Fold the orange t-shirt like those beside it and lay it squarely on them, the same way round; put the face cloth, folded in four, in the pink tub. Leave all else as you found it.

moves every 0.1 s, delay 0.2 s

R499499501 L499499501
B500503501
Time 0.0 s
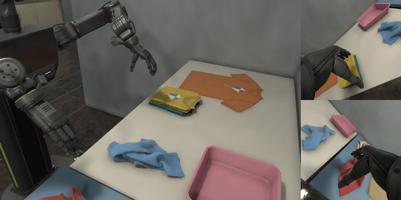C530 R442598363500600499593500463081t513490603i518589604m503590605r489590602l476588586e350528356 L493593470500600500407500537081t513510603i518411604m503410605r489410602l476412586e453545554

B501509503
B502519506
R501499503 B503528509
B504537512
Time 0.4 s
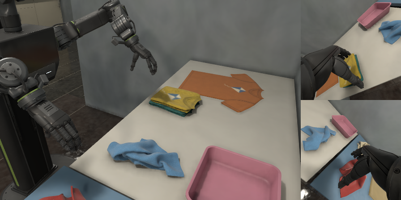C530 R444598366500600500593500464081t513490603i518589604m503590605r489590602l476588586e353528360 L494592474500600501407500536081t513510603i518411604m503410605r489410602l476412586e455545558

B505545515
B505553517
L499500501 B505558518
B505563520
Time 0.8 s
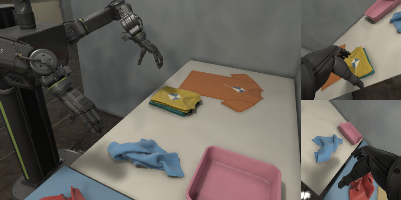C530 R458598387500600500595500468081t513490603i518589604m503590605r489590602l476588586e367528377 L503593498500600500405500532081t513510603i518411604m503410605r489410602l476412586e460545579

B506566521
B506568522
B506569522
B506568522
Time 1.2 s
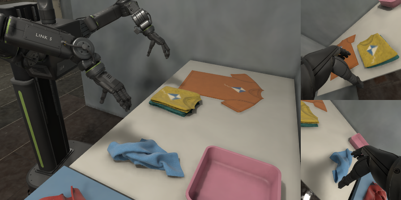C530 R476598420500600500597500474081t513490603i518589604m503590605r489590602l476588586e386528403 L514593533500600500404500526081t513510603i518411604m503410605r489410602l476412586e465545611

B506566522
B506563521
B506558519
B505552516
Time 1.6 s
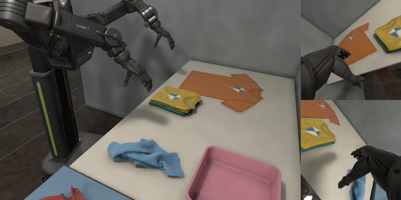C530 R492598454500600499598500480081t513490603i518589604m503590605r489590602l476588586e403528431 L523593569500600500402500520081t513510603i518411604m503410605r489410602l476412586e469545644

B504545514
B504537512
B503529510
B502520506
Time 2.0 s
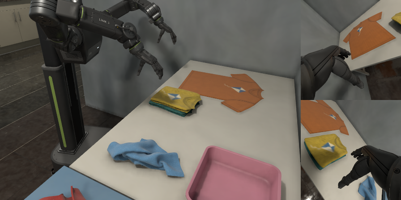C530 R502598478500600499599500485081t513490603i518589604m503590605r489590602l476588586e414528451 L527593595500600500401500516081t513510603i518411604m503410605r489410602l476412586e471545667

B501510503
hold
hold
hold
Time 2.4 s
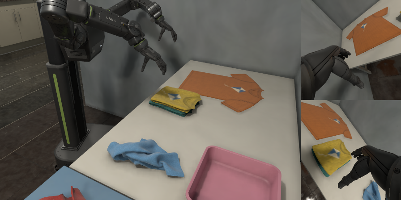C530 R505598485500600499599500486081t513490603i518589604m503590605r489590602l476588586e417529457 L529593602500600500401500514081t513510603i518411604m503410605r489410602l476412586e471545673

hold
hold
hold
hold
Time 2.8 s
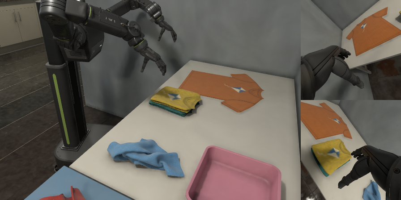C530 R505598484500600499599500486081t513490603i518589604m503590605r489590602l476588586e417528457 L528593601500600500401500514081t513510603i518411604m503410605r489410602l476412586e471545673

hold
B502499500
B508498500
B517496500
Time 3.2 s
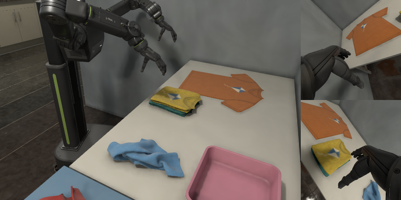C530 R505598484500600499599500486081t513490603i518589604m503590605r489590602l476588586e417528456 L528593601500600500401500514081t513510603i518411604m503410605r489410602l476412586e471545673

B526493499
B533491499
B540489499
B546488499
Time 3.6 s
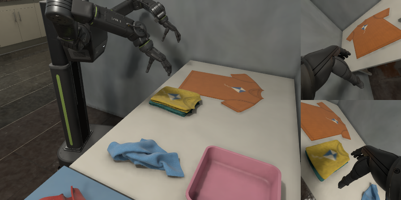C530 R514598480500600499599500486081t513490603i518589604m503590605r489590602l476588586e427528452 L538593597500600500401500515081t513510603i518411604m503410605r489410602l476412586e481545668

B551487498
B555486498
B558485499
B559484499
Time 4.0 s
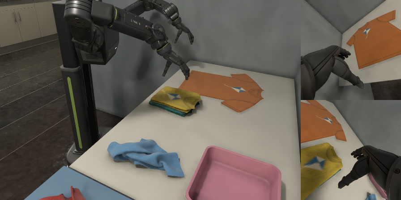C530 R534598471500600499599500485081t513490603i518589604m503590605r489590602l476588586e447528444 L559593587500600500401500515081t513510603i518411604m503410605r489410602l476412586e502545659

B559484498
B557485498
B555485499
B551486499
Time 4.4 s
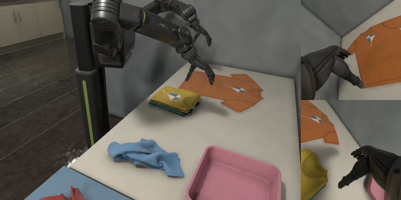C530 R558598459500600500599500485081t513490603i518589604m503590605r489590602l476588586e470528433 L584593576500600500401500516081t513510603i518411604m503410605r489410602l476412586e527545648

B547488499
B541490499
B534491499
B526493499
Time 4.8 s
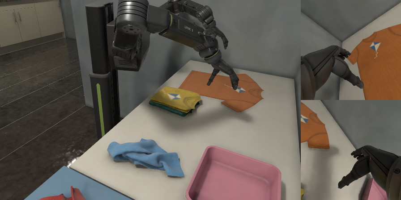C530 R578598450500600500599500484081t513490603i518589604m503590605r489590602l476588586e489528424 L603593567500600500401500516081t513510603i518411604m503410605r489410602l476412586e546545640

B518495499
B510497500
hold
hold
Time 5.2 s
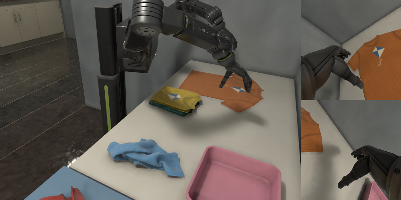C530 R585598447500600500599500484081t513490603i518589604m503590605r489590602l476588586e497529420 L611593563500600500401500516081t513510603i518411604m503410605r489410602l476412586e554545636

hold
hold
hold
hold
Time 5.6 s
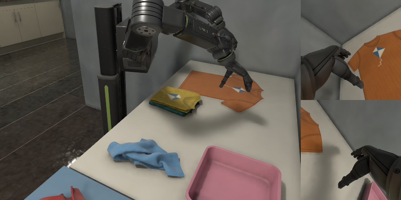C530 R585598447500600499599500484081t513490603i518589604m503590605r489590602l476588586e497528420 L611593563500600500401500516081t513510603i518411604m503410605r489410602l476412586e555545636

hold
hold
R499499500
R499498495501502499500
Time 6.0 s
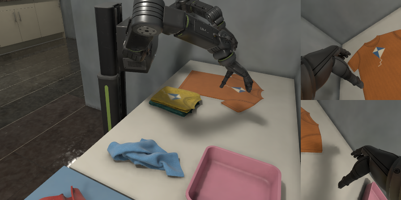C530 R585598447500600499599500484081t513490603i518589604m503590605r489590602l476588586e497528420 L611593563500600500401500516081t513510603i518411604m503410605r489410602l476412586e555545636

R498497487502505498500
R495495478504508497500
R493494468506512496500e479510490
R490495461508515495500e474515489
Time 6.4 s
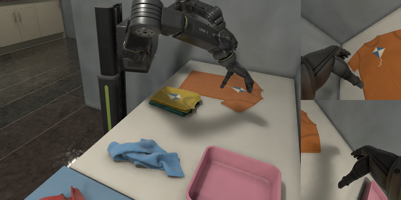C530 R585597443502600502598499479081t513490603i518589604m503590605r489590602l476588586e495530419 L611593563500600500401500516081t513510603i518411604m503410605r489410602l476412586e555545636

R488497455510518495500e471521487
R486502453513519495500e469531484
R486509455516520494500e470539483
R487518461520520494500e473547483
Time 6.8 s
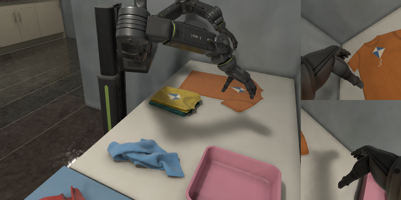C530 R582596428510599513592497460081t513490603i518589604m503590605r489590602l476588586e484538414 L611593563500600500401500516081t513510603i518411604m503410605r489410602l476412586e555545636

R492527471522518495500e481554484
R499535485525515496500e492561486
R509540503526511497500e503569487
R520542523526506499500e517571492
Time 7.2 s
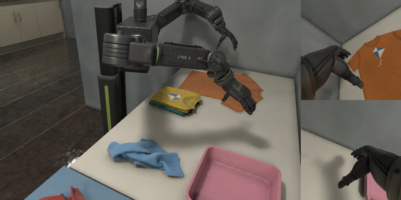C530 R579604418521591536580504441081t513490603i518589604m503590605r489590602l476588586e476556408 L611593563500600500401500516081t513510603i518411604m503410605r489410602l476412586e555545636

R532540543525500500500e534566496
R542535562522495501500e548557502
R548525579518490501500e562545508
R550515592513486502500e573530514
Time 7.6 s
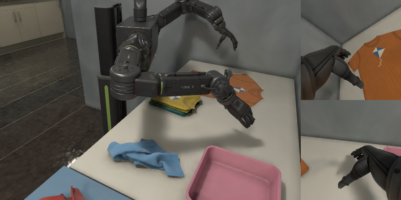C530 R589618430523575562579523443081t513490603i518589604m503590605r489590602l476588586e485579406 L611593563500600500401500516081t513510603i518411604m503410605r489410602l476412586e555545636

R547506599507484504500e579515520
R542500601501482505500e584498527
R535496597493482505500e581483532
R528496587486484506500e577469538
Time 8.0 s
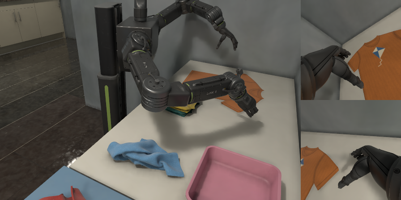C530 R606622464506568573586533462081t513490603i518589604m503590605r489590602l476588586e512587412 L611593563500600500401500516081t513510603i518411604m503410605r489410602l476412586e555545636

R522496572479487506500e571459544
R519496554474491505500e560451547 Le501501500
R517492536471495502500e549447548
R517488520470498499500e537445547
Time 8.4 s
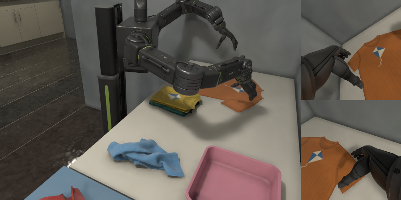C530 R615622491489582556590533470081t513490603i518589604m503590605r489590602l476588586e537574427 L611593563500600500401500516081t513510603i518411604m503410605r489410602l476412586e554545636

R517483507470501496500e527445546
R517479498472502494500e519451543
R516476492475503493500e511457537
R514476490479504493500e507465532
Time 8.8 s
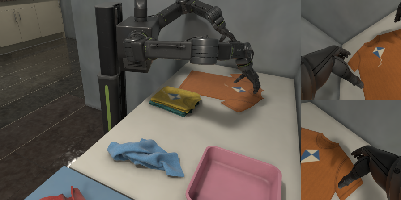C530 R621618494491597524590518461081t513490603i518589604m503590605r489590602l476588586e548555442 L611593563500600500401500516081t513510603i518411604m503410605r489410602l476412586e555545636

R511478490484503494500e504473526
R507483492489503495500e502482518
R503490495493501497500
hold
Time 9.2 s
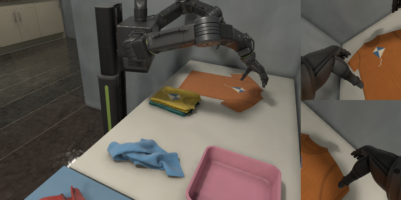C530 R626610490499600503589502455081t513490603i518589604m503590605r489590602l476588586e549544452 L611593563500600500401500516081t513510603i518411604m503410605r489410602l476412586e555545636

R499499499499500500500
R499500500
hold
hold
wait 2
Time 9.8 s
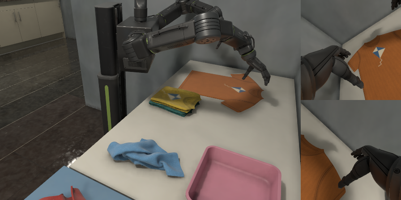C530 R627609490500600500589500455081t513490603i518589604m503590605r489590602l476588586e550543453 L611593563500600500401500516081t513510603i518411604m503410605r489410602l476412586e555545636

R498499499
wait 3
R500501501r500499500l500499500 L507502498r500501500l500501500
R501502502500501500500t500502501i500498501m500498500r500498500l500499501 L515506496t500498501i500502501m500502500r500502500l500501501
R502504503t500506502i500497501 L522508494t500494502i500503501r500502500
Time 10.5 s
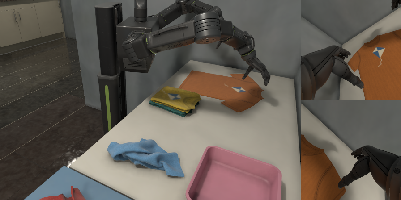C530 R626609490500600500589500455081t513490603i518589604m503590605r489590602l476588586e550543453 L611593563500600500401500516081t513510603i518411604m503410605r489410602l476412586e555545635

R503505503500502500500t500502501i500498501m500498500r500498500 L524509493t500498501i500502501m500502500r500502500
R503505504t500505501i500498500r500498500l500498501 L526510493t500495501i500502500m500502500r500502500l500502501
R504505504500502499500t500513503i500493502m500496501r500497500l500497502 L528511492500501499500t500487503i500507502m500504501r500503500l500503502e515504482
R504506505500502499500t500501500i500498500m500499500l500498501 L531513492t500499500i500502500m500501500r500503500l500502501e516505480
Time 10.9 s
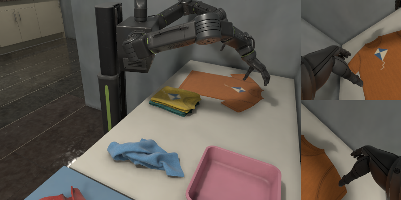C530 R628611491499600500589500453081t513493604i518587605m503588605r490587602l476587586e551545455 L619596561499600500401499516081t513507604i518413605m503412605r490413602l476413586e559546631

R505508505500502500500t500509501i500497500m500496500r500496500l500497502 L534514491500501499500t500491501i500503500m500504500r500504500l500503502e517506478
R505510505500502500500t500495499i500505499m500499500r500498500l501500500 L537516491t500505499i500495499m500501500r500502500l501500500e518508475
R505510505500503500500t500498499i500503499m500496500r500495500l500499501 L539518490t500502499i500497499m500505500r500505500l500501501
R505511506500503500500t500497498i500504498m500496500l500497501 L539520490500501499500t500503498i500496498m500504500l500503501
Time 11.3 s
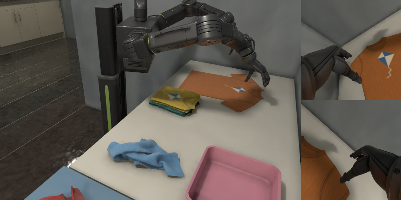C530 R630613493500600500587500451067t513502606i517579607m503584605r490583602l476583588e553547458 L631601558499600500401499517067t513498606i517421607m503416605r490417602l476417588e565548623

R505512506500503500500i500499499m500496500r500495500 L539520490i500501499m500504500r500505500
R505513506500503499500t500502499i500495498m500496499r500496500 L538522490t500498500i500505499m500505500r500504500
R505514505500503499500t500504500m500495500r500495500l500497502 L536523490500501499500t500496500r500505500l500503502
R504514505500504499500t500505500i500506498m500495500r500495500l500494502e507518508 L533524491t500496500i500494499m500505500r500505500l500506502
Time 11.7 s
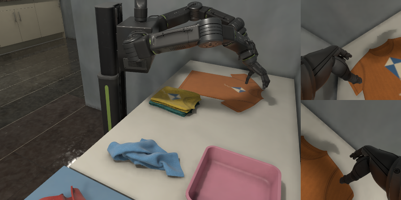C530 R632618495500600500586500448068t513499605i517578607m503580605r490578602l477580589e555550461 L645608555499600500402499518068t513501605i517422607m503421606r490422602l476420589e572554613

R504515504500504500500t500505500i500513499m500495500r500495500l500492502 L528524493500501498500t500494500i500488498m500505500r500505500l501508502
R502515503500504500500t500505500m500495500r500495500 L522524494500501498500t500497500m500505500r500504500
R501515502500503500500t500505500m500495500r500495500l500495500 L516524496t500496500m500505500r500505500l500505500
R500515501500503499500t500505500m500495500 L509523497500501499500t500497500m500505500l500503500
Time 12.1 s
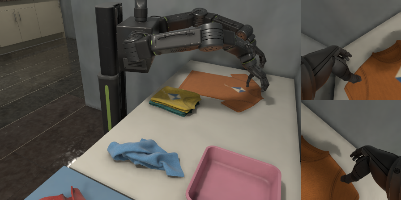C530 R634623496500600500583500444063t513504604i517586605m504574605r490572602l477573592e558556464 L657617552499600500402499519062t513496605i517416606m504427606r490428602l477427591e576562603

R500515501t500505500m500496500 L504522498t500497500r500502500
R499514500t500511499i500492502r500504500l500505500 L501521499t500497500
R499513500500501500500t500501500i500497501r499500500l500501500 L500519500t500497500e502511493
R499512500t500499500i500493500r500499500 L499518500t500493499i500501500m500502499r500497500l500496500e501509494
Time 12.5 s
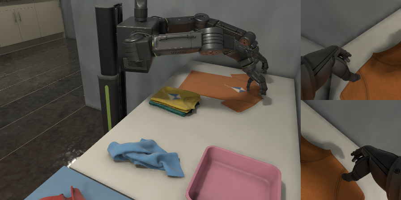C530 R635629497500600500581500442055t513510604i517587605m504568605r490568602l477570591e559559466 L660625551499600500402499520056t513492605i517417606m504432606r490432602l477430592e577567600

R499511500i500491499e502513501 L498516500t501479497i500509502m500506499l500497500e500508494
R498510500l500499500e501513499 L498514500t499500500i501500499m500499500r500501500l500501500
R498510499i500491499e502515499 L498513500t499506500i501502498r500502500
R499508499t501511499i500497501m500497500 L498511499i500501498
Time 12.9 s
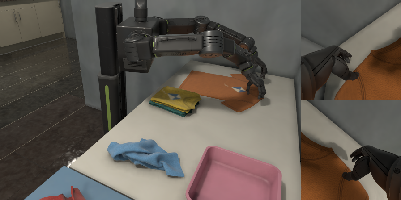C530 R635633497500600500581500441047t513512604i517576606m504568605r490568602l477570591e559563466 L661632551500600500402500520038t513479604i517423608m504436605r490430602l477427592e578570599

R499508499t502524495i500491500m500493499 L498510500t500504500i500503498m500499500
R499506500t500499500i500499500m500501500 L499509500i500506499
R498506500t499489501i500498499 L499508500t501491499i500502500m500503499
Lt502476495i500509500m500506498
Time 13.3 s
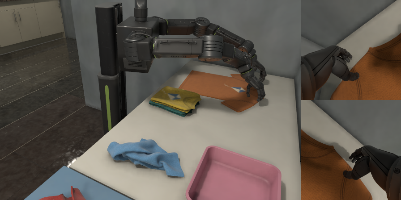C530 R635636497500600500581500441027t514526602i517567606m504563605r490568602l477570591e560566466 L660636551500600500402500520048t512489604i518425606m504432605r490432602l477430592e578572598

L498501500t500502500i500503500m500499500
Li500503500
L498499500
hold
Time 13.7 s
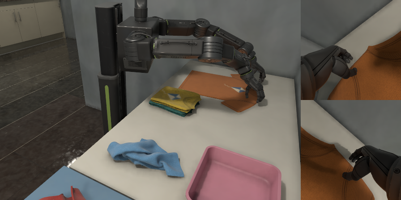C530 R634638497500600500581500441044t512511604i517567605m504568605r490568602l477570591e560566466 L661638551500600500402500520033t513479603i518432606m504435604r490432602l477430592e578573598

hold
hold
L498498500
L497498500
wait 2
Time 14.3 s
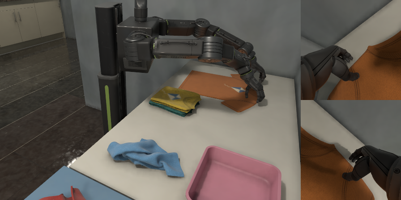C530 R634638497500600500581500441044t512511604i517567605m504568605r490568602l477570591e560566466 L660638551500600500402500520044t512489604i518432606m504432605r490432602l477430592e578573598

hold
R499500500
R499503500 L498503499
R499507500 L498506499
R499509499 L498509500
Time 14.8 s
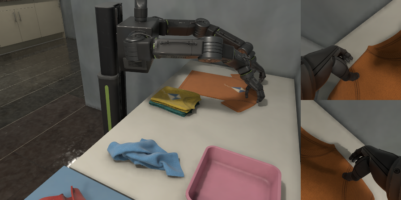C530 R635638497500600500581500441044t512511604i517567605m504568605r490568602l477570591e560566466 L660638551500600500402500520044t512489604i518432606m504432605r490432602l477430592e578573598

R499510499 L499509500
R499508500 L498508500
R498505500 L498506499
R498505500 L498504500
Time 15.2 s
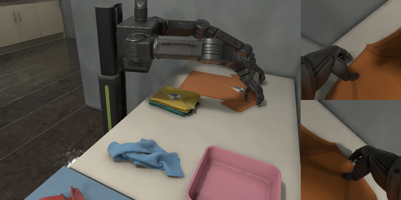C530 R635641497500600500581500441044t512511604i517567605m504568605r490568602l477570591e560569466 L660641551500600500402500520044t512489604i518432606m504432605r490432602l477430592e578575597

R499504500 L499504500
R500503500 Lt501502501
Rt500499501 Li500501500
L499503500
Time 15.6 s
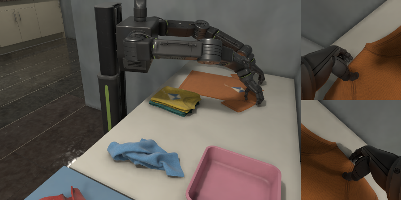C530 R634641497500600500581500441043t513512604i517567605m504568605r490568602l477570591e560569467 L660642551500600500402500520043t512488604i518432606m504432605r490432602l477430592e578575597

R499503500
L499503499t501503501
hold
R499503500
R499502500t500498500 L499502500t502503500
hold
Lt502504500
hold
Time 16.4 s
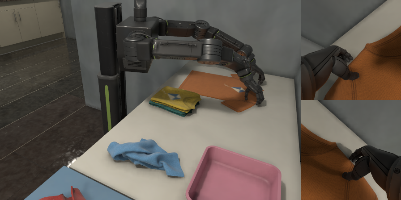C530 R635641497500600500581500441044t512511605i517567605m504568605r490568602l477570591e560569466 L660641551499600501402499520043t512488605i518433606m504432605r490432602l477430592e578575597

hold
Rt501501500i500498500m500498500r500498500l500498500 Lt501500500i500502500m500502500r500502500l500502500
Rt501508499i500496500r500494500l500494500 Lt501495499i500503499m500501500r500506500l500506500
Rt501516497i500492499m500496499 Lt500498500i500501500m500502500r500502500l500501500
R499503499t502521496i500490499m500494499r500495500l500495500 L499503500t500493500i500504500r500505500l500504500
Rt501514497i500493499r500496500l500496500 Lt500499500i500499500r500498500l500498500
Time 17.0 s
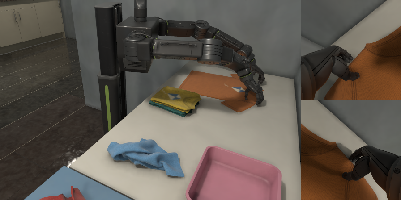C530 R634641497500600500581500441039t513514604i517565605m504566605r490564602l476566592e560569466 L660641551499600500402499520041t513488604i518435605m504433605r490435602l477434592e578575597

Rt500504500i500497500m500496500r500495500l500495500
Rt499497502r500495500l500495500
R499502500t499495502r500496500 L499502500
Ri500501501m500498501r500497500l501497500
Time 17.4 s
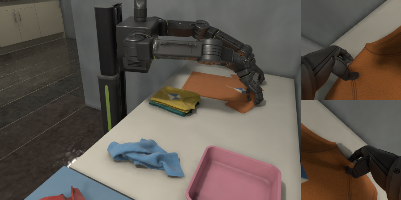C530 R634641497500600500581500441017t514529602i517557604m504561604r490559602l476560592e560569466 L660641551499600500402499520041t512488604i518435605m504434605r490434602l477433592e578575597

R499503500t499495502r500497500l501497500
Rt499494502 Lt501497500i500502500m500502500r500502500l500502500
Rt499493501i500502500m500501500r500501500l500501500 Lt501493500i500503500m500501500r500506500l500505500
Rt499490501i500505500m500503500r500507500l500507500 Lt500498500i500502500m500501500r500502500l500501500
R499503501t499488501i500506500m500505500r500510500l500510500 L500503499t501493500i500503500m500501500r500505500l500504500
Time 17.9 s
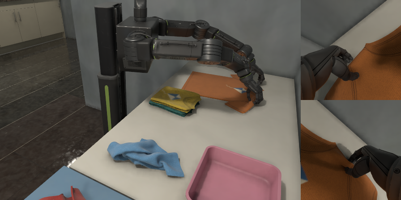C530 R635641497501600500581499441018t514527603i517557605m504559605r490554602l477556592e560569466 L660641551499600500402499520040t512487604i518435605m504435605r490435602l477433592e578575597

Rt499488502i500506501l500508500 Lt501487498i500506499m500503499l500504500
Rt499488502i501505501m500504501 Lt501485498i500506499m500504500
Rt500489502 L500502500t501490499r500503500l500503500
R498503500t500489501m499500500 Lt500497500m500502500r500503500l500503500
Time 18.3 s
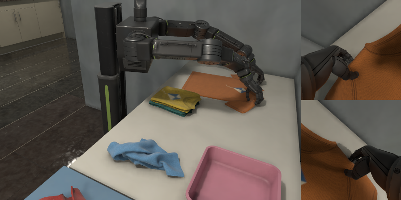C530 R635641497500600500581500441030t513520603i517563605m504564605r490564602l477565592e560569467 L660642551499600500402499520029t513480604i518440605m504438604r490440602l477438592e578575597

Rt500495501i500498500m500498500r500499500l500499500 L499502500m500502500r500503500l500503500
R498503500t500499501i500499500m500499500r500497500l500497500 Lt500502501i500499501m500501500r500501500l500501500
Rt500507499i499496499m500498499r500495500l500495500 Lt500505501i500497501m500499500r500497500l500497500
R499503500t501513498i499493499m500497499r500495500l500495500 Lt500508502i500496501m500497501r500494500l500494500
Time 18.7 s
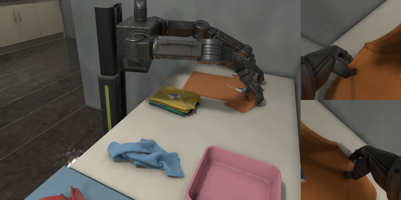C530 R635641497500600500581500441035t513516604i518564606m503564605r490564602l477565592e560569466 L660642551500600500402500520021t513475603i518442604m504441605r490444602l477442592e578575597

Rt501514497i500493499m500497499 Lt500509501
Rt501508499i500496500r500498500l500498500 Lt499510501i500497500
Rt500501500m500498500r500497500l500497500 L499503500t499510501
Rt499498501r500497500l500497500 Lt499509501m500499500
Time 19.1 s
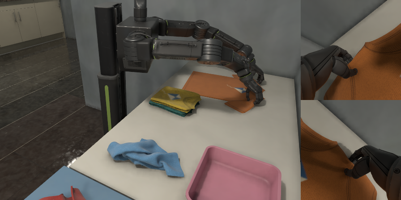C530 R634641497500600500581500441019t514528602i517558605m503561604r490558602l477560592e560569466 L660642551500600500402500520027t513478604i518439605m504438605r490438602l476437592e578575597

Rt499497501 Lt500504501i500502500m500501500r500502500l500501500
Rt499496501i500501500r499500500l500500501 L499502500t500496500i500503500m500502500r500506500l500506500
Rt499492502i500502501m500501501r500503500l500503500 Lt501488498i500506499m500504499
Rt499490502i500503501r500505500l500505500 Lt501482495i500509498m500505498
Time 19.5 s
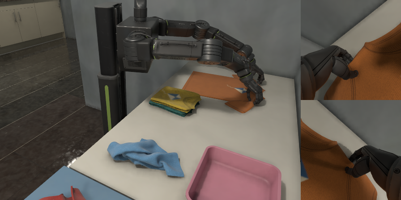C530 R635641497500600500581500441017t514528603i517557605m503559604r490555602l477557592e560569466 L660641551500600500402500520031t513482604i518438605m504439605r490439602l476437592e578575597

R499503500t499492502i500501501m500499501r500503500l500502500 L499503500t502482495i500509498m500506498r500503500l501503500
Rt499493501i500501500r500501500l500501500 Lr500503500
Rt499493502m500499500 Lt500498500i500502500m500502500r500503500l500503500
R498503500t499492502 Lt499503502i500500501m500501501r500503500l500503500
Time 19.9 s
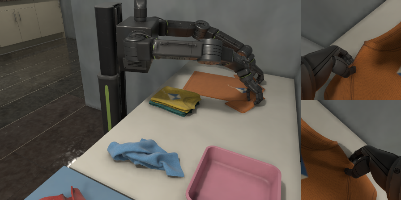C530 R635641497500600500581500441021t513525604i517558606m503559606r489559602l477561592e560569466 L660642551500600500402500520007t514465600i518447603m504445604r490444602l477443592e578576597

R498502500t499492502 L499502500t499506503i500499501m500500501l500503500
Rt499491501 Lt499506503r500502500
Rt499496501i500499500r500497500l500497500 Lt499505502m500500501r500502500l500502500
Rt500504499i500497499m500498499r500494500l500494500 Lt499506502i500498501r499500500l500499500
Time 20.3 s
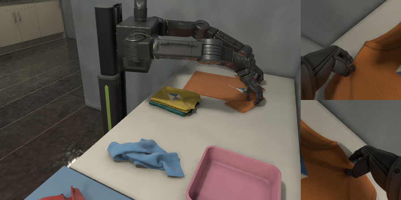C530 R635641497500600500581500441024t513522605i517559605m503559605r489559602l477561592e560569466 L660642551500600500402500520008t514467602i518448604m504446604r490448602l477446592e578576597

Rt501511498i500494499m500497499r500494500 L498503500t499509502i500497501m500498501r500497500l500496500
R499503500t501515496i500492498m500496499 Lt499510502i500496501r500494500l500494500
Lt499510502m500497500
Rt500505499i500498500m500498500r500498500l500498500 L499503500t499510502i500496501
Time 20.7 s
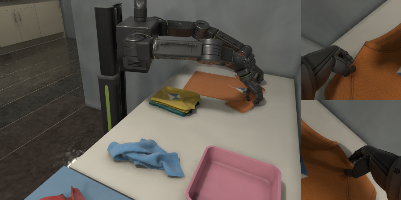C530 R634641497500600500581500441016t513527604i517555605m503557605r489554602l477555592e560569466 L660642551500600500402500520011t513469603i518447605m504446605r489447602l477445592e578575597

R499502500t499498501i500501501r500498500l500497500 L499502500t499511503m500497501
Rt499496502r500498500 Lt499512503i500496501m500499501
Rt499495502i500502501r500498500l500498500 Lt499511502
R499503500 Lt500510501i501500500m500501500
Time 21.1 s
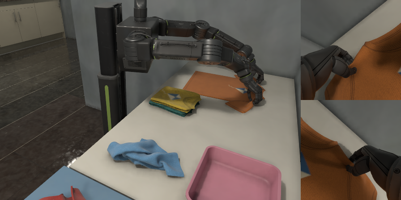C530 R635641497500600500581500441006t514534602i517551604m503554604r490551602l476553592e560569466 L660641551500600500402500520019t513474604i518443605m504443605r490443602l477441592e578575597

Rt499495502l500499500 Lt500504501i500502500r500502500l500502500
Rt499494502r500501500l500501500 Lt501495499i500504499m500502499r500506500l500506500
R499502500t499492502i500503501m500500501r500503500l500503500 L498503500t501487497i499507498m500504498
Rt499491502i500504501m500501501r500505500l500505500 Lt502481494i499510497m500505498
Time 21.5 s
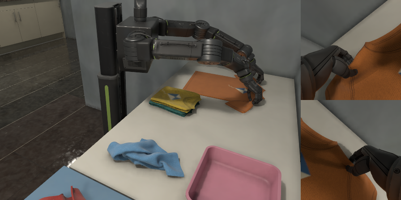C530 R635641497501600500581500441007t514533602i517551604m503554604r490550602l476551592e560569466 L660641551500600500402500520022t513478604i518443606m504443606r490444602l477442592e578575597

R499503500t499492502i500502501m500499501r500502500l501503500 Lt502480493i500509497m500505498
Rt499493502r500501500 Lt502481491i500510496m500506498r500501500l500501500
Rt499492502m500499500 L499501500t502487494i500508497m500504499r500502500l500501500
R498503500t499492502i501501500m500499500 L499502500t501490496i500507498l500502500
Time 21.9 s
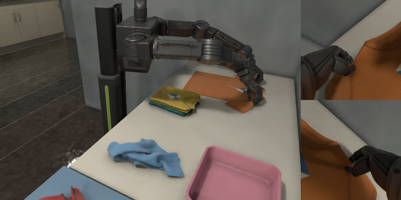C530 R635641497500600500581500441010t513530603i517552605m503554605r490554602l477556592e560569466 L660642551500600500402500520001t514463601i517450603m504449603r490449602l477447592e578575597

Rt499492502 Lt501494498i500506499m500501501r500502500l500502500
R499502500t499491502 Lt500498500i500504500m500500501r500502500l500502500
R499503500t499496501i500498500m500498500r500498500l500498500 Lm500501500r500502500l500502500
Rt500505499i499496499m500498499r500494500l500494500 Lm500501500r500502500
Rt501513496i499492498m500496499l500494500 Lt500499500i499502499l500502500
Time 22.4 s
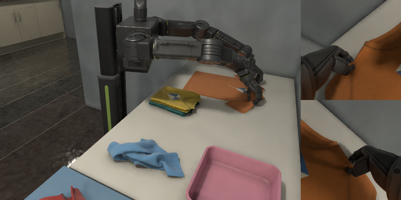C530 R635641497500600500581500441012t513528604i518553605m503552605r490553602l477555592e560569466 L660642551500600500402500520001t514463602i518451604m504450604r490452602l477450592e578576597

Rt502518493i499491497m500495498l500495500 Lt499501501i500501500
Rt502517493i500491497m500495498r500498500 Lt499500500i500502500r500501500
Rt502518492i500490496m500495498r500498500l500498500 L499503500500500500500t500493498i500505499m500502500
Rt503522489i499488495m501494498 Lt502485493i499510496m500505498
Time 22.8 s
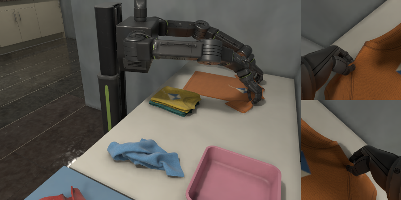C530 R634641497500600500581500441001t514535602i518548604m503548604r489547602l477548592e560569466 L660642551500600500402500520000t514464602i518451605m504451604r490454602l476452592e578576597

Rt504527484i499484493m501492497r500498500l500498500 Lt503475486i499516493m500508497r500501500
Rt504529482i499482492m501491496 L499502500t504472483i499518492m500508496l500501500
Rt505531479i498480490m500489495r500498500 Lt505470480i499520491m501509496
R500503500t504532479l500499500 L499503500t505469479i499521490r500501500
Ri498479490 L499503500i499522490m501509496r500502500l501501500
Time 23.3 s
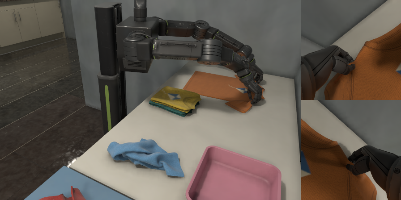C530 R634641497500600500581500441000t513537602i518549604m504548604r489545603l477546592e560569466 L660642551500600500402500520000t514462602i517450605m503453604r490454602l476453592e578576597

R499503499t505532478m501489495r500499500l500499500 Lm500510495
Ri498478490 Lt505469478i499523489l500502500
Rm501488495r500499500l500499500
L499502500m501510495r500501500
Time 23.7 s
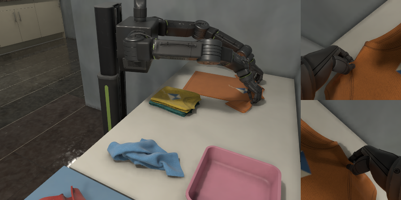C530 R634641497501600500581499441000t513537602i518548605m504548605r489544603l477545592e560569466 L660642551500600500402500520000t514461602i518450605m503453604r490456603l477455592e578576597

R499503499t505533477i498478489r500499500l500499500
Rm500488494 Li499524489
Rr500499499
hold
L499503500m501510495
Lt505468477r500501500l500501500
hold
Ri498477489
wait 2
Rr500499500l500499500
R499503499t506534477m501488494
R499502499 L499502500
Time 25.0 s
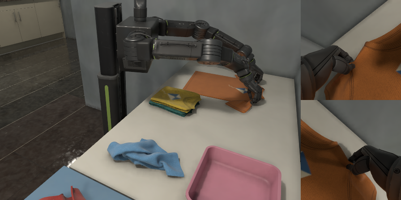C530 R635641497501600500581499441000t513536602i518548605m504547605r489542602l477544592e560569466 L660642551500600500402501520000t513462602i517451605m502454604r490458603l476456592e578575597

R499501499 L499501500
R499500499 L499500500
R499499500i498477488m498487494 L499499500
R499498500 L499497500
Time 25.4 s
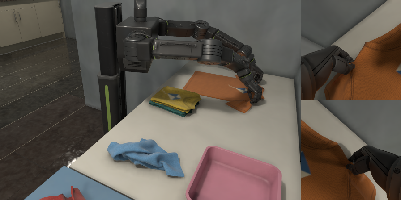C530 R635641497500600500581500441000t514536602i518548605m506548605r489542602l477543592e560569466 L660642551500600500402500520000t513462602i517451605m502454604r490458603l476456592e578575597

R499497500 L499496500
R499496499i498476488r500499500l500499500 L499495500
R498495499t505534477 L498495500
R498494499 L498494500t505468478
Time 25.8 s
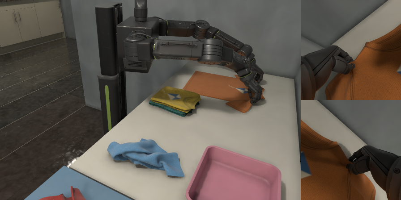C530 R635641497500600500581500441000t514537602i518549606m502545604r489542602l477543592e560569466 L660641551500600500402500520000t513461602i517450606m502454604r490458603l476456592e578575598

R499494499 L498494500
R499494499t505534476i498474487 L498493500i500525488
R499494500m502489494 L498493500m502510495
R499493500500499501500 L499492500t505468477
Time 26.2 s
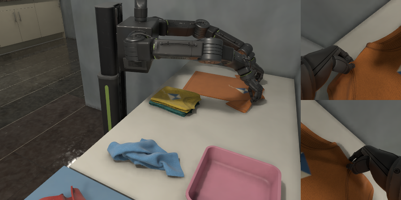C530 R635639497500600500581500441000t514538602i518549606m502545605r489541602l477542592e560567466 L660639551500600500402500520000t514461602i517450606m502454604r490458603l476456592e578574598

R499493500500499500500r500499500 L499492500
R499492500500498499500 L498491501500500499500m501511495
R499491501499497497500 L498490502500500497500i499526487
R501489504498495496500 L498489504499499495500r500501500
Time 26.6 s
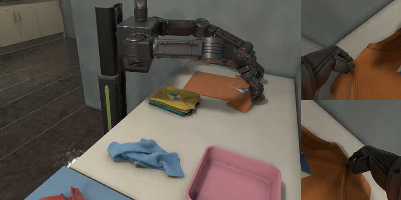C530 R635636497500600500582500442000t514538602i518550606m502544605r489540602l477542592e559566465 L660636551500600500402500520000t514460602i517450606m503454604r490458603l476456592e578572599

R504488506497493494500 L498489507499498493500l500501500
R507488508496492493500 L498488511498498493500
R509487510496492493500 L498487514499498493500t504468477
R511486512496492493500 L499486517499498492500
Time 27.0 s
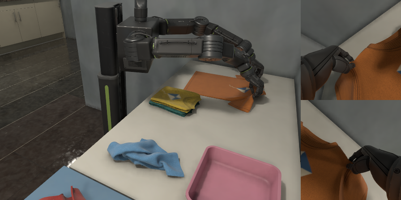C530 R636633499506600497585493449000t514538602i518550606m502544604r489540602l477542592e559564465 L660633553508600499402508519000t515460602i518450606m502457604r490459603l476457592e577570604

R512486513496492493500e502504508 L499486518499498492500e494493519
R513486513496492492500e502505507 L499485518498498492500e493492518
R512486513497492492500 L498485517498498492500i497527487
R511485512497491492500 L498485516499498491500r500501500
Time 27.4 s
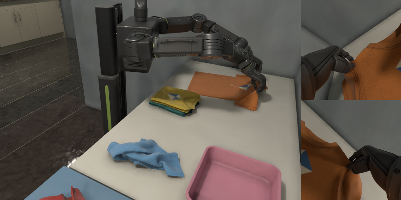C530 R641628503515599493589483458000t514538602i518550606m502544604r489540602l477542592e560564467 L661628560517598498403517516000t515460602i519449606m502457604r490459603l476457592e574567611

R510485511497491491500 L498485515499498491500
R510486510497492491500 L499486514499498492500l501501500
R510486510498492491500 L499486514499498492500t504468477m502508496
R510486510498492492500l500499500 L499486513499498492500
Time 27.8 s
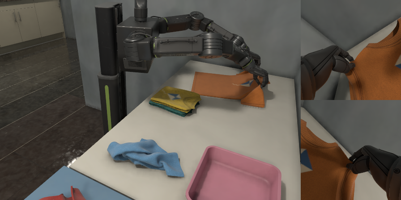C530 R646623508526596491591472468000t514539602i518550606m502544604r489540602l477542592e560563469 L661623565528596497405528513000t515460602i519450606m502457604r490460603l476457592e572565618

R509486510498491492500 L498486513499498491500
R509487510498491492500 L498486513499498492500m502509495
R509487510498492491500 L498487512499498492500
R509488510499492492500 L499488511499498492500
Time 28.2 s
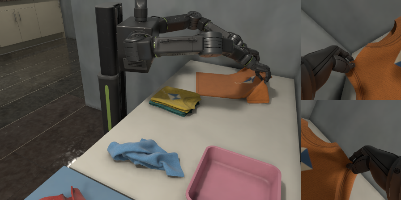C530 R650618511536593491590463479000t515539602i518550606m502544604r489540602l476541592e560562470 L661618570537593496408538510000t515459602i519449606m503457604r490460603l477458592e569566624

R508488509499493492500 L499488511499498492500
R508489509500493493500 L499489510500498493500
R507489508500493493500e501500504 L499488510500498493500
R507489507500493493500e502500505 L498489509500499493500
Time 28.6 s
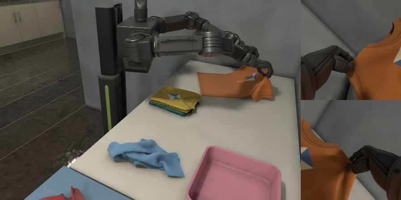C530 R654614515545589494588454487000t515539602i518550606m502544604r489540602l476541592e560562471 L661614574546589496412546508000t516459602i519449606m504456604r490460603l477458592e566567628

R506490507500494493500 L498490509499499494500
R506490507500494494500 L498490508499499494500
R506491507500495494500 L499491507500499495500i496528486
R506491506500495495500 L499491507500498495500
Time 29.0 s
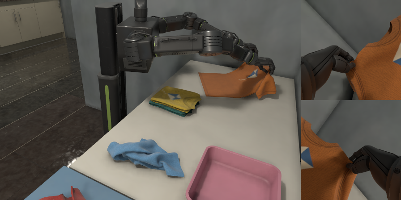C530 R657610518552585497585448494000t515539602i518550606m502544604r489540602l476541592e560562472 L661610578553585496415553506000t516459602i519449606m504456605r490460603l477458592e564568631

R505492505500495495500 L499492506500499495500
R504493505500495495500 L499493506500499495500
R503493505500496495500 L499493505500499496500
R503493504500496496500 L499493505500499496500
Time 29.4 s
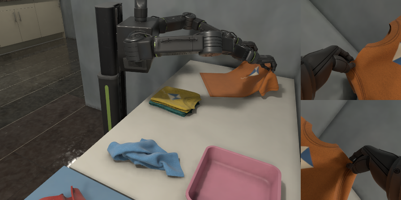C530 R660608521557582500582443500000t515539602i518551606m502543604r489540602l476541592e561563472 L662608580558582497418558505000t516459602i519449606m504456605r490460603l477458592e563569633

R504494504500497496500 L498493504500499496500e498498502
R504494503500497496500 L498494504500499496500
R503495504500497497500 L499494504500499497500
R502494503500497497500 L499494504500499497500
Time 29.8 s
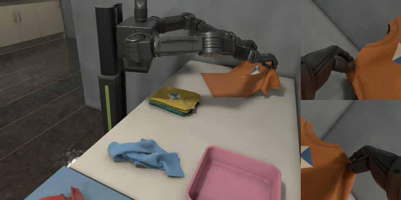C530 R661606523561579502579439503000t515539602i518551606m503543604r489540602l476541592e561564473 L662605582561579498421561504000t516459602i519449607m504456605r490460603l477458592e562569635

R502495503501497497500 L499494504500499497500
R501496501
hold
hold
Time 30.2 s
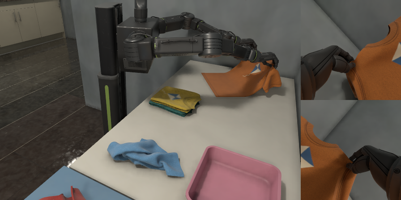C530 R663604524563577505577437505000t515539602i518551606m503543604r489540602l476541592e561565474 L662604584564577498423564503000t516459602i519449607m504456605r490460603l477458592e561569636

hold
hold
hold
hold
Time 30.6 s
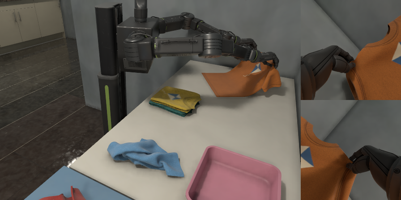C530 R663604524563577505577436505000t515539602i518551606m503543604r489540602l476541592e561565473 L662604584564577498423564503000t516459602i519449607m504456605r490460603l477458592e561569636

hold
hold
hold
hold
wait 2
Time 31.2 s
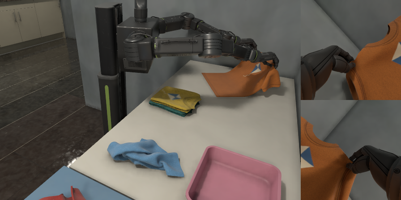C530 R663604524563577505577436505000t515539602i518551606m503543604r489540602l476541592e561565473 L662604584564577498423564503000t516459602i519449607m504456605r490460603l477458592e561569636

hold
hold
hold
hold
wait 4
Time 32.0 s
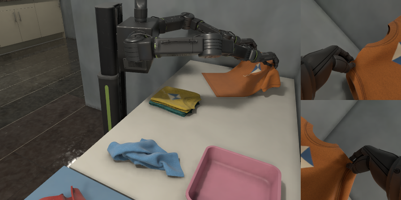C530 R663604524563577505577436505000t515539602i518551606m503543604r489540602l476541592e561565473 L662604584564577498423564503000t516459602i519449607m504456605r490460603l477458592e561569636

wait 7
R498497499e500496503 L498497499e502499499
R498493499e501493504 L498493499e502495499
R498488500e501489503 L499488499e501489498
R498483499e501486503 L499483499e502484499
R499478499e500481502 L499478499e501480499
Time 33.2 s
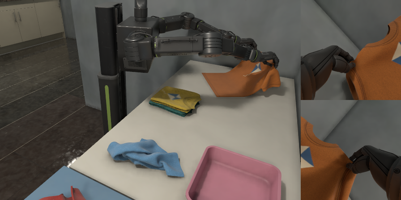C530 R663603524564577505577436505000t515539602i518551606m503543604r489540602l476541592e561562474 L662603584564577498423564503000t516459602i519449607m504456605r490460603l477458592e561567636

R499474499e500477502 L498473499e501477499
R498468499e500473502 L498468500e501472500
R498470499e500475502 L498470500e501474499
R498474499e500479502 L499474499e501478499
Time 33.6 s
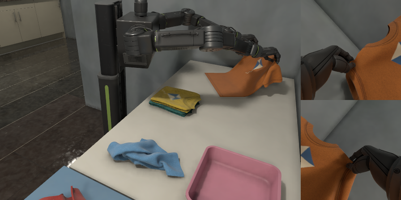C530 R663595524563577505577436505000t515539602i518551606m503543604r489540602l476541592e561554474 L662595584564577498423564503000t516459602i519449607m504456605r490460603l477458592e561559636

R499480499e501483502 L499479499e501482498
R499477499e501480502 L499477499e502479498
R498475499e501477502 L499474499e501476499
R498474499e500477502 L498473499e502475499
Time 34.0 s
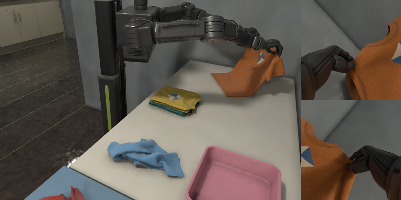C530 R663586524563577505577436505000t515539602i518551606m503543604r489540602l476541592e561546474 L662586584564577498423564503000t516459602i519449607m504456605r490460603l477458592e561551636

R498476499e501479502 L498475499e501477498
R498475499e501478502 L499475499e501476498
R498475499e501477502 L499475499e502476498
R498473499e500475502 L499473499e501474498
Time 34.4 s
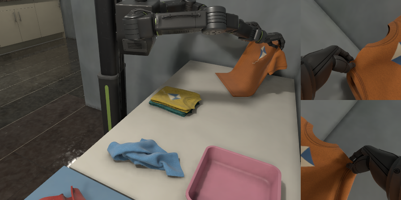C530 R663577524564577505577436505000t515539602i518551606m503543604r489540602l476541592e561537474 L662577584564577498423564503000t516459602i519449607m504456605r490460603l477458592e561542636

R498475499e500478502 L498475499e501477499
R498476499e501480502 L498476499e501478499
R499475499e501479502 L499475499e501477499
R499474498e501476503 L499473499e502474498
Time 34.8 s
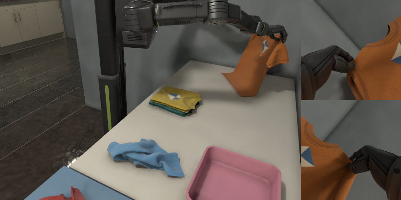C530 R663569524563577505577436505000t515539602i518551606m503543604r489540602l476541592e561528473 L662569584564577498423564503000t516459602i519449607m504456605r490460603l477458592e561534636

R498473499e500475503 L499473499e502473499
R498474499e500477502 L498474499e501476499
R498475499e501478502 L498474499e501477499
R498474499e501477502 L498473500e501475499
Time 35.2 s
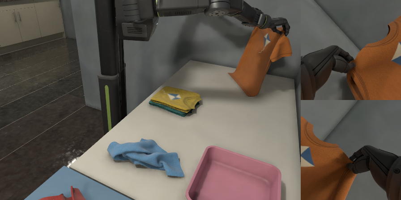C530 R663560524564577505577436505000t515539602i518551606m503543604r489540602l476541592e561519474 L662560584564577498423564503000t516459602i519449607m504456605r490460603l477458592e561525636

R498473499e501475502 L499473499e501474498
R498472499e501475502 L498472499e502473498
R498470499e500474502 L498471499e502472498
R498472498e500475502 L498473499e502473499
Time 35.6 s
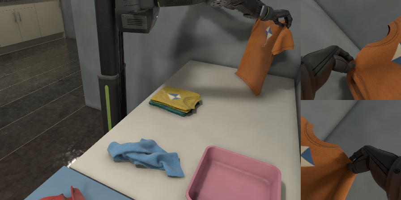C530 R663551524563577505577436505000t515539602i518551606m503543604r489540602l476541592e561510473 L662550584564577498423564503000t516459602i519449607m504456605r490460603l477458592e561516636

R498474499e501477503 L499475499e502476498
R498479499e501479503 L499478499e502477498
R498483499e501483504 L499482499e502481498
R498488499e501489503 L498487499e502487498
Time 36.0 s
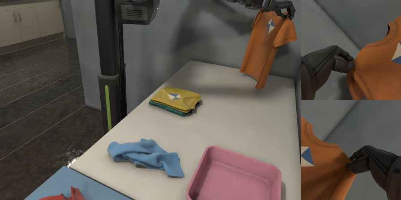C530 R663541524563577505577436505000t515539602i518551606m503543604r489540602l476541592e561501474 L662541584564577498423564503000t516459602i519449607m504456605r490460603l477458592e561506636

Le502495498
hold
hold
hold
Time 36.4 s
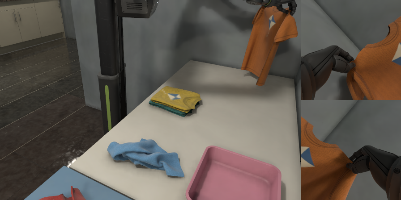C530 R663538524563577505577436505000t515539602i518551606m503543604r489540602l476541592e561498474 L662538584564577498423564503000t516459602i519449607m504456605r490460603l477458592e561503636

hold
R498498498
hold
hold
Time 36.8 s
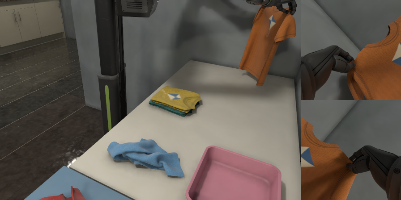C530 R663538524563577505577436505000t515539602i518551606m503543604r489540602l476541592e561498474 L662538584564577498423564503000t516459602i519449607m504456605r490460603l477458592e561503636

hold
hold
hold
hold
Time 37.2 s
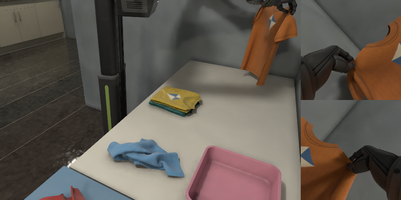C530 R663538524563577505577436505000t515539602i518551606m503543604r489540602l476541592e561498474 L662538584564577498423564503000t516459602i519449607m504456605r490460603l477458592e561503636

hold
hold
hold
hold
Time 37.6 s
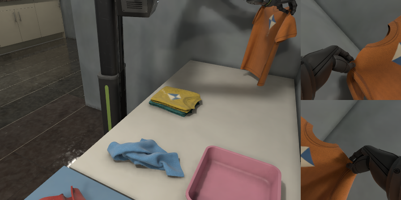C530 R663538524563577505577436505000t515539602i518551606m503543604r489540602l476541592e561498474 L662538584564577498423564503000t516459602i519449607m504456605r490460603l477458592e561503636

hold
hold
hold
hold
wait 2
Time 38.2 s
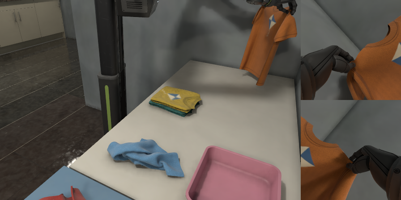C530 R663538524563577505577436505000t515539602i518551606m503543604r489540602l476541592e561498474 L662538584564577498423564503000t516459602i519449607m504456605r490460603l477458592e561503636

hold
hold
hold
hold
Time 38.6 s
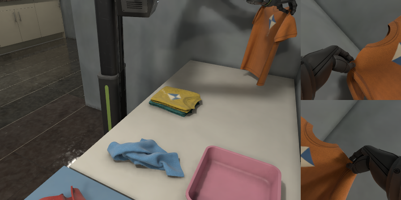C530 R663538524563577505577436505000t515539602i518551606m503543604r489540602l476541592e561498474 L662538584564577498423564503000t516459602i519449607m504456605r490460603l477458592e561503636

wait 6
R498504499 L498504499
R498509499 L498509499
R498513499499500499500 L498513499
R497514499 L498514499
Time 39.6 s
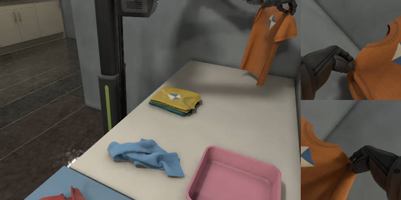C530 R663539524563577505577436505000t515539602i518551606m503543604r489540602l476541592e561499474 L662539584564577498423564503000t516459602i519449607m504456605r490460603l477458592e561504636

R497513499 L497514499499500500500
R496514498 L497514499
R496513498 L496513499
R495513498 L495513499
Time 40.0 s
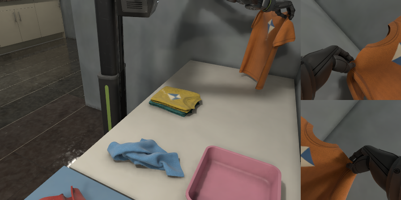C530 R663544524564577504576436506000t515539602i518551606m503543604r489540602l476541592e561502474 L662544584564577498423564502000t516459602i519449607m504456605r490460603l477458592e561507636

R493513498 L492513498500501500500e502504498
R490512498e500505498 L489513499
R485512499500500501500 L486512499
R482512499 L482512500500500501500
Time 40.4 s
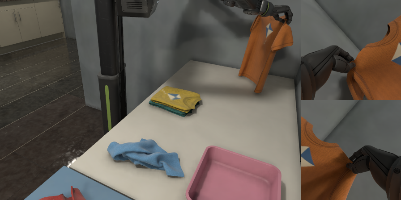C530 R661550524564577505576436506000t515539602i518551606m503543604r489540602l476541592e561505473 L660550583564577497423564503000t516459602i519449607m504456605r490460603l477458592e561509636

R478513500 L479513499
R477514499500499501500 L477513500
R477515499e497514486 L477515499500501501500
R477517499500499502500 L477516499
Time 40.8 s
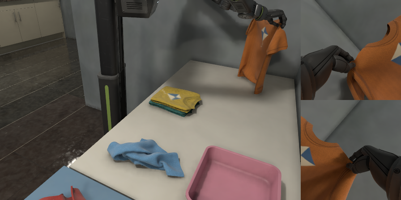C530 R654554524563577505577436506000t515539602i518551606m503543604r489540602l476541592e560506469 L653554584563577497423563503000t516459602i519449607m504456605r490460603l477458592e558511639

R477518499 L477517499500501502500
R476518499500499502500 L476518499
R475519499500499502500 L475519500500501502500
R474520499 L474520499501501502500
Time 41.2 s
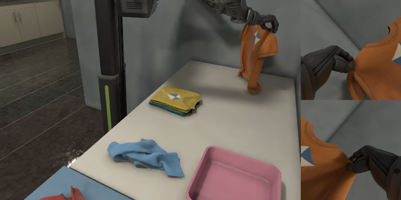C530 R647561524562578505578438507000t515539602i518551606m503543604r489540602l476541592e559511464 L645561584562578496422562503000t516459602i519449607m504456605r490460603l477458592e555513641

R473521499500500502500 L473520499501501503500
R473521499500500503500e497508494 L473521499e495505504
R472522499499499503500e497508494 L472522499500500503500
R471522499499499503500e497508494 L471523500500500503500
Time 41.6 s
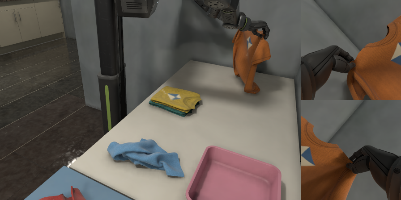C530 R637568524560580505580440507000t515539602i518551606m503543604r489540602l476541592e558514461 L636568584560580496420560505000t516459602i519449607m504456605r490460603l477458592e552516644

R470523499500499503500e497512495 L470523500500501503500
R471523499e496512494 L471523499
R479516499 L480515499
R489508499500500501500 L489508499500500501500
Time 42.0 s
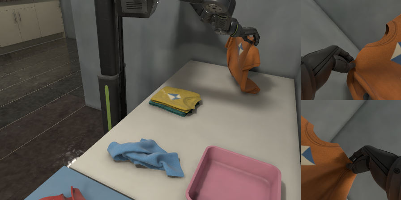C530 R627577524557582505581443508000t515539602i518551606m503543604r489540602l476541592e557518458 L626577584557582496418557505000t516459602i519449607m504456605r490460603l477458592e550518645

hold
hold
hold
hold
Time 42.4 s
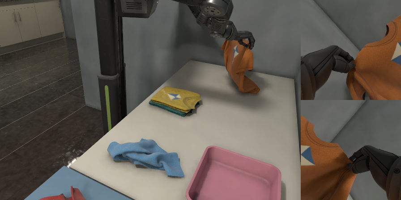C530 R625579524556582505582443508000t515539602i518551606m503543604r489540602l476541592e556519458 L624579584556583496418557505000t516459602i519449607m504456605r490460603l477458592e549519646

hold
hold
hold
hold
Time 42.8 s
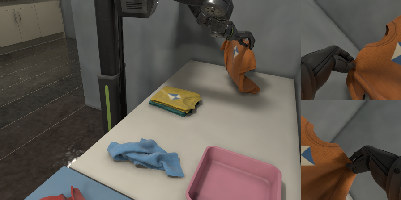C530 R625579524556582505582443508000t515539602i518551606m503543604r489540602l476541592e556519458 L624579584556583496418556505000t516459602i519449607m504456605r490460603l477458592e549519646

hold
hold
hold
hold
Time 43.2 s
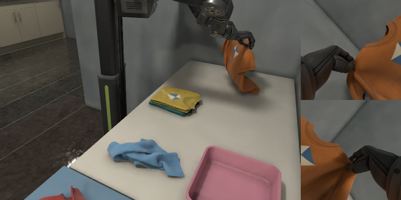C530 R625579524556582505582443508000t515539602i518551606m503543604r489540602l476541592e556519458 L624579584556583496418556505000t516459602i519449607m504456605r490460603l477458592e549519646

hold
hold
hold
hold
hold
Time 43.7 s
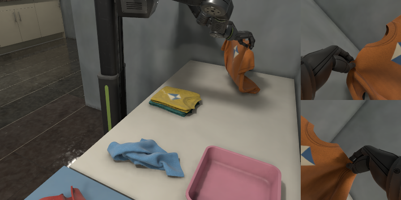C530 R625579524556582505582443508000t515539602i518551606m503543604r489540602l476541592e556519458 L624579584556583496418556505000t516459602i519449607m504456605r490460603l477458592e549519646

hold
hold
hold
hold
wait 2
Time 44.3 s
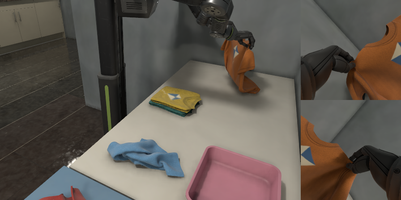C530 R625579524556582505582443508000t515539602i518551606m503543604r489540602l476541592e556519458 L624579584556583496418556505000t516459602i519449607m504456605r490460603l477458592e549519646

hold
hold
hold
hold
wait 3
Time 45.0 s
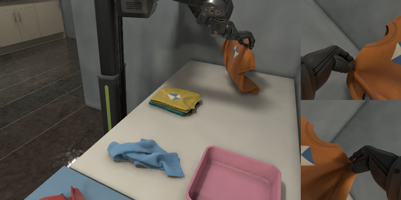C530 R625579524556582505582443508000t515539602i518551606m503543604r489540602l476541592e556519458 L624579584556583496418556505000t516459602i519449607m504456605r490460603l477458592e549519646

hold
R495502500 L495501499
R491505500500499501500 L492504499
R489507500 L489507500501500501500
R488508499 L488508500
R487509499500500501500 L487509500
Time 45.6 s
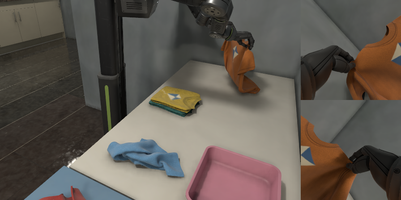C530 R623580524556583506582444509000t515539602i518551606m503543604r489540602l476541592e556520457 L622580583556583496418556505000t516459602i519449607m504456605r490460603l477458592e549520646

R486510499 L486510499500501501500
R485511499500500502500e499504500 L485511499500501502500
R484512499 L484511499
R482513500500499502500 L482513500500500502500
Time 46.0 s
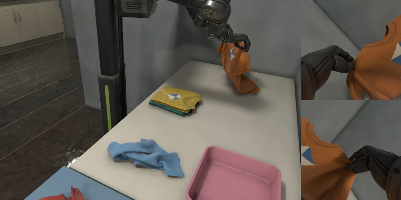C530 R619584524555583506583445509000t515539602i518551606m503543604r489540602l476541592e555522457 L618584584555583496417555506000t516459602i519449607m504456605r490460603l477458592e548521646

R480514500500499502500 L481514500
R479516499499499502500 L479516500501500502500
R478517499499499502500 L478517499501501502500
R476519500500499503500 L476519499501501503500e500506498
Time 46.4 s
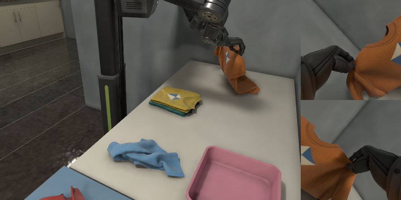C530 R613589524553585506584447510000t515539602i518551606m503543604r489540602l476541592e554525456 L612589584553585496416553506000t516459602i519449607m504456605r490460603l477458592e546523647

R475520500e491521495 L475520499
R474521500500499503500e488526494 L474521500500501503500
R473522499e484530492 L473522500
R472524499500499502500e483530493 L472523500500501503500
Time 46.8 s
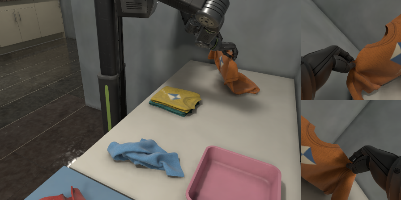C530 R605596524550586506586449511000t515539602i518551606m503543604r489540602l476541592e551532455 L604596584551586496414551507000t516459602i519449607m504456605r490460603l477458592e546526647

R471525499500500502500e480532494 L471524500
R471525499500500503500e479531495 L471525500501500503500e492518498
R471525500500499503500e477531495 L471526500501500503500e490519498
R470526500e477529496 L471526499501501503500e487521499
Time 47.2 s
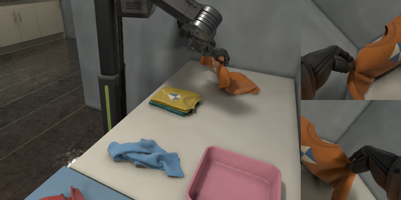C530 R595604524548588506587452511000t515539602i518551606m503543604r489540602l476541592e545543452 L594604584548588496413548508000t516459602i519449607m504456605r490460603l477458592e544530646

R471526499499499502500e475529496 L471525500500501503500e489519499
R471525499499499502500 L472524500e489518498
R473524499500499503500e478522498 L473524500500501502500e488518498
R474523499500499503500e478521499 L474524499501501503500e489517497
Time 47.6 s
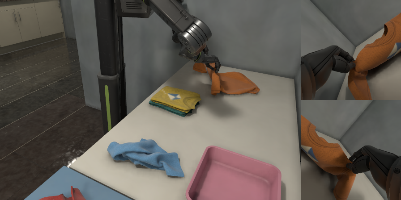C530 R585614524545589506588455513000t515539602i518551606m503543604r489540602l476541592e537553451 L584614584545589496411545509000t516459602i519449607m504456605r490460603l477458592e540537646

R475523499500500503500 L475523500501501504500e488516498
R476522500500500503500 L476521500e488514498
R477521500500499503500 L478520500500500503500e490513497
R479519500499499503500 L479519500500500503500
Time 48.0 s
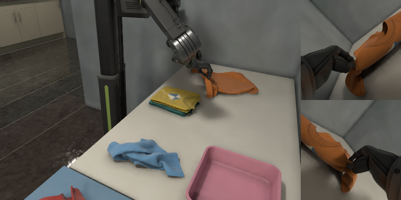C530 R576622524542591506590458513000t515539602i518551606m503543604r489540602l476541592e530559451 L575622584542591496410542510000t516459602i519449607m504456605r490460603l477458592e535543645

R481517500499499503500e486512501 L481517500500501503500e491511497
R483516500e482514500 L482516500501501503500e489510499
R484515499500500502500 L484515500
R485513499500500502500 L485513500500500502500
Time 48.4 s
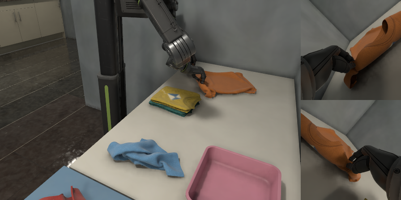C530 R569629525538592506591461515000t515539602i518551606m503543604r489540602l476541592e525563452 L568629584539592496409539511000t516459602i519449607m504456605r490460603l477458592e532547644

R486512499500500502500 L486512500500500502500
R487511500500500502500 L488511500500500503500
R488510500500500502500 L488510500
R489510500 L489509500501500502500
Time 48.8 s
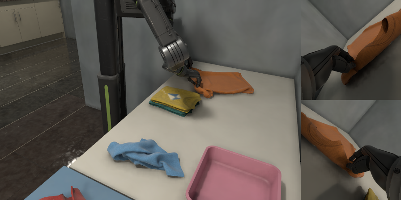C530 R564634525536593506592464515000t515539602i518551606m503543604r489540602l476541592e521566452 L563634585536593496408537511000t516459602i519449607m504456605r490460603l477458592e530550643

R490509499499499502500 L490508500
L493505499
R496502500
R498500500500500500500
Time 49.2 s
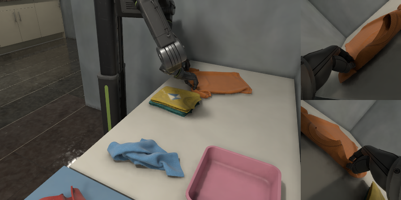C530 R561638525534594505593466515000t515539602i518551606m503543604r489540602l476541592e520567453 L560638585534594496407535511000t516459602i519449607m504456605r490460603l477458592e529552642

hold
hold
hold
hold
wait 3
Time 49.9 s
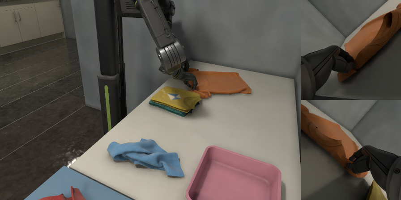C530 R560638525534594505593466516000t515539602i518551606m503543604r489540602l476541592e520567453 L559638585534594497407534511000t516459602i519449607m504456605r490460603l477458592e529552642

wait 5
Rt504533477
Rt502525484i499479490m501496497r499505501l499504501 Lt502475484i497521491m499505497r499496501l498496501
Rt499500499i500498498m501511501r499517502l497516502 Lt498501499i498502498m499490501r499484502l497485503
Rt498473503i500516500m500525502r499525501l499527501 Lt497528503i498483499m499476501r500475501l499475501
Rt498466502i501521499m501522501r500522500l502523500 Lt497535503i499480499m500478501r501477499l502479500
Rt498468501i500520499m501517500r502513499l502516498 Lt498533501i500480499m500483500l502483498
Rt499486499i500509499m500509499r501510499l502508498 Lt499515499i500491499m500491499r500491498l501490498
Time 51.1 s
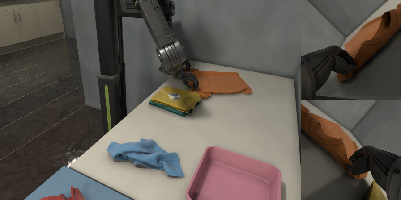C530 R560638525534594505593466516031t513520605i517564606m503563606r488563603l475566594e520567453 L559638585534594497407534511031t513480605i518436606m503437606r489437604l475436594e529552642

Rm500505500r501506499l501503499 Lt500504500r500494499
Rl501502499 Lt500499500m500498500
Rt500501500 Ll500499499
hold
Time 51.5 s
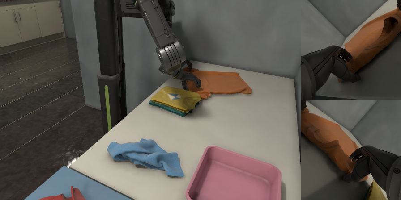C530 R560638525534594505593466516054t512506604i517573605m503572605r490572602l478570593e520567453 L559638585534594497407534511054t513494605i518428605m503428605r489428602l477429593e529552642

Rl500501500 Ll500499499
Ll500499499
hold
Rl499502499 Ll500499499
Rl499502499 Ll500498499
hold
Rl500501499 L500500500l499495499
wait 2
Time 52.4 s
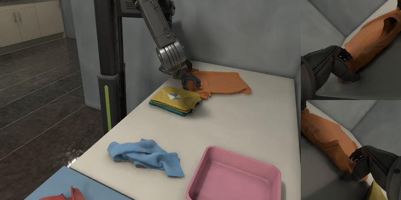C530 R560638525534594505593466516053t512507604i517573605m503572605r490573602l478569593e520567453 L559638585534594497407534511053t513493604i518428605m503428605r489427602l478432593e529552642

Ll499496499
Ll499496499
hold
Rt500497500i500503500m500503500r500503500l499509498 L499499499500500501500t500504500i500497500m500497500r500497500l500497499
R500499501500500503500 L500499499500500504500
R501498502500500506500l499506498 L501499498500500506500m500497500r500497500
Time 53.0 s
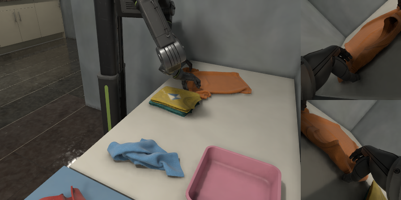C530 R560638525534594505593466516053t512507604i517573605m503572605r490573602l478568593e520567453 L559638585534594497407534511053t513493604i518427605m503428605r489427602l477424592e529552642

R502498503499501508500t500495500i500504500m500504500r500504500l499506498 L502498498501500507500t500504500i500496500m500496500r500496500l500497499
R503498503499501508500t500497500i500502500m500503500r500503500 L502498497501501508500
R503498503499500508500t500494500i500506500m500506500r500506500l499507498 L502498498501501508500t500506500i500494500m500494500r500494500l500495498
R502498503499500508500t500498500i500502500m500502500r500502500l500503499 L502498497501500509500t500503500i500497500m500497500r500497500l500498499
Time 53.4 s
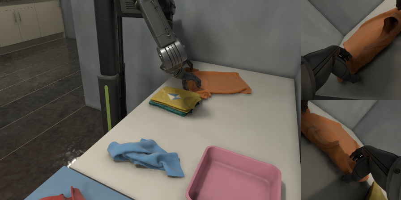C530 R561638526527596504595473515062t512502604i517577605m503577605r490577602l477576591e521566453 L560638584527596497405528511063t512498605i518423605m503423605r489423602l477421590e530550643

R501498504499500508500t500493500i500506500m500507500r500507500l500506497 L502499497501500509500t500506500i500494500m500494500r500494500l500495498
R502498504499500508500t500497500i500502500m500503500r500503500l500504498 L502499497501500508500t500503500i500497500m500496500r500497500l500497499
R502498504499500508500t501493500i500506500m500507500r500507500l499506497e512494505 L502499496500500508500t500506499i500494500m500493500r500493500l500495497
R502499505499500508500t501497500i500503500m500503500r500503500l499504498 L503499496500500508500t500503499i500497500m500496500r500496500l500497499
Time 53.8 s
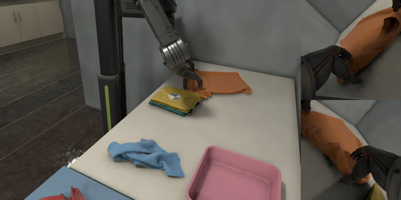C530 R561637527517598503597482515074t512496604i518583605m503583606r490583602l477582589e524565454 L560638584517599498402517512075t512505605i518416605m503417606r489417602l477417588e532548643

R501499505499500508500t500495499i500505499m500505500r500505500l499505497 L502499496501500508500t500505499i500496499m500495500r500495500l500496498
R501499506499500507500 L502499495501500507500
R501500506499500506500l500503498 L501500494501500506500
R501501507499500506500t500499500 L501502493501500506500
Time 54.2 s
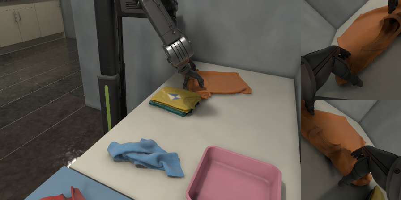C530 R562637529507600502598492516081t513491604i518588605m503588606r490589602l476585587e527564456 L561638583507600499401507512081t512509604i518412605m503411606r489410602l477413586e534547643

R500501508499500505500 L502503492501500505500
R500501508499500505500 L502503492501500505500
R499501508499500505500 L501503492500500505500
R498501507499500505500 L500503492500500505500
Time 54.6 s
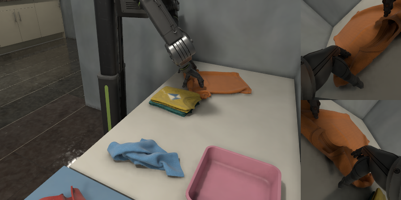C530 R562638531500600500599499516081t512489603i518589604m503589606r490590602l477585587e529564459 L562639580500600500401500512081t512511603i518414605m503410606r489410602l477412586e536547641

R496501505499500504500 L498502493501500504500
R495500504500500503500 L497501494501500504500
R494500502500500502500 L495500495m501501500
R493500501 L493500496
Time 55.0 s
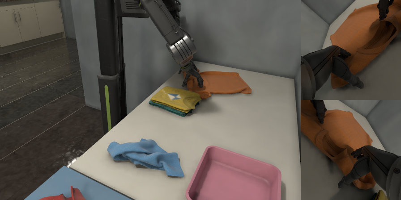C530 R562638534495600499599505515081t513489603i518589604m503589606r490590602l477585587e530564461 L562640578495600500401495512081t512511603i518414605m503410605r489410602l477412586e538548640

R492500500 L491500497
R491499500 L490500498m501502500
R491499499 L489500499
R491499499 L489500500m501503500
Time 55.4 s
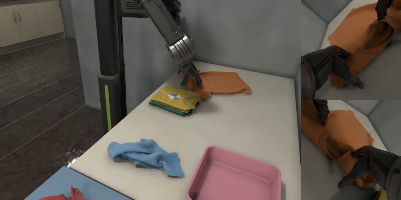C530 R559638535493600499599507516081t513489603i518589604m503589606r490590602l477585587e529564461 L560640577493600501401493512081t512511603i518414605m503409605r489410602l477412586e537549639

R490500499 L488500500
R490500500 L488500500m500503501
R490500500 L488500500
R490499500e500500499 L489500500
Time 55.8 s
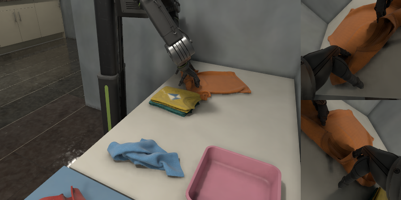C530 R556638534493600499599507515081t513489603i518589604m503589606r490590602l477585587e528565461 L556640577493600501401493512081t512511603i518414605m504410605r489410602l477412586e536549640

R490499499 L489499500
R491499500 L489499499
R491499500 L490498499m499502501
R490499500 L490498499
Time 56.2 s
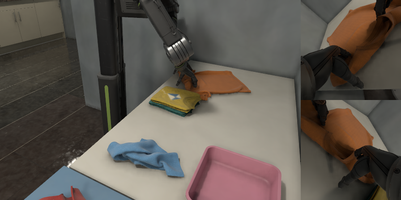C530 R553638534493600499599507515081t513489603i518589604m503589606r490590602l477585587e528565460 L553640577493600500401493512081t512511603i518414605m504411605r489410602l477412586e535550641

R490499500 L490497500
R490499500 L490497500
R490499500 L490497500m500501500
R490499500 L491497499m500500499
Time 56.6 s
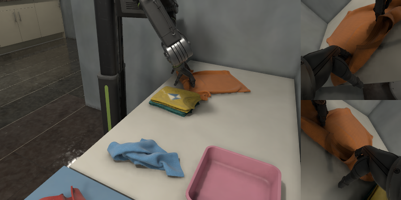C530 R550638535493600499599507515081t513489603i518589604m503589606r490590602l477585587e526566460 L549639577493600500401493512081t512511603i518414605m503411606r489410602l477412586e533550641

L494498499m500499499
hold
hold
hold
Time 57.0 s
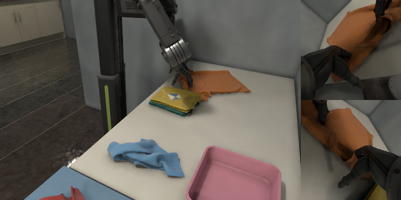C530 R547638535493600499599507515081t513489603i518589604m503589606r490590602l477585587e525567460 L547638577493600500401493512081t512511603i518413605m503411605r489410602l477412586e533550642

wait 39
L498500500
L498503500
L498505500
L499506499
L499506499
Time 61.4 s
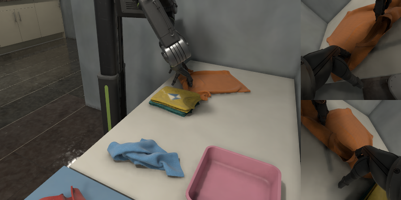C530 R547638535493600499599507515081t513489603i518589604m503589606r490590602l477585587e525567460 L547639577493600501401493512081t512511603i518413605m503411605r489410602l477412586e532550641

L499505499
hold
L498501500m501500501
Li500497499
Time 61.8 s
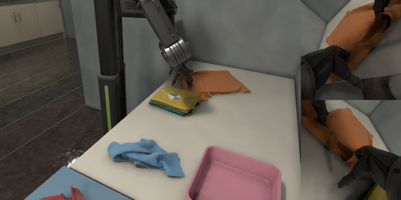C530 R547638535493600499599507515081t513489603i518589604m503589606r490590602l477585587e525567460 L547641577494600500401494512081t512511603i518413605m503411604r489410602l477412586e532551641

Lm501500501
L499502499m501500501
hold
L499501499
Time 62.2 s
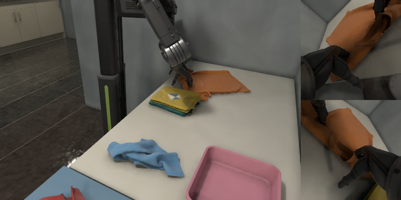C530 R547638535493600499599507515081t513489603i518589604m503589606r490590602l477585587e525567460 L547640577494600501401494512081t512511603i518410604m503410605r489410602l477412586e532551641

hold
Lm501500501
Li500501500
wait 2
Li500499500
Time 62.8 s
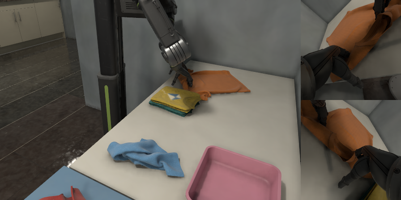C530 R547638535493600499599507515081t513489603i518589604m503589606r490590602l477585587e525567460 L547640577494600501401494512081t512511603i518412604m503411605r489410602l477412586e532551641

hold
R498498500
R496496501 Lm501499500
R494494501
R492493502
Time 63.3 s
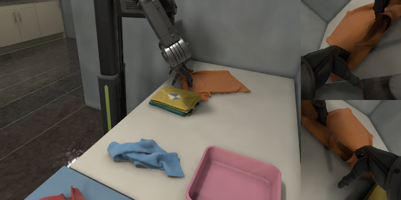C530 R547638535493600499599507515081t513489603i518589604m503589606r490590602l477585587e525567460 L547640577494600501401494512081t512511603i518410604m503411606r489410602l477412586e532551641

R491493502500499500500
R491494503
R490496503
R490497502e500500502
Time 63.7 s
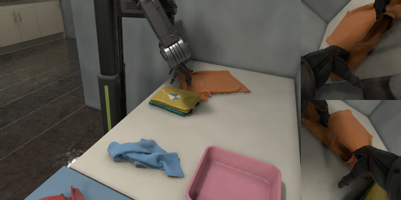C530 R545635536493600499598507516081t513489603i518589604m503589606r490590602l477585587e525567460 L547640577494600501401494512081t512511603i518410604m503410605r489410602l477412586e532551641

R489497502
R489497502
R488498502
R488499501
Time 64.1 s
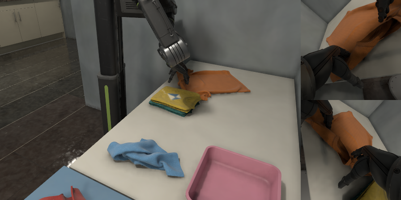C530 R541634537493600499598507516081t513489603i518589604m503589606r490590602l477585587e524568460 L547640577494600501401494512081t512511603i518411604m503410605r489410602l477412586e532551641

R488500502
R488501502
R488502502
R488503502e489507501
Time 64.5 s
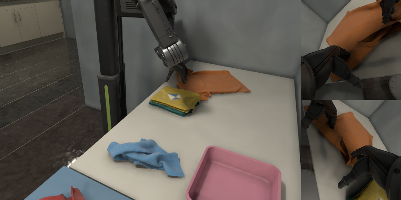C530 R537634538493600499598507516081t513489603i518589604m503589606r490590602l477585587e522569461 L547640577494600501401494512081t512511603i518411604m503410605r489410602l477412586e532551641

R488504502e485509501
R489505503e485509502
R489505503e487507503
R490505504e489506504
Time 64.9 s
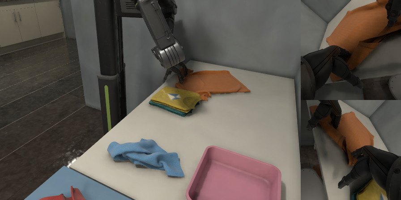C530 R533635539493600499598507516081t513489603i518589604m503589606r490590602l477585587e518572462 L547640577494600501401494512081t512511603i518411604m503410605r489410602l477412586e532551641

R491505504e491505504
R490505504
R491505504
R491506504e491506505
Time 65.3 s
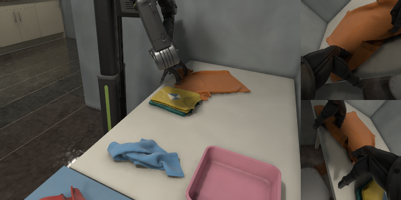C530 R530637540493600499598507516081t513489603i518589604m503589606r490590602l477585587e515574463 L547640577494600501401494512081t512511603i518411604m503410605r489410602l477412586e532551641

R492505504e489506504
R495503502
hold
hold
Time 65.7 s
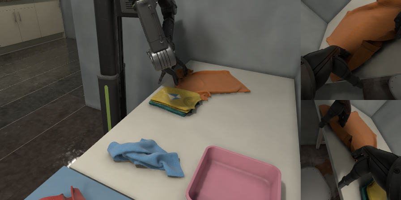C530 R527639542493600499598507516081t513489603i518589604m503589606r490590602l477585587e512575465 L547640577494600501401494512081t512511603i518411604m503410605r489410602l477412586e532551641

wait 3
Lm501500501
hold
hold
R501497499 L499497499500502501500
R503494498 L499493499500504501500
R505493497e498499495 L499491499500505501500
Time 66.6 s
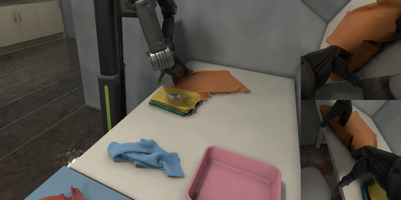C530 R527639542493600499598507516081t513489603i518589604m503589606r490590602l477585587e511575464 L547640577494600501401494512081t512511603i518411604m503410606r489410602l477412586e532551641

R506494496e497500495 L499491499500505501500
R506496495e495500495 L499493499500505501500m499500499
R508497495e495500495 L499495499500506500500
R511499494500501500500e494500495 L499497499500507500500
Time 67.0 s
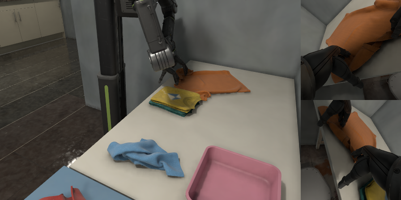C530 R529637541493600499598507516081t513489603i518589604m503589606r490590602l477585587e511575463 L547638577493600501402493518081t512511603i518411604m504410606r489410602l477412586e533549642

R513501493e497500495 L499498499500507500500
R513502493 L499499498500507500500
R513502493 L499499498500507500500
R509503495 L500499497500507500500
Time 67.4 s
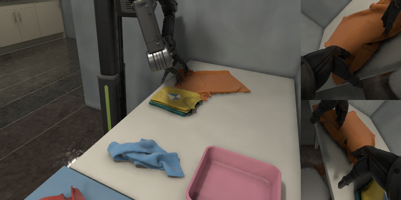C530 R533637539493600499599507516081t513489603i518589604m503589606r490590602l477585587e510575461 L547637576492600501404492526081t512511603i518411604m503410605r489410602l477412586e533547643

R504504497 L500499497500507500500
R501506499 L499499497500508500500
R500507500 L499499498500507500500
R499505500 L499499499500505500500
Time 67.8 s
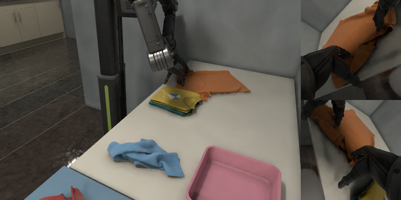C530 R537638537493600499599507516081t513489603i518589604m503589606r490590602l477585587e510575461 L547636576493600502406492534081t512511603i518411604m503410605r489410602l477412586e534546644

hold
Rm500501500
L500500499
hold
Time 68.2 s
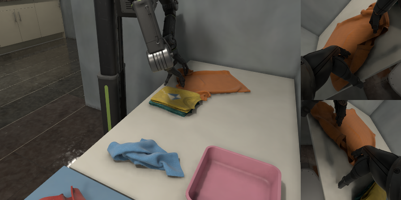C530 R537640538493600499599507515081t513489603i517589604m503589605r490590602l477585587e510575461 L547636575493600503408492539081t512511603i518411604m503410605r489410602l477412586e534546644

hold
hold
R499502499
R499503499
Ri501501500m501501499
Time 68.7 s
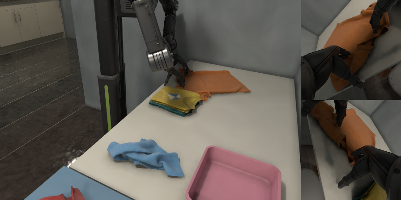C530 R537640538493600499599507515081t513489603i517589604m503590605r490590602l477585587e510575461 L547636575493600503408492539081t512511603i518411604m503410605r489410602l477412586e534546644

hold
hold
hold
Ri500501500m500500501
hold
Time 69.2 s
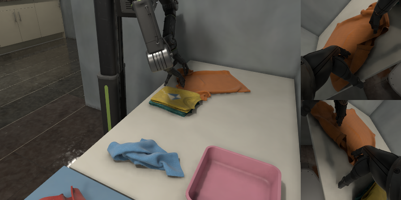C530 R537640538494600499599506515081t513489603i518590604m503590605r490590602l477585587e510575461 L547636575493600503408492539081t512511603i518411604m503410605r489410602l477412586e534546644

hold
Rm500500501
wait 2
L495497500
L491495499
L488495499
L488496499500500499500
Ri500499500 L488496499
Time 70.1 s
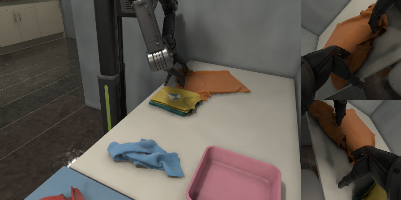C530 R537640538494600499599506515081t513489603i518590604m503590605r490590602l477585587e510575461 L545635575493600503408492539081t512511603i518411604m503410605r489410602l477412586e533546644

Rm500499501 L488497500
L487498500
L487499499
L487500499
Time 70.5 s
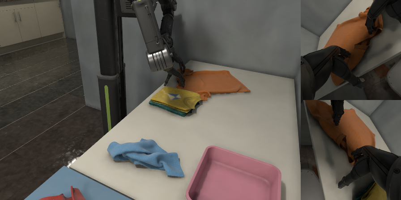C530 R537640538494600499599506515081t513489603i518589604m503590605r490590602l477585587e510575461 L541634575494600502408493539081t512511603i518411604m503410605r489410602l477412586e531546645

L488500499e499503498
L488501499e499503498
R499501499 L488502499e498504498
Ri500498500m500499500 L488503499e497505498
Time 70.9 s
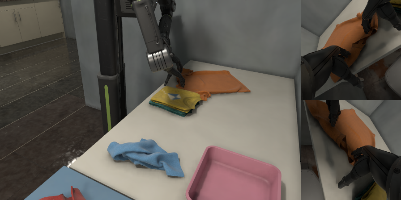C530 R537640538494600499599506515081t513489603i518589604m503590605r490590602l477585587e510575461 L537634575494600502408493539081t512511603i518411604m503410605r489410602l477412586e530547645

Ri500497501 L487503500e496505498
R499502500i500496501 L487503500
Ri500496501 L488503500
Ri500495501 L489505499
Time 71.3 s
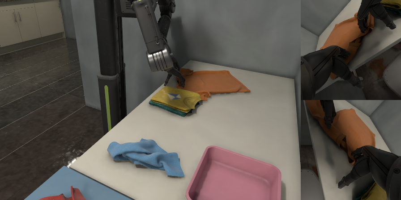C530 R537640538494600499599506516081t513489603i518587604m503590605r490590602l477586587e510575461 L532636575494600502408493539081t512511603i518411604m503410605r489410602l477412586e529548645

Ri500495502 L490506499
Ri500494502 L490506499
L489505500
Ri500494501 L489504500
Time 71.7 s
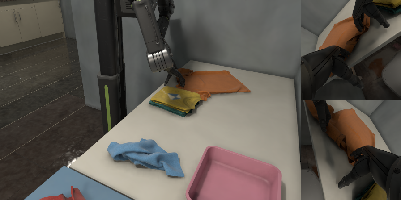C530 R537640538494600499599506515081t513489603i518584606m503590605r490590602l477586587e510575461 L529638575494600502408493539081t512511603i518411604m503410605r489410602l477412586e528550644

L490503500
L490502500
Ri500498500 L489501500
L489500500
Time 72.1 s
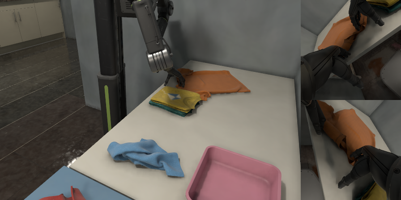C530 R537640538494600499599506515081t512489603i517581606m503590605r490590602l477586587e510575461 L525639575493600502408493539081t512511603i518411604m503410605r489410602l477412586e526552643

Rm501499501 L490500500
L493500499
Ri499498501 L496500499
Ri499497501
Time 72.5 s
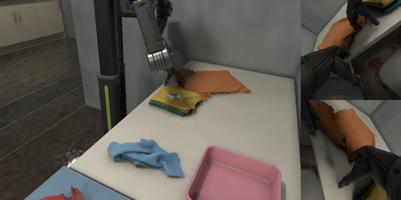C530 R537640538494600499599506515081t513489603i517581606m503590605r490590602l477586587e510575461 L522639575494600502408493539081t512511603i518411604m503410605r489410602l477412586e525552643

hold
Ri500498500
hold
Ri500499500
hold
Ri501500500
R499501499
R499496499 L501494499
R500489499m501499500 L502486498
R502485498500499500500i500502500 L505482498501499500500
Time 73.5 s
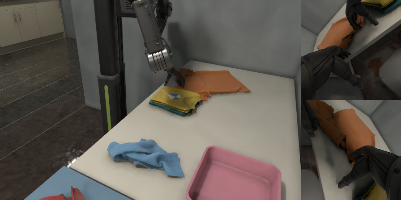C530 R537640538494600499599506515081t513490603i518580606m504590605r490590602l477587586e510575461 L522639575493600502408493539081t512511603i518411604m503410605r489410602l477412586e525552643

R503485498i500507499 L506483497e506493503
R505490497i500508498m499501500 L508488496
R508494497501498499500 L511493495500500499500
R514498497501497499500i500502499 L515498494
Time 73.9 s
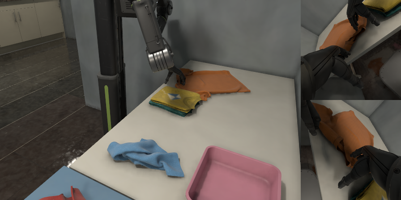C530 R538635537494600499598506516081t513490603i518585606m504589606r490590602l477587586e511574459 L524634575493600503408493538081t512511603i518411604m503410605r489410602l477412586e526550645

R519499496501497499500i500503499 L520499492
R524500495500497499500e514492496 L524500490
R528500494500497498500e516491496 L526499489
R531500494501497498500e517490496 L528499489
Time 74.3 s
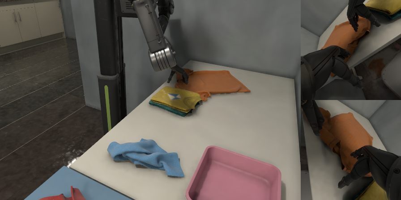C530 R543635536495600499598505519081t513490603i518587605m503589606r490590602l477587586e514572458 L530633573494600503408493538081t512511603i518411604m503410605r489410602l477412586e529550644

R532500494501497498500 L529499489
R531499494501497498500 L527499489
R529499494500496498500 L525499490
R525499495 L521499492e513499493
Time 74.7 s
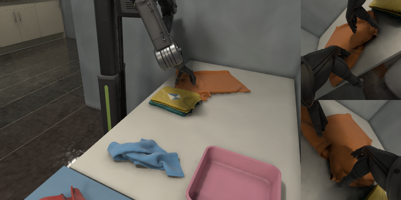C530 R554635534497600500597503523081t513490603i518588605m503589606r490590602l477587586e520569457 L540633569494600503408493538081t512511603i518411604m503410605r489410602l477412586e533550641

R519500495501497499500 L518499493
R513501496501498499500 L512501495
R507502497501498499500 L507502496
R503505498500499499500 L503506498
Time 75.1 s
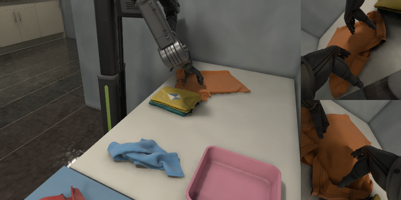C530 R563635533498600500596502527081t513490603i518588605m503589606r490590602l477587586e523567456 L548633566494600503408493538081t512511603i518411604m503410605r489410602l477412586e537549639

R502508498 L502510498
R501512499 L501514499
R500513499 L501516499
R499510499 L500513499
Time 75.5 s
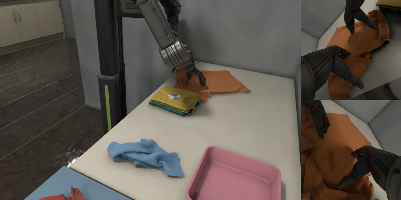C530 R565637532499600500596501528081t513490603i518588605m503589606r490590602l477587586e523567457 L550635565494600503408493538081t512511603i518411604m503410605r489410602l477412586e537551637

hold
R499501500
hold
hold
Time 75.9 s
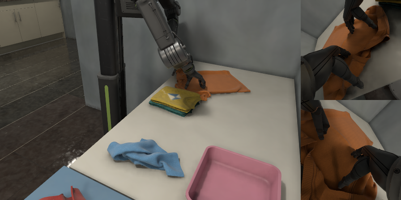C530 R565640532499600500596501528081t513490603i518588605m503590606r490590602l477587586e522568458 L550639565494600503408493539081t512511603i518411604m503410605r489410602l477412586e537553636

R499501500
R499503499
R499505499
R499505499
R499504499
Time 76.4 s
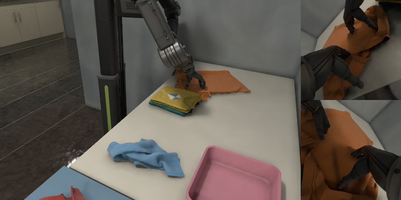C530 R565641532499600500596501528081t513490603i518588605m503590605r490590602l477587586e522568458 L550639565494600503408493538081t512511603i518411604m503410605r489410602l477412586e537553636

R499502499
hold
hold
hold
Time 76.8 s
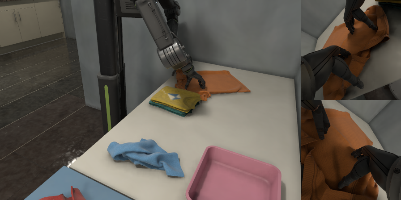C530 R565641532500600500596500528081t513490603i518588605m503590605r490590602l477587586e521569458 L550639565494600503408493538081t512511603i518411604m503410605r489410602l477412586e537553636

Rm501500500
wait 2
L495500500
L491499500
Rm500499501 L488499499
L488499499
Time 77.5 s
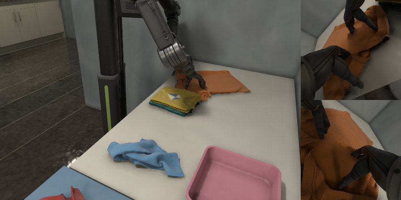C530 R565641532500600500596500528081t513490603i518588605m503590605r490590602l477587586e521569458 L549639565494600503408493538081t512511603i518411604m503410605r489410602l477412586e537553636

L487500499
L487500499
Rm501499501 L487500499
L487500499
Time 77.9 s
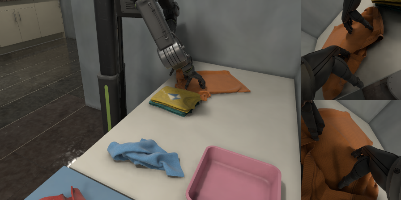C530 R565641532500600500596500528081t513490603i518588604m503590605r490590602l477587586e521569458 L545639565494600503408493538081t512511603i518411604m503410605r489410602l477412586e535554637

L488500500500500501500e499500500
L488500500e499501499
L488500500e498501500
L487500500e496502500
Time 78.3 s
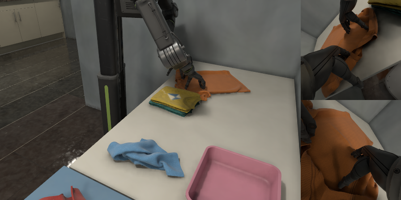C530 R565641532500600500596500528081t513490603i518588605m504590605r490590602l477587586e521569458 L541639565494600503408493538081t512511603i518411604m503410605r489410602l477412586e534555636

L487500500
L486500500
L487499500
L487499500
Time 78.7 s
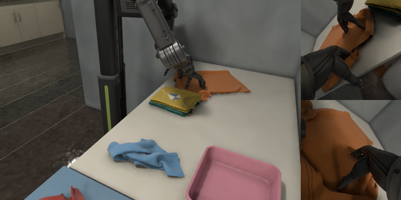C530 R565641532500600500596500528081t513490603i518588605m504590605r490590602l477587586e521568458 L536639565493600503408493538081t512511603i518411604m503410605r489410602l477412586e532555636

Rm500500501 L487500500
L486500500
L486500500
L486500500
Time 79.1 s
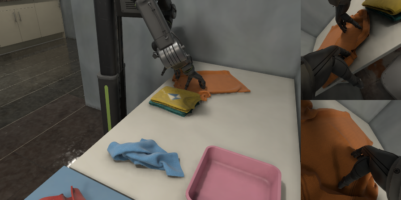C530 R565641532500600500596500528081t513490603i518588605m503590605r490590602l477587586e521568458 L532639565493600503408493538081t512511603i518410604m503410605r489410602l477412586e530557637

L486500500
L487500500
L486500500
L486500500
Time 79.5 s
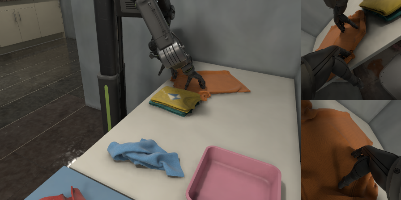C530 R565641532500600500596500528081t513490603i518588605m503590606r490590602l477587586e521568458 L527639565493600503408493538081t512511603i518410604m503410605r489410602l477412586e528558637

L486500500e498503499
L487500500
L491500500
hold
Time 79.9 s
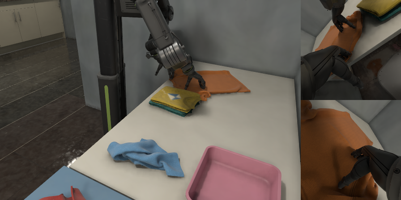C530 R565641532500600500596500528081t513490603i518588605m503590606r490590602l477587586e521569458 L523639565493600503408493538081t512511603i518410604m503410605r489410602l477412586e527559636

hold
hold
R499499499 L500498500500501500500
R500496499 L500496500
R500493499m501499500 L500494500
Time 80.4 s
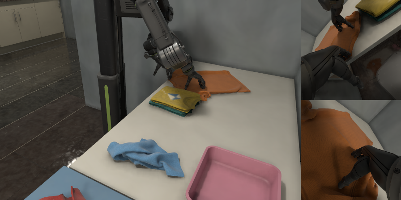C530 R565641532500600500596500528081t513490603i518588604m503590606r490590602l477587586e521569458 L521639565493600503408493539081t512511603i518410604m503410605r489410602l477412586e526559636

R500491500 L500494499
R499490500m500500499 L500493499499501499500
R500490499 L500493499
R500490499 L500493499
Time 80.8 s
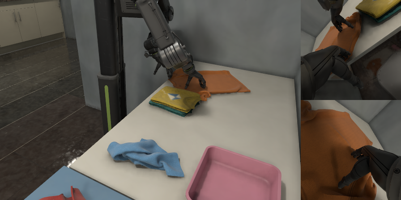C530 R565639532499600500596501528081t513490603i518588605m504589606r490590602l477587586e522568457 L521638565493600503408493539081t512511603i518410604m503410605r489410602l477412586e526558637

R501489499 L501492498500501500500
R501489499 L502492498
R501488499 L502491498500501499500
R501487498 L503490497500501499500
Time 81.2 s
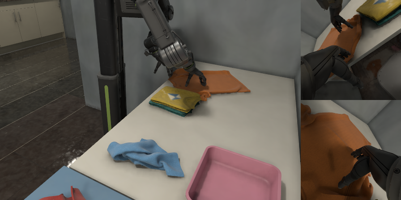C530 R566635532499600500596501528081t513490603i518588605m504589605r490590602l477587586e523567456 L522635565494600502409493541081t512511603i518410604m503410605r489410602l477412586e527557638

R501486498500499500500t500501500i500499500m500499500r500499500 L503489497500502499500
R502485497500497500500i500499500 L504488497
R504484495500496500500t500502500m500498500r500498500l500499500e509489490 L505487497500502499500i500501500m500501500r500501500
R506482491500495500500 L506486496499503499500
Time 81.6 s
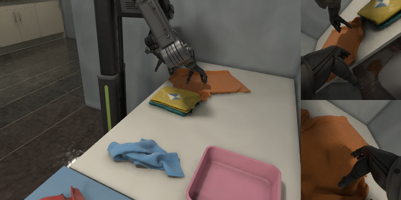C530 R566631531499600500596501529081t513490603i518586605m504589605r490589602l477587586e524565454 L523631564495600502410494542081t512511603i518410604m503410605r489410602l477412586e527556639

R509481488500494500500t500502501i500502499m500497500r500498500 L506485495499504499500t500498501i500501501m500502500r500502500l500502501
R512480483500493500500 L508484493499507500500
R514479478500492500500t500503501i500501499m500497500r500498500l499501500 L509483490500510499500t500497501i500503501m500503500r500503500l500502501e514491500
R517477473500492500500t500506501i500503499m500499500r500498500 L511481486500512499500
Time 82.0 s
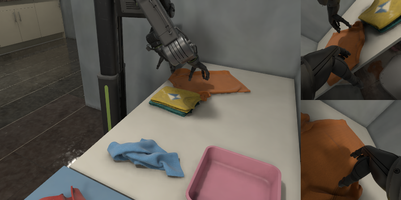C530 R569624528499600500594501535080t513492604i517583606m504586605r490587602l477583588e527560448 L526626563496600502411495546081t512510603i518411604m503411605r489411602l477413586e529553640

R520476469500492500500t500512502i500499500m500498501r500497500l499500500 L514480482499513499500t500497501i500501500m500503500
R522475465501492500500t500501500i500501499m500498500 L516478477499514499500t500495501r500502500l500502501
R524475461501492500500t500506501i500501500m500497500r500497500l500498501 L517477473499515499500t500485503i500504501m500504501r500503500l500503502
R525474458500492500500t500497499i500506498m500499500l500501500 L518476470499515499500t500498500i500499499m500503500r500503500l500501501
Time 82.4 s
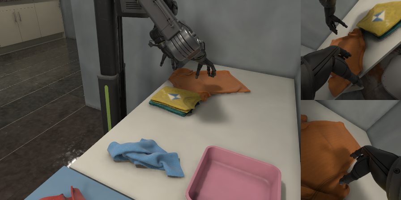C530 R576617519499600500590501544069t513500606i517580607m504584605r490584602l476584588e529551439 L530620558497600502419496558078t513507604i517418606m503415605r489414602l477414587e535551639

R526475456500492500500t500500499i500503498m500497500r500497500l500499501e503460473 L519475467499515499500t500500499i500498499m500504500r500504500
R526475456500491500500t500498499i500501499l501498501 L520474465499515499500i500497498l500502501
R525476457500491500500t500501499i500501499m500496500r500496500l501496502 L520474463499515499500t500500499i500497498m500503500r500504500l500504502e535492474
R523477458500491500500i501503499 L519475463499515499500t500499499i500496498e535489472
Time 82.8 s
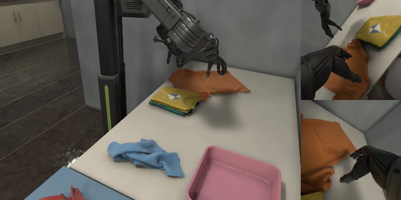C530 R585608504499600500585501553069t513500605i517581607m504581605r490581602l476583589e530537429 L537612547498600501431498572069t513501605i517421607m503419605r489418602l476416588e545549633

R521479461500491500500t500503500i501501498m500496500r500497500l500497501 L517475463499515499500t500497500i500499498m500503500r500503500l500504502e534487471
R519481465500492500500t500504500i500503499m500499500r500499500 L514476465499515499500t500490501i500498500m500503500
R516482469500492500500t500517500i500498500m500496500r500499500 L512477466499515499500t500497500i500495498m500502500r500502500
R513484472500493500500t500502500i500501499r500497500l500498501 L510479468499515500500i500500499m500502500r500502500l500501501
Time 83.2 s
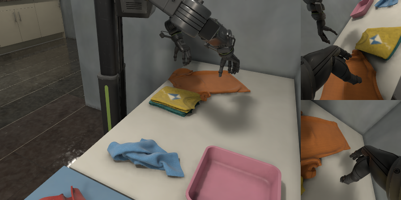C530 R593600489499600500578501562064t513502604i518579607m504577605r490577602l477578590e530525423 L544603534499600501445499584066t513499604i517421607m503422605r489422602l476421590e556545623

R511485475500493500500t499500500i500495499m500496500r500495500l500497501 L508480470499514500500t500501499i500507499m500503500r500503500l500502501
R510487477500494500500t500500499i500498500m500499500r500497500l500498501 L506481471499514500500
R509487478500494500500t501513499m500498500 L504481472499513500500t500498500m500503500r500502500l500502501
R508488479500494500500t500501500i500499500m500498500r500498500l500497500 L503483472500512500500t500494500i501494499e519483472
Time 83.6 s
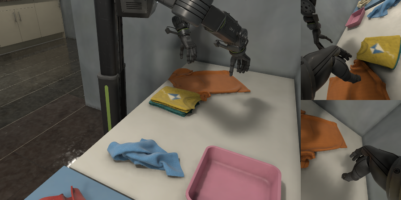C530 R598595479499600500572501569056t512507605i518577606m504573605r490574602l477576591e529520421 L548596522500600500461500592059t513496604i517424607m503425605r489425602l476423591e565540614

R507489481500494500500t500498500i500495499m500496500r500496500l500495500 L502484472500512500500t500486500i500500501m500505500r500502500l501502500e518482471
R507490482500495500500i500492499 L501485473500511500500t500499500i500504500m500501500e516482472
R506490483500495500500t500506500i500502500m500499500r500499500l500501500 L500485474499511500500t500496500m500502500r500502500l500501500
R505491485500495500500t500501500i500499500m500498500r500498500l500499500 L499486475499510500500t500506500i500505499m500499500
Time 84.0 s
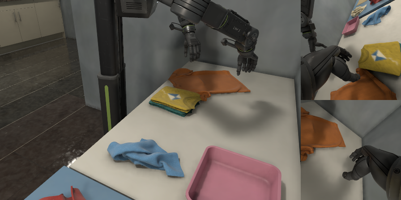C530 R601591472499600500567501574049t513511604i518574606m504571605r490571602l477571592e527519420 L549590512500600500476500597049t513487604i517423606m503429605r489427602l477426592e571534603

R504492486500495500500t500501500i500496500m499497500r500497500l500497500 L499487476499510500500t500503500i500499500m500501500r500502500l500501500
R504493488500496500500i500497500 L499488477500509500500t500502500i500499500
R504493488500496499500t500501500i500496500m500497500r500497500l500498500 L498489479500509500500i500502500l500502500
R503494490500496499500t500503500i500499500m500499500 L498490480500508500500t500495500r500501500l500501500
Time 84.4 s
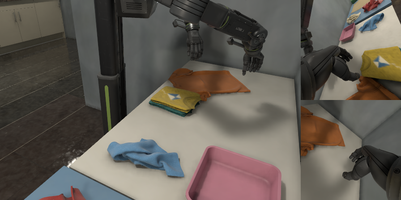C530 R604588466498600500562501578044t513513604i517570606m503568605r490568602l477569592e527519420 L550585503500600500489500599050t513491604i517427606m503429605r490429602l477427592e574529595

R502495490499497500500t501511498i500494499m500497499r500498500l500498500 L498491482499508500500t500499500i500501500m500501500r500501500l500501500
R501496492499497500500t500501500i500498500m500498500 L497492483499507500500t500499500i500501500r500501500
R501496493499497500500t500501500i500498500r500498500l500498500 L497492484499507500500t500501500i500502500m500501500r500501500l500501500
R501496494500497500500t499496501i500498500 L497492485500506500500t500501500m500501500r500501500
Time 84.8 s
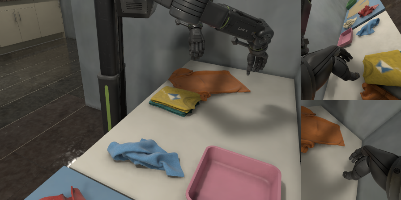C530 R605586462499600500559501581034t513519604i517566605m503565605r490565602l477567592e526520420 L549582495500600500499500600047t513489604i517429605m504430605r490430602l477429592e576526587

R501496494500497500500i500497500m500499500l500499500 L497493486500506500500m500501500r500501500l500501500
R501497494t500503500i500498500l500499500 L496493486500505500500m500501500r500501500
R500497495500498500500t500501500i500498500m500498500r500499500l500499500 L497494487499505499500r500501500
R500497495500498500500t500504500i500498500l500499500 L496494488499505499500t500499500i500501500m500501500e501491487
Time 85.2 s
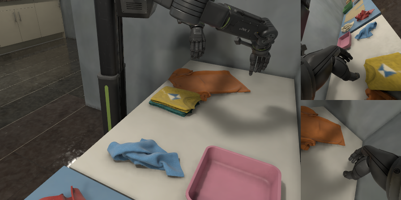C530 R606585459499600500556501583036t512516604i517564605m503564605r490564602l477566592e527520420 L549579490500600500507500600046t513490604i517431605m504431605r490431602l477430592e576523582

R500497496500498500500t500499500i500499500m500499500 L496495490499505500500
L497496493
hold
hold
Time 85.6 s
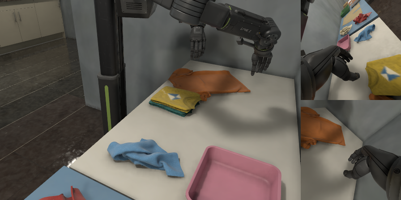C530 R606585457499600500554501584032t513518604i517562605m503562605r490563602l477565592e527520420 L548578485500600500513500599045t513489604i517432605m504432605r490431602l477430592e576521577

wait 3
L499500502
R498499502 L499500503
hold
hold
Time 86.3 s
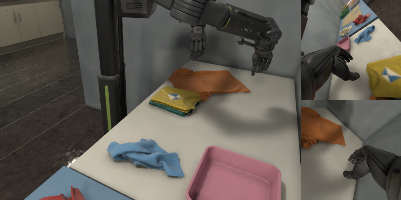C530 R606585457499600500554501584033t513517604i517562605m503562605r490563602l477565592e527520420 L548577484500600499513501599044t513489604i517432605m504432605r490431602l477430592e576521577

R499498502 L499499502
hold
hold
B500500503
B501499513
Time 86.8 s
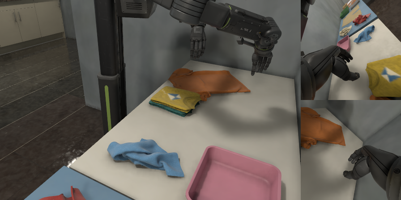C530 R606584457499600500554501584033t513517604i517562605m503562605r490563602l477565592e527520420 L548577485500600499513501599044t513489604i517432605m504432605r490431602l477430592e577521577

B503498528
B505497542
B506496554
B507496563
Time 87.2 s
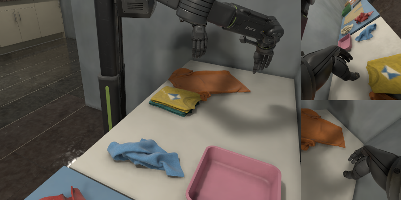C530 R612584466499600500547500588033t513517604i517562605m503562605r490563602l477565592e537520423 L552577489500600499506501600044t513489604i517432605m504432605r490431602l477430592e574521584

B508495569
B509495573
B509495573
B508496570
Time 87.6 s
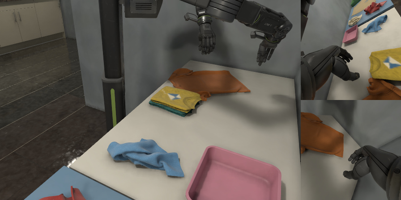C530 R627584493499600500528501596033t513517604i517562605m503562605r490563602l477565592e562520435 L564577504500600499485501599044t513489604i517432605m504432605r490431602l477430592e566521601

B507496564
B506496555
B505497544
B503498531
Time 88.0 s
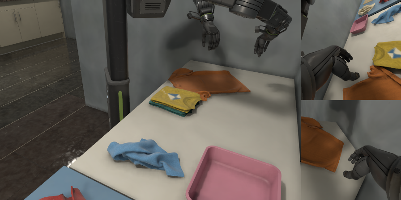C530 R636584521499600499509501600033t513517604i517562605m503562605r490563602l477565592e583520452 L572577519500600499466501594044t513489604i517432605m504432605r490431602l477430592e555521615

B502499516
hold
hold
hold
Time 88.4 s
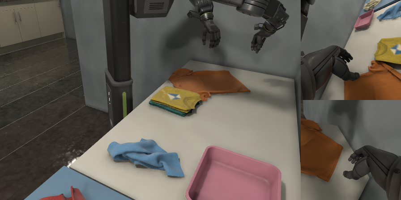C530 R638584530499600499503501600033t513517604i517562605m503562605r490563602l477565592e588520457 L573577524500600499461501592044t513489604i517432605m504432605r490431602l477430592e551521618

hold
hold
hold
R498503501e501505502 L498503501e500504500
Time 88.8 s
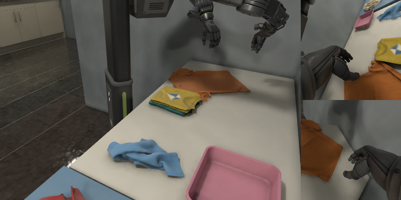C530 R638584530499600499504501600033t513517604i517562605m503562605r490563602l477565592e588520457 L573577524500600499461501592044t513489604i517432605m504432605r490431602l477430592e551521618

R498509500e501511502 L498509500e500510500
R498516500e501518502 L498517500e500518500
R499523500e501524502 L499524500e500523499
R499529501e501529503 L499530501e500528499
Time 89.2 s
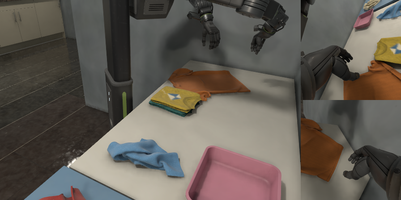C530 R637587529499600499503501600033t513517604i517562605m503562605r490563602l477565592e588523457 L573580524500600499461501592044t513489604i517432605m504432605r490431602l477430592e551524618

R499532501e501531503 L499532501e499530500
R498529501e501530503 L498529501e499529500
R498524500e501526502 L498524501e500526500
R498524500e501526502 L498524500e500525500
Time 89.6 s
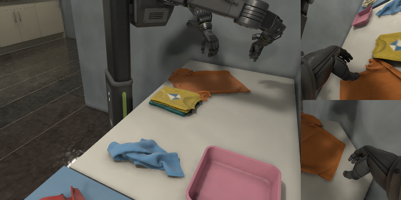C530 R638598530499600499504501600033t513517604i517562605m503562605r490563602l477565592e588533458 L573591524500600499461501592044t513489604i517432605m504432605r490431602l477430592e551534618

R498525500e501526502 L499525500e500525500
R498524501e501526502 L499524500e500525500
R499524501e501526502 L499525501e500525500
R499524501e501527502 L498525501e500526500
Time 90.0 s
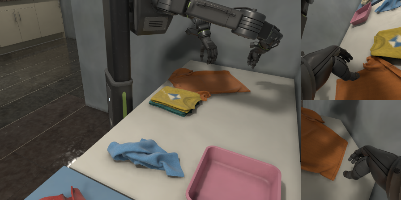C530 R638607529499600499504501600033t513517604i517562605m503562605r490563602l477565592e588542458 L573600524500600499461501592044t513489604i517432605m504432605r490431602l477430592e551543618

R499525500e501527502 L498525501e500526500
R498525500e501527502 L499525500e500526500
R498524500e501526501 L499524500e500525500
R498521501e501525501 L499522500e501524500
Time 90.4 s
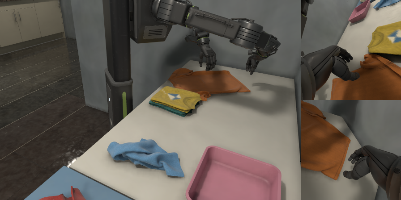C530 R638616530499600499503501600033t513517604i517562605m503562605r490563602l477565592e588551458 L573609524500600499461501592044t513489604i517432605m504432605r490431602l477430592e551552618

R499516501e501522501 L498517501e501520501
R499510501 L498510501
hold
hold
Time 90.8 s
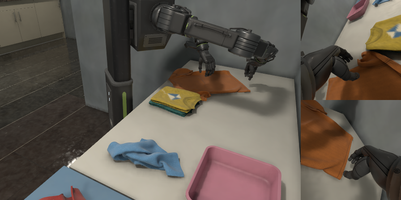C530 R638623530499600499503501600033t513517604i517562605m503562605r490563602l477565592e588559457 L573616524500600499461501592044t513489604i517432605m504432605r490431602l477430592e551560618

L499501499
R498501500 L498502494
R499503499500499500500 L498504489
R499504499 L497506484
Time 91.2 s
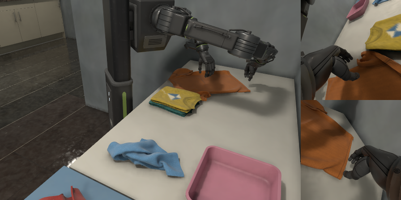C530 R637623530499600499504501600033t513517604i517562605m503562605r490563602l477565592e588559457 L573616523500600499461501592044t513489604i517432605m504432605r490431602l477430592e551560618

R498506499500498500500 L497508481
R498507499 L496509477
R498508498500498499500 L495511474
R498509498500498499500 L496513473e502519474
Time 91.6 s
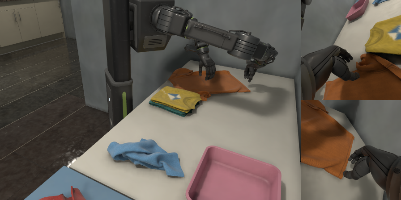C530 R637626529499600499502501600033t513517604i517562605m503562605r490563602l477565592e588560458 L572619517500600499461500592044t513489604i517432605m504432605r490431602l477430592e553563612

R498511499500497499500 L496515474e498526474
R498512499500497499500 L496517477500499500500e494532477
R498513500500497499500 L496518481e491533480
R498513500 L497519487e489532485
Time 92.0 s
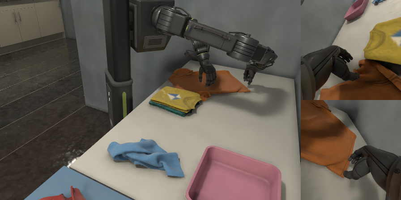C530 R637630528500600500498500600033t513517604i517562605m503562605r490563602l477565592e588562459 L572624507499600500461500592044t513489604i517432605m504432605r490431602l477430592e553571603

R498512500500498500500 L498519492500500499500e487530489
R498511500 L498519496e488526493
R498510500 L498517498e489522495
R498509500 L498515499e490518496
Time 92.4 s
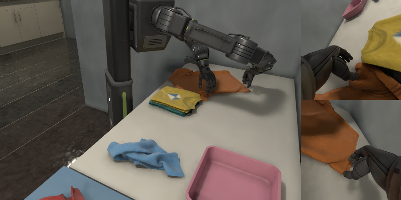C530 R637634528500600500496500600033t513517604i517562605m503562605r490563602l477565592e588565460 L571631503500600500461500592044t513489604i517432605m504432605r490431602l477430592e549581598

R498508500 L499513499e491515496
R498506500 L499511500e491513497
R498505501 L498509500e492512497
L498506501e495508498
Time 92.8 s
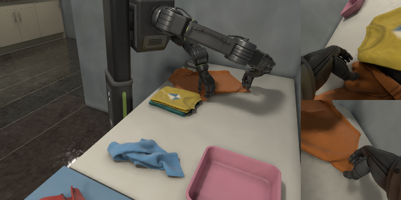C530 R637638528500600500496500600033t513517604i517562605m503562605r490563602l477565592e588566461 L571636503500600500461500592044t513489604i517432605m504432605r490431602l477430592e545587597

Le498504499
hold
L499499500
hold
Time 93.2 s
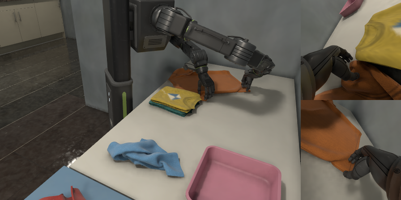C530 R637638528500600500496500600033t513517604i517562605m503562605r490563602l477565592e588567461 L571638503500600500461500592044t513489604i517432605m504432605r490431602l477430592e544589597

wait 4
L499499500
hold
hold
R499501500 L499501501
R499505500 L499505501
R498508500 L499508501
R498509500 L499509501
R498508501 L499508500
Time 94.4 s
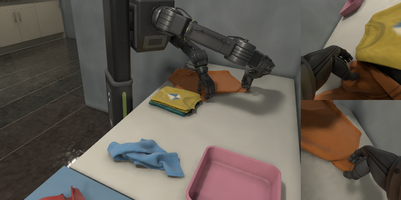C530 R637640528500600500496500600033t513517604i517562605m503562605r490563602l477565592e588568462 L571639503500600500461500592044t513489604i517432605m504432605r490431602l477430592e544590597

R499506501 L499506500
R499505500 L499505500
R499503500
Ri501502501m500502501 L500503501
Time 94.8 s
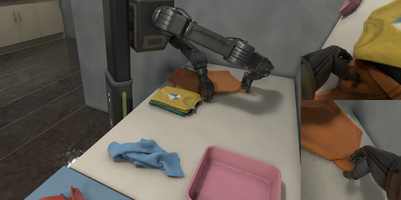C530 R637641528500600500496500600032t513517604i517561605m503561605r490563602l477565592e588569462 L571641503500600500461500592045t512489604i517432605m504432605r490431602l477430592e543591596

hold
L500502501t501499500
Ri500503500m500502501
R499502500
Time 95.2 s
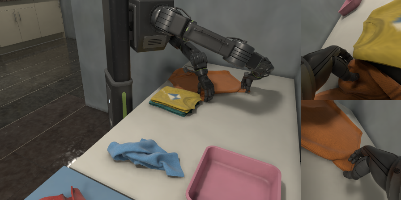C530 R637641528500600501496499600032t513517604i518561605m503562605r490563602l477565592e588569462 L571641503500600500461500592045t512490604i517432605m504432605r490431602l477430592e543591596

Rm500503501 Lt501499501
L499501501
Lt501498501
Ri500503501 L499502501
Rm500503502
hold
Lt501498500
hold
Lt502498499
Ri501501500
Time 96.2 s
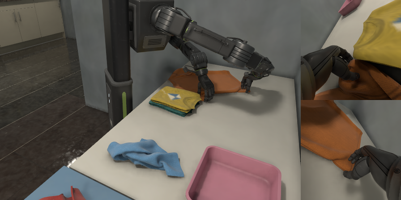C530 R637641528500600500496500600033t513517604i518563606m504562605r490563602l477565592e588569462 L571641503500600500461500592045t512489605i517432605m504432605r490431602l477430592e543591596

R499502500501500500500
R498502500503500500500
R498502499504500500500i500501500
R498502499505500500500m499502501r500499500l500499500 L499502501m500501500
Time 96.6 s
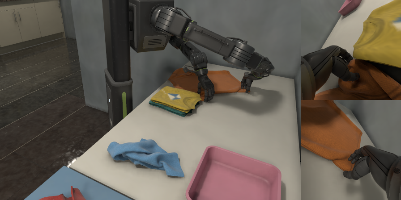C530 R637641528500600502496498600033t513517604i518563605m504562605r490563602l477565592e587569462 L571641503500600500461500592045t513489604i517432605m504432605r490431602l477430592e543591596

R499502500t500504500i499498500m500499500r500494500l500494500 Lt500494500i500502500r500506500l500506500
R499502500502500500500t501510499i499494499m500496499r500493500l500493500 Lt501485498i500507499m500504499
Rt501516497i499491498m500494498 Lt501477496i500512498m500506499r500505500
Rt501516496i500492498l500497500 Lt502479496i500511498m500507499r500504500l500503500
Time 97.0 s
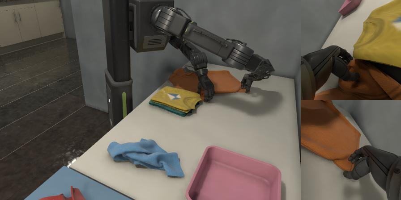C530 R637641528500600506496494600031t512518604i517561605m503561606r490558602l477560592e586570461 L571641503500600500461500592039t513486604i517435605m504434605r490436602l477435592e543591596

R499502501t501513497i500493499m500495499r500497500l500497500 Lt501486497i500508499m500506499r500505500l500505500
Rt500503500i500497500r500497500l500497500 Lt500497500m500505500r500506500l500506500
R499501500t500497502i500500501m500498501r500497500l500497500 L498501501t499503502i500501501r500506500l500506500
Rt499495502i500500501r500497500l500497500 L498502500t499506503i500499501r500505500l500505500
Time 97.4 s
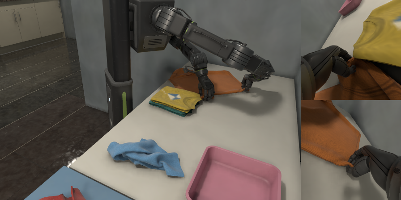C530 R637641528500600507496493600008t514534601i517553604m503555604r490554602l476556592e586571461 L571642503500600500461500592010t514466600i517446604m504441604r490442602l477440592e543591596

R499502500m500499501r500497500l501497500 Lt499506502m500502501r500504500l500504500
Rt500497501r500497500l501497500 Lt499506502r500503500l500503500
Rt500496501i500501500r500499500l500499500 Lt500506502i500498501r500501500l500501500
Rt500494501i500503500m500501500r499503500l500503500 Lt500509502i500496501m500498500r500496500l500496500
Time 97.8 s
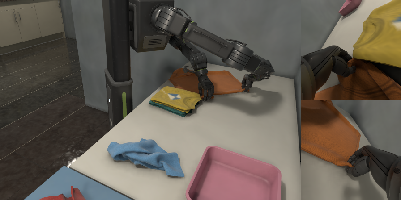C530 R637641528500600507496493600011t513530603i517553605m503554605r490550602l477552592e586571461 L571642502500600500461501592012t513469602i517446604m504444605r490447602l477446592e543591596

Rt499492502i501505501m500503501r500507500l500507500 Lt500512502i501493501m500495500r500492500l500492500
Rt499491502r500507500l500507500 Lt500513502r500491500l500491500
Rt499490502i500504501m500504501l500505500 L500502502t500513502i501493501
Rt499489502i500504501 Lt500513502i500494501
R499502500t499488502m500503501 Lt500513501i500495500
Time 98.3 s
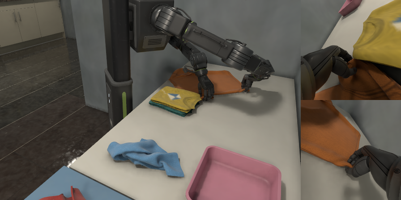C530 R637641528500600507496493600015t513528603i518556605m503556605r490557602l477558592e586571461 L571642502500600500461500592023t513475603i518441605m503439605r490439602l477438592e543591596

Ri500501501m500501501r500499500l500499500 Lt499509502i500499500r500501500
Rt499489502 L499503501t500499500i500503499r500506500l500505500
Rt499489502 Lt501489499i500508499m500502500l500506500
Ri500500499m500499500 L499502501t502479495i499512498m500505499
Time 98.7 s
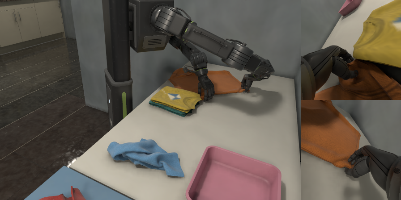C530 R637641528500600507496493600020t513525604i518558606m503558605r490557602l477559592e586571461 L571641503500600500461500592032t513482604i518437605m503439605r490438602l477436592e543591596

Rt500491501i500498499r500499500 Lt502475492i499513497m500506499
R499503498t500499500i500496499r500495500l500495500 Lt503476490i499513496m500508498r500503500l500503500
R499502498t500507498i500493499m500498499r500493500l500493500 L500501500t501490496i500507498m500505499r500504500l500504500
Rt501514496i500490498m500495498 Lt500498500i500504500m500502500r500504500l500504500
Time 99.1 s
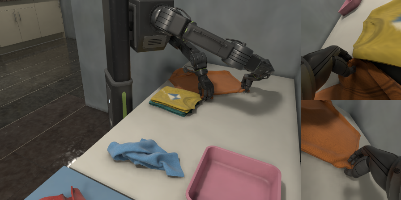C530 R637641529500600507496493600021t513524604i518556605m503557606r490556602l477559592e587570461 L571642503500600500461500592005t514463600i517449603m503444604r490444602l477442592e543591596

Rt502520493i500489497m500494498 L499501501t500501501i500502500r500503500l500503500
Rt501514495l500498500 L499502501t499503502m500500501r500503500l501503500
R499501500t500505499i500496499m500498500r500498500l500498500 Lt499504502i500500501
R499502500t500500501i499497500m500499501l500498500 Lt499505502i500499501
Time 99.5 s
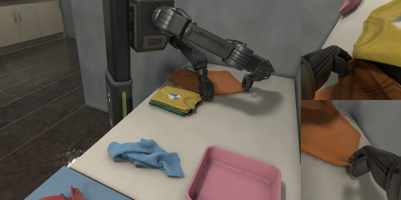C530 R637641528500600507496493600002t514536601i518549604m503552604r490550602l477552592e586571461 L571642503500600500461500592004t514464601i517449604m503446604r490448602l476447592e543591596

Rt500498501i499498500m500500501r500498500l500498500 Lt499505502r500502500l500501500
Rt500497501r500498500l500498500 Lt499505502l500501500
Rt500497501i500499500r500498500l500498500
Rt499497501i501500500r500499500l500499500 Lt499506502i500498501r500500499
Rt499496502i500502501m500501501r500503500l500503500 Lt499508502i501497501m500499501r500497500l500497500
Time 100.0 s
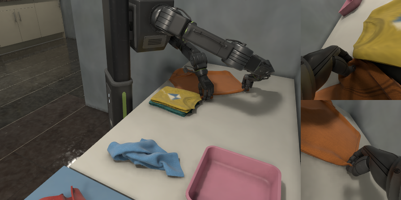C530 R637641528500600507496493600005t513531603i517548604m503551604r490547602l476548592e586571461 L571642503500600500461500592006t513466602i517449605m503446605r490451602l477449592e543591596

Rt499495501i500505501m500502501r500506500l500506500 Lt499510502i501496501r500494500l500494500
Rt499494501r500506500l500507500 Lt499510502i500495501m500498501r500494500l500494500
Rt499493501i500506501r500504500 L499502501t500511502m500498500
Rt499495502i500504501r500501500l501500500 Lt500509502i500497500m500500501r500499500l500500499
Ri500502501m500500501 Lt500509502m500501500r500501500l500501500
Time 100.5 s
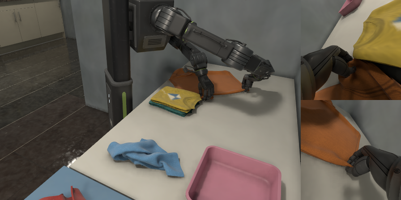C530 R637641528500600507496493600009t513530603i517550605m503552605r490553602l476555592e586571461 L571642503500600500461500592013t513471603i517447605m503445605r490445602l477443592e543591596

R499502500t500501500i500499500r500494500l500494500 Lt500505501i501500500m500500499r500503500l500503500
Rt500506498i500495499m500498500l500494500 Lt500497499i500504499m500501499r500505500l500505500
Rt501507497m500497499r500494500 Lt501491498i500507499m500502499
Rt500504499i500497499m500498499 Lt502485495i499509497m500504499r500503500
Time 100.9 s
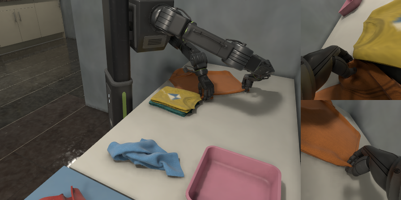C530 R637641528500600507496493600008t513531603i517550605m503551605r490549603l477550592e586571461 L571642503500600500461500592014t513472603i518446605m503445605r490448602l477446592e543591596

Rt500499501i500499500m500500501 Lt502485495i499508498m500504499
Rt500504499i500498499m500499500 Lt502481491i499511496m500506498r500502500l500501500
Rt501509496i500495498m500497499l500499500 L499502500t502483492i500510496
Rt501508497 Lt502485493i500510497r500502500l500502500
Rt500505498i500496499m500498500 Lt502488495i500508497m500503499
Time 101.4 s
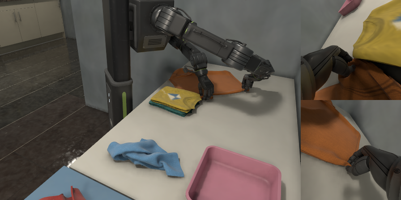C530 R637641528500600507496493600002t513535602i518548604m503549604r490546602l477547592e586571461 L571642503500600500461500592002t513464601i518451604m503449604r490452602l477450591e543591596

R499502500t501512495i500493498m500497499 Lt502483492i499511496m500505498l500502500
Rt502518491i499489496m500495498 Lr500501500
Rt504527485i499484493m501492497 Lt504473484i499517493m501509497
Rt504527484r500499500 Lt505471481i499519491r500501500l500501500
Rt505531480i499481491m501491496l500499500 Lt505469480i499520491m501510496r500501500
Rt505532478i498480490m500490495r500499500 Lr500502500l500501500
Rm500489495r500499500l500499500 Lt505469479i498521490m500510495l500501500
Ri498479490l500499500 Lt505468479m500511495r500502500l500502500
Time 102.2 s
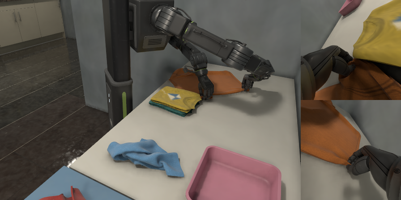C530 R637641528500600507496493600000t514536602i518548604m504549604r490545602l477546592e586571461 L571642503500600500461500592000t514464602i519451605m504450604r490454602l477452591e543591596

L499502501
Rr500499500 Li499522490
Rt505532478l500499500 L500502501
Li499523489m501512495r500501500
Lt505468478l500501500
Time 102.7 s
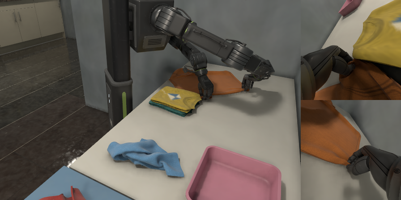C530 R637641528500600507496493600000t514536602i518548605m504548604r490543602l477545592e586571461 L571642503500600499461501592000t513463602i518451605m503451605r490456602l477454591e543591596

Rm500489495
Li498523489r500501500
Ri498479489 Lt505467478
Ri498478489 L499501501
R499501500 L499499501m501512494e497504499
L499497501t505467477i498524488r500501500l500501500e495506498
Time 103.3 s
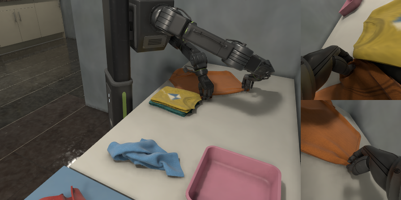C530 R637641528500600507496493600000t513537602i518548605m503547604r490543602l477545592e586571461 L571642503500600499461501592000t514463602i518451605m504451605r489457602l477455591e543591596

R499500500t505532478 L498495501m500513494e495507498
R499499500 L498493501e497504499
R499498501r500499500 L498492502
R499497501t506532478 L498491502
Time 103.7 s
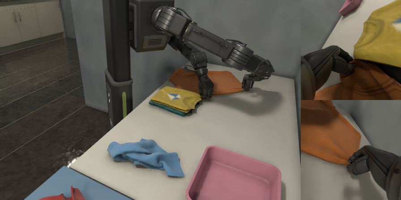C530 R637641528500600507496493600000t513537602i517548605m503547604r490543602l477545592e586571461 L571640503500600500461500592000t514463602i518451605m503451605r489458603l476456591e541593596

R499496501l500499500 L498490503501500500500t505467477
R499495501 L498488504
R499494501m501489495 L498487505
R499494501499500500500 L497485506i498525488
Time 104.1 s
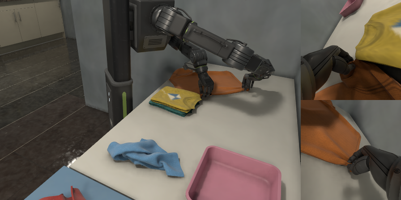C530 R637640528500600507496493600000t512539601i518548605m503547604r490542602l477544592e586570460 L571637504500600500461500592000t514463602i518451605m503451605r489458602l476456591e542592597

R498493502i499476488 L497484507500501500500
R498492504498500500500 L496482509500502500500t505466477
R499492505498499500500r500499500 L496481511500502500500m501513494r500501500l500501500
R499492506t506531479i499476488l500499500 L496480513500502500500i498525487
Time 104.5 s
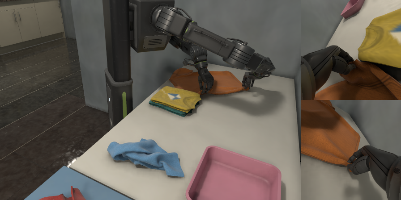C530 R637638529500600506496494600000t512539601i517549605m501545604r490542602l477544592e587569460 L570632506500600501461499592000t514463602i518451606m503451605r489458602l476456591e543590600

R498492507499499500500 L495480515500503500500
R498492507499499500500 L494481515500503500500t505465476e505486516
R499492507498499500500 L495483517500503500500e506483518
R499493508t506531478 L495485517500503501500
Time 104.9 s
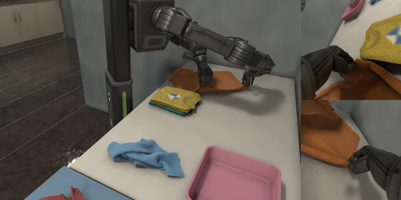C530 R637636531500600504495496600000t512540601i518549606m501545604r490541602l476543592e588567461 L569625511500600500464500593000t514463603i518451606m502452605r489459603l476457591e544587605

R499493508 L495486518500504501500i498526487r500501500
R498494509499499499500 L495487518500504500500
R498494508i498475487 L495488518500504500500
R498495508 L495490518501503500500m502514493l501501500
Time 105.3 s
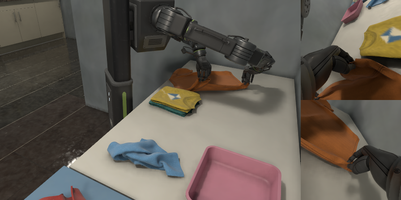C530 R637633533500600502494498600000t512540601i518549606m501545604r490541602l477543592e589566463 L567620517500600500468500595000t514463603i518451606m502452606r489459603l476457591e545582612

R499496507499500500500 L495491518501503500500
R499497507 L495493517
R499497506498500500500m503490495 L496494515500502500500
R498497506 L496494514500502500500
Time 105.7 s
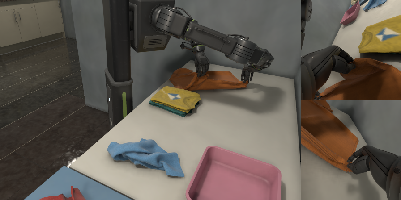C530 R637632536500600501493499600000t513540601i519549606m501545604r490541602l477543592e590565464 L566616523500600501472499596000t514463603i518451606m504452606r489459603l477458591e544580618

R498497505 L497495513500502500500
R498497505i497475488 L497496512500502501500
R499497505500499500500 L497497511500502501500
L497497508
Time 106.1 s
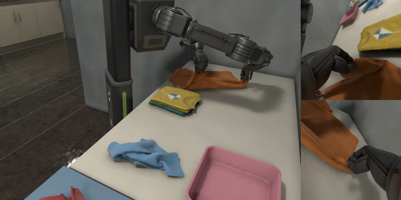C530 R637632538500600500493500600000t513540601i519549606m503546604r490541602l477543592e590565466 L565615528500600501474500597000t514463603i518451606m504452606r489459603l477458591e542579622

Ri497475487 L498498505
R498499501
hold
hold
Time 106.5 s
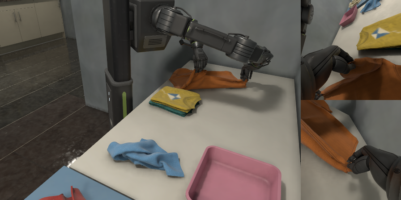C530 R637631538500600500492500600000t513540601i519549606m503546604r490541602l477543592e590565466 L565614530500600501475499597000t514463603i518451606m504452606r489459603l477458591e542578624

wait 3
L498500501
R499499502 L497501503
R499499503499500500500 L497502507500501499500
R499499505 L497503509500502499500
R498499505 L497504511500503500500
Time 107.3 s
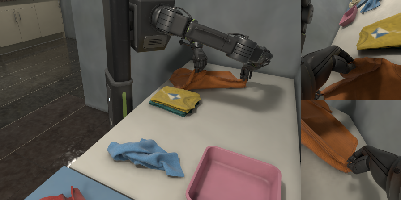C530 R637631539500600500492500600000t513540601i519549606m503546604r490541602l477543592e591565467 L564615531500600501475499597000t514463603i518451606m504452606r489459603l477458591e541578625

R498500506499500499500 L496506513500503500500
R498500507499499499500 L496507515500503500500
R498501508 L495509517500504500500
R498501508499499500500 L495510518500504500500
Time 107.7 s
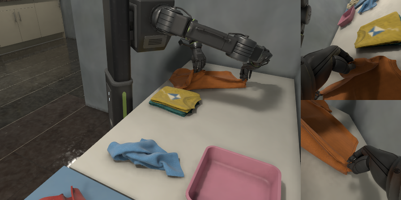C530 R637631541500600498492502600000t513540601i519549606m503546604r490541602l477543592e591565468 L564617535500600501479500598000t514463603i518451606m504452606r489459603l477458591e538578628

R498501509498499500500 L495512519500505500500
R498501509 L495514519500505500500
R499502509498500499500 L495516519500505500500
R498503509 L496517518500504500500
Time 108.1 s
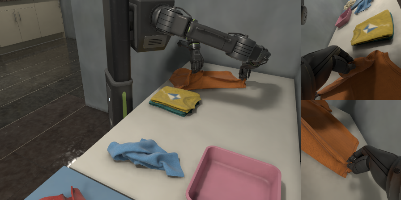C530 R636632544500600497491503600000t513540601i519549606m503546604r490541602l477543592e592565471 L562621541500600500485500599000t514463603i518451606m504452606r489459603l477458591e534579634

R498504508498499499500 L496517516500504500500
R498505507 L496517515500504500500
R499506506 L497517513
R498505506499499500500 L497516511500503500500
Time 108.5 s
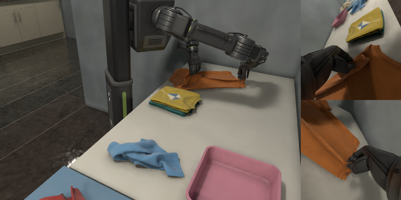C530 R636634546501600495490506599000t513540601i519549606m503546604r490541602l477543592e592566474 L561627547500600500490500599000t514463603i518451606m504452606r489459603l477458591e529580638

R498505505e502500510 L497515509
R498504504 L497513508500502500500
R499503503499500500500 L498511506500502500500
R499503502 L498509505
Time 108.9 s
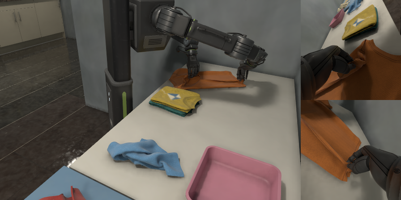C530 R636636548501600494489506599000t513540601i519549606m503546604r490541602l477543592e593566477 L560633551500600500492500600000t514463603i518451606m504452606r489459603l477458591e526581639

hold
hold
hold
hold
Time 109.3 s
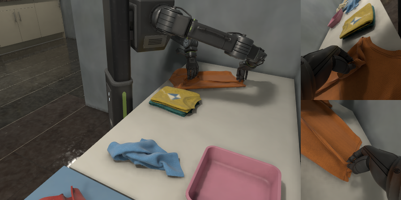C530 R636637549501600493489507599000t513540601i519549606m503546604r490541602l477543592e593567478 L560635552500600500494500600000t514463603i518451606m504452606r489459603l477458591e525582640

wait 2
L499499499500501499500
L499499497
R498499499 L500498495
L500498494
R499500498500499499500 L500499493501500500500
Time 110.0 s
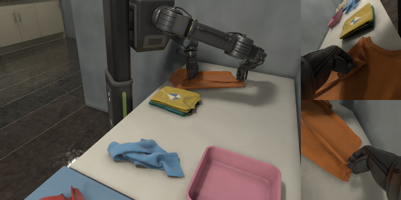C530 R636637549501600493489507599000t513540601i519549606m503546604r490541602l477543592e593567478 L560635551501600500495500600000t514463603i518451606m504452606r489459603l477458591e526582639

R499500498 L500501492
R499501498 L500503492
R499502498500500500500 L500505493
R499502499 L500505495
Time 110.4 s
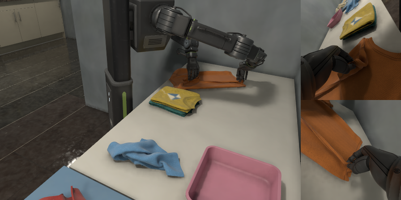C530 R636637548502600493489507599000t513540601i519549606m503546604r490541602l477543592e593567478 L561635549501600501495499600000t514463603i518451606m504452606r489459603l477458591e528583637

R499502499 L499505496
hold
hold
hold
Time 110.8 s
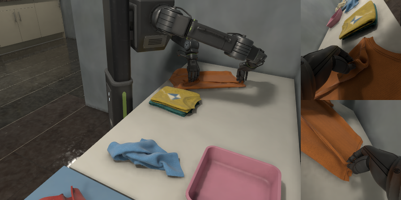C530 R636638548501600493489507599000t513540601i519549606m503546604r490541602l477543592e593567478 L561637547501600501495499600000t514463603i518451606m504452606r489459603l477458591e528584635

hold
L499498503
R499499501 L499497506
L499496509499500501500
L498497511
R498499501500500501500 L498498511
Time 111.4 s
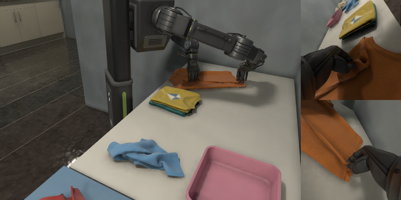C530 R636638548501600493489507599000t513540601i519549606m503546604r490541602l477543592e593567478 L561637548501600501495499600000t514463603i518451606m504452606r489459603l477458591e527584637

L497500510
R498500501 L498502508
R499500501 L498503506
hold
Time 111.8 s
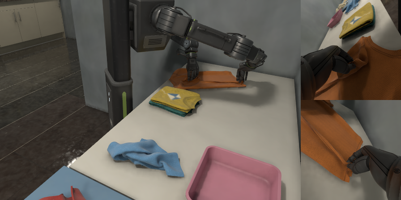C530 R636638548500600493489507599000t513540601i519549606m503546604r490541602l477543592e593567478 L560636552500600500494500600000t514463603i518451606m504452606r489459603l477458591e525583639

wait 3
Rt506530479 Lt505466477
Rt503519488i498484492m501496497r499505501l499505501 Lt502478487i499516492m499505496r499493501l498493502
Rt501495500i499501498m501508500r499516501l499513501 Lt499506500i500495499m499490500r499482501l497483502
Rt500477503i499513500m501514501r500520501l500519500 Lt498527502i500482499m499481500r499474500l500473500
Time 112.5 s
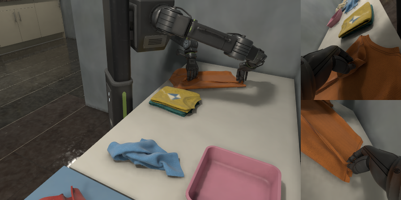C530 R636638548500600493489507599000t513540601i519549606m503546604r490541602l476543592e593568479 L560637553500600500495500600000t514463603i518451606m504452606r489459603l477458591e525583640

Rt499474503i498515500m501516501r501513499 Lt498530502i499479500m500483500r500481499
Rt499478502i499513500m500512500r501508499 Lt499524501i499483500m500487500r501491499l502487498
Rt500491501i499505500m500505500r500504499l501505499 Lt500509500i500494500r501494499l501495499
Rt500498500i500501500 Lm500498500
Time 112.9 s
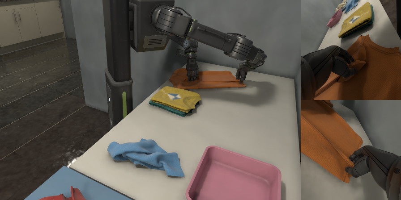C530 R636638548500600493489507599029t513519604i518562605m504561605r490560603l476561592e593568479 L560637553500600500495500600041t512487605i518433606m503434606r488434603l476432592e525583640

Rt500501500i500499500r500502500
Rl500501500
hold
hold
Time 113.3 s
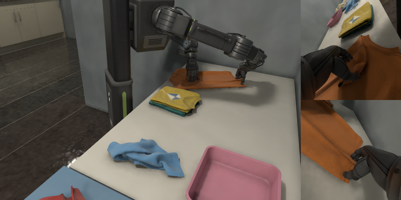C530 R636638548500600493489507599036t513515604i517564605m504564605r490564602l477565592e593568479 L560637553500600500495500600049t513492605i518430606m503430606r489430602l477428592e525583640

R498499502 L498499502
R498499504 L497499505
R498499506 L497500507
R498499507 L497500507
R498499508 L497500508e497495506
R498499508 L497500508
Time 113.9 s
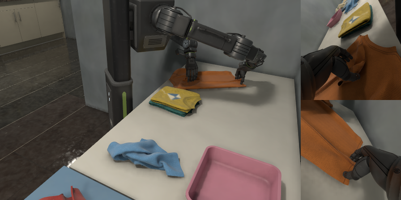C530 R636638550500600493489507599036t513515604i517564605m504564605r490564602l477565592e593568480 L560637555500600500495500600049t513492605i518430606m503430606r489430602l477428592e523582641

R497499509 L497500509
R497499509500500499500 L497500510
R497499510 L496499512
R497499511 L496499512
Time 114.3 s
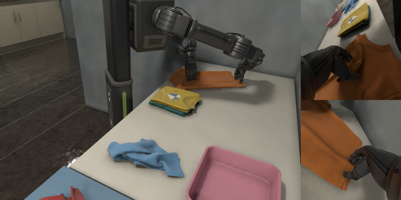C530 R635638553500600493489507599036t513515604i517564605m504564605r490564602l477565592e593568482 L559637558500600500494500600049t513492605i518430606m503430606r489430602l477428592e521581644

R497499513 L496499513
R497499514 L497500514
R497499514 L497500516
R496499515 L497500517
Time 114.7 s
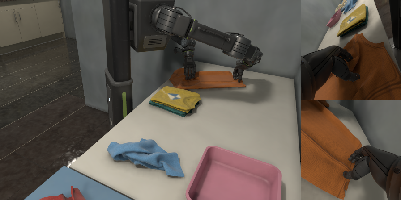C530 R635638558501600493489507599036t513515604i517564605m504564605r490564602l477565592e593568486 L558637563500600500495500600049t513492605i518430606m503430606r489430602l477428592e518579647

R496499516 L498500518
R496499517 L498500519
R496498518501501500500 L498499520
R496497518 L499497521
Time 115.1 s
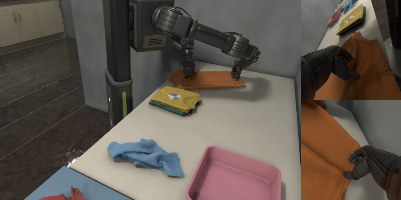C530 R634638563501600493489507599036t513515604i517564605m504564605r490564602l477565592e593569490 L557637569500600500495500600049t513492605i518430606m503430606r489430602l477428592e514578650

R496492518502502500500e501496512 L499492522
R496488518502502499500 L500487522500501499500
R496484518503502499500 L501484522
R495483518502502500500 L502482521t500499500i500501500m500501500r500501500
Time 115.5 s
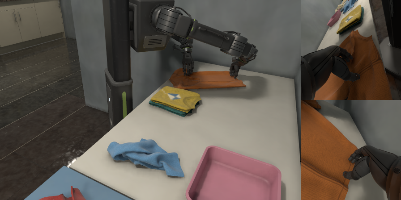C530 R633636570501600494491506599036t513515604i517564605m504564605r490564602l477565592e594568494 L557635577500600499495501600049t513492605i518430606m503430606r489430602l477428592e510575654

R496484517502502500500 L503483520501501500500t500496500i500502500m500502500
R496486517502502500500r500501500l500501500 L504485519t500499500l500501500
R496488516502502500500 L505487519500501501500t500496499i500502499m500502499r500501500
R495489515501502500500t500499500i500501500m500501500 L506488518500501501500t500491499i500505499m500503499r500501500l500502500
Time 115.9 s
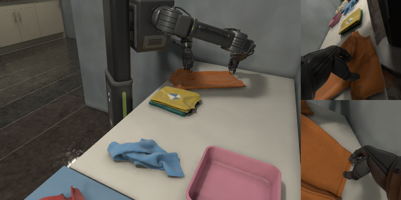C530 R632631576501600497493503600036t513515604i517564605m504564605r490564602l477566592e594565497 L558629585501600500496500600046t513489605i518432606m503432606r489431602l477429592e506571657

R496490514501502500500 L505489516500501500500t500500499i499500500m500501500r500501500l500501500
R496490514501502500500 L505489515500501500500t500502500i500499500r500502500l500501500
R496491512501502500500 L505490514500501500500r500501500e499491503
R496492511501502500500r500501500l500501500 L505491513i500501500r500501500l500501500
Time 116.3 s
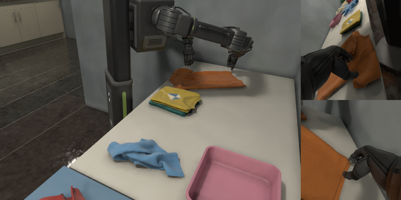C530 R631628582500600498496502600037t512514604i517564605m504564605r490565602l477566592e594564500 L560625591500600499497501600041t513487604i517433605m503433605r489432602l477430592e504568658

R496493510 L505492511501501500500i500501500
R497493510501501500500t500499500i500501500m500501500 L505492510t500499500i500500501r500501500l500501500
R497494508501501500500 L504493509i500500501m500501500
R497495507 L503494509500501500500r500501500
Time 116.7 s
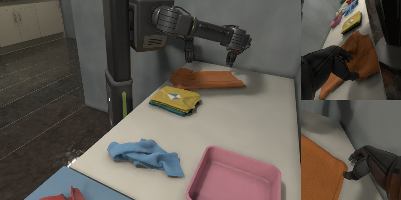C530 R630625586500600499498501600038t512514604i517565605m504565605r490565602l477567592e594563503 L563622596500600500498500600042t513488604i518434605m503433605r489433602l477431592e504565659

R497495507501501500500 L503494508i500501499
R497495507 L504494507i500502499r500501500l500501500
R498495506501501500500 L503495506i500501500m500501500
R498496504 L503496505
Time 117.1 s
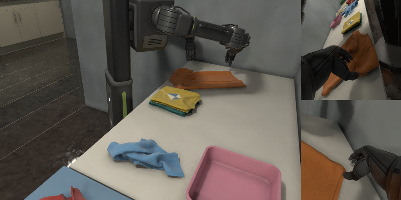C530 R629624589500600500499500600039t512514604i517565605m504565605r490565602l477567592e594562504 L564620599500600500499500600041t513487604i518435605m503434605r489434602l477432592e504564659

R498497502 L502497504
hold
hold
R499499499
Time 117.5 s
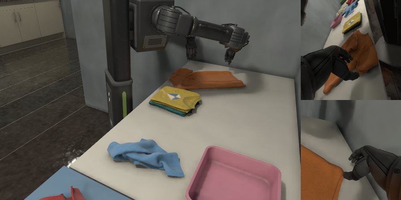C530 R628623591500600500499500600039t512514604i517565605m504565605r490565602l477567592e594562505 L565619601500600500499500600040t513487604i518435606m503435605r489434602l477433592e504564660

hold
hold
hold
L499499498
R500499498 L499499497
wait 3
R498502499t500501500 L497503499t500499500
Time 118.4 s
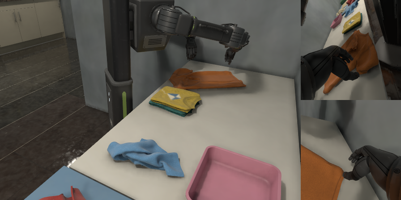C530 R629623591500600500499500600039t512514604i517565605m504565605r490565602l477567592e594562505 L565619600500600500499500600040t513487604i518435606m503435605r489434602l477433592e504564660

R497506500500499500500t500502500i500498500m500498500r500498500l500498500 L495506498500501500500t500499500i500501500r500501500l500501500
R497510500500498500500t501506500i500497500m500499500 L492510498m500501500
R497512501500497500500t500502500i500498500m500498500r500498500l500497500 L490513498500502500500t500498500i500501500m500502500r500502500l500501500
R497515501500497500500t500505500i500497500m500498500r500498500e495508510 L490518498501502500500t500495500i500503500l500501500
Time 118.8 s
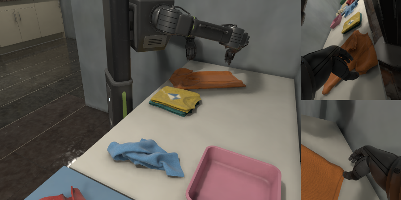C530 R628625591500600500498500600036t513516604i517564605m504564605r490564602l477566592e593563506 L564621600500600500500500600039t513486604i518436606m503435605r489435602l477433592e503565660

R497518501500497500500t501514497i500493499m500495499r500497500l500498500e494510512 L490521497501502500500t500499500i500501500
R498519500499497499500t500499500i501500500m500499500e494510513 L492523497500502500500
R498519500t500497500i500501500m500499500 L495523498499501500500t500501500
R499517499498499500500t499493501 L497522499498501500500
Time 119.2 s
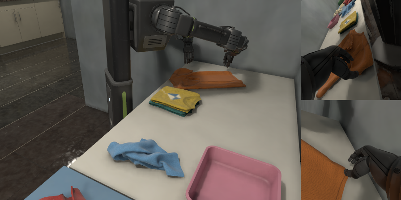C530 R628631592500600500494500600022t513525603i518559605m504561605r490561602l476563592e591567509 L560628599500600500502500600035t513484604i518437606m503437605r489436602l477434592e502567659

R498514499498499500500 L498519499
R498512499 L499516499498500500500
R498509499498500499500i500499500 L499512499
L499507499
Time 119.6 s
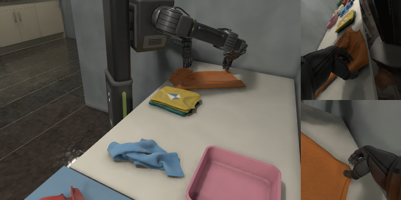C530 R628637592500600498493502600030t513518604i517561605m504561605r490561602l476563592e589570513 L560636599500600498503502600036t513485604i518437606m503437605r489436602l477434592e502571658

L499503499
R499500499500500500500
R499499499
hold
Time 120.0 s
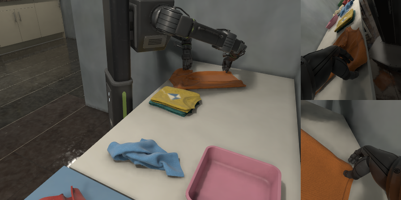C530 R628638592501600496493504600030t512518604i517560605m504561605r490561602l476563592e589570514 L560638599500600497503503600036t513485604i518437606m503437605r489436602l477434592e502572658

R499499499
R499502498 L500503499
R499506498 L500506499
R499509498 L499509499
R499510499 L499509499
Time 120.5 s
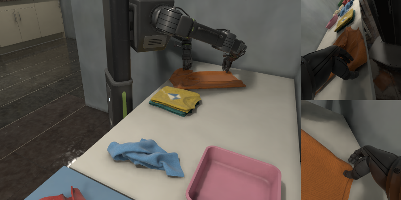C530 R628639592500600496493504600030t512518604i517560605m504561605r490561602l476563592e588571515 L560638599500600497503503600036t513485604i518437606m503437605r489436602l477434592e502572657

R499507498 L499507499
R499505498 L499505498
R498504498i500501500
R499503498i500501501 L500503499i500499500
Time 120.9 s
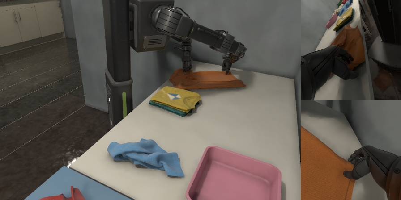C530 R628641592500600496493504600030t512518604i518560605m504561605r490561602l476563592e587572516 L560641599500600497503503600035t513485604i517437606m503437605r489436602l477434592e502573657

R499502498t501501501m500500501
L500502500
hold
Lm500498501
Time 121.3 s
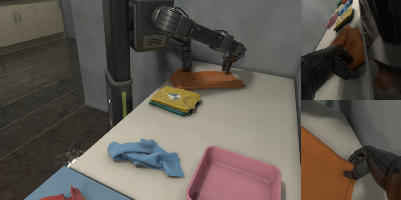C530 R628641592500600497493503600030t512518605i517560606m504561606r490561602l476563592e587572516 L560641599500600496503504600035t513485604i517438605m503438605r489436602l477434592e502574657

Li501498500
R499502499t501500500m500499500
Ri501502500
Li500498500
L499501499m500498501
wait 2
Rt501502500i499500500r500498500l500497500 Lt500498500i500501500m500501500r500502500l500502500
Ri500499500m499498500r500499500l500498500 L500502499500500500500t500496500r500506500l500506500
R499501498i500498500 Lt501488498i500505500m500503500
Rt501503499i500498500 Lt500498500i500500501m500500501r500502500l500502500
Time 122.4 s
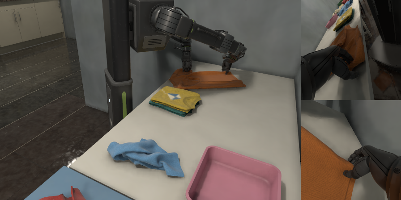C530 R628641592500600496493504600030t512518605i518561605m503560605r490560602l476561592e587572516 L560641599500600497503503600033t513483604i518437605m503438605r489438602l476437592e502574657

R499502498t500504500i500497500m500498500r500498500l500498500 Lt500492499i500505500m500503500r500503500l500503500
Rt500506499r500494500l500494500 Lt499504501i500501500m500502500r500499500l500499500
Rt501512498i499494499m501497499 Lt500498500i500503500m500501500r500503500l501503500
Rt502518495i499490497m501495498r500495500l501495500 Lt500505500i500501500r500498500l501498500
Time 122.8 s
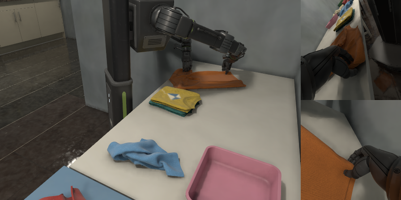C530 R628641592500600496493504600025t513521605i518559606m503557605r490557602l476559592e587572516 L560641599500600496503504600024t513476604i518440605m503440605r489442602l476440592e502574657

R499502499r500497500 Lt500501500i500502500m500502500r500501500l500501500
Rt501510497i500494499m500496500r500497500l500497500 Lt500498500i500501500m500500501r500503500l500503500
Rt500502499i500498500m500498500 Lt501489498i500505499m500502500
R498501499t499499501i500499501r500498500l500498500 Lt500500501i500501500m500500501r500501500l500501500
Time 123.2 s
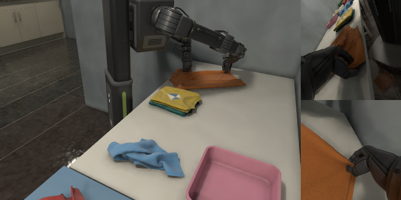C530 R628642591500600496493504600005t514535601i517551603m504553604r490552602l477554592e587572516 L560641599500600496503504600026t513478604i518440605m503441605r489443602l477441592e502574657

R499502499t499498501i500500501m500499500r500498500l500498500 Lt501493498i500506499m500503499r500502500l500502500
Rt499496502i500501501m500500501 L499501500t500494498i500506499m500503499r500503500l500502500
Rr500498500l500498500 Lt499505501i500501501m500501501r500498500l500497500
Rt499496502 L499502500i500498501m500499501
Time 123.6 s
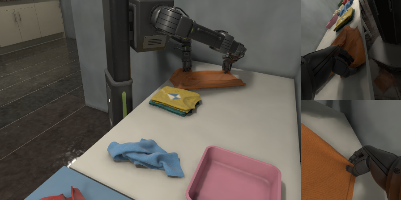C530 R628641592500600497493503600006t514533602i517550604m504552604r490550602l477551592e587572516 L560641599500600496503504600014t514470603i518444604m503444604r489446602l477444592e502574657

L500502500t499506502i500499501m500501501r500498500l500499500
Rt499495502i501503501r500501500l500501500
Ri501502501r500503500l500503500 Lt500498500i500501501m500502501r500503500l500503500
R499502498t499494502r500504500l500504500 Lt501495499i500501500m500501500r500506500l500506500
Rt499496501i500500501m500499500r500502500l500502500 Lt501488497i500505499m500502499r500506500
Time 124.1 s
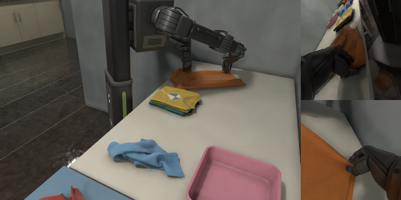C530 R628641592501600497493504600006t514532603i517551605m504552605r490549602l477550592e587572517 L560641599500600496503504600020t512477605i518445605m503445605r489444602l477442592e502574657

Rt500501500i500499500r500496500l500496500 Lt500499500i500501500m500501500r500503500l500502500
Rt500508497i500496498m500497499 Lt501491497i500507498m500503499r500503500l500503500
Rt501510497i500494498m500497499 Lt502482492i499512496m500506498
Rt501511496m500497499 Lt504471484i499518493m500508497
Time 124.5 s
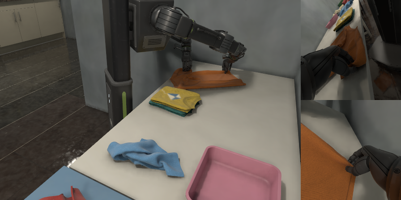C530 R628641592500600497493503600007t513532603i518551605m504551605r490549603l476551592e587572516 L560641599500600496503504600011t513470603i518447605m504447604r489449603l477447592e502574657

Rt502517492i499490496m500495498 L499501500t504472483i499517492m500508497r500502500
Rt503524487i499486494m500493497r500499500 Li499518492m500507497l500501500
Rt504529483i499483492m500491496 Lt505474482i499520491m501508497r500502500l500502500
Rt505531481i499481492 L500502499t504473482i498521491m501508497r500502499l500503500
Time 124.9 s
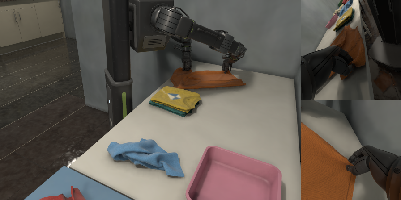C530 R628641592500600496493504600002t514535602i518549604m503550604r490547602l476548592e587572516 L560641599500600496503504600000t514461600i518450604m503451603r489452603l476450592e502574657

Rt505532479i497480491m501490496l500499500 Lm501508497r500502499
Rt504533478i497479490m501489495r500498500l500498500 Lt505472481i499522490m500509497r500502500l501502500
Rm501489495 Li498522489m500509496r500502500l501502500
Rt505533477i498478489 Li498523489m500509496r500502500
L500502500t505471480
Ri499477489 Lm501509496l500501500
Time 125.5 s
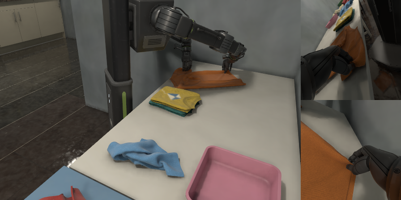C530 R628641592500600497493503600001t513537602i517550605m503549604r490545603l476546592e587572516 L560641599500600496503504600000t514461601i519451605m503453604r489456602l477454592e502574657

L499502500r500501500
Rm500488495
Lr500501500
Rl500499500
Rr500499500
hold
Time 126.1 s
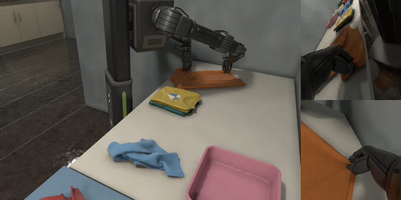C530 R628641592500600497493503600000t513537602i518550605m502549605r490545603l476546592e587572516 L560641599500600496503504600000t514461601i519451605m504453604r489457602l477455592e502574657

hold
L499501500
L499500500
L499499499i497524489
R499501499t505534477 L499498499l500501500
L500497499m500510495r500501500
L500496499t505470479i497524488
R499500498i498476489 L500495499
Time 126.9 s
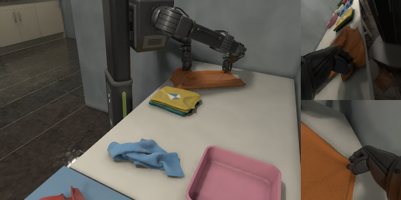C530 R628641592500600497493503600000t513537602i518550605m501548605r490544603l476545592e587572516 L560641599500600496503504600000t514461601i519451606m504453604r489457602l477456592e502573657

L499495499
R499499499l501499500 L499495498i497525487m501510495r500501500l500501500
Rr500499500 L499495498
R498498498 L499494498
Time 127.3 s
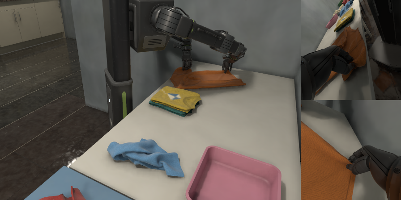C530 R628641592500600496493504600000t514537603i519550605m501548605r490544603l476545592e587572516 L560639599500600497503503600000t514460601i519451606m503454604r489458602l477456592e502573657

Rt505534476 L499494498
R499498498m502488495 L499493497
R499497499 L499493497
R499497499500499500500i497475488 L499492497501500500500
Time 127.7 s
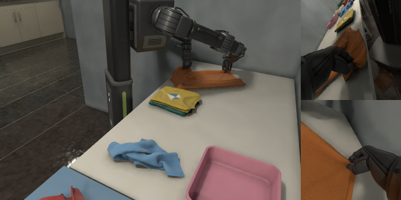C530 R628641591500600496493504600000t514537603i519551606m501548605r490543603l477545592e588572515 L560637599500600497503503600000t514460601i519451606m504454604r489459602l477457592e502572658

R499496498r500499500l500499500 L499492496
L500491495501499500500
R499496497 L500491493501498500500
R499496497 L500490492
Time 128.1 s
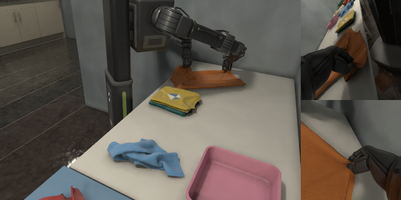C530 R628640591500600496492504600000t514539602i519551606m501545604r490542603l477544592e588572515 L559635598500600497503503600000t514460601i519451606m504454604r489459602l477457592e502571658

R500496497t505532477 L500489491501498500500
R500496496 L500489490
R499496496 L500489489501498500500
R499495496i497474487 L500489488502498500500
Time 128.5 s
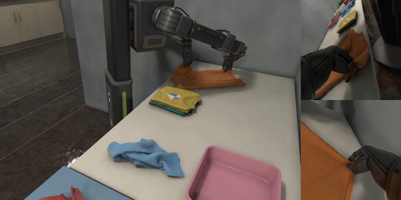C530 R628639591500600496492504600000t515539602i519551606m501544604r490542603l477544592e589571514 L560631595500600498500502600000t514460601i519451606m504454604r489459602l477457592e502570658

R500495496 L500489487
R500495495501500500500 L500490486501498500500
R500496495t505532477 L501490484500498500500
R500496494 L501489482500497500500
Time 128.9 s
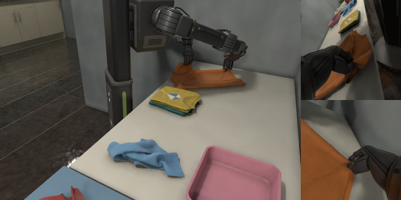C530 R628638590500600496492504600000t514539602i518551606m501544604r490542603l477544592e589570512 L560627591500600500498500600000t514460601i519451606m504454604r489459602l477457592e504569658

R500495494501499500500 L501489481500497500500
R500495494502499501500 L501489480500497500500
R501495494 L501491479500497500500e513498496
R501497493502499500500 L501493480500497500500
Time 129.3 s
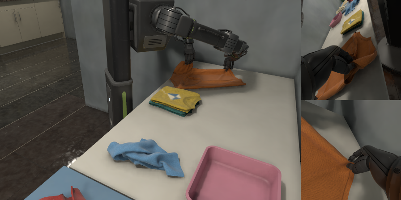C530 R629636588500600497492503600000t514539602i518551606m501544604r490542603l477544592e590570509 L560624585500600500495500600000t514460601i519451606m504454604r489459602l477457592e508569657

R501498493 L500495481500497500500
R500498494501499500500 L500497483
R500499494501500500500 L500499485500497500500
R500499494501500500500 L500501486500497500500
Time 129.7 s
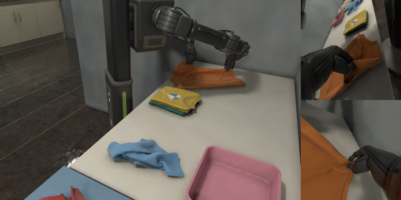C530 R629636586500600500491500600000t514539602i518551606m501544604r490542603l477544592e591570507 L561622579500600501491499600000t514460601i519451606m504454604r489459602l477457592e512569655

R500499494502500500500 L500503487500497499500
R499499495 L500504487500497499500
R499500495501499500500 L500504488
R500500495501499500500 L500505489500497500500
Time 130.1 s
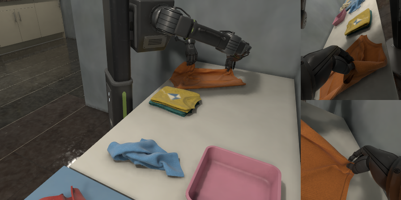C530 R630635585500600501490499600000t514539602i518551606m501544604r490542603l477544592e591571504 L561622574500600501488499599000t514460601i519451606m504454604r489459602l477457592e514571653

R500499495 L500505490500497500500
R500499495 L500505491500497500500
R500499495501499500500 L500505491
R500500496 L500505492500498500500
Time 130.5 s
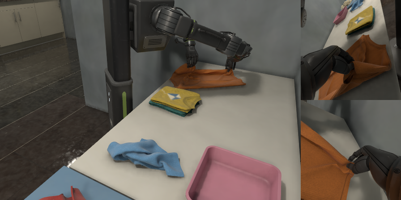C530 R630636583500600502489498599000t514539602i518551606m501544604r490542603l477544592e591571503 L562624570500600501484499599000t514460601i519451606m504454604r489459602l477457592e516573652

R499500496501500500500 L500505493500498500500
R499500496501500500500 L500505493500498500500
R499500496 L500505493500498500500
R500500496501500500500 L499506494500498499500
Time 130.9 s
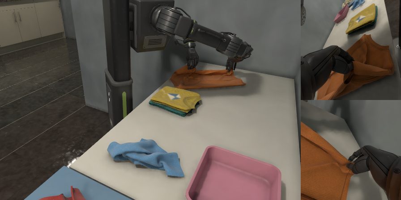C530 R630636582500600503489497599000t514539602i518551606m501544604r490542603l477544592e591572502 L562626568500600501482499598000t514460601i519451606m504454604r489459602l477457592e517574650

L499506495
R499500497501500500500 L500506495500498499500
R499501497 L500505495t505470479
R499501497501500500500 L500505495
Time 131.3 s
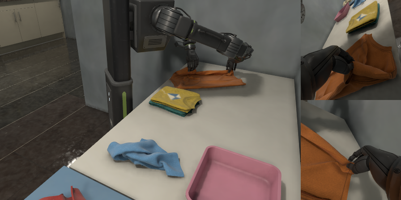C530 R630636581500600504489496599000t514539602i518551606m501544604r490542603l477544592e591572501 L562628566500600501480500598000t514460601i519451606m504453604r489459602l477457592e518576649

R500501497 L499505496500499500500
R499501498501500500500 L499505496m500511495
R499501498 L499505497500498500500
R499500498 L500505497
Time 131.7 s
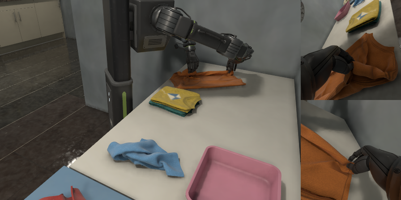C530 R631637580500600505489495599000t514539602i518551606m501544604r490542603l477544592e591573500 L562630564500600500478500598000t514460601i519451606m505453604r489459602l477457592e518578648

R499500498 L500504497
R499500498 L500504497
R499500498501500500500 L499504497500499500500
R500500498 L499504497
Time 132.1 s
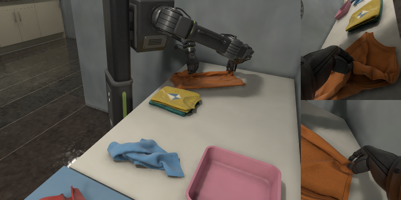C530 R631637580500600506489494599000t514539602i518551606m501544604r490542603l477544592e591573500 L563632564500600500477500597000t514460601i519451606m505453605r489459602l477457592e518579647

R499500498 L499504497500499500500
R499500498
hold
hold
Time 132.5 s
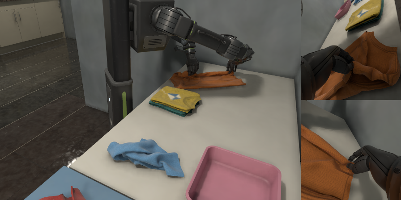C530 R631638580499600507489493599000t514539602i518551606m501544604r490542603l477544592e591574499 L563634563500600500476500597000t514460601i519451606m505453605r489459602l477457592e518580646

L500500498
R500499498 L501500497500499500500
R500499496 L502500495500498500500
R500498495 L503500493
R500498495 L503499492500498500500
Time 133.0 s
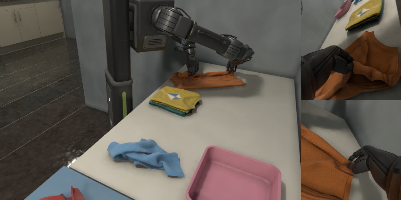C530 R631638579499600507489493599000t514539602i518551606m501544604r490542603l477544592e591574499 L563634562500600500475500597000t514460601i519451606m505453605r489459602l477457592e519580646

R500498495 L503499492500498500500
L503499493500498499500
R499498497500500501500 L502500495
hold
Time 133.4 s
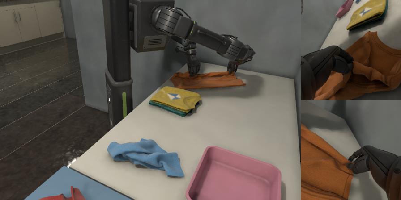C530 R631637578500600507489493599000t514539602i518551606m501544604r490542603l477544592e591573497 L564634560500600500473500596000t514460601i519451606m505453605r489459602l477457592e521581644

hold
hold
hold
Rt505531478i498474488 Lt504471480i497525488
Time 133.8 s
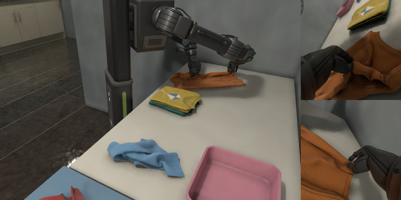C530 R631637577499600507489493599000t514539602i518551606m501544604r490542603l477544592e591573497 L565634559500600500472500596000t514460601i519451606m505453605r489459602l477457592e521582644

Rt502519489i498484493m502499498r499507501l498507502 Lt502484491i498514494m499502498r499492502l498492502
Rt499491501i499504499m501513501r498518502l498515502 Lt499513503i499491500m498485501r499479502l497481502
Rt499470503i500519500m501524502r500529500l499526500 Lt499535504i499475500m498474501r499471501l500470499
Rt499465502i501521499m501520501r501522499l502521499 Lt499540502i499474499m499476500r500475499l501475498
Ri500518499m502518500l502514498 Lt499529500i499481499m499483499r502485498
Rt500489499i500506499m501508499r500505499l501507499 Lt500511499i500493499r502492498l502494498
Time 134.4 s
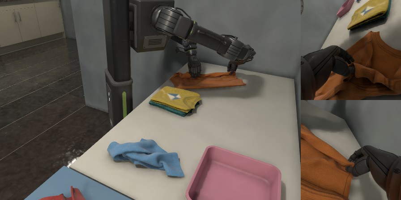C530 R631637577499600507489493599037t513516605i518567606m503565606r489568603l476568593e591573497 L565634559500600500472500596044t513487606i518430606m503431606r488431604l475428593e521582644

Rt500498500m500503500r500502499 Lt500502500m500497500l501497499
Ri500498500
hold
Rl500501500
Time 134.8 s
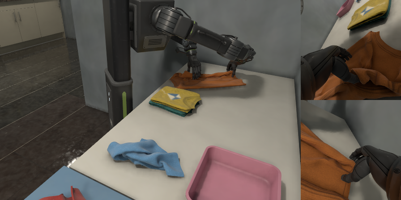C530 R631637577499600507489493599054t513506604i518572605m503572605r489572602l476575592e591573497 L565634559500600500472500596062t513498605i518423605m503423605r490423602l477422591e521582644

hold
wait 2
R499497500495500499500 L499498498496500499500
R498495501489500498500e504485514 L499497498493500498500
R498494501485500497500e505480519 L499496498490500498500
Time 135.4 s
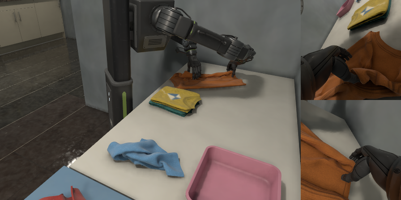C530 R631637577499600505489495599053t513506604i518572605m503572605r489572602l476575592e591573498 L565634558501600499472501596062t513498605i518423605m503424605r490423602l476422591e521582644

R498494501484500497500 L498496498490500498500
R499495499485500498500 L499497496491500498500
R499496498487501498500 L499498495492499498500
R499497497492501499500 L499500493
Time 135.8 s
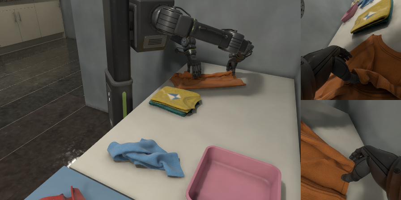C530 R631635577502599487489513599053t513506604i518572605m503572605r489572602l476575592e593567504 L565633557503599488472513595062t513498605i518423605m503424605r490423602l476422591e517582645

R498498495496500499500 L499500492
R499498494 L500500490499500499500
R499499492 L500500489
R500500491 L500500488
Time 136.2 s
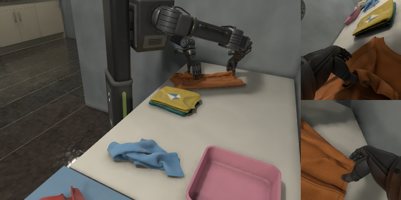C530 R631635576503598480490520597053t513506604i518572605m503572605r489572602l476575592e593565505 L565633555504598483472517594062t513498605i518423605m503424605r490423602l476422591e517584645

R500500491 L500499487
R499499491 L500499487
R499499490 L499499487
R500499489 L499500487e509501492
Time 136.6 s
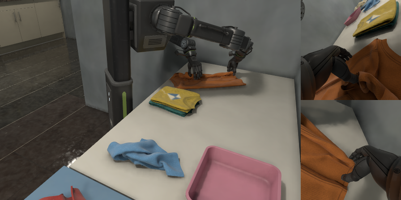C530 R631635573503598480490520597053t513506604i518572605m503572605r489572602l476575592e594565502 L565633550505598483472518594062t513498605i518423605m503424605r490423602l476422591e519586642

R500499490 L500500487e509501493
R500499490 L500500488
R500500491 L499500488
R500500490 L499500488
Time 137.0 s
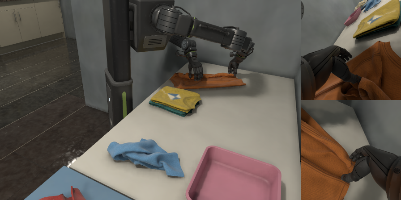C530 R632635569503598480490520597053t513506604i518572605m503572605r489572602l476575592e594564498 L566633546505598483472518594062t513498605i518423605m503424605r490423602l476422591e521587639

R499500490 L500500487
R499500489 L500501487
R499501490 L500501487
R500501489 L500501488
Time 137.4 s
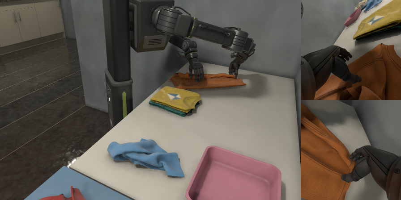C530 R632635566503598480490520597053t513506604i518572605m503572605r489572602l476575592e594564495 L566633542505598483472518594062t513498605i518423605m503424605r490423602l476422591e523588636

R500501490 L500500488
R500501490 L500500488
R500501490 L499500489
R500501491 L499500489
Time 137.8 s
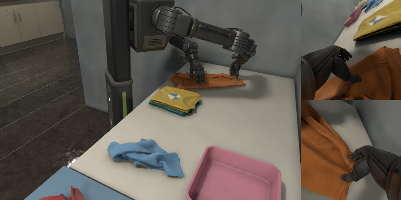C530 R632636562503598480490520597053t513506604i518572605m503572605r489572602l476575592e594565492 L566634537505598483472518594062t513498605i518423605m503424605r490423602l476422591e525590633

R499500493 L500500491
R499499494 L500500491
R500498495 L500499493
R500495495 L499496493
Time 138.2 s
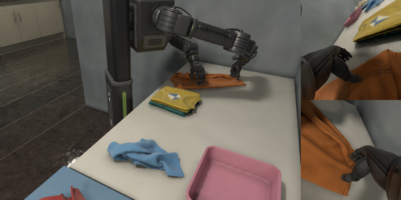C530 R633636559503598480490520597053t513506604i518572605m503572605r489572602l476575592e594565489 L566634534505598483472518594062t513498605i518423605m503424605r490423602l476422591e527591630

R499492496 L499493494
R499489496 L499490494
R499487497e502491497 L500489495
R500485497 L500487496
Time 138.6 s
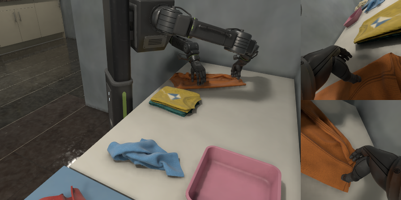C530 R633634558503598480490520597053t513506604i518572605m503572605r489572602l476575592e595564488 L566632532505598483472518594062t513498605i518423605m503424605r490423602l476422591e528591629

R499485498 L500487497
R499489499
L499495499
L499498499
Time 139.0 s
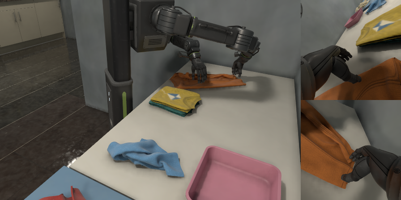C530 R633630557503598480490520597053t513506604i518572605m503572605r489572602l476575592e595560486 L567628530505598483472518594062t513498605i518423605m503424605r490423602l476422591e530590628

hold
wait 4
R498499501 L499500501
hold
hold
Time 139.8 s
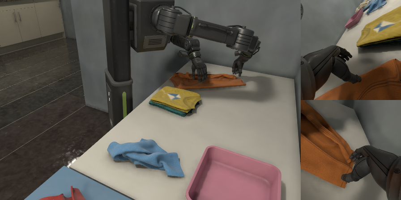C530 R633629557503598480490520597053t513506604i518572605m503572605r489572602l476575592e595560486 L567628530505598483472518594062t513498605i518423605m503424605r490423602l476422591e530590628

hold
R499497499500502500500 L498497502501501500500
R500495499501505500500t500501500l500501499 L497495504
R500494498501507500500 L497494506501502500500
R500494498501507500500 L497493507502502500500
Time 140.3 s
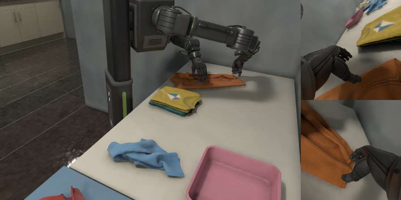C530 R633629557502598480491520597053t513506604i518572605m503572605r489572602l476575592e595560485 L567627531505598483472517595062t513498605i518423605m503424605r490423602l476422591e530589629

R500493498502508500500 L497493508502502501500
R500492498502509500500l500499500 L497492509502502501500
R500491497502511500500 L496491510502502501500
R500491496502512500500m500499500r500499500 L495490512503503500500
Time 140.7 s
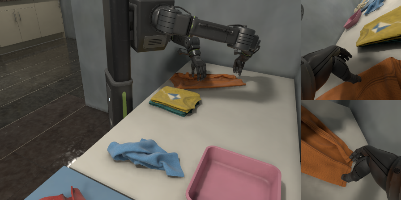C530 R633627557501598482500518598052t513507604i518572605m503572605r489572602l477573592e595558482 L566625533504599485474515595062t513498605i518423605m503424605r490423602l476422591e530587631

R500491496503514500500l499503499 L495491515503503500500
R501490496503515500500t500501500i500499501 L495491517503503501500
R501491496503517500500e500490490 L494493520503503501500
R501492495503518499500i500499500 L494493522502503501500
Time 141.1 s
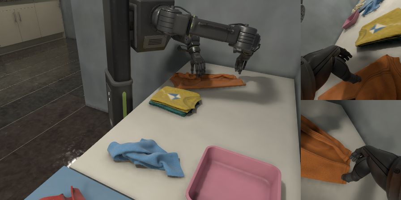C530 R634624555498599485515516598052t513507604i518572605m503571605r490572602l478570593e595556478 L565622538503599488478512597062t513498605i518423605m503424605r490423602l476422591e530583634

R500492495503519498500 L493494524501503500500
R500492494504519498500t500501500i500501500r500499500 L493495526501503500500
R500492495504519498500i501500500 L493495527501503500500
R501493494503519498500i500499500 L493496528501503501500
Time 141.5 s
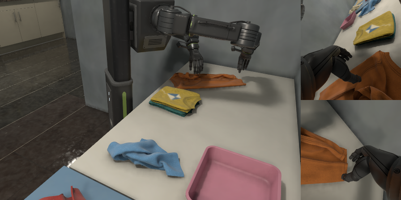C530 R634621554496599489537512592051t513508604i517571605m503571605r490572602l477570593e595552473 L563620546502600490481510598062t513498605i518423605m503424605r490423602l476422591e526580641

R500494495503519498500i500499500 L493496528501503501500
R500495495503518498500m500499500l500498500 L493497528501503501500
R500495496503516498500l500502499 L493497527501503500500
R500496495502515498500 L494498526
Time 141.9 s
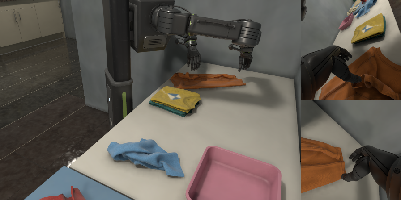C530 R635619552497600494558507581050t513508604i518570605m503571605r490571602l477570593e594551470 L561618556501600491485509598062t513498605i518423605m503424605r490423602l476422591e520576647

R500497496502513498500e500498499 L494498524501502500500
R500498496502512499500l499504499 L495499521
R500498497502510499500 L495499519501502501500
R500498497502509499500 L495499517
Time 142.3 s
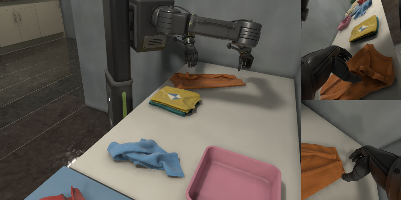C530 R635618551499600497571503570049t513508604i518570605m503570605r490571602l478569593e594551468 L559618565501600492487508599062t513498605i518423605m503424605r490423602l476422591e514573652

R499498497501508499500l499503499 L496499515501501500500
R499499498501507499500 L496499513501501500500
L498500509
hold
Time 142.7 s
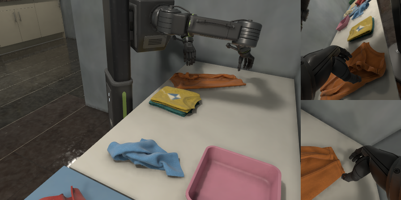C530 R636618550499600500579501562049t513508604i518570605m503570605r490571602l478570593e593551467 L557618571501600493489507599062t513498605i518423605m503424605r490423602l476422591e510572655

R499499499500501500500 L499500501
hold
R499499499
hold
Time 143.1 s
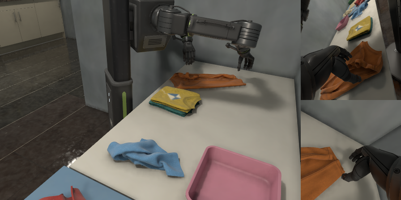C530 R636618550500600500581500559049t513508604i518570605m503570605r490571602l478570593e593551467 L557618573500600493489507599062t513498605i518423605m503424605r490423602l476422591e509571655

hold
L500502496t500497500i500502500m500501500r500501500e506498498
L501504492501500500500t500492500i500504500m500502500r500502500l500501500e509500496
L502507488502500500500t500497500i500502500m500501500
L502508485502500500500t500490500i500506500m500504500r500503500l500502501
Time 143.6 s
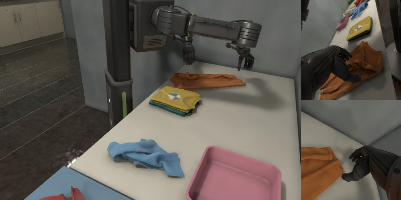C530 R636618550500600500581500559049t513508604i518570605m503570605r490571602l478570593e593551467 L557618572500600493489507599058t513495605i518425605m503424605r490424602l477423591e510571655

L502510483503500500500t500502500i500501500m500502500
L502512483503500500500t500501500i500502500m500502500r499503500l500503501
L502514484504500500500m500502500
L502515486t500500499r500502500l500502500
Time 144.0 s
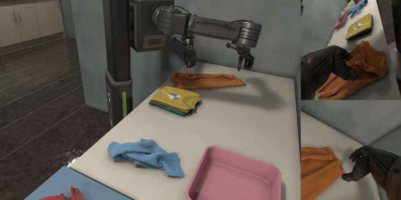C530 R636618550500600500581500559049t513508604i518570605m503570605r490571602l478570593e593551467 L558622566500600497489503599052t513492605i518428605m503427605r490427602l476425592e515574651

L501515490502500499500t500496500i500502500
L500515494t500499500i500501500m500501500l500501500
L499515497r500501500
L499513498m500501500
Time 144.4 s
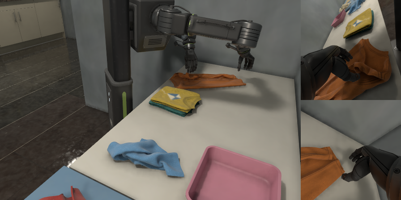C530 R636618549500600500581500559049t513508604i518570605m503570605r490571602l478570593e593551467 L559628563500600500489500599049t513490605i518430605m503429605r490429602l476427592e519577648

L500511499
L500509499
L499508499
L499506499
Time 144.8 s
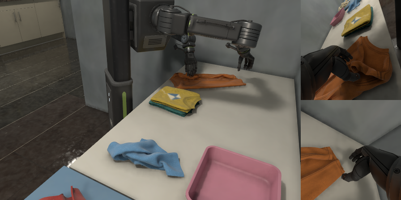C530 R636618549500600500581500559049t513508604i518570605m503570605r490571602l478570593e593551467 L559632562500600500489500599049t513491605i518430605m503430605r490429602l476428592e518579647

hold
L499501500
hold
hold
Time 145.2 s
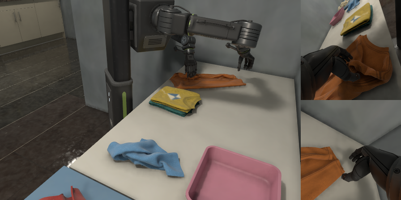C530 R636618549500600500581500559049t513508604i518570605m503570605r490571602l478570593e593551467 L559634562500600500489500599049t513491605i518430605m503430605r490429602l476428592e518580646

Lt500495500i500505500m500505500r500505500l500504500
hold
Li500505500m500505500r500505500l500504500
Lt500496500i500505500m500505500r500505500l500504500
Lt500496500i500505500m500505500r500505500l500504500
Lt500496500i500505500m500505500r500505500l500504500
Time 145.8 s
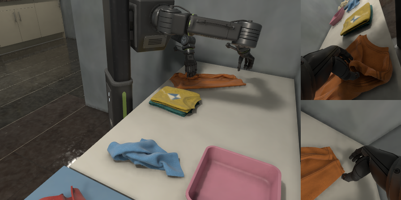C530 R636618549500600500581500559049t513508604i518570605m503570605r490571602l478570593e593551467 L559634562500600500489500599039t513487605i518435605m503435605r490435602l476432592e518580646

Lt500496500i500505500m500505500r500505500l500504500
Lt500496500i500505500m500505500r500505500l500504500
Lt500496500i500505500m500505500r500505500l500505500
Lt500495500i500505500m500505500r500505500l501505500
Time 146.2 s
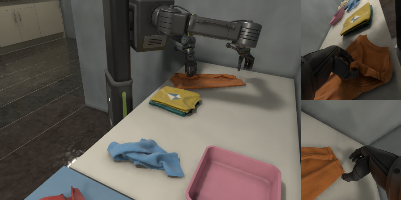C530 R636618549500600500581500559049t513508604i518570605m503570605r490571602l478570593e593551467 L559634562500600500489500599028t513482605i518442605m503441605r490441602l476438592e518580646

Lt500495500i500506500m500505500r500505500l501505500
Lt500495500i500506500m500506500r500505500l500505500
Lt499495500i500506500m500506500r500505500l500505500
Lt499495500i500506500m500506500r500505500l500506500
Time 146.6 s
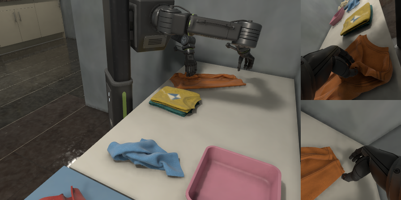C530 R636618549500600500581500559049t513508604i518570605m503570605r490571602l478570593e593551467 L559634562500600500489500599016t513477605i518448606m503448606r490447602l477444592e518580646

Lt500495500i500506500m500506500r500505500l500506500
Lt500494500i500506500m500506500r500505500l500506500
Lt500494500i500507499m500506500r500505500l500506500
Lt500494499i500506498m500506499r500505500l500506500
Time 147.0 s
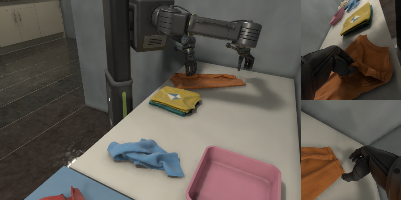C530 R636618549500600500581500559049t513508604i518570605m503570605r490571602l478570593e593551467 L559634562500600500489500599004t513471605i518455606m503455606r490454602l477451592e518580646

Lt500492499r500505500l500506500
Lt501487496i499506498m500504498r500505500l501505499
Lt503472487i497515493m501508495
Lt506459474i496523487m502512492
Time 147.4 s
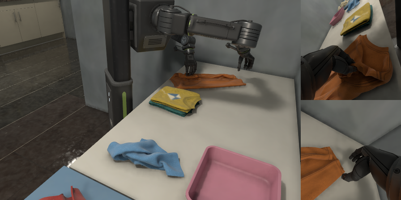C530 R636618549500600500581500559049t513508604i518570605m503570605r490571602l478570593e593551467 L559634562500600500489500599000t512469606i519458605m503459606r489460602l476458592e518580646

Lt507457471i496525486m502514492
hold
Li496525485m502513492
hold
hold
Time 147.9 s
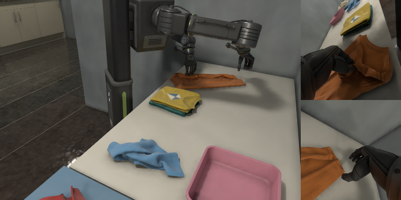C530 R636618549500600500581500559049t513508604i518570605m503570605r490571602l478570593e593551467 L559634562500600500489500599000t512465604i518457606m503459606r490462602l477460591e518580646

hold
L500498498500499500500i496526485
L500496496
L500495493501499500500
L500494491501499500500
L500494489500498500500
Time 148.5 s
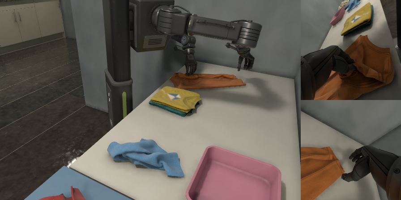C530 R636618550500600500581500559049t513508604i518570605m503570605r490571602l478570593e593551467 L560633561500600500488500599000t512465604i518457606m503459606r490462602l477460591e519580646

L501494487500498500500
L501495485500498500500
L501497484501498501500
L501499483503498501500
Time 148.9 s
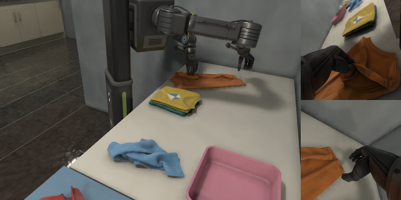C530 R636618550500600500581500559049t513508604i518570605m503570605r490571602l478570593e593551467 L560631557500600501486499599000t512465604i518457606m503459606r490462602l477460591e522581643

L501502482504498501500
L502504482505498500500
L502505483504498500500
L501505485504499500500
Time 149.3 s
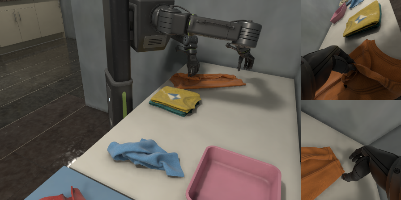C530 R636618549500600500581500559049t513508604i518570605m503570605r490571602l478570593e593551467 L561632551499600505484495599000t512465604i518457606m503459606r490462602l477460591e527582638

L500506488503499500500
L500506490503499500500
L500505492
L500503495502500500500
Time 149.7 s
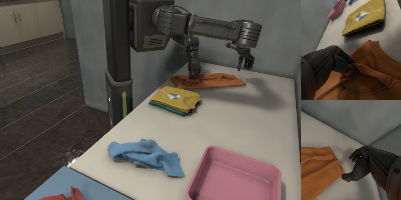C530 R636618549500600500581500559049t513508604i518570605m503570605r490571602l478570593e593551467 L562634546498600509482490598000t512465604i518457606m503459606r490462602l477460591e531584633

L499501498501500500500
hold
L499499500
hold
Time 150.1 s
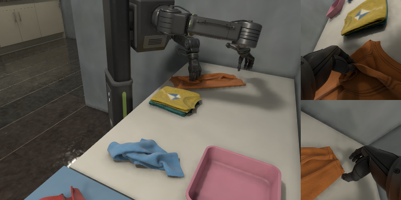C530 R636618549500600500581500559049t513508604i518570605m503570605r490571602l478570593e593551467 L562635545498599511482489598000t512465604i518457606m503459606r490462602l477460591e532585631

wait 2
L499498500t507461473i496525486m501513492r500499500l499499501
L499496500t505469482i497519490m501509494r500498500l499498501
L499495500t502491495i499503497m500498498r499490501l499493501
L499495500t501510500i499488501m501490499r500484500l500485500
Lt501519500i499481499m500481500r500480500l500477500
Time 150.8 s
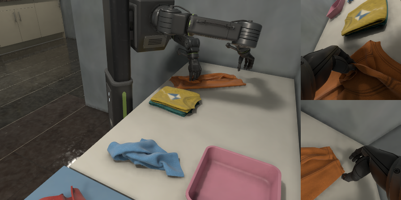C530 R636618549500600500581500559049t513508604i518570605m503570605r490571602l478570593e593551467 L562634545498599511482489598000t512465604i518456606m502458605r489459603l476458592e532584631

L499498500t501528500i498477498m502477499r500481500
Lt500523500i500479499m501480500r500481500l500482500
Lt500518500i500482500m500481500r501486500l500484498
Lt500516501i501484501m499482501r500482499l501484496
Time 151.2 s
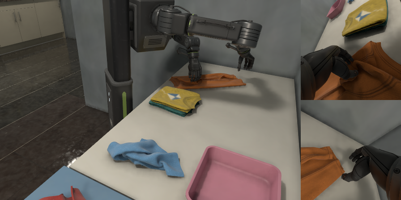C530 R636618549500600500581500559049t513508604i518570605m503570605r490571602l478570593e593551467 L562633545498599511482489598044t513489604i517433604m504434605r489435603l476433593e532584631

Lt500514500i500489501m499483501r500485499l502490496
Lt500509499m500490500r500489499l501493497
Li500496499r500493500l500494497
Ll499496498
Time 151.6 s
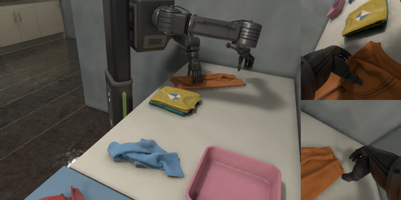C530 R636618549500600500581500559049t513508604i518570605m503570605r490571602l478570593e593551467 L562633545498599511482489598080t513507604i517415606m503414606r489416602l477418589e532584631

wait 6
L499499500
R499495500e501496502 L499495500e502493501
R499489500e501490502 L499489500e502486501
R499480500e500482502 L498481500e501479500
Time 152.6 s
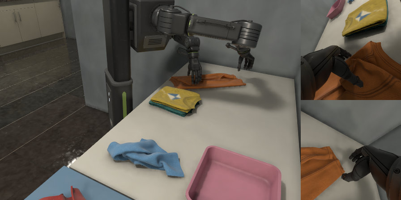C530 R636618549500600500581500559049t513508604i518570605m503570605r490571602l478570593e593551467 L562633545498599511482489598081t512508604i517417606m503413605r489412602l476414587e532584631

R499473500e500475501 L498473500e501474500
R498467500e500471501 L498467500e502471501
R498468501e500473501 L499468500e502472501
R499471501e500475501 L499472500e501474500
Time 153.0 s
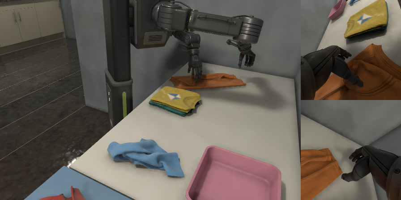C530 R636610549500600500581500559049t513508604i518570605m503570605r490571602l478570593e593543467 L562626544498599511482489598081t512508604i517417606m503413605r489412602l476414587e533575632

R499475500e500476502 L499475500e500475500
R499476500e500476502 L499476500e499475500
R499474500e500474502 L499474500e500474500
R499472500e500474502 L499473500e500474500
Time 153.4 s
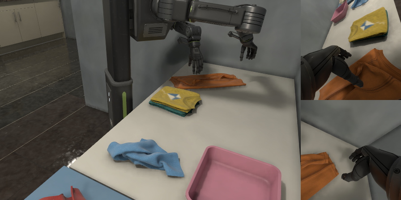C530 R636600549500600500581500559049t513508604i518570605m503570605r490571602l478570593e593534467 L562616544498599511482489598081t512508604i517417606m503413605r489412602l476414587e533566632

R498473500e501474502 L499473501e500474500
R498476500e500476502 L499476501e499475500
R499481501e501479503 L499482500e499478499
R499489501e501488504 L499490500
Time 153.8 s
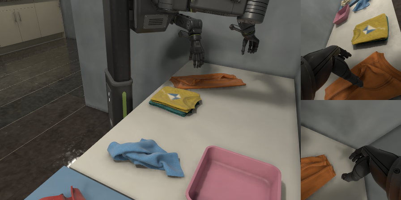C530 R636591549500600500581500559049t513508604i518570605m503570605r490571602l478570593e593525467 L562606544498599511482489598081t512508604i517417606m503413605r489412602l476414587e533557632

hold
hold
hold
hold
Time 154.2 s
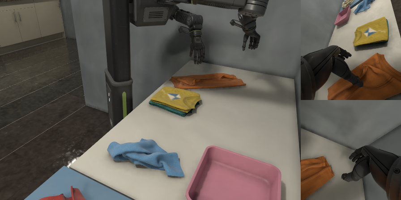C530 R636588550500600500581500559049t513508604i518570605m503570605r490571602l478570593e593522467 L562603544498599511482489598081t512508604i517417606m503413605r489412602l476414587e533553631

B500501496
B500503483
B500505465
B499507451
B499508446
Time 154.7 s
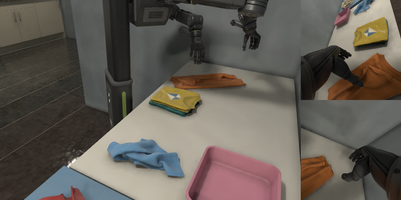C530 R636588545500600500583500556049t513508604i518570605m503570605r490571602l478570593e589522463 L562603543498599511485489598081t512508604i517417606m503413605r489412602l476414587e537553630

B500508449
B500506461
B500503479
hold
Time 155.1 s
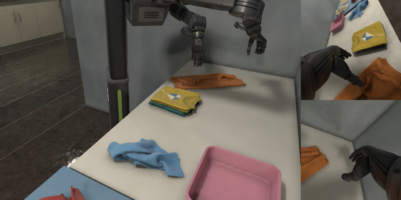C530 R635588525500600500590500543049t513508604i518570605m503570605r490571602l478570593e577522451 L561603533500599511501489599081t512508604i517417606m503413605r489412602l476414587e550553624

hold
hold
hold
R499500502 L502499505500498500500r500501500
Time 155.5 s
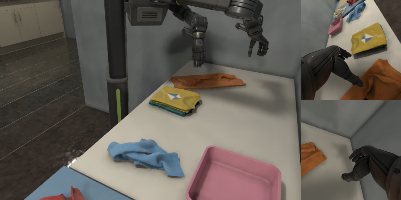C530 R635588522500600500591500541049t513508604i518570605m503570605r490571602l478570593e576522450 L561603532500599511503489599081t512508604i517417606m503413605r489412602l476414587e551553623

R500501504 L506499509500496500500t500499500i500497499m500501500
R501503506 L509500512499494500500
R501503507500499500500 L510500514499493500500i500498499r500501500l500501500
R501503507 L510500514499492500500
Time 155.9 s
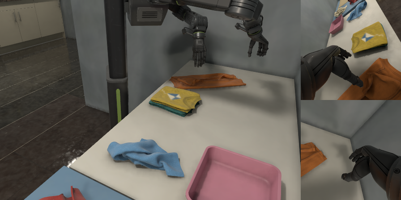C530 R635588523500600500591500541049t513508604i518570605m503570605r490571602l478570593e576522451 L563603535499599511499489599080t513507604i517416606m503413605r489413602l476414587e550553626

R501503507 L510500514499492500500t500499501m500501500r500501500l500501500
R501503507 L511500514500492500500l501502501
R501504507501499500500 L512500516500492500500i500497499m500501500r500501500l500500501
R501505508 L514500517499491500500t500494501r500501500
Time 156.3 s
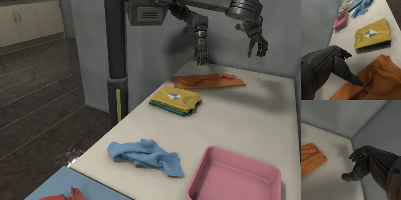C530 R636590525499600500591500542049t513508604i518570605m503570605r490571602l478570593e577523454 L567603540498600510489490599079t513507604i517418606m503414605r489414602l477415587e547553630

R502505508 L515501517499490500500t500499500m500502500r500502500
R502506509 L516501518499489500500t500497501m500501500l500501500
R502507509500499500500 L517502519499489500500t500491501i500501500m500503500r500502500l500502501
R502508510501499500500 L518502520499488500500t500500499i500499499m500501500l500501500
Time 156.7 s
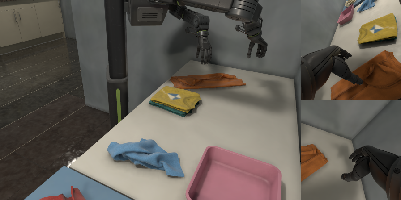C530 R637592528499600501590500543049t513508604i518570605m503570605r490571602l478570593e578524456 L573604545497600508478491597075t513504605i517418606m503416605r489416602l476416588e545552634

R502508510501499500500 L520502520499487499500t500496500m500502500r500502500l500501501
R501509511 L522502520499486499500t500505499i501494498l500497499
R501510510500499500500 L523503521499485500500t500502499i501496498m500502500r500502500l500501501
R501511511501498500500 L523504521499484500500i500497498
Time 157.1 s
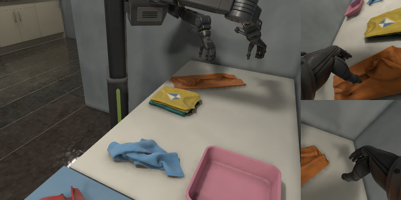C530 R638595532499600502590500544049t513508604i518570605m503570605r490571602l478570593e580527460 L580604552496600506463493592069t513500605i517420607m503418605r490418602l476416588e541551638

R502511511 L525504521499484500500t500499500m500502500r500502500l500504502
R502512511 L526504520499483500500t500499500i500497498
R501513511501499500500 L527505520499483500500t500498500m500503500r500502500l500502501
R501514511 L527505519498482499500t500496501i500494499m500501500
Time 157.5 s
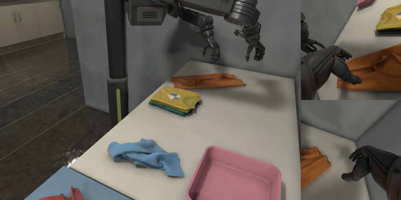C530 R639600536498600503589500545049t513508604i518570605m503570605r490571602l478570593e581529464 L589606560494600504445494583069t513501605i517421607m503420605r490420602l476419589e539552640

R501515510501499500500 L527506518498482499500t500484501i500501500m500504500r500502500l501502501
R500517511501499500500 L530507517498483499500t500499500i500498499m500502500r500502500
R499518511501499500500e502509516 L533510517498483499500t500501499i500505499m500503500r500503500l500503501e506502493
R499519511501499500500 L536512515498484499500t500500499i500499500m500502500
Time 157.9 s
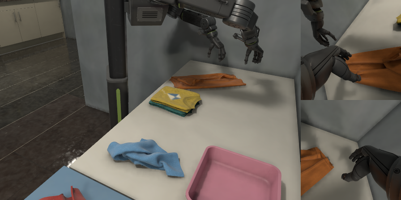C530 R640605540498600504588500547049t513508604i518570605m503570605r490571602l478570593e581533468 L599608566494600500429495570058t513492606i517420607m503423605r490422602l477421590e538553640

R499519511502499500500 L538514514498484499500t501485499i500505501m500506500r500503500l500502501
R498520511502500501500 L539516513498484499500t500500499i500501499m500502500
R497521510502500501500 L539517511498484499500t500503500i500505499m500502500r500503500l500502501
R497521510 L537518509498484499500i500504499
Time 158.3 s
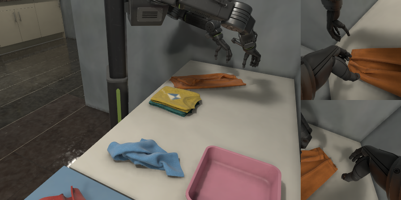C530 R640612544497600505588500547049t513508604i518570605m503570605r490571602l478570593e581537474 L613614572494600496416497554049t513487604i517423607m503427605r490425602l477423591e542554635

R497521508502500500500 L534518508498484499500t500501500i500498499m500502500r500502500l500502500
R497520508 L529519506499485499500i500503500r500502500l500502500
R498519506502499500500 L524518505499485498500t500496500i500501500r500502500l500502500
R498517506 L518517503499486498500t500485499i500508500m500504499r500502500
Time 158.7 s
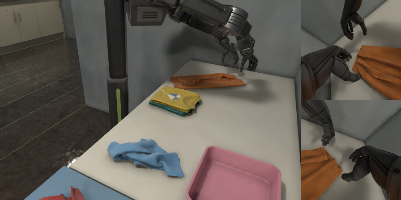C530 R639620547496600507588500548049t513508604i518570605m503570605r490571602l478570593e580542478 L626620575495600492407498537054t513493604i517425605m503429605r490427602l477427592e546557627

R498516504501500501500 L513516502498487499500t500499500i500503500m500501500l500501500
R498514504 L508514500499490499500t500497500i500502500m500502500
R499513502 L505512499499493499500t500507500m500499500
R498512502 L502511498
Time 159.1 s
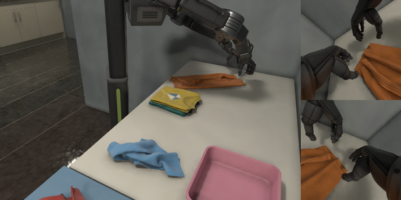C530 R639626549495599509588500548049t513508604i518570605m503570605r490571602l478570593e579546483 L632626576497599490403499522044t513487604i517430606m504431605r490429602l477428592e547560620

R498511501 L501510499
R498510501 L500510499
R498509501 L500509499
R499508501 L500508500
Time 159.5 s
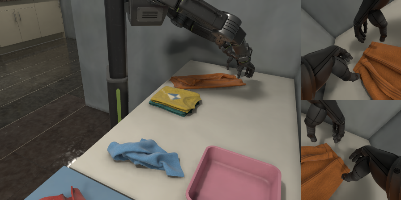C530 R639631550495599509588500548049t513508604i518570605m503570605r490571602l478570593e578549486 L633630575498599489402500519048t513491604i517430606m503430605r490429602l477428592e547562617

R499507500 L500507499
R498506501 L499507499
R498506500 L499507499
R498506500 L499506500
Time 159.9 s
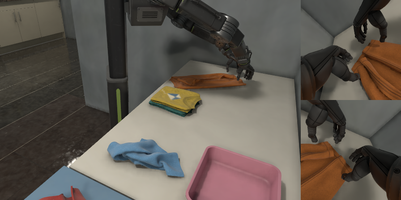C530 R639634550495599509588500548049t513508604i518570605m503570605r490571602l478570593e577551488 L633634575498599489402500519049t513491604i517430606m503430605r490429602l477428592e548563615

R498505500e499502509 L499505500
R498505500e498501508 L499505500
R498504500 L498505499
hold
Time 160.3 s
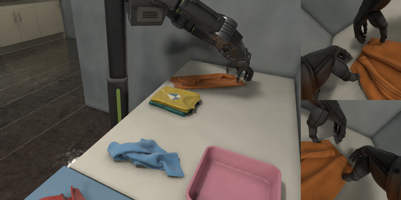C530 R639636550495599509588500548049t513508604i518570605m503570605r490571602l478570593e577552490 L634636575498599489402500519049t513491604i517430606m503430605r490429602l477428592e548563613

hold
L499499500
hold
hold
hold
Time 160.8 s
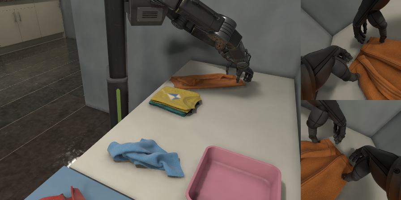C530 R639637550495599509588500548049t513508604i518570605m503570605r490571602l478570593e576552491 L634637575498599489402500519049t513491604i517430606m503430605r490429602l477428592e548563612

hold
R498498499 L498498499
R497498498
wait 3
L498499499
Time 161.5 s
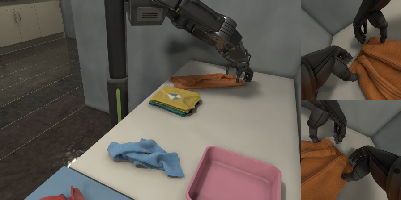C530 R639637550495599509588500548049t513508604i518570605m503570605r490571602l478570593e576552491 L633637575498599489402500519049t513491604i517430606m503430605r490429602l477428592e548563612

R498502500 L498503499
R498506500 L498506499
R497509501 L498509499
R497510501 L498509498
R497508501 L498508499
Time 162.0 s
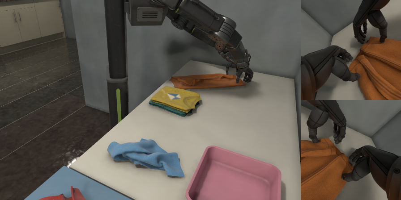C530 R639638550495599509588500548049t513508604i518570605m503570605r490571602l478570593e576553492 L633639575498599489402500519049t513491604i517430606m503430605r490429602l477428592e548564610

R497505500 L498505499
R497503500 L499503499
hold
hold
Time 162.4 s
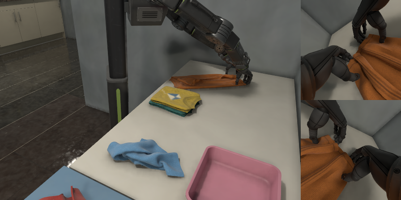C530 R639641550495599509588500548049t513508604i518570605m503570605r490571602l478570593e574555495 L633641575498599489402500519048t513491604i517430606m503430605r490429602l477428592e549564608

hold
R498502499 Lt500500501
L498502500
Rt500501501
L498503500
Lt501500500
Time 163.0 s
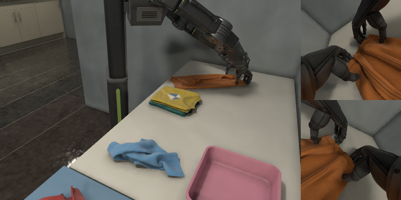C530 R639641551495599509588501548049t513509605i518570605m503570605r490571602l478570593e574555495 L633641574498599489402500519049t512491605i517430606m503430605r490429602l477428592e549564608

hold
L498502500
Lt501501500
hold
Ri500499500r500498500l499504499
Rt500505500i500496500m500498500r500494500l499498499
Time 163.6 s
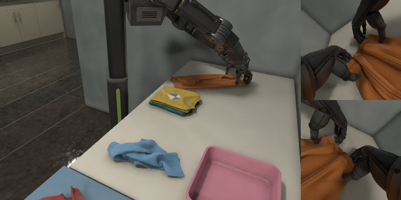C530 R639641551494599509588501548049t512509605i518570605m503570605r490571602l478570593e574555495 L633641575498599489402500519049t512491605i517430606m503430605r490429602l477428592e549564608

Rt501512498i500493499m500496499l499496499 Lt501498500i501502500m500502500r500502500l500502500
Rt502525495i500487499m500492499r500495500l500495499 Lt501491499i500504499r500506500l500505500
Rt502531492i499485497m500490498r500496500l500496499 Lt502481497i500510499m500505499l500505500
Rt501518495i500490498m500492499r500493500l500494500 L499503500t502475495i500512498m500507499r500505500l500504500
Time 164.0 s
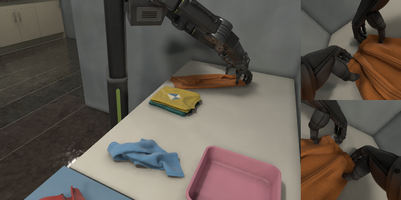C530 R639641550494599509588501548034t513517604i518563605m503566605r490565602l477566592e574555495 L633641575498599489402500519046t512490604i518432605m504431605r490432602l477431592e549564608

R499501500t500504500i500495500m500494500r500491500l500492500 Lt501484497i500508499r500505500l500505500
R498501500t499494503i500498501m500496501r500491500l500492500 L499501500t500495500i500504500m500505500r500507500l500507500
R497502499t499493503i500499501r500493500l500494500 Lt499503502m500504501r500507500l500507500
Rr500495500l500496500 L498501500t499505502i500500501
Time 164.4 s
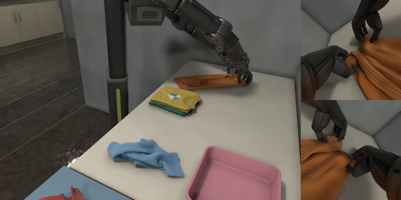C530 R639641551495599509588500548010t514533601i517554604m503557604r490556602l477558592e574555495 L633642575498599489402500519018t514470601i518442604m504438604r490439602l477437592e549564607

Rt499494502m500498501l500497500 Lr500504500l500504500
Rt499494502i500501501 L498502500i500501500m500502500r500503500l500503500
Rt499494502 Lt499504501
Rt499492502i500503501m500502501r500503500l500503500 Lt499507501i500498500m500500501r500498500l500498500
Rt499488502i500508500m500506500r500510500l500510500 Lt499511502i500495501m500496501r500492500l500492500
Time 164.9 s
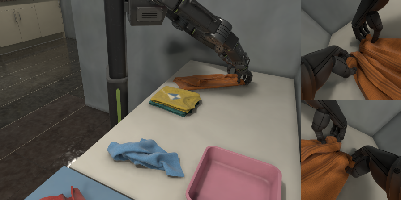C530 R639641551495599509588500548014t514529602i518554605m503556605r490551602l477553592e574555495 L634641574499599489402501519018t514472602i518442605m504441605r490445602l476444592e549564607

R496502499t499485502i500510500m500509501r500512500l500513500 Lt499514502i500492501m500494501r500490500l500489500
Rt499484502i500508500m500510501r500510500l500511500 L498503500t499513501m500493500r500491500
Rt498484502m500508501r500507500 L498503500t499513501i500495499m500493500
Rt498485501i500502500m500506500 Lt499512501
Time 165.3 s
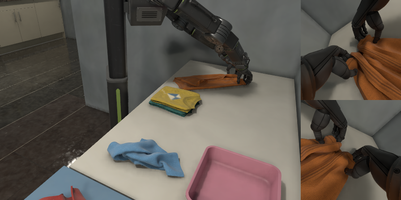C530 R639641551495599509588500548029t514521604i518564605m503563605r490563602l476565592e574555495 L633641574498599489402501519032t513480603i518436606m504437605r490436602l476434592e549564607

Rt498487500m500504500 L497502500t499511501
Rt498488500 Lt499510501i500500501
Rm500499500 Li500501501m500501501
Rt499499501i500498500m500498500r500498500l500499500 Lt499502500i500502500m500502500r500502500l500501500
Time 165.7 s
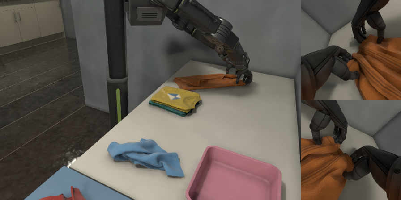C530 R639641551495599509588500548043t513512604i518566605m503568605r490566602l476567592e574555495 L633641574498599489402500519043t513488604i518433605m504432605r490434602l476433592e549564607

Rt500506500i500496500m500499500r500495500l500496500 Lt500494500i500503500m500501500r500504500l500504500
Rt501522496i500489498m500495499 Lt501479497i500510499m500505499r500504500
R498502499t503535490i500483496m500491498r500496500l501496500 Lt502466490i500516497m500509498r500503500
Rt504538486i499482495m500489498r500496500l501496500 Lt503464486i500518495m500511497r500504500l501503500
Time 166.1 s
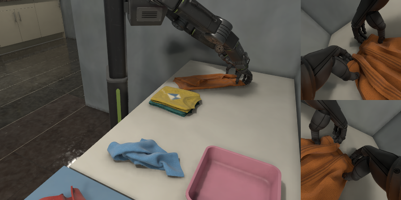C530 R638641551495599509588501548036t513515604i518561605m503566605r490563602l476564592e574555495 L633641574498599489402500519036t514484604i518438605m504434605r490437602l476436592e549564607

Rt502521492m500491499r500494500l500494500 Lt502480491m500510498r500507500l501506500
R498502499t500506499i500492499r500493500l500493500 Lt500498501i499506499m500505500r500507500l500507500
Rt500500501i500493499m500497500r500493500l500493500 L497501501t499504504i499504500r500507500l500507500
Rt500497502i500495500m500499501r500494500l500495500 L497502500t499506504i500503500m500501501r500506500l500505500
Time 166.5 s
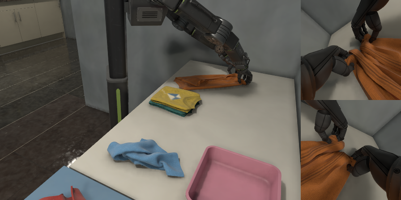C530 R639641551495599509588500548005t514537600i517554604m503556604r490557602l477558592e574555495 L634642574498599489402501519002t515460598i518447604m503445603r490442602l477442592e549564607

Rt499496502m500499501r500495500l500496500 L498502500t499506503r500505500l500504500
Rt499496502i500497500 Lt499505502i500501500m500500501l500503500
Rt499495502i500498500 Lt499506502r500504500
Ri500499500 Li500500501
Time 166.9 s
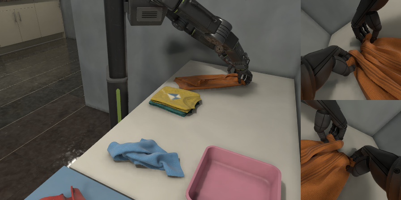C530 R639641551495599509588500548008t514533602i517552605m503555604r490550602l477552592e574555495 L634642574499599489402501519006t514465602i518448604m504446604r490448602l477447592e549564607

Rt499494502i500501500m500501501r500502500l500502500 L498503500t499508502i500498501m500498501r500499500l500498500
Rt499490502i500505500m500503501r500507500l500507500 Lt499511502i500495500m500496501r500495500l500493500
Rt499487502i500507500m500504501r500509500l500509500 L497502500t499514502i500493500m500494501r500493500l500492500
Rt499487502i500506500m500504501r500508500 Lt499514502i500494500m500493501r500491500l500492500
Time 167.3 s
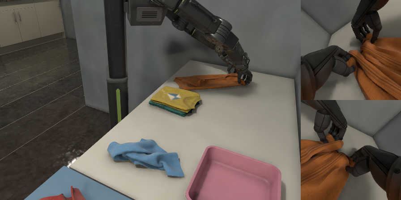C530 R639641551495599509588500548011t514531603i517554605m503556605r490552602l477554592e574555495 L634642574499599489402501519009t513468602i518446605m504446604r490448602l477446592e549564607

Rt498487502m500505501l500504499 Lt499514502m500494501
Rt498487502m500505501 Lt500513502m500495501
R497502499t498487502m500505501 Lt500512502r500499500
Rt498493502i500498500m500500501r500498500l500499500 Lt500506502i500502500m500500501r500502500l500502500
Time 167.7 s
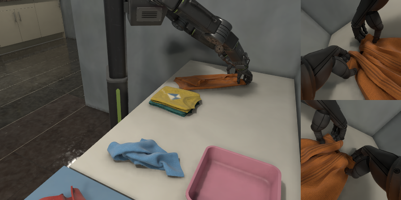C530 R639641551495599509588500548023t514524603i517560605m503559605r490560602l477561591e574555495 L633642574498599489402501519025t513477603i518440605m504440604r490440602l477438592e549564607

Rt499503500m500499500r500494500l500495500 Lt500497500r500505500l500505500
Rt500513497i500494499m500496499 L498503501t501484496i500508498m500504499
Rt501521494i500490498m500493498l500496500 Lt502474490i500513496m500508497
Rt502521492i500489497m500493498r500498500 L498502500t503471487i499515495m500510497r500502500l500502500
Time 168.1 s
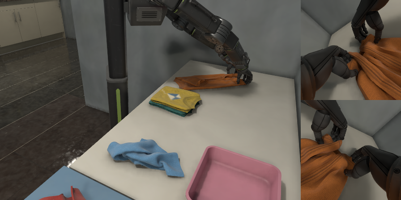C530 R639641550495599509588500548021t513524604i517557605m503559605r490555602l477558591e574555495 L633641574498599489402500519021t513475603i518444605m504440605r490444602l477442592e549564607

Rt502516494i500491497m500494499r500498500l500497500 L498501500i499512496m500508498r500503500l500503500
Rt501508497i500493498r500498500l500497500 Lt502488495i499510497m500504500l500503500
Rt500504499i500495499m500498500r500498500 L497502500t501494498i500508498r500504500l500503500
R497502499t500501500i499497499m500498500r500497500l500498500 Lt500499501i500506499m500502501r500504500l500503500
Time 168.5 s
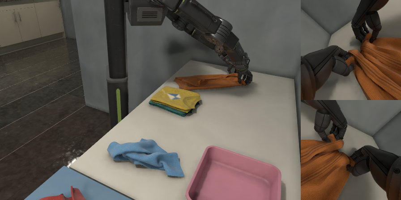C530 R639641551495599509588500548005t514536601i518553604m503554604r490553602l476554591e574555495 L634642574499599489402501519000t514460599i517448604m503447603r490446602l476445592e549564607

Rt499498502i499498500m500499501l500498500 Lt500502502i500504500r500504500l500503500
Rt499496502i500499500 Lt500504502i500503500m500501501
Rt499495502i500499500 Lt500505502i500502500r500502500l501502500
Rr500499500l501499500 Lt500504502m500500501
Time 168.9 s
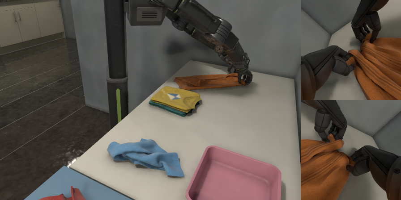C530 R639641551495599509588500548006t514535602i517554605m503553604r490550602l476552591e574555496 L633642574499599489402501519003t513463601i517449605m503447604r490450602l476449592e549564607

Rt499495502i500499500r500501500l501500500 Lt500505502i501500500r499500500l500499500
Rt499493502m500499501r500502500l500502500 Lt499508502m500500501r500497500l500497500
Rt499497501m500500501r500499500l500500501 Lt499504501m500499501r500501500l500501500
Rt500505499i500495499m500498500l500499500 Lt500498499i500503499m500500501
Rt501513495i500491497m500496498 Lt501492498i499505499m500501500
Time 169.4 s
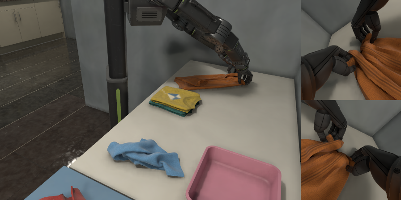C530 R639641551495599509588500548008t514533603i518554605m503553605r490551602l477552592e574555496 L634642574499599489402501519007t513467602i518449605m503448604r490450602l477448592e549564607

R496502499t501517493i499489496m500495498 L498502500t501487495i499508497m500503499
Rt502523488i499485494m501493497 Lt503478489i499513495m500506498
Rt503527484i499483493m501491497 L498502500t504473483i499517492m500508497
Rt504529481i500480491m501490496l500499500 Lt505471481i499519491m501508497
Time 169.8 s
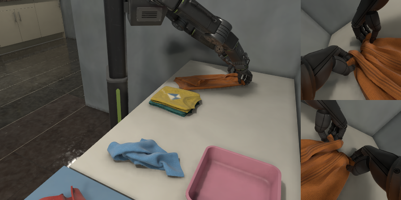C530 R639641551495599509588500548004t514536602i517552605m503552604r490549602l477551591e574555495 L634642574499599489402501519001t514463601i517451604m503449604r490452602l477450592e549564607

Rt504530480i499479491m500489496r500499500 Lt505471481m501508497r500501500l500501500
R498503500t504530480 L498503501i501520491m501509497
Rt503531479i491482492m500488495r500498500l500499500 Lt504471480i498521490r500502500l500502500
R497502499t503532478l500498500 Li497522490m500508497
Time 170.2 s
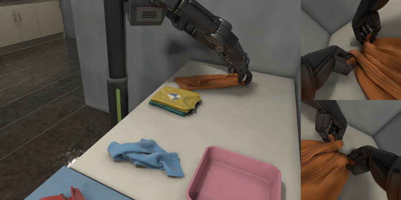C530 R639641551495599509588500548002t516536602i527549604m503552604r490548602l477550591e574555495 L633642575499599489402501519000t514460601i519450604m504452603r490453602l477451592e549564607

Rm501488495 L498502499r500502500
Lt505472481l500501500
Rm500487495
Lt505471480i498523489m501508496
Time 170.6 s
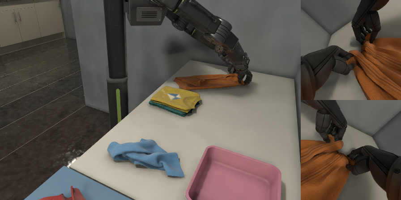C530 R639641550495599509588500548002t516537602i526550604m504552604r490547602l477548591e574555495 L633642574499599489402501519000t513460601i518450605m503452604r490455602l477453592e549564607

Ll500501500
Ri491482492r500499500
R498503499
hold
hold
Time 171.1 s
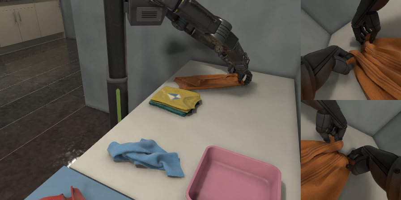C530 R639641551495599509588500548002t515537602i526549604m503552605r490546602l477548591e574555495 L633642574499599489402501519000t513460601i518449605m504452604r490455602l477454592e549564607

hold
R498500498i491482492 L499500501
R498498498 L499498501501500501500
R498496497t504532478i492481491 L499495501
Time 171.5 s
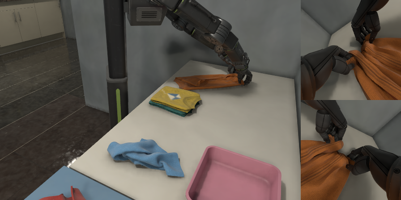C530 R639641551495599509588500548002t515537602i525550605m503552605r490546602l477548591e574555495 L633642574499599489402501519000t513460601i518449605m504452604r490455602l477454592e549564607

R498494497i495479490 L498493501
R497492497i496478490 L498491501t505474483i498522491m500508497r500501500
R497490497 L497490502t503480489i498518493m500505498
R497490497t506528482i499479491 L497490501t502488494i499515495m500503499
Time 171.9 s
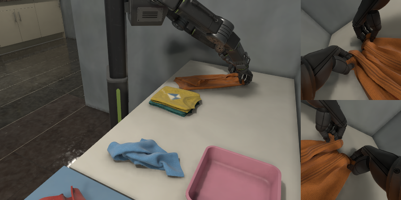C530 R639640550495599509588500548001t512538601i517552605m502552605r490546602l477548591e575554493 L633640575498599490402500519000t513459601i518449605m504452604r490455602l477454592e549564609

R497490497t504522488i498483493m502490496l500499500 L497490501501500500500t502489496i499514496r500501500l500501500
R496490496t502515493i496488495m501492497 L496490501t502489495
R496489496t501513495i495490497 L496489501
R494489496m500492497 L495488501t502487494i499514495m500504499r500501500l500501500
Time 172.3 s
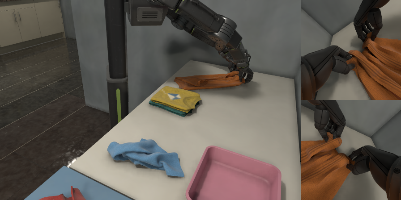C530 R639637549495599509588500548002t513538602i520552605m503553606r490546602l477547591e576552489 L633637575498600491402500519000t513461602i518449606m503453604r490456602l477455592e548564612

R493488496t503517492i498486495m501491497 L494487501
R491487496501499501500t504521488i498483493m501490496r500499500 L492487500t503483492i499517494m500504498
R490486496t504525485i498481492m501489495 L490486500t503479489i499519492m501506497
R489485495500500500500t505528483i498479491m501487495 L488485500t504476485i498521490m501507496r500501500
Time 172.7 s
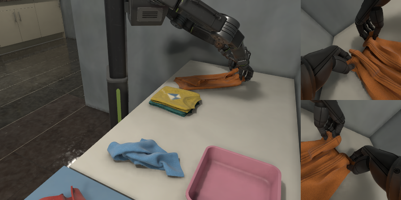C530 R637633548495599509588500548002t512538602i518552606m503552606r490546602l477547591e577550483 L631633576498600491402500519000t513461602i518449606m503453605r490457602l476455592e546563617

R487484495t506531479i498477489m501486494 L486484500t504473482i495523489m501508496l500501500
R485483495t506532477i497476489m501485493l500499500 L484484499t505472480m501509496
R483482495t505533477r500499500e501490481 L482483498t507471478i495524488m501510495
R482482495 L481483499
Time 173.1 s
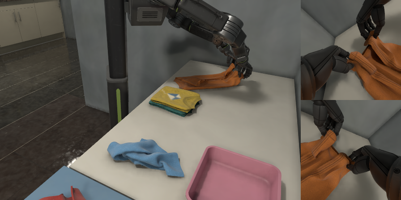C530 R633628547495599509588500548001t513538602i519552606m503552606r490545602l477547591e577548476 L627627575498600491402500519000t511457601i520451606m504453604r490458602l476456592e543563622

R480482494i499475488 L480482499
R479482494500500501500 L479482498
R479482494 L478482498i496525487
R479483494 L478483498e492495515
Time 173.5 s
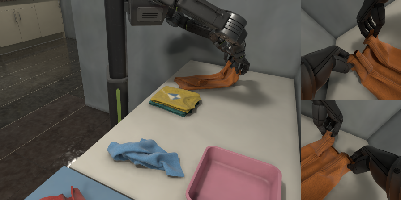C530 R627621545495599510588500548001t512539602i518552606m503552606r490544602l477546591e577545469 L621621574498600491402500519000t511457601i520450606m504453605r490458602l476456592e540563628

R479482494 L477483498
R478481494499500500500 L477482498
R476481494 L476481497501500501500
R475481493498500500500 L475480496
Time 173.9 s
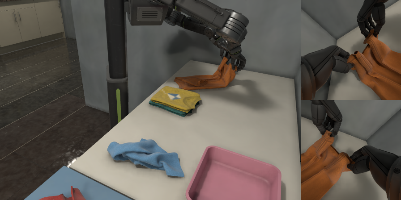C530 R619615544495599510588500548000t512539602i518552606m503552606r490544602l477546591e576543462 L613615573498600491402500519000t511457601i520451606m505453605r490458602l476456592e536562634

R473481493 L474480496502500500500
R473481494e498491487 L473481496
R472483494499500500500e498491488 L472483496
R473486494498500500500 L472486496501501501500
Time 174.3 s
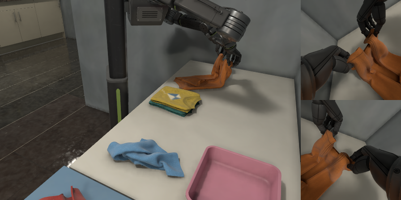C530 R610608542496600508588500548000t512539602i518552606m503552606r490544602l477546591e574540457 L605608572499600492402500519000t512457601i520451606m505453605r490458602l476456592e533561637

R473489494 L473488496
R474493494498500500500 L474492495502500501500
R474497494 L474497496
R475501494 L475502496502500500500
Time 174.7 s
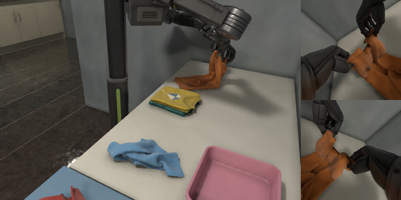C530 R601603540496600507588500548000t512539602i518552606m503552606r490544602l477546591e573539453 L596603570498600493402500519000t512457601i520451606m505453605r490458602l476456592e530561640

R476505495498500500500 L475505496
R477509495 L476508497e491503503
R477512495 L477511497501500500500
R478513495499500500500 L478513498
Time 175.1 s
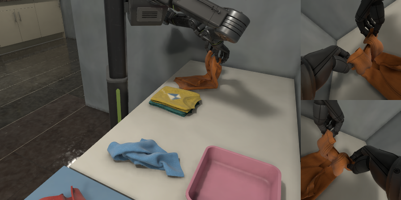C530 R593605539497600506588500548000t512539602i518552606m503552606r490544602l477546591e571541451 L587605568499600494402500519000t512457601i520451606m505453605r490458602l476456592e526563641

R478515495 L478515497502500500500
R479515495498500499500 L478515497
R480516495e496509501 L479516497
R481515496 L481515498
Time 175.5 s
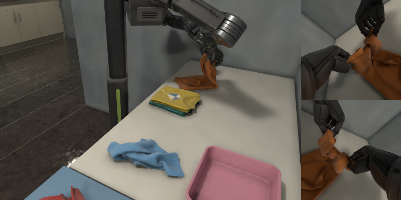C530 R586609537497600505588500548000t512539602i518552606m503552606r490544602l477546591e569545450 L580609567499600496402500519000t512457601i520451606m505453605r490458602l476456592e522565641

R482515496 L482515498501500500500
R483514496499500500500 L482514498
R483514496 L483513498502500500500
R484513496498500500500 L484512498
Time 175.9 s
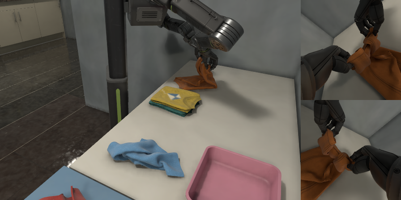C530 R580614536498600504588500548000t512539602i518552606m503552606r490544602l477546591e567549450 L574614566499600496402500519000t512457601i520451606m505453605r490458602l476456592e519568641

R485513496 L485512498
R486512496 L486512498
R487512496499500500500 L487512499501500500500
R488512496 L488512499
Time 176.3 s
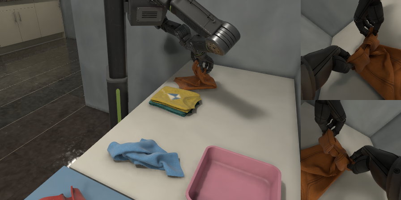C530 R575619535498600503588500548000t512539602i518552606m503552606r490544602l477546591e565552451 L569619565499600498402500519000t512457601i520451606m505453605r490458602l476456592e515570640

R488512496498500499500 L488512499502500500500
R489512497 L489511499
R490511497 L489511499e498502499
R491511497 L490510499e498501499
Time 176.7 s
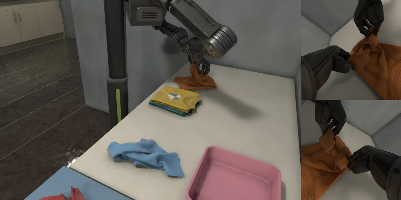C530 R571623535499600502587500549000t512539602i518552606m503552606r490544602l477546591e563555451 L565623564499600499402500519000t512457601i520451606m505453604r490458602l476456592e513572639

R491510497 L491510500
R491510497499500500500 L492510500501500500500
R491510497 L492509500
R492510497e499504503 L492509499
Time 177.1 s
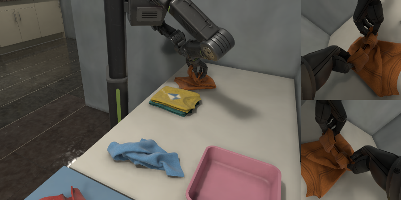C530 R568626534499600502587500549000t512539602i518552606m503552606r490544602l477546591e561557451 L562626564500600499402500519000t512457601i520451606m505453604r490458602l476456592e512572639

R493509497499500500500 L492509499
R493509497 L492509500
R493508498 L493508500501500500500
R495506498499500500500 L495506501
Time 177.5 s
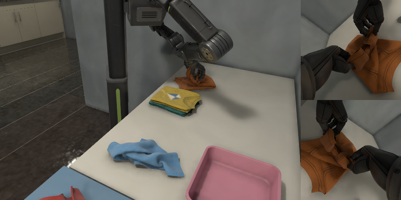C530 R566629534499600501587500549000t512539602i518552606m503552606r490544602l477546591e561559452 L560629563500600499402500519000t512457601i520451606m505453604r490458602l476456592e510574638

hold
L498502501
hold
hold
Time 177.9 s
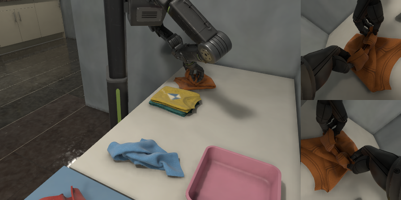C530 R565630533500600501587500549000t512539602i518552606m503552606r490544602l477546591e560560452 L559630563500600500402500519000t512457601i520451606m505453604r490458602l476456592e509574638

R498502499 L498501501
R498504499499500500500 L498502501501501500500
R498505499 L497504500
R497506500498501500500 L497505500
R497506500 L497505500
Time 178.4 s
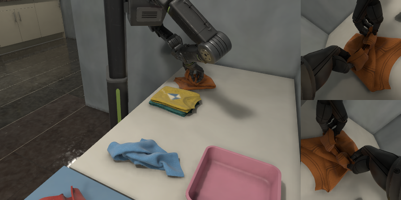C530 R564631534500600501587500549000t512539602i518552606m503552606r490544602l477546591e560560452 L559631563500600500402500520000t512457601i520451606m505453604r490458602l476456592e509574638

R498505500 L498505500
hold
R499502499
hold
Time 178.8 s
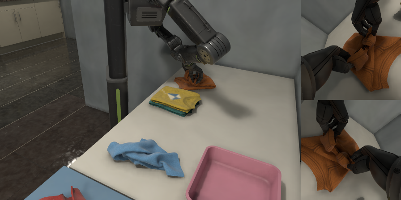C530 R564633534500600500588500548000t512539602i518552606m503552606r490544602l477546591e560561454 L558632563500600501402500520000t512457601i520451606m505453604r490458602l476456592e509575637

hold
Rt505527482i499478490m501488494r500502501l499502501 Lt506476483i496521490m499507496r500497501l500497501
Rt502505496i499495497m501501498r499510501l499510502 Lt503498498i497504498m499494500r500490502l498488502
Rt501476503i501515500m501517500r499525501l498522502 Lt501528504i498484500m499480501r499475501l499475501
Rt501466503i502521500m501521500r500527499l500524500 Lt501539504i499478499m500476501r500474500l501473499
Rt500464502i501522500m500518500l502518498 Lt501541502i498476498m500478500l502483498
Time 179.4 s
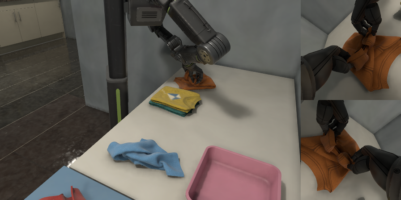C530 R564633534500600500588500548003t512538602i516554605m503554606r489550603l475552593e560562454 L558633563500600501402500520000t512458600i519448606m503450604r489451604l475449594e509575637

Rt500482499i500511499r501509499l502510497 Lt500520500i499486499r501490498l502491498
Rt500494499i500503499 Lt500505499i499496500m500496500r500495499l501496499
Ri500499500r500501500
Rt500501500
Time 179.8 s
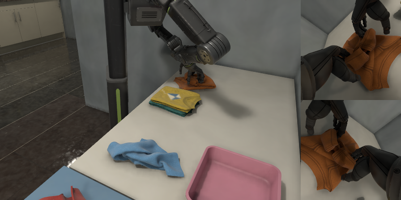C530 R564633534500600499588501548059t513504604i518575605m503574606r490574602l477574592e560562454 L558633563500600501402500520061t513498604i518424605m503425605r490428602l477426592e509575637

Li500501500
Rm500499500
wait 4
R500500500
L500500501
R500500500
hold
hold
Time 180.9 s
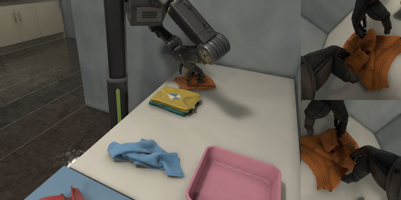C530 R564633534500600499588501548057t513504604i518574605m503574606r489575602l477574592e560562454 L558633563500600501402500520058t512496604i517426605m503426605r489426602l477424591e509575637

hold
R497500500500499500500 L497500499500501501500
R495500499499499501500 L495500499
R493500499 L493500499500502502500
R492499499499499502500 L492499499501502502500
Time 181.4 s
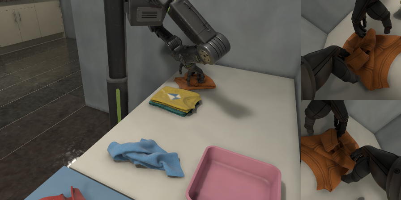C530 R564633534499600499587501549057t513504604i518574605m503574606r489575602l477574592e560562454 L558633563499600501402499521058t512496604i517426605m503426605r489426602l477424591e509575638

R490499499499498502500 L491499499501503503500
R489499498499498502500 L491500499501503503500
R488500498499498503500 L490500499500503503500
R487500498499498503500 L488500498500503503500
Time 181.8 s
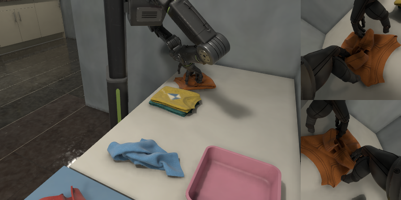C530 R561633533497600498587504550057t513504604i518574605m503574606r489575602l477574592e559562453 L555633563496600502403495524058t512496604i517426605m503426605r489426602l477424591e508574638

R486500498499498503500e501499501 L486500498500503503500
R485499498499499502500 L485500498501503503500
R485499498499499502500 L485500498
R484500498498499502500 L484499497501502502500
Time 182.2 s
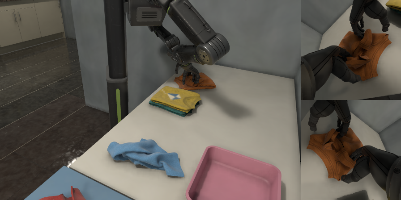C530 R556633532494600496585507552057t513504604i518574605m503574606r489575602l477574592e559562453 L551633562492600502404492527058t512496604i517426605m503426605r489426602l477424591e507574639

R483500498498499502500 L483499497501502503500
R483500498 L483500497501503503500
R483500498499500502500 L484500498e499499502
R483500498499500502500 L484500498500502502500
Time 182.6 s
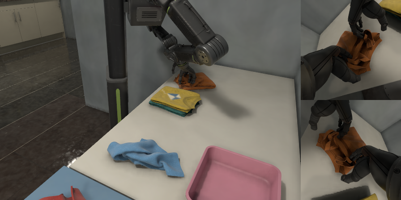C530 R550633532492599494585510552057t513504604i518574605m503574606r489575602l477574592e558563454 L545633561489599504405489529058t512496604i517426605m503426605r489426602l477424591e506574639

R484500498 L485500498
R485500498 L485501498
R486501498 L487501498
R486501498e498503502 L488501498
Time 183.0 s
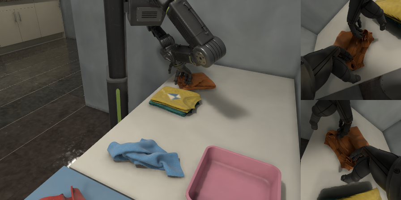C530 R545633531490599493584512552057t513504604i518574605m503574606r489575602l477574592e556565454 L540633561488599504406487531058t512496604i517426605m503426605r489426602l477424591e505574639

R488501498500500501500 L489501498
R490501498 L490501498501500501500
R491501499499500501500 L491501498
R492501499 L492501498
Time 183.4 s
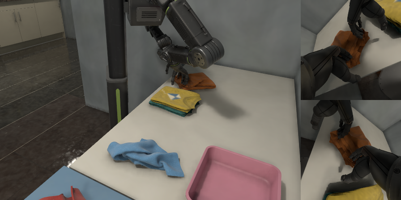C530 R541634530489599493584513552057t513504604i518574605m503574606r489575602l477574592e555566454 L536634560487599504406487531058t512496604i517426605m503426605r489426602l477424591e502575639

R492501499 L493501499
R493501498 L494500499
hold
hold
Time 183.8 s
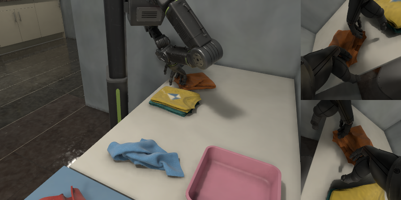C530 R538634530489599493584514552057t513504604i518574605m503574606r489575602l477574592e554567454 L534634560487599505406486531058t512496604i517426605m503426605r489426602l477424591e501575638

L499500500
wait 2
R500496500501499499500 L500496501499499499500
R501492499 L501492502
R503489499501499498500 L502490503499499498500
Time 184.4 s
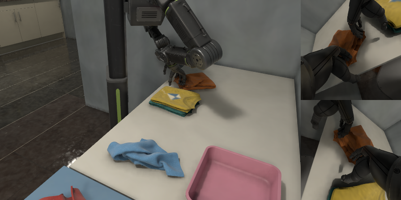C530 R538634530489599493584514552057t513504604i518574605m503574606r489575602l477574592e554567454 L533634560487599505406486531058t512496604i517426605m503426605r489426602l477424591e501575639

R504488499501499498500 L503489503499499497500
R506488499502498498500 L504488503499498497500
R507488499502498497500 L506488504499498497500
R509489499 L508490505499498497500
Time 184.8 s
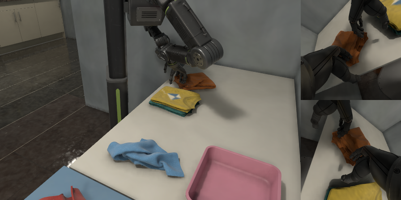C530 R539631530491599494584511554057t513504604i518574605m503574606r489575602l477574592e554566452 L534630560489599503405489530058t512496604i517426605m503426605r489426602l477424591e500574640

R511490500501499498500t500501500i500499500r500499500l500502499 L511491505499499497500t500499500i500501500m500501500r500501500
R516492501e509490498 L515493505499499498500
R521493503501500499500t500502500m500499500l500501500e511488499 L520493504500499499500t500498500l500501500
R527494505i500499500r500499500l499503499e513487501 L526494504i500501500m500501500r500501500
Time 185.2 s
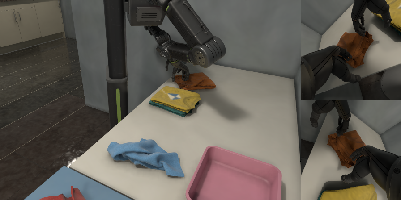C530 R543627529493600496583508555057t513505604i518574605m503574606r489574602l478573592e556563450 L538627562492600502404492528057t512495604i517426605m503426605r489426602l477424591e501573642

R532494506i500498500m500498500r500498500l499501499 L532494503t500498500i500502500m500502500r500502500l500502500
R536495508500501500500 L537495503500499499500e523496498
R539496509t500502500i500498500m500498500r500498500l500500499 L539495503t500498500i500502500m500502500l500501500e525495497
R540497509500501500500t500506500i500498500 L540497503500499500500t500494500i500503500r500501500
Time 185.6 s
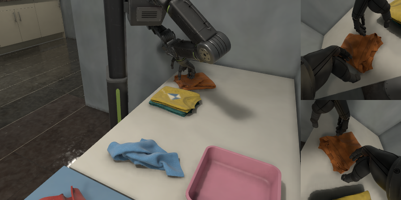C530 R553625531494600496583507555054t513506604i518572605m503573606r490573602l477572592e561558451 L548625564493600502404493527054t513494604i517428605m503428605r489428602l477426592e507571642

R540498508500501500500t500502500m500498500r500498500 L540498504500499501500t500498500i500502500m500502500r500502500l500501500
R540499508499501501500r500499500l499501499 L540499504500499501500
R541500508499501501500t499500500r500499500l499503499e515487510 L540500505501499502500t500500501m500501500l500502500
R541501508499501502500i500499500m500499500r500499500l499502499 L540501505i500501500m500501500l500501500
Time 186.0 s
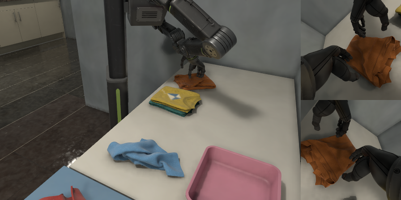C530 R567624534493600496584508554048t513510604i517570605m503571606r490571602l478570593e565554453 L562624565492600502404492526048t513490604i517430605m503429605r489429602l477427592e516570640

R539501508499501502500t500501500i501500500r500498500l499504499 L539502505500499502500r500501500l500501500
R535502507t501505500i500497500m500498499r500499500l499501499 L535502504500500502500t500495500i500503500m500501500
R530502506499500501500t500501500i500498500m500498500r500499500l499503499 L530502504501500502500t500499499i500501500m500502500r500502500l500501500
R524502504499500501500t500505500i500497500m500498500r500499500l499500499 L524502503t500496499i500503500m500502500
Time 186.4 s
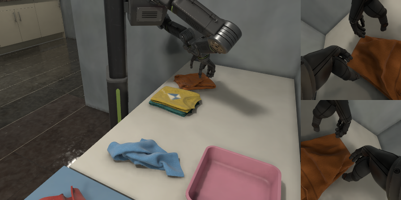C530 R582625537490599494584511553047t512510604i518570605m503570606r490569602l478570593e570550457 L577625567489599502404489525047t513490605i517431605m503430605r489430602l477429592e523569637

R519503503499501501500t500499500i500499500m500499500l500501499 L518503502500499501500t500502500i501500500m500501500
R513504502i500501500l500498499 L512504502500499501500
R508505501i500501500l499503499e504498507 L508505501t500502500i500499500e508498497
R504506501500500500500l499504498e503499506 L505506501
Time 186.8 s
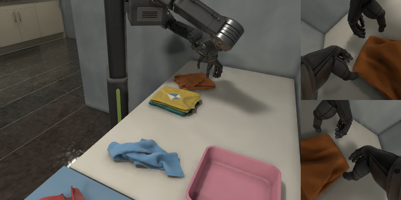C530 R591626539489599493584513553042t513513604i518567605m503567605r490568602l478567594e572549460 L585626568487599503404487525043t513488604i518433605m503432605r489432602l477430592e527568635

R503507501l499504498 L503507501
R502508500l499503498 L502508501
R501509500l499503499 L501509500
R501508500500500500500l499503498 L500508499
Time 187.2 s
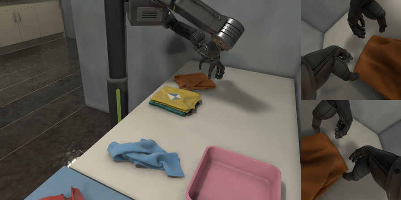C530 R593629539488599493584514552044t513511604i518568605m503567605r490568602l478567594e572550462 L587629568486599503404486524045t513489604i518432605m503432605r489432602l477430592e528568634

R500507500l499503498 L500507500
R500505499l499503498 L500505500
Rl499503498
Rl499503498 L499500500
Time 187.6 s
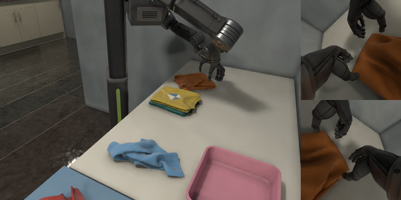C530 R593632539488599493584514552044t513511604i518568605m503567605r490568602l478567594e572551463 L588632568486599503404486524045t513489604i518432605m503432605r489432602l477430592e528569633

Rl499503498
Rl499503498
Rl499503498 L499500500
R499501501l499503498 L500501499
R500503502l499503498 L501503498
R500506504l499503498 L501505498501500500500
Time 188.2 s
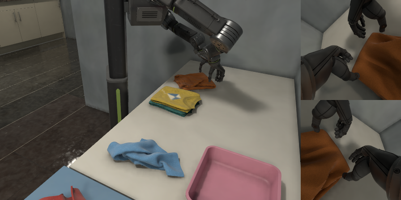C530 R593632539488599493584514552044t513511604i518568605m503567605r490568602l477567594e572551463 L588632568487599503404486524045t513489604i518432605m503432605r489432602l477430592e528569633

R500507504l500503498 L501507498
R500508503l500503498 L501508499
R500509501l499503498 L500509499
R500509500l499503499 L499508499
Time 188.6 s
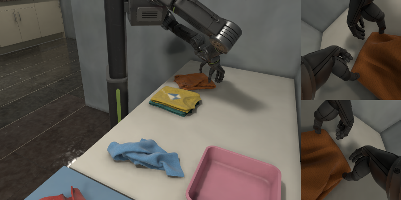C530 R594634540488599493584514552044t513511604i518568605m503567605r490568602l478567594e572553464 L589634568486599504404486524045t513489604i518432605m503432605r489432602l477430592e529570631

R499507500l499503499 L499507499
R499505500l499503498 L499505500
R499503500l499503498 L499504500
R499502500l499503498
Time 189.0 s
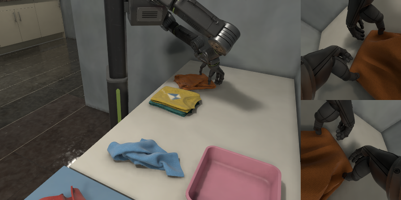C530 R594637540488599493584514552044t513511604i518568605m503567605r490568602l478567594e571554465 L589637567486599504404486524045t513489604i518432605m503432605r489432602l477430592e528571630

Rl499503498
Rl499503498
Rl499503498
Rl499503498
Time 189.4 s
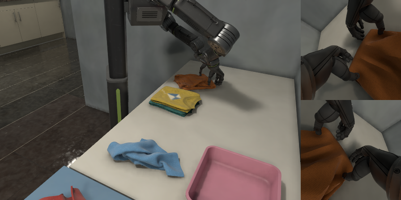C530 R594638541488599493584514552044t513511604i518568605m503567605r490568602l477567594e571555466 L589638567486599504404486524045t513489604i518432605m503432605r489432602l477430592e528571630

Rl499503498
R499502499l499503498 L499502500
R498505499l499503498 L499504500
R498507499l499503498 L499505500
R498507499l499503498
R498506500l499503498
R498505500l499503498
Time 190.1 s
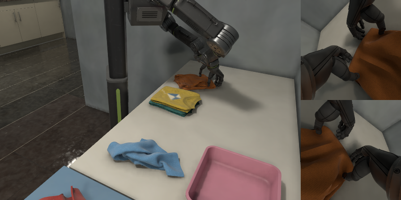C530 R594640540488599493584514552044t513511604i518568605m503567605r490568602l477567594e570556466 L589640567486599504404486524045t513489604i518432605m503432605r489432602l477430592e528571630

R498504499l500503498 L499501500
R499503499m500501500l500503498 L499502500
R499502499l499503498
Rt500500501l499503499 L499501500
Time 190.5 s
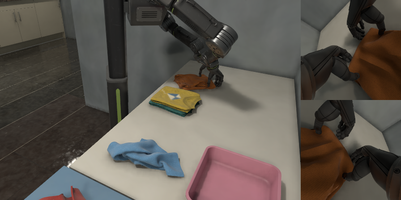C530 R594641540489599493584513552044t512511604i517567605m503567605r490568602l478567594e570556466 L588640567486599504404486524045t513489604i518432605m503432605r489432602l477430592e528571629

Rl499503499 L499501500
Rm500501501l499503498 L499501500
Rl499503498 L499502500
R499501500l499503498
Ri500501501l499503498
R499502500l499503498 Lt500500501
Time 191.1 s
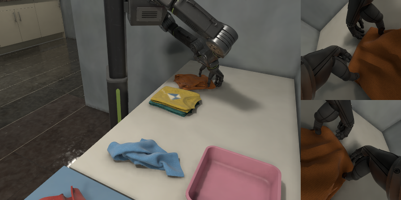C530 R594640540489599493584513552044t512511605i518567605m503568605r490568602l478567594e570556466 L588641567487599504404486524045t513489604i517432605m503432605r489432602l477430592e528571629

Ri500502500l499503498
Rt501500499l499503498
Rl499503498
Rl499503498
Rl499503498
Rt500503500i500499500m500498500r500498500l499506498 Lt500498499i500502500m500502500r500502500l500503500
Rt500506500i500497500r500493500l499500498 L499502500t501496499m500501500r500506500l500506500
Rt501514498i500493499m500496499l500496498 Lt501486497i500508499m500504499l500506500
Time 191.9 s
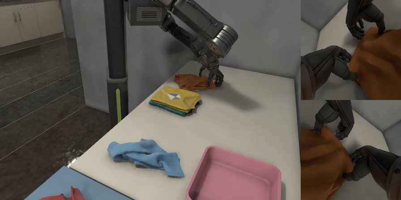C530 R594640540489599493584513552044t513511604i518567605m503568605r490568602l477568594e570556466 L588641567486599504404486524044t512489605i517433605m503433605r489432602l477431592e528572629

R498501499t501521496i500489498m500494499l500494498 Lt502476495i500513498m500507499r500505500l500504500
R498501499t501516497i500490499m500495499r500497500l500496499 Lt502479496m500507499r500504500l500503500
R499501499t501511498i500493499m500495499r500496500l500496500 L499501500t502482495i500510498m500507499r500505500l500505500
Rt500503500i500497500m500496500r500495500l500495500 L499502500t501493499i500505500m500505500r500506500l500507500
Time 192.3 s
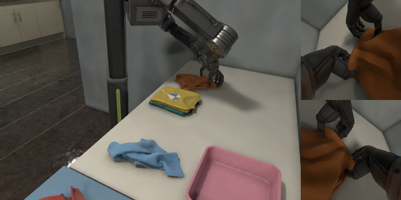C530 R593641540488599493584514552020t513527602i517558604m503562604r490561602l477563592e570556466 L588641567486599504404486524019t513472602i517443604m503439604r489439602l477437592e528572629

R500502500t500499501r500495500l500495500 Lt500500501i500503500r500506500l500506500
Rt499497502i500500501r500496500l500496500 Lt499503502i500501501r500505500l500505500
Rt499497502r500497500l500497500 Lt499504502m500502500r500504500l500504500
Rt499497501 Lt499504501
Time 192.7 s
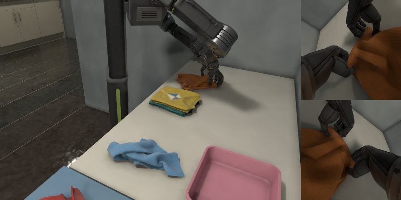C530 R593641540488599493584514552017t513527603i518556604m503558604r490555602l477557592e570556466 L588641567487599504404486524012t514469602i518446604m503443605r489446603l477444592e528572629

Rt499496501i500501500m500500501r500501500l500501500 Lt499506501i500499500m500500501r500499500l500499500
Rt499493501i500503500m500502501r500505500l500505500 Lt499509502i500496500m500497500r500495500l500494500
Rt499491501i500504500m500503500r500507500l500507500 Lt499511502i500494500m500495500r500492499l500491500
Rt499491501l500506500 Lt499511502m500496500l500492500
Rt500492501i500503500m500502500 Lt499511502r500496500
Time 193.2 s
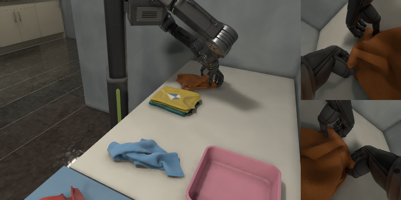C530 R594641540488599493584514552021t513525603i518558605m503559605r490557602l477559592e570556466 L588641567487599504404486524018t513473603i518443605m503442605r489444603l477443592e528572629

Rt500497501i500500501m500498500r500499500l500499500 Lt500505501i500501500m500501500r500501500l500501500
Rt500505500i500499500m500499500r500495500l500494500 Lt501496500r500505500l500506500
Rt501514497i500494499m500497499 Lt501488497i500505499m500503499
Rt502521494i500490498m500496499r500496500 Lt502481495i500508498m500504499
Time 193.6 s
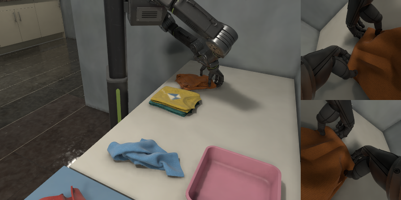C530 R594641540488599493584514552027t513520604i517559605m503560605r490560602l477562592e570556466 L588641567486599504404486524027t512480604i518440605m503440605r489440602l477438592e528572629

Rt502521493i500490497m500495499 Lt502479494i500509498m500505499
Rt502521492i500489497m500494499r500497500l500498500 Lt503476490i500512497m500507498r500501500l500501500
Rt502518492i499489497m500494499r500497500l500497500 L500502500t503478489i499513496m500508498r500503500l500502500
Rt502517492r500497500l500497500 Li499513496r500504500l500503500
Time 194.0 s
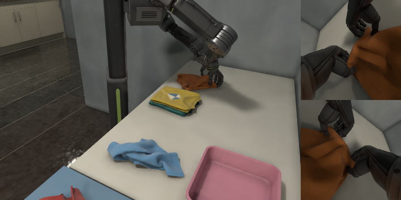C530 R593641540488599493584514552008t513533601i518553604m503556604r490555602l477557592e570556466 L588641567486599504404486524008t513466601i518446604m503444604r489444602l477443592e528572629

Rt503521489i499486495m501493498r500497500l500497500 L499502500t503479489i499515495m501507498r500504500l500504500
R500502499i500485495m501493498r500497500l500497500 Lm501507498r500503500
Rt504525486i500483493m500491497 Lt504476486i500518493m501509497r500503500l500503500
Rt504528483i499480492m500490497r500497499l500498500 L499503500t504474483i500520492m500510496r500503500
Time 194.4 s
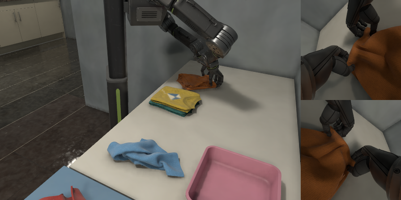C530 R593641540488599493584514552005t513535601i517552604m504554604r490552603l477553592e570556466 L588641567487599504404486524004t514463600i517447604m504447604r489447602l476447592e528572629

Rt504529482m500490496 Lt504473483
Rt505529481i500479491m501489496l500498500 L499502500t504472482i497521492m500510496r500503500l501501500
Rt505530481i503478491r500497500
Lt504471481i497522491m501511496r501503499l500502500
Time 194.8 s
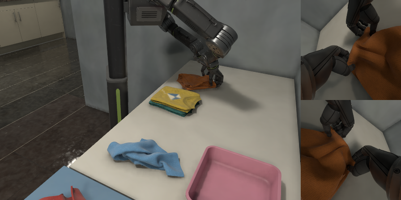C530 R593641540488599493584514552004t513536601i514552604m503552604r489550602l477551592e570556466 L588641568487599504404486524003t515463601i521447604m503448604r489449603l476449592e528572629

Rm500489495l500499500
Rt505530480i502477490r500497499 Li501523490m500511496r500503499
Rm500488495l500499500
Rt505531480 Lm500512495
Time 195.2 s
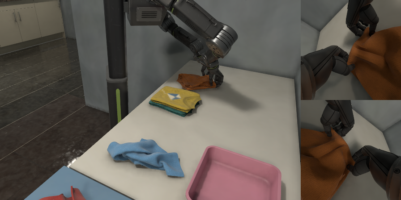C530 R593641540488599493584514552003t513536601i515552605m503552605r489549603l476549592e570556466 L588641567487599504404486524002t514462601i516447605m504448605r490450603l476451592e528572629

R499502499 Lt504471480l500501500
Lr501503500
Rl500499500
R500502499i501476489r501497499
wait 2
R499502500i498476489 Lt504470480
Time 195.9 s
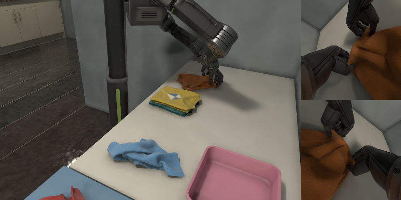C530 R593641540488599493584514552003t514536602i517552605m502552605r489548603l476548592e570556466 L588641568487599504404486524002t515462601i519447605m503449605r490451603l476452592e528572629

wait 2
R499500500 L499500500i498524490
R499498499m502488495 L499498500
R499495499 L499495500m501512495
R499493499t504532479m501488495 L499493501i501525489r500503499l500501500
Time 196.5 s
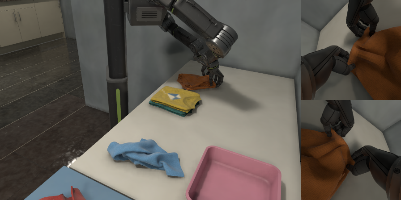C530 R593641540488599493584514552003t515536602i518552605m502552605r489548603l476547592e570556466 L588641567487599504404486524002t515462601i517447605m503449605r490452603l476452592e528572629

R499492499 L499492501t504470480
R500491499499500500500i498475489r500497500l501499500 L499491501m500512495
R500490499 L499489501
R500488499m500487494 L500488501t504469479
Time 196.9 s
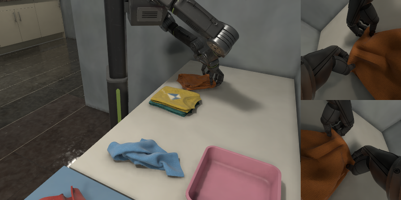C530 R593638540488599493584514552003t515537602i518553606m504551605r490547602l476547592e570555465 L588639568486599504404486524001t515462601i516447606m504449605r489453603l476453592e528571630

R500486499500501499500 L500486501500500499500m501512494l501501500
R500484499501501498500t504533478 L500484501499500498500r500502499
R499481498502501497500i498474488r500498499 L499480501499499497500i500526488
R499478498502501497500l500499500 L499478501499499496500
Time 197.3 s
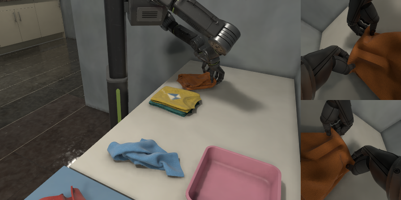C530 R594634540489599492584514552003t515536602i518553606m502550605r489546603l477546592e571553463 L588634568487599503404487524001t515461602i516446606m503450605r489453603l477453592e528570632

R499475498502501496500e502490490 L499475502499499495500
R500473498503501495500e502488490 L499473501499499495500
R500470499503501495500 L499470502499499495500
R500467498503501495500 L499467502499499494500
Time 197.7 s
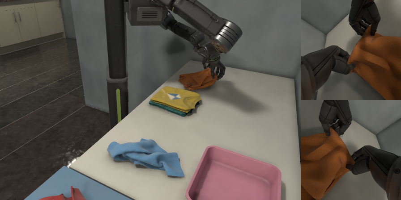C530 R594626539493600495585508551002t515537602i518553606m502550605r489546603l477546592e571550459 L589626568492600502403492523001t515461602i518446606m503450605r489454603l477454592e527568635

R500465498503501495500 L499466503499499494500
R500465497503501494500 L500465503498498494500e501490511
R501465498504502493500m502487494 L501465503498498493500
R504465498504502492500 L502464503498498491500m501513494
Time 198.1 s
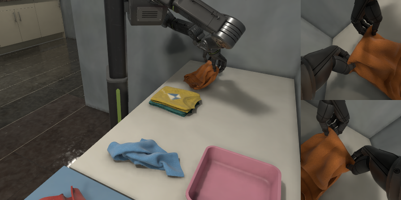C530 R594614539500600499586501550002t515537602i518553606m502550605r489546603l477546592e571546455 L589615569499600500403499522001t516461602i518446606m503450605r489454603l477454592e526565639

R507464499505502491500e500488490 L506464503498499489500
R511463500506501490500r500498500e500487491 L510463504498499488500
R514463500506501489500e500488492 L514463505498498488500
R518465501506501489500i498472487e500489493 L517465505498498488500
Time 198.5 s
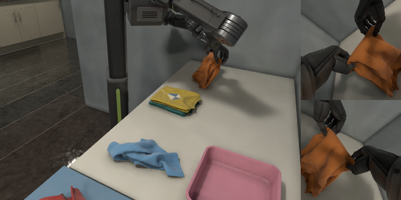C530 R596602539510599505587489548002t515537602i518554606m502551605r489546603l477546592e571542451 L591602570511599498403511521001t516461602i518446606m503450605r489454603l477454592e526562642

R520468502505502489500 L519468504498498488500
R521471502505502490500 L520472504498499488500r500502500
R521476502505501490500 L520476504498499489500
R520481501505501491500 L521480505498499490500
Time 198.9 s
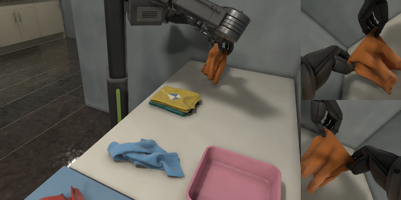C530 R603590540522597511585475546002t515538602i518554606m502551605r489546603l477546592e571539449 L598590571525597496405525518001t516461602i518446606m503450606r489454603l477454592e527560643

R521485501504501492500 L521484505498499491500
R521487502503501493500 L521486505498499492500
R522489502503501494500 L521488505499499494500
R521490502503501495500l500499500e504496504 L521490505499499494500
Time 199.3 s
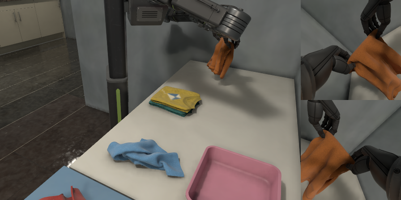C530 R611583541532593516582464544002t515538602i518554606m502551606r489546603l477546592e571538449 L605583572536593493408536517000t516461601i518446606m503449606r489454603l477454592e528559643

R521491502503501495500 L521492504499499495500e508496498
R521492502502501495500 L520493504499499495500
R520494502502501496500 L519493504499499495500
R518496501502501496500 L518495504499499496500
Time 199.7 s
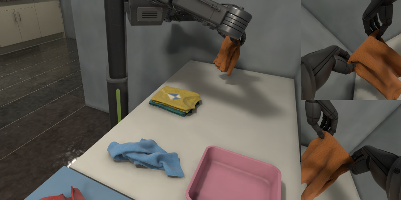C530 R619579542538590519580457542002t515538602i518554606m502551606r489546603l477545592e572537450 L613580573542591493411542516000t516460601i518446606m503449606r489454603l477454592e531558642

R517496502 L517496504499499496500
R516497501501501497500 L516497504500499496500
R515498501501500497500r501497499 L515497504500499496500
R514499501501500497500 L514498503
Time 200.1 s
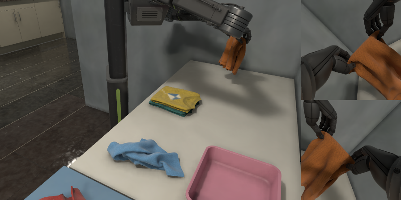C530 R626578544542589521579453540002t515538602i518554607m502551606r489546603l477545592e573537452 L620578574546588492413547514000t516460601i518446606m503449606r489454603l477454592e533558641

R510499500 L509499503499500498500
R505499499501501499500 Li498527488
L500499501500500499500
R499500499
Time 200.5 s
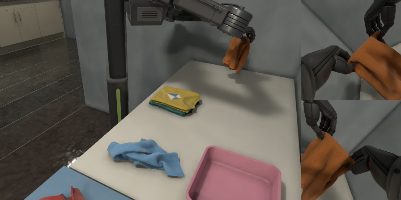C530 R630577544544587522577451540002t516538602i518554607m502551606r489545603l477545592e574537453 L625577575549587492414549514000t516460601i518446606m503449606r489454603l477454592e534558640

Ll500501500
Lt502470479
hold
hold
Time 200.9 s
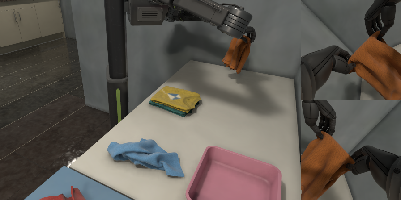C530 R630577544544587522578450539002t515538602i518554607m502551606r489545603l477545592e573537453 L625577575549587492414550514000t517460601i519445606m503449606r489454603l477454592e534558640

hold
hold
hold
hold
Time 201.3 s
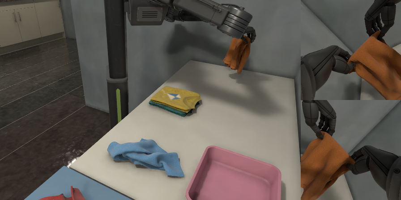C530 R630577544544587522578450539002t515538602i518554607m502551606r489545603l477545592e573537453 L625577575549587492415550514000t517460601i519445606m503449606r489454603l477455592e534558640

hold
hold
hold
hold
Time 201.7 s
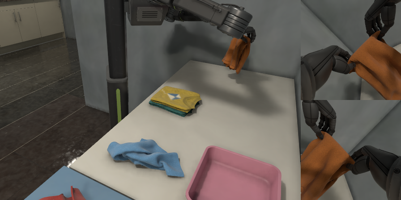C530 R630577544544587522578450539002t515538602i518554607m502551606r489545603l477545592e573537453 L625577575549587492415550514000t517460601i519445606m503449606r489454603l477455592e534558640

hold
hold
hold
B498500495
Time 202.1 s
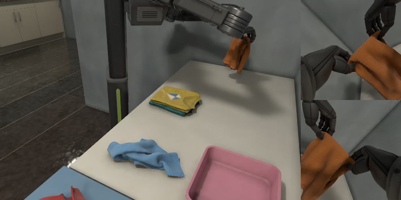C530 R630577544544587522578450539002t515538602i518554607m502551606r489545603l477545592e573537453 L625577575549587492415550514000t517460601i519445606m503449606r489454603l477455592e534558640

B492500485
B484501472
B477501460
R496498497500500499500 B471502449
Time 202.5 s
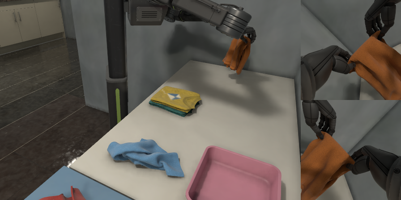C530 R629578540545587521579451537002t515538602i518554607m502551606r489545603l477545592e566537448 L625578571549587490415550517000t517460601i519445606m503449606r489454603l477455592e535558637

R497499498t504532478 B466502440
B462503432
B459503427
B457503424
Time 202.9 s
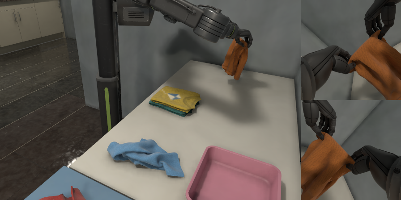C530 R613577515548587513583450524002t515538602i518554607m502551606r489545603l477545592e535537434 L614577546547587483419550530000t517460601i519445606m503449606r489454603l477455592e537558625

B457503424
B459504426
B461503431
B465502438
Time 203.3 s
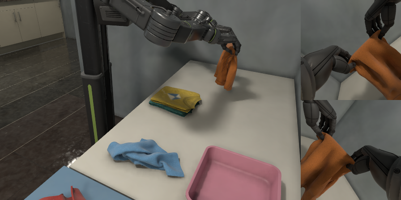C530 R586577485550587502586450504002t515538602i518554607m502551606r489545603l477545592e492538425 L594577516542587473428550548000t518460601i519445606m503449606r489454603l477455592e538558610

B471502447
Lr500502499 B477502458
B483501470
B490500483
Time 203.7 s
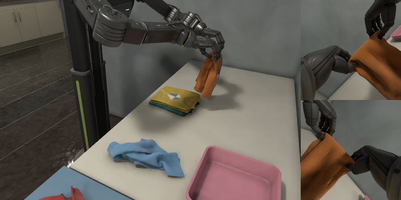C530 R561577467550587493586450489002t515538602i518554607m502551606r489545603l477545592e461538424 L574577496536587466437550560000t518460601i519445606m503450606r489455603l477455592e536558599

hold
hold
hold
hold
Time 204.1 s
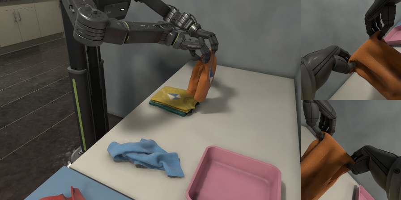C530 R555577463549587491585450485002t514538602i518554607m502551606r489545603l477545592e455538424 L569577491535587464440550563000t518460601i519445606m503450606r489456602l477455592e535558597

hold
hold
hold
hold
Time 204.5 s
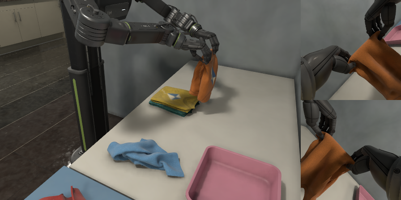C530 R555577463549587491585450485002t514538602i518554607m502551606r489545603l477545592e455538424 L569577491535587464440550562000t518460601i519445606m503450606r489456602l477455592e535558598

R500500500 L500500500
R499499501 L499499501
hold
hold
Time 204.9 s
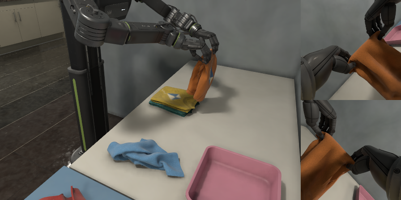C530 R555577463549587491585450485002t514538602i518554607m502551606r489545603l477545592e455538424 L569577491535587464440550562000t518460601i519445606m503450606r489456602l477455592e535558597

L499500501
hold
hold
hold
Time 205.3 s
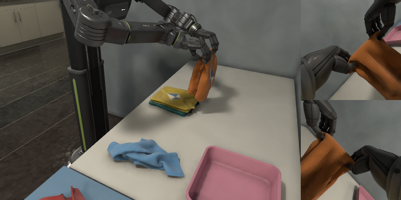C530 R555577464549587491585450485002t514538602i518554607m502551606r489545603l477545592e455537424 L569577491535587464440550562000t518460601i519445606m503450606r489456602l477455592e535558597

hold
hold
hold
hold
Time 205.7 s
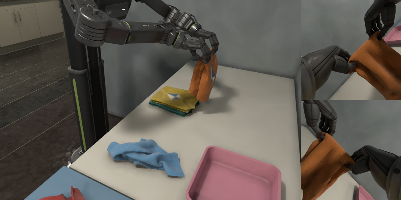C530 R555577464549587491585450485002t514538602i518554607m502551606r489545603l477545592e455537424 L569577491535587464440550562000t518460601i519445606m503450606r489456602l477455592e535558597

hold
hold
hold
hold
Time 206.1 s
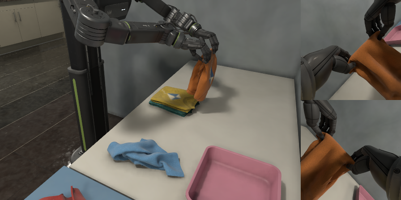C530 R555577464549587491585450485002t514538602i518554607m502551606r489546603l477545592e455537424 L569577491535587464440550562000t518460601i519445606m503450606r489456602l477455592e535558597

hold
hold
hold
hold
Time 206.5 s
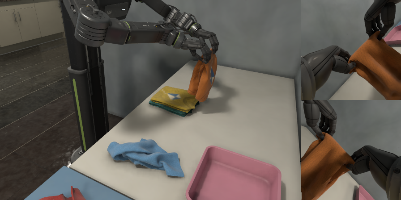C530 R555577464549587491585450485002t514538602i518554607m502551606r489546603l477545592e455537424 L569577491535587464440550562000t518460601i519445606m503450606r489456602l477455592e535558597

hold
hold
hold
hold
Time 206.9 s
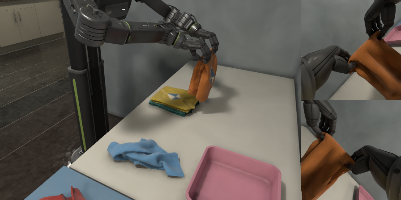C530 R555577464549587491585450485002t514538602i518554607m502551606r489546603l477545592e455537424 L569577491535587464440550562000t518460601i519445606m503450606r489456602l477455592e535558597

hold
hold
hold
hold
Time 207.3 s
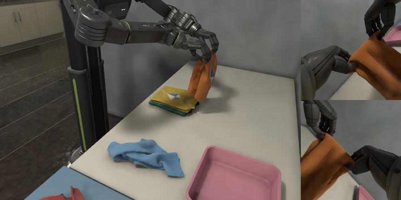C530 R555577464549587491585450485002t514538602i518554607m502551606r489546603l477545592e455537424 L569577491535587464440550562000t518460601i519445606m503450606r489456602l477455592e535558597

hold
R503501497500500499500 L504500499
R508501495 L509501496499500499500
R512502494500500499500 L513502494
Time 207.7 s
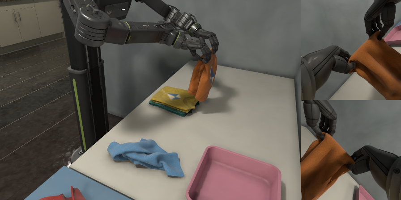C530 R555577464549587491585450485002t514538602i518554607m502551606r489546603l477545592e455538424 L569577491535587464440550562000t518460601i519445606m503450606r489456602l477455592e535558597

R514503493500500499500 L516503494499500499500
R515504493500501498500 L517503494499500499500
R515505492 L518504493498500498500
R516506492499501497500 L519505493498500498500
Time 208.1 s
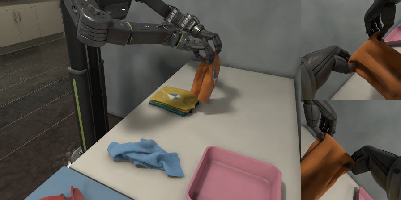C530 R560577461550586491585449486002t514538602i518554607m502551606r489546603l477545592e457538426 L574578489535586463441551562000t518460601i519445606m503450606r489456602l477455592e536558595

R517507491499501497500 L519507492498500498500
R517510491499501497500 L518509493498500498500
R515512491500501497500e510508509 L517511493497501498500
R513516492500500496500e507511509 L515515494497500497500
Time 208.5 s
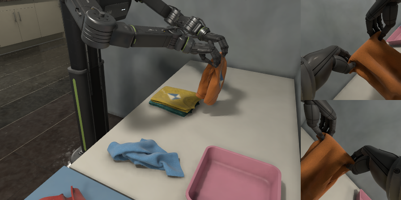C530 R566580459553584490583446485002t514538602i518554607m502551606r489546603l477545592e460541428 L581580486537584461442554561000t518460601i519445606m503450606r489456602l477455592e536558591

R511519493499500496500e506514510 L513519494497500497500
R509523494499500496500e504519512 L510523495497500497500
R506525496499501496500e502521513 L507525497497500497500
R500525499499501496500e499521512 L502524501497500497500i497528487
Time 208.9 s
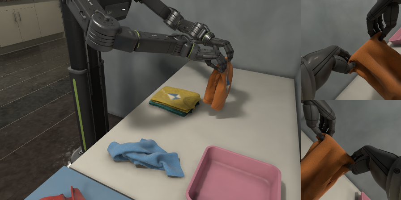C530 R571585456556582490581443485002t514538602i518554607m502551606r489546603l477545592e462545431 L586585483539582458444557560000t518459601i519445606m503450606r489456602l477455592e534562588

R494523502499500496500 L496522504
R488519505500500497500 L490519507498499498500
R485516507500500497500 L486516509498499498500
R483512507 L484512510498500498500
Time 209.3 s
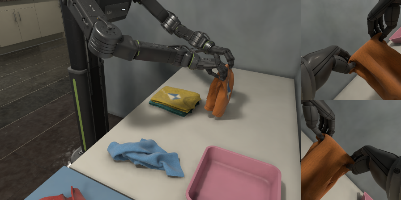C530 R572593456560579489578439486002t514538602i518554607m502551606r489546603l477545592e461552434 L587593483542580456446561558000t518459601i519445606m503450606r489456602l477455592e529567587

R483509507499500498500 L484509510498500499500
R484506507 L485506509e491508509
R485504507 L486505509499500499500e492506509
R485504507500501499500 L487503509e493505509
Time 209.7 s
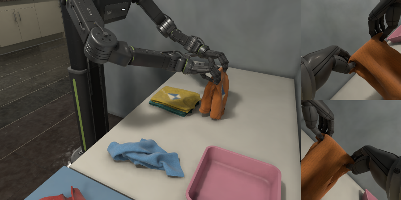C530 R567597459562578489576437486002t515538602i518554607m502551606r489546603l477545592e456556434 L582597486543578454447563557000t518459601i518445606m503450606r489456602l477455592e524572590

R486503506 L487503508e493505508
R487502506 L488502508e493505507
R488501505 L489501507e494504507
L493500505e496503504
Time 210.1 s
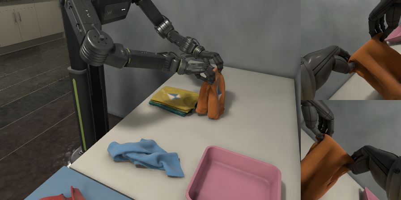C530 R562598461563577488576436486002t515538602i518554607m502551606r489546603l477545592e453557434 L577598488544577454447564556000t518459601i518445606m503450606r489456602l477455592e521574594

R495501501 L496500503e498501502
hold
hold
hold
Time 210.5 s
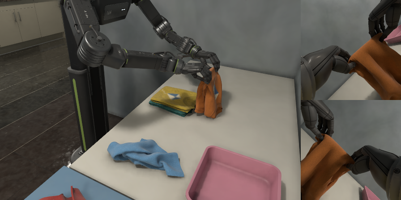C530 R560599462563577488575436486002t515538602i518554607m502551606r489546603l477545592e452558434 L575598489544577453447564556000t518459601i518445606m503450606r489456602l477455592e520574595

hold
R496500501 L498501503
R495501502500500499500 L496501504499499499500
R493501503 L494501505
R492501503 L493501505
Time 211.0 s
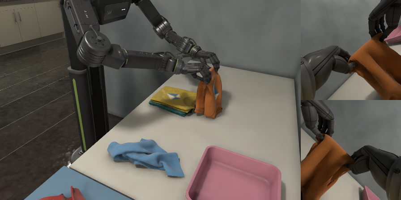C530 R559599463563577488575436486002t515538602i518554607m502551606r489546603l477545592e452558434 L574599490544577453448564556000t518459601i518445606m503450606r489456602l477455592e519575595

R491501503 L492501506
R490501504 L492502507
R489501505 L490502508e496502507
R487502505500500499500e494501498 L489501508499500500500e495502508
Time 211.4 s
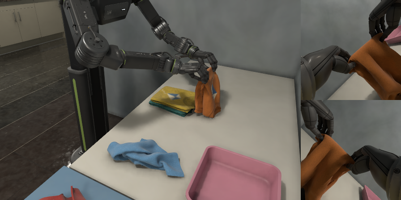C530 R557599464564576488575435486002t515538602i518554607m502551606r489546603l477545592e450559433 L572599491545576453448565555000t518459601i519445606m503450606r489456602l477455592e517576597

R485502506 L487501508499500499500e493503508
R484502506 L486501509e491504508
R484501507499500499500 L485502510499499499500e489505509
R483501508499500498500 L485502510
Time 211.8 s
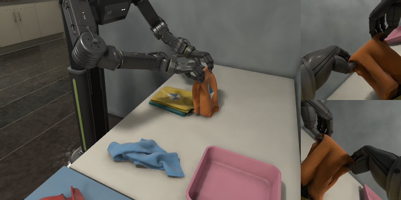C530 R552599466564576489574435486001t515539602i518554607m502551606r489545603l477545592e448559433 L568599494545575452448566555000t518459601i519445606m503450606r489456602l477455592e515577600

R483502508 L484501510498500499500
R483502508500500498500 L484501510498500499500
R483501508 L484501510
R483501508500500498500 L485501510499500499500
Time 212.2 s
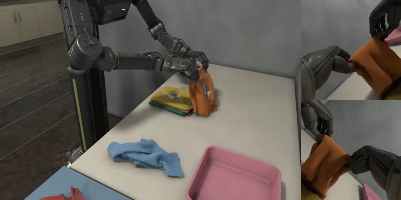C530 R547600469566574488573433487001t515539602i518554607m502551606r489545603l477545592e444561433 L562600497546574451449567554000t518459601i519445606m503450606r489456602l477455592e510579604

R484501507 L486501509499500499500t501471479
R485502507 L487501508499500499500
R487502506499501499500 L488501507499500499500
R488502505e496501500 L489502507
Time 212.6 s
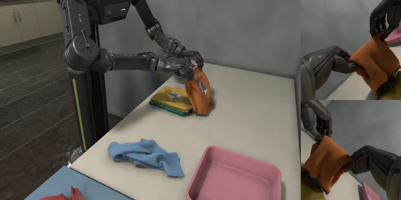C530 R542600472567573488572432487001t515539602i518554607m502551606r489545603l477545592e441562433 L557600499547573450450568553000t518459601i519445606m503450606r489456602l477455592e506580607

R489502504 L490502507499499499500
R490502503500500499500 L491501506
R491502503 L492502505
R492502503 L494501505
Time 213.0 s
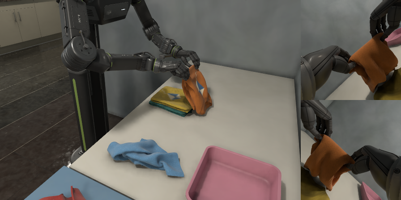C530 R539600473568572487571431487001t515539602i518554607m502551606r489545603l477545592e439562433 L554600501548572450450569552000t518459601i519445606m503450606r489456602l477455592e502581609

L496501504
R497501501
hold
hold
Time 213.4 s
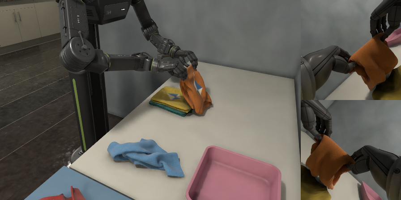C530 R537600474569572487570430487001t515539602i518554607m502551606r489545603l477545592e438563433 L552601502548572450450570552000t518459601i519445606m503450606r489456602l477455592e501581609

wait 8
R496501501 L497501502
R493502503 L495501504499500499500
R491503504 L493502505
R490504504500500499500 L492503506
R490504504 L491504506e495500506
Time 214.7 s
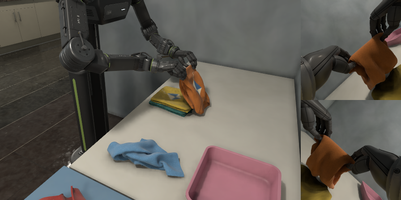C530 R536601475569572487571430487001t515539602i518554607m502551606r489545603l477545592e437563433 L551601503549571449451570551000t518459601i519445606m503450606r489456602l477455592e499582610

R489505505499500499500 L490504506499500500500
R488506506 L489505507
R486507507500500499500 L488506508499501499500
R485508507500500499500 L487507508
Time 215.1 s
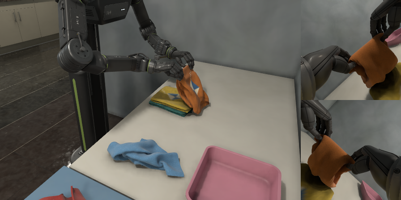C530 R533602477569571487570429487001t515539602i518554607m502551606r489545603l477545592e435565434 L548602504549571449451571551000t518459601i519445606m503450606r489456602l477455592e497582612

R485509507 L486509508499500499500
R485510507499500499500e495504503 L486510509499500499500
R484512507499500498500e495505504 L486511509
R484514507 L485513509499500499500
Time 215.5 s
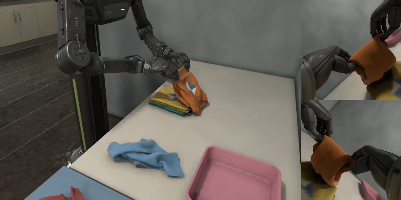C530 R528605480570570487569429488001t515539602i518554607m502551606r489545603l477545592e433566435 L543605507549569448452572551000t518459601i519445606m503450606r489456602l477455592e491583614

R484515507500501498500 L485515509499500499500
R484516508 L485516509498500499500
R484517508500500498500 L485517509
R485517507 L487517508499500499500
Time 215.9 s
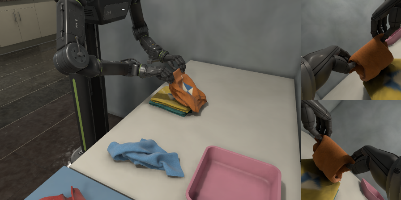C530 R523610482572568487567427487001t515539602i518554607m502551606r489545603l477545592e431569437 L538610510550568446454573550000t518459601i519445606m503450606r489456602l477455592e484584616

R487517506499500499500 L488517508499499499500
R488516505499500499500 L489516507499499499500
R489515505 L490515507499500499500
R490514505500500498500 L491514506499500499500
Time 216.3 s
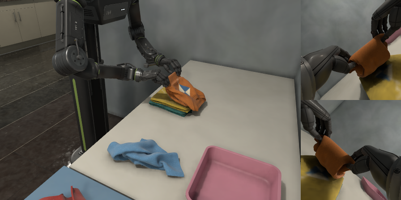C530 R519615484573567486566426488001t515539602i518554607m502551606r489545603l477545592e429571439 L534615512551567446454575548000t518459601i519445606m503450606r489456602l477455592e479584616

R491513504 L492513505499500499500
R492513503 L493512505
R493511503 L494511505499500499500
R493510502499500499500 L495510504
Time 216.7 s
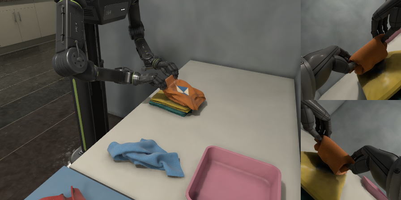C530 R516620486575565487564424488001t515539602i518554607m502551606r489545603l477545592e428573442 L531620513552565445455576548000t518459601i519445606m503450606r489456602l477455592e479584617

R494509502e502503503 L496509503
R494508502t504531478 L496508503
R495507502m502486493 L497507503499500500500
hold
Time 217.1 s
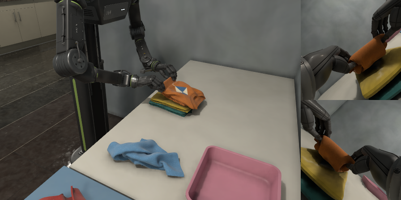C530 R515623487575564486563423489001t515539602i518554607m502551606r489545603l477545592e428575443 L530623514552564444456577547000t518459601i519445606m503450606r489456602l477455592e480584617

hold
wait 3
R497502500 L497502502
R496503500500501499500 L496503503
R495505501 L495504503500499500500
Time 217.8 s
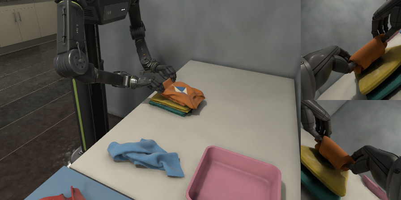C530 R514624487575564486563424489001t515539602i518554607m503551606r489545603l477545592e428575443 L530624514553564444456577547000t518459601i519445606m503450606r489456602l477455592e481584617

R494506501 L494505504
R494507502500500499500 L493507504
R493508502e494504506 L493508504499500500500
R493509502e492505508 L494509504
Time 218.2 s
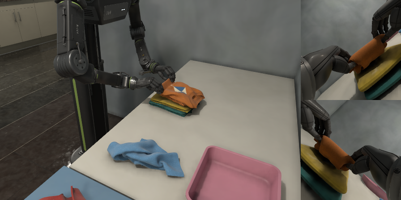C530 R513625487576564486563423488001t515539602i518554607m503551606r489545603l477545592e428576444 L528625515553564444456577546000t518459601i519445606m503450606r489456602l477455592e480584617

R493509502e492506508 L494508504
R494509502 L495508504500499500500
R495508502 L496508503
R496507501 L497507502
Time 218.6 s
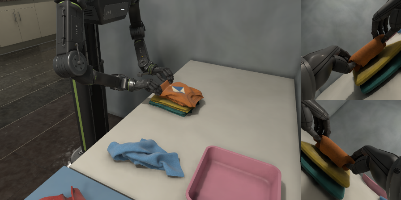C530 R511628488576563486562422488001t515539602i518554607m503551606r489545603l477545592e425578447 L526628516553563443456578546000t518459601i519445606m503450606r489456602l477455592e480584617

L497506502
R497504500
hold
hold
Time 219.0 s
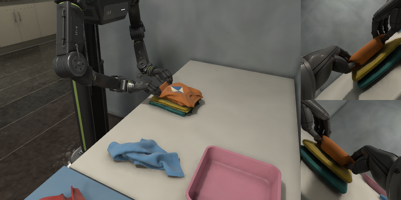C530 R511630489576563486562422488001t515539602i518554607m503551606r489545603l477545592e425578448 L525630516554563444456578545000t518459601i518445606m503450606r489456602l477455592e480584616

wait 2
L500500501
R499500500t502523486i499476490m501489495r500500499l500502500 Lt499479487i498523491m501510495r501499500l500498500
R500499499t499503498i499489496m501497498r500506499l499508500 L501499501t496500499i499511496m500502498r501493500l500494500
R500498499t498491502i502495498m501499499l500507500 L501498500t495511503i500505499m500500499l499493500
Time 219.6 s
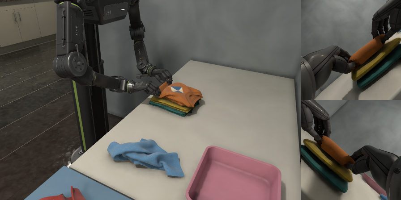C530 R511630489576563486562422488001t515539602i516555607m503551606r489545603l477545592e425578448 L525630516554563444456578545000t518459601i517445606m503450606r489455602l477454592e480584616

R501498499t497483503i503501499m500506500r501508499l500510500 L501498500t494519503i502498499m500494500r500492500l500492500
R501498500t497488502i502499499m500501500r500503500l500504500 L501498499t494514502i501502499m500498500r500497500l500496500
R501498500t498486501i501505500m500506500r500507500l500507500 L500498499t496515500i501495499m500493500r500493500l500493500
R501498500t498485500i501507500m500506500r500507500l500507500 L501497499t499510500i500494500m500494500r500493500l500492500
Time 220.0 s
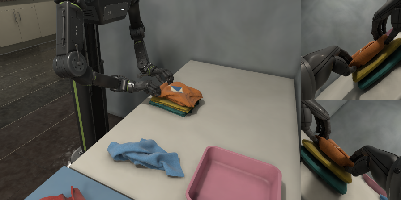C530 R511629488576563486562422488014t513527604i517554605m503554605r490553602l477555592e425578447 L526629516554563444456578545016t513474604i518446605m503446605r490447602l477446592e480584616

R502498500t498485500i500506500 L501497499t500509500
R502498500t499487500r500503500 L501498499
Ri499500500 L500498499t500505501
Lt500503501
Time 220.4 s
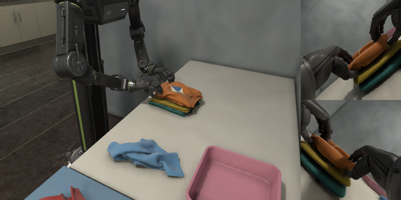C530 R512628488576563486562422488030t512518604i518560605m503560605r490559602l477562592e425578447 L526628515554563444456577545031t512483604i518440605m503440605r490440602l477438592e480584616

Lt501496500i500502500m500501500r500504500l500505500
Rt499494501 Lt501489498i500505499m500503499r500505500l500506500
Lt502483497i500507499m500504499
R499501501500500500500t500495501 Li500506499m500504499r500503500l500503500
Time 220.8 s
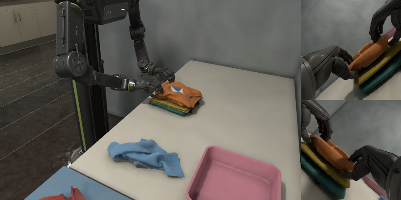C530 R512628488576563486562422488031t512516604i517560605m503560605r490560602l477562592e426578447 L526628515553563444456577546027t513480604i518442605m503441605r490443602l477442592e480584616

Rt500496501 Lt500495500i500503500r500503500l500502500
Lt500501501m500502500r500504500l500503500
Rt500497501 Lm500502500r500504500l500503500
Lt500502500l500503500
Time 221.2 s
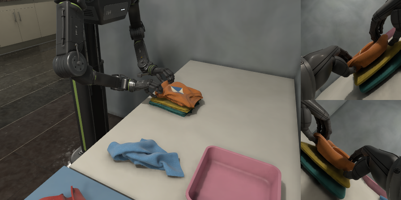C530 R512628488576563486562422488031t512516604i517560605m503560605r490560602l477562592e425578447 L526628515554563444456577545012t513470603i518447605m503445604r490447602l477445592e480584616

Rt500497501 Lt499502500r500502500l500503500
Rt500498501 Lt499502501m500501501
Lt500502501i500500501
R500500501t500497500i500501500r500501500l500501500 Lt500502501i500499501m500500501r500499500l500499500
R500499500500500501500 L500498500501501501500t500504500i500496500m500497500r500495500l500494500
R500497500500500502500t500495500i500502500m500502500r500502500l500502500 L500496500502501501500t500506500i500495500m500495500r500491500l500492500
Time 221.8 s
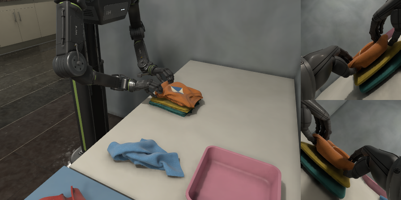C530 R512628488576563486562422488030t512518605i517560605m503560605r489560602l477562592e425578447 L526628515554563444456578545016t513474604i518447605m503447605r490450602l476449592e480584616

R499495500500500503500t500495500r500502500 L500494500502501502500t500508500i500492500m500492500r500491500l500491500
R498494501501499504500t500494499i500503500m500503500r500503500l500503500 L500494501503500503500t500504500i500496500m500496500l501493500
R498494501501499505500 L500494501504500503500t500505500i500495500m500495500r500493500l501493500
R497495501501500506500t500499500i500503500m500503500r500503500l500503500 L499495501505500504500l500495500
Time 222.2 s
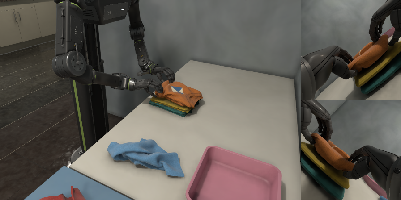C530 R512627488574566486565425488036t512513605i517562605m503562605r489562602l477564592e425577446 L527626515551566445455575548030t513482604i518439605m503440605r490441602l477439592e479584617

R496496502501500508500t500502500 L496496502506500505500t500504500i500496500m500496500r500495500l500496500
R494496504502500509500 L494496503507500506500
R493498505502500509500 L492497504507500507500
R492499505502500509500 L491498504506500506500l500499500e484499502
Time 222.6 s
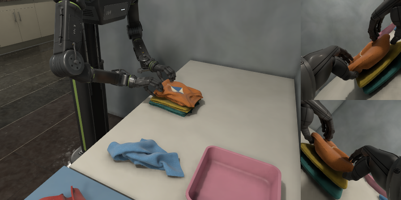C530 R511625489568573487571431487039t513513604i517565605m503565605r489565602l477567592e423575444 L526625516547573450450569553038t513485604i518435605m503436605r490435602l477434592e474584618

R492500505501500508500 L492499504506500506500e490498503
R492500505501499507500 L492501504505500505500
R493501504501499506500 L493501504504500504500
R495501503501500505500 L495501503503500503500
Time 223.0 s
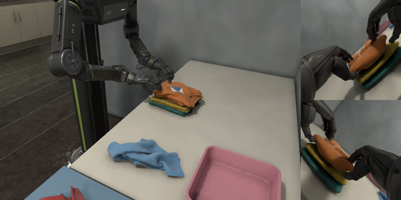C530 R508626490560579489578439485039t513513604i517565605m503565606r489565602l477567592e422574443 L523625517541580456445560558039t513486604i518435605m503435605r490434602l477433592e470583619

L497500502
hold
hold
hold
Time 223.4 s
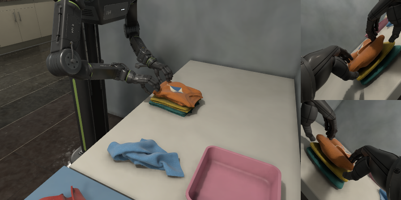C530 R507626491556582490581443485039t513513604i517565605m503565606r489565602l477567592e422574442 L522626518539582458444557559039t513486604i518435605m503435605r490434602l477433592e471583620

R499495500500500501500t500499500i500501500m500501500r500501500l500501500 L499496500501499500500t500501500i500499500m500499500r500499500l500499500
R499491500500501502500t500498500i500503500m500502500r500503500l500503500 L499491500502498501500t500503500i500497500m500497500r500497500l500497500
R500485500501502504500m500502500 L500485501504497503500
R501481499501503506500t500498500m500502500 L501482501505497504500t500503500
R506480496501504507500t500496500i500503500m500504500r500503500l500503500 L506481498505497505500t500504500i500497500m500497500r500497500l500497500
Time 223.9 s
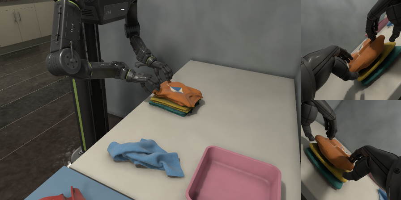C530 R506623491554583489582445484042t512512604i517567605m503567606r489568602l476569592e422573442 L521623518539583461442555559043t512488604i518433605m503433605r490432602l477431592e473582621

R510481493501504507500t500498500i500502500m500502500r500502500l500502500 L510482495505497505500t500502500i500498500r500498500l500498500
R513484492502503506500t500496500i500504500m500504500r500504500l501503500e513494493 L513484493504497505500t500504500i500496500m500496500r500496500l500497500
R513487492501502504500 L514488493504498504500
R509492495 L509492495
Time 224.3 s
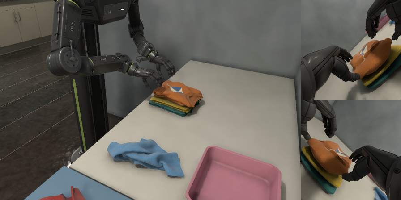C530 R509617489546588489585452479048t512509604i517570605m503570606r489570602l477573592e424572439 L524617517535588467436548560049t512491604i518430605m503430605r490429602l477427592e480583620

R504496498500501501500 L504496498
hold
hold
hold
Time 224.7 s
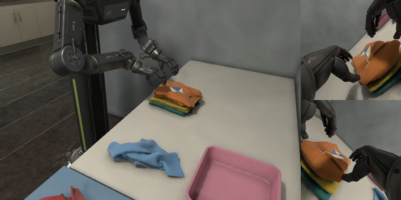C530 R511615487544589488586454478053t512507604i517572605m503572605r489572602l477574592e426571439 L527615516533589470435545561053t512493604i518428605m503428605r489427602l477426592e483583618

hold
Lt513493501i500492499m500496500
Lt537474495i502477495m500486501r499491500l499497499
Lt546454481i503463485m500467496r498476497l496490496
Lt531440467i504466482m501453484r497461486l492479488
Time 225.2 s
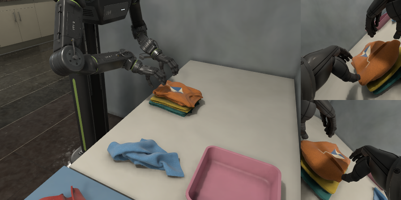C530 R512615487544589488586454478053t512507604i517572605m503572605r489572602l477574592e427571439 L527616516533589470435545561054t520490605i518423605m503426606r489427602l477426592e483583618

Lt500442463m501460480r497464482l492476482
Lt487463475i501490492m501482489r498479487l494483486
Lt486484490i501493493m500492492r499491493
Lt491495498r499496495l499496496
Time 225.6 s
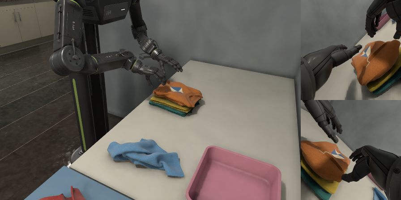C530 R511615487544589488586454478053t512507604i517572605m503572605r489572602l477574592e426571439 L527615516533589470435545561030t559423568i522385587m504376590r486385588l468403578e483583618

hold
Rt514507501i501508499m500503500r500501500 Lm500499499
Rt536525495i502524495m500514500r500509500l499503499 Lr500499499
Rt545545482i504537485m500533496r499522498l495512495
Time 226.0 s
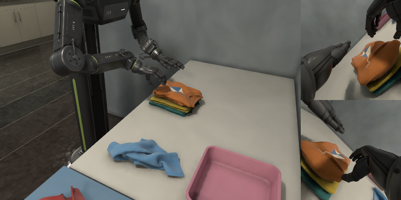C530 R511615487544589488586454478053t513507604i518572605m503572605r489572602l477574592e426571439 L527615516533589470435545561026t547414563i523380581m504371585r485379582l467397572e483583618

Rt531558467i504534482m500547485r497535490l492519490 Lt500499499
Rt498559461i502521485m501540481r496537482l492522485
Rt486539473r498521488l494518485
Rt488518487i501507493m500508492r499509493
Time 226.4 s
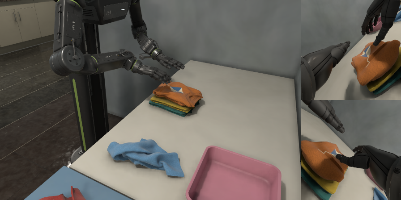C530 R511615487544589488586454478042t562558582i522611590m503615598r487602597l471589585e426571439 L527615516533589470435545561025t546413563i523379581m504371586r485379582l467397572e483583618

Rt496506495r499506494
R500500500t497502499l499502498 L500500500
R503502498t498501500l499501498 L503502498500499500500
R508505497 L507504495
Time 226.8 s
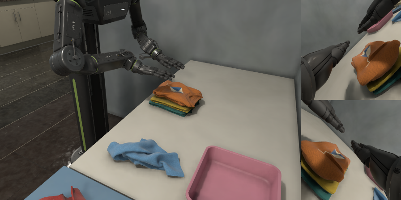C530 R511615487544589488586454478025t549587562i523620582m503629586r485620584l467603572e426571439 L527615516533589470435545561025t546412562i523379581m504371586r485379582l467397572e483583618

R512508495 L511507492
R515511494l500501498 L513510491
R517514493500501500500 L515514489499499500500
R518517493 L516517489
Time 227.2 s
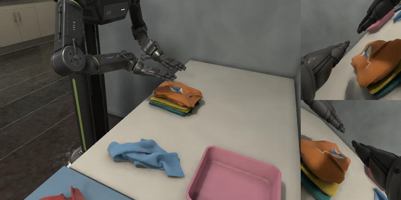C530 R515617486544589488586454478025t547587562i523621581m503629586r485622582l466602573e428571439 L530617514534589470434545560025t546412562i523379581m504371586r485379582l467397572e485584615

R516519494 L514520490
R514522494500501500500l500502498e511504507 L512521491500499500500e503505484
R510523496 L509523493e501504486
R507523497 L507522495e499504487
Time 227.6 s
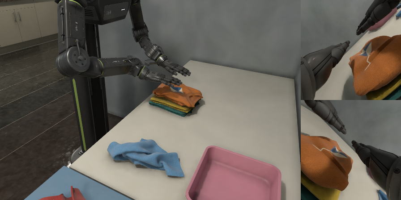C530 R521624483544589488586455477025t547587562i523621581m503629586r485622582l467602574e432573442 L535624510534589470433545559025t546412562i523379581m504371586r485379582l467397572e486586609

R504520499l500501498 L504521497e497504490
R502518499 L502518499e496503492
R501515500 L501515500e496503493
R500512500l500501499 L500512500e496502494
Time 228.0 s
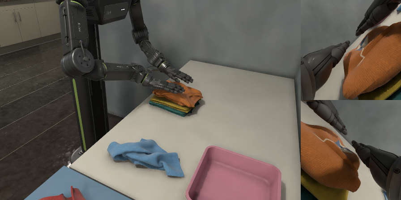C530 R524632482544589488586455476025t547587562i523621581m503629586r485622582l467603572e434575444 L538632508534589470433545559025t546412562i523379581m504371586r485379582l467397572e485588605

R500508500l499501498 L499508500e498502496
Le499501498
R499501501
hold
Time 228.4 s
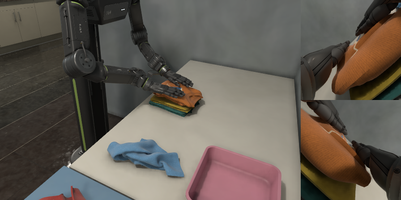C530 R524636482544589488586455476025t547587562i523621581m503629586r485622582l467603573e435576446 L538636508534589470433545559025t546412562i523379581m504371586r485379582l467397572e484588604

hold
Rl500502498
hold
R499502500 L500502501
R499504500l500501498 L500504501
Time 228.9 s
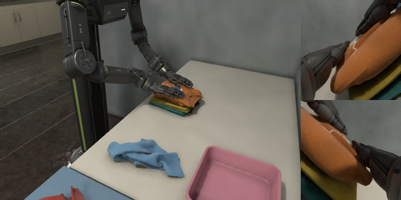C530 R524636482544589488586455476025t547587562i523621581m503629586r485622582l467602573e435576446 L538636508534589470433545559025t546412562i523379581m504371586r485379582l467397572e484588604

R499506501l500501498 L499506501
R500506501 L499506500
R500506501l500501499 L499507500
R500506500 L499507500
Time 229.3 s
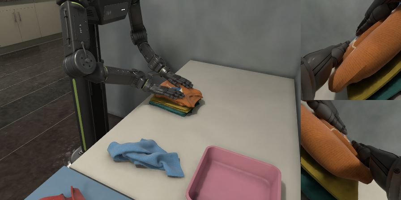C530 R524638482544589488586455476025t547587562i523621581m503629586r485622582l467603573e435577447 L538638508534589470433545559025t546412562i523379581m504371586r485379582l467397572e483589603

R499506500 L499507501
R499506500l499501498 L499506501500500499500
R499507501 L499507501
R499507501 L499506500t501500500
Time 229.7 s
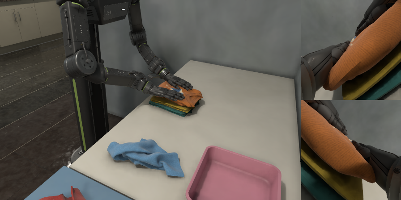C530 R524640482544589488586455476025t547587562i523621581m503629586r485622582l467604572e435577448 L538640508534589470433545559025t546412562i523379581m504371586r485379582l467397572e482589602

R499507501l500501499 L500507500
R499507501 L500507501
R499506501l500501499 L499506501t501501501
R499504501500500500500l500501498 L499504501
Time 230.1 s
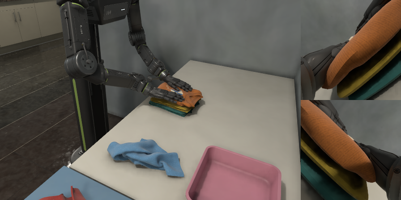C530 R524642482544589488586455476025t546588562i523621581m503629586r485622581l466603572e435578449 L538643508534589470433546559025t547412562i523379581m504371585r485378582l467397572e480589600

R499499500r500499501 L500498500
Rt501499501 L500498500t500501501
R500499500r501498501l500501499
Rm501499501 Li499501501m500501501
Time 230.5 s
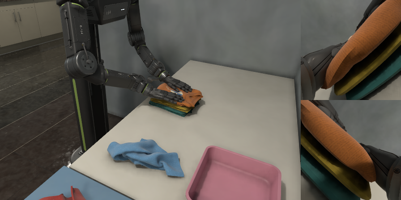C530 R524643482544589488586454476025t546588562i523621581m503629585r485622581l467603572e435578449 L538643508535589470433546559026t547413563i523379581m504371585r485378581l467397572e480590600

Rt501499501
Rl500501498
Rr500499502 Lm500500501
Rt501499501r499500501 Lt500499500
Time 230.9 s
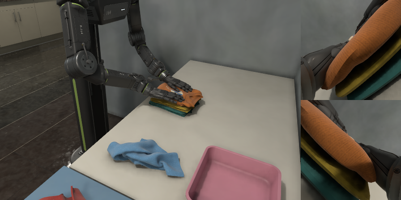C530 R524643482544589488586454476025t546587562i523621581m504629586r486621582l467604571e435578449 L538643508535589470433546559025t547413563i522380582m504371585r485378582l467397572e480590600

R499499501l500501499 L499499501
R499497501l500501499 L499497501m500501501
R499495500 L499495500t501500500
R499493500l499501498 L499492500t500500499
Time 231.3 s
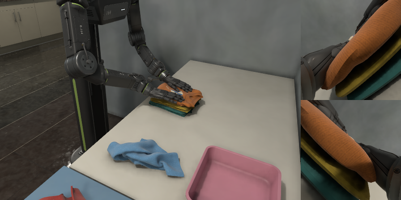C530 R524642482544589488586454476025t546587563i523621581m504629586r485621582l467603572e435578449 L538643508535589470433546559025t547413563i522380582m504371586r485378582l467397572e481589601

R500490500t501500500 L499489500
R500487501t501500499m499500500r500500499 L500487501t498499500i501500500m500500499
R500484501l500501499 L500484501t499499501
R499481500t499501499r500501499l500501499 L499481500t496499501
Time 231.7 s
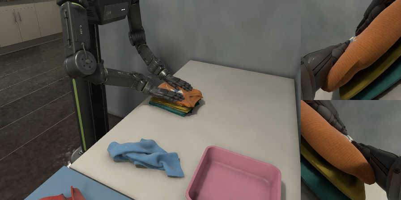C530 R524640482544589488586455476026t547587563i523621581m504628586r485621583l466603572e434577448 L538640508534589470433546559025t548413562i522380582m504372586r485378582l467397572e482589602

R498478499499501500500 L499477501500499501500t499500500
R497475498500502501500l500501498 L499474502500498501500t501500500
R494473495500503501500e497490487 L499472505501497501500
R491472491500503501500 L499472508501497501500
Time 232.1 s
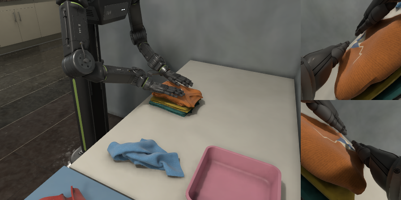C530 R524633482543589487586455476025t547587562i523621581m503628586r485622581l466604571e433576445 L538633508534589470433545558024t545412562i523380582m504372585r485378582l467397572e484588605

R487472487500504501500l500501499 L499472510501497501500
R485473485l500501499 L499473512501497501500t501500500e507495512
R485474485500503501500 L499474512501497501500e507495511
R486477486500503501500l499501498 L500477511501497500500e506495510
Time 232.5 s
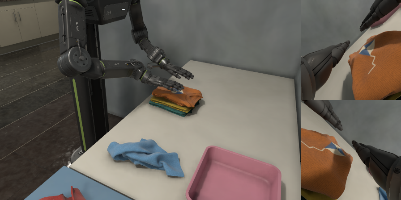C530 R521623478542590486585456472024t547588562i523621581m503628586r485622581l467603572e430571439 L538623511534590473430544556025t547413562i523380582m504371585r485378582l467397572e486586609

R488480488 L500480510
R489483489500502501500 L500483509500498500500t499500500
R492488492l500501499 L499488506
R495493496l500501499 L499493504
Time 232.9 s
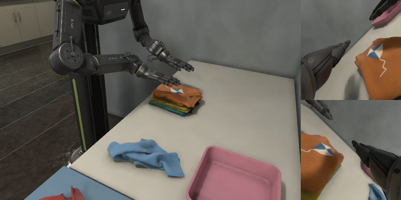C530 R516615473540590485585457469024t547588562i523621581m503628586r485622581l466603572e426567434 L538615514534590475428543555025t548413562i523380582m504371585r485378582l467397572e487585612

hold
Rl500501499 Lt498499500
Rl500501499
Lt501500500
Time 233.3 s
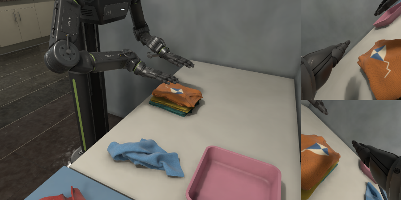C530 R514613472539591485585458468024t547588562i523621581m503628586r485622581l466604571e425565433 L538613516534590475427543554025t546413562i523380582m504371585r485378582l467397572e487584613

Lt504503501i499501502m500500501
Lt517519511i498509509m500506506r501502502
Lt517543527i497516515m500516514r502510510l502503503
Lt497565537i496523517m500529517r503519515l505508508
Lt460576532i497521513m500529513r503526516l507509509
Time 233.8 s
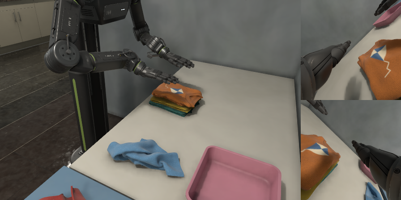C530 R514613472539591485585458469024t547588562i523621581m503628586r485622581l466604570e425566433 L538613516534590475427543554030t557422569i521385588m504375589r486380583l467397572e487584613

Lt454558516i498516508r502518510l507510509
Lt464534502m500511502r501513505
Lt484515497r501506502l502503503
Lt492506498l501503502
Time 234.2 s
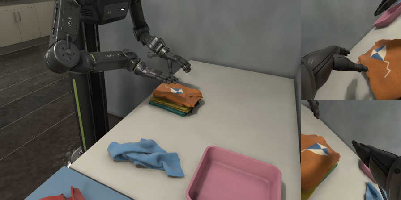C530 R514613472539591485585458469024t547588562i523621581m503628586r485622581l466604570e425566433 L538613516534590475427543554081t525501606i518409603m504406605r489405601l475408582e487584613

hold
Rt506496503i499497504m500499501
Rt518477514i498489511m500492507r501496504l500499501
Rt515452530i496479518m500480515r502488511l503495506
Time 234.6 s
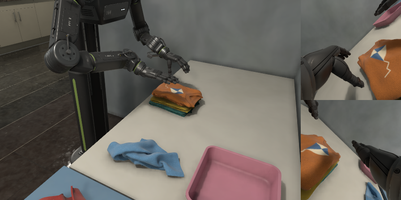C530 R514613472539591485585458469025t547587562i523621581m503628586r485622581l466604570e425566433 L538613516534590475427543554081t513510603i518411604m504410605r490410602l476413586e487584613

Rt491431537i496473518m500468516r503479516l505493508 Ll500498499
Rt452423528m500470511r503477515l508489511
Rt453447514i499488506r502484508l507488510
Rt468471500r502488505
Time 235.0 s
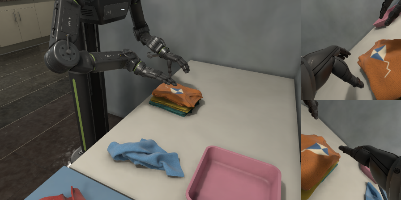C530 R514613472539591485585458469055t556532598i519596601m503602603r487606595l470599577e425566433 L538613516534590475427543554081t513510603i518411604m504410605r490410602l477413586e487584613

Rt489489497
Rt495496498
Rr500499500
Rl501499501 B501494501
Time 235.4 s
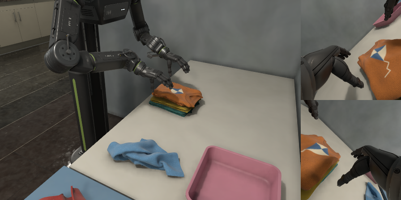C530 R514613472539591485585458469081t515490603i518589604m503590605r490591602l475588585e425566433 L538613516534590475427543554081t513510603i518411604m504410605r490410602l476412586e487584613

B504483502
Rl501500500 B507471503
L498500495501500500500 B510460505
Rl500501500 B513450506
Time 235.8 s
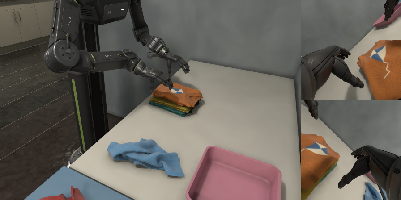C530 R514613469539591484585458469081t513490603i518589604m503590605r490590602l476587586e424565427 L537613513534590474427543553081t513510603i518411604m504410605r490410602l476412586e485584607

B514444507
B514441507
B515441507
B514443506
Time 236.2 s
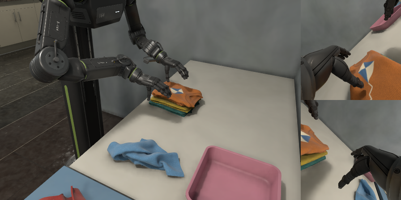C530 R510613447540591486586458470081t513490603i518589604m503590605r490590602l477588586e420566403 L532613491535591476426542552081t513510603i518411604m504410605r490410602l476412586e479584584

B512449506
B511457505
B508468504
B505480502
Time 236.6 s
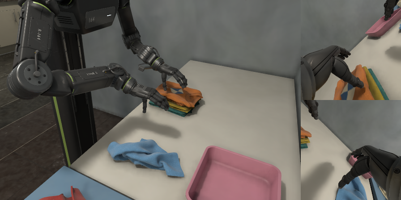C530 R506613424540591487586458472081t513490603i518589604m503590605r490590602l476588586e418566381 L528613469535591477425542551081t513510603i518411604m504410605r490410602l476412586e473584563

hold
hold
hold
hold
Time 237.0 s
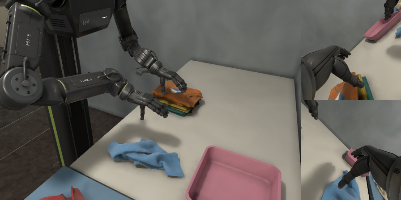C530 R505613418540591487586458472081t513490603i518589604m503590605r490590602l476588586e417566376 L527613462535591477425542551081t513510603i518411604m504410605r490410602l476412586e472584558

hold
hold
hold
hold
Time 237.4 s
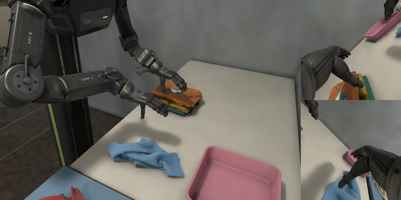C530 R505613418540591486586458472081t513490603i518589604m503590605r490590602l476588586e417566376 L527613463535591477425542551081t513510603i518411604m504410605r490410602l476412586e472584558

hold
hold
hold
hold
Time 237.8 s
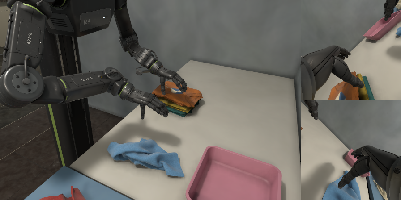C530 R505613418540591486586458473081t513490603i518589604m503590605r490590602l476588586e417566376 L527613463535591477425542551081t513510603i518411604m504410605r490410602l476412586e472584558

hold
hold
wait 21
R502500497500499501500t500500501r500499500 L497499497501502500500t500498501i500502501m500503500r500502500l500502501
R504500494501499503500t500501501i500499500m500499500l500499501 L495499494501504501500t500499501i500501501m500502500r500501500l500501501
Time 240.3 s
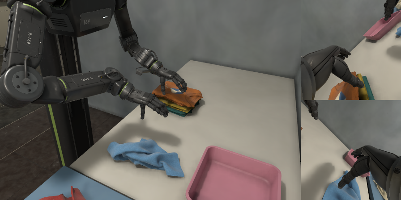C530 R505613418540591486586458473081t513490603i518589604m503590605r490590602l476588586e417566376 L527613463535591477425542551081t513510603i518411604m504410605r490410602l476412586e472584558

R506501491501498504500r500499500 L494500492501506501500
R507501490501498505500t500501500i500499500m500498500r500498500 L494500491502506501500i500501501r500501500
R507501490501497505500 L492500491502507501500t500499500r500501500
R508501489501497505500t500502501i500498501r500498500l500499501 L492499490502507502500t500498501i500501501m500502500r500502500l500501500
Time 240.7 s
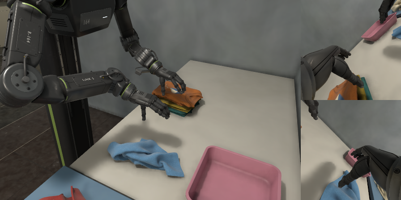C530 R507614415536592488589462474081t513491604i518588604m503588605r490588602l476587586e418564374 L525613460533591476427541556081t513509604i518413605m504412605r490411602l477414587e474584557

R508501488501497505500t500501501m500498501 L491500489502508502500t500494502i500503501m500503500r500501500
R510501487501497506500t500502501i500497501m500497501r500498500l500498501 L491500488502509502500t500498501i500502501r500502500l500501500
R510501486501497507500m500498500 L490500487502510502500
R511501485502497507500t500502500m500498500r500497500 L490501486503511502500t499500500m500502500r500502500l499499500
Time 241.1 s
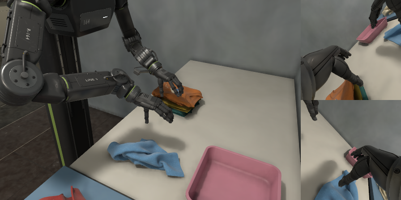C530 R510615411531595491592468477081t513493604i518586605m503586606r490586602l476585587e420561372 L522613456529593476432537563078t513505605i518416606m504414605r490413602l477417588e477584556

R511501484502496508500t500504501i500499500m500499500r500498500l500499501 L489501484503512502500t500497501m500501500
R511502483502495509500t500513502i500493501m500497500r500497500l500498501 L488501483504512503500t500488502i500504501m500503500r500503500l499500500
R511502483502495509500t500502500i500498500m500500499l500499500 L487502482504513503500t500499500i500503500
R511502483502495510500t500510501i500496501m500497500r500497500l500497501 L487502482504514503500t500493501i500503501m500503500r500503500l500502501
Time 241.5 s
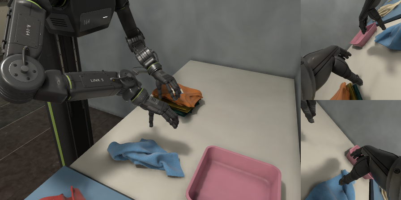C530 R514616405521598494596478481072t513498606i518582606m503584606r490583602l476584588e424556369 L518614451523594476441533574073t513502606i518416606m504416605r490416602l476417588e483583553

R511502483502495510500t500495498i500502499 L487503481504515503500t500505498i500498499l500499500
R510502483502494511500t500499499i500498499m500495500r500496500l500499501 L487503481504516504500t500501499i500502499m500503500r500503500l501502501
R509502483502494511500t500498499i500499499m500496500e518482494 L487503480504516504500t500502499i500500499
R507502484502494511500t500502500i500497500m500495500r500496500l500499500 L487504480505517504500t500498500i500502499m500504500r500504500l500504502
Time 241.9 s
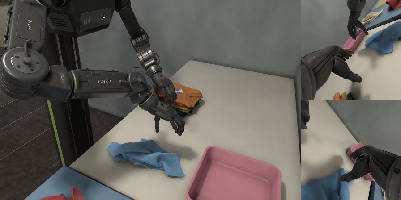C530 R518617399509600497599491487067t513501605i518580606m503580605r490580602l477578590e428551367 L513615444515596478454527585070t513501605i518418607m504419605r490419602l476418589e490582548

R504502485502493510500t500508500i500496500m500498500 L488504479505517504500t500497500i500502500l500502501
R502502486501491507500t500519500i500490501m500495500r500497500l500498501 L488505479505517504500i500504500m499504500r500503500l500503501
R500502487501488504500t500501500i500497500m500498500 L488505480504516503500t500498500i500504500r500502500e524489477
R499502488500486501500t500504500i500496500m500496500r500498500l500498501 L488506481504516502500t500498500m500503500r500503500l500502501
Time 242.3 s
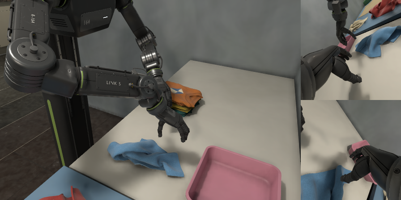C530 R519618394497600500600503496053t513509605i518574606m504576605r490576602l477577591e433546365 L509617436507598482471519594063t513498605i518422606m504423605r490423602l477422591e498579541

R498502489500485499500t500493499i500502499m500499500 L488507481504515501500t500498500i500503500
R498502490500486499500t500497499i500500499m500498500r500498500l500498501 L489508482505514500500t500495500m500502500r500503500l500502501
R498502490501486499500 L490510483505513500500t501481499i500510500m500506499
R497502491501487499500t499500500i500499500m500498500r500498500l500498500 L490511485504513500500t500499500i500503500m500502500r500502500l500503500
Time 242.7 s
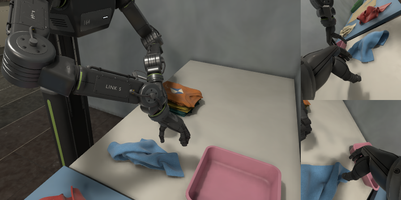C530 R519619389496600499599504513052t513508605i518572605m504573605r490574602l477575592e434542364 L505620429502599487489514598057t513496605i518425606m503426605r490426602l477424591e504576533

R498501491500488498500t500501500l499500500 L491511486504512500500t500498500i500502500m500502500l500502500
R497501492500488498500t500502500i500498500m500498500r500498500l500499500 L492511487503512500500t499506500r500502500l500502500
R497501493500489499500t500505500i500497500m500499500l500498500 L492511488503511500500
R497501494500489499500t500501500i500498500m500498500r500498500 L493511489503510500500r500502500l500501500
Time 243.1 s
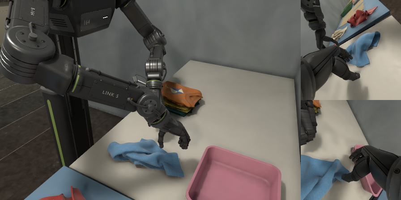C530 R518620386498600500596502529051t513508604i518571605m504571605r490572602l476574592e434539363 L502625424501600492504508600048t513490605i518430606m503430605r490428602l477427592e507574524

R498501495500490499500m500499500 L494510490503509500500t500496500i500502500m500501500
R498500496500491499500t500499500r500498500l500499500e503500501 L494510491503508500500t500500499r500502500l500501500
R498500497500492499500m500499500 L495508492502507500500t500496500i500502500m500502500
R498500498500493499500t500501500i500499500l500499500 L495508494502507500500t500491499i500506499m500504500l500501500
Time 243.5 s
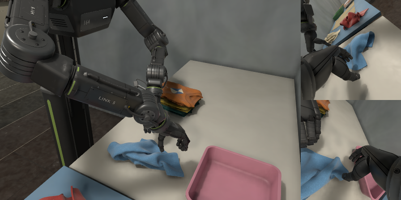C530 R518621383499600500591501540047t512509604i518569605m504570605r490570602l477571592e434539363 L500629419500600496516504599046t513489605i518431606m503430605r490430602l477429592e508572517

R498500498500494500500t500506500i500497500m500498500 L496507495502506500500t500499500i500500499m500501500
R497500498500494500500t500502500i500499500r500499500l500499500 L496507495502506499500t500501500i500499500r500501500l500501500
R498500498500494500500 L496506495501505499500t500504500
R498500498500495499500t500498500 L497506496501505500500
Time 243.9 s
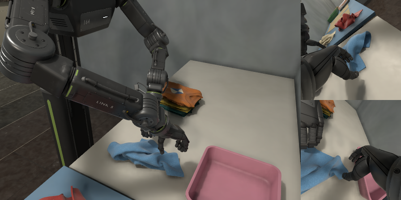C530 R517621382500600500588500548042t513513604i518567605m504568605r490569602l477570592e434540363 L498632417500600498524501597042t513487604i518433605m503432605r490431602l477430592e508571512

hold
L499501500t500501500
hold
L499499501
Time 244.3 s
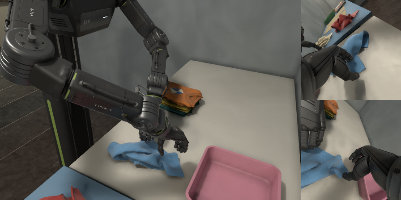C530 R517621381500600500586499552044t512511604i518568605m504568605r490568602l477570592e434541363 L497633416500600500528501596044t512489604i518432605m503432605r490432602l477430592e508570510

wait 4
L499499502
hold
hold
hold
L500502501t500497500i500501500m500501500r500502500l500501500
L500504501498500500500t501490499i500505499m500503499r500504500l500504500
L499506500497500501500t500497500i500504500m500504500
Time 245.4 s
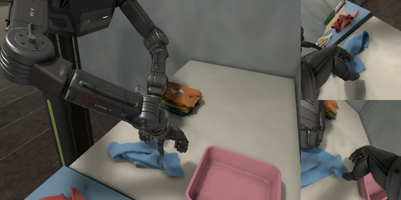C530 R517621381500600500586499552044t512511604i518568605m504568605r490568602l477570592e434541363 L497634416500600499528501596044t513488604i518432606m503432605r490432602l477430592e507570510

L499507500496500501500t501489498i500506499r500506500l500506500
L500509501496500501500t500501500i500501500r500502500l500501500
L500509501496500501500t500497500i500502500m500501500r500504500l500504500
L500508501497500501500t499504501i500500501m500502500r500499500l500499500
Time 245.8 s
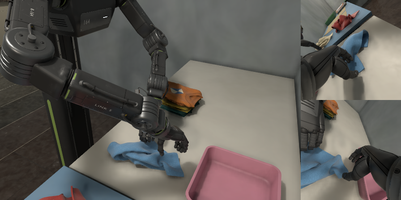C530 R517621381500600500586499552044t512511604i518568605m504568605r490568602l477570592e434541363 L497636415499600496528505596030t513479603i518438605m503436605r490438602l477436592e506572510

L500506501
L499504501498500500500l500499500
hold
L499501502t500501500
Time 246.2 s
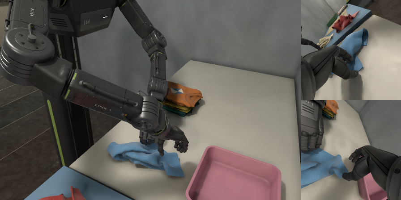C530 R517621381500600500586499552044t512511604i518568605m504568605r490568602l477570592e434541363 L497639415498600493528508596033t513483604i518438606m503438605r490437602l477435592e505573510

hold
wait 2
L499501501
L499504501
L499506500
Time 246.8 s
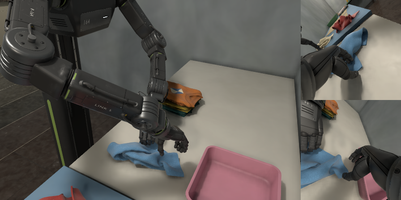C530 R517621381500600500586499552044t512511604i518568605m504568605r490568602l477570592e434541363 L497639415498600492528508596033t513484604i518438606m503438605r490437602l477436592e505573511

L499507500
L499506501
L500503502i500499500
L500502502i500498500
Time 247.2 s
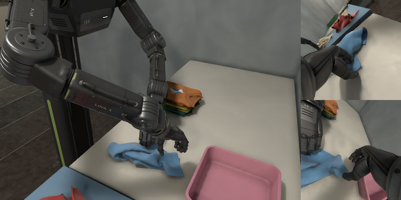C530 R517621381500600500586499552044t512511604i518568605m504568605r490568602l477570592e434541363 L497641415498600491528509596032t513484604i518439605m503439605r490437602l477436592e504573510

Lm500498501
Li500498500
hold
hold
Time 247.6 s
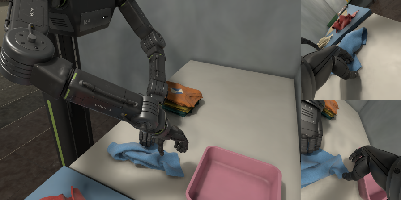C530 R517621381500600500586499552044t512511604i518568605m504568605r490568602l477570592e434541364 L497641415498600491528509596033t513483604i518438605m503438605r490437602l477436592e504573510

Li500498500m500498501
hold
Li500497500
Lm500498501
Li500498501
Lt500501501i500498501m500498501
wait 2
Lt500502500
Lt500499499i500501500m500501500r500502500l500502500
L500501502i500502500m500502500
Lm500501500r500504500l500504500
L500502502t501487498i500506499m500503499r500505500l500504500
Lt502475493i500512497m500507498
Lt503468487i499517495m500510497r500503500l500503500
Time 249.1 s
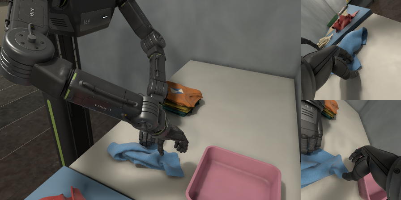C530 R517621381500600500586499552044t512511604i518568605m504568605r490568602l477570592e434541363 L497641415498600491528509596031t513482604i518438605m503439605r490440602l477439592e504573510

Lt502481492i499512497r500504500l500504500
Lt500496499i500505499m500504500r500505500l500505500
L499501501t500501501i500503500m500502501
Lt500503502i500502500r500503500l501503500
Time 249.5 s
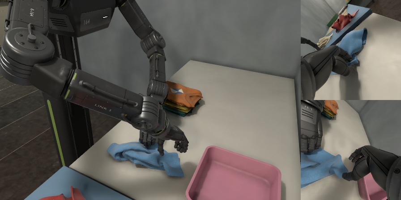C530 R517621381500600500586499552044t512511604i518568605m504568605r490568602l477570592e434541363 L497641415498600492528509596003t514462599i517448603m503446603r490445602l476443592e504573510

Lt499505503i500501501r500502500l501503500
L500502502t499506503i500500501m500501501r500502500
L500502502i500499501m500500501l500501500
Lt500506501i500497501m500499501r499498500l500497500
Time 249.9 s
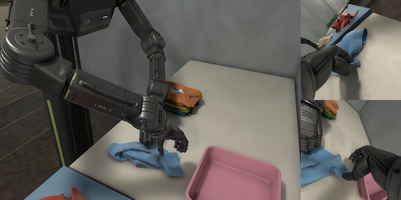C530 R517621381500600500586499552044t512511604i518568605m504568605r490568602l477570592e434541363 L497641415498600492528509596007t513467603i517449604m503447604r490449602l477448592e504573510

Lt500508501i500495501m500497501r499494500l500494500
Lt500508501m500497501r500494500l500493500
Lt500507501i501494501m500497501
Lt500506501i501494501m500497501r500498500l500498500
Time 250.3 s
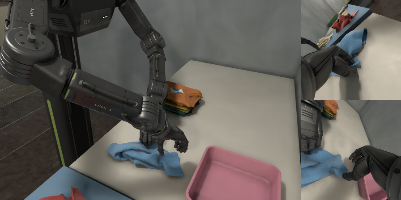C530 R517621381500600500586499552044t512511604i518568605m504568605r490568602l477570592e434541364 L497641415498600491528509596015t513474604i517447605m503445604r489445602l477443592e504573510

L499501501t500504501i501496501m500499501r500501500l500501500
Ll500502500
Lt500502500i500499500m500499500r500504500l500505500
L500502502t501489497i499505498m500502499r500505500l500506500
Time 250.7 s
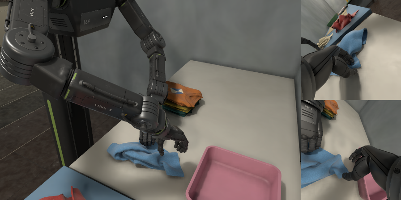C530 R517621381500600500586499552044t512511604i518568605m504568605r490568602l477570592e434541364 L497641415498600492528509596018t513476604i518445605m503444605r490444602l477442592e504573510

Lt502478492i499511496m500505498
Lt504469485i499517494m501508497
Lt504472483i499517493m501508497
Li500517493m500508498r500501500
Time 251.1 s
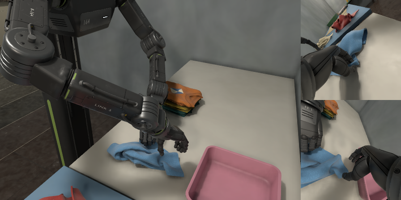C530 R517621381500600500586499552044t512511604i518568605m504568605r490568602l477570592e434541363 L497642415498600492528509596003t514463601i517449603m503447603r490449602l477448592e504573510

Lt504476485r500502500l500501500
L499502502t504478487i500517494r500502500l500502500
Lt501482490i497515495r500503500l500503500
Lt500486494i497512497m501504500
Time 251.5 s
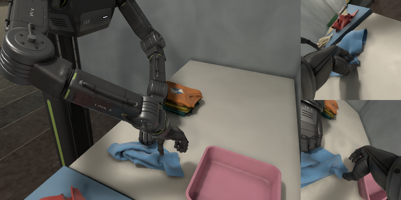C530 R517621381500600500586499552044t512511604i518568605m504568605r490568602l477570592e434541363 L497642415498600492528509596000t515462600i520450604m503450603r490451602l477449592e504573510

L500502501i499513496m501504499r500502500l500502500
Lm501505499r500502500l500502500
Lt502479489i499516494m500507498r500502500l500502500
L500502502
Lt504471481i498521490m501509496
Lt504469479i497522489m501510495r500502500l500501500
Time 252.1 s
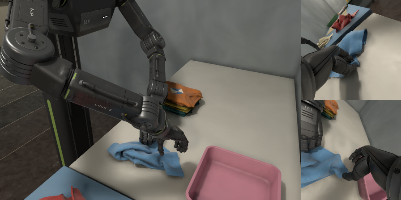C530 R517621381500600500586499552044t512511604i518568605m504568605r490568602l477570592e434541364 L497641415498600491528509596000t515463602i520451605m503452604r490454602l477453592e504573509

Lm501510496
Lt504469479i498523489l500501500
L500501502
Lt505469478l500501500
L500502501i498524488m500511495r500501500l500501500
Lt504468478
hold
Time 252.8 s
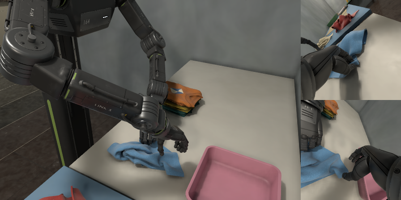C530 R517621381500600500586499552044t512511604i518568605m504568605r490568602l477570592e434541364 L497641415498600492528509596000t514462602i518450605m504452604r490456602l477455592e504573510

Ll500501500
Li498525488r500501500
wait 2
L499499502t505467477
L499499503500501500500m502510495
L499498503
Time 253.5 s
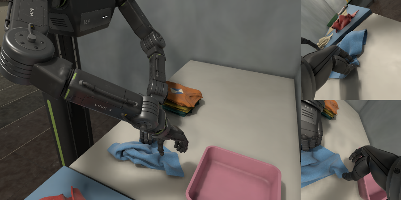C530 R517621381500600500586499552044t512511604i518568605m504568605r490568602l477570592e434541364 L497641415498600492528509596000t514462602i518451606m502453604r489458602l476456592e504573510

L498497503500502500500
L497496504500502500500
L495495505500503500500
L494495507500504500500l500501500
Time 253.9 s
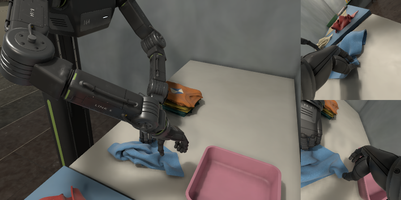C530 R517621381500600500586499552044t512511604i518568605m504568605r490568602l477570592e434541363 L497641416498600492530509595000t514462602i517450606m502453604r489458602l476456592e505573511

L492496508500506500500
L490497510500507500500
L487497512500507500500
L486497513500507500500
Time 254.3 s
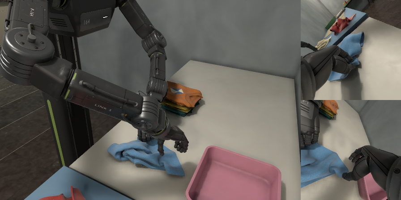C530 R517621381500600500586499552044t512511604i518568605m504568605r490568602l477570592e434541363 L495639418497600492535509593000t514462602i517450606m502454604r489458602l476457592e506573512

L484497514500507501500
L484498514500507501500
L484498514500506500500
L486499513500505500500
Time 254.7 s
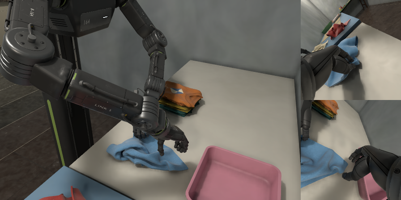C530 R517621381500600500586499552044t512511604i518568605m504568605r490568602l477570592e434541363 L490638422496600492543509590000t514462602i517450606m502454604r489458602l476457592e506573516

L487499512500504500500
L488499511500503500500
L490499509500503500500
L493499506
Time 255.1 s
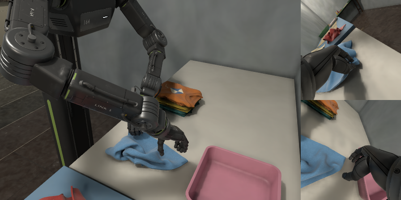C530 R517621381500600500586499552044t512511604i518568605m504568605r490568602l477570592e434541363 L485638426496600492548509587000t514462602i517450606m502454604r489458602l476457592e506574519

hold
hold
hold
R502501505499498501500t500501500i500499500
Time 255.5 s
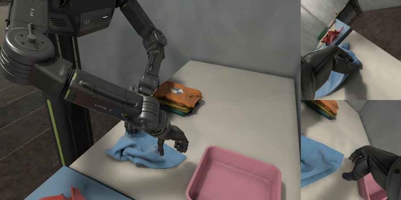C530 R517621381500600500586499552044t512511604i518568605m504568605r490568602l477570592e434541363 L483638428496600492550509586000t514462602i517450606m502454604r489458602l476457592e506574520

R505504509499497501500r500499500l500499500
R508506513499496501500t500506500i500497500m500498500
R510508516499495501500t500502500i500498500r500498500
R511509517499494501500t500506500i500497500l500499500
R512511518499493501500t501500500i500499500m500498500r499498500
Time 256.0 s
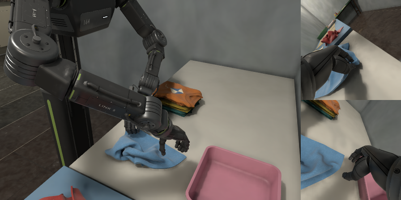C530 R519623384499600499584501555040t512514605i518566605m504567605r490567602l477569592e437543365 L483638428496600492550509586000t514462602i517450606m502454604r489458602l476457592e506574520

R513513519498492502500t500499500l500498500
R513514519498491502500t500499500i500498500m500498500r500498500
R513515518498490502500t500504500r500498500l500497500
R511515516498490502500t500502500m500498500l500499500
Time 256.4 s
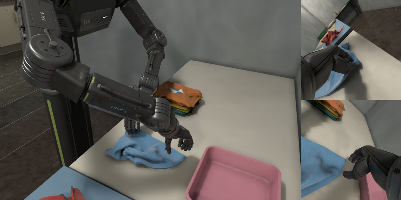C530 R523628390497600498578503562037t513515605i518564605m504564605r489565602l477567592e445547370 L483638428496600492550509586000t514462602i517450606m502454604r489458602l476457592e506574520

R509515512498491502500t500504500i500498500r500498500l500498500
R506514509498493501500t500499500i500499500r500499500
R504513506498495501500
R503511505i500501500
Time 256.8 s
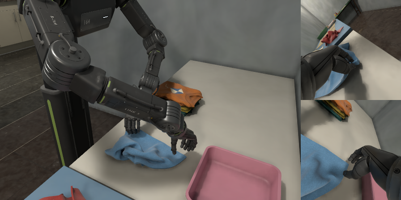C530 R527633394495600496570507571032t513518605i518562605m504562605r489563602l477565592e451551377 L483638428496600492550509586000t514462602i517450606m502454604r489458602l476457592e506574520

R502509504
R501508503499499500500
R501506502
R500505501499499500500 Lr500501500
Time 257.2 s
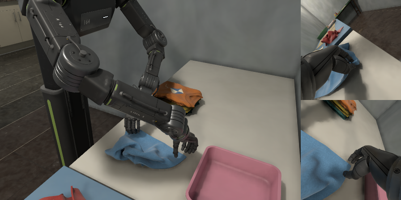C530 R529637396494600494568508573033t513516605i518562605m504562605r489563602l477564592e454554380 L483638428496600492550509586000t514462602i517450606m502454604r489458602l476457592e506574520

hold
hold
hold
hold
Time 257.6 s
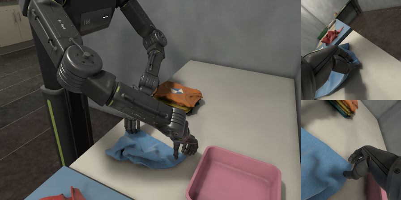C530 R529639396494600493567509574034t513516605i518563605m504562605r489563602l477564592e455555382 L483638428496600492550509586000t514462602i517450606m502454604r489458602l476457592e506574520

R499502500
R499505500
R499507501
R499507501
R498506501
R498504500
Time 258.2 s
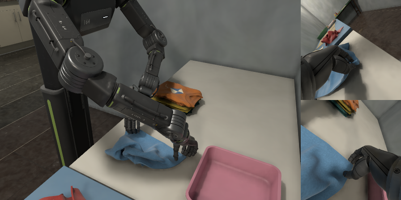C530 R529641396494600493567509574033t513516605i518562605m504562605r489563602l477564592e455556383 L483638428496600492550509586000t514462602i517450606m502454604r489458602l476457592e506574520

R498503500i500501501m499502501
R498502500
Ri500502501
hold
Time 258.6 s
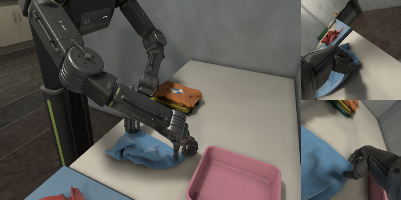C530 R529641396495600494567508574033t513516605i518561605m503561605r489563602l477564592e455556383 L483638428496600492550509586000t514462602i517450606m502454604r489458602l476457592e506574520

hold
R498502501t500501500m500502501
hold
Rm500502500
hold
R499501501t500499500i500502501
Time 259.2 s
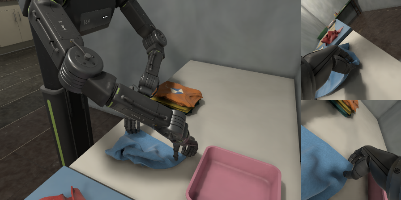C530 R529641396495600494567508574033t513517605i518562605m503562605r489563602l477564592e455556383 L483638428496600492550509586000t514462602i517450606m502454604r489458602l476457592e506574520

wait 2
R498502501t500503500i500498500m500499500r500496500l500496500
Rt501510498i500494498m500497499r500493500l500494500
Rt501517496i500491498m501495499
Ri500491498r500496500l500496500
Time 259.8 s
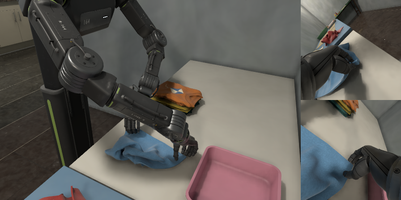C530 R529641396495600494567508574030t513519604i518561605m503562605r489559602l477561592e455556383 L483638428496600492550509586000t514462602i517450606m502454604r489458602l476457592e506574520

Rt501515495i500491498m500495499r500498500
Rt501508498m500496500r500497500l500497500
R499501501t500502500i500497500m500498500l500497500
Rt499497502i500498501r500497500l500497500
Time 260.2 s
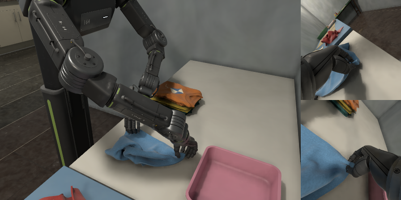C530 R529641396494600493567509574008t514534600i518552604m503557604r489555602l477557592e455556383 L483638428496600492550509586000t514462602i517450606m502454604r489458602l476457592e506574520

R499501501t499496502i500499501m500500501r500497500l500497500
Rt499496502
R499502500t500497501r500498500l500498500
Rt500497501m500499501r500498500l500498500
Ri500501501r500499500l500499500
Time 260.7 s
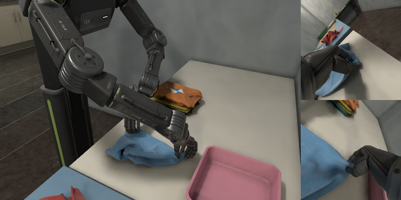C530 R529641396494600493567509574011t513529603i518551604m504556604r489551602l476553592e455556383 L483638428496600492550509586000t514462602i517450606m502454604r489458602l476457592e506574520

Rt500496501i500503501m500500501r500503500l500503500
R498502500t500494501i500506501m500501501r500506500l500506500
Rt500494501r500507500l501507500
Rt500494501i500507501m500502501
Rt500495501i500507501
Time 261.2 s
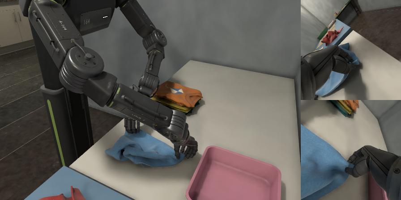C530 R529641396494600493567509574015t513526604i518552605m504555605r489554602l476556592e455556383 L483638428496600492550509586000t514462602i517450606m502454604r489458602l476457592e506574520

Rt500498501i500505501m499500501r500499500l500499500
R499501501r500498500
Rt500501500i500502501r500495500l500495500
R499502500t501513496i500495499m500498499r500494500l500494500
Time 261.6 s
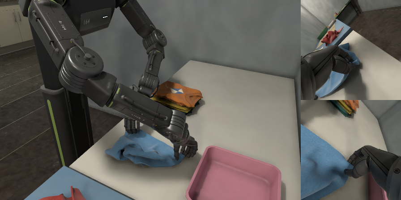C530 R529641396494600493567509574020t513522605i518554605m503555605r489556602l477558592e455556383 L483638428496600492550509586000t514462602i517450606m502454604r489458602l476457592e506574520

Rt502524492i499489497m501495498
Rt503527489i499487495m501493497
Rt504527485i499484493m500492497r500498500l500498500
Rt503522488i500485494
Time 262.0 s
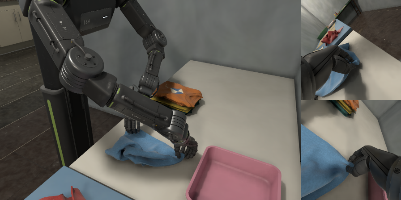C530 R529641396494600493567509574002t513536601i517550604m504551604r489550602l477552592e455556383 L483638428496600492550509586000t514462602i517450606m502454604r489458602l476457592e506574520

Rt504525484i500481492m500493497r500498500l500498500
Rt504526484m501492498r500498500l500498500
R498502501t504524485r500498500l500498500
R499502501t505522487i502482493m501493498r500498500
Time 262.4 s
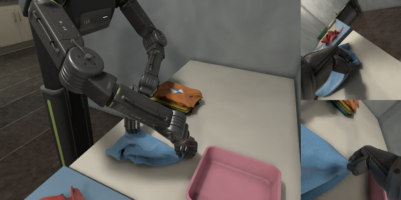C530 R529641396494600493567509574000t512539600i514551604m503549603r489548602l477550592e455556383 L483638428496600492550509586000t514462602i517450606m502454604r489458602l476457592e506574520

Rt506526484i502480492m501492497r500498500l500498500
hold
R498502501t506528481i501478490m501491496
Rt504529481i497478490m500490496r500499500l500499500
hold
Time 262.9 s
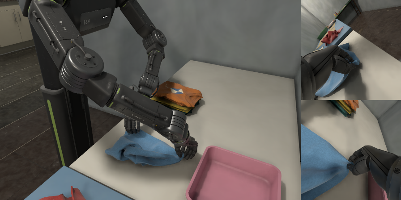C530 R529641395495600494567508574000t515539601i520550605m504549604r489546602l477548592e455556383 L483638428496600492550509586000t514462602i517450606m502454604r489458602l476457592e506574520

Ri498477490r500499500l500499500
Rt505529480i498476489m501490495r500499500l500499500
R499502501r500498500l500498500
Rt505530479m502490495
R499501501i498476489
hold
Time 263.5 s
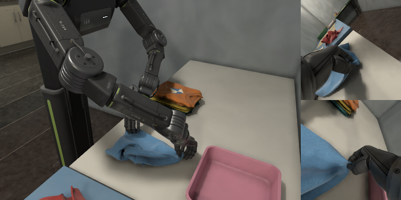C530 R529641396494600494567509574000t514539601i518550605m502548604r489544602l476545592e455556383 L483638428496600492550509586000t514462602i517450606m502454604r489458602l476457592e506574520

hold
R499499501500499500500m500489495 L500498501
R499496501 L499496501
R499493501i498475488 L499495502
R500490502500499500500t505531479r500499500 L499494502501501500500
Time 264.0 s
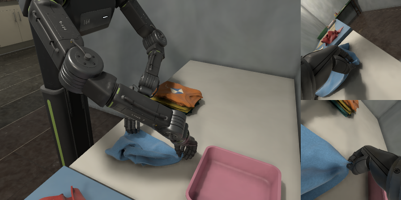C530 R529641396494600494567509574000t514539601i518550605m504548605r489543602l476545592e455556383 L483638428496600492550509586000t514462602i517450606m502454604r489458602l476457592e507574520

R500488502501499499500l500499500 L500493502
R500487502501498499500 L500492502
R500487502t505531478m501489494 L500491502
R501486503501499499500i498474488m501488494 L500490502500501500500
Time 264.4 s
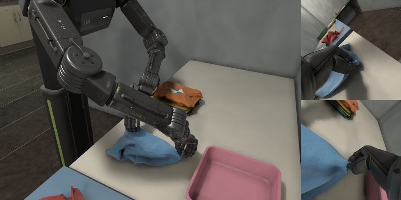C530 R529638396495600494566508575000t514539602i518550606m503548605r489542602l476544592e454554381 L483636428496600493551508586000t514462602i517450606m502454604r489458602l476457592e508573520

R501484503501499499500 L500488503
R501481503502499499500 L500486503
R501479504502499499500t505532478r500499500l500499500 L500483503499500501500
R501477504502500499500 L501480504
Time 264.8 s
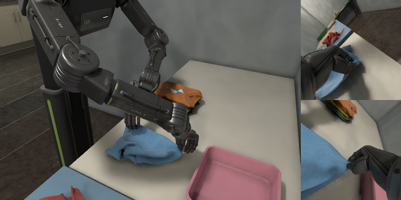C530 R530633397496600495565506576000t514539602i518550606m504547605r489542602l476544592e453552378 L483632429496600493552508585000t514462602i517450606m502454604r489459602l476457592e509572521

R502474505502500498500 L502477505499500501500
R502471505502500498500t505532477i497474487 L503473505
R503468506503500498500e498485490 L503469506499500501500
R504465506503500498500 L503466507
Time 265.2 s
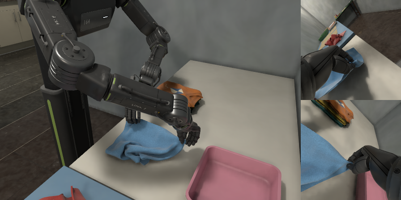C530 R530625398498600498564503576000t514539602i519550606m504548605r489541602l476543592e451548375 L484625430495600492551509585000t514462602i517450606m502454604r489459602l476457592e512570524

R504464507503500498500 L504464508499500501500
R504462508503500498500 L504462508
R505462509503500497500 L504461509499501501500
R505462509503499498500 L505460510498501501500e515482509
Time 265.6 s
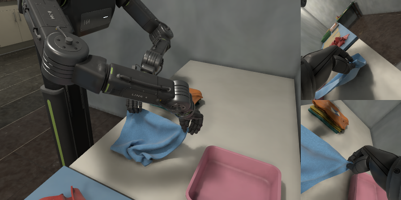C530 R532613400501600501565499576000t515539602i519550606m504548605r489541602l476543592e450543371 L485613432494599491551511585000t514462602i517450606m502454604r489459602l476457592e516566527

R505463509503499498500 L505461510
R505464509503500498500 L506463510499500501500i499526487
R505466510503500498500e502485496 L506466510
R505469510503500498500 L506469510499500501500
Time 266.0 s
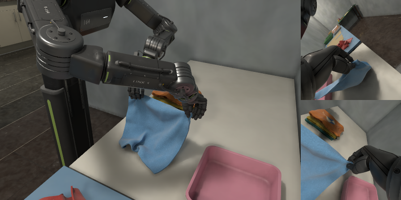C530 R534600403503600504564494577000t515539602i519550606m504548605r489541602l476543592e449538369 L487599435493599489552513585000t514461602i517450606m502454604r489459602l476457592e520560531

R506471510502500498500 L505471510
R506472510502500498500 L505473510i499526487
R506474510502500498500 L505474510
R505475510 L506476510499500501500
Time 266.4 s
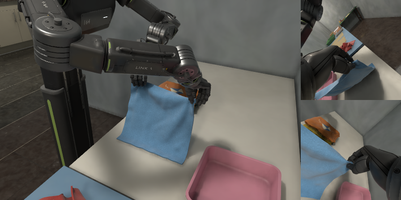C530 R536589406506600507564491576000t515539602i519550606m504548605r489541602l476543592e450533368 L490588438492599488552514585000t514461602i517450606m502454604r489459602l476457592e523555534

R505478510502500499500 L506478510
R505479510502500499500 L505480510
R505481510 L505482510
R504483509501500499500 L505483509
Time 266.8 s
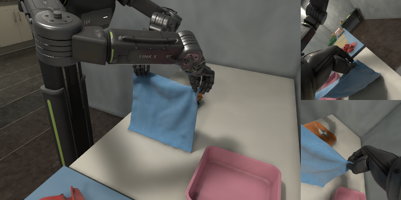C530 R539580409508599510564488576000t515539602i519550606m504548605r489541602l476543592e451531368 L492580441492599487551515584000t514461602i518450606m502454604r489459602l476457592e525551537

R504485508501500498500 L505485508499500500500
R504486508 L504486508
R503487508501500499500 L503487507
R503488507501500499500 L503489507
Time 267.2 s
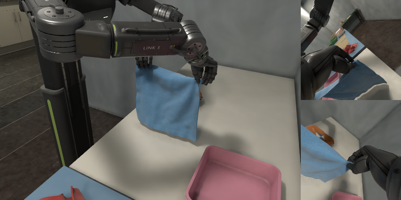C530 R541575412509599511564486576000t515539602i519550606m504548605r489541602l476543592e453529368 L494574444491599486551516584000t514461602i518450606m502454604r489459602l476457592e526548540

R503490506501500499500 L503490506500500501500
R503491506501500499500 L503491506
R502491506 L503491505
R502492505501500499500 L502493505
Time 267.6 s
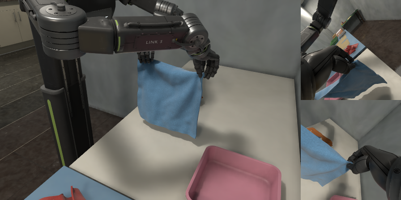C530 R542571415510599512564484576000t515539602i519550606m504548605r489541602l476543592e454528369 L495570446491599486551517584000t514461602i518450606m502454604r489459602l476457592e527546542

R501494504 L501495504
hold
hold
hold
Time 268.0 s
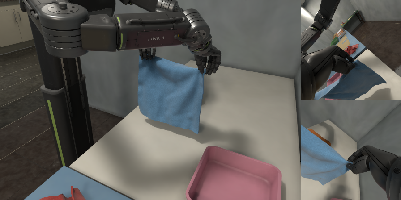C530 R543569416511599513563483575000t515539602i519550606m504548605r489541602l476543592e455528369 L496568448491599486551517584000t514461602i518450606m502454604r489459602l476457592e527545543

hold
hold
hold
hold
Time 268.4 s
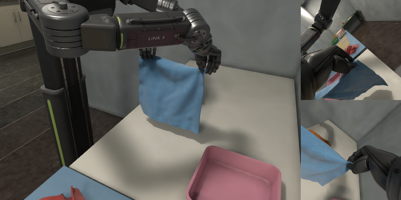C530 R543569416511599513563483575000t515539602i519550606m504548605r489541602l476543592e455528369 L496568448491599486551517584000t514461602i518450606m502454604r489459602l476457592e527545543

hold
hold
hold
hold
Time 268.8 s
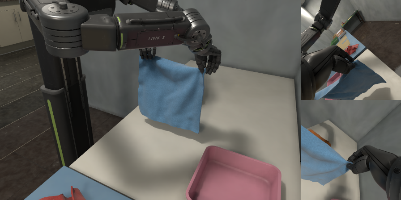C530 R543569416511599513563483575000t515539602i519550606m504548605r489541602l476543592e455528369 L496568448491599486551517584000t514461602i518450606m502454604r489459602l476457592e527545543

hold
hold
hold
hold
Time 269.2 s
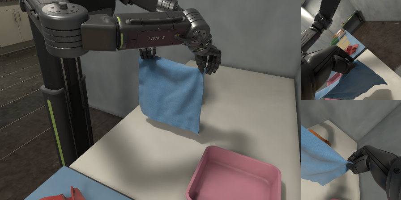C530 R543569416511599513563483575000t515539602i519550606m504548605r489541602l476543592e455528369 L496568448491599486551517584000t514461602i518450606m502454604r489459602l476457592e527545543

hold
hold
R499502501 L499502502
R500505502e503500502 L499505503500500499500
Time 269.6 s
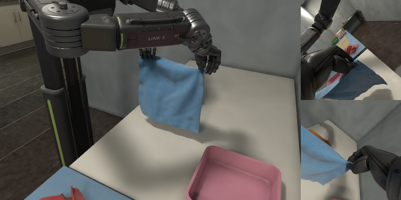C530 R543569416511599513563483575000t515539602i519550606m504548605r489541602l476543592e455528369 L496568448491599486551517584000t514461602i518450606m502454604r489459602l476457592e527545543

R501507503 L500508503501500499500
R501507502501500499500 L500509503501500498500
R500508502 L500510503502500498500
R500509501501500499500 L499510503
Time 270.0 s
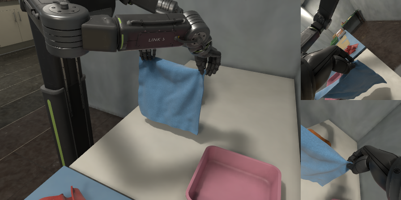C530 R544570417511599513563483575000t515539602i519550606m504548605r489541602l476543592e455528369 L497570448491599487551516584000t514461602i518450606m502454604r489459602l476457592e527546544

R499510501501500498500 L498510502502500498500
R499510501 L498511502502500498500
R499511500 L498511501502500498500
R499511500501500499500 L498512500503499498500
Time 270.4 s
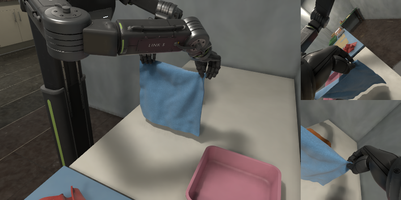C530 R544574417512598515563481575000t515539602i519550606m504548605r489541602l476543592e455531370 L497574449494599489552513585000t514461602i518450606m502454604r489459602l476457592e526547544

R498512498 L497513499
R496513496 L495513496503500498500
R494513493501501499500 L494513494
R493514491 L493513491503500498500
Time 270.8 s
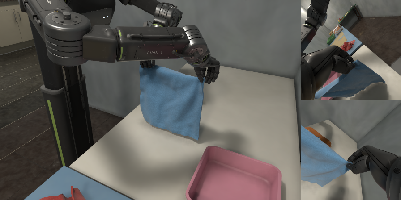C530 R544578416513598516563479575000t515539602i519550606m504548605r489541602l476543592e454534370 L496578449495600492551509585000t514461602i518450606m502454604r489459602l476457592e526549543

R491513489501500499500 L491512489503500498500
R490512488 L490512487503500498500
R489510486501500499500 L488511485503500498500
R487510484 L487511484502500498500
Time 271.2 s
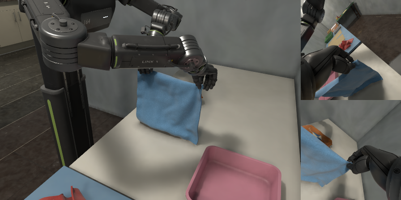C530 R542583413514598517563478574000t515539602i519550606m504548605r489541602l476543592e451537369 L494583446497600496552505585000t514461602i518450606m502454604r489459602l476457592e525551537

R486511482e487504495 L486511482502500498500
R486512481e488503495 L486511482502500498500
R487513482 L486513482
R487515482 L487515482
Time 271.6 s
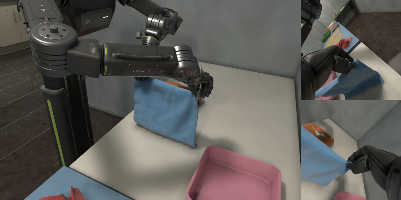C530 R538587407515597518563477574000t515539602i519550606m504548605r489541602l476543592e446538367 L490587440500600499552501585000t514462602i518450606m502454604r489459602l476457592e524554528

R487516483499500501500 L487516483
R487516483498500501500 L487516483
R487517484 L487516484
R487517484498500501500 L487517484
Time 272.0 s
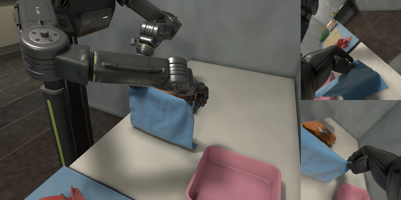C530 R533593400515597517563477574000t515539602i519550606m504548605r489541602l476543592e442540366 L485593433500600500552500585000t514462602i518450606m502454604r489459602l476457592e522557521

R487517485 L488517485
R488516485498500502500 L488517485499500500500
R489516486 L489516486498500501500
R490516487498500502500 L490516487
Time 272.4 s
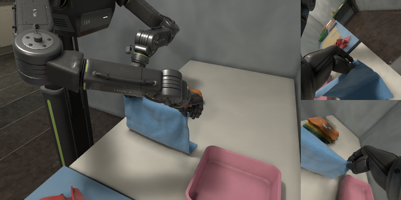C530 R529599394514598516563479575000t515539602i519550606m504548605r489541602l476543592e438543366 L481599427500600500552500585000t514462602i518450606m502454604r489459602l476457592e518561515

R491515488498500501500 L491515488498500501500
R491514489498500501500 L491514489
R491513490498500501500 L491513490498499500500
R492513491498500501500 L491513491498499500500
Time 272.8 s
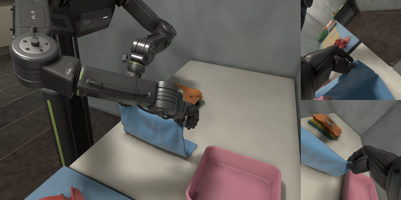C530 R525605389512598514564482575000t515539602i519550606m504548605r489541602l476543592e437544366 L478605422499600498552502585000t514462602i518450606m502454604r489459602l476457592e515564511

R493512491498500501500e501501501 L492512492
R493510492498500501500 L494511492498500501500
R494509493 L494510493
R494509494499500501500 L494510494
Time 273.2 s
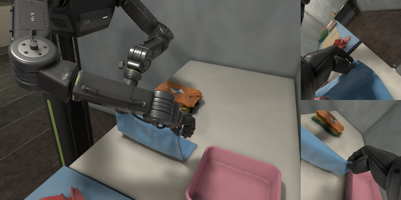C530 R523610385511599512564484575000t515539602i519550606m504548605r489541602l476543592e436545366 L475610418499600497552503586000t514462602i518450606m502454604r489459602l476457592e512566508

R494509494499500501500 L494509494
R495508494499500501500 L495508494499500500500
R496505497 L497505497
R498502500
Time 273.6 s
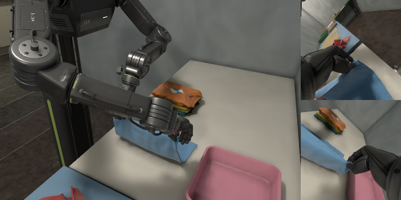C530 R521614382509599511564486576000t515539602i519550606m504548605r489541602l476543592e436546366 L473613415498600496552505585000t514462602i518450606m502454604r489459602l476457592e509567506

R499500501 L499500501
hold
hold
hold
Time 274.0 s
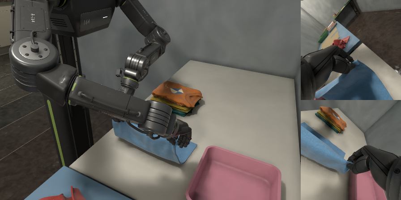C530 R520615381509599510564486576000t515539602i519550606m504548605r489541602l476543592e436547366 L473615414498600495552505585000t514462602i518450606m502454604r489459602l476457592e509568506

hold
R501499503 L501500504
R503499506499500501500 L502500506499500501500
R504499508 L503499508
R504499509499500501500 L504499509499500501500
R505499509499500501500 L504499509498500501500
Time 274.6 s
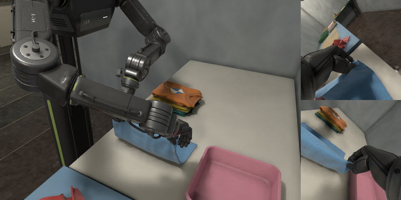C530 R521615382508599510564487576000t515539602i519550606m504548605r489541602l476543592e437546367 L473615415497600495552506585000t514462602i518450606m502454604r489459602l476457592e509568508

R505499509498500501500 L504500509
R506499510498500501500 L505500510498500501500
R506499511498500501500 L506499511e507497512
R507498513498500501500 L507500513498500502500e507497514
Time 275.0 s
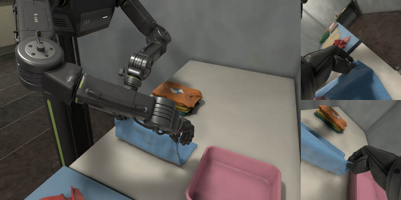C530 R523615385507599508564489576000t515539602i519550606m504548605r489541602l476543592e439546367 L475615418496600493552508585000t514462602i518450606m502454604r489459602l476457592e511568511

R508499514498500501500 L508500514498500502500
R509499515498500502500 L508501515498500502500
R510500515498500502500 L509501516497500502500
R511501517497500502500 L510503517497500502500
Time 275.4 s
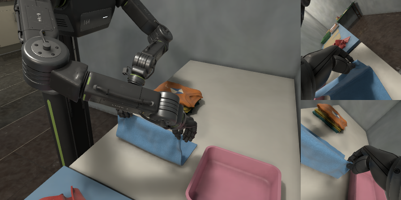C530 R526615389505600506564492576000t515539602i519550606m504548605r489541602l476543592e442546369 L478615422494599490552511585000t514461602i518450606m502454604r489459602l476457592e513567517

R511504517497500502500 L511504518497500502500
R511507519497500502500 L511507519497500502500
R511509518497500502500e519501511 L511509519496500502500
R511510518497500502500 L510511518496500502500
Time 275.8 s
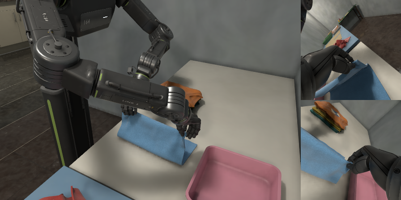C530 R530617395502600503565496576000t515539602i519550606m504548605r489541602l476543592e447547371 L482616428491599487551516584000t514461602i518450606m502454604r489459602l476457592e514567524

R511511517497500502500 L510512518496500502500
R510512517497500502500 L510513517496500502500
R510513516497500502500 L509515516497500502500
R508515514497500502500 L508516514497500502500m502510495
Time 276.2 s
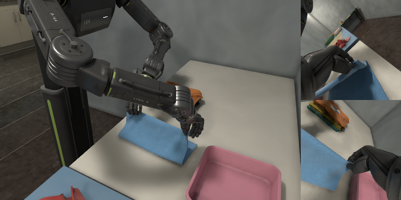C530 R534621401499600500565501576000t515539602i519550606m504548605r489541602l476543592e453548376 L485621434489598482551522583000t514461602i518450606m502454604r489458602l476457592e514567532

R507516513497500502500 L507517513497500502500
R506515512497500502500 L506516511497500502500
R505514510497500502500 L505515510497500502500
R504513508497500502500 L504514508
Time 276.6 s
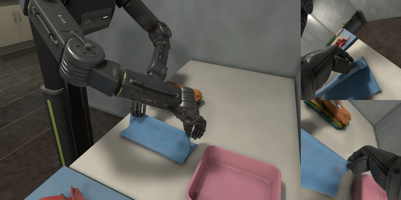C530 R537626405497600496564505576000t515539602i519550606m504548605r489541602l476543592e458550381 L488627438486597478550526582000t514461602i518450606m502454604r489458603l476457592e513568536

R503512506 L503512507498500501500
R502511505498500501500 L502511506
R502510504 L501510505499500501500
R501508504 L501509503499500500500
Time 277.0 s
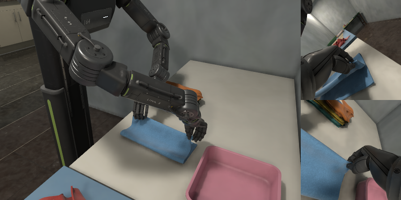C530 R538631407494600494564508576000t515539602i519550606m504548605r489541602l476543592e462552386 L490631441484596475550529582000t514461602i518450606m502454604r489458603l476457592e511570538

R501507503499500500500 L501508503499500500500
R500507503498500501500 L501507503499500500500
R500506503 L500506502
R500504502 L500504501499500501500
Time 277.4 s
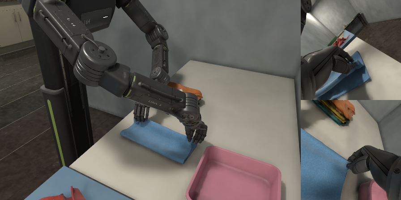C530 R539634408494600493564510576000t515539602i519550606m504548605r489541602l476543592e463554389 L490635442484595474550530581000t514461602i518450606m502454604r489458603l476457592e509571539

L499502501
hold
hold
hold
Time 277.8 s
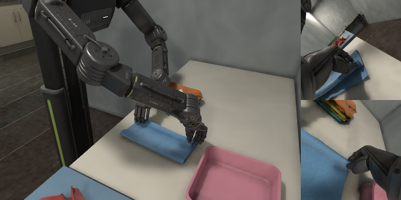C530 R539636409493599492564511576000t515539602i519550606m504548605r489541602l476543592e464554390 L490636442483595474550531581000t514461602i518450606m502454604r489458603l476457592e508572539

R499500500499500500500 L500501501499499500500
R499502501498500501500 L500503501497499501500
R500504502497500502500 L500505502495499502500
R500505502497500503500 L500506503494500503500
R500505502497500503500 L500506503495500503500
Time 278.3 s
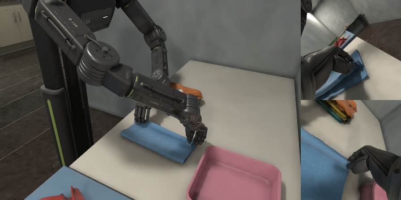C530 R540637409492599490564513576000t515539602i519550606m504548605r489541602l476543592e465555391 L491637442482594471549534580000t514461602i518450606m502454604r489458603l476457592e506574540

R499504502t504532478 L500505502495500502500t504468478
R499503501498500501500t502523486i497480491m500492496r500503500l500503500 L500503501t503477486i499520491m502506497r500498500l500497500
R499501501t499504497i498492496m500499498r500508500l500507500 Lt500496498i500508497m501499500r500493500l499494500
Rt498490502i498501499m500504500r500510500l500512500 Lt498511502i500499499m501495501r500491500l500491500
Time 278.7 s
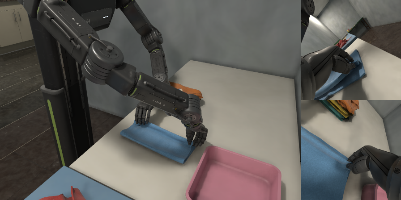C530 R540638409489599487564517575000t515539602i520550606m504548605r489542602l476543592e467555394 L491638442479591465547540578000t514461602i517450606m502454604r489458603l476456592e502576540

Rt498488502i498502499m500505500r500508500l500508500 Lt498513502i500498499m501494500
Rt498487503m500505501l501505500 Lt498513502m501495500r500495500l500495500
Rt499491501m500502500r500502500 Lm500498500l501497500
Rt499496501 Lt500501500
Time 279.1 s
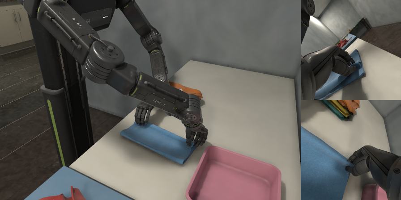C530 R540639409489598487564517575012t513527604i518552605m504552605r489552602l476554592e467555395 L491639442479591465547541578013t513473604i518448605m504448605r489449602l476448592e502576540

Rt500498500i500503500m500502500r500503500l500503500 Lt500502500i500497500m500497500r500496500l501496500
Rr500503500 Lt500501500
Lm500498500
hold
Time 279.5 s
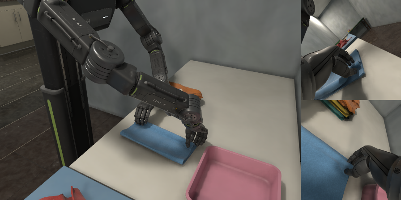C530 R540639409489598487564517575019t512523605i518554605m504554605r489554602l477556592e467555395 L491639442480591465547541578019t512476604i518445605m504445605r489445602l477444592e502576540

Rt500498500i500502500m500503500r500503500l500503500 Lt500503500i500497500m500497500r500497500l500497500
Rt500497500i500504500m500504500r500504500l500504500 Lt500504500i500496500r500496500l500496500
Li500497500m500497500r500497500
hold
hold
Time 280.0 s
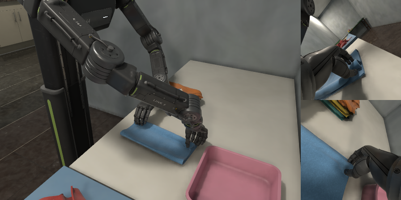C530 R540639409489598487564517575025t512521605i518558605m504558605r489559602l477560592e467555395 L491639442480591465547541578026t512480604i518441605m503442605r489441602l477439592e502576540

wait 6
R499499502 L498494500
R500499503 L497489500e508494502
R501499504 L497487501
R501499504 L497488501500500501500
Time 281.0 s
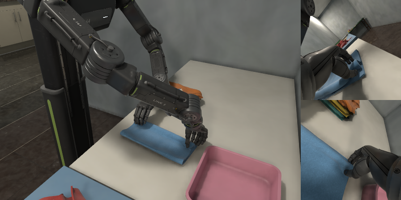C530 R540639409489598487564517575026t512520605i518559605m504559605r489559602l477561592e467555395 L491637442480591465547541578027t512480604i518441605m503441605r489441602l477439592e503576541

R501499505 L497492501
R501499505 L497495500
R501499505 L497498499
R501499505 L496501497
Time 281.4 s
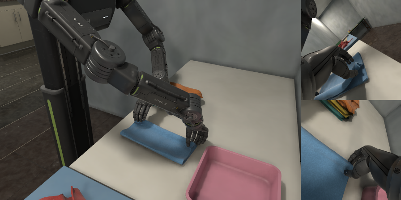C530 R541639411489598487564517575026t512520605i518559605m504559605r489559602l477561592e468555396 L490634443479591465547541578027t512480604i518441605m503441605r489441602l477439592e505574542

R501499504 L495504495
R502499504 L494505495
R502499505 L495505495
R501498506 L496505496
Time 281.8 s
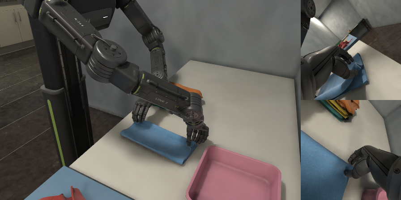C530 R542639412489598487564517575026t512520605i518559605m504559605r489559602l477561592e469555398 L489635441479591465547541578027t512480604i518441605m503441605r489441602l477439592e504575540

R501498505
R501499505 L498502500
R502499505 L500500503
R501499505 L502500505
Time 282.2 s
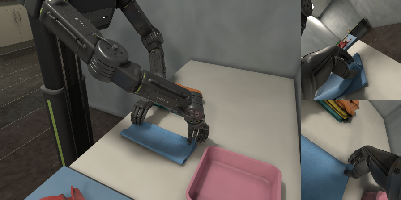C530 R543639414489598487564517575026t512520605i518559605m504559605r489559602l477561592e470555399 L488637440479591465547541578027t512480604i518441605m503441605r489441602l477439592e503576539

R502498506 L504500507
R502498506 L504500509
R502498507 L505500510
R501498507 L505500510
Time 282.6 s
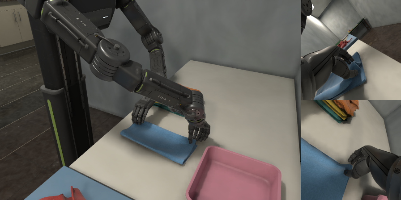C530 R544638416489598487564517575026t512520605i518559605m504559605r489559602l477561592e471555401 L489637442479591465547541578027t512480604i518441605m503441605r489441602l477439592e503576541

R501497506 L505499508
R501496505 L504499507
R500495503 L503498506
R499493502 L502496505
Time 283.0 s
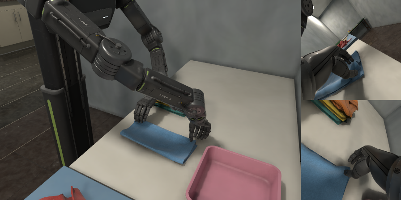C530 R545638418489598487564517575026t512520605i518559605m504559605r489559602l477561592e472555402 L491637445479591465547541578027t512480604i518441605m503441605r489441602l477439592e503575543

R498489501e501492491 L501492504
R497485501 L501488503
R496482500 L501485502
R495482500501500501500 L500483502
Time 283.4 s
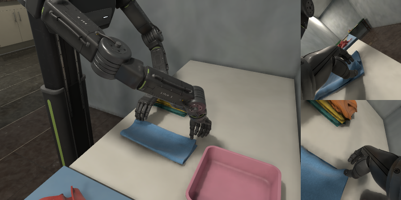C530 R545635418489598486564518575026t512520605i518559605m504559605r489559602l477561592e472553399 L492634447479591465547541578027t512480604i518441605m503441605r489441602l477439592e504574545

R496486499 L499488501
hold
R498497500500500500500 L500498500
hold
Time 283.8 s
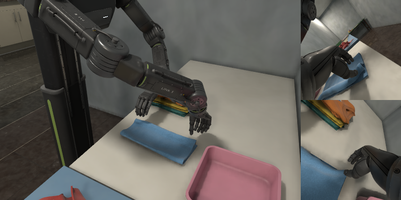C530 R544630418488598487564518575026t512520605i518559605m504559605r489559602l477561592e471550394 L492630447479591465547541578027t512480604i518441605m503441605r489441602l477439592e506572547

hold
L498499499503500498500t500499500e508494495
L497499497506501497500r500501500l500501500e513491492
R499499501 L496499495508501495500t501495499i500502500m500501500
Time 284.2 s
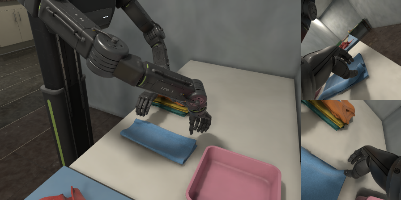C530 R544630418488598487564518575026t512520605i518559605m504559605r489559602l477561592e470550394 L492630447479592466547540579027t512480604i518441605m503441605r489441602l477439592e507571547

L495499494510501494500t500499500i500501500
L494500493512501492500t500496500i500502500
L493500492514502491500t500501500m500501500r500501500l500501500
L492501491516502490500t500496500i500502500m500501500
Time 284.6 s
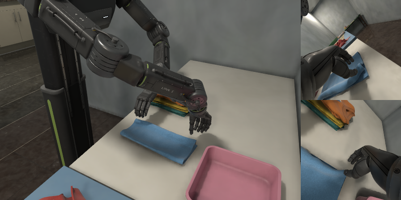C530 R544630418488598487564518575026t512520605i518559605m504559605r489559602l477561592e470550394 L491630445485596477551527582023t513477604i518443605m503442605r489442602l477440592e512568542

L493503490517502489500t500501500i500500501
L494506491514502491500
L494508492510502493500
L494511494i500500499
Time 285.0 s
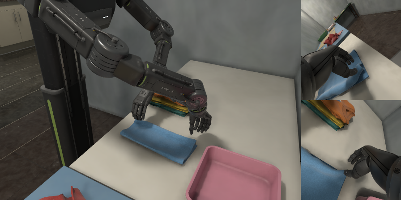C530 R544630418488598487564518575026t512520605i518559605m504559605r489559602l477561592e470550394 L489632443497600496555505584021t513477604i518443606m503443605r489442602l477441592e515566532

L494512495
L494512496
L496509497500501500500
L497508497
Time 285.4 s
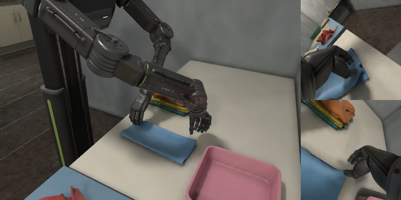C530 R544630418488598487564518575026t512520605i518559605m504559605r489559602l477561592e470550394 L488636441500600501556500583022t513478604i518443605m503443605r489442602l477441592e514567527

L497506498
hold
hold
hold
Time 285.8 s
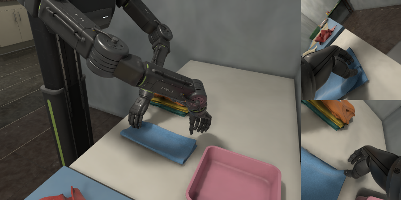C530 R544630418488598487564518575026t512520605i518559605m504559605r489559602l477561592e470550394 L487639440500600501557500582022t513477604i518443605m503443605r489442602l477441592e513568526

hold
L499501500t500501500
L499502500t500501500
L499502500t500501501
Lt500498500r500505500l500505500
Lt500492498i500503499m500502499
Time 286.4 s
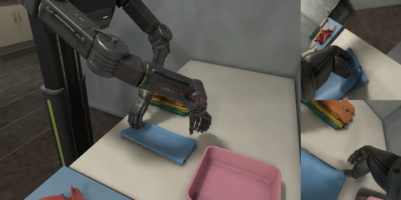C530 R544630418488598487564518575026t512520605i518559605m504559605r489559602l477561592e470550394 L487639440500600501557500582022t513478604i518443605m503443605r489442602l477441592e513569525

Lt501488497i500506499m500503499r500505500l500505500
Lt501492498i500504500
L499500501t500497499m500501500
Lt500501500r500502500l500502500
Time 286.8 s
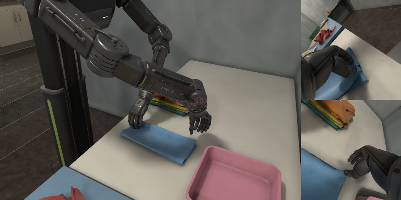C530 R544630418488598487564518575026t512520605i518559605m504559605r489559602l477561592e470550394 L487639440500600501557500582011t513469602i518447604m503445604r489448602l477446592e513569525

L499501501t500503501m500501501
Lt500504502i500499500m500500501
L499500500
Lr500501500l500501500
Lm500501500
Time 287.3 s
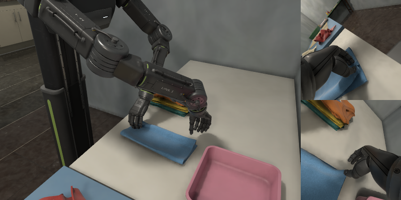C530 R544630418488598487564518575026t512520605i518559605m504559605r489559602l477561592e470550394 L487640440500600501557500582013t513471603i518447605m503446605r489450602l477448592e512569525

hold
Lt500501500
Lr500501500l500501500
L499501501
hold
L499500501t499502500
L500499501t499503500i500498500m500499500r500497500l500497500
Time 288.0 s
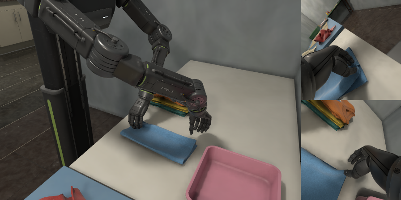C530 R544630418488598487564518575026t512520605i518559605m504559605r489559602l477561592e470550394 L487640440500600501557500582013t513472604i518447605m503447605r489452602l477450592e512569525

L501499502t500504501i500497501m500498501r500494500l500494500
L501499503t500508501i500494501m500494500r500489500l500490500
L501499503t500505501i500497501m500496500r500493500l500493500
L501500503t500508500i500493500m500493500r500493500l500492500
L501500503t500504500i500497500m500498500r500498500l500498500
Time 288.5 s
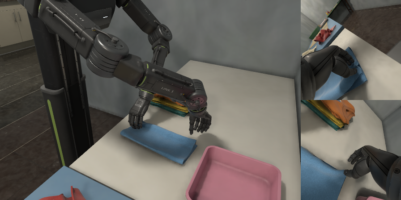C530 R544630418488598487564518575026t512520605i518559605m504559605r489559602l477561592e470550394 L487640440500600501557500582022t513478604i518443605m503443605r489443602l477442592e513569526

Lt500508500i500493500m500496500r500495500l500495500
L500500503i500495500m500498500r500498500l500498500
L500500503t500508500i500493500m500496500r500496500l500495500
L501499503l500497500
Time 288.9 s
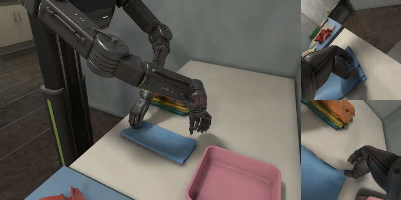C530 R544630418488598487564518575026t512520605i518559605m504559605r489559602l477561592e470550394 L488640441500600501557500582033t512484604i518438605m503439605r489438603l476437592e513569527

L501499502t500506499i500494499m500496500r500496500l500496499
L501500502m500496500
L500500502m500498500
Lt500499500i500499500m500501500r500501500l500501500
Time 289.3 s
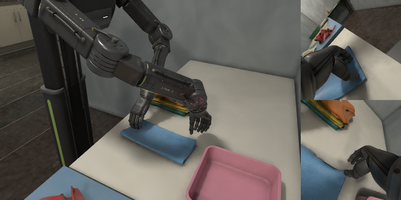C530 R544630418488598487564518575026t512520605i518559605m504559605r489559602l477561592e470550394 L489640442500600501557500582045t512490604i518432605m503435605r489434603l476432592e513568528

Lt501490500i500505501m500503500r500505500l501505500
Lt501481498i500510500m500505499
Lt502476496i500513499m500506499
Lt501485497m500506499r500504500l500504500
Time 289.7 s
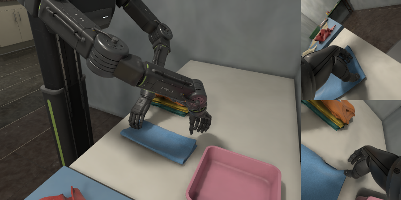C530 R544630418488598487564518575026t512520605i518559605m504559605r489559602l477561592e470550394 L489640442500600501557500582040t513487604i518432605m503435605r489436603l477435591e513568528

Lt500496500r500505500l500505500
Lt499503502m500503501r500506500l500506500
Lt499505502i500500501r500505500l500505500
Li500500501m500502501r500504500l500504500
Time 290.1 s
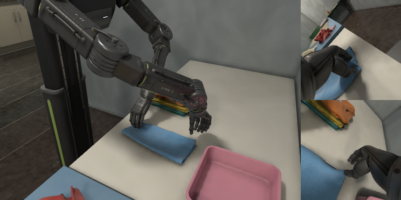C530 R544630418488598487564518575026t512520605i518559605m504559605r489559602l477561592e470550394 L489640442500600501557500582016t514470602i518443604m503442604r489442603l477440591e513568528

Lt500503501m500502500r500503500l500503500
Ll500503500
Lt500502501r500502500
Lt500505501i500497500m500497500r500497500l500497501
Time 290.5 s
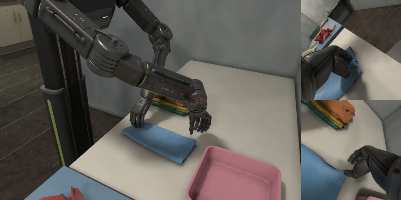C530 R544630418488598487564518575026t512520605i518559605m504559605r489559602l477561592e470550394 L489640442500600501557500582019t513475604i518443605m503444605r489447603l477446591e513568528

L499501500t500513501i500489501m500488501r500486501l499488502
Lt500520501i500482501m500483501r500480500l498481500
Lt500519500i500484500m500483500l500483499
Lt500515499i500487499m500486499r500488499l502490498
Lt500511499i500491499m500490499l502496499
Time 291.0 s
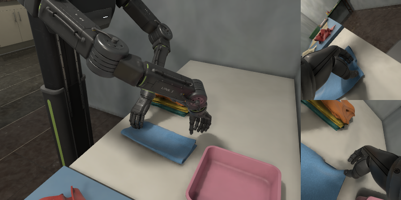C530 R544630418488598487564518575026t512520605i518559605m504559605r489559602l477561592e470550394 L489640442500600501557500582047t513490605i518430606m503431606r489432603l475431593e513568528

Lt500503500i500495499m500493499l500497499
Lt500498500
Lm500498500
Li500501500m500501500l500499500
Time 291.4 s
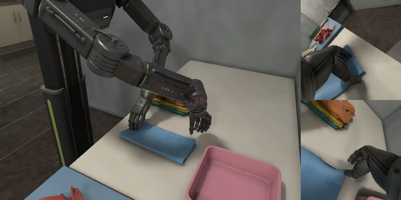C530 R544630418488598487564518575026t512520605i518559605m504559605r489559602l477561592e470550394 L489640442500600501557500582069t513501604i518420605m503420605r489423602l477423591e513568528

Li500502500
L499500501r500499500l500499500
Li500502501m500501501
Lt500501500i500502501m500501501
Li500503501m500502501
hold
Lm500502500
Li500502500
Lm500502500
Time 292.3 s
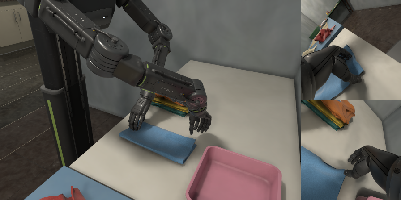C530 R544630418488598487564518575026t512520605i518559605m504559605r489559602l477561592e470550394 L489640442500600500557500582064t513499604i517423605m503423605r489423602l476421590e513568528

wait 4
R499496500 L499497500500499500500
R498494499500501499500 L499493500
R498492499501502499500 L500489500500499499500
R498492499 L500487500500499499500t500499500
R498491499501502499500 L499487500500498500500
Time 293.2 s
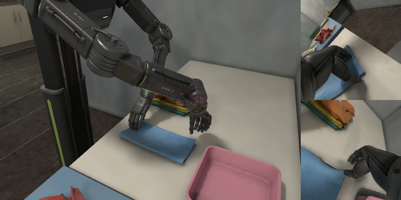C530 R544629418489599487564517575026t512520605i518559605m504559605r489559602l477561592e470549393 L489639442500600500556500583063t513499604i517424605m503423605r489423602l476421590e514568528

R498490499 L499486501500498500500r500501500l501501500
R497489498501502499500 L499485501
R497488497501503499500 L500484500500498500500t500499500m500501500
R497487497501503499500 L500484499500495500500
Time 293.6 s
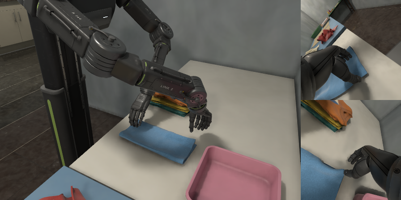C530 R544626417490599488566516574026t512520605i518559605m504559605r489559602l477561592e469547390 L489634442500600500554500584062t513498604i517424605m503423605r489423602l477422591e515567530

R497487496501504499500t500499500 L501483499500492500500t500498500i500502500m500502500r500502500l500501501
R496487496501506499500 L502482499501489501500t500494500m500501500
R496486495501509500500m500501500r500501500l500501500 L504481498501487501500t500498500m500502500l500502501
R496484494502512500500e493486486 L506479496501486502500t500495500i500502500r500501500
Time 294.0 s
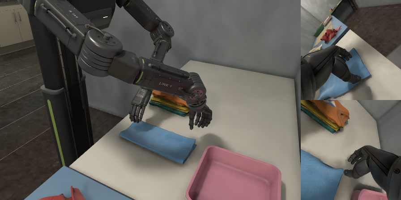C530 R543622416490599490569514571027t512520605i518559605m504559605r489559602l477561592e466545385 L489628442500600500548500587060t513497604i517425605m503425605r489424602l477422591e515566532

R495484492502514500500t500499500i500501500 L509479495501485502500t499500500i500502500m500502500r500502500l500502501
R494483491502515500500 L512478493501484502500t500496500
R494483491502515500500i500501500m500501500r500501500l500501500 L514478491502484501500t500499500i500502500m500503500r500502500l500502500
R493482490502516500500 L517477490502483501500t500495500i500502500m500501500r500502500l500502500
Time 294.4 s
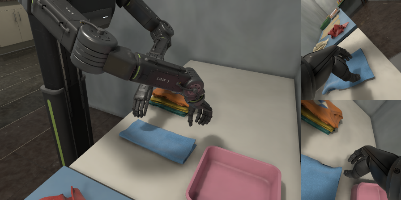C530 R542617414490599493579512560028t512519605i518559605m504560605r489560602l477562592e464540380 L492621440497600502532499595054t513493604i517427605m503427605r489426602l477425592e515566533

R493482489502516500500t500499500i500501500 L520477488502483501500t500499500m500502500
R492482488502516500500 L524477486501483502500t500497500i500502500r500502500l500501500
R492483487502516500500i500501500m500501500r500501500l500501500 L526478484501483502500t499500500i500503500m500503500r500502500l500502500
R491483486502516500500 L528478483501483501500t500497500i500502500m500501500r500503500
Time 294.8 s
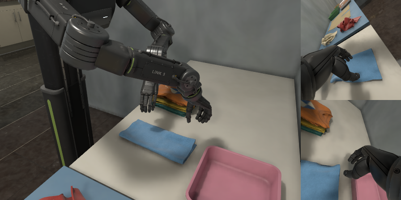C530 R540611410489599498589511544030t512518605i518561605m504561605r489561602l477562592e459536374 L499613436495600504512497599049t513490604i517429605m503429605r489428602l477427592e516565531

R491483486502516500500t501499500i500501500 L530479483502483501500t500491500i500504500m500502500r500503500l500502500
R491484486502515501500 L531481482502483501500t500499500i500501500
R491485486502515501500t500499500m500501500r500501500l500501500 L532482481501484501500t500494499i500504499m500504499r500502500l500502500
R491486486502514500500t500499500e489491491 L532484481501485501500t500504500i500501500m500503500e507489479
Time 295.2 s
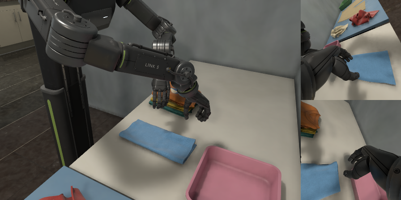C530 R537605405489599502596510525031t512518605i518562605m504561605r489562602l477563592e454532370 L509606430492600504491495600040t513484604i517433605m504431606r489431602l477430592e518563525

R491487486502513500500t500499500 L532484482501486501500t500502500i500501500r500502500l500502500
R491488487501512500500 L531486482501487501500
R492489487501511500500t500499500i500501500l500501500 L530488483501488500500r500502500l500501500
R492490488501510500500 L528489484501489500500i500501500m500501500l500501500
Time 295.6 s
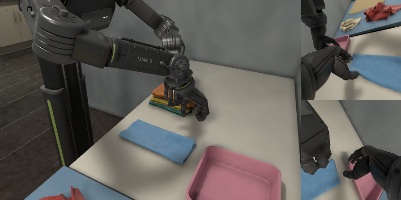C530 R534600400490599507599510509033t513517605i518562605m504562606r489563602l477564592e449529366 L521600423489599504473493596040t513486604i517434605m504434605r489433602l477432592e520559518

R493491489501510500500r500501500 L526490485500490500500t500499500i500502500m500502500l500501500
R493492490501509501500 L525491486500490500500t500495500i500502500l500501500
R494492491501508501500 L523492488500491500500t500499500r500501500l500501500
R494493492501507500500 L521493489501492500500t500496500i500502500m500502500
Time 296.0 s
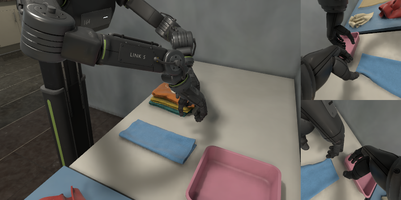C530 R531597395491599509599509496034t513516605i518563605m504562606r489563602l477565592e445528364 L531597417488599504461491592038t513486604i517435605m504435605r489435602l477433592e521556511

R494494493501506500500t500499500m500501500 L520494490501493500500t500501500i501500500m500501500l500501500
R495494494500506500500 L518495490500494500500i501500500
R495495494500505500500 L517495491500494500500
R496496496500504500500 L511496494
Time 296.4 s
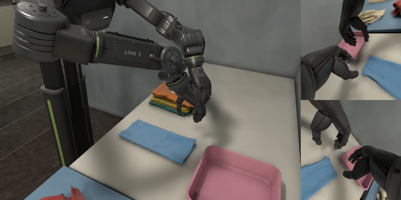C530 R530595392491599512599510488034t512516605i518563605m504563606r489564602l477565592e442527363 L539595413486599504452490587034t513483604i518437605m504437605r489436603l477434592e521553505

hold
hold
hold
hold
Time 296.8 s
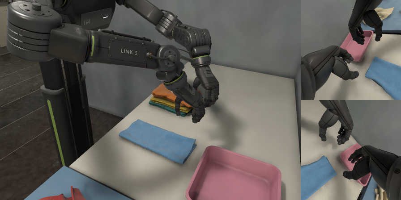C530 R529594390492599512598510483035t512515605i518563605m503563606r489564602l477565592e441527362 L542594410486599504448489585036t512485604i518437605m504437605r489436603l477434592e521551502

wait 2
L500500502
hold
L500499503
hold
L499499502
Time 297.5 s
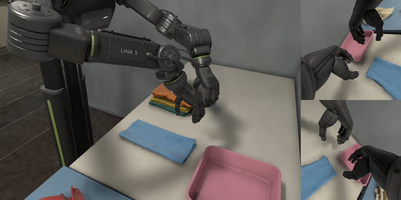C530 R529594390492599512598510483035t512515605i518563605m503563606r489564602l477565592e441527362 L542594410486599504448490585036t512485604i518437605m504437605r489436603l477434592e521552503

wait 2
R500503502e503502501 L499503501e501501499
R500509502e503509501 L499509501e501508499
R500517501e502518501 L500517502e500517499
R500524501e502524501 L500525502e499524499
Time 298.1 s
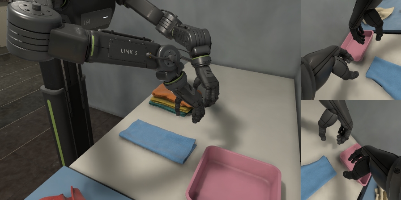C530 R529595390492599512598510483035t512515605i518563605m503563606r489564602l477565592e442528362 L542595410486599504448490585036t512485604i518437605m504437605r489436603l477434592e521552503

R499531501e502529502 L499531501e498528499
R499531502e502530501 L499531501e498528498
R499528502e502528501 L499528501e499527498
R499525502e502526501 L499524501e500526499
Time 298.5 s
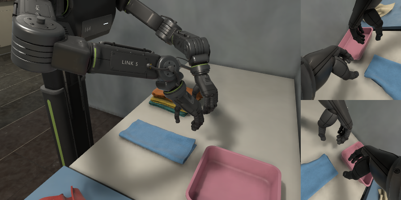C530 R529604390492599512598510483035t512515605i518563605m503563606r489564602l477565592e442537362 L542604410486599504448490585036t512485604i518437605m504437605r489436603l477434592e520562503

R499525501e502527501 L499525502e500526499
R499525501e501527501 L500524502e500525499
R500524501e502526501 L500525502e500525499
R500525501e502526501 L499525501e500525499
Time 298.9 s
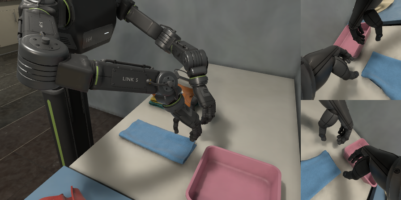C530 R529614390492599512598510483035t512515605i518563605m503563606r489564602l477565592e442547362 L542614411486599504448490585036t512485604i518437605m504437605r489436603l477434592e520571503

R500524502e502526501 L499525501e500526499
R499523502e501526500 L499522501e500525499
R499518502e500523500 L499517501e501523499
R499510501 L500510501
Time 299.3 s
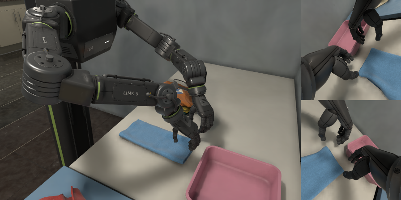C530 R529623390492599512598510483035t512515605i518563605m503563606r489564602l477565592e442556362 L542623410486599504448490585036t512485604i518437605m504437605r489436603l477434592e521580503

hold
hold
L499500502
hold
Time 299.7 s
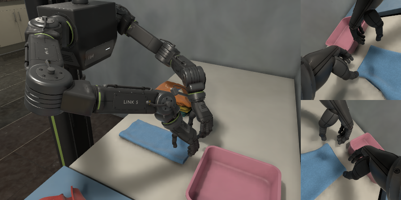C530 R529626390492599512598510483035t512515605i518563605m503563606r489564602l477565592e442559362 L543626410486599504448490585036t512485604i518437605m504437605r489436603l477434592e521584503

hold
R500502502 L499502500500499500500
R501504502i500501500l500501500 L498503499500499501500
R502506503501500500500 L498506498499498501500
R503508504r500501500 L498508498499498501500t500501500m500499500
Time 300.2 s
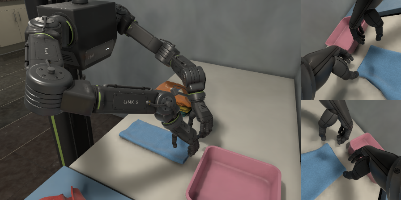C530 R529627390492599512598510483035t512515605i518563605m503563606r489564602l477565592e442560362 L542627410486599504448490585036t512485604i518437605m504437605r489436603l477434592e521584502

R503511504502500501500 L498511498500497501500
R503513504t500499500m500501500 L498513498500497502500l500499500
R502514503 L498514498500496502500
R501515502501499501500 L499515499
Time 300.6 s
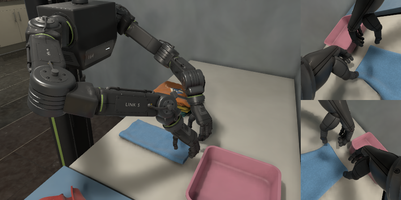C530 R530630391491599514598511484036t512515605i518564605m503563606r489564602l477566592e444562363 L542630409484599503446489583037t512485604i518437605m504436605r489436603l477434592e519585501

R500515502 L499514501499498501500
R499513501 L499513501
R499511501 L499511501
R499508501 L499509501
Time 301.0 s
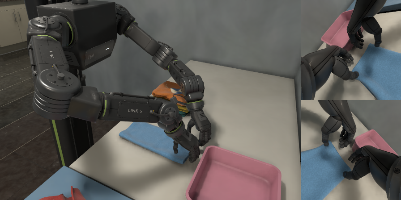C530 R531636392490598515598513485037t512515605i518564605m503564606r489564602l477566592e445564365 L542635408482598502443488582037t512485604i518437605m504436605r489436603l477433592e517587500

R499505501
hold
R500500502
hold
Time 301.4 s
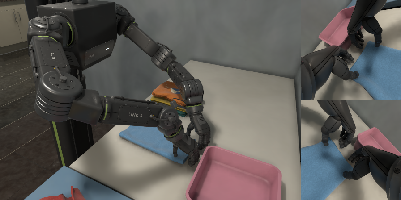C530 R530638391490598515598513485037t512515605i518564605m503564606r489564602l477566592e445565365 L541639408482598502443488582037t512485604i518437605m504436605r489436603l477433592e517588500

hold
hold
R499502501 L499502501
R498505502 L498505501
R498508503 L498508502
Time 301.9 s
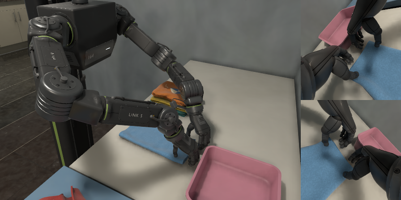C530 R531639392490598515598512485037t512515605i518564605m503564606r489564602l477566592e445566365 L542639408482598502443488582037t512485604i518437605m504436605r489436603l477433592e517588500

R498508503 L498507502
R499507502 L499506502
L499505502
R498504501
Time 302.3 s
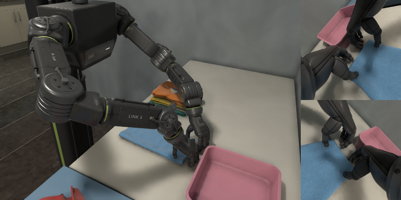C530 R530640392490598515598512485037t512514605i518564605m503564605r489564602l477566592e446567366 L541641408482598501443489582037t512485604i518437605m504436605r489436603l477433592e516589499

R498503501 L499503501
hold
Rm500501502 Lr500499500
R498502501 L499503502
Rt501501500m500502502r501501500 Lm500499501
L499502502
Lt501500501
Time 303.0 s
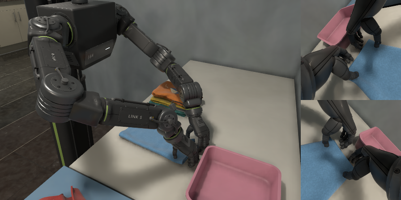C530 R530640392491598515598512485037t512514605i518564605m503564605r490565602l477566592e446567366 L541641408483598501443489582037t512486604i518437605m504436605r489436602l477433592e516589499

Lm499498502
Rr499499500
Lt501500500
Rm500502502
Lm500498501
Rt500502500i500498500m500499501r500498500l500499500 Lt500498499i499500500m500500501r500503500l500502500
Rt500506499i500497500m500499500r500494500l500494500 Lt500494499i499502500m500501500r500507500l500507500
R499503501t501513498i499494499m500497499 Lt501488498i499506499m500503499
Rt502523494i499489498m500493499r500495500 Lt502478494i500511498m501506498
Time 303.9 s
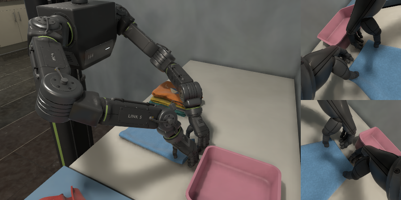C530 R530640392491598515598511485034t513517604i518562605m503563605r489562602l476564592e446567366 L541641408483598501443489582035t513484604i517437605m503436605r489438602l477436592e516589499

Rt503528490i499485496m500490498l500497500 L499503502t502473490i500514496m501509498r500502500l500502500
Rt501518493i500489497r500496500l500496500 Lt501481493i500510497r500503500l500503500
Rt500503500i500496500m500495500r500495500l500495500 Lt500496499i500504499m500504500r500504500l500504500
R498502501t499496503i500498501m500498501r500494500l501495499 Lt500502502i500502501r500505500l500504500
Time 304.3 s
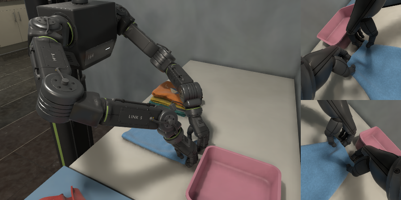C530 R530641392490598515598512485001t515539599i517551603m503555603r489557602l476558592e446567366 L541641408483598501443489582005t514463599i517447603m504444603r489442602l477441592e516589499

Rt499494503i500499500l501496499 L499502502t499505503i500501501m500501501l500503500
Rt499494503i500499500r500496500l500496500 Lt499506503i500500501r500503500l500503500
R499502501t499494503 L499502502t499506503r500503500l500503500
R499503501t499494503i500501501m500500501 Lt499505502
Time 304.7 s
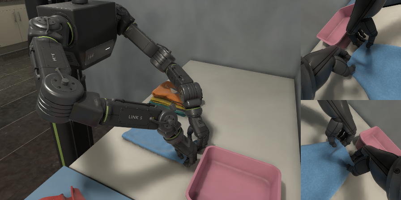C530 R530641392490598515598512485004t514536601i517551604m503553604r489551602l477552592e446567366 L541641408482598501443489582008t514466601i517447604m504446604r489447602l477446592e516589499

Rt499494502r500499500l500499500 L499503502t499505502l500502500
Rm500500501r500498500l500498500 Lt499505502r500501500
R498502501 Li500499501m500500501
Rt499493502i501502501m500502501r500501500l500501500 Lt499506501i500498500m500499501r500499500l500498500
Rt499490502i501504501m500504501r500507500l500507500 L499502502t499509501i500497500m499497501r500495500l500494500
Rt499488502i500506500m500506501r500509500l500509500 Lt499510502i500496500m499496501r500492500l500492500
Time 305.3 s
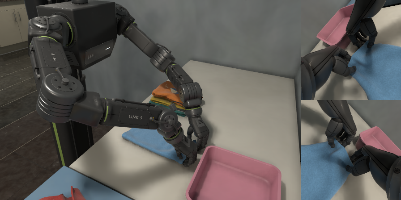C530 R530641392490598515598512485007t514533603i517552605m503552604r489548602l476550592e446567366 L541641408482598501443489582011t514469603i517446605m504446604r489450602l477448592e516589499

Rt499489502m500506501r500508500l500507500 Lt499509502
Rt499490501i500503500m500506501l501505500 Lt499508501m500496501
Rt499491501m500506501r500503500 L500503502t499507501m500496501
Rt499492501m500506501r500503500 Lt499507501m500495501
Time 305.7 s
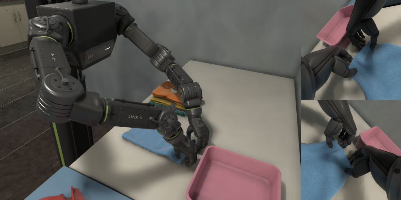C530 R530641392490598515598512485020t513524604i517558605m503555604r489557602l477559592e446567366 L541641408482598502443489582021t513476604i517442605m503444604r489442602l476441592e516589499

Rt499498501i500498500m500502502r500500501l500498500 Lt499501501i500502500m500499501r500501500l500502500
R499503500t500507499i500497499m500500501r500495501l500494500 Lt500494499i500503500r500505500l500505500
Rt501517496i500492498m500497500 Lt501485496i500507498m500503500
Rt501525492i499489497m500495499r500495500 Lt502478493i500510497m500505499r500504500l501504500
Rt502522491i499490497m500494498l500498500 L500502502t502480493i500509497m500506499r500502500
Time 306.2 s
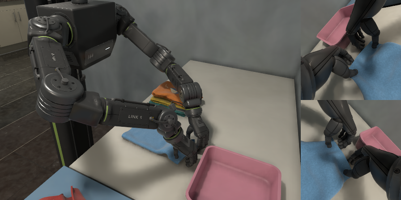C530 R530641392490598515598512485021t514523604i518555605m504556605r489555603l477556592e446567366 L541641408482598502443489582021t513477604i517444605m503444604r490445602l476444592e516589499

R499502501t501517492i500491497m500494498r500497500l500497500 L500502502t501483492i500509497m500505498r500502500l500502500
Ri500490497m500495499r500497500 Lt502482491i499511496m500506498r500503500l500503500
Rt502515493l500498500 Lt502481490i499512496
R499502501t501513494r500498500l500498500 Lt502482491
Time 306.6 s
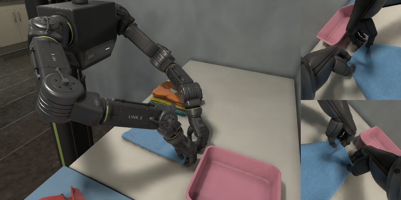C530 R530641392490598515598512485000t514538600i517550604m503550603r489551602l477553592e446567366 L541641408482598502443489582003t514464601i518449604m503448603r490449602l477447592e516589499

Rt501510496i500491497r500497500l500497500 L500503502t501484493i500511497m501505499r500502500l500502500
R499503501t500506498i500493498m500498500 Lt501487494i500510497
Rt499502500i500495499m500499500 Lt500490496i500508498r500502500l500502500
Rl500499500 Lt500489496i499509498r500502500
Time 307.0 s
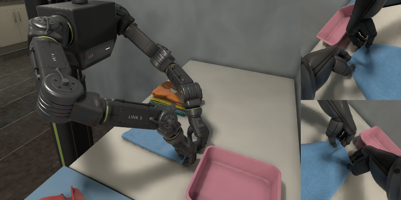C530 R530641392490598515598512485000t514538601i518550604m503550604r489547602l477549592e446567366 L541641408482598501443489582003t514464601i518449604m504449604r490452602l477450592e516589499

Rt500506498i499493498m500498500r500499500l500499500 L499502502t501487495i499510497l500501500
Rt500509496i499491497m500497499 Lt501483492i499512496m500506498l500501500
Rt502519490i499486494m501494498 L500503502t503474485i499517493m500510497r500501500l500501500
R498502501t503526484i499481492m501492497r500499500 Lt504472482i499519491m500511496
Rt504528481i499480490m501491496l500499500 Lt505470479i500521490m501511495l500501500
Rt504528481i499479490m500490496r500498500 Lt504469479i499522490m501511495r500501500l500501500
R499503501t504528480i498478490l500498500 Lt502469479i494520490m501510495l500502500
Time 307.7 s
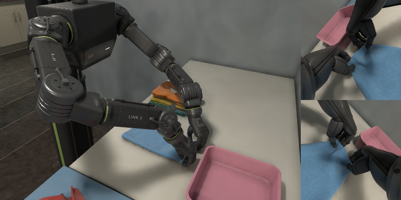C530 R530641392490598515598512485000t515539601i518550605m504549604r489547602l477548592e446567366 L541641408482598501443489582000t516463602i521450605m503451605r490454602l477452592e516589499

Rr500498500 Li496522490r500501500
R499502500t504529480m501490496r500498500 Lm500511495r500501500
Ri499477489 Li498523489r500501500
Rm501490495r500498500l500499500 L499503502t503471480r500501500l500501500
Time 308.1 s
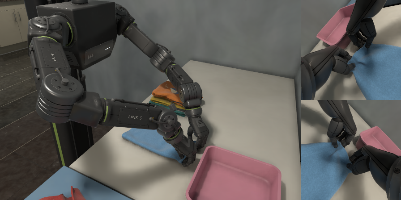C530 R530641392490598515598512485000t514539601i518549605m503547604r489545602l477546592e446567366 L541641408482598501443489582000t516461601i519450605m503452604r490455602l477454592e516589499

R499503501t504530479 Lt503471480i497524489m502511495r500501500
Lr500501500
hold
Lt503471479r500501500l500501500
Lt503470479i497525488
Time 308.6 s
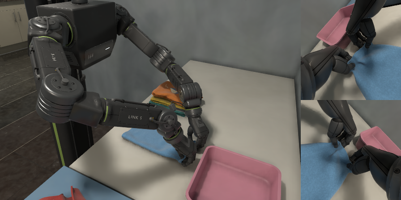C530 R530641392490598515598512485000t514540601i517549605m503547604r489544603l477545592e446567366 L541641408482598501443489582000t516460601i519449606m504452605r490457602l476456592e516589499

Lm500512494
hold
R499502500500501500500 L500502502r500501500
R499501500
R498500500 L500500503501499500500m503511495l500501500
R498499500 L500499503
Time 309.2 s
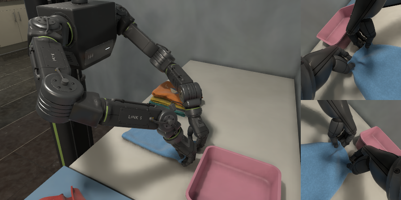C530 R530641392491598515598512484000t514540601i517549605m503547604r489544603l477545592e446567366 L541641408482598501443489582000t515459601i519449606m501454604r490458602l476456592e516589499

R498497500499500499500i499476489 L500497503
R498494500m501489495 L499494503i497526487
R498491500499501499500l500499500 L498491504500500499500
R498489500500501499500t503525485i498480491m500491496r500499500 L498489504499500499500t502476485i497522490m501509495
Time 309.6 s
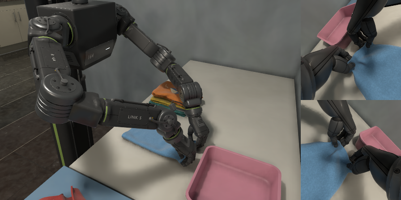C530 R530641392491598515598511484000t514540601i518549605m503547604r489543603l477545592e445567365 L541641409482598502443488581000t516459601i519449606m503454605r490458602l476457592e516589500

R497487501500501498500t501519490i499484493m500493497 L498487505498500498500t500483491i498518493m500507497
R496486502499501496500t500513495i498488496m500495498r500499500 L498485506497499498500t499489495i498514495m500505498
R494484502499501496500i496487495r500499500l500499500 L497484506497499498500r500501500
R494483502499500496500t499513494 L496483505496499498500
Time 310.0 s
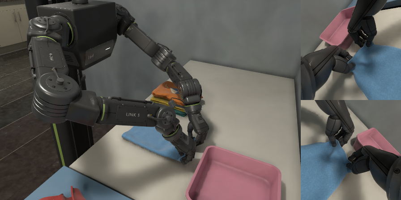C530 R529637392493599515598509483000t516539602i521549606m503544604r489542603l477544592e442565364 L541637410484599501442490581000t516460602i521449606m503454605r490458602l476457592e517589503

R494483502499500496500 L496483506497500498500t499487494
R494484503499500496500 L495484506497500498500
R494485503 L496485506497500498500
R495486503500501498500 L496487505
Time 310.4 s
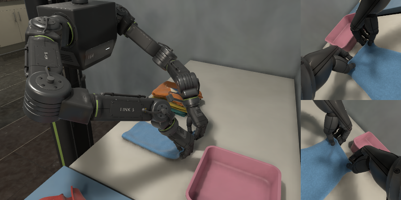C530 R528631392499599513598504482000t515540602i518550606m503544604r489542603l476543592e438564362 L540631411487599497442495581000t516460602i520449606m503454605r490459602l476457592e519589507

R495488503500501498500 L497489504498500499500t499488494
R496490503500500498500 L498490504
R497493502
hold
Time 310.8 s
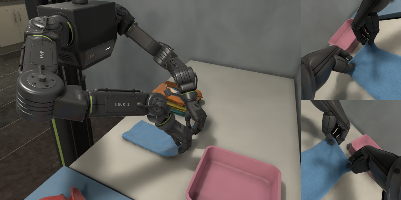C530 R526627393502599513598501481000t515540602i518550606m503544604r489542603l476543592e436563361 L538627412489599494441499581000t516460602i520449606m503454605r490459602l476457592e520589509

Rt501515492i498485494m500496498
Rt501519490i498482493m500495498 Lt500484492i497517494m501507497
Rt502522487i498480492m501494497 Lt500480489i497519492m501508496
Rt504527482i499477489m501492496 L499498502t502475484i497522490m501510495
R499497501499500499500t504531478i498475487m501491495r500499500l500499500 L499496502499500499500t503472481i498525488m501511494l501501500
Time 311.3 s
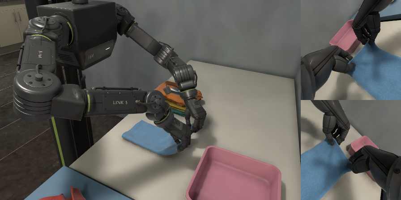C530 R526625393502599513598500482000t514540602i517550606m503544604r489542603l476543592e435562361 L538626413489599493441499581000t516460602i519449606m503454605r490459602l476457592e520589509

R498494502t501525485i495479491m501494497 L498494502t502478486i498521491m501509495
R498491502499501498500t500518490i497483493m501497498 L498492503498499498500t500485493i498516494m501506497
R497489502500501497500t501515493i498484494m501497499 L498489503497499498500t500484491i498517493
R497487503500501497500t501519490i498481493m501495498 L497487504497499498500t501480489i498520492m501508496r500501500
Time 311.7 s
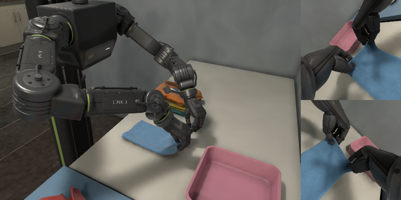C530 R526624393503599512598499482000t515540602i518550606m503543604r489541603l476542592e435562360 L538624413490599493441500581000t515459602i518449606m502455605r490459602l477458592e520589510

R497485503499500496500t502523486i499479491m501494497 L497485504497500498500t502476485i498522490m501509495
R496483504499500496500t503526483i499476489m501493496r500499500 L496482504496500497500t503473482i499525488m502511494
R496481504499500495500t504530480i500474488m501492496e493493497 L496480504496500497500t504470479i498527487
R496480504499501495500t503529481e494492497 L496480504495499497500t503471480i498526488
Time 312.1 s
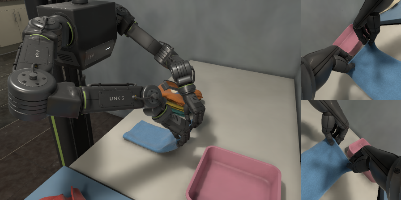C530 R525620394508599512598495481000t515540602i516550607m503543604r489541603l476542592e432561359 L537620413492599489441504580000t515459602i518449606m502454605r490460602l477458592e521589512

R496480504499501495500t500522487i498479491m500494497l501499500 L496480505495499497500t501478486i497521490m500509495e505496507
R496481504499501495500t499515493i498483494m499496498 L495481504496499497500t499485492i498517493m499507496
R496483504499500496500t499514493 L496482504496500497500t498488494i497516494m499507497
R497485504499500497500 L496485503497500498500
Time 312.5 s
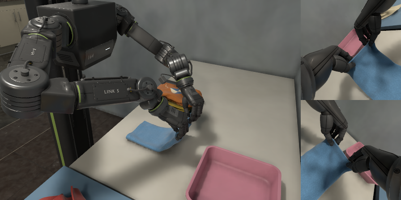C530 R524613395514598511597489480000t516541602i518551607m504543604r489540603l477542592e429558358 L536613414496599483440511579000t517459602i521449607m505454606r490460602l477458592e522588515

R497487503499500497500r500499500 L497487503497500498500
R498489503 L497489503
R498491503500500498500 L498491503498500499500
R499494502 L498494502
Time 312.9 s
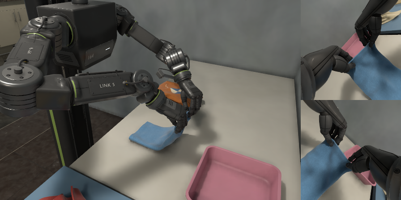C530 R523608395518598509597484480000t517540603i519550607m503543604r489539603l477541592e427557358 L535608415499598480441516579000t516459602i519449607m503455605r490460602l477458592e523588516

R499497502500500499500
hold
hold
hold
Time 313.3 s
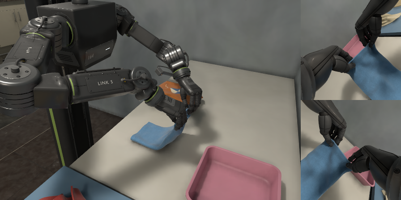C530 R523606396519598510596483480000t517540603i519550607m503543604r489539603l477541592e427557358 L535606415500598478441517579000t516459602i518449607m503455605r490460602l477458592e523587516

R498501502499500499500 L498501503499500499500
R496503503 L496504504
R495505505 L495506505498499499500
R494506506500500498500 L494507505
R493507506 L494507506498499499500
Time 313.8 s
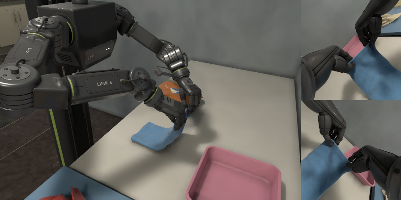C530 R522607396520598509596482480000t517540603i519550607m503543604r489539603l477541592e426558358 L534607416501597477441519578000t516459602i518449607m503455605r490460602l477458592e522589518

R492507506500499498500 L493507506
R492508507499499498500 L492507507498499499500
R491508508499499497500 L491508508498499498500
R490508508499500497500 L490508509498499498500
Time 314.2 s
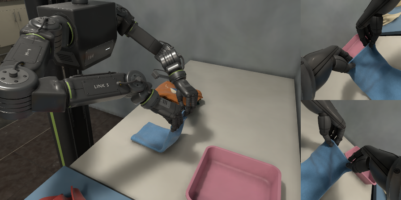C530 R520610398523597509596479481000t517540603i519550607m503543604r489539603l477541592e424560358 L532610417502597476440521577000t516459602i518449607m503455605r490460602l477458592e521591520

R489508508500500497500 L489509509498499498500
R487507509500500496500 L487508510497499498500
R486507510499500495500 L485507510496499497500
R484506511499500495500 L484506511495499497500
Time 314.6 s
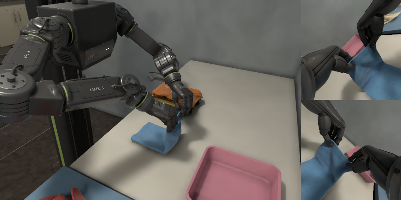C530 R516613401527596508595475481000t517540603i519550607m503543604r489539603l477541592e422562358 L528613420505596473440525576000t516459602i518449607m503455605r490460602l477458592e519595524

R483506512499500494500 L483505512495499497500
R483506512499500494500 L482506513495499496500
R482506512499500493500 L482506513494499496500
R482507512499501493500 L482507513494499496500e488511516
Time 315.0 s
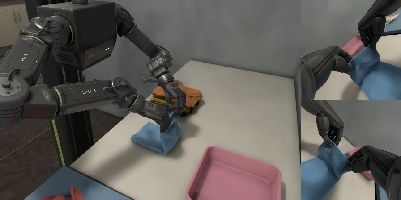C530 R511615404533594507593468481000t517540603i519550607m503543604r489539603l477541592e417565358 L522615424509594467440531573000t516459602i518449607m503455605r490460602l477458592e515600529

R482509512499501493500 L482509512494499496500e487511516
R482511512499501493500 L483511512495499496500
R483513511499501493500 L483513512495499496500
R483513511499501493500 L483514511495499496500
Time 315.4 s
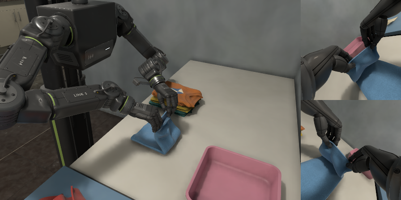C530 R505618408541591506590460481000t517540603i519550607m503543604r489539603l477541592e413569359 L517618428515591461441540570000t516459602i518449607m503455606r490460602l477458592e510604534

R484514511499501494500e495510504 L484515511495499496500
R485514510499500494500 L486514510495499496500
R487514509499500495500 L487514509495499496500
R489513507499500495500 L489513508496499497500
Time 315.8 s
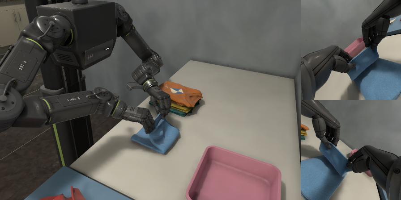C530 R499623411549587504586453480000t517540603i519550607m503543604r489539603l477541592e410573361 L511623431520588456442547567000t516459602i518449607m503455606r490460602l477458592e503608540

R490512506499501496500 L490512507496499498500
R491511505499501497500 L491511506497500498500
R492510506500501497500 L492510505497500498500
R493509505 L493509505
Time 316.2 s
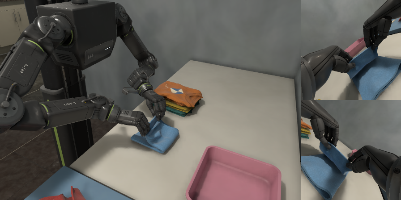C530 R496628413553585503583448480000t517540603i519551607m503543604r489539603l477541592e408576362 L508628433523585452443552564000t516459602i518449607m503455606r490460602l477458592e498611544

R493509504500500498500 L494509505498500499500
R494508503499500498500 L495508504498500499500
R495507503 L495507503e496502503
R496507503499500498500 L496506503499499499500e496502502
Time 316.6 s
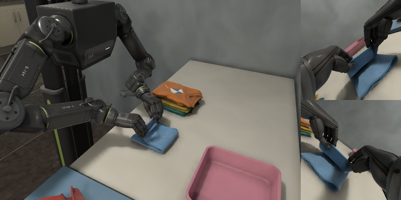C530 R494631415555583502582446480000t517540603i519551607m503543604r489539603l477541592e407579363 L506631434524583450444554563000t516459602i518449607m503455606r490460602l477458592e494613546

R496506503 L496506503499499499500e496502502
hold
hold
R499500501
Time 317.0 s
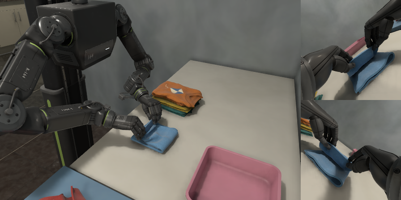C530 R493633415557582502581444481000t517540603i519551607m503543604r489539603l477541592e407580364 L505633435526582449444555561000t516459602i518449607m503455606r490460602l477458592e493613547

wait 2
R498500502500500499500 L498500502499500499500
R497501503500500498500 L497501503
R495502505500501497500 L495502505498500498500
R494502506500501497500 L494503506497500498500
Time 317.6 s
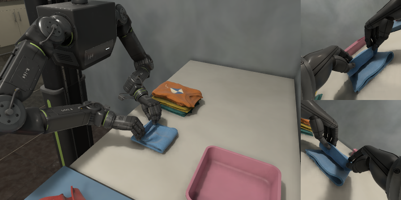C530 R492633416557582502581444481000t517540603i519551607m503543604r489539603l477541592e406581364 L504633435526582449444556561000t516459602i518449607m503455606r490460602l477458592e492614547

R493503506500501497500 L493504506496500498500
R493503506500500496500 L493504506497500498500
R494503505 L494503505497500498500
R495502504500500497500 L495502505
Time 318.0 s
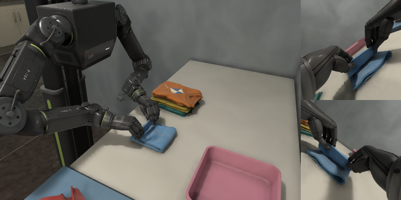C530 R491634417560580501578441480000t517540603i519551607m503543604r489539603l477541592e406583365 L502634437528579446445559559000t516459602i518449607m503455606r490460602l477458592e489614550

R497501503
hold
hold
R499500501
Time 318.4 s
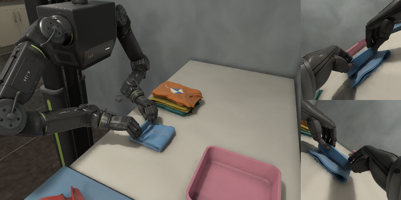C530 R489635418563578501576439480000t517540603i519551607m503543604r489539603l477541592e405584366 L501635438529578445446561558000t516459602i518449607m503455606r490460602l477458592e488615551

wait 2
R499499501499500501500t498509496i498487495m501499499r500503500l499502500 Lt499493497i499512496m500503498r500498500l499498500
Rt497499500i498492497m500502500r500506500l499505500 L499499501t498502500i499507497m500500499r500494500l500496500
R498499501t496487502i498501498m500509501r500510500l499512500 L498499502501499501500t497514502i499498499m500492500r500489500l499489500
R497499502500500501500t496491502i498496498m500504501r500506500l500505500 L497499502t497510502i499504498m501497500r500494500l500495500
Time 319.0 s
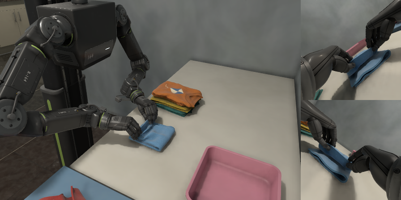C530 R489635418562578501577439480000t516540603i519551607m504543604r489542602l477543592e405584366 L501635438529578445446561558000t516460602i519449607m503455605r490458602l477456592e488615551

R497499502500500502500t496486501i499502498m500509501r500508499l501508500 L497499502501500501500t497515502i499498499m501492500r500492500l500494500
R497499502500500502500t498494500i500501499m500503500r500504500l501503500 L497499502t499506501i500499500m500497500r500496500l500496500
R497498502500500502500t500492500i500507500m500507500r500508500l500506500 L497498502501500501500t499508500i500492500m500493500r500492500l501493500
R496498503500500502500t501498500i500503501m500502500r500504500 L496498502502500502500t500501500i500497500m500499500r500497500l500496500
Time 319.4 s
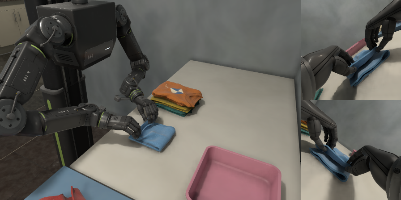C530 R488635419561579501578441480012t512526604i517551605m503552605r489551602l477552592e405583366 L500635438528579446445560559014t513474605i517449605m504447605r490448602l477448592e488615551

R496498503500500503500t501494500i500508501m500507500r500508500l500507500 L496497503503500502500t500506500i500493500m500494500r500493500l500492500
R496498503500500503500t500498500i500503500m500502500r500503500l500504500 L496497503503501502500t500502500i500498500m500498500r500498500l500497500
R496497503501499503500t500493500i500507500m500507500r500507500l500508500 L496497503t500507500i500493500m500493500r500493500l500493500
R497496502501499503500t500498500i500501500m500501500r500501500l500502500 L496497502502501502500t500501500i500499500m500499500r500499500l500498500
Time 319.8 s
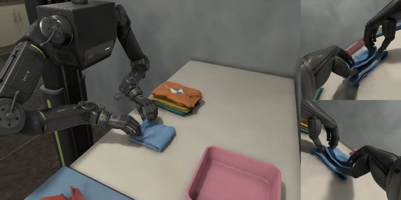C530 R487635419558581501580443480024t513521604i517558605m503558605r489558602l477559592e405583366 L499634439526581448444557561024t512479605i518442605m504442605r490442602l477440592e488614551

R498496502501499504500t500493500i500506500m500506500r500506500l500506500 L497497502503500502500t500506500i500494500m500494500r500494500l500494500
R498496501501500505500t500492500i500508500m500508500r500507500l500507499 L498496501504500503500t500507500i500493500m500493500r500493500l500493500
R499496501501499505500i500507500m500507500 L499496500504501503500i500493500m500493500
R500495501500499506500 L500495500504501504500
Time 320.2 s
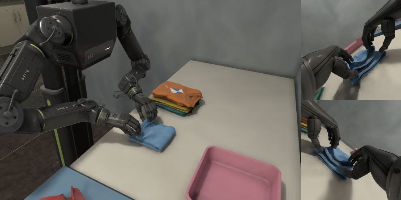C530 R486634420554584503583447480036t513515604i518564605m503564605r489564602l476566592e404581365 L498634440524584451443553563036t512485605i518436605m503436605r489436602l477434592e489614550

R500495501500499506500 L500495501505501504500
R500494501501500506500 L500494501505501503500
L500495501503501502500
hold
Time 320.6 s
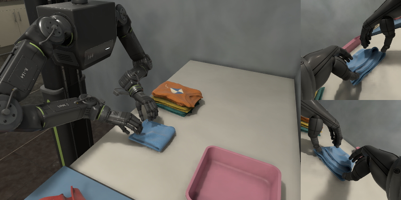C530 R486632420548588504586454480044t513511604i518567605m503567605r489568602l476569591e405579364 L498632440519587455442547566043t512488605i518433605m503432605r489432602l477431592e492613549

hold
hold
R501497500500499501500 L500499501t500501500i500499500m500499500r500499500l500499500
R502495500 L501498501501500500500t500502500l500498500
R503493500500500502500 L502496501i500499500r500499500
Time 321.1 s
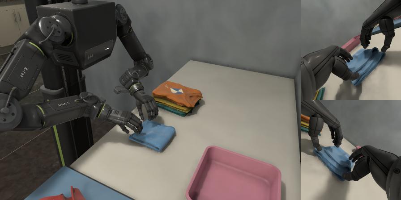C530 R486632420547588504587455480044t513511604i518567605m503567605r489568602l476569591e405579364 L498632440518588456441546567044t512488605i518433605m503432605r489432602l477431592e493613548

R504493500499500502500 L503496501t500502500i500498500m500499500r500498500
R505492499499500503500 L503495501501499500500m500499500l500499500
R506491499500500503500 L504494501t500502500i500498500m500498500r500498500l500498500
R508491498500501504500 L505493502
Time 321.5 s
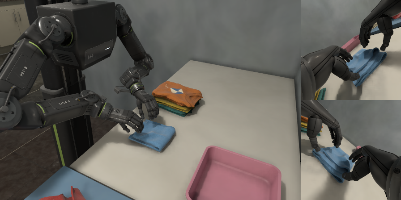C530 R487630420544590504588457481044t513511604i518567605m503567605r489568602l476569591e406578363 L499631440518589457441545568047t512490605i518431605m503431605r489430602l477429592e494613548

R509491498500501504500e511495497 L507492502501500499500t500502500i500498500m500497500r500498500l501498500
R511492498499500504500e513495497 L509492503502500499500m500498500
R512494498499500505500t500501500 L510490503t501503500i500497500m500497500r500497500l500498500
R516496497500500508500 L512489504502500501500e515491501
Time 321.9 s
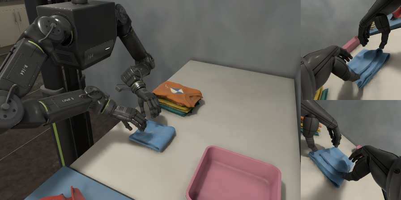C530 R490627419540592504590461480044t513511604i518567605m503567605r489568602l476569591e409576362 L501628440519589459441544568051t512492605i518429605m503429605r489428602l477426592e496612548

R520498498501501512500i500499500m500499500r500499500 L514487505t500503500i500497500m500497500r500497500l500498499
R525499498502501515500 L518486506502501502500t500503500i500497500m500497500r500497500l500497499
R528499499503501516500t500501500l500499500 L520485507502501502500t500503500l500496499
R531499500503501517500 L523484509502501503500t500504500i500497500m500497500r500497500l499495498
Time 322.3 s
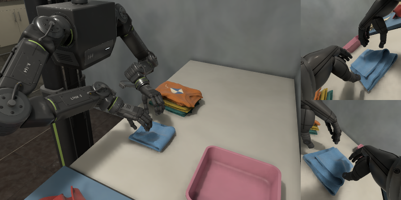C530 R496626417530595504594472479043t513512604i518567605m503567605r489567602l476569591e417575361 L505624441518590461441542569057t513495605i518426605m503426605r489425602l477426592e501608548

R532500501502500517500r500499500 L524483510502501503500i500497500m500497500r500497500
R531500502502500516500t500501500i500499500m500499500e543492506 L526482511502501503500t500504500i500497500m500496500r500496500l500497499
R528501502502500516500l501499500 L527483512502500502500i500497500
R524501501502501515500t500505500i500497500m500498500 L527483513502500502500t500503500i500497500m500497500r500497500l500498499
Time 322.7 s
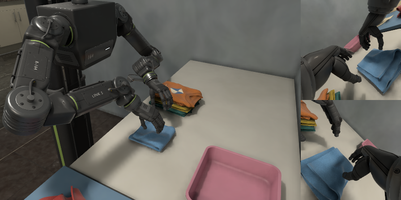C530 R506627417509599507597492478041t513512604i517566605m503566605r489566602l476568591e432574363 L514619444515592463440538571065t513499605i518422605m503422605r489422602l476421590e508602551

R519501500502501514500t500501500i500499500m500499500 L527483512502501502500t500503500i500497500m500497500r500497500l500497499
R514502500502501511500 L526484512502501502500
R510503500501500508500 L525485511501501502500t500502500i500498500m500498500r500498500l500496498
R507506500501500506500 L522486511501500502500m500498500
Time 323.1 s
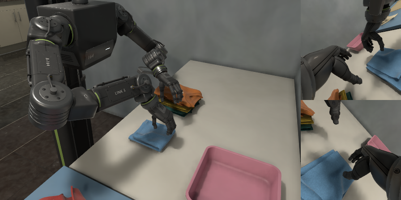C530 R514627417491599510597511477037t513515604i517564605m503565605r489566602l477568591e442571366 L524613449512593465440535572073t513503605i518418605m503418605r489418602l477419589e513594555

R505507500 L521487510t500502500i500498500m500498500r500498500
R503508499500500502500 L519489509501500501500e509482508
R502509500500500502500 L517490508501500501500i500499500m500498500r500498500l499497499
R501509500 L515491507m500499500
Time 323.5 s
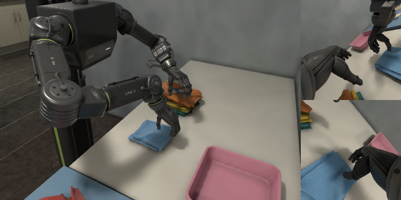C530 R517630417484598511596518477038t513514604i517565605m503565605r489566602l477568591e445572367 L532609452509594466439532573078t512506605i518416605m503416605r489416602l477417589e516588559

R501508500501500502500 L513492507501500501500
L509494504
hold
R499500500
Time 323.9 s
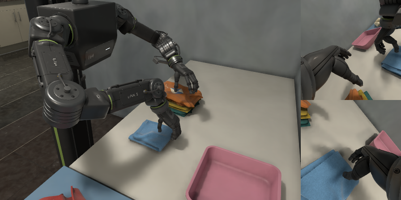C530 R518633417481598511595521478038t513514604i517565605m503565605r489566602l477568591e446573368 L537606455508594467439531573079t512506605i518415605m503415605r489414602l476415587e518584561

L499499501
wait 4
L499500499
hold
hold
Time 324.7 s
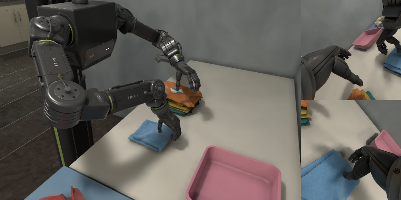C530 R518633417481597512595521478038t513514604i517565605m503565605r489566602l477568591e446573368 L538605455508594468439530573079t512506605i518415605m503415605r489414602l476415587e518584561

L499499500
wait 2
R500502500
R502505500
R502509500500500499500
R501510501
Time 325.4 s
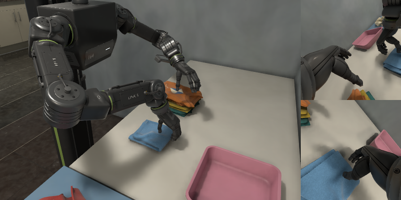C530 R518634417481597512595521478038t513514604i517565605m503565605r489566602l477568591e447573368 L538605455508594468439530573079t512506605i518415605m503415605r489414602l476415587e518584561

R500510501
R499507501
R499504500
hold
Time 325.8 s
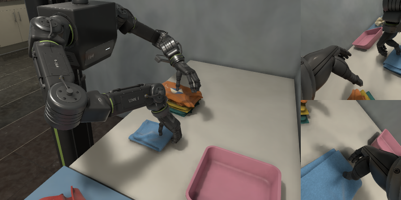C530 R519637417482598512595521478038t513514604i517565605m503565605r489566602l477568591e447575369 L538605455508594468439530573079t512506605i518415605m503415605r489414602l476415587e518584561

R499500500
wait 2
R499501501
R498504501
R498506501
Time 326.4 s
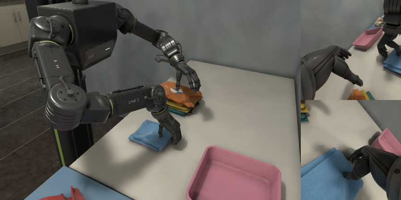C530 R518638417482598512595520478038t513514604i517565605m503565605r489566602l477568591e447576369 L538606455508594468439530573079t512506605i518415605m503415605r489414602l476415587e518584561

R498506501
R498506501
R498505501t500499500
hold
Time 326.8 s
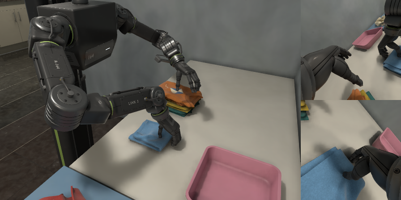C530 R518640417482598512595520478038t512514604i517565605m503565605r489566602l477568591e446577370 L538605455508594468439530573079t512506605i518415605m503415605r489414602l476415587e518584561

R498502500
Rm500501501
hold
Ri500501500
Rt501499501
Rm500502501
hold
Rt501498500
Rm501502501
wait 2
Rt500502500i500499500m500500501r500495500l500495500
Rt500511498i500495499m500498500r500494500l500494500
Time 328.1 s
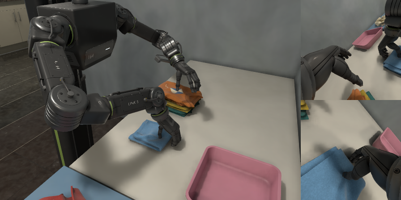C530 R518640417482598512595520478039t513513605i517565605m504565605r489566602l477568591e446577370 L538605455508594468439530573079t512506605i518415605m503415605r489414602l476415587e518584561

Rt501519496i500490498m500495499
Rt502524494i500488498m500494499r500497500l500497500
R499501500i500491499m500494499r500496500l500497500
Ri500494499m500495499r500495500l500495500
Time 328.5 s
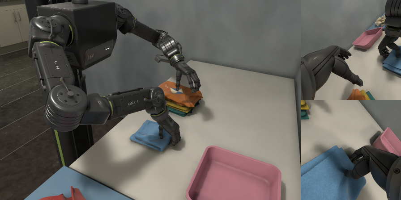C530 R518640418482598512595520478020t513526602i517557604m504560604r489560602l477562591e446577370 L538605455508594468439530573079t512506605i518415605m503415605r489414602l476415587e518584561

R500502500t500506499m500496500r500495500l500495500
Rt499501500i500498500r500496500l500496500
R499502500t499499501i500500501m500499501r500497500l500497500
Rt499498502r500497500l500497500
Rt499498501l500499500
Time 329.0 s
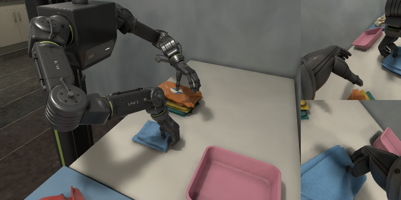C530 R518640418482598512595520478012t514530602i517554605m504556605r489554602l477554591e446577370 L538605455508594468439530573079t512506605i518415605m503415605r489414602l476415587e518584561

Rt499495501i500501500r500501500l500502501
Rt499493502i500501500r501503500l500504500
Rt498492503i500501501m500499501r501503499l500503500
Rt499495502i500502501m500501501r500498500l500498500
Rt500508498i500494499m500497499r500496500l500496500
Rt502521492i500487496m500493497r500495500l500495500
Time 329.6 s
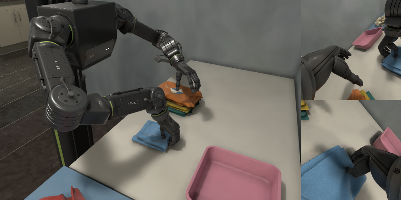C530 R518640418482598512595520478016t513527604i518556605m504556605r490555602l477557592e447577370 L538605455508594468439530573079t512506605i518415605m503415605r489414602l476415587e518584561

Rt502523490i500486495m500492497
Rt503527486i499486494m500492497r500497500l500498500
Rt503525487i499487495
Rt504531482i499483493m500491497l500499500
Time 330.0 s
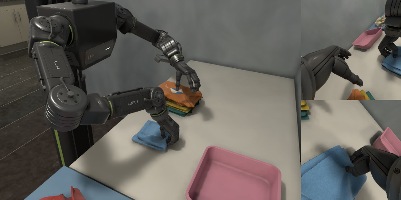C530 R518640418482598512595520478007t514532602i518551604m504552604r490551602l477552592e446577370 L538605455508594468439530573079t512506605i518415605m503415605r489414602l476415587e518584561

Rt505532480i499481492m500490496r500498500l500498500
Rt505533479
Rt504533479i497480491m501489496r500497500l500498500
Ri492482492m501488496l500498500
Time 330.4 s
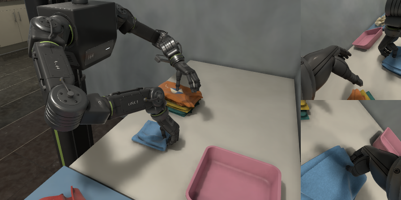C530 R518640417482598512595520478005t515533602i523550604m503551604r489549603l477550592e446577370 L538605455508594468439530573079t512506605i518415605m503415605r489414602l476415587e518584561

Ri494480491
Rt505533478i498478490m501488495r500498499l500498500
Rt505534478i498477490r500498499
hold
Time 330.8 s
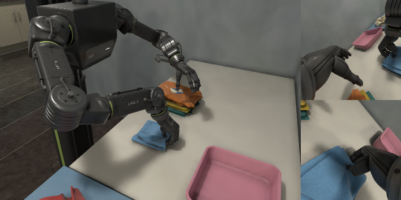C530 R518640418482598512595520478004t514534602i518551605m503551605r489547602l476547592e446577370 L538605455508594468439530573079t512506605i518415605m503415605r489414602l476415587e518584561

Rm501488495r500498500
Ri498476489m501487495r500497500l500499500
hold
Rt505535477
Rm500487494
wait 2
R499499500l501499500
hold
R499497499
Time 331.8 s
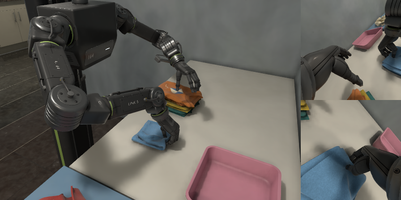C530 R518640418482598512595520478004t514534603i519551606m502550605r489545603l476546592e446577370 L538605455508594468439530573079t512506605i518415605m503415605r489414602l476415587e518584561

R499495499
R499493499
R499491499
R500489499499501501500i497476488r500498499
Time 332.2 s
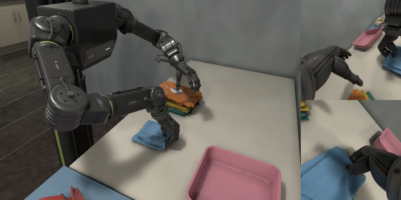C530 R518639417482598512595520478004t514534603i519551606m502550605r489545603l477545592e446576369 L538605455508594468439530573079t512506605i518415605m503415605r489414602l476415587e518584561

R501488499
R501486499
R501484498500500499500
R502480497500500498500
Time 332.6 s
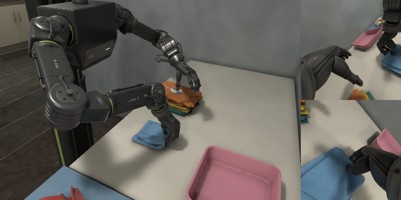C530 R518635417481598511595521477004t514534603i519551606m502550605r489544602l477545592e447574369 L538605455508594468439530573079t512506605i518415605m503415605r489414602l476415587e518584561

R503478496
R504475495499500498500
R505474494499500498500
R505472493499500497500
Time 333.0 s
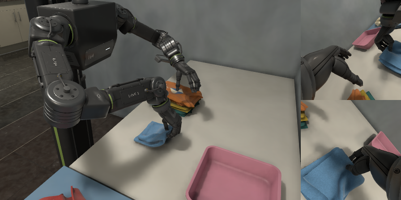C530 R520628416483598511595519477004t514534603i519551606m502550605r489544602l477545592e446571367 L538605455508594468439530573079t512506605i518415605m503415605r489414602l476415587e518584561

R505471493499500497500
R505471492499500497500e499486495
R506473492499500496500e499485495
R506474491499500496500
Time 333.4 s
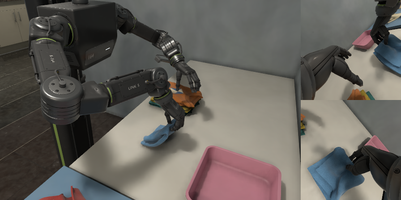C530 R522619413487599510596515477004t514534603i519551606m502550605r489544602l477545592e446567366 L538605455508594468439530573079t512506605i518415605m503415605r489414602l476415587e518584561

R505475491499501496500
R505477492499501496500
R505479492499500495500
R505480492499500496500m502486494
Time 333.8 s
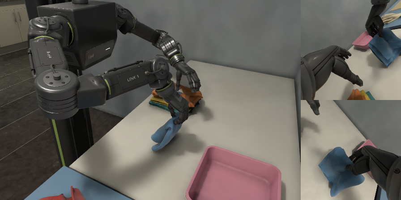C530 R524610410491599509596510476004t514535603i519551606m502550605r489544602l477545592e445563364 L538605455508594468439530573079t512506605i518415605m503415605r489414602l476415587e518584561

R504482492499500496500
R503484493499501497500
R503485493499500497500i497475488
R503487494499500497500
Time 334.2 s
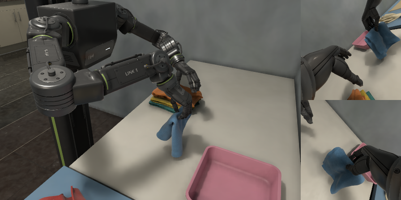C530 R526603407497600508597505476004t514535603i519551606m503551606r489544602l477545592e444560363 L538605455508594468439530573079t512506605i518415605m503415605r489414602l476415587e518584561

R503488495
R502490495500501498500t505535477
R502491495500501498500
R501494497
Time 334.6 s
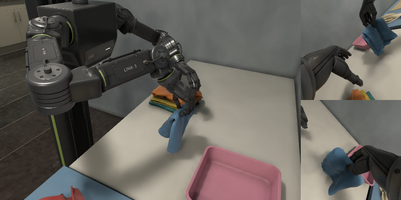C530 R528599405500600507597502476003t514535603i518552606m503550606r489544602l477545592e443559363 L538605455508594468439530573079t512506605i518415605m503415605r489414602l476415587e518584561

R500496499t505535476l500499500
Rm501485493
Rr501498500
hold
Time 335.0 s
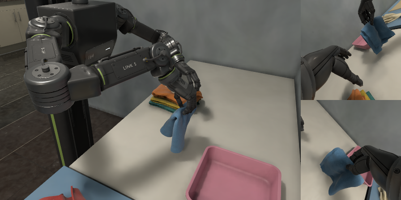C530 R528597404501600507597501475003t514535603i518552606m503551606r489544602l477545592e443559363 L538605455508594468439530573079t512506605i518415605m503415605r489414602l476415587e518584561

hold
hold
hold
hold
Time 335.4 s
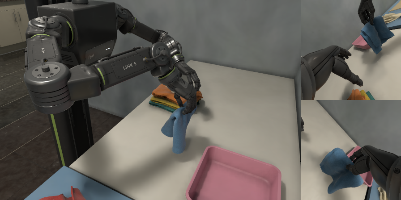C530 R528597404501600507597500475003t514535603i518552606m501550606r490544603l477544592e443559363 L538605455508594468439530573079t512506605i518415605m503415605r489414602l476415587e518584561

hold
hold
hold
hold
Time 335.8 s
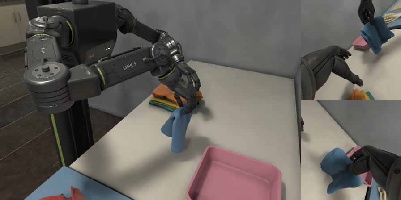C530 R528597404501600507597501475003t514535603i518552606m501550606r490544603l477544592e443559363 L538606455508594468439530573079t512506605i518415605m503415605r489414602l476415587e518584561

hold
hold
hold
hold
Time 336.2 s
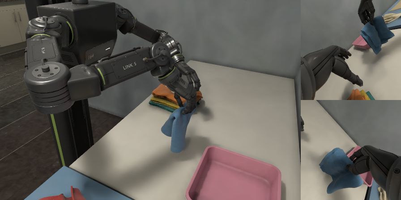C530 R528597404501600507597501475003t514535603i518552606m501550606r490544603l477544592e443559363 L538606455508594468439530573079t512506605i518415605m503415605r489414602l476415587e518584561

hold
hold
hold
hold
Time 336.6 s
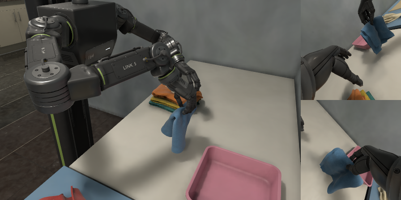C530 R528597404501600507597501475003t514535603i518552606m501550606r490544603l477544592e443559363 L538606455508594468439530573079t512506605i518415605m503415605r489414602l476415587e518584561

B501500499
B508500493
B520500484
B532500474
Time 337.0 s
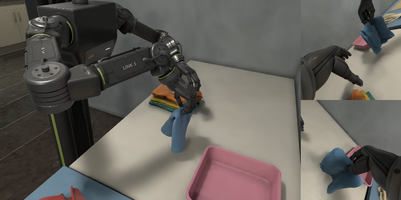C530 R528596403502600506597500474003t513535603i518552606m501550606r490544603l477544592e443559362 L538605454508594467440531574079t512506605i518415605m503415605r489414602l476415587e520584560

B541500467
B546499463
B546499463
B540500467
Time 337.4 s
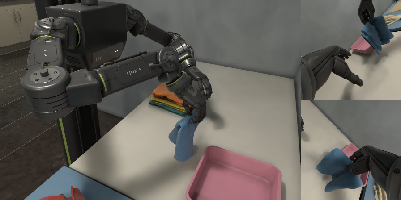C530 R536597385502600506594501465003t513535603i518552606m501551606r490544603l477544592e446559353 L550606435504594467447530579079t512506605i518415605m503415605r489414602l476415587e541584543

B531500475
B519500485
hold
hold
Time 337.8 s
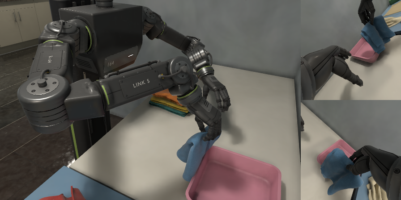C530 R540597370502600507591501458003t513535603i518552606m501551606r490544603l477544592e448558345 L558606419502594467453530583079t512506605i518415605m503415605r489414602l476415587e557584528

Ri498474488
hold
R501502499500500500500
R501501499t506536476
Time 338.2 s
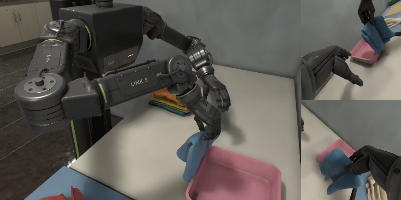C530 R539596371503600506591500458003t513535603i518551606m501551606r490544603l477544592e448559345 L557605420502594467453530583079t512506605i518415605m503415605r489414602l476415587e557584527

hold
R498498501
Ri498474487
Rr500498499
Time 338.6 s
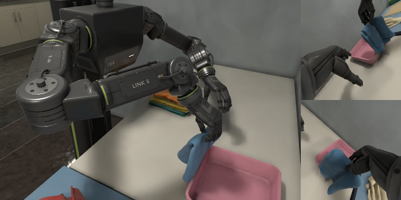C530 R539597371503600506591500458003t513535603i519551606m501551606r490544603l477544592e448559345 L558605419502594467453530583079t512506605i518415605m503415605r489414602l476415587e557584527

hold
hold
R501500499
R503502497500499500500i499473487
R505503496500498500500
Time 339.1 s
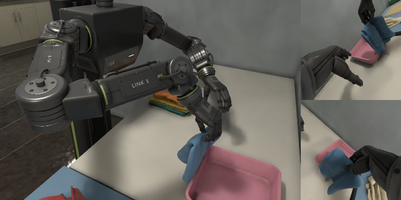C530 R539597371503600506591500458003t512535603i517552606m501551606r489544603l477544592e448559345 L558606419502594467453530583079t512506605i518415605m503415605r489414602l476415587e557584527

R506504495500498500500
R507504495500498499500l500499500
R507505495500498499500
R508505494500497499500
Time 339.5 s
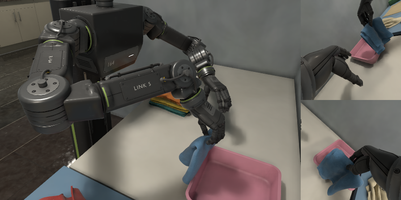C530 R542598369502600506592500460003t513535603i518551606m501551606r489544603l477544592e449559346 L558606419502594467453530583079t512506605i518415605m503415605r489414602l476415587e557584527

R509507493500497500500
R511508492500497500500
R512510492500497500500
R513511492500496500500
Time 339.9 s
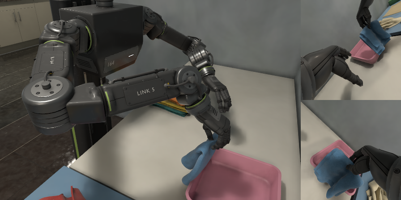C530 R545601366502600507593500464003t513535603i518551606m501551606r489543603l477543592e451560346 L558605419502594467453530583079t512506605i518415605m503415605r489414602l476415587e557584527

R514513492500496501500
R516515491500496501500
R516518490500496502500
R517519490500496502500
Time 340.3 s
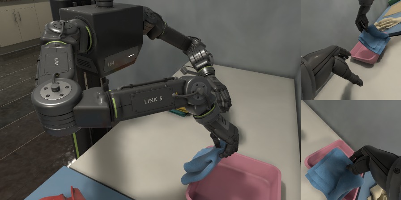C530 R551606363501600507595502468003t513535603i518552606m501551606r489543603l477543592e455562348 L558605419502594467453530583079t512506605i518415605m503415605r489414602l476415587e557584527

R517520490500496502500m503485493
R518520490501497501500
R517520491501498501500
R517520491500498502500
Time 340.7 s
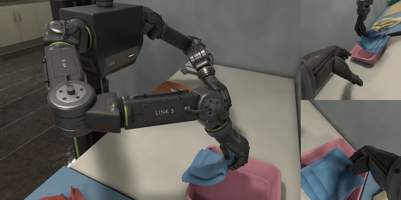C530 R557613359498600508596505473003t514535603i518551606m503550606r489543603l477543592e461565351 L558606419502594467453530583079t512506605i518415605m503415605r489414602l476415587e557584527

R516520492500498502500
R516520492500498502500
R515520492500499502500
R513519493500500502500
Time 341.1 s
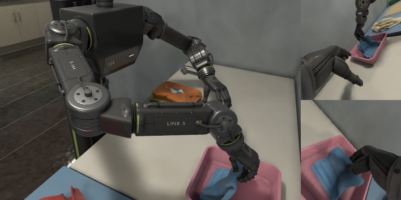C530 R563620356495599509597508476003t514535603i518551606m504550606r489543602l477543592e468568355 L558606419502594467453530583079t512506605i518415605m503415605r489414602l476415587e557584527

R511519494
R509517495500500501500
R507516496500500502500
R506515497
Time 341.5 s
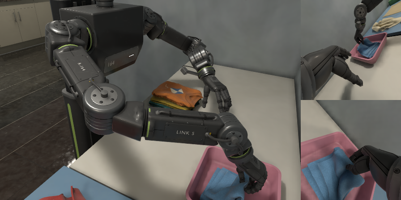C530 R568627353492599509597510476003t514535603i518551606m504550606r489543602l477543592e474570360 L558606419502594467453530583079t512506605i518415605m503415605r489414602l476415587e557584527

R505513498
R503511498500500501500
R502510499
R502509499500500501500
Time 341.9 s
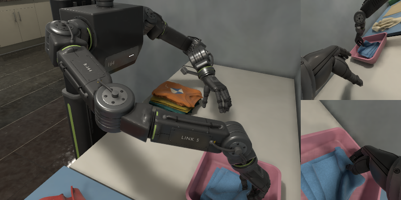C530 R570632352490599510596512476003t514535603i518551606m504550606r489543602l477543592e479572364 L558606419502594467453530583079t512506605i518415605m503415605r489414602l476415587e557584527

R501508500
R501507500500500501500
R500507500
hold
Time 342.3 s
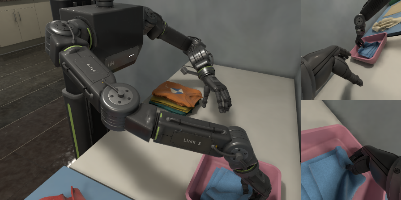C530 R571636352489599510596513477003t514535603i518551606m504550606r489543602l477543592e481573367 L558605419502594467453530583079t512506605i518415605m503415605r489414602l476415587e557584527

hold
hold
R498501500t505536476i498474487
R499503500500500501500t503528484i498479491m500488495r500501500l500502500
R499503501t500511496i499489496m500494497r500504500l499505500
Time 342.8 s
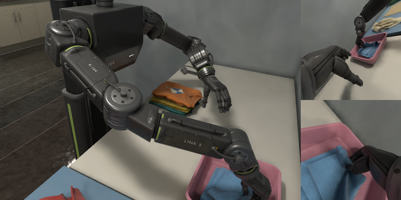C530 R571637352489599510596513477003t514535603i518551606m504550606r489543602l477543592e482574368 L558605419502594467453530583079t512506605i518415605m503415605r489414602l476415587e557584527

R499503501t498496501i498498499m500499499r500506500l500507500
R498502501t497493501i497500499m500501499r500508500l500506500
R498502501i498498499m500499499r500504500l500504500
R498502501t498491500i498501498m500503498r500505500l500507500
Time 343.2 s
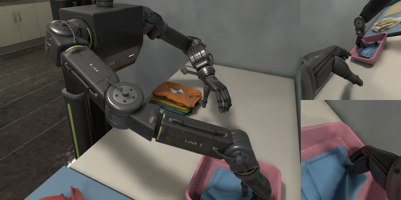C530 R572638352488599510596514477008t514531604i518552606m503552606r489549602l477550592e483574369 L558605419502594467453530583079t512506605i518415605m503415605r489414602l476415587e557584527

R498502502t498493501i499500499m500501499r500502500l500504500
Rt498489500i499505499m501506499r500505500l500506500
R498502502t498490500i500504500m500504500
R498502502t498487500i501506501m500505501r500506500l500506500
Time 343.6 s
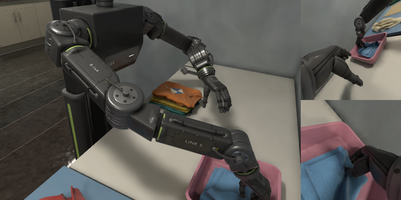C530 R572638352488599510596514477016t513525604i517553605m503554605r489554602l477556592e483574369 L558606419502594467453530583079t512506605i518415605m503415605r489414602l476415587e557584527

R498501503t499489500m500503501
R498501503t500488500i501505500m500505500r500505500l500505500
R498501503m500504500r500504500l500504500
R498501503t501491500i500505500m500505500r500505500l500505500
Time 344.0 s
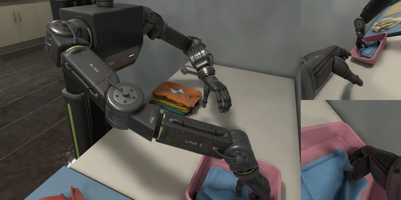C530 R572638353488599510596514477033t511514603i518560605m503560605r489560603l477562592e483574369 L558606419502594467453530583079t512506605i518415605m503415605r489414602l476415587e557584527

R498500504t501493500i500505500m500505500r500505500l500505500
R499500504t501494500i500505500m500505500r500505500l500505500
R499500504t502494500i500505500m500505500r500505500l500505500
R499500504t502496501i500504500m500504500r500504500
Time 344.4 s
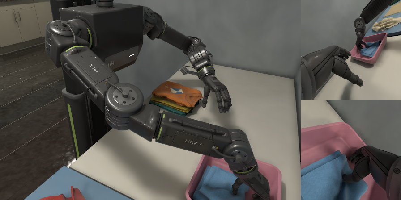C530 R571638354488599510596514477048t511506603i518566605m503566605r489566603l477568592e483575369 L558605419502594467453530583079t512506605i518415605m503415605r489414602l476415587e557584527

R499500504t502498501l500502500e501497500
Rt502501501
Rt502503501
Rt502504501
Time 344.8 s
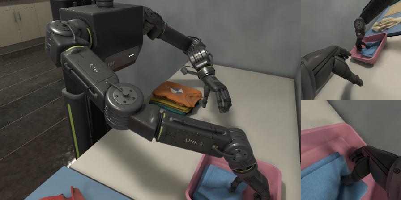C530 R572639355488599510596514477055t512502604i518569605m503570605r489570603l476572592e483574368 L558606419502594467453530583079t512506605i518415605m503415605r489414602l476415587e557584527

Rt502505501
Rt502506500
Rt501502500i500499500m500499500r500498500l500498500
R498498501t501511500i500493500m500496500r500494500l500494500
R498494501t500501500i500499500m500499500r500501500l500501500
R498490500t500503500i500503500m500502500l501503500
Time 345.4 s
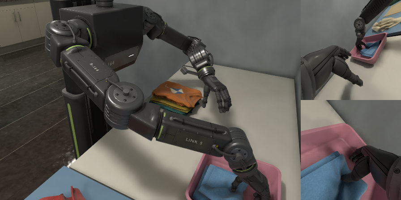C530 R572638355488599510596515477050t513506605i518567605m503569605r489568603l476569592e483574368 L558605419502594467453530583079t512506605i518415605m503415605r489414602l476415587e557584527

R498487500i500506500m500504500r500505500l501505500
R498484500500500499500
R496481499500500498500t499500500l500501500
R492480499t500499500
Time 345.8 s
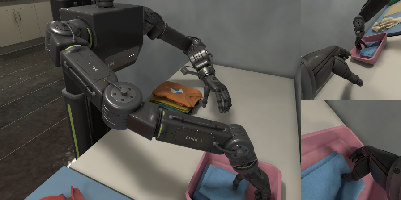C530 R571635355488599510596514477050t513508605i518571605m503571605r489571603l477573592e481572366 L558606419502594467453530583079t512506605i518415605m503415605r489414602l476415587e557584527

R488481498500500498500
R485483497500500498500
R484486497499500498500
R486488497
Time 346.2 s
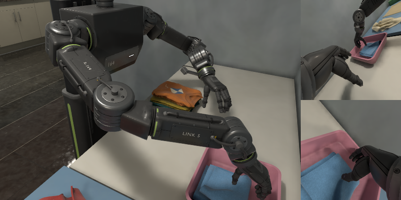C530 R568628354490599510596512476051t513508605i518571605m503571605r489571603l477573592e476570361 L558605419502594467453530583079t512506605i518415605m503415605r489414602l476415587e557584527

R488491498500500499500
R492494499
hold
hold
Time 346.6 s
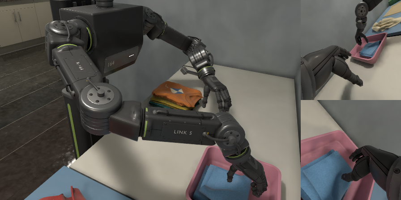C530 R564625353492599509597510476051t513508605i518571605m503571605r489571603l477573592e471569357 L558605419502594467453530583079t512506605i518415605m503415605r489414602l476415587e557584527

hold
R494499499
R489499497500500499500
R484500496
R482500495499501498500
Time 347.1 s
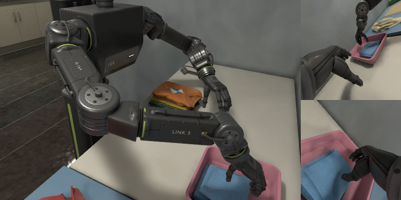C530 R563625353492599509597510476051t513508605i518571605m503571605r489571603l477573592e469569356 L558606419502594467453530583079t512506605i518415605m503415605r489414602l476415587e557584527

R480501495499500498500
R478501494499500497500
R478502495500500497500
R480503496500500497500
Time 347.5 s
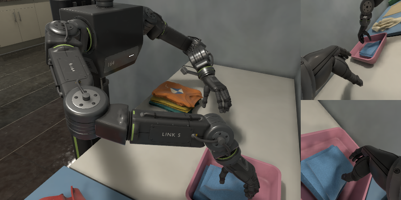C530 R557625351494600508597507476051t513508605i518571605m503571605r489571603l477573592e461569352 L558605419502594467453530583079t512506605i518415605m503415605r489414602l476415587e557584527

R485506500500500497500
R490508502
R493511503499500498500e495503499
R495515503
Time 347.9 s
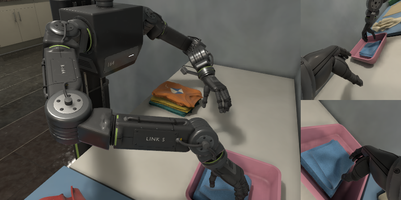C530 R551627350499600508597503476051t513508605i518571605m503571605r489571603l477573592e454571350 L558605419502594467453530583079t512506605i518415605m503415605r489414602l476415587e557584527

R497516503499501498500
R498515503
R499513504500500498500
R499511503
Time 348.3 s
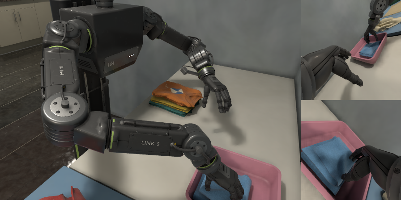C530 R550632351500600507597501475051t513508605i518571605m503571605r489571603l477573592e453573350 L558606419502594467453530583079t512506605i518415605m503415605r489414602l476415587e557584527

hold
hold
R499500501
hold
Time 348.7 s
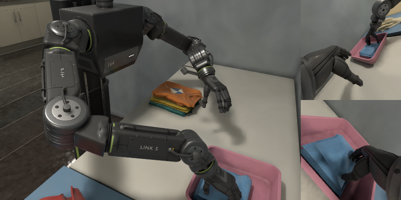C530 R550636351502600507597500475051t513507605i518571605m503571605r489572603l477573592e453574351 L558605419502594467453530583079t512506605i518415605m503415605r489414602l476415587e557584527

Rr501500499
hold
R499495501
R499491501
R499487501500500499500
R499484500
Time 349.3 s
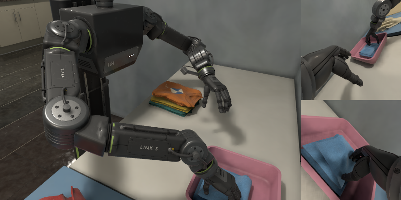C530 R550635352502600507597500476051t513507605i518571605m503571605r490572602l477573592e453574351 L558606419502594467453530583079t512506605i518415605m503415605r489414602l476415587e557584527

R499481501499500499500
R499479501499500499500r499500501
R499475501499501498500
R498471502t500497500i500502500m500502500r500502500l500501500
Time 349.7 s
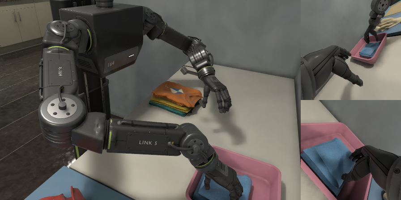C530 R550629352503600506597499475051t513507605i518571605m503571605r490572602l477573592e452572349 L558606419502594467453530583079t512506605i518415605m503415605r489414602l476415587e557584527

R496466503499501497500
R492463505498502496500i500503500m500503500r500503500l500501500e489484493
R485460509497503495500t500495500i500505500m500505500r500506500l500505498
R479458513496503494500t500497500i500503500m500503500r500503500l500503499
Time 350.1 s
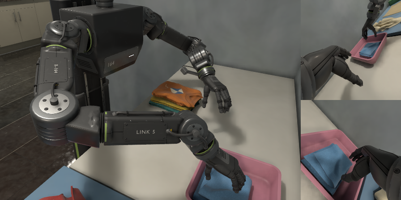C530 R549617352507600505596495474056t513505605i518573605m503573605r490574602l477575592e449568347 L558606419502594467453530583079t512506605i518415605m503415605r489414602l476415587e557584527

R473460517496504494500t500493500i500507500m500507500r500507500l500507497
R470465519496504494500t500497500i500503500m500503500r500502500l500504498
R469471520497504495500t500493500i500507500m500507500r500507500l500507497
R468476520497504496500t500497500i500503500m500503500r500503500l499504498
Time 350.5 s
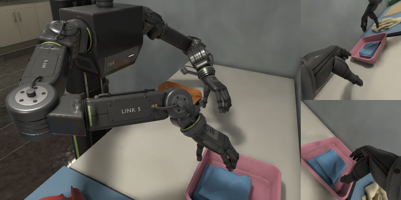C530 R541603357515599499594486470069t513499605i518580605m503580605r490580602l477580590e439563345 L558605419502594467453530583079t512506605i518415605m503415605r489414602l476415587e557584527

R469481520497504497500t500494499i500505500m500506500r500506500l499506497
R469485520497504497500
R472488518498503497500t500496499i500504499m500505500r500504500l500504498
R474490517498502498500i500501500m500502500l500502499
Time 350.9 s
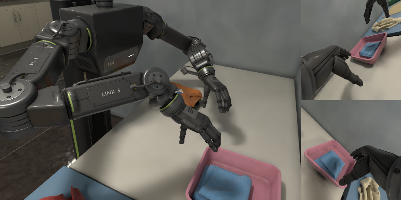C530 R530596364519598494592480466081t512493604i518586605m503586605r490586602l476585587e430561344 L558606419502594467453530583079t512506605i518415605m503415605r489414602l476415587e557584527

R477493515499502498500t500497499i500502499m500503500r500503500l500502499
R480495513499502499500
R486497509
hold
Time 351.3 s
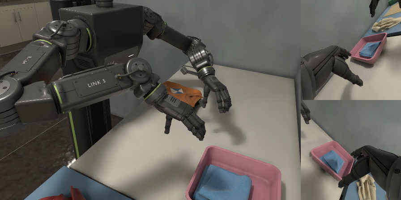C530 R522593369522597491590476463081t512490603i518586605m503589606r489590602l476588586e424560344 L558605419502594467453530583079t512506605i518415605m503415605r489414602l476415587e557584527

hold
hold
hold
hold
hold
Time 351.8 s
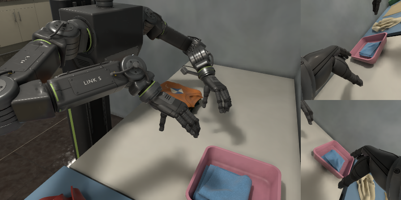C530 R520593370522597491590476463081t512489603i518586605m503590605r489590602l476588586e423560344 L558605419502594467453530583079t512506605i518415605m503415605r489414602l476415587e557584527

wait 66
R505502499500500501500t500501501
R511505498501501502500m500499500r500499500
R516507497502501503500e519502499
R518508497502501503500i500501500r500499500l500499500e520502499
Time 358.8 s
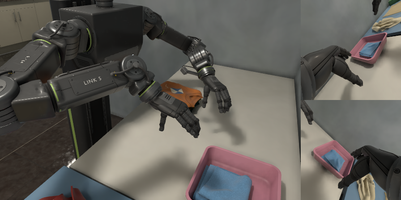C530 R521593370521597491590477463081t512489603i518587605m503590605r489590602l476588586e425560344 L558605419502594467453530583079t512506605i518415605m503415605r489414602l476415587e557584527

R520510496502501504500
R522511496502501504500t500501501i499500500m500499500r500499500l500499501
R525513495502502505500l500498501
R527515495503502506500t500502501i500499501m500498500r500498500l500499501
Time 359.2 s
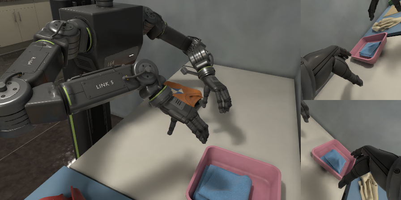C530 R528597368517598494590482461081t512490603i518588605m503589605r489589602l476587586e433561344 L558606419502594467453530583079t512506605i518415605m503415605r489414602l476415587e557584527

R530517495503502507500t500505501i500496501
R532519495504502507500t500501501i500498501m500498500r500498500
R534521496504502507500
R534523497504502508500t500499500l500499501
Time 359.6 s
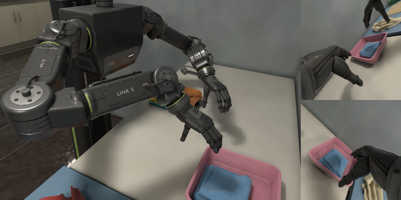C530 R538602366509600497591491459080t512493604i518585605m503587605r490587602l476586587e445564346 L558606419502594467453530583079t512506605i518415605m503415605r489414602l476415587e557584527

R534525498504502508500m500499500
R534527498504502508500e541506516
R534528500504502508500
R534529501504501508500
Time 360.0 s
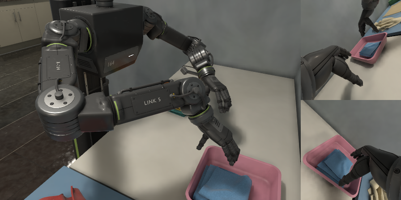C530 R550611365498600503590503456080t513493604i517585605m503586605r490586602l476585587e459567351 L558606419502594467453530583079t512506605i518415605m503415605r489414602l476415587e557584527

R529528502503501507500
R524526502503501506500
R515523502502501505500
R508520502502501504500
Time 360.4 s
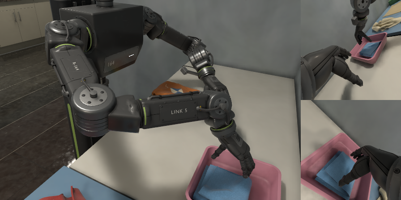C530 R561621365488599508588515456080t513493604i517585605m503585605r490586602l476585587e472570358 L558606419502594467453530583079t512506605i518415605m503415605r489414602l476415587e557584527

R503517501
R501514501
R500512500500500500500
R499510500
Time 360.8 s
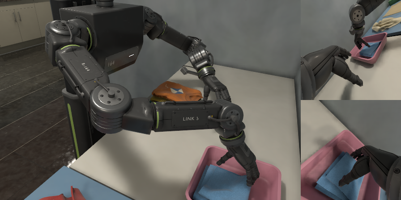C530 R564628366483598511587520455080t513493604i517585605m503585605r490586602l476585587e477572362 L558605419502594467453530583079t512506605i518415605m503415605r489414602l476415587e557584527

R499509501
R499507501500500500500
hold
R499501500
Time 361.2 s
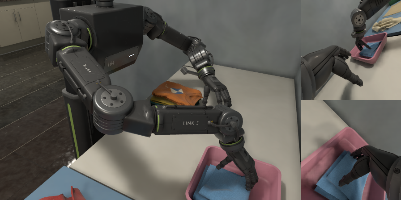C530 R565632366483598511587520455080t513493604i517585605m503585605r490586602l476585587e477574363 L558606419502594467453530583079t512506605i518415605m503415605r489414602l476415587e557584527

hold
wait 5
R498499500
R497499500
R496500501
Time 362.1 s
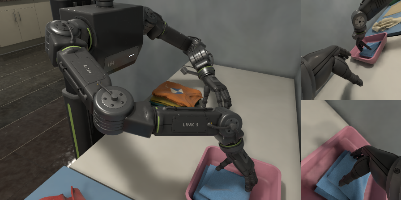C530 R565633366483598511587520455080t513493604i517585605m503585605r490586602l476585587e477574363 L558606419502594467453530583079t512506605i518415605m503415605r489414602l476415587e557584527

R495500502
R495499502
R495499503
R494499503
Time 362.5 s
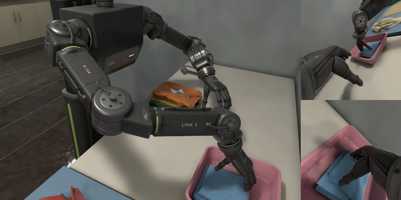C530 R563633366483598511587520455080t513493604i517585605m503585605r490586602l476585587e476574362 L558606419502594467453530583079t512506605i518415605m503415605r489414602l476415587e557584527

R494499503
R494499502
R495499502
R496499502
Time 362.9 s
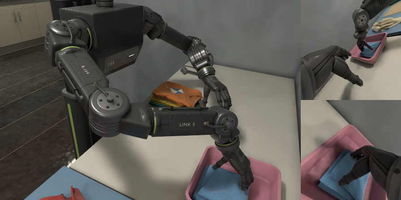C530 R562633367483598511587520455080t513493604i517585605m503585605r490586602l476585587e474574361 L558606419502594467453530583079t512506605i518415605m503415605r489414602l476415587e557584527

R496499502
hold
hold
hold
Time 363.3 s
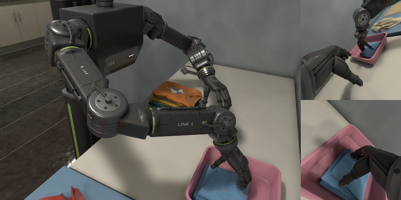C530 R561633368483598511587520455080t513493604i517585605m503585605r490586602l476585587e474575361 L558606419502594467453530583079t512506605i518415605m503415605r489414602l476415587e557584527

R500500500t500502500i500499500m500498500r500498500
R502500499499500499500t500506501m500499500r500495500l500496502
R503500499t500520502i500491502m500494500r500495500
R503500498499500498500t500503500i500496500m500496500r500497500l500499501
R502500499499500498500t500499499m500496500r500498500l500498501
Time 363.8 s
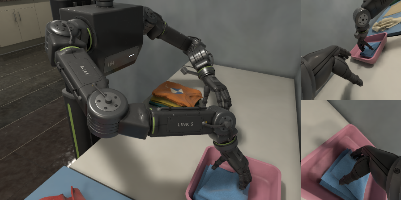C530 R562633367483598510587520455070t513501606i517583606m503583605r490582602l476582589e474575361 L558606419502594467453530583079t512506605i518415605m503415605r489414602l476415587e557584527

R502501499499500498500t500496499i500500499m500496500r500496500l501497501
R501501499499500498500t500500499i500498499
R501501499499500498500t500502500i500497500m500496500r500496500l500497501
R501500499499500498500t500502500i500496500m500497500l500498501
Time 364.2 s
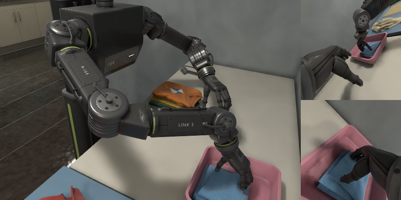C530 R563634367485599509588517455064t513502605i517579606m503578605r490578602l477579590e474575362 L558606419502594467453530583079t512506605i518415605m503415605r489414602l476415587e557584527

R500500500499500498500t500510500i500495500m500497500r500495500l500495501
R500501500499500498500t501524498i500488500m500494499l500496501
R499501500499500497500t500501500i500498500m500498500r500499500l500499500e499499498
R499501500498500495500l500500501
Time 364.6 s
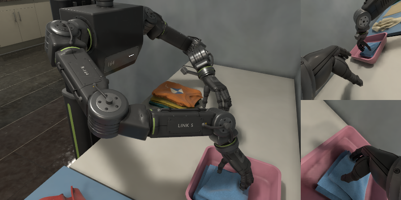C530 R563634366488599508588515455048t513512605i517572606m503573605r490573602l477574592e474575362 L558606419502594467453530583079t512506605i518415605m503415605r489414602l476415587e557584527

R498501501497500493500r500501500
R497502501496500493500l500501500
R497502501496500492500l500501500
R497502501496500492500
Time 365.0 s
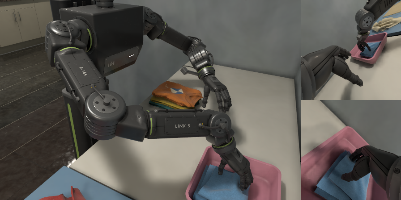C530 R563635366495600505589507454054t513507605i517573606m503573605r490574602l477575592e471576360 L558606419502594467453530583079t512506605i518415605m503415605r489414602l476415587e557584527

R497502501496500493500
R498502501498500495500t500502500i500499500m500499500r500495500l500495500
Rt500507500i500496500m500497500r500494500l500494500
Rt501512499i500493500m500496500
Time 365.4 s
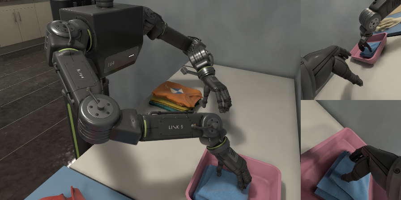C530 R563636366503600500589497454054t513506605i517573606m503573605r490573602l477574592e468578359 L558605419502594467453530583079t512506605i518415605m503415605r489414602l476415587e557584527

Rm500496500r500497500l500498500
Ri500495500m500495500r500495500l500495500
Ri500496499m500494499r500493500l500493500
Rt499501500r500493500l500493500
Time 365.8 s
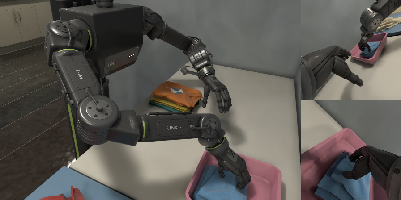C530 R563636366504600500589497454038t513517604i517566606m503568605r490567602l477568592e468578359 L558606419502594467453530583079t512506605i518415605m503415605r489414602l476415587e557584527

Rt499500500i500497500m500496500r500494500l500495500
Rt499499500i500499500
Rl500498500
Ri500499500m500498500r500498500l500498500
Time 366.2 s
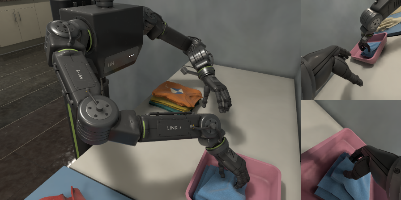C530 R563636366504600500589497454033t513517604i517563605m503563605r490559603l477560592e468578359 L558606419502594467453530583079t512506605i518415605m503415605r489414602l476415587e557584527

Rm500499500
R498499501t500498500i500501500m500501500r500502500l500502501
Rt500499500r500504500l500504500
Rt500493500i500507500m500507500r500511500l500512500
R498499501t500498500i500502500m500502500r500506500l500511500
Rt500493500i500506500m500506500r500508499l500508499
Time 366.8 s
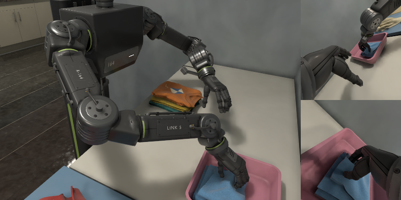C530 R563636366504600500589497454037t513515604i517565605m503565605r490563603l476564592e468578359 L558606419502594467453530583079t512506605i518415605m503415605r489414602l476415587e557584527

R497500501t500498500i500501500m500501500r500502499l501503500
R497500501500500501500t500493500i500506500m500506500r500506500l500504499
Rt500499500i500501500m500501500r500501500l500502499
R498499501t500494500i500505500m500506500r500506500l500503499
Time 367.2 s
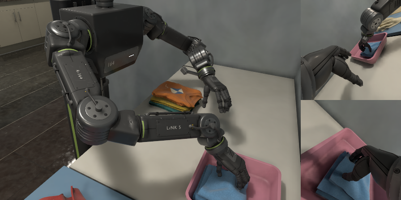C530 R562636367503600500589497454047t512510604i517569605m503569605r490570602l477574592e467578359 L558606419502594467453530583079t512506605i518415605m503415605r489414602l476415587e557584527

R498499502t500499500i500501500m500501500r500501500l500501499
Rt500493500i500506500m500506500r500506500l500506498
R498499501t500499500i500501500m500501500r500501500l500501500
R497500501t500494500i500505500m500505500r500506500l500504499
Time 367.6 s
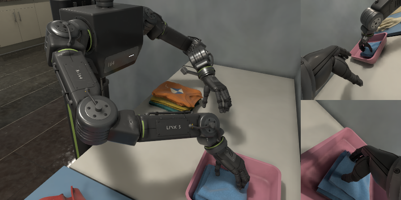C530 R562636367503600500589498454055t512506604i517573605m503574605r490574602l477575591e467578359 L558606419502594467453530583079t512506605i518415605m503415605r489414602l476415587e557584527

R497500501500501500500t500493500i500506500m500506500r500506500l500504498
Rt500494500
Rt500496500m500503500
hold
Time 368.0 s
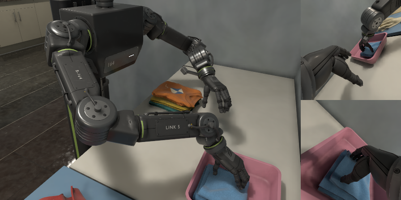C530 R561636367503600500589498454069t512499604i517580605m503580605r490581602l477579590e467578359 L558605419502594467453530583079t512506605i518415605m503415605r489414602l476415587e557584527

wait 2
R499495500t501499500
R499491500
R499487500
R499485501500499499500t500501500
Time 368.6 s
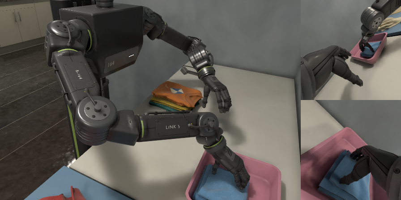C530 R561635367503600500588498453071t513497604i517581605m503581605r490581602l477579590e467578358 L558606419502594467453530583079t512506605i518415605m503415605r489414602l476415587e557584527

R499482500
R499479500
R499475500499500499500e500487495
R498472500499500498500t500498500i500502500m500502500r500502500l499504498
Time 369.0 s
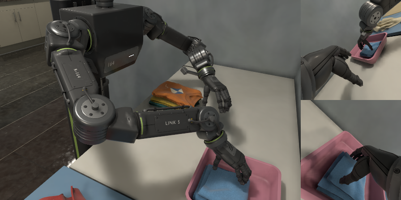C530 R561629367504600500589497454070t513498604i517581605m503581605r490581602l477579590e466576357 L558606419502594467453530583079t512506605i518415605m503415605r489414602l476415587e557584527

R496467500499499498500
R491463499498499497500t500498500i500502500m500502500r500502500l499505498
R481458499497498496500t500497500i500503500m500503500r500503500l499506497
R469456499496498495500i500502500
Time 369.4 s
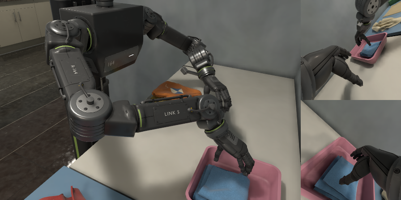C530 R560618367506600499589494455074t513496604i518583605m503583605r490583602l477581590e464571354 L558606419502594467453530583079t512506605i518415605m503415605r489414602l476415587e557584527

R461459500497497495500t500496500i500503500m500504500r500504500l500504498
R457464501497497495500e461483483
R456470504498497496500i500502500m500503500r500503500l500504498
R456476505498497496500l500502499
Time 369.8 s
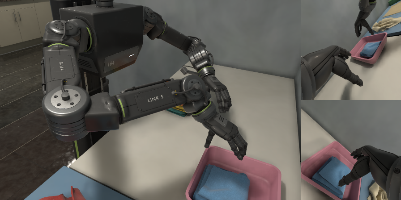C530 R549603367513599494590486458081t513492604i518587605m503587606r489587602l477585587e452566348 L558606419502594467453530583079t512506605i518415605m503415605r489414602l476415587e557584527

R457480507498498496500t500498500i500501500
R459484507498498497500t500499500
R462488508499498497500t500499500m500501500r500501500l500501500
R465491507499498498500
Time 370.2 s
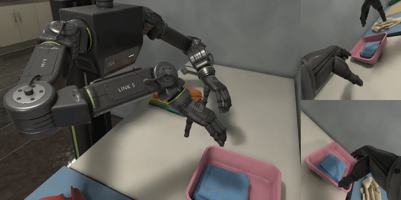C530 R534596369519598492590480461081t513490603i518588605m503588606r489589602l477587586e438562345 L558605419502594467453530583079t512506605i518415605m503415605r489414602l476415587e557584527

R469493507499498498500i500501500
R473495506
R482497505500499499500
hold
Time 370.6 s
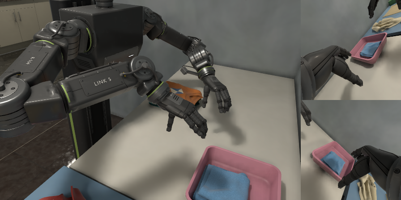C530 R523593371522597491590476463081t513490603i518589604m503589606r489590602l477586587e427560344 L558605419502594467453530583079t512506605i518415605m503415605r489414602l476415587e557584527

hold
hold
hold
hold
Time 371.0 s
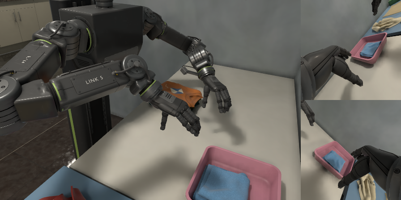C530 R521593371522597491590476464081t513490603i518588605m503589606r489590602l477586587e425560344 L558606419502594467453530583079t512506605i518415605m503415605r489414602l476415587e557584527

hold
hold
hold
hold
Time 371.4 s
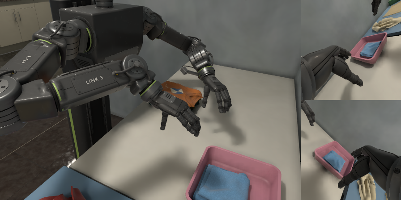C530 R521593371522597491590476464081t513490603i518588605m503589606r489590602l477586587e425560344 L558605419502594467453530583079t512506605i518415605m503415605r489414602l476415587e557584527

hold
hold
hold
hold
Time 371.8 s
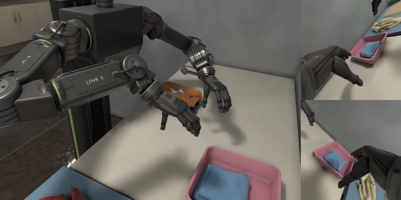C530 R521593371522597491590476464081t513490603i518588605m503589606r489590602l477586587e425560344 L558606419502594467453530583079t512506605i518415605m503415605r489414602l476415587e557584527

done
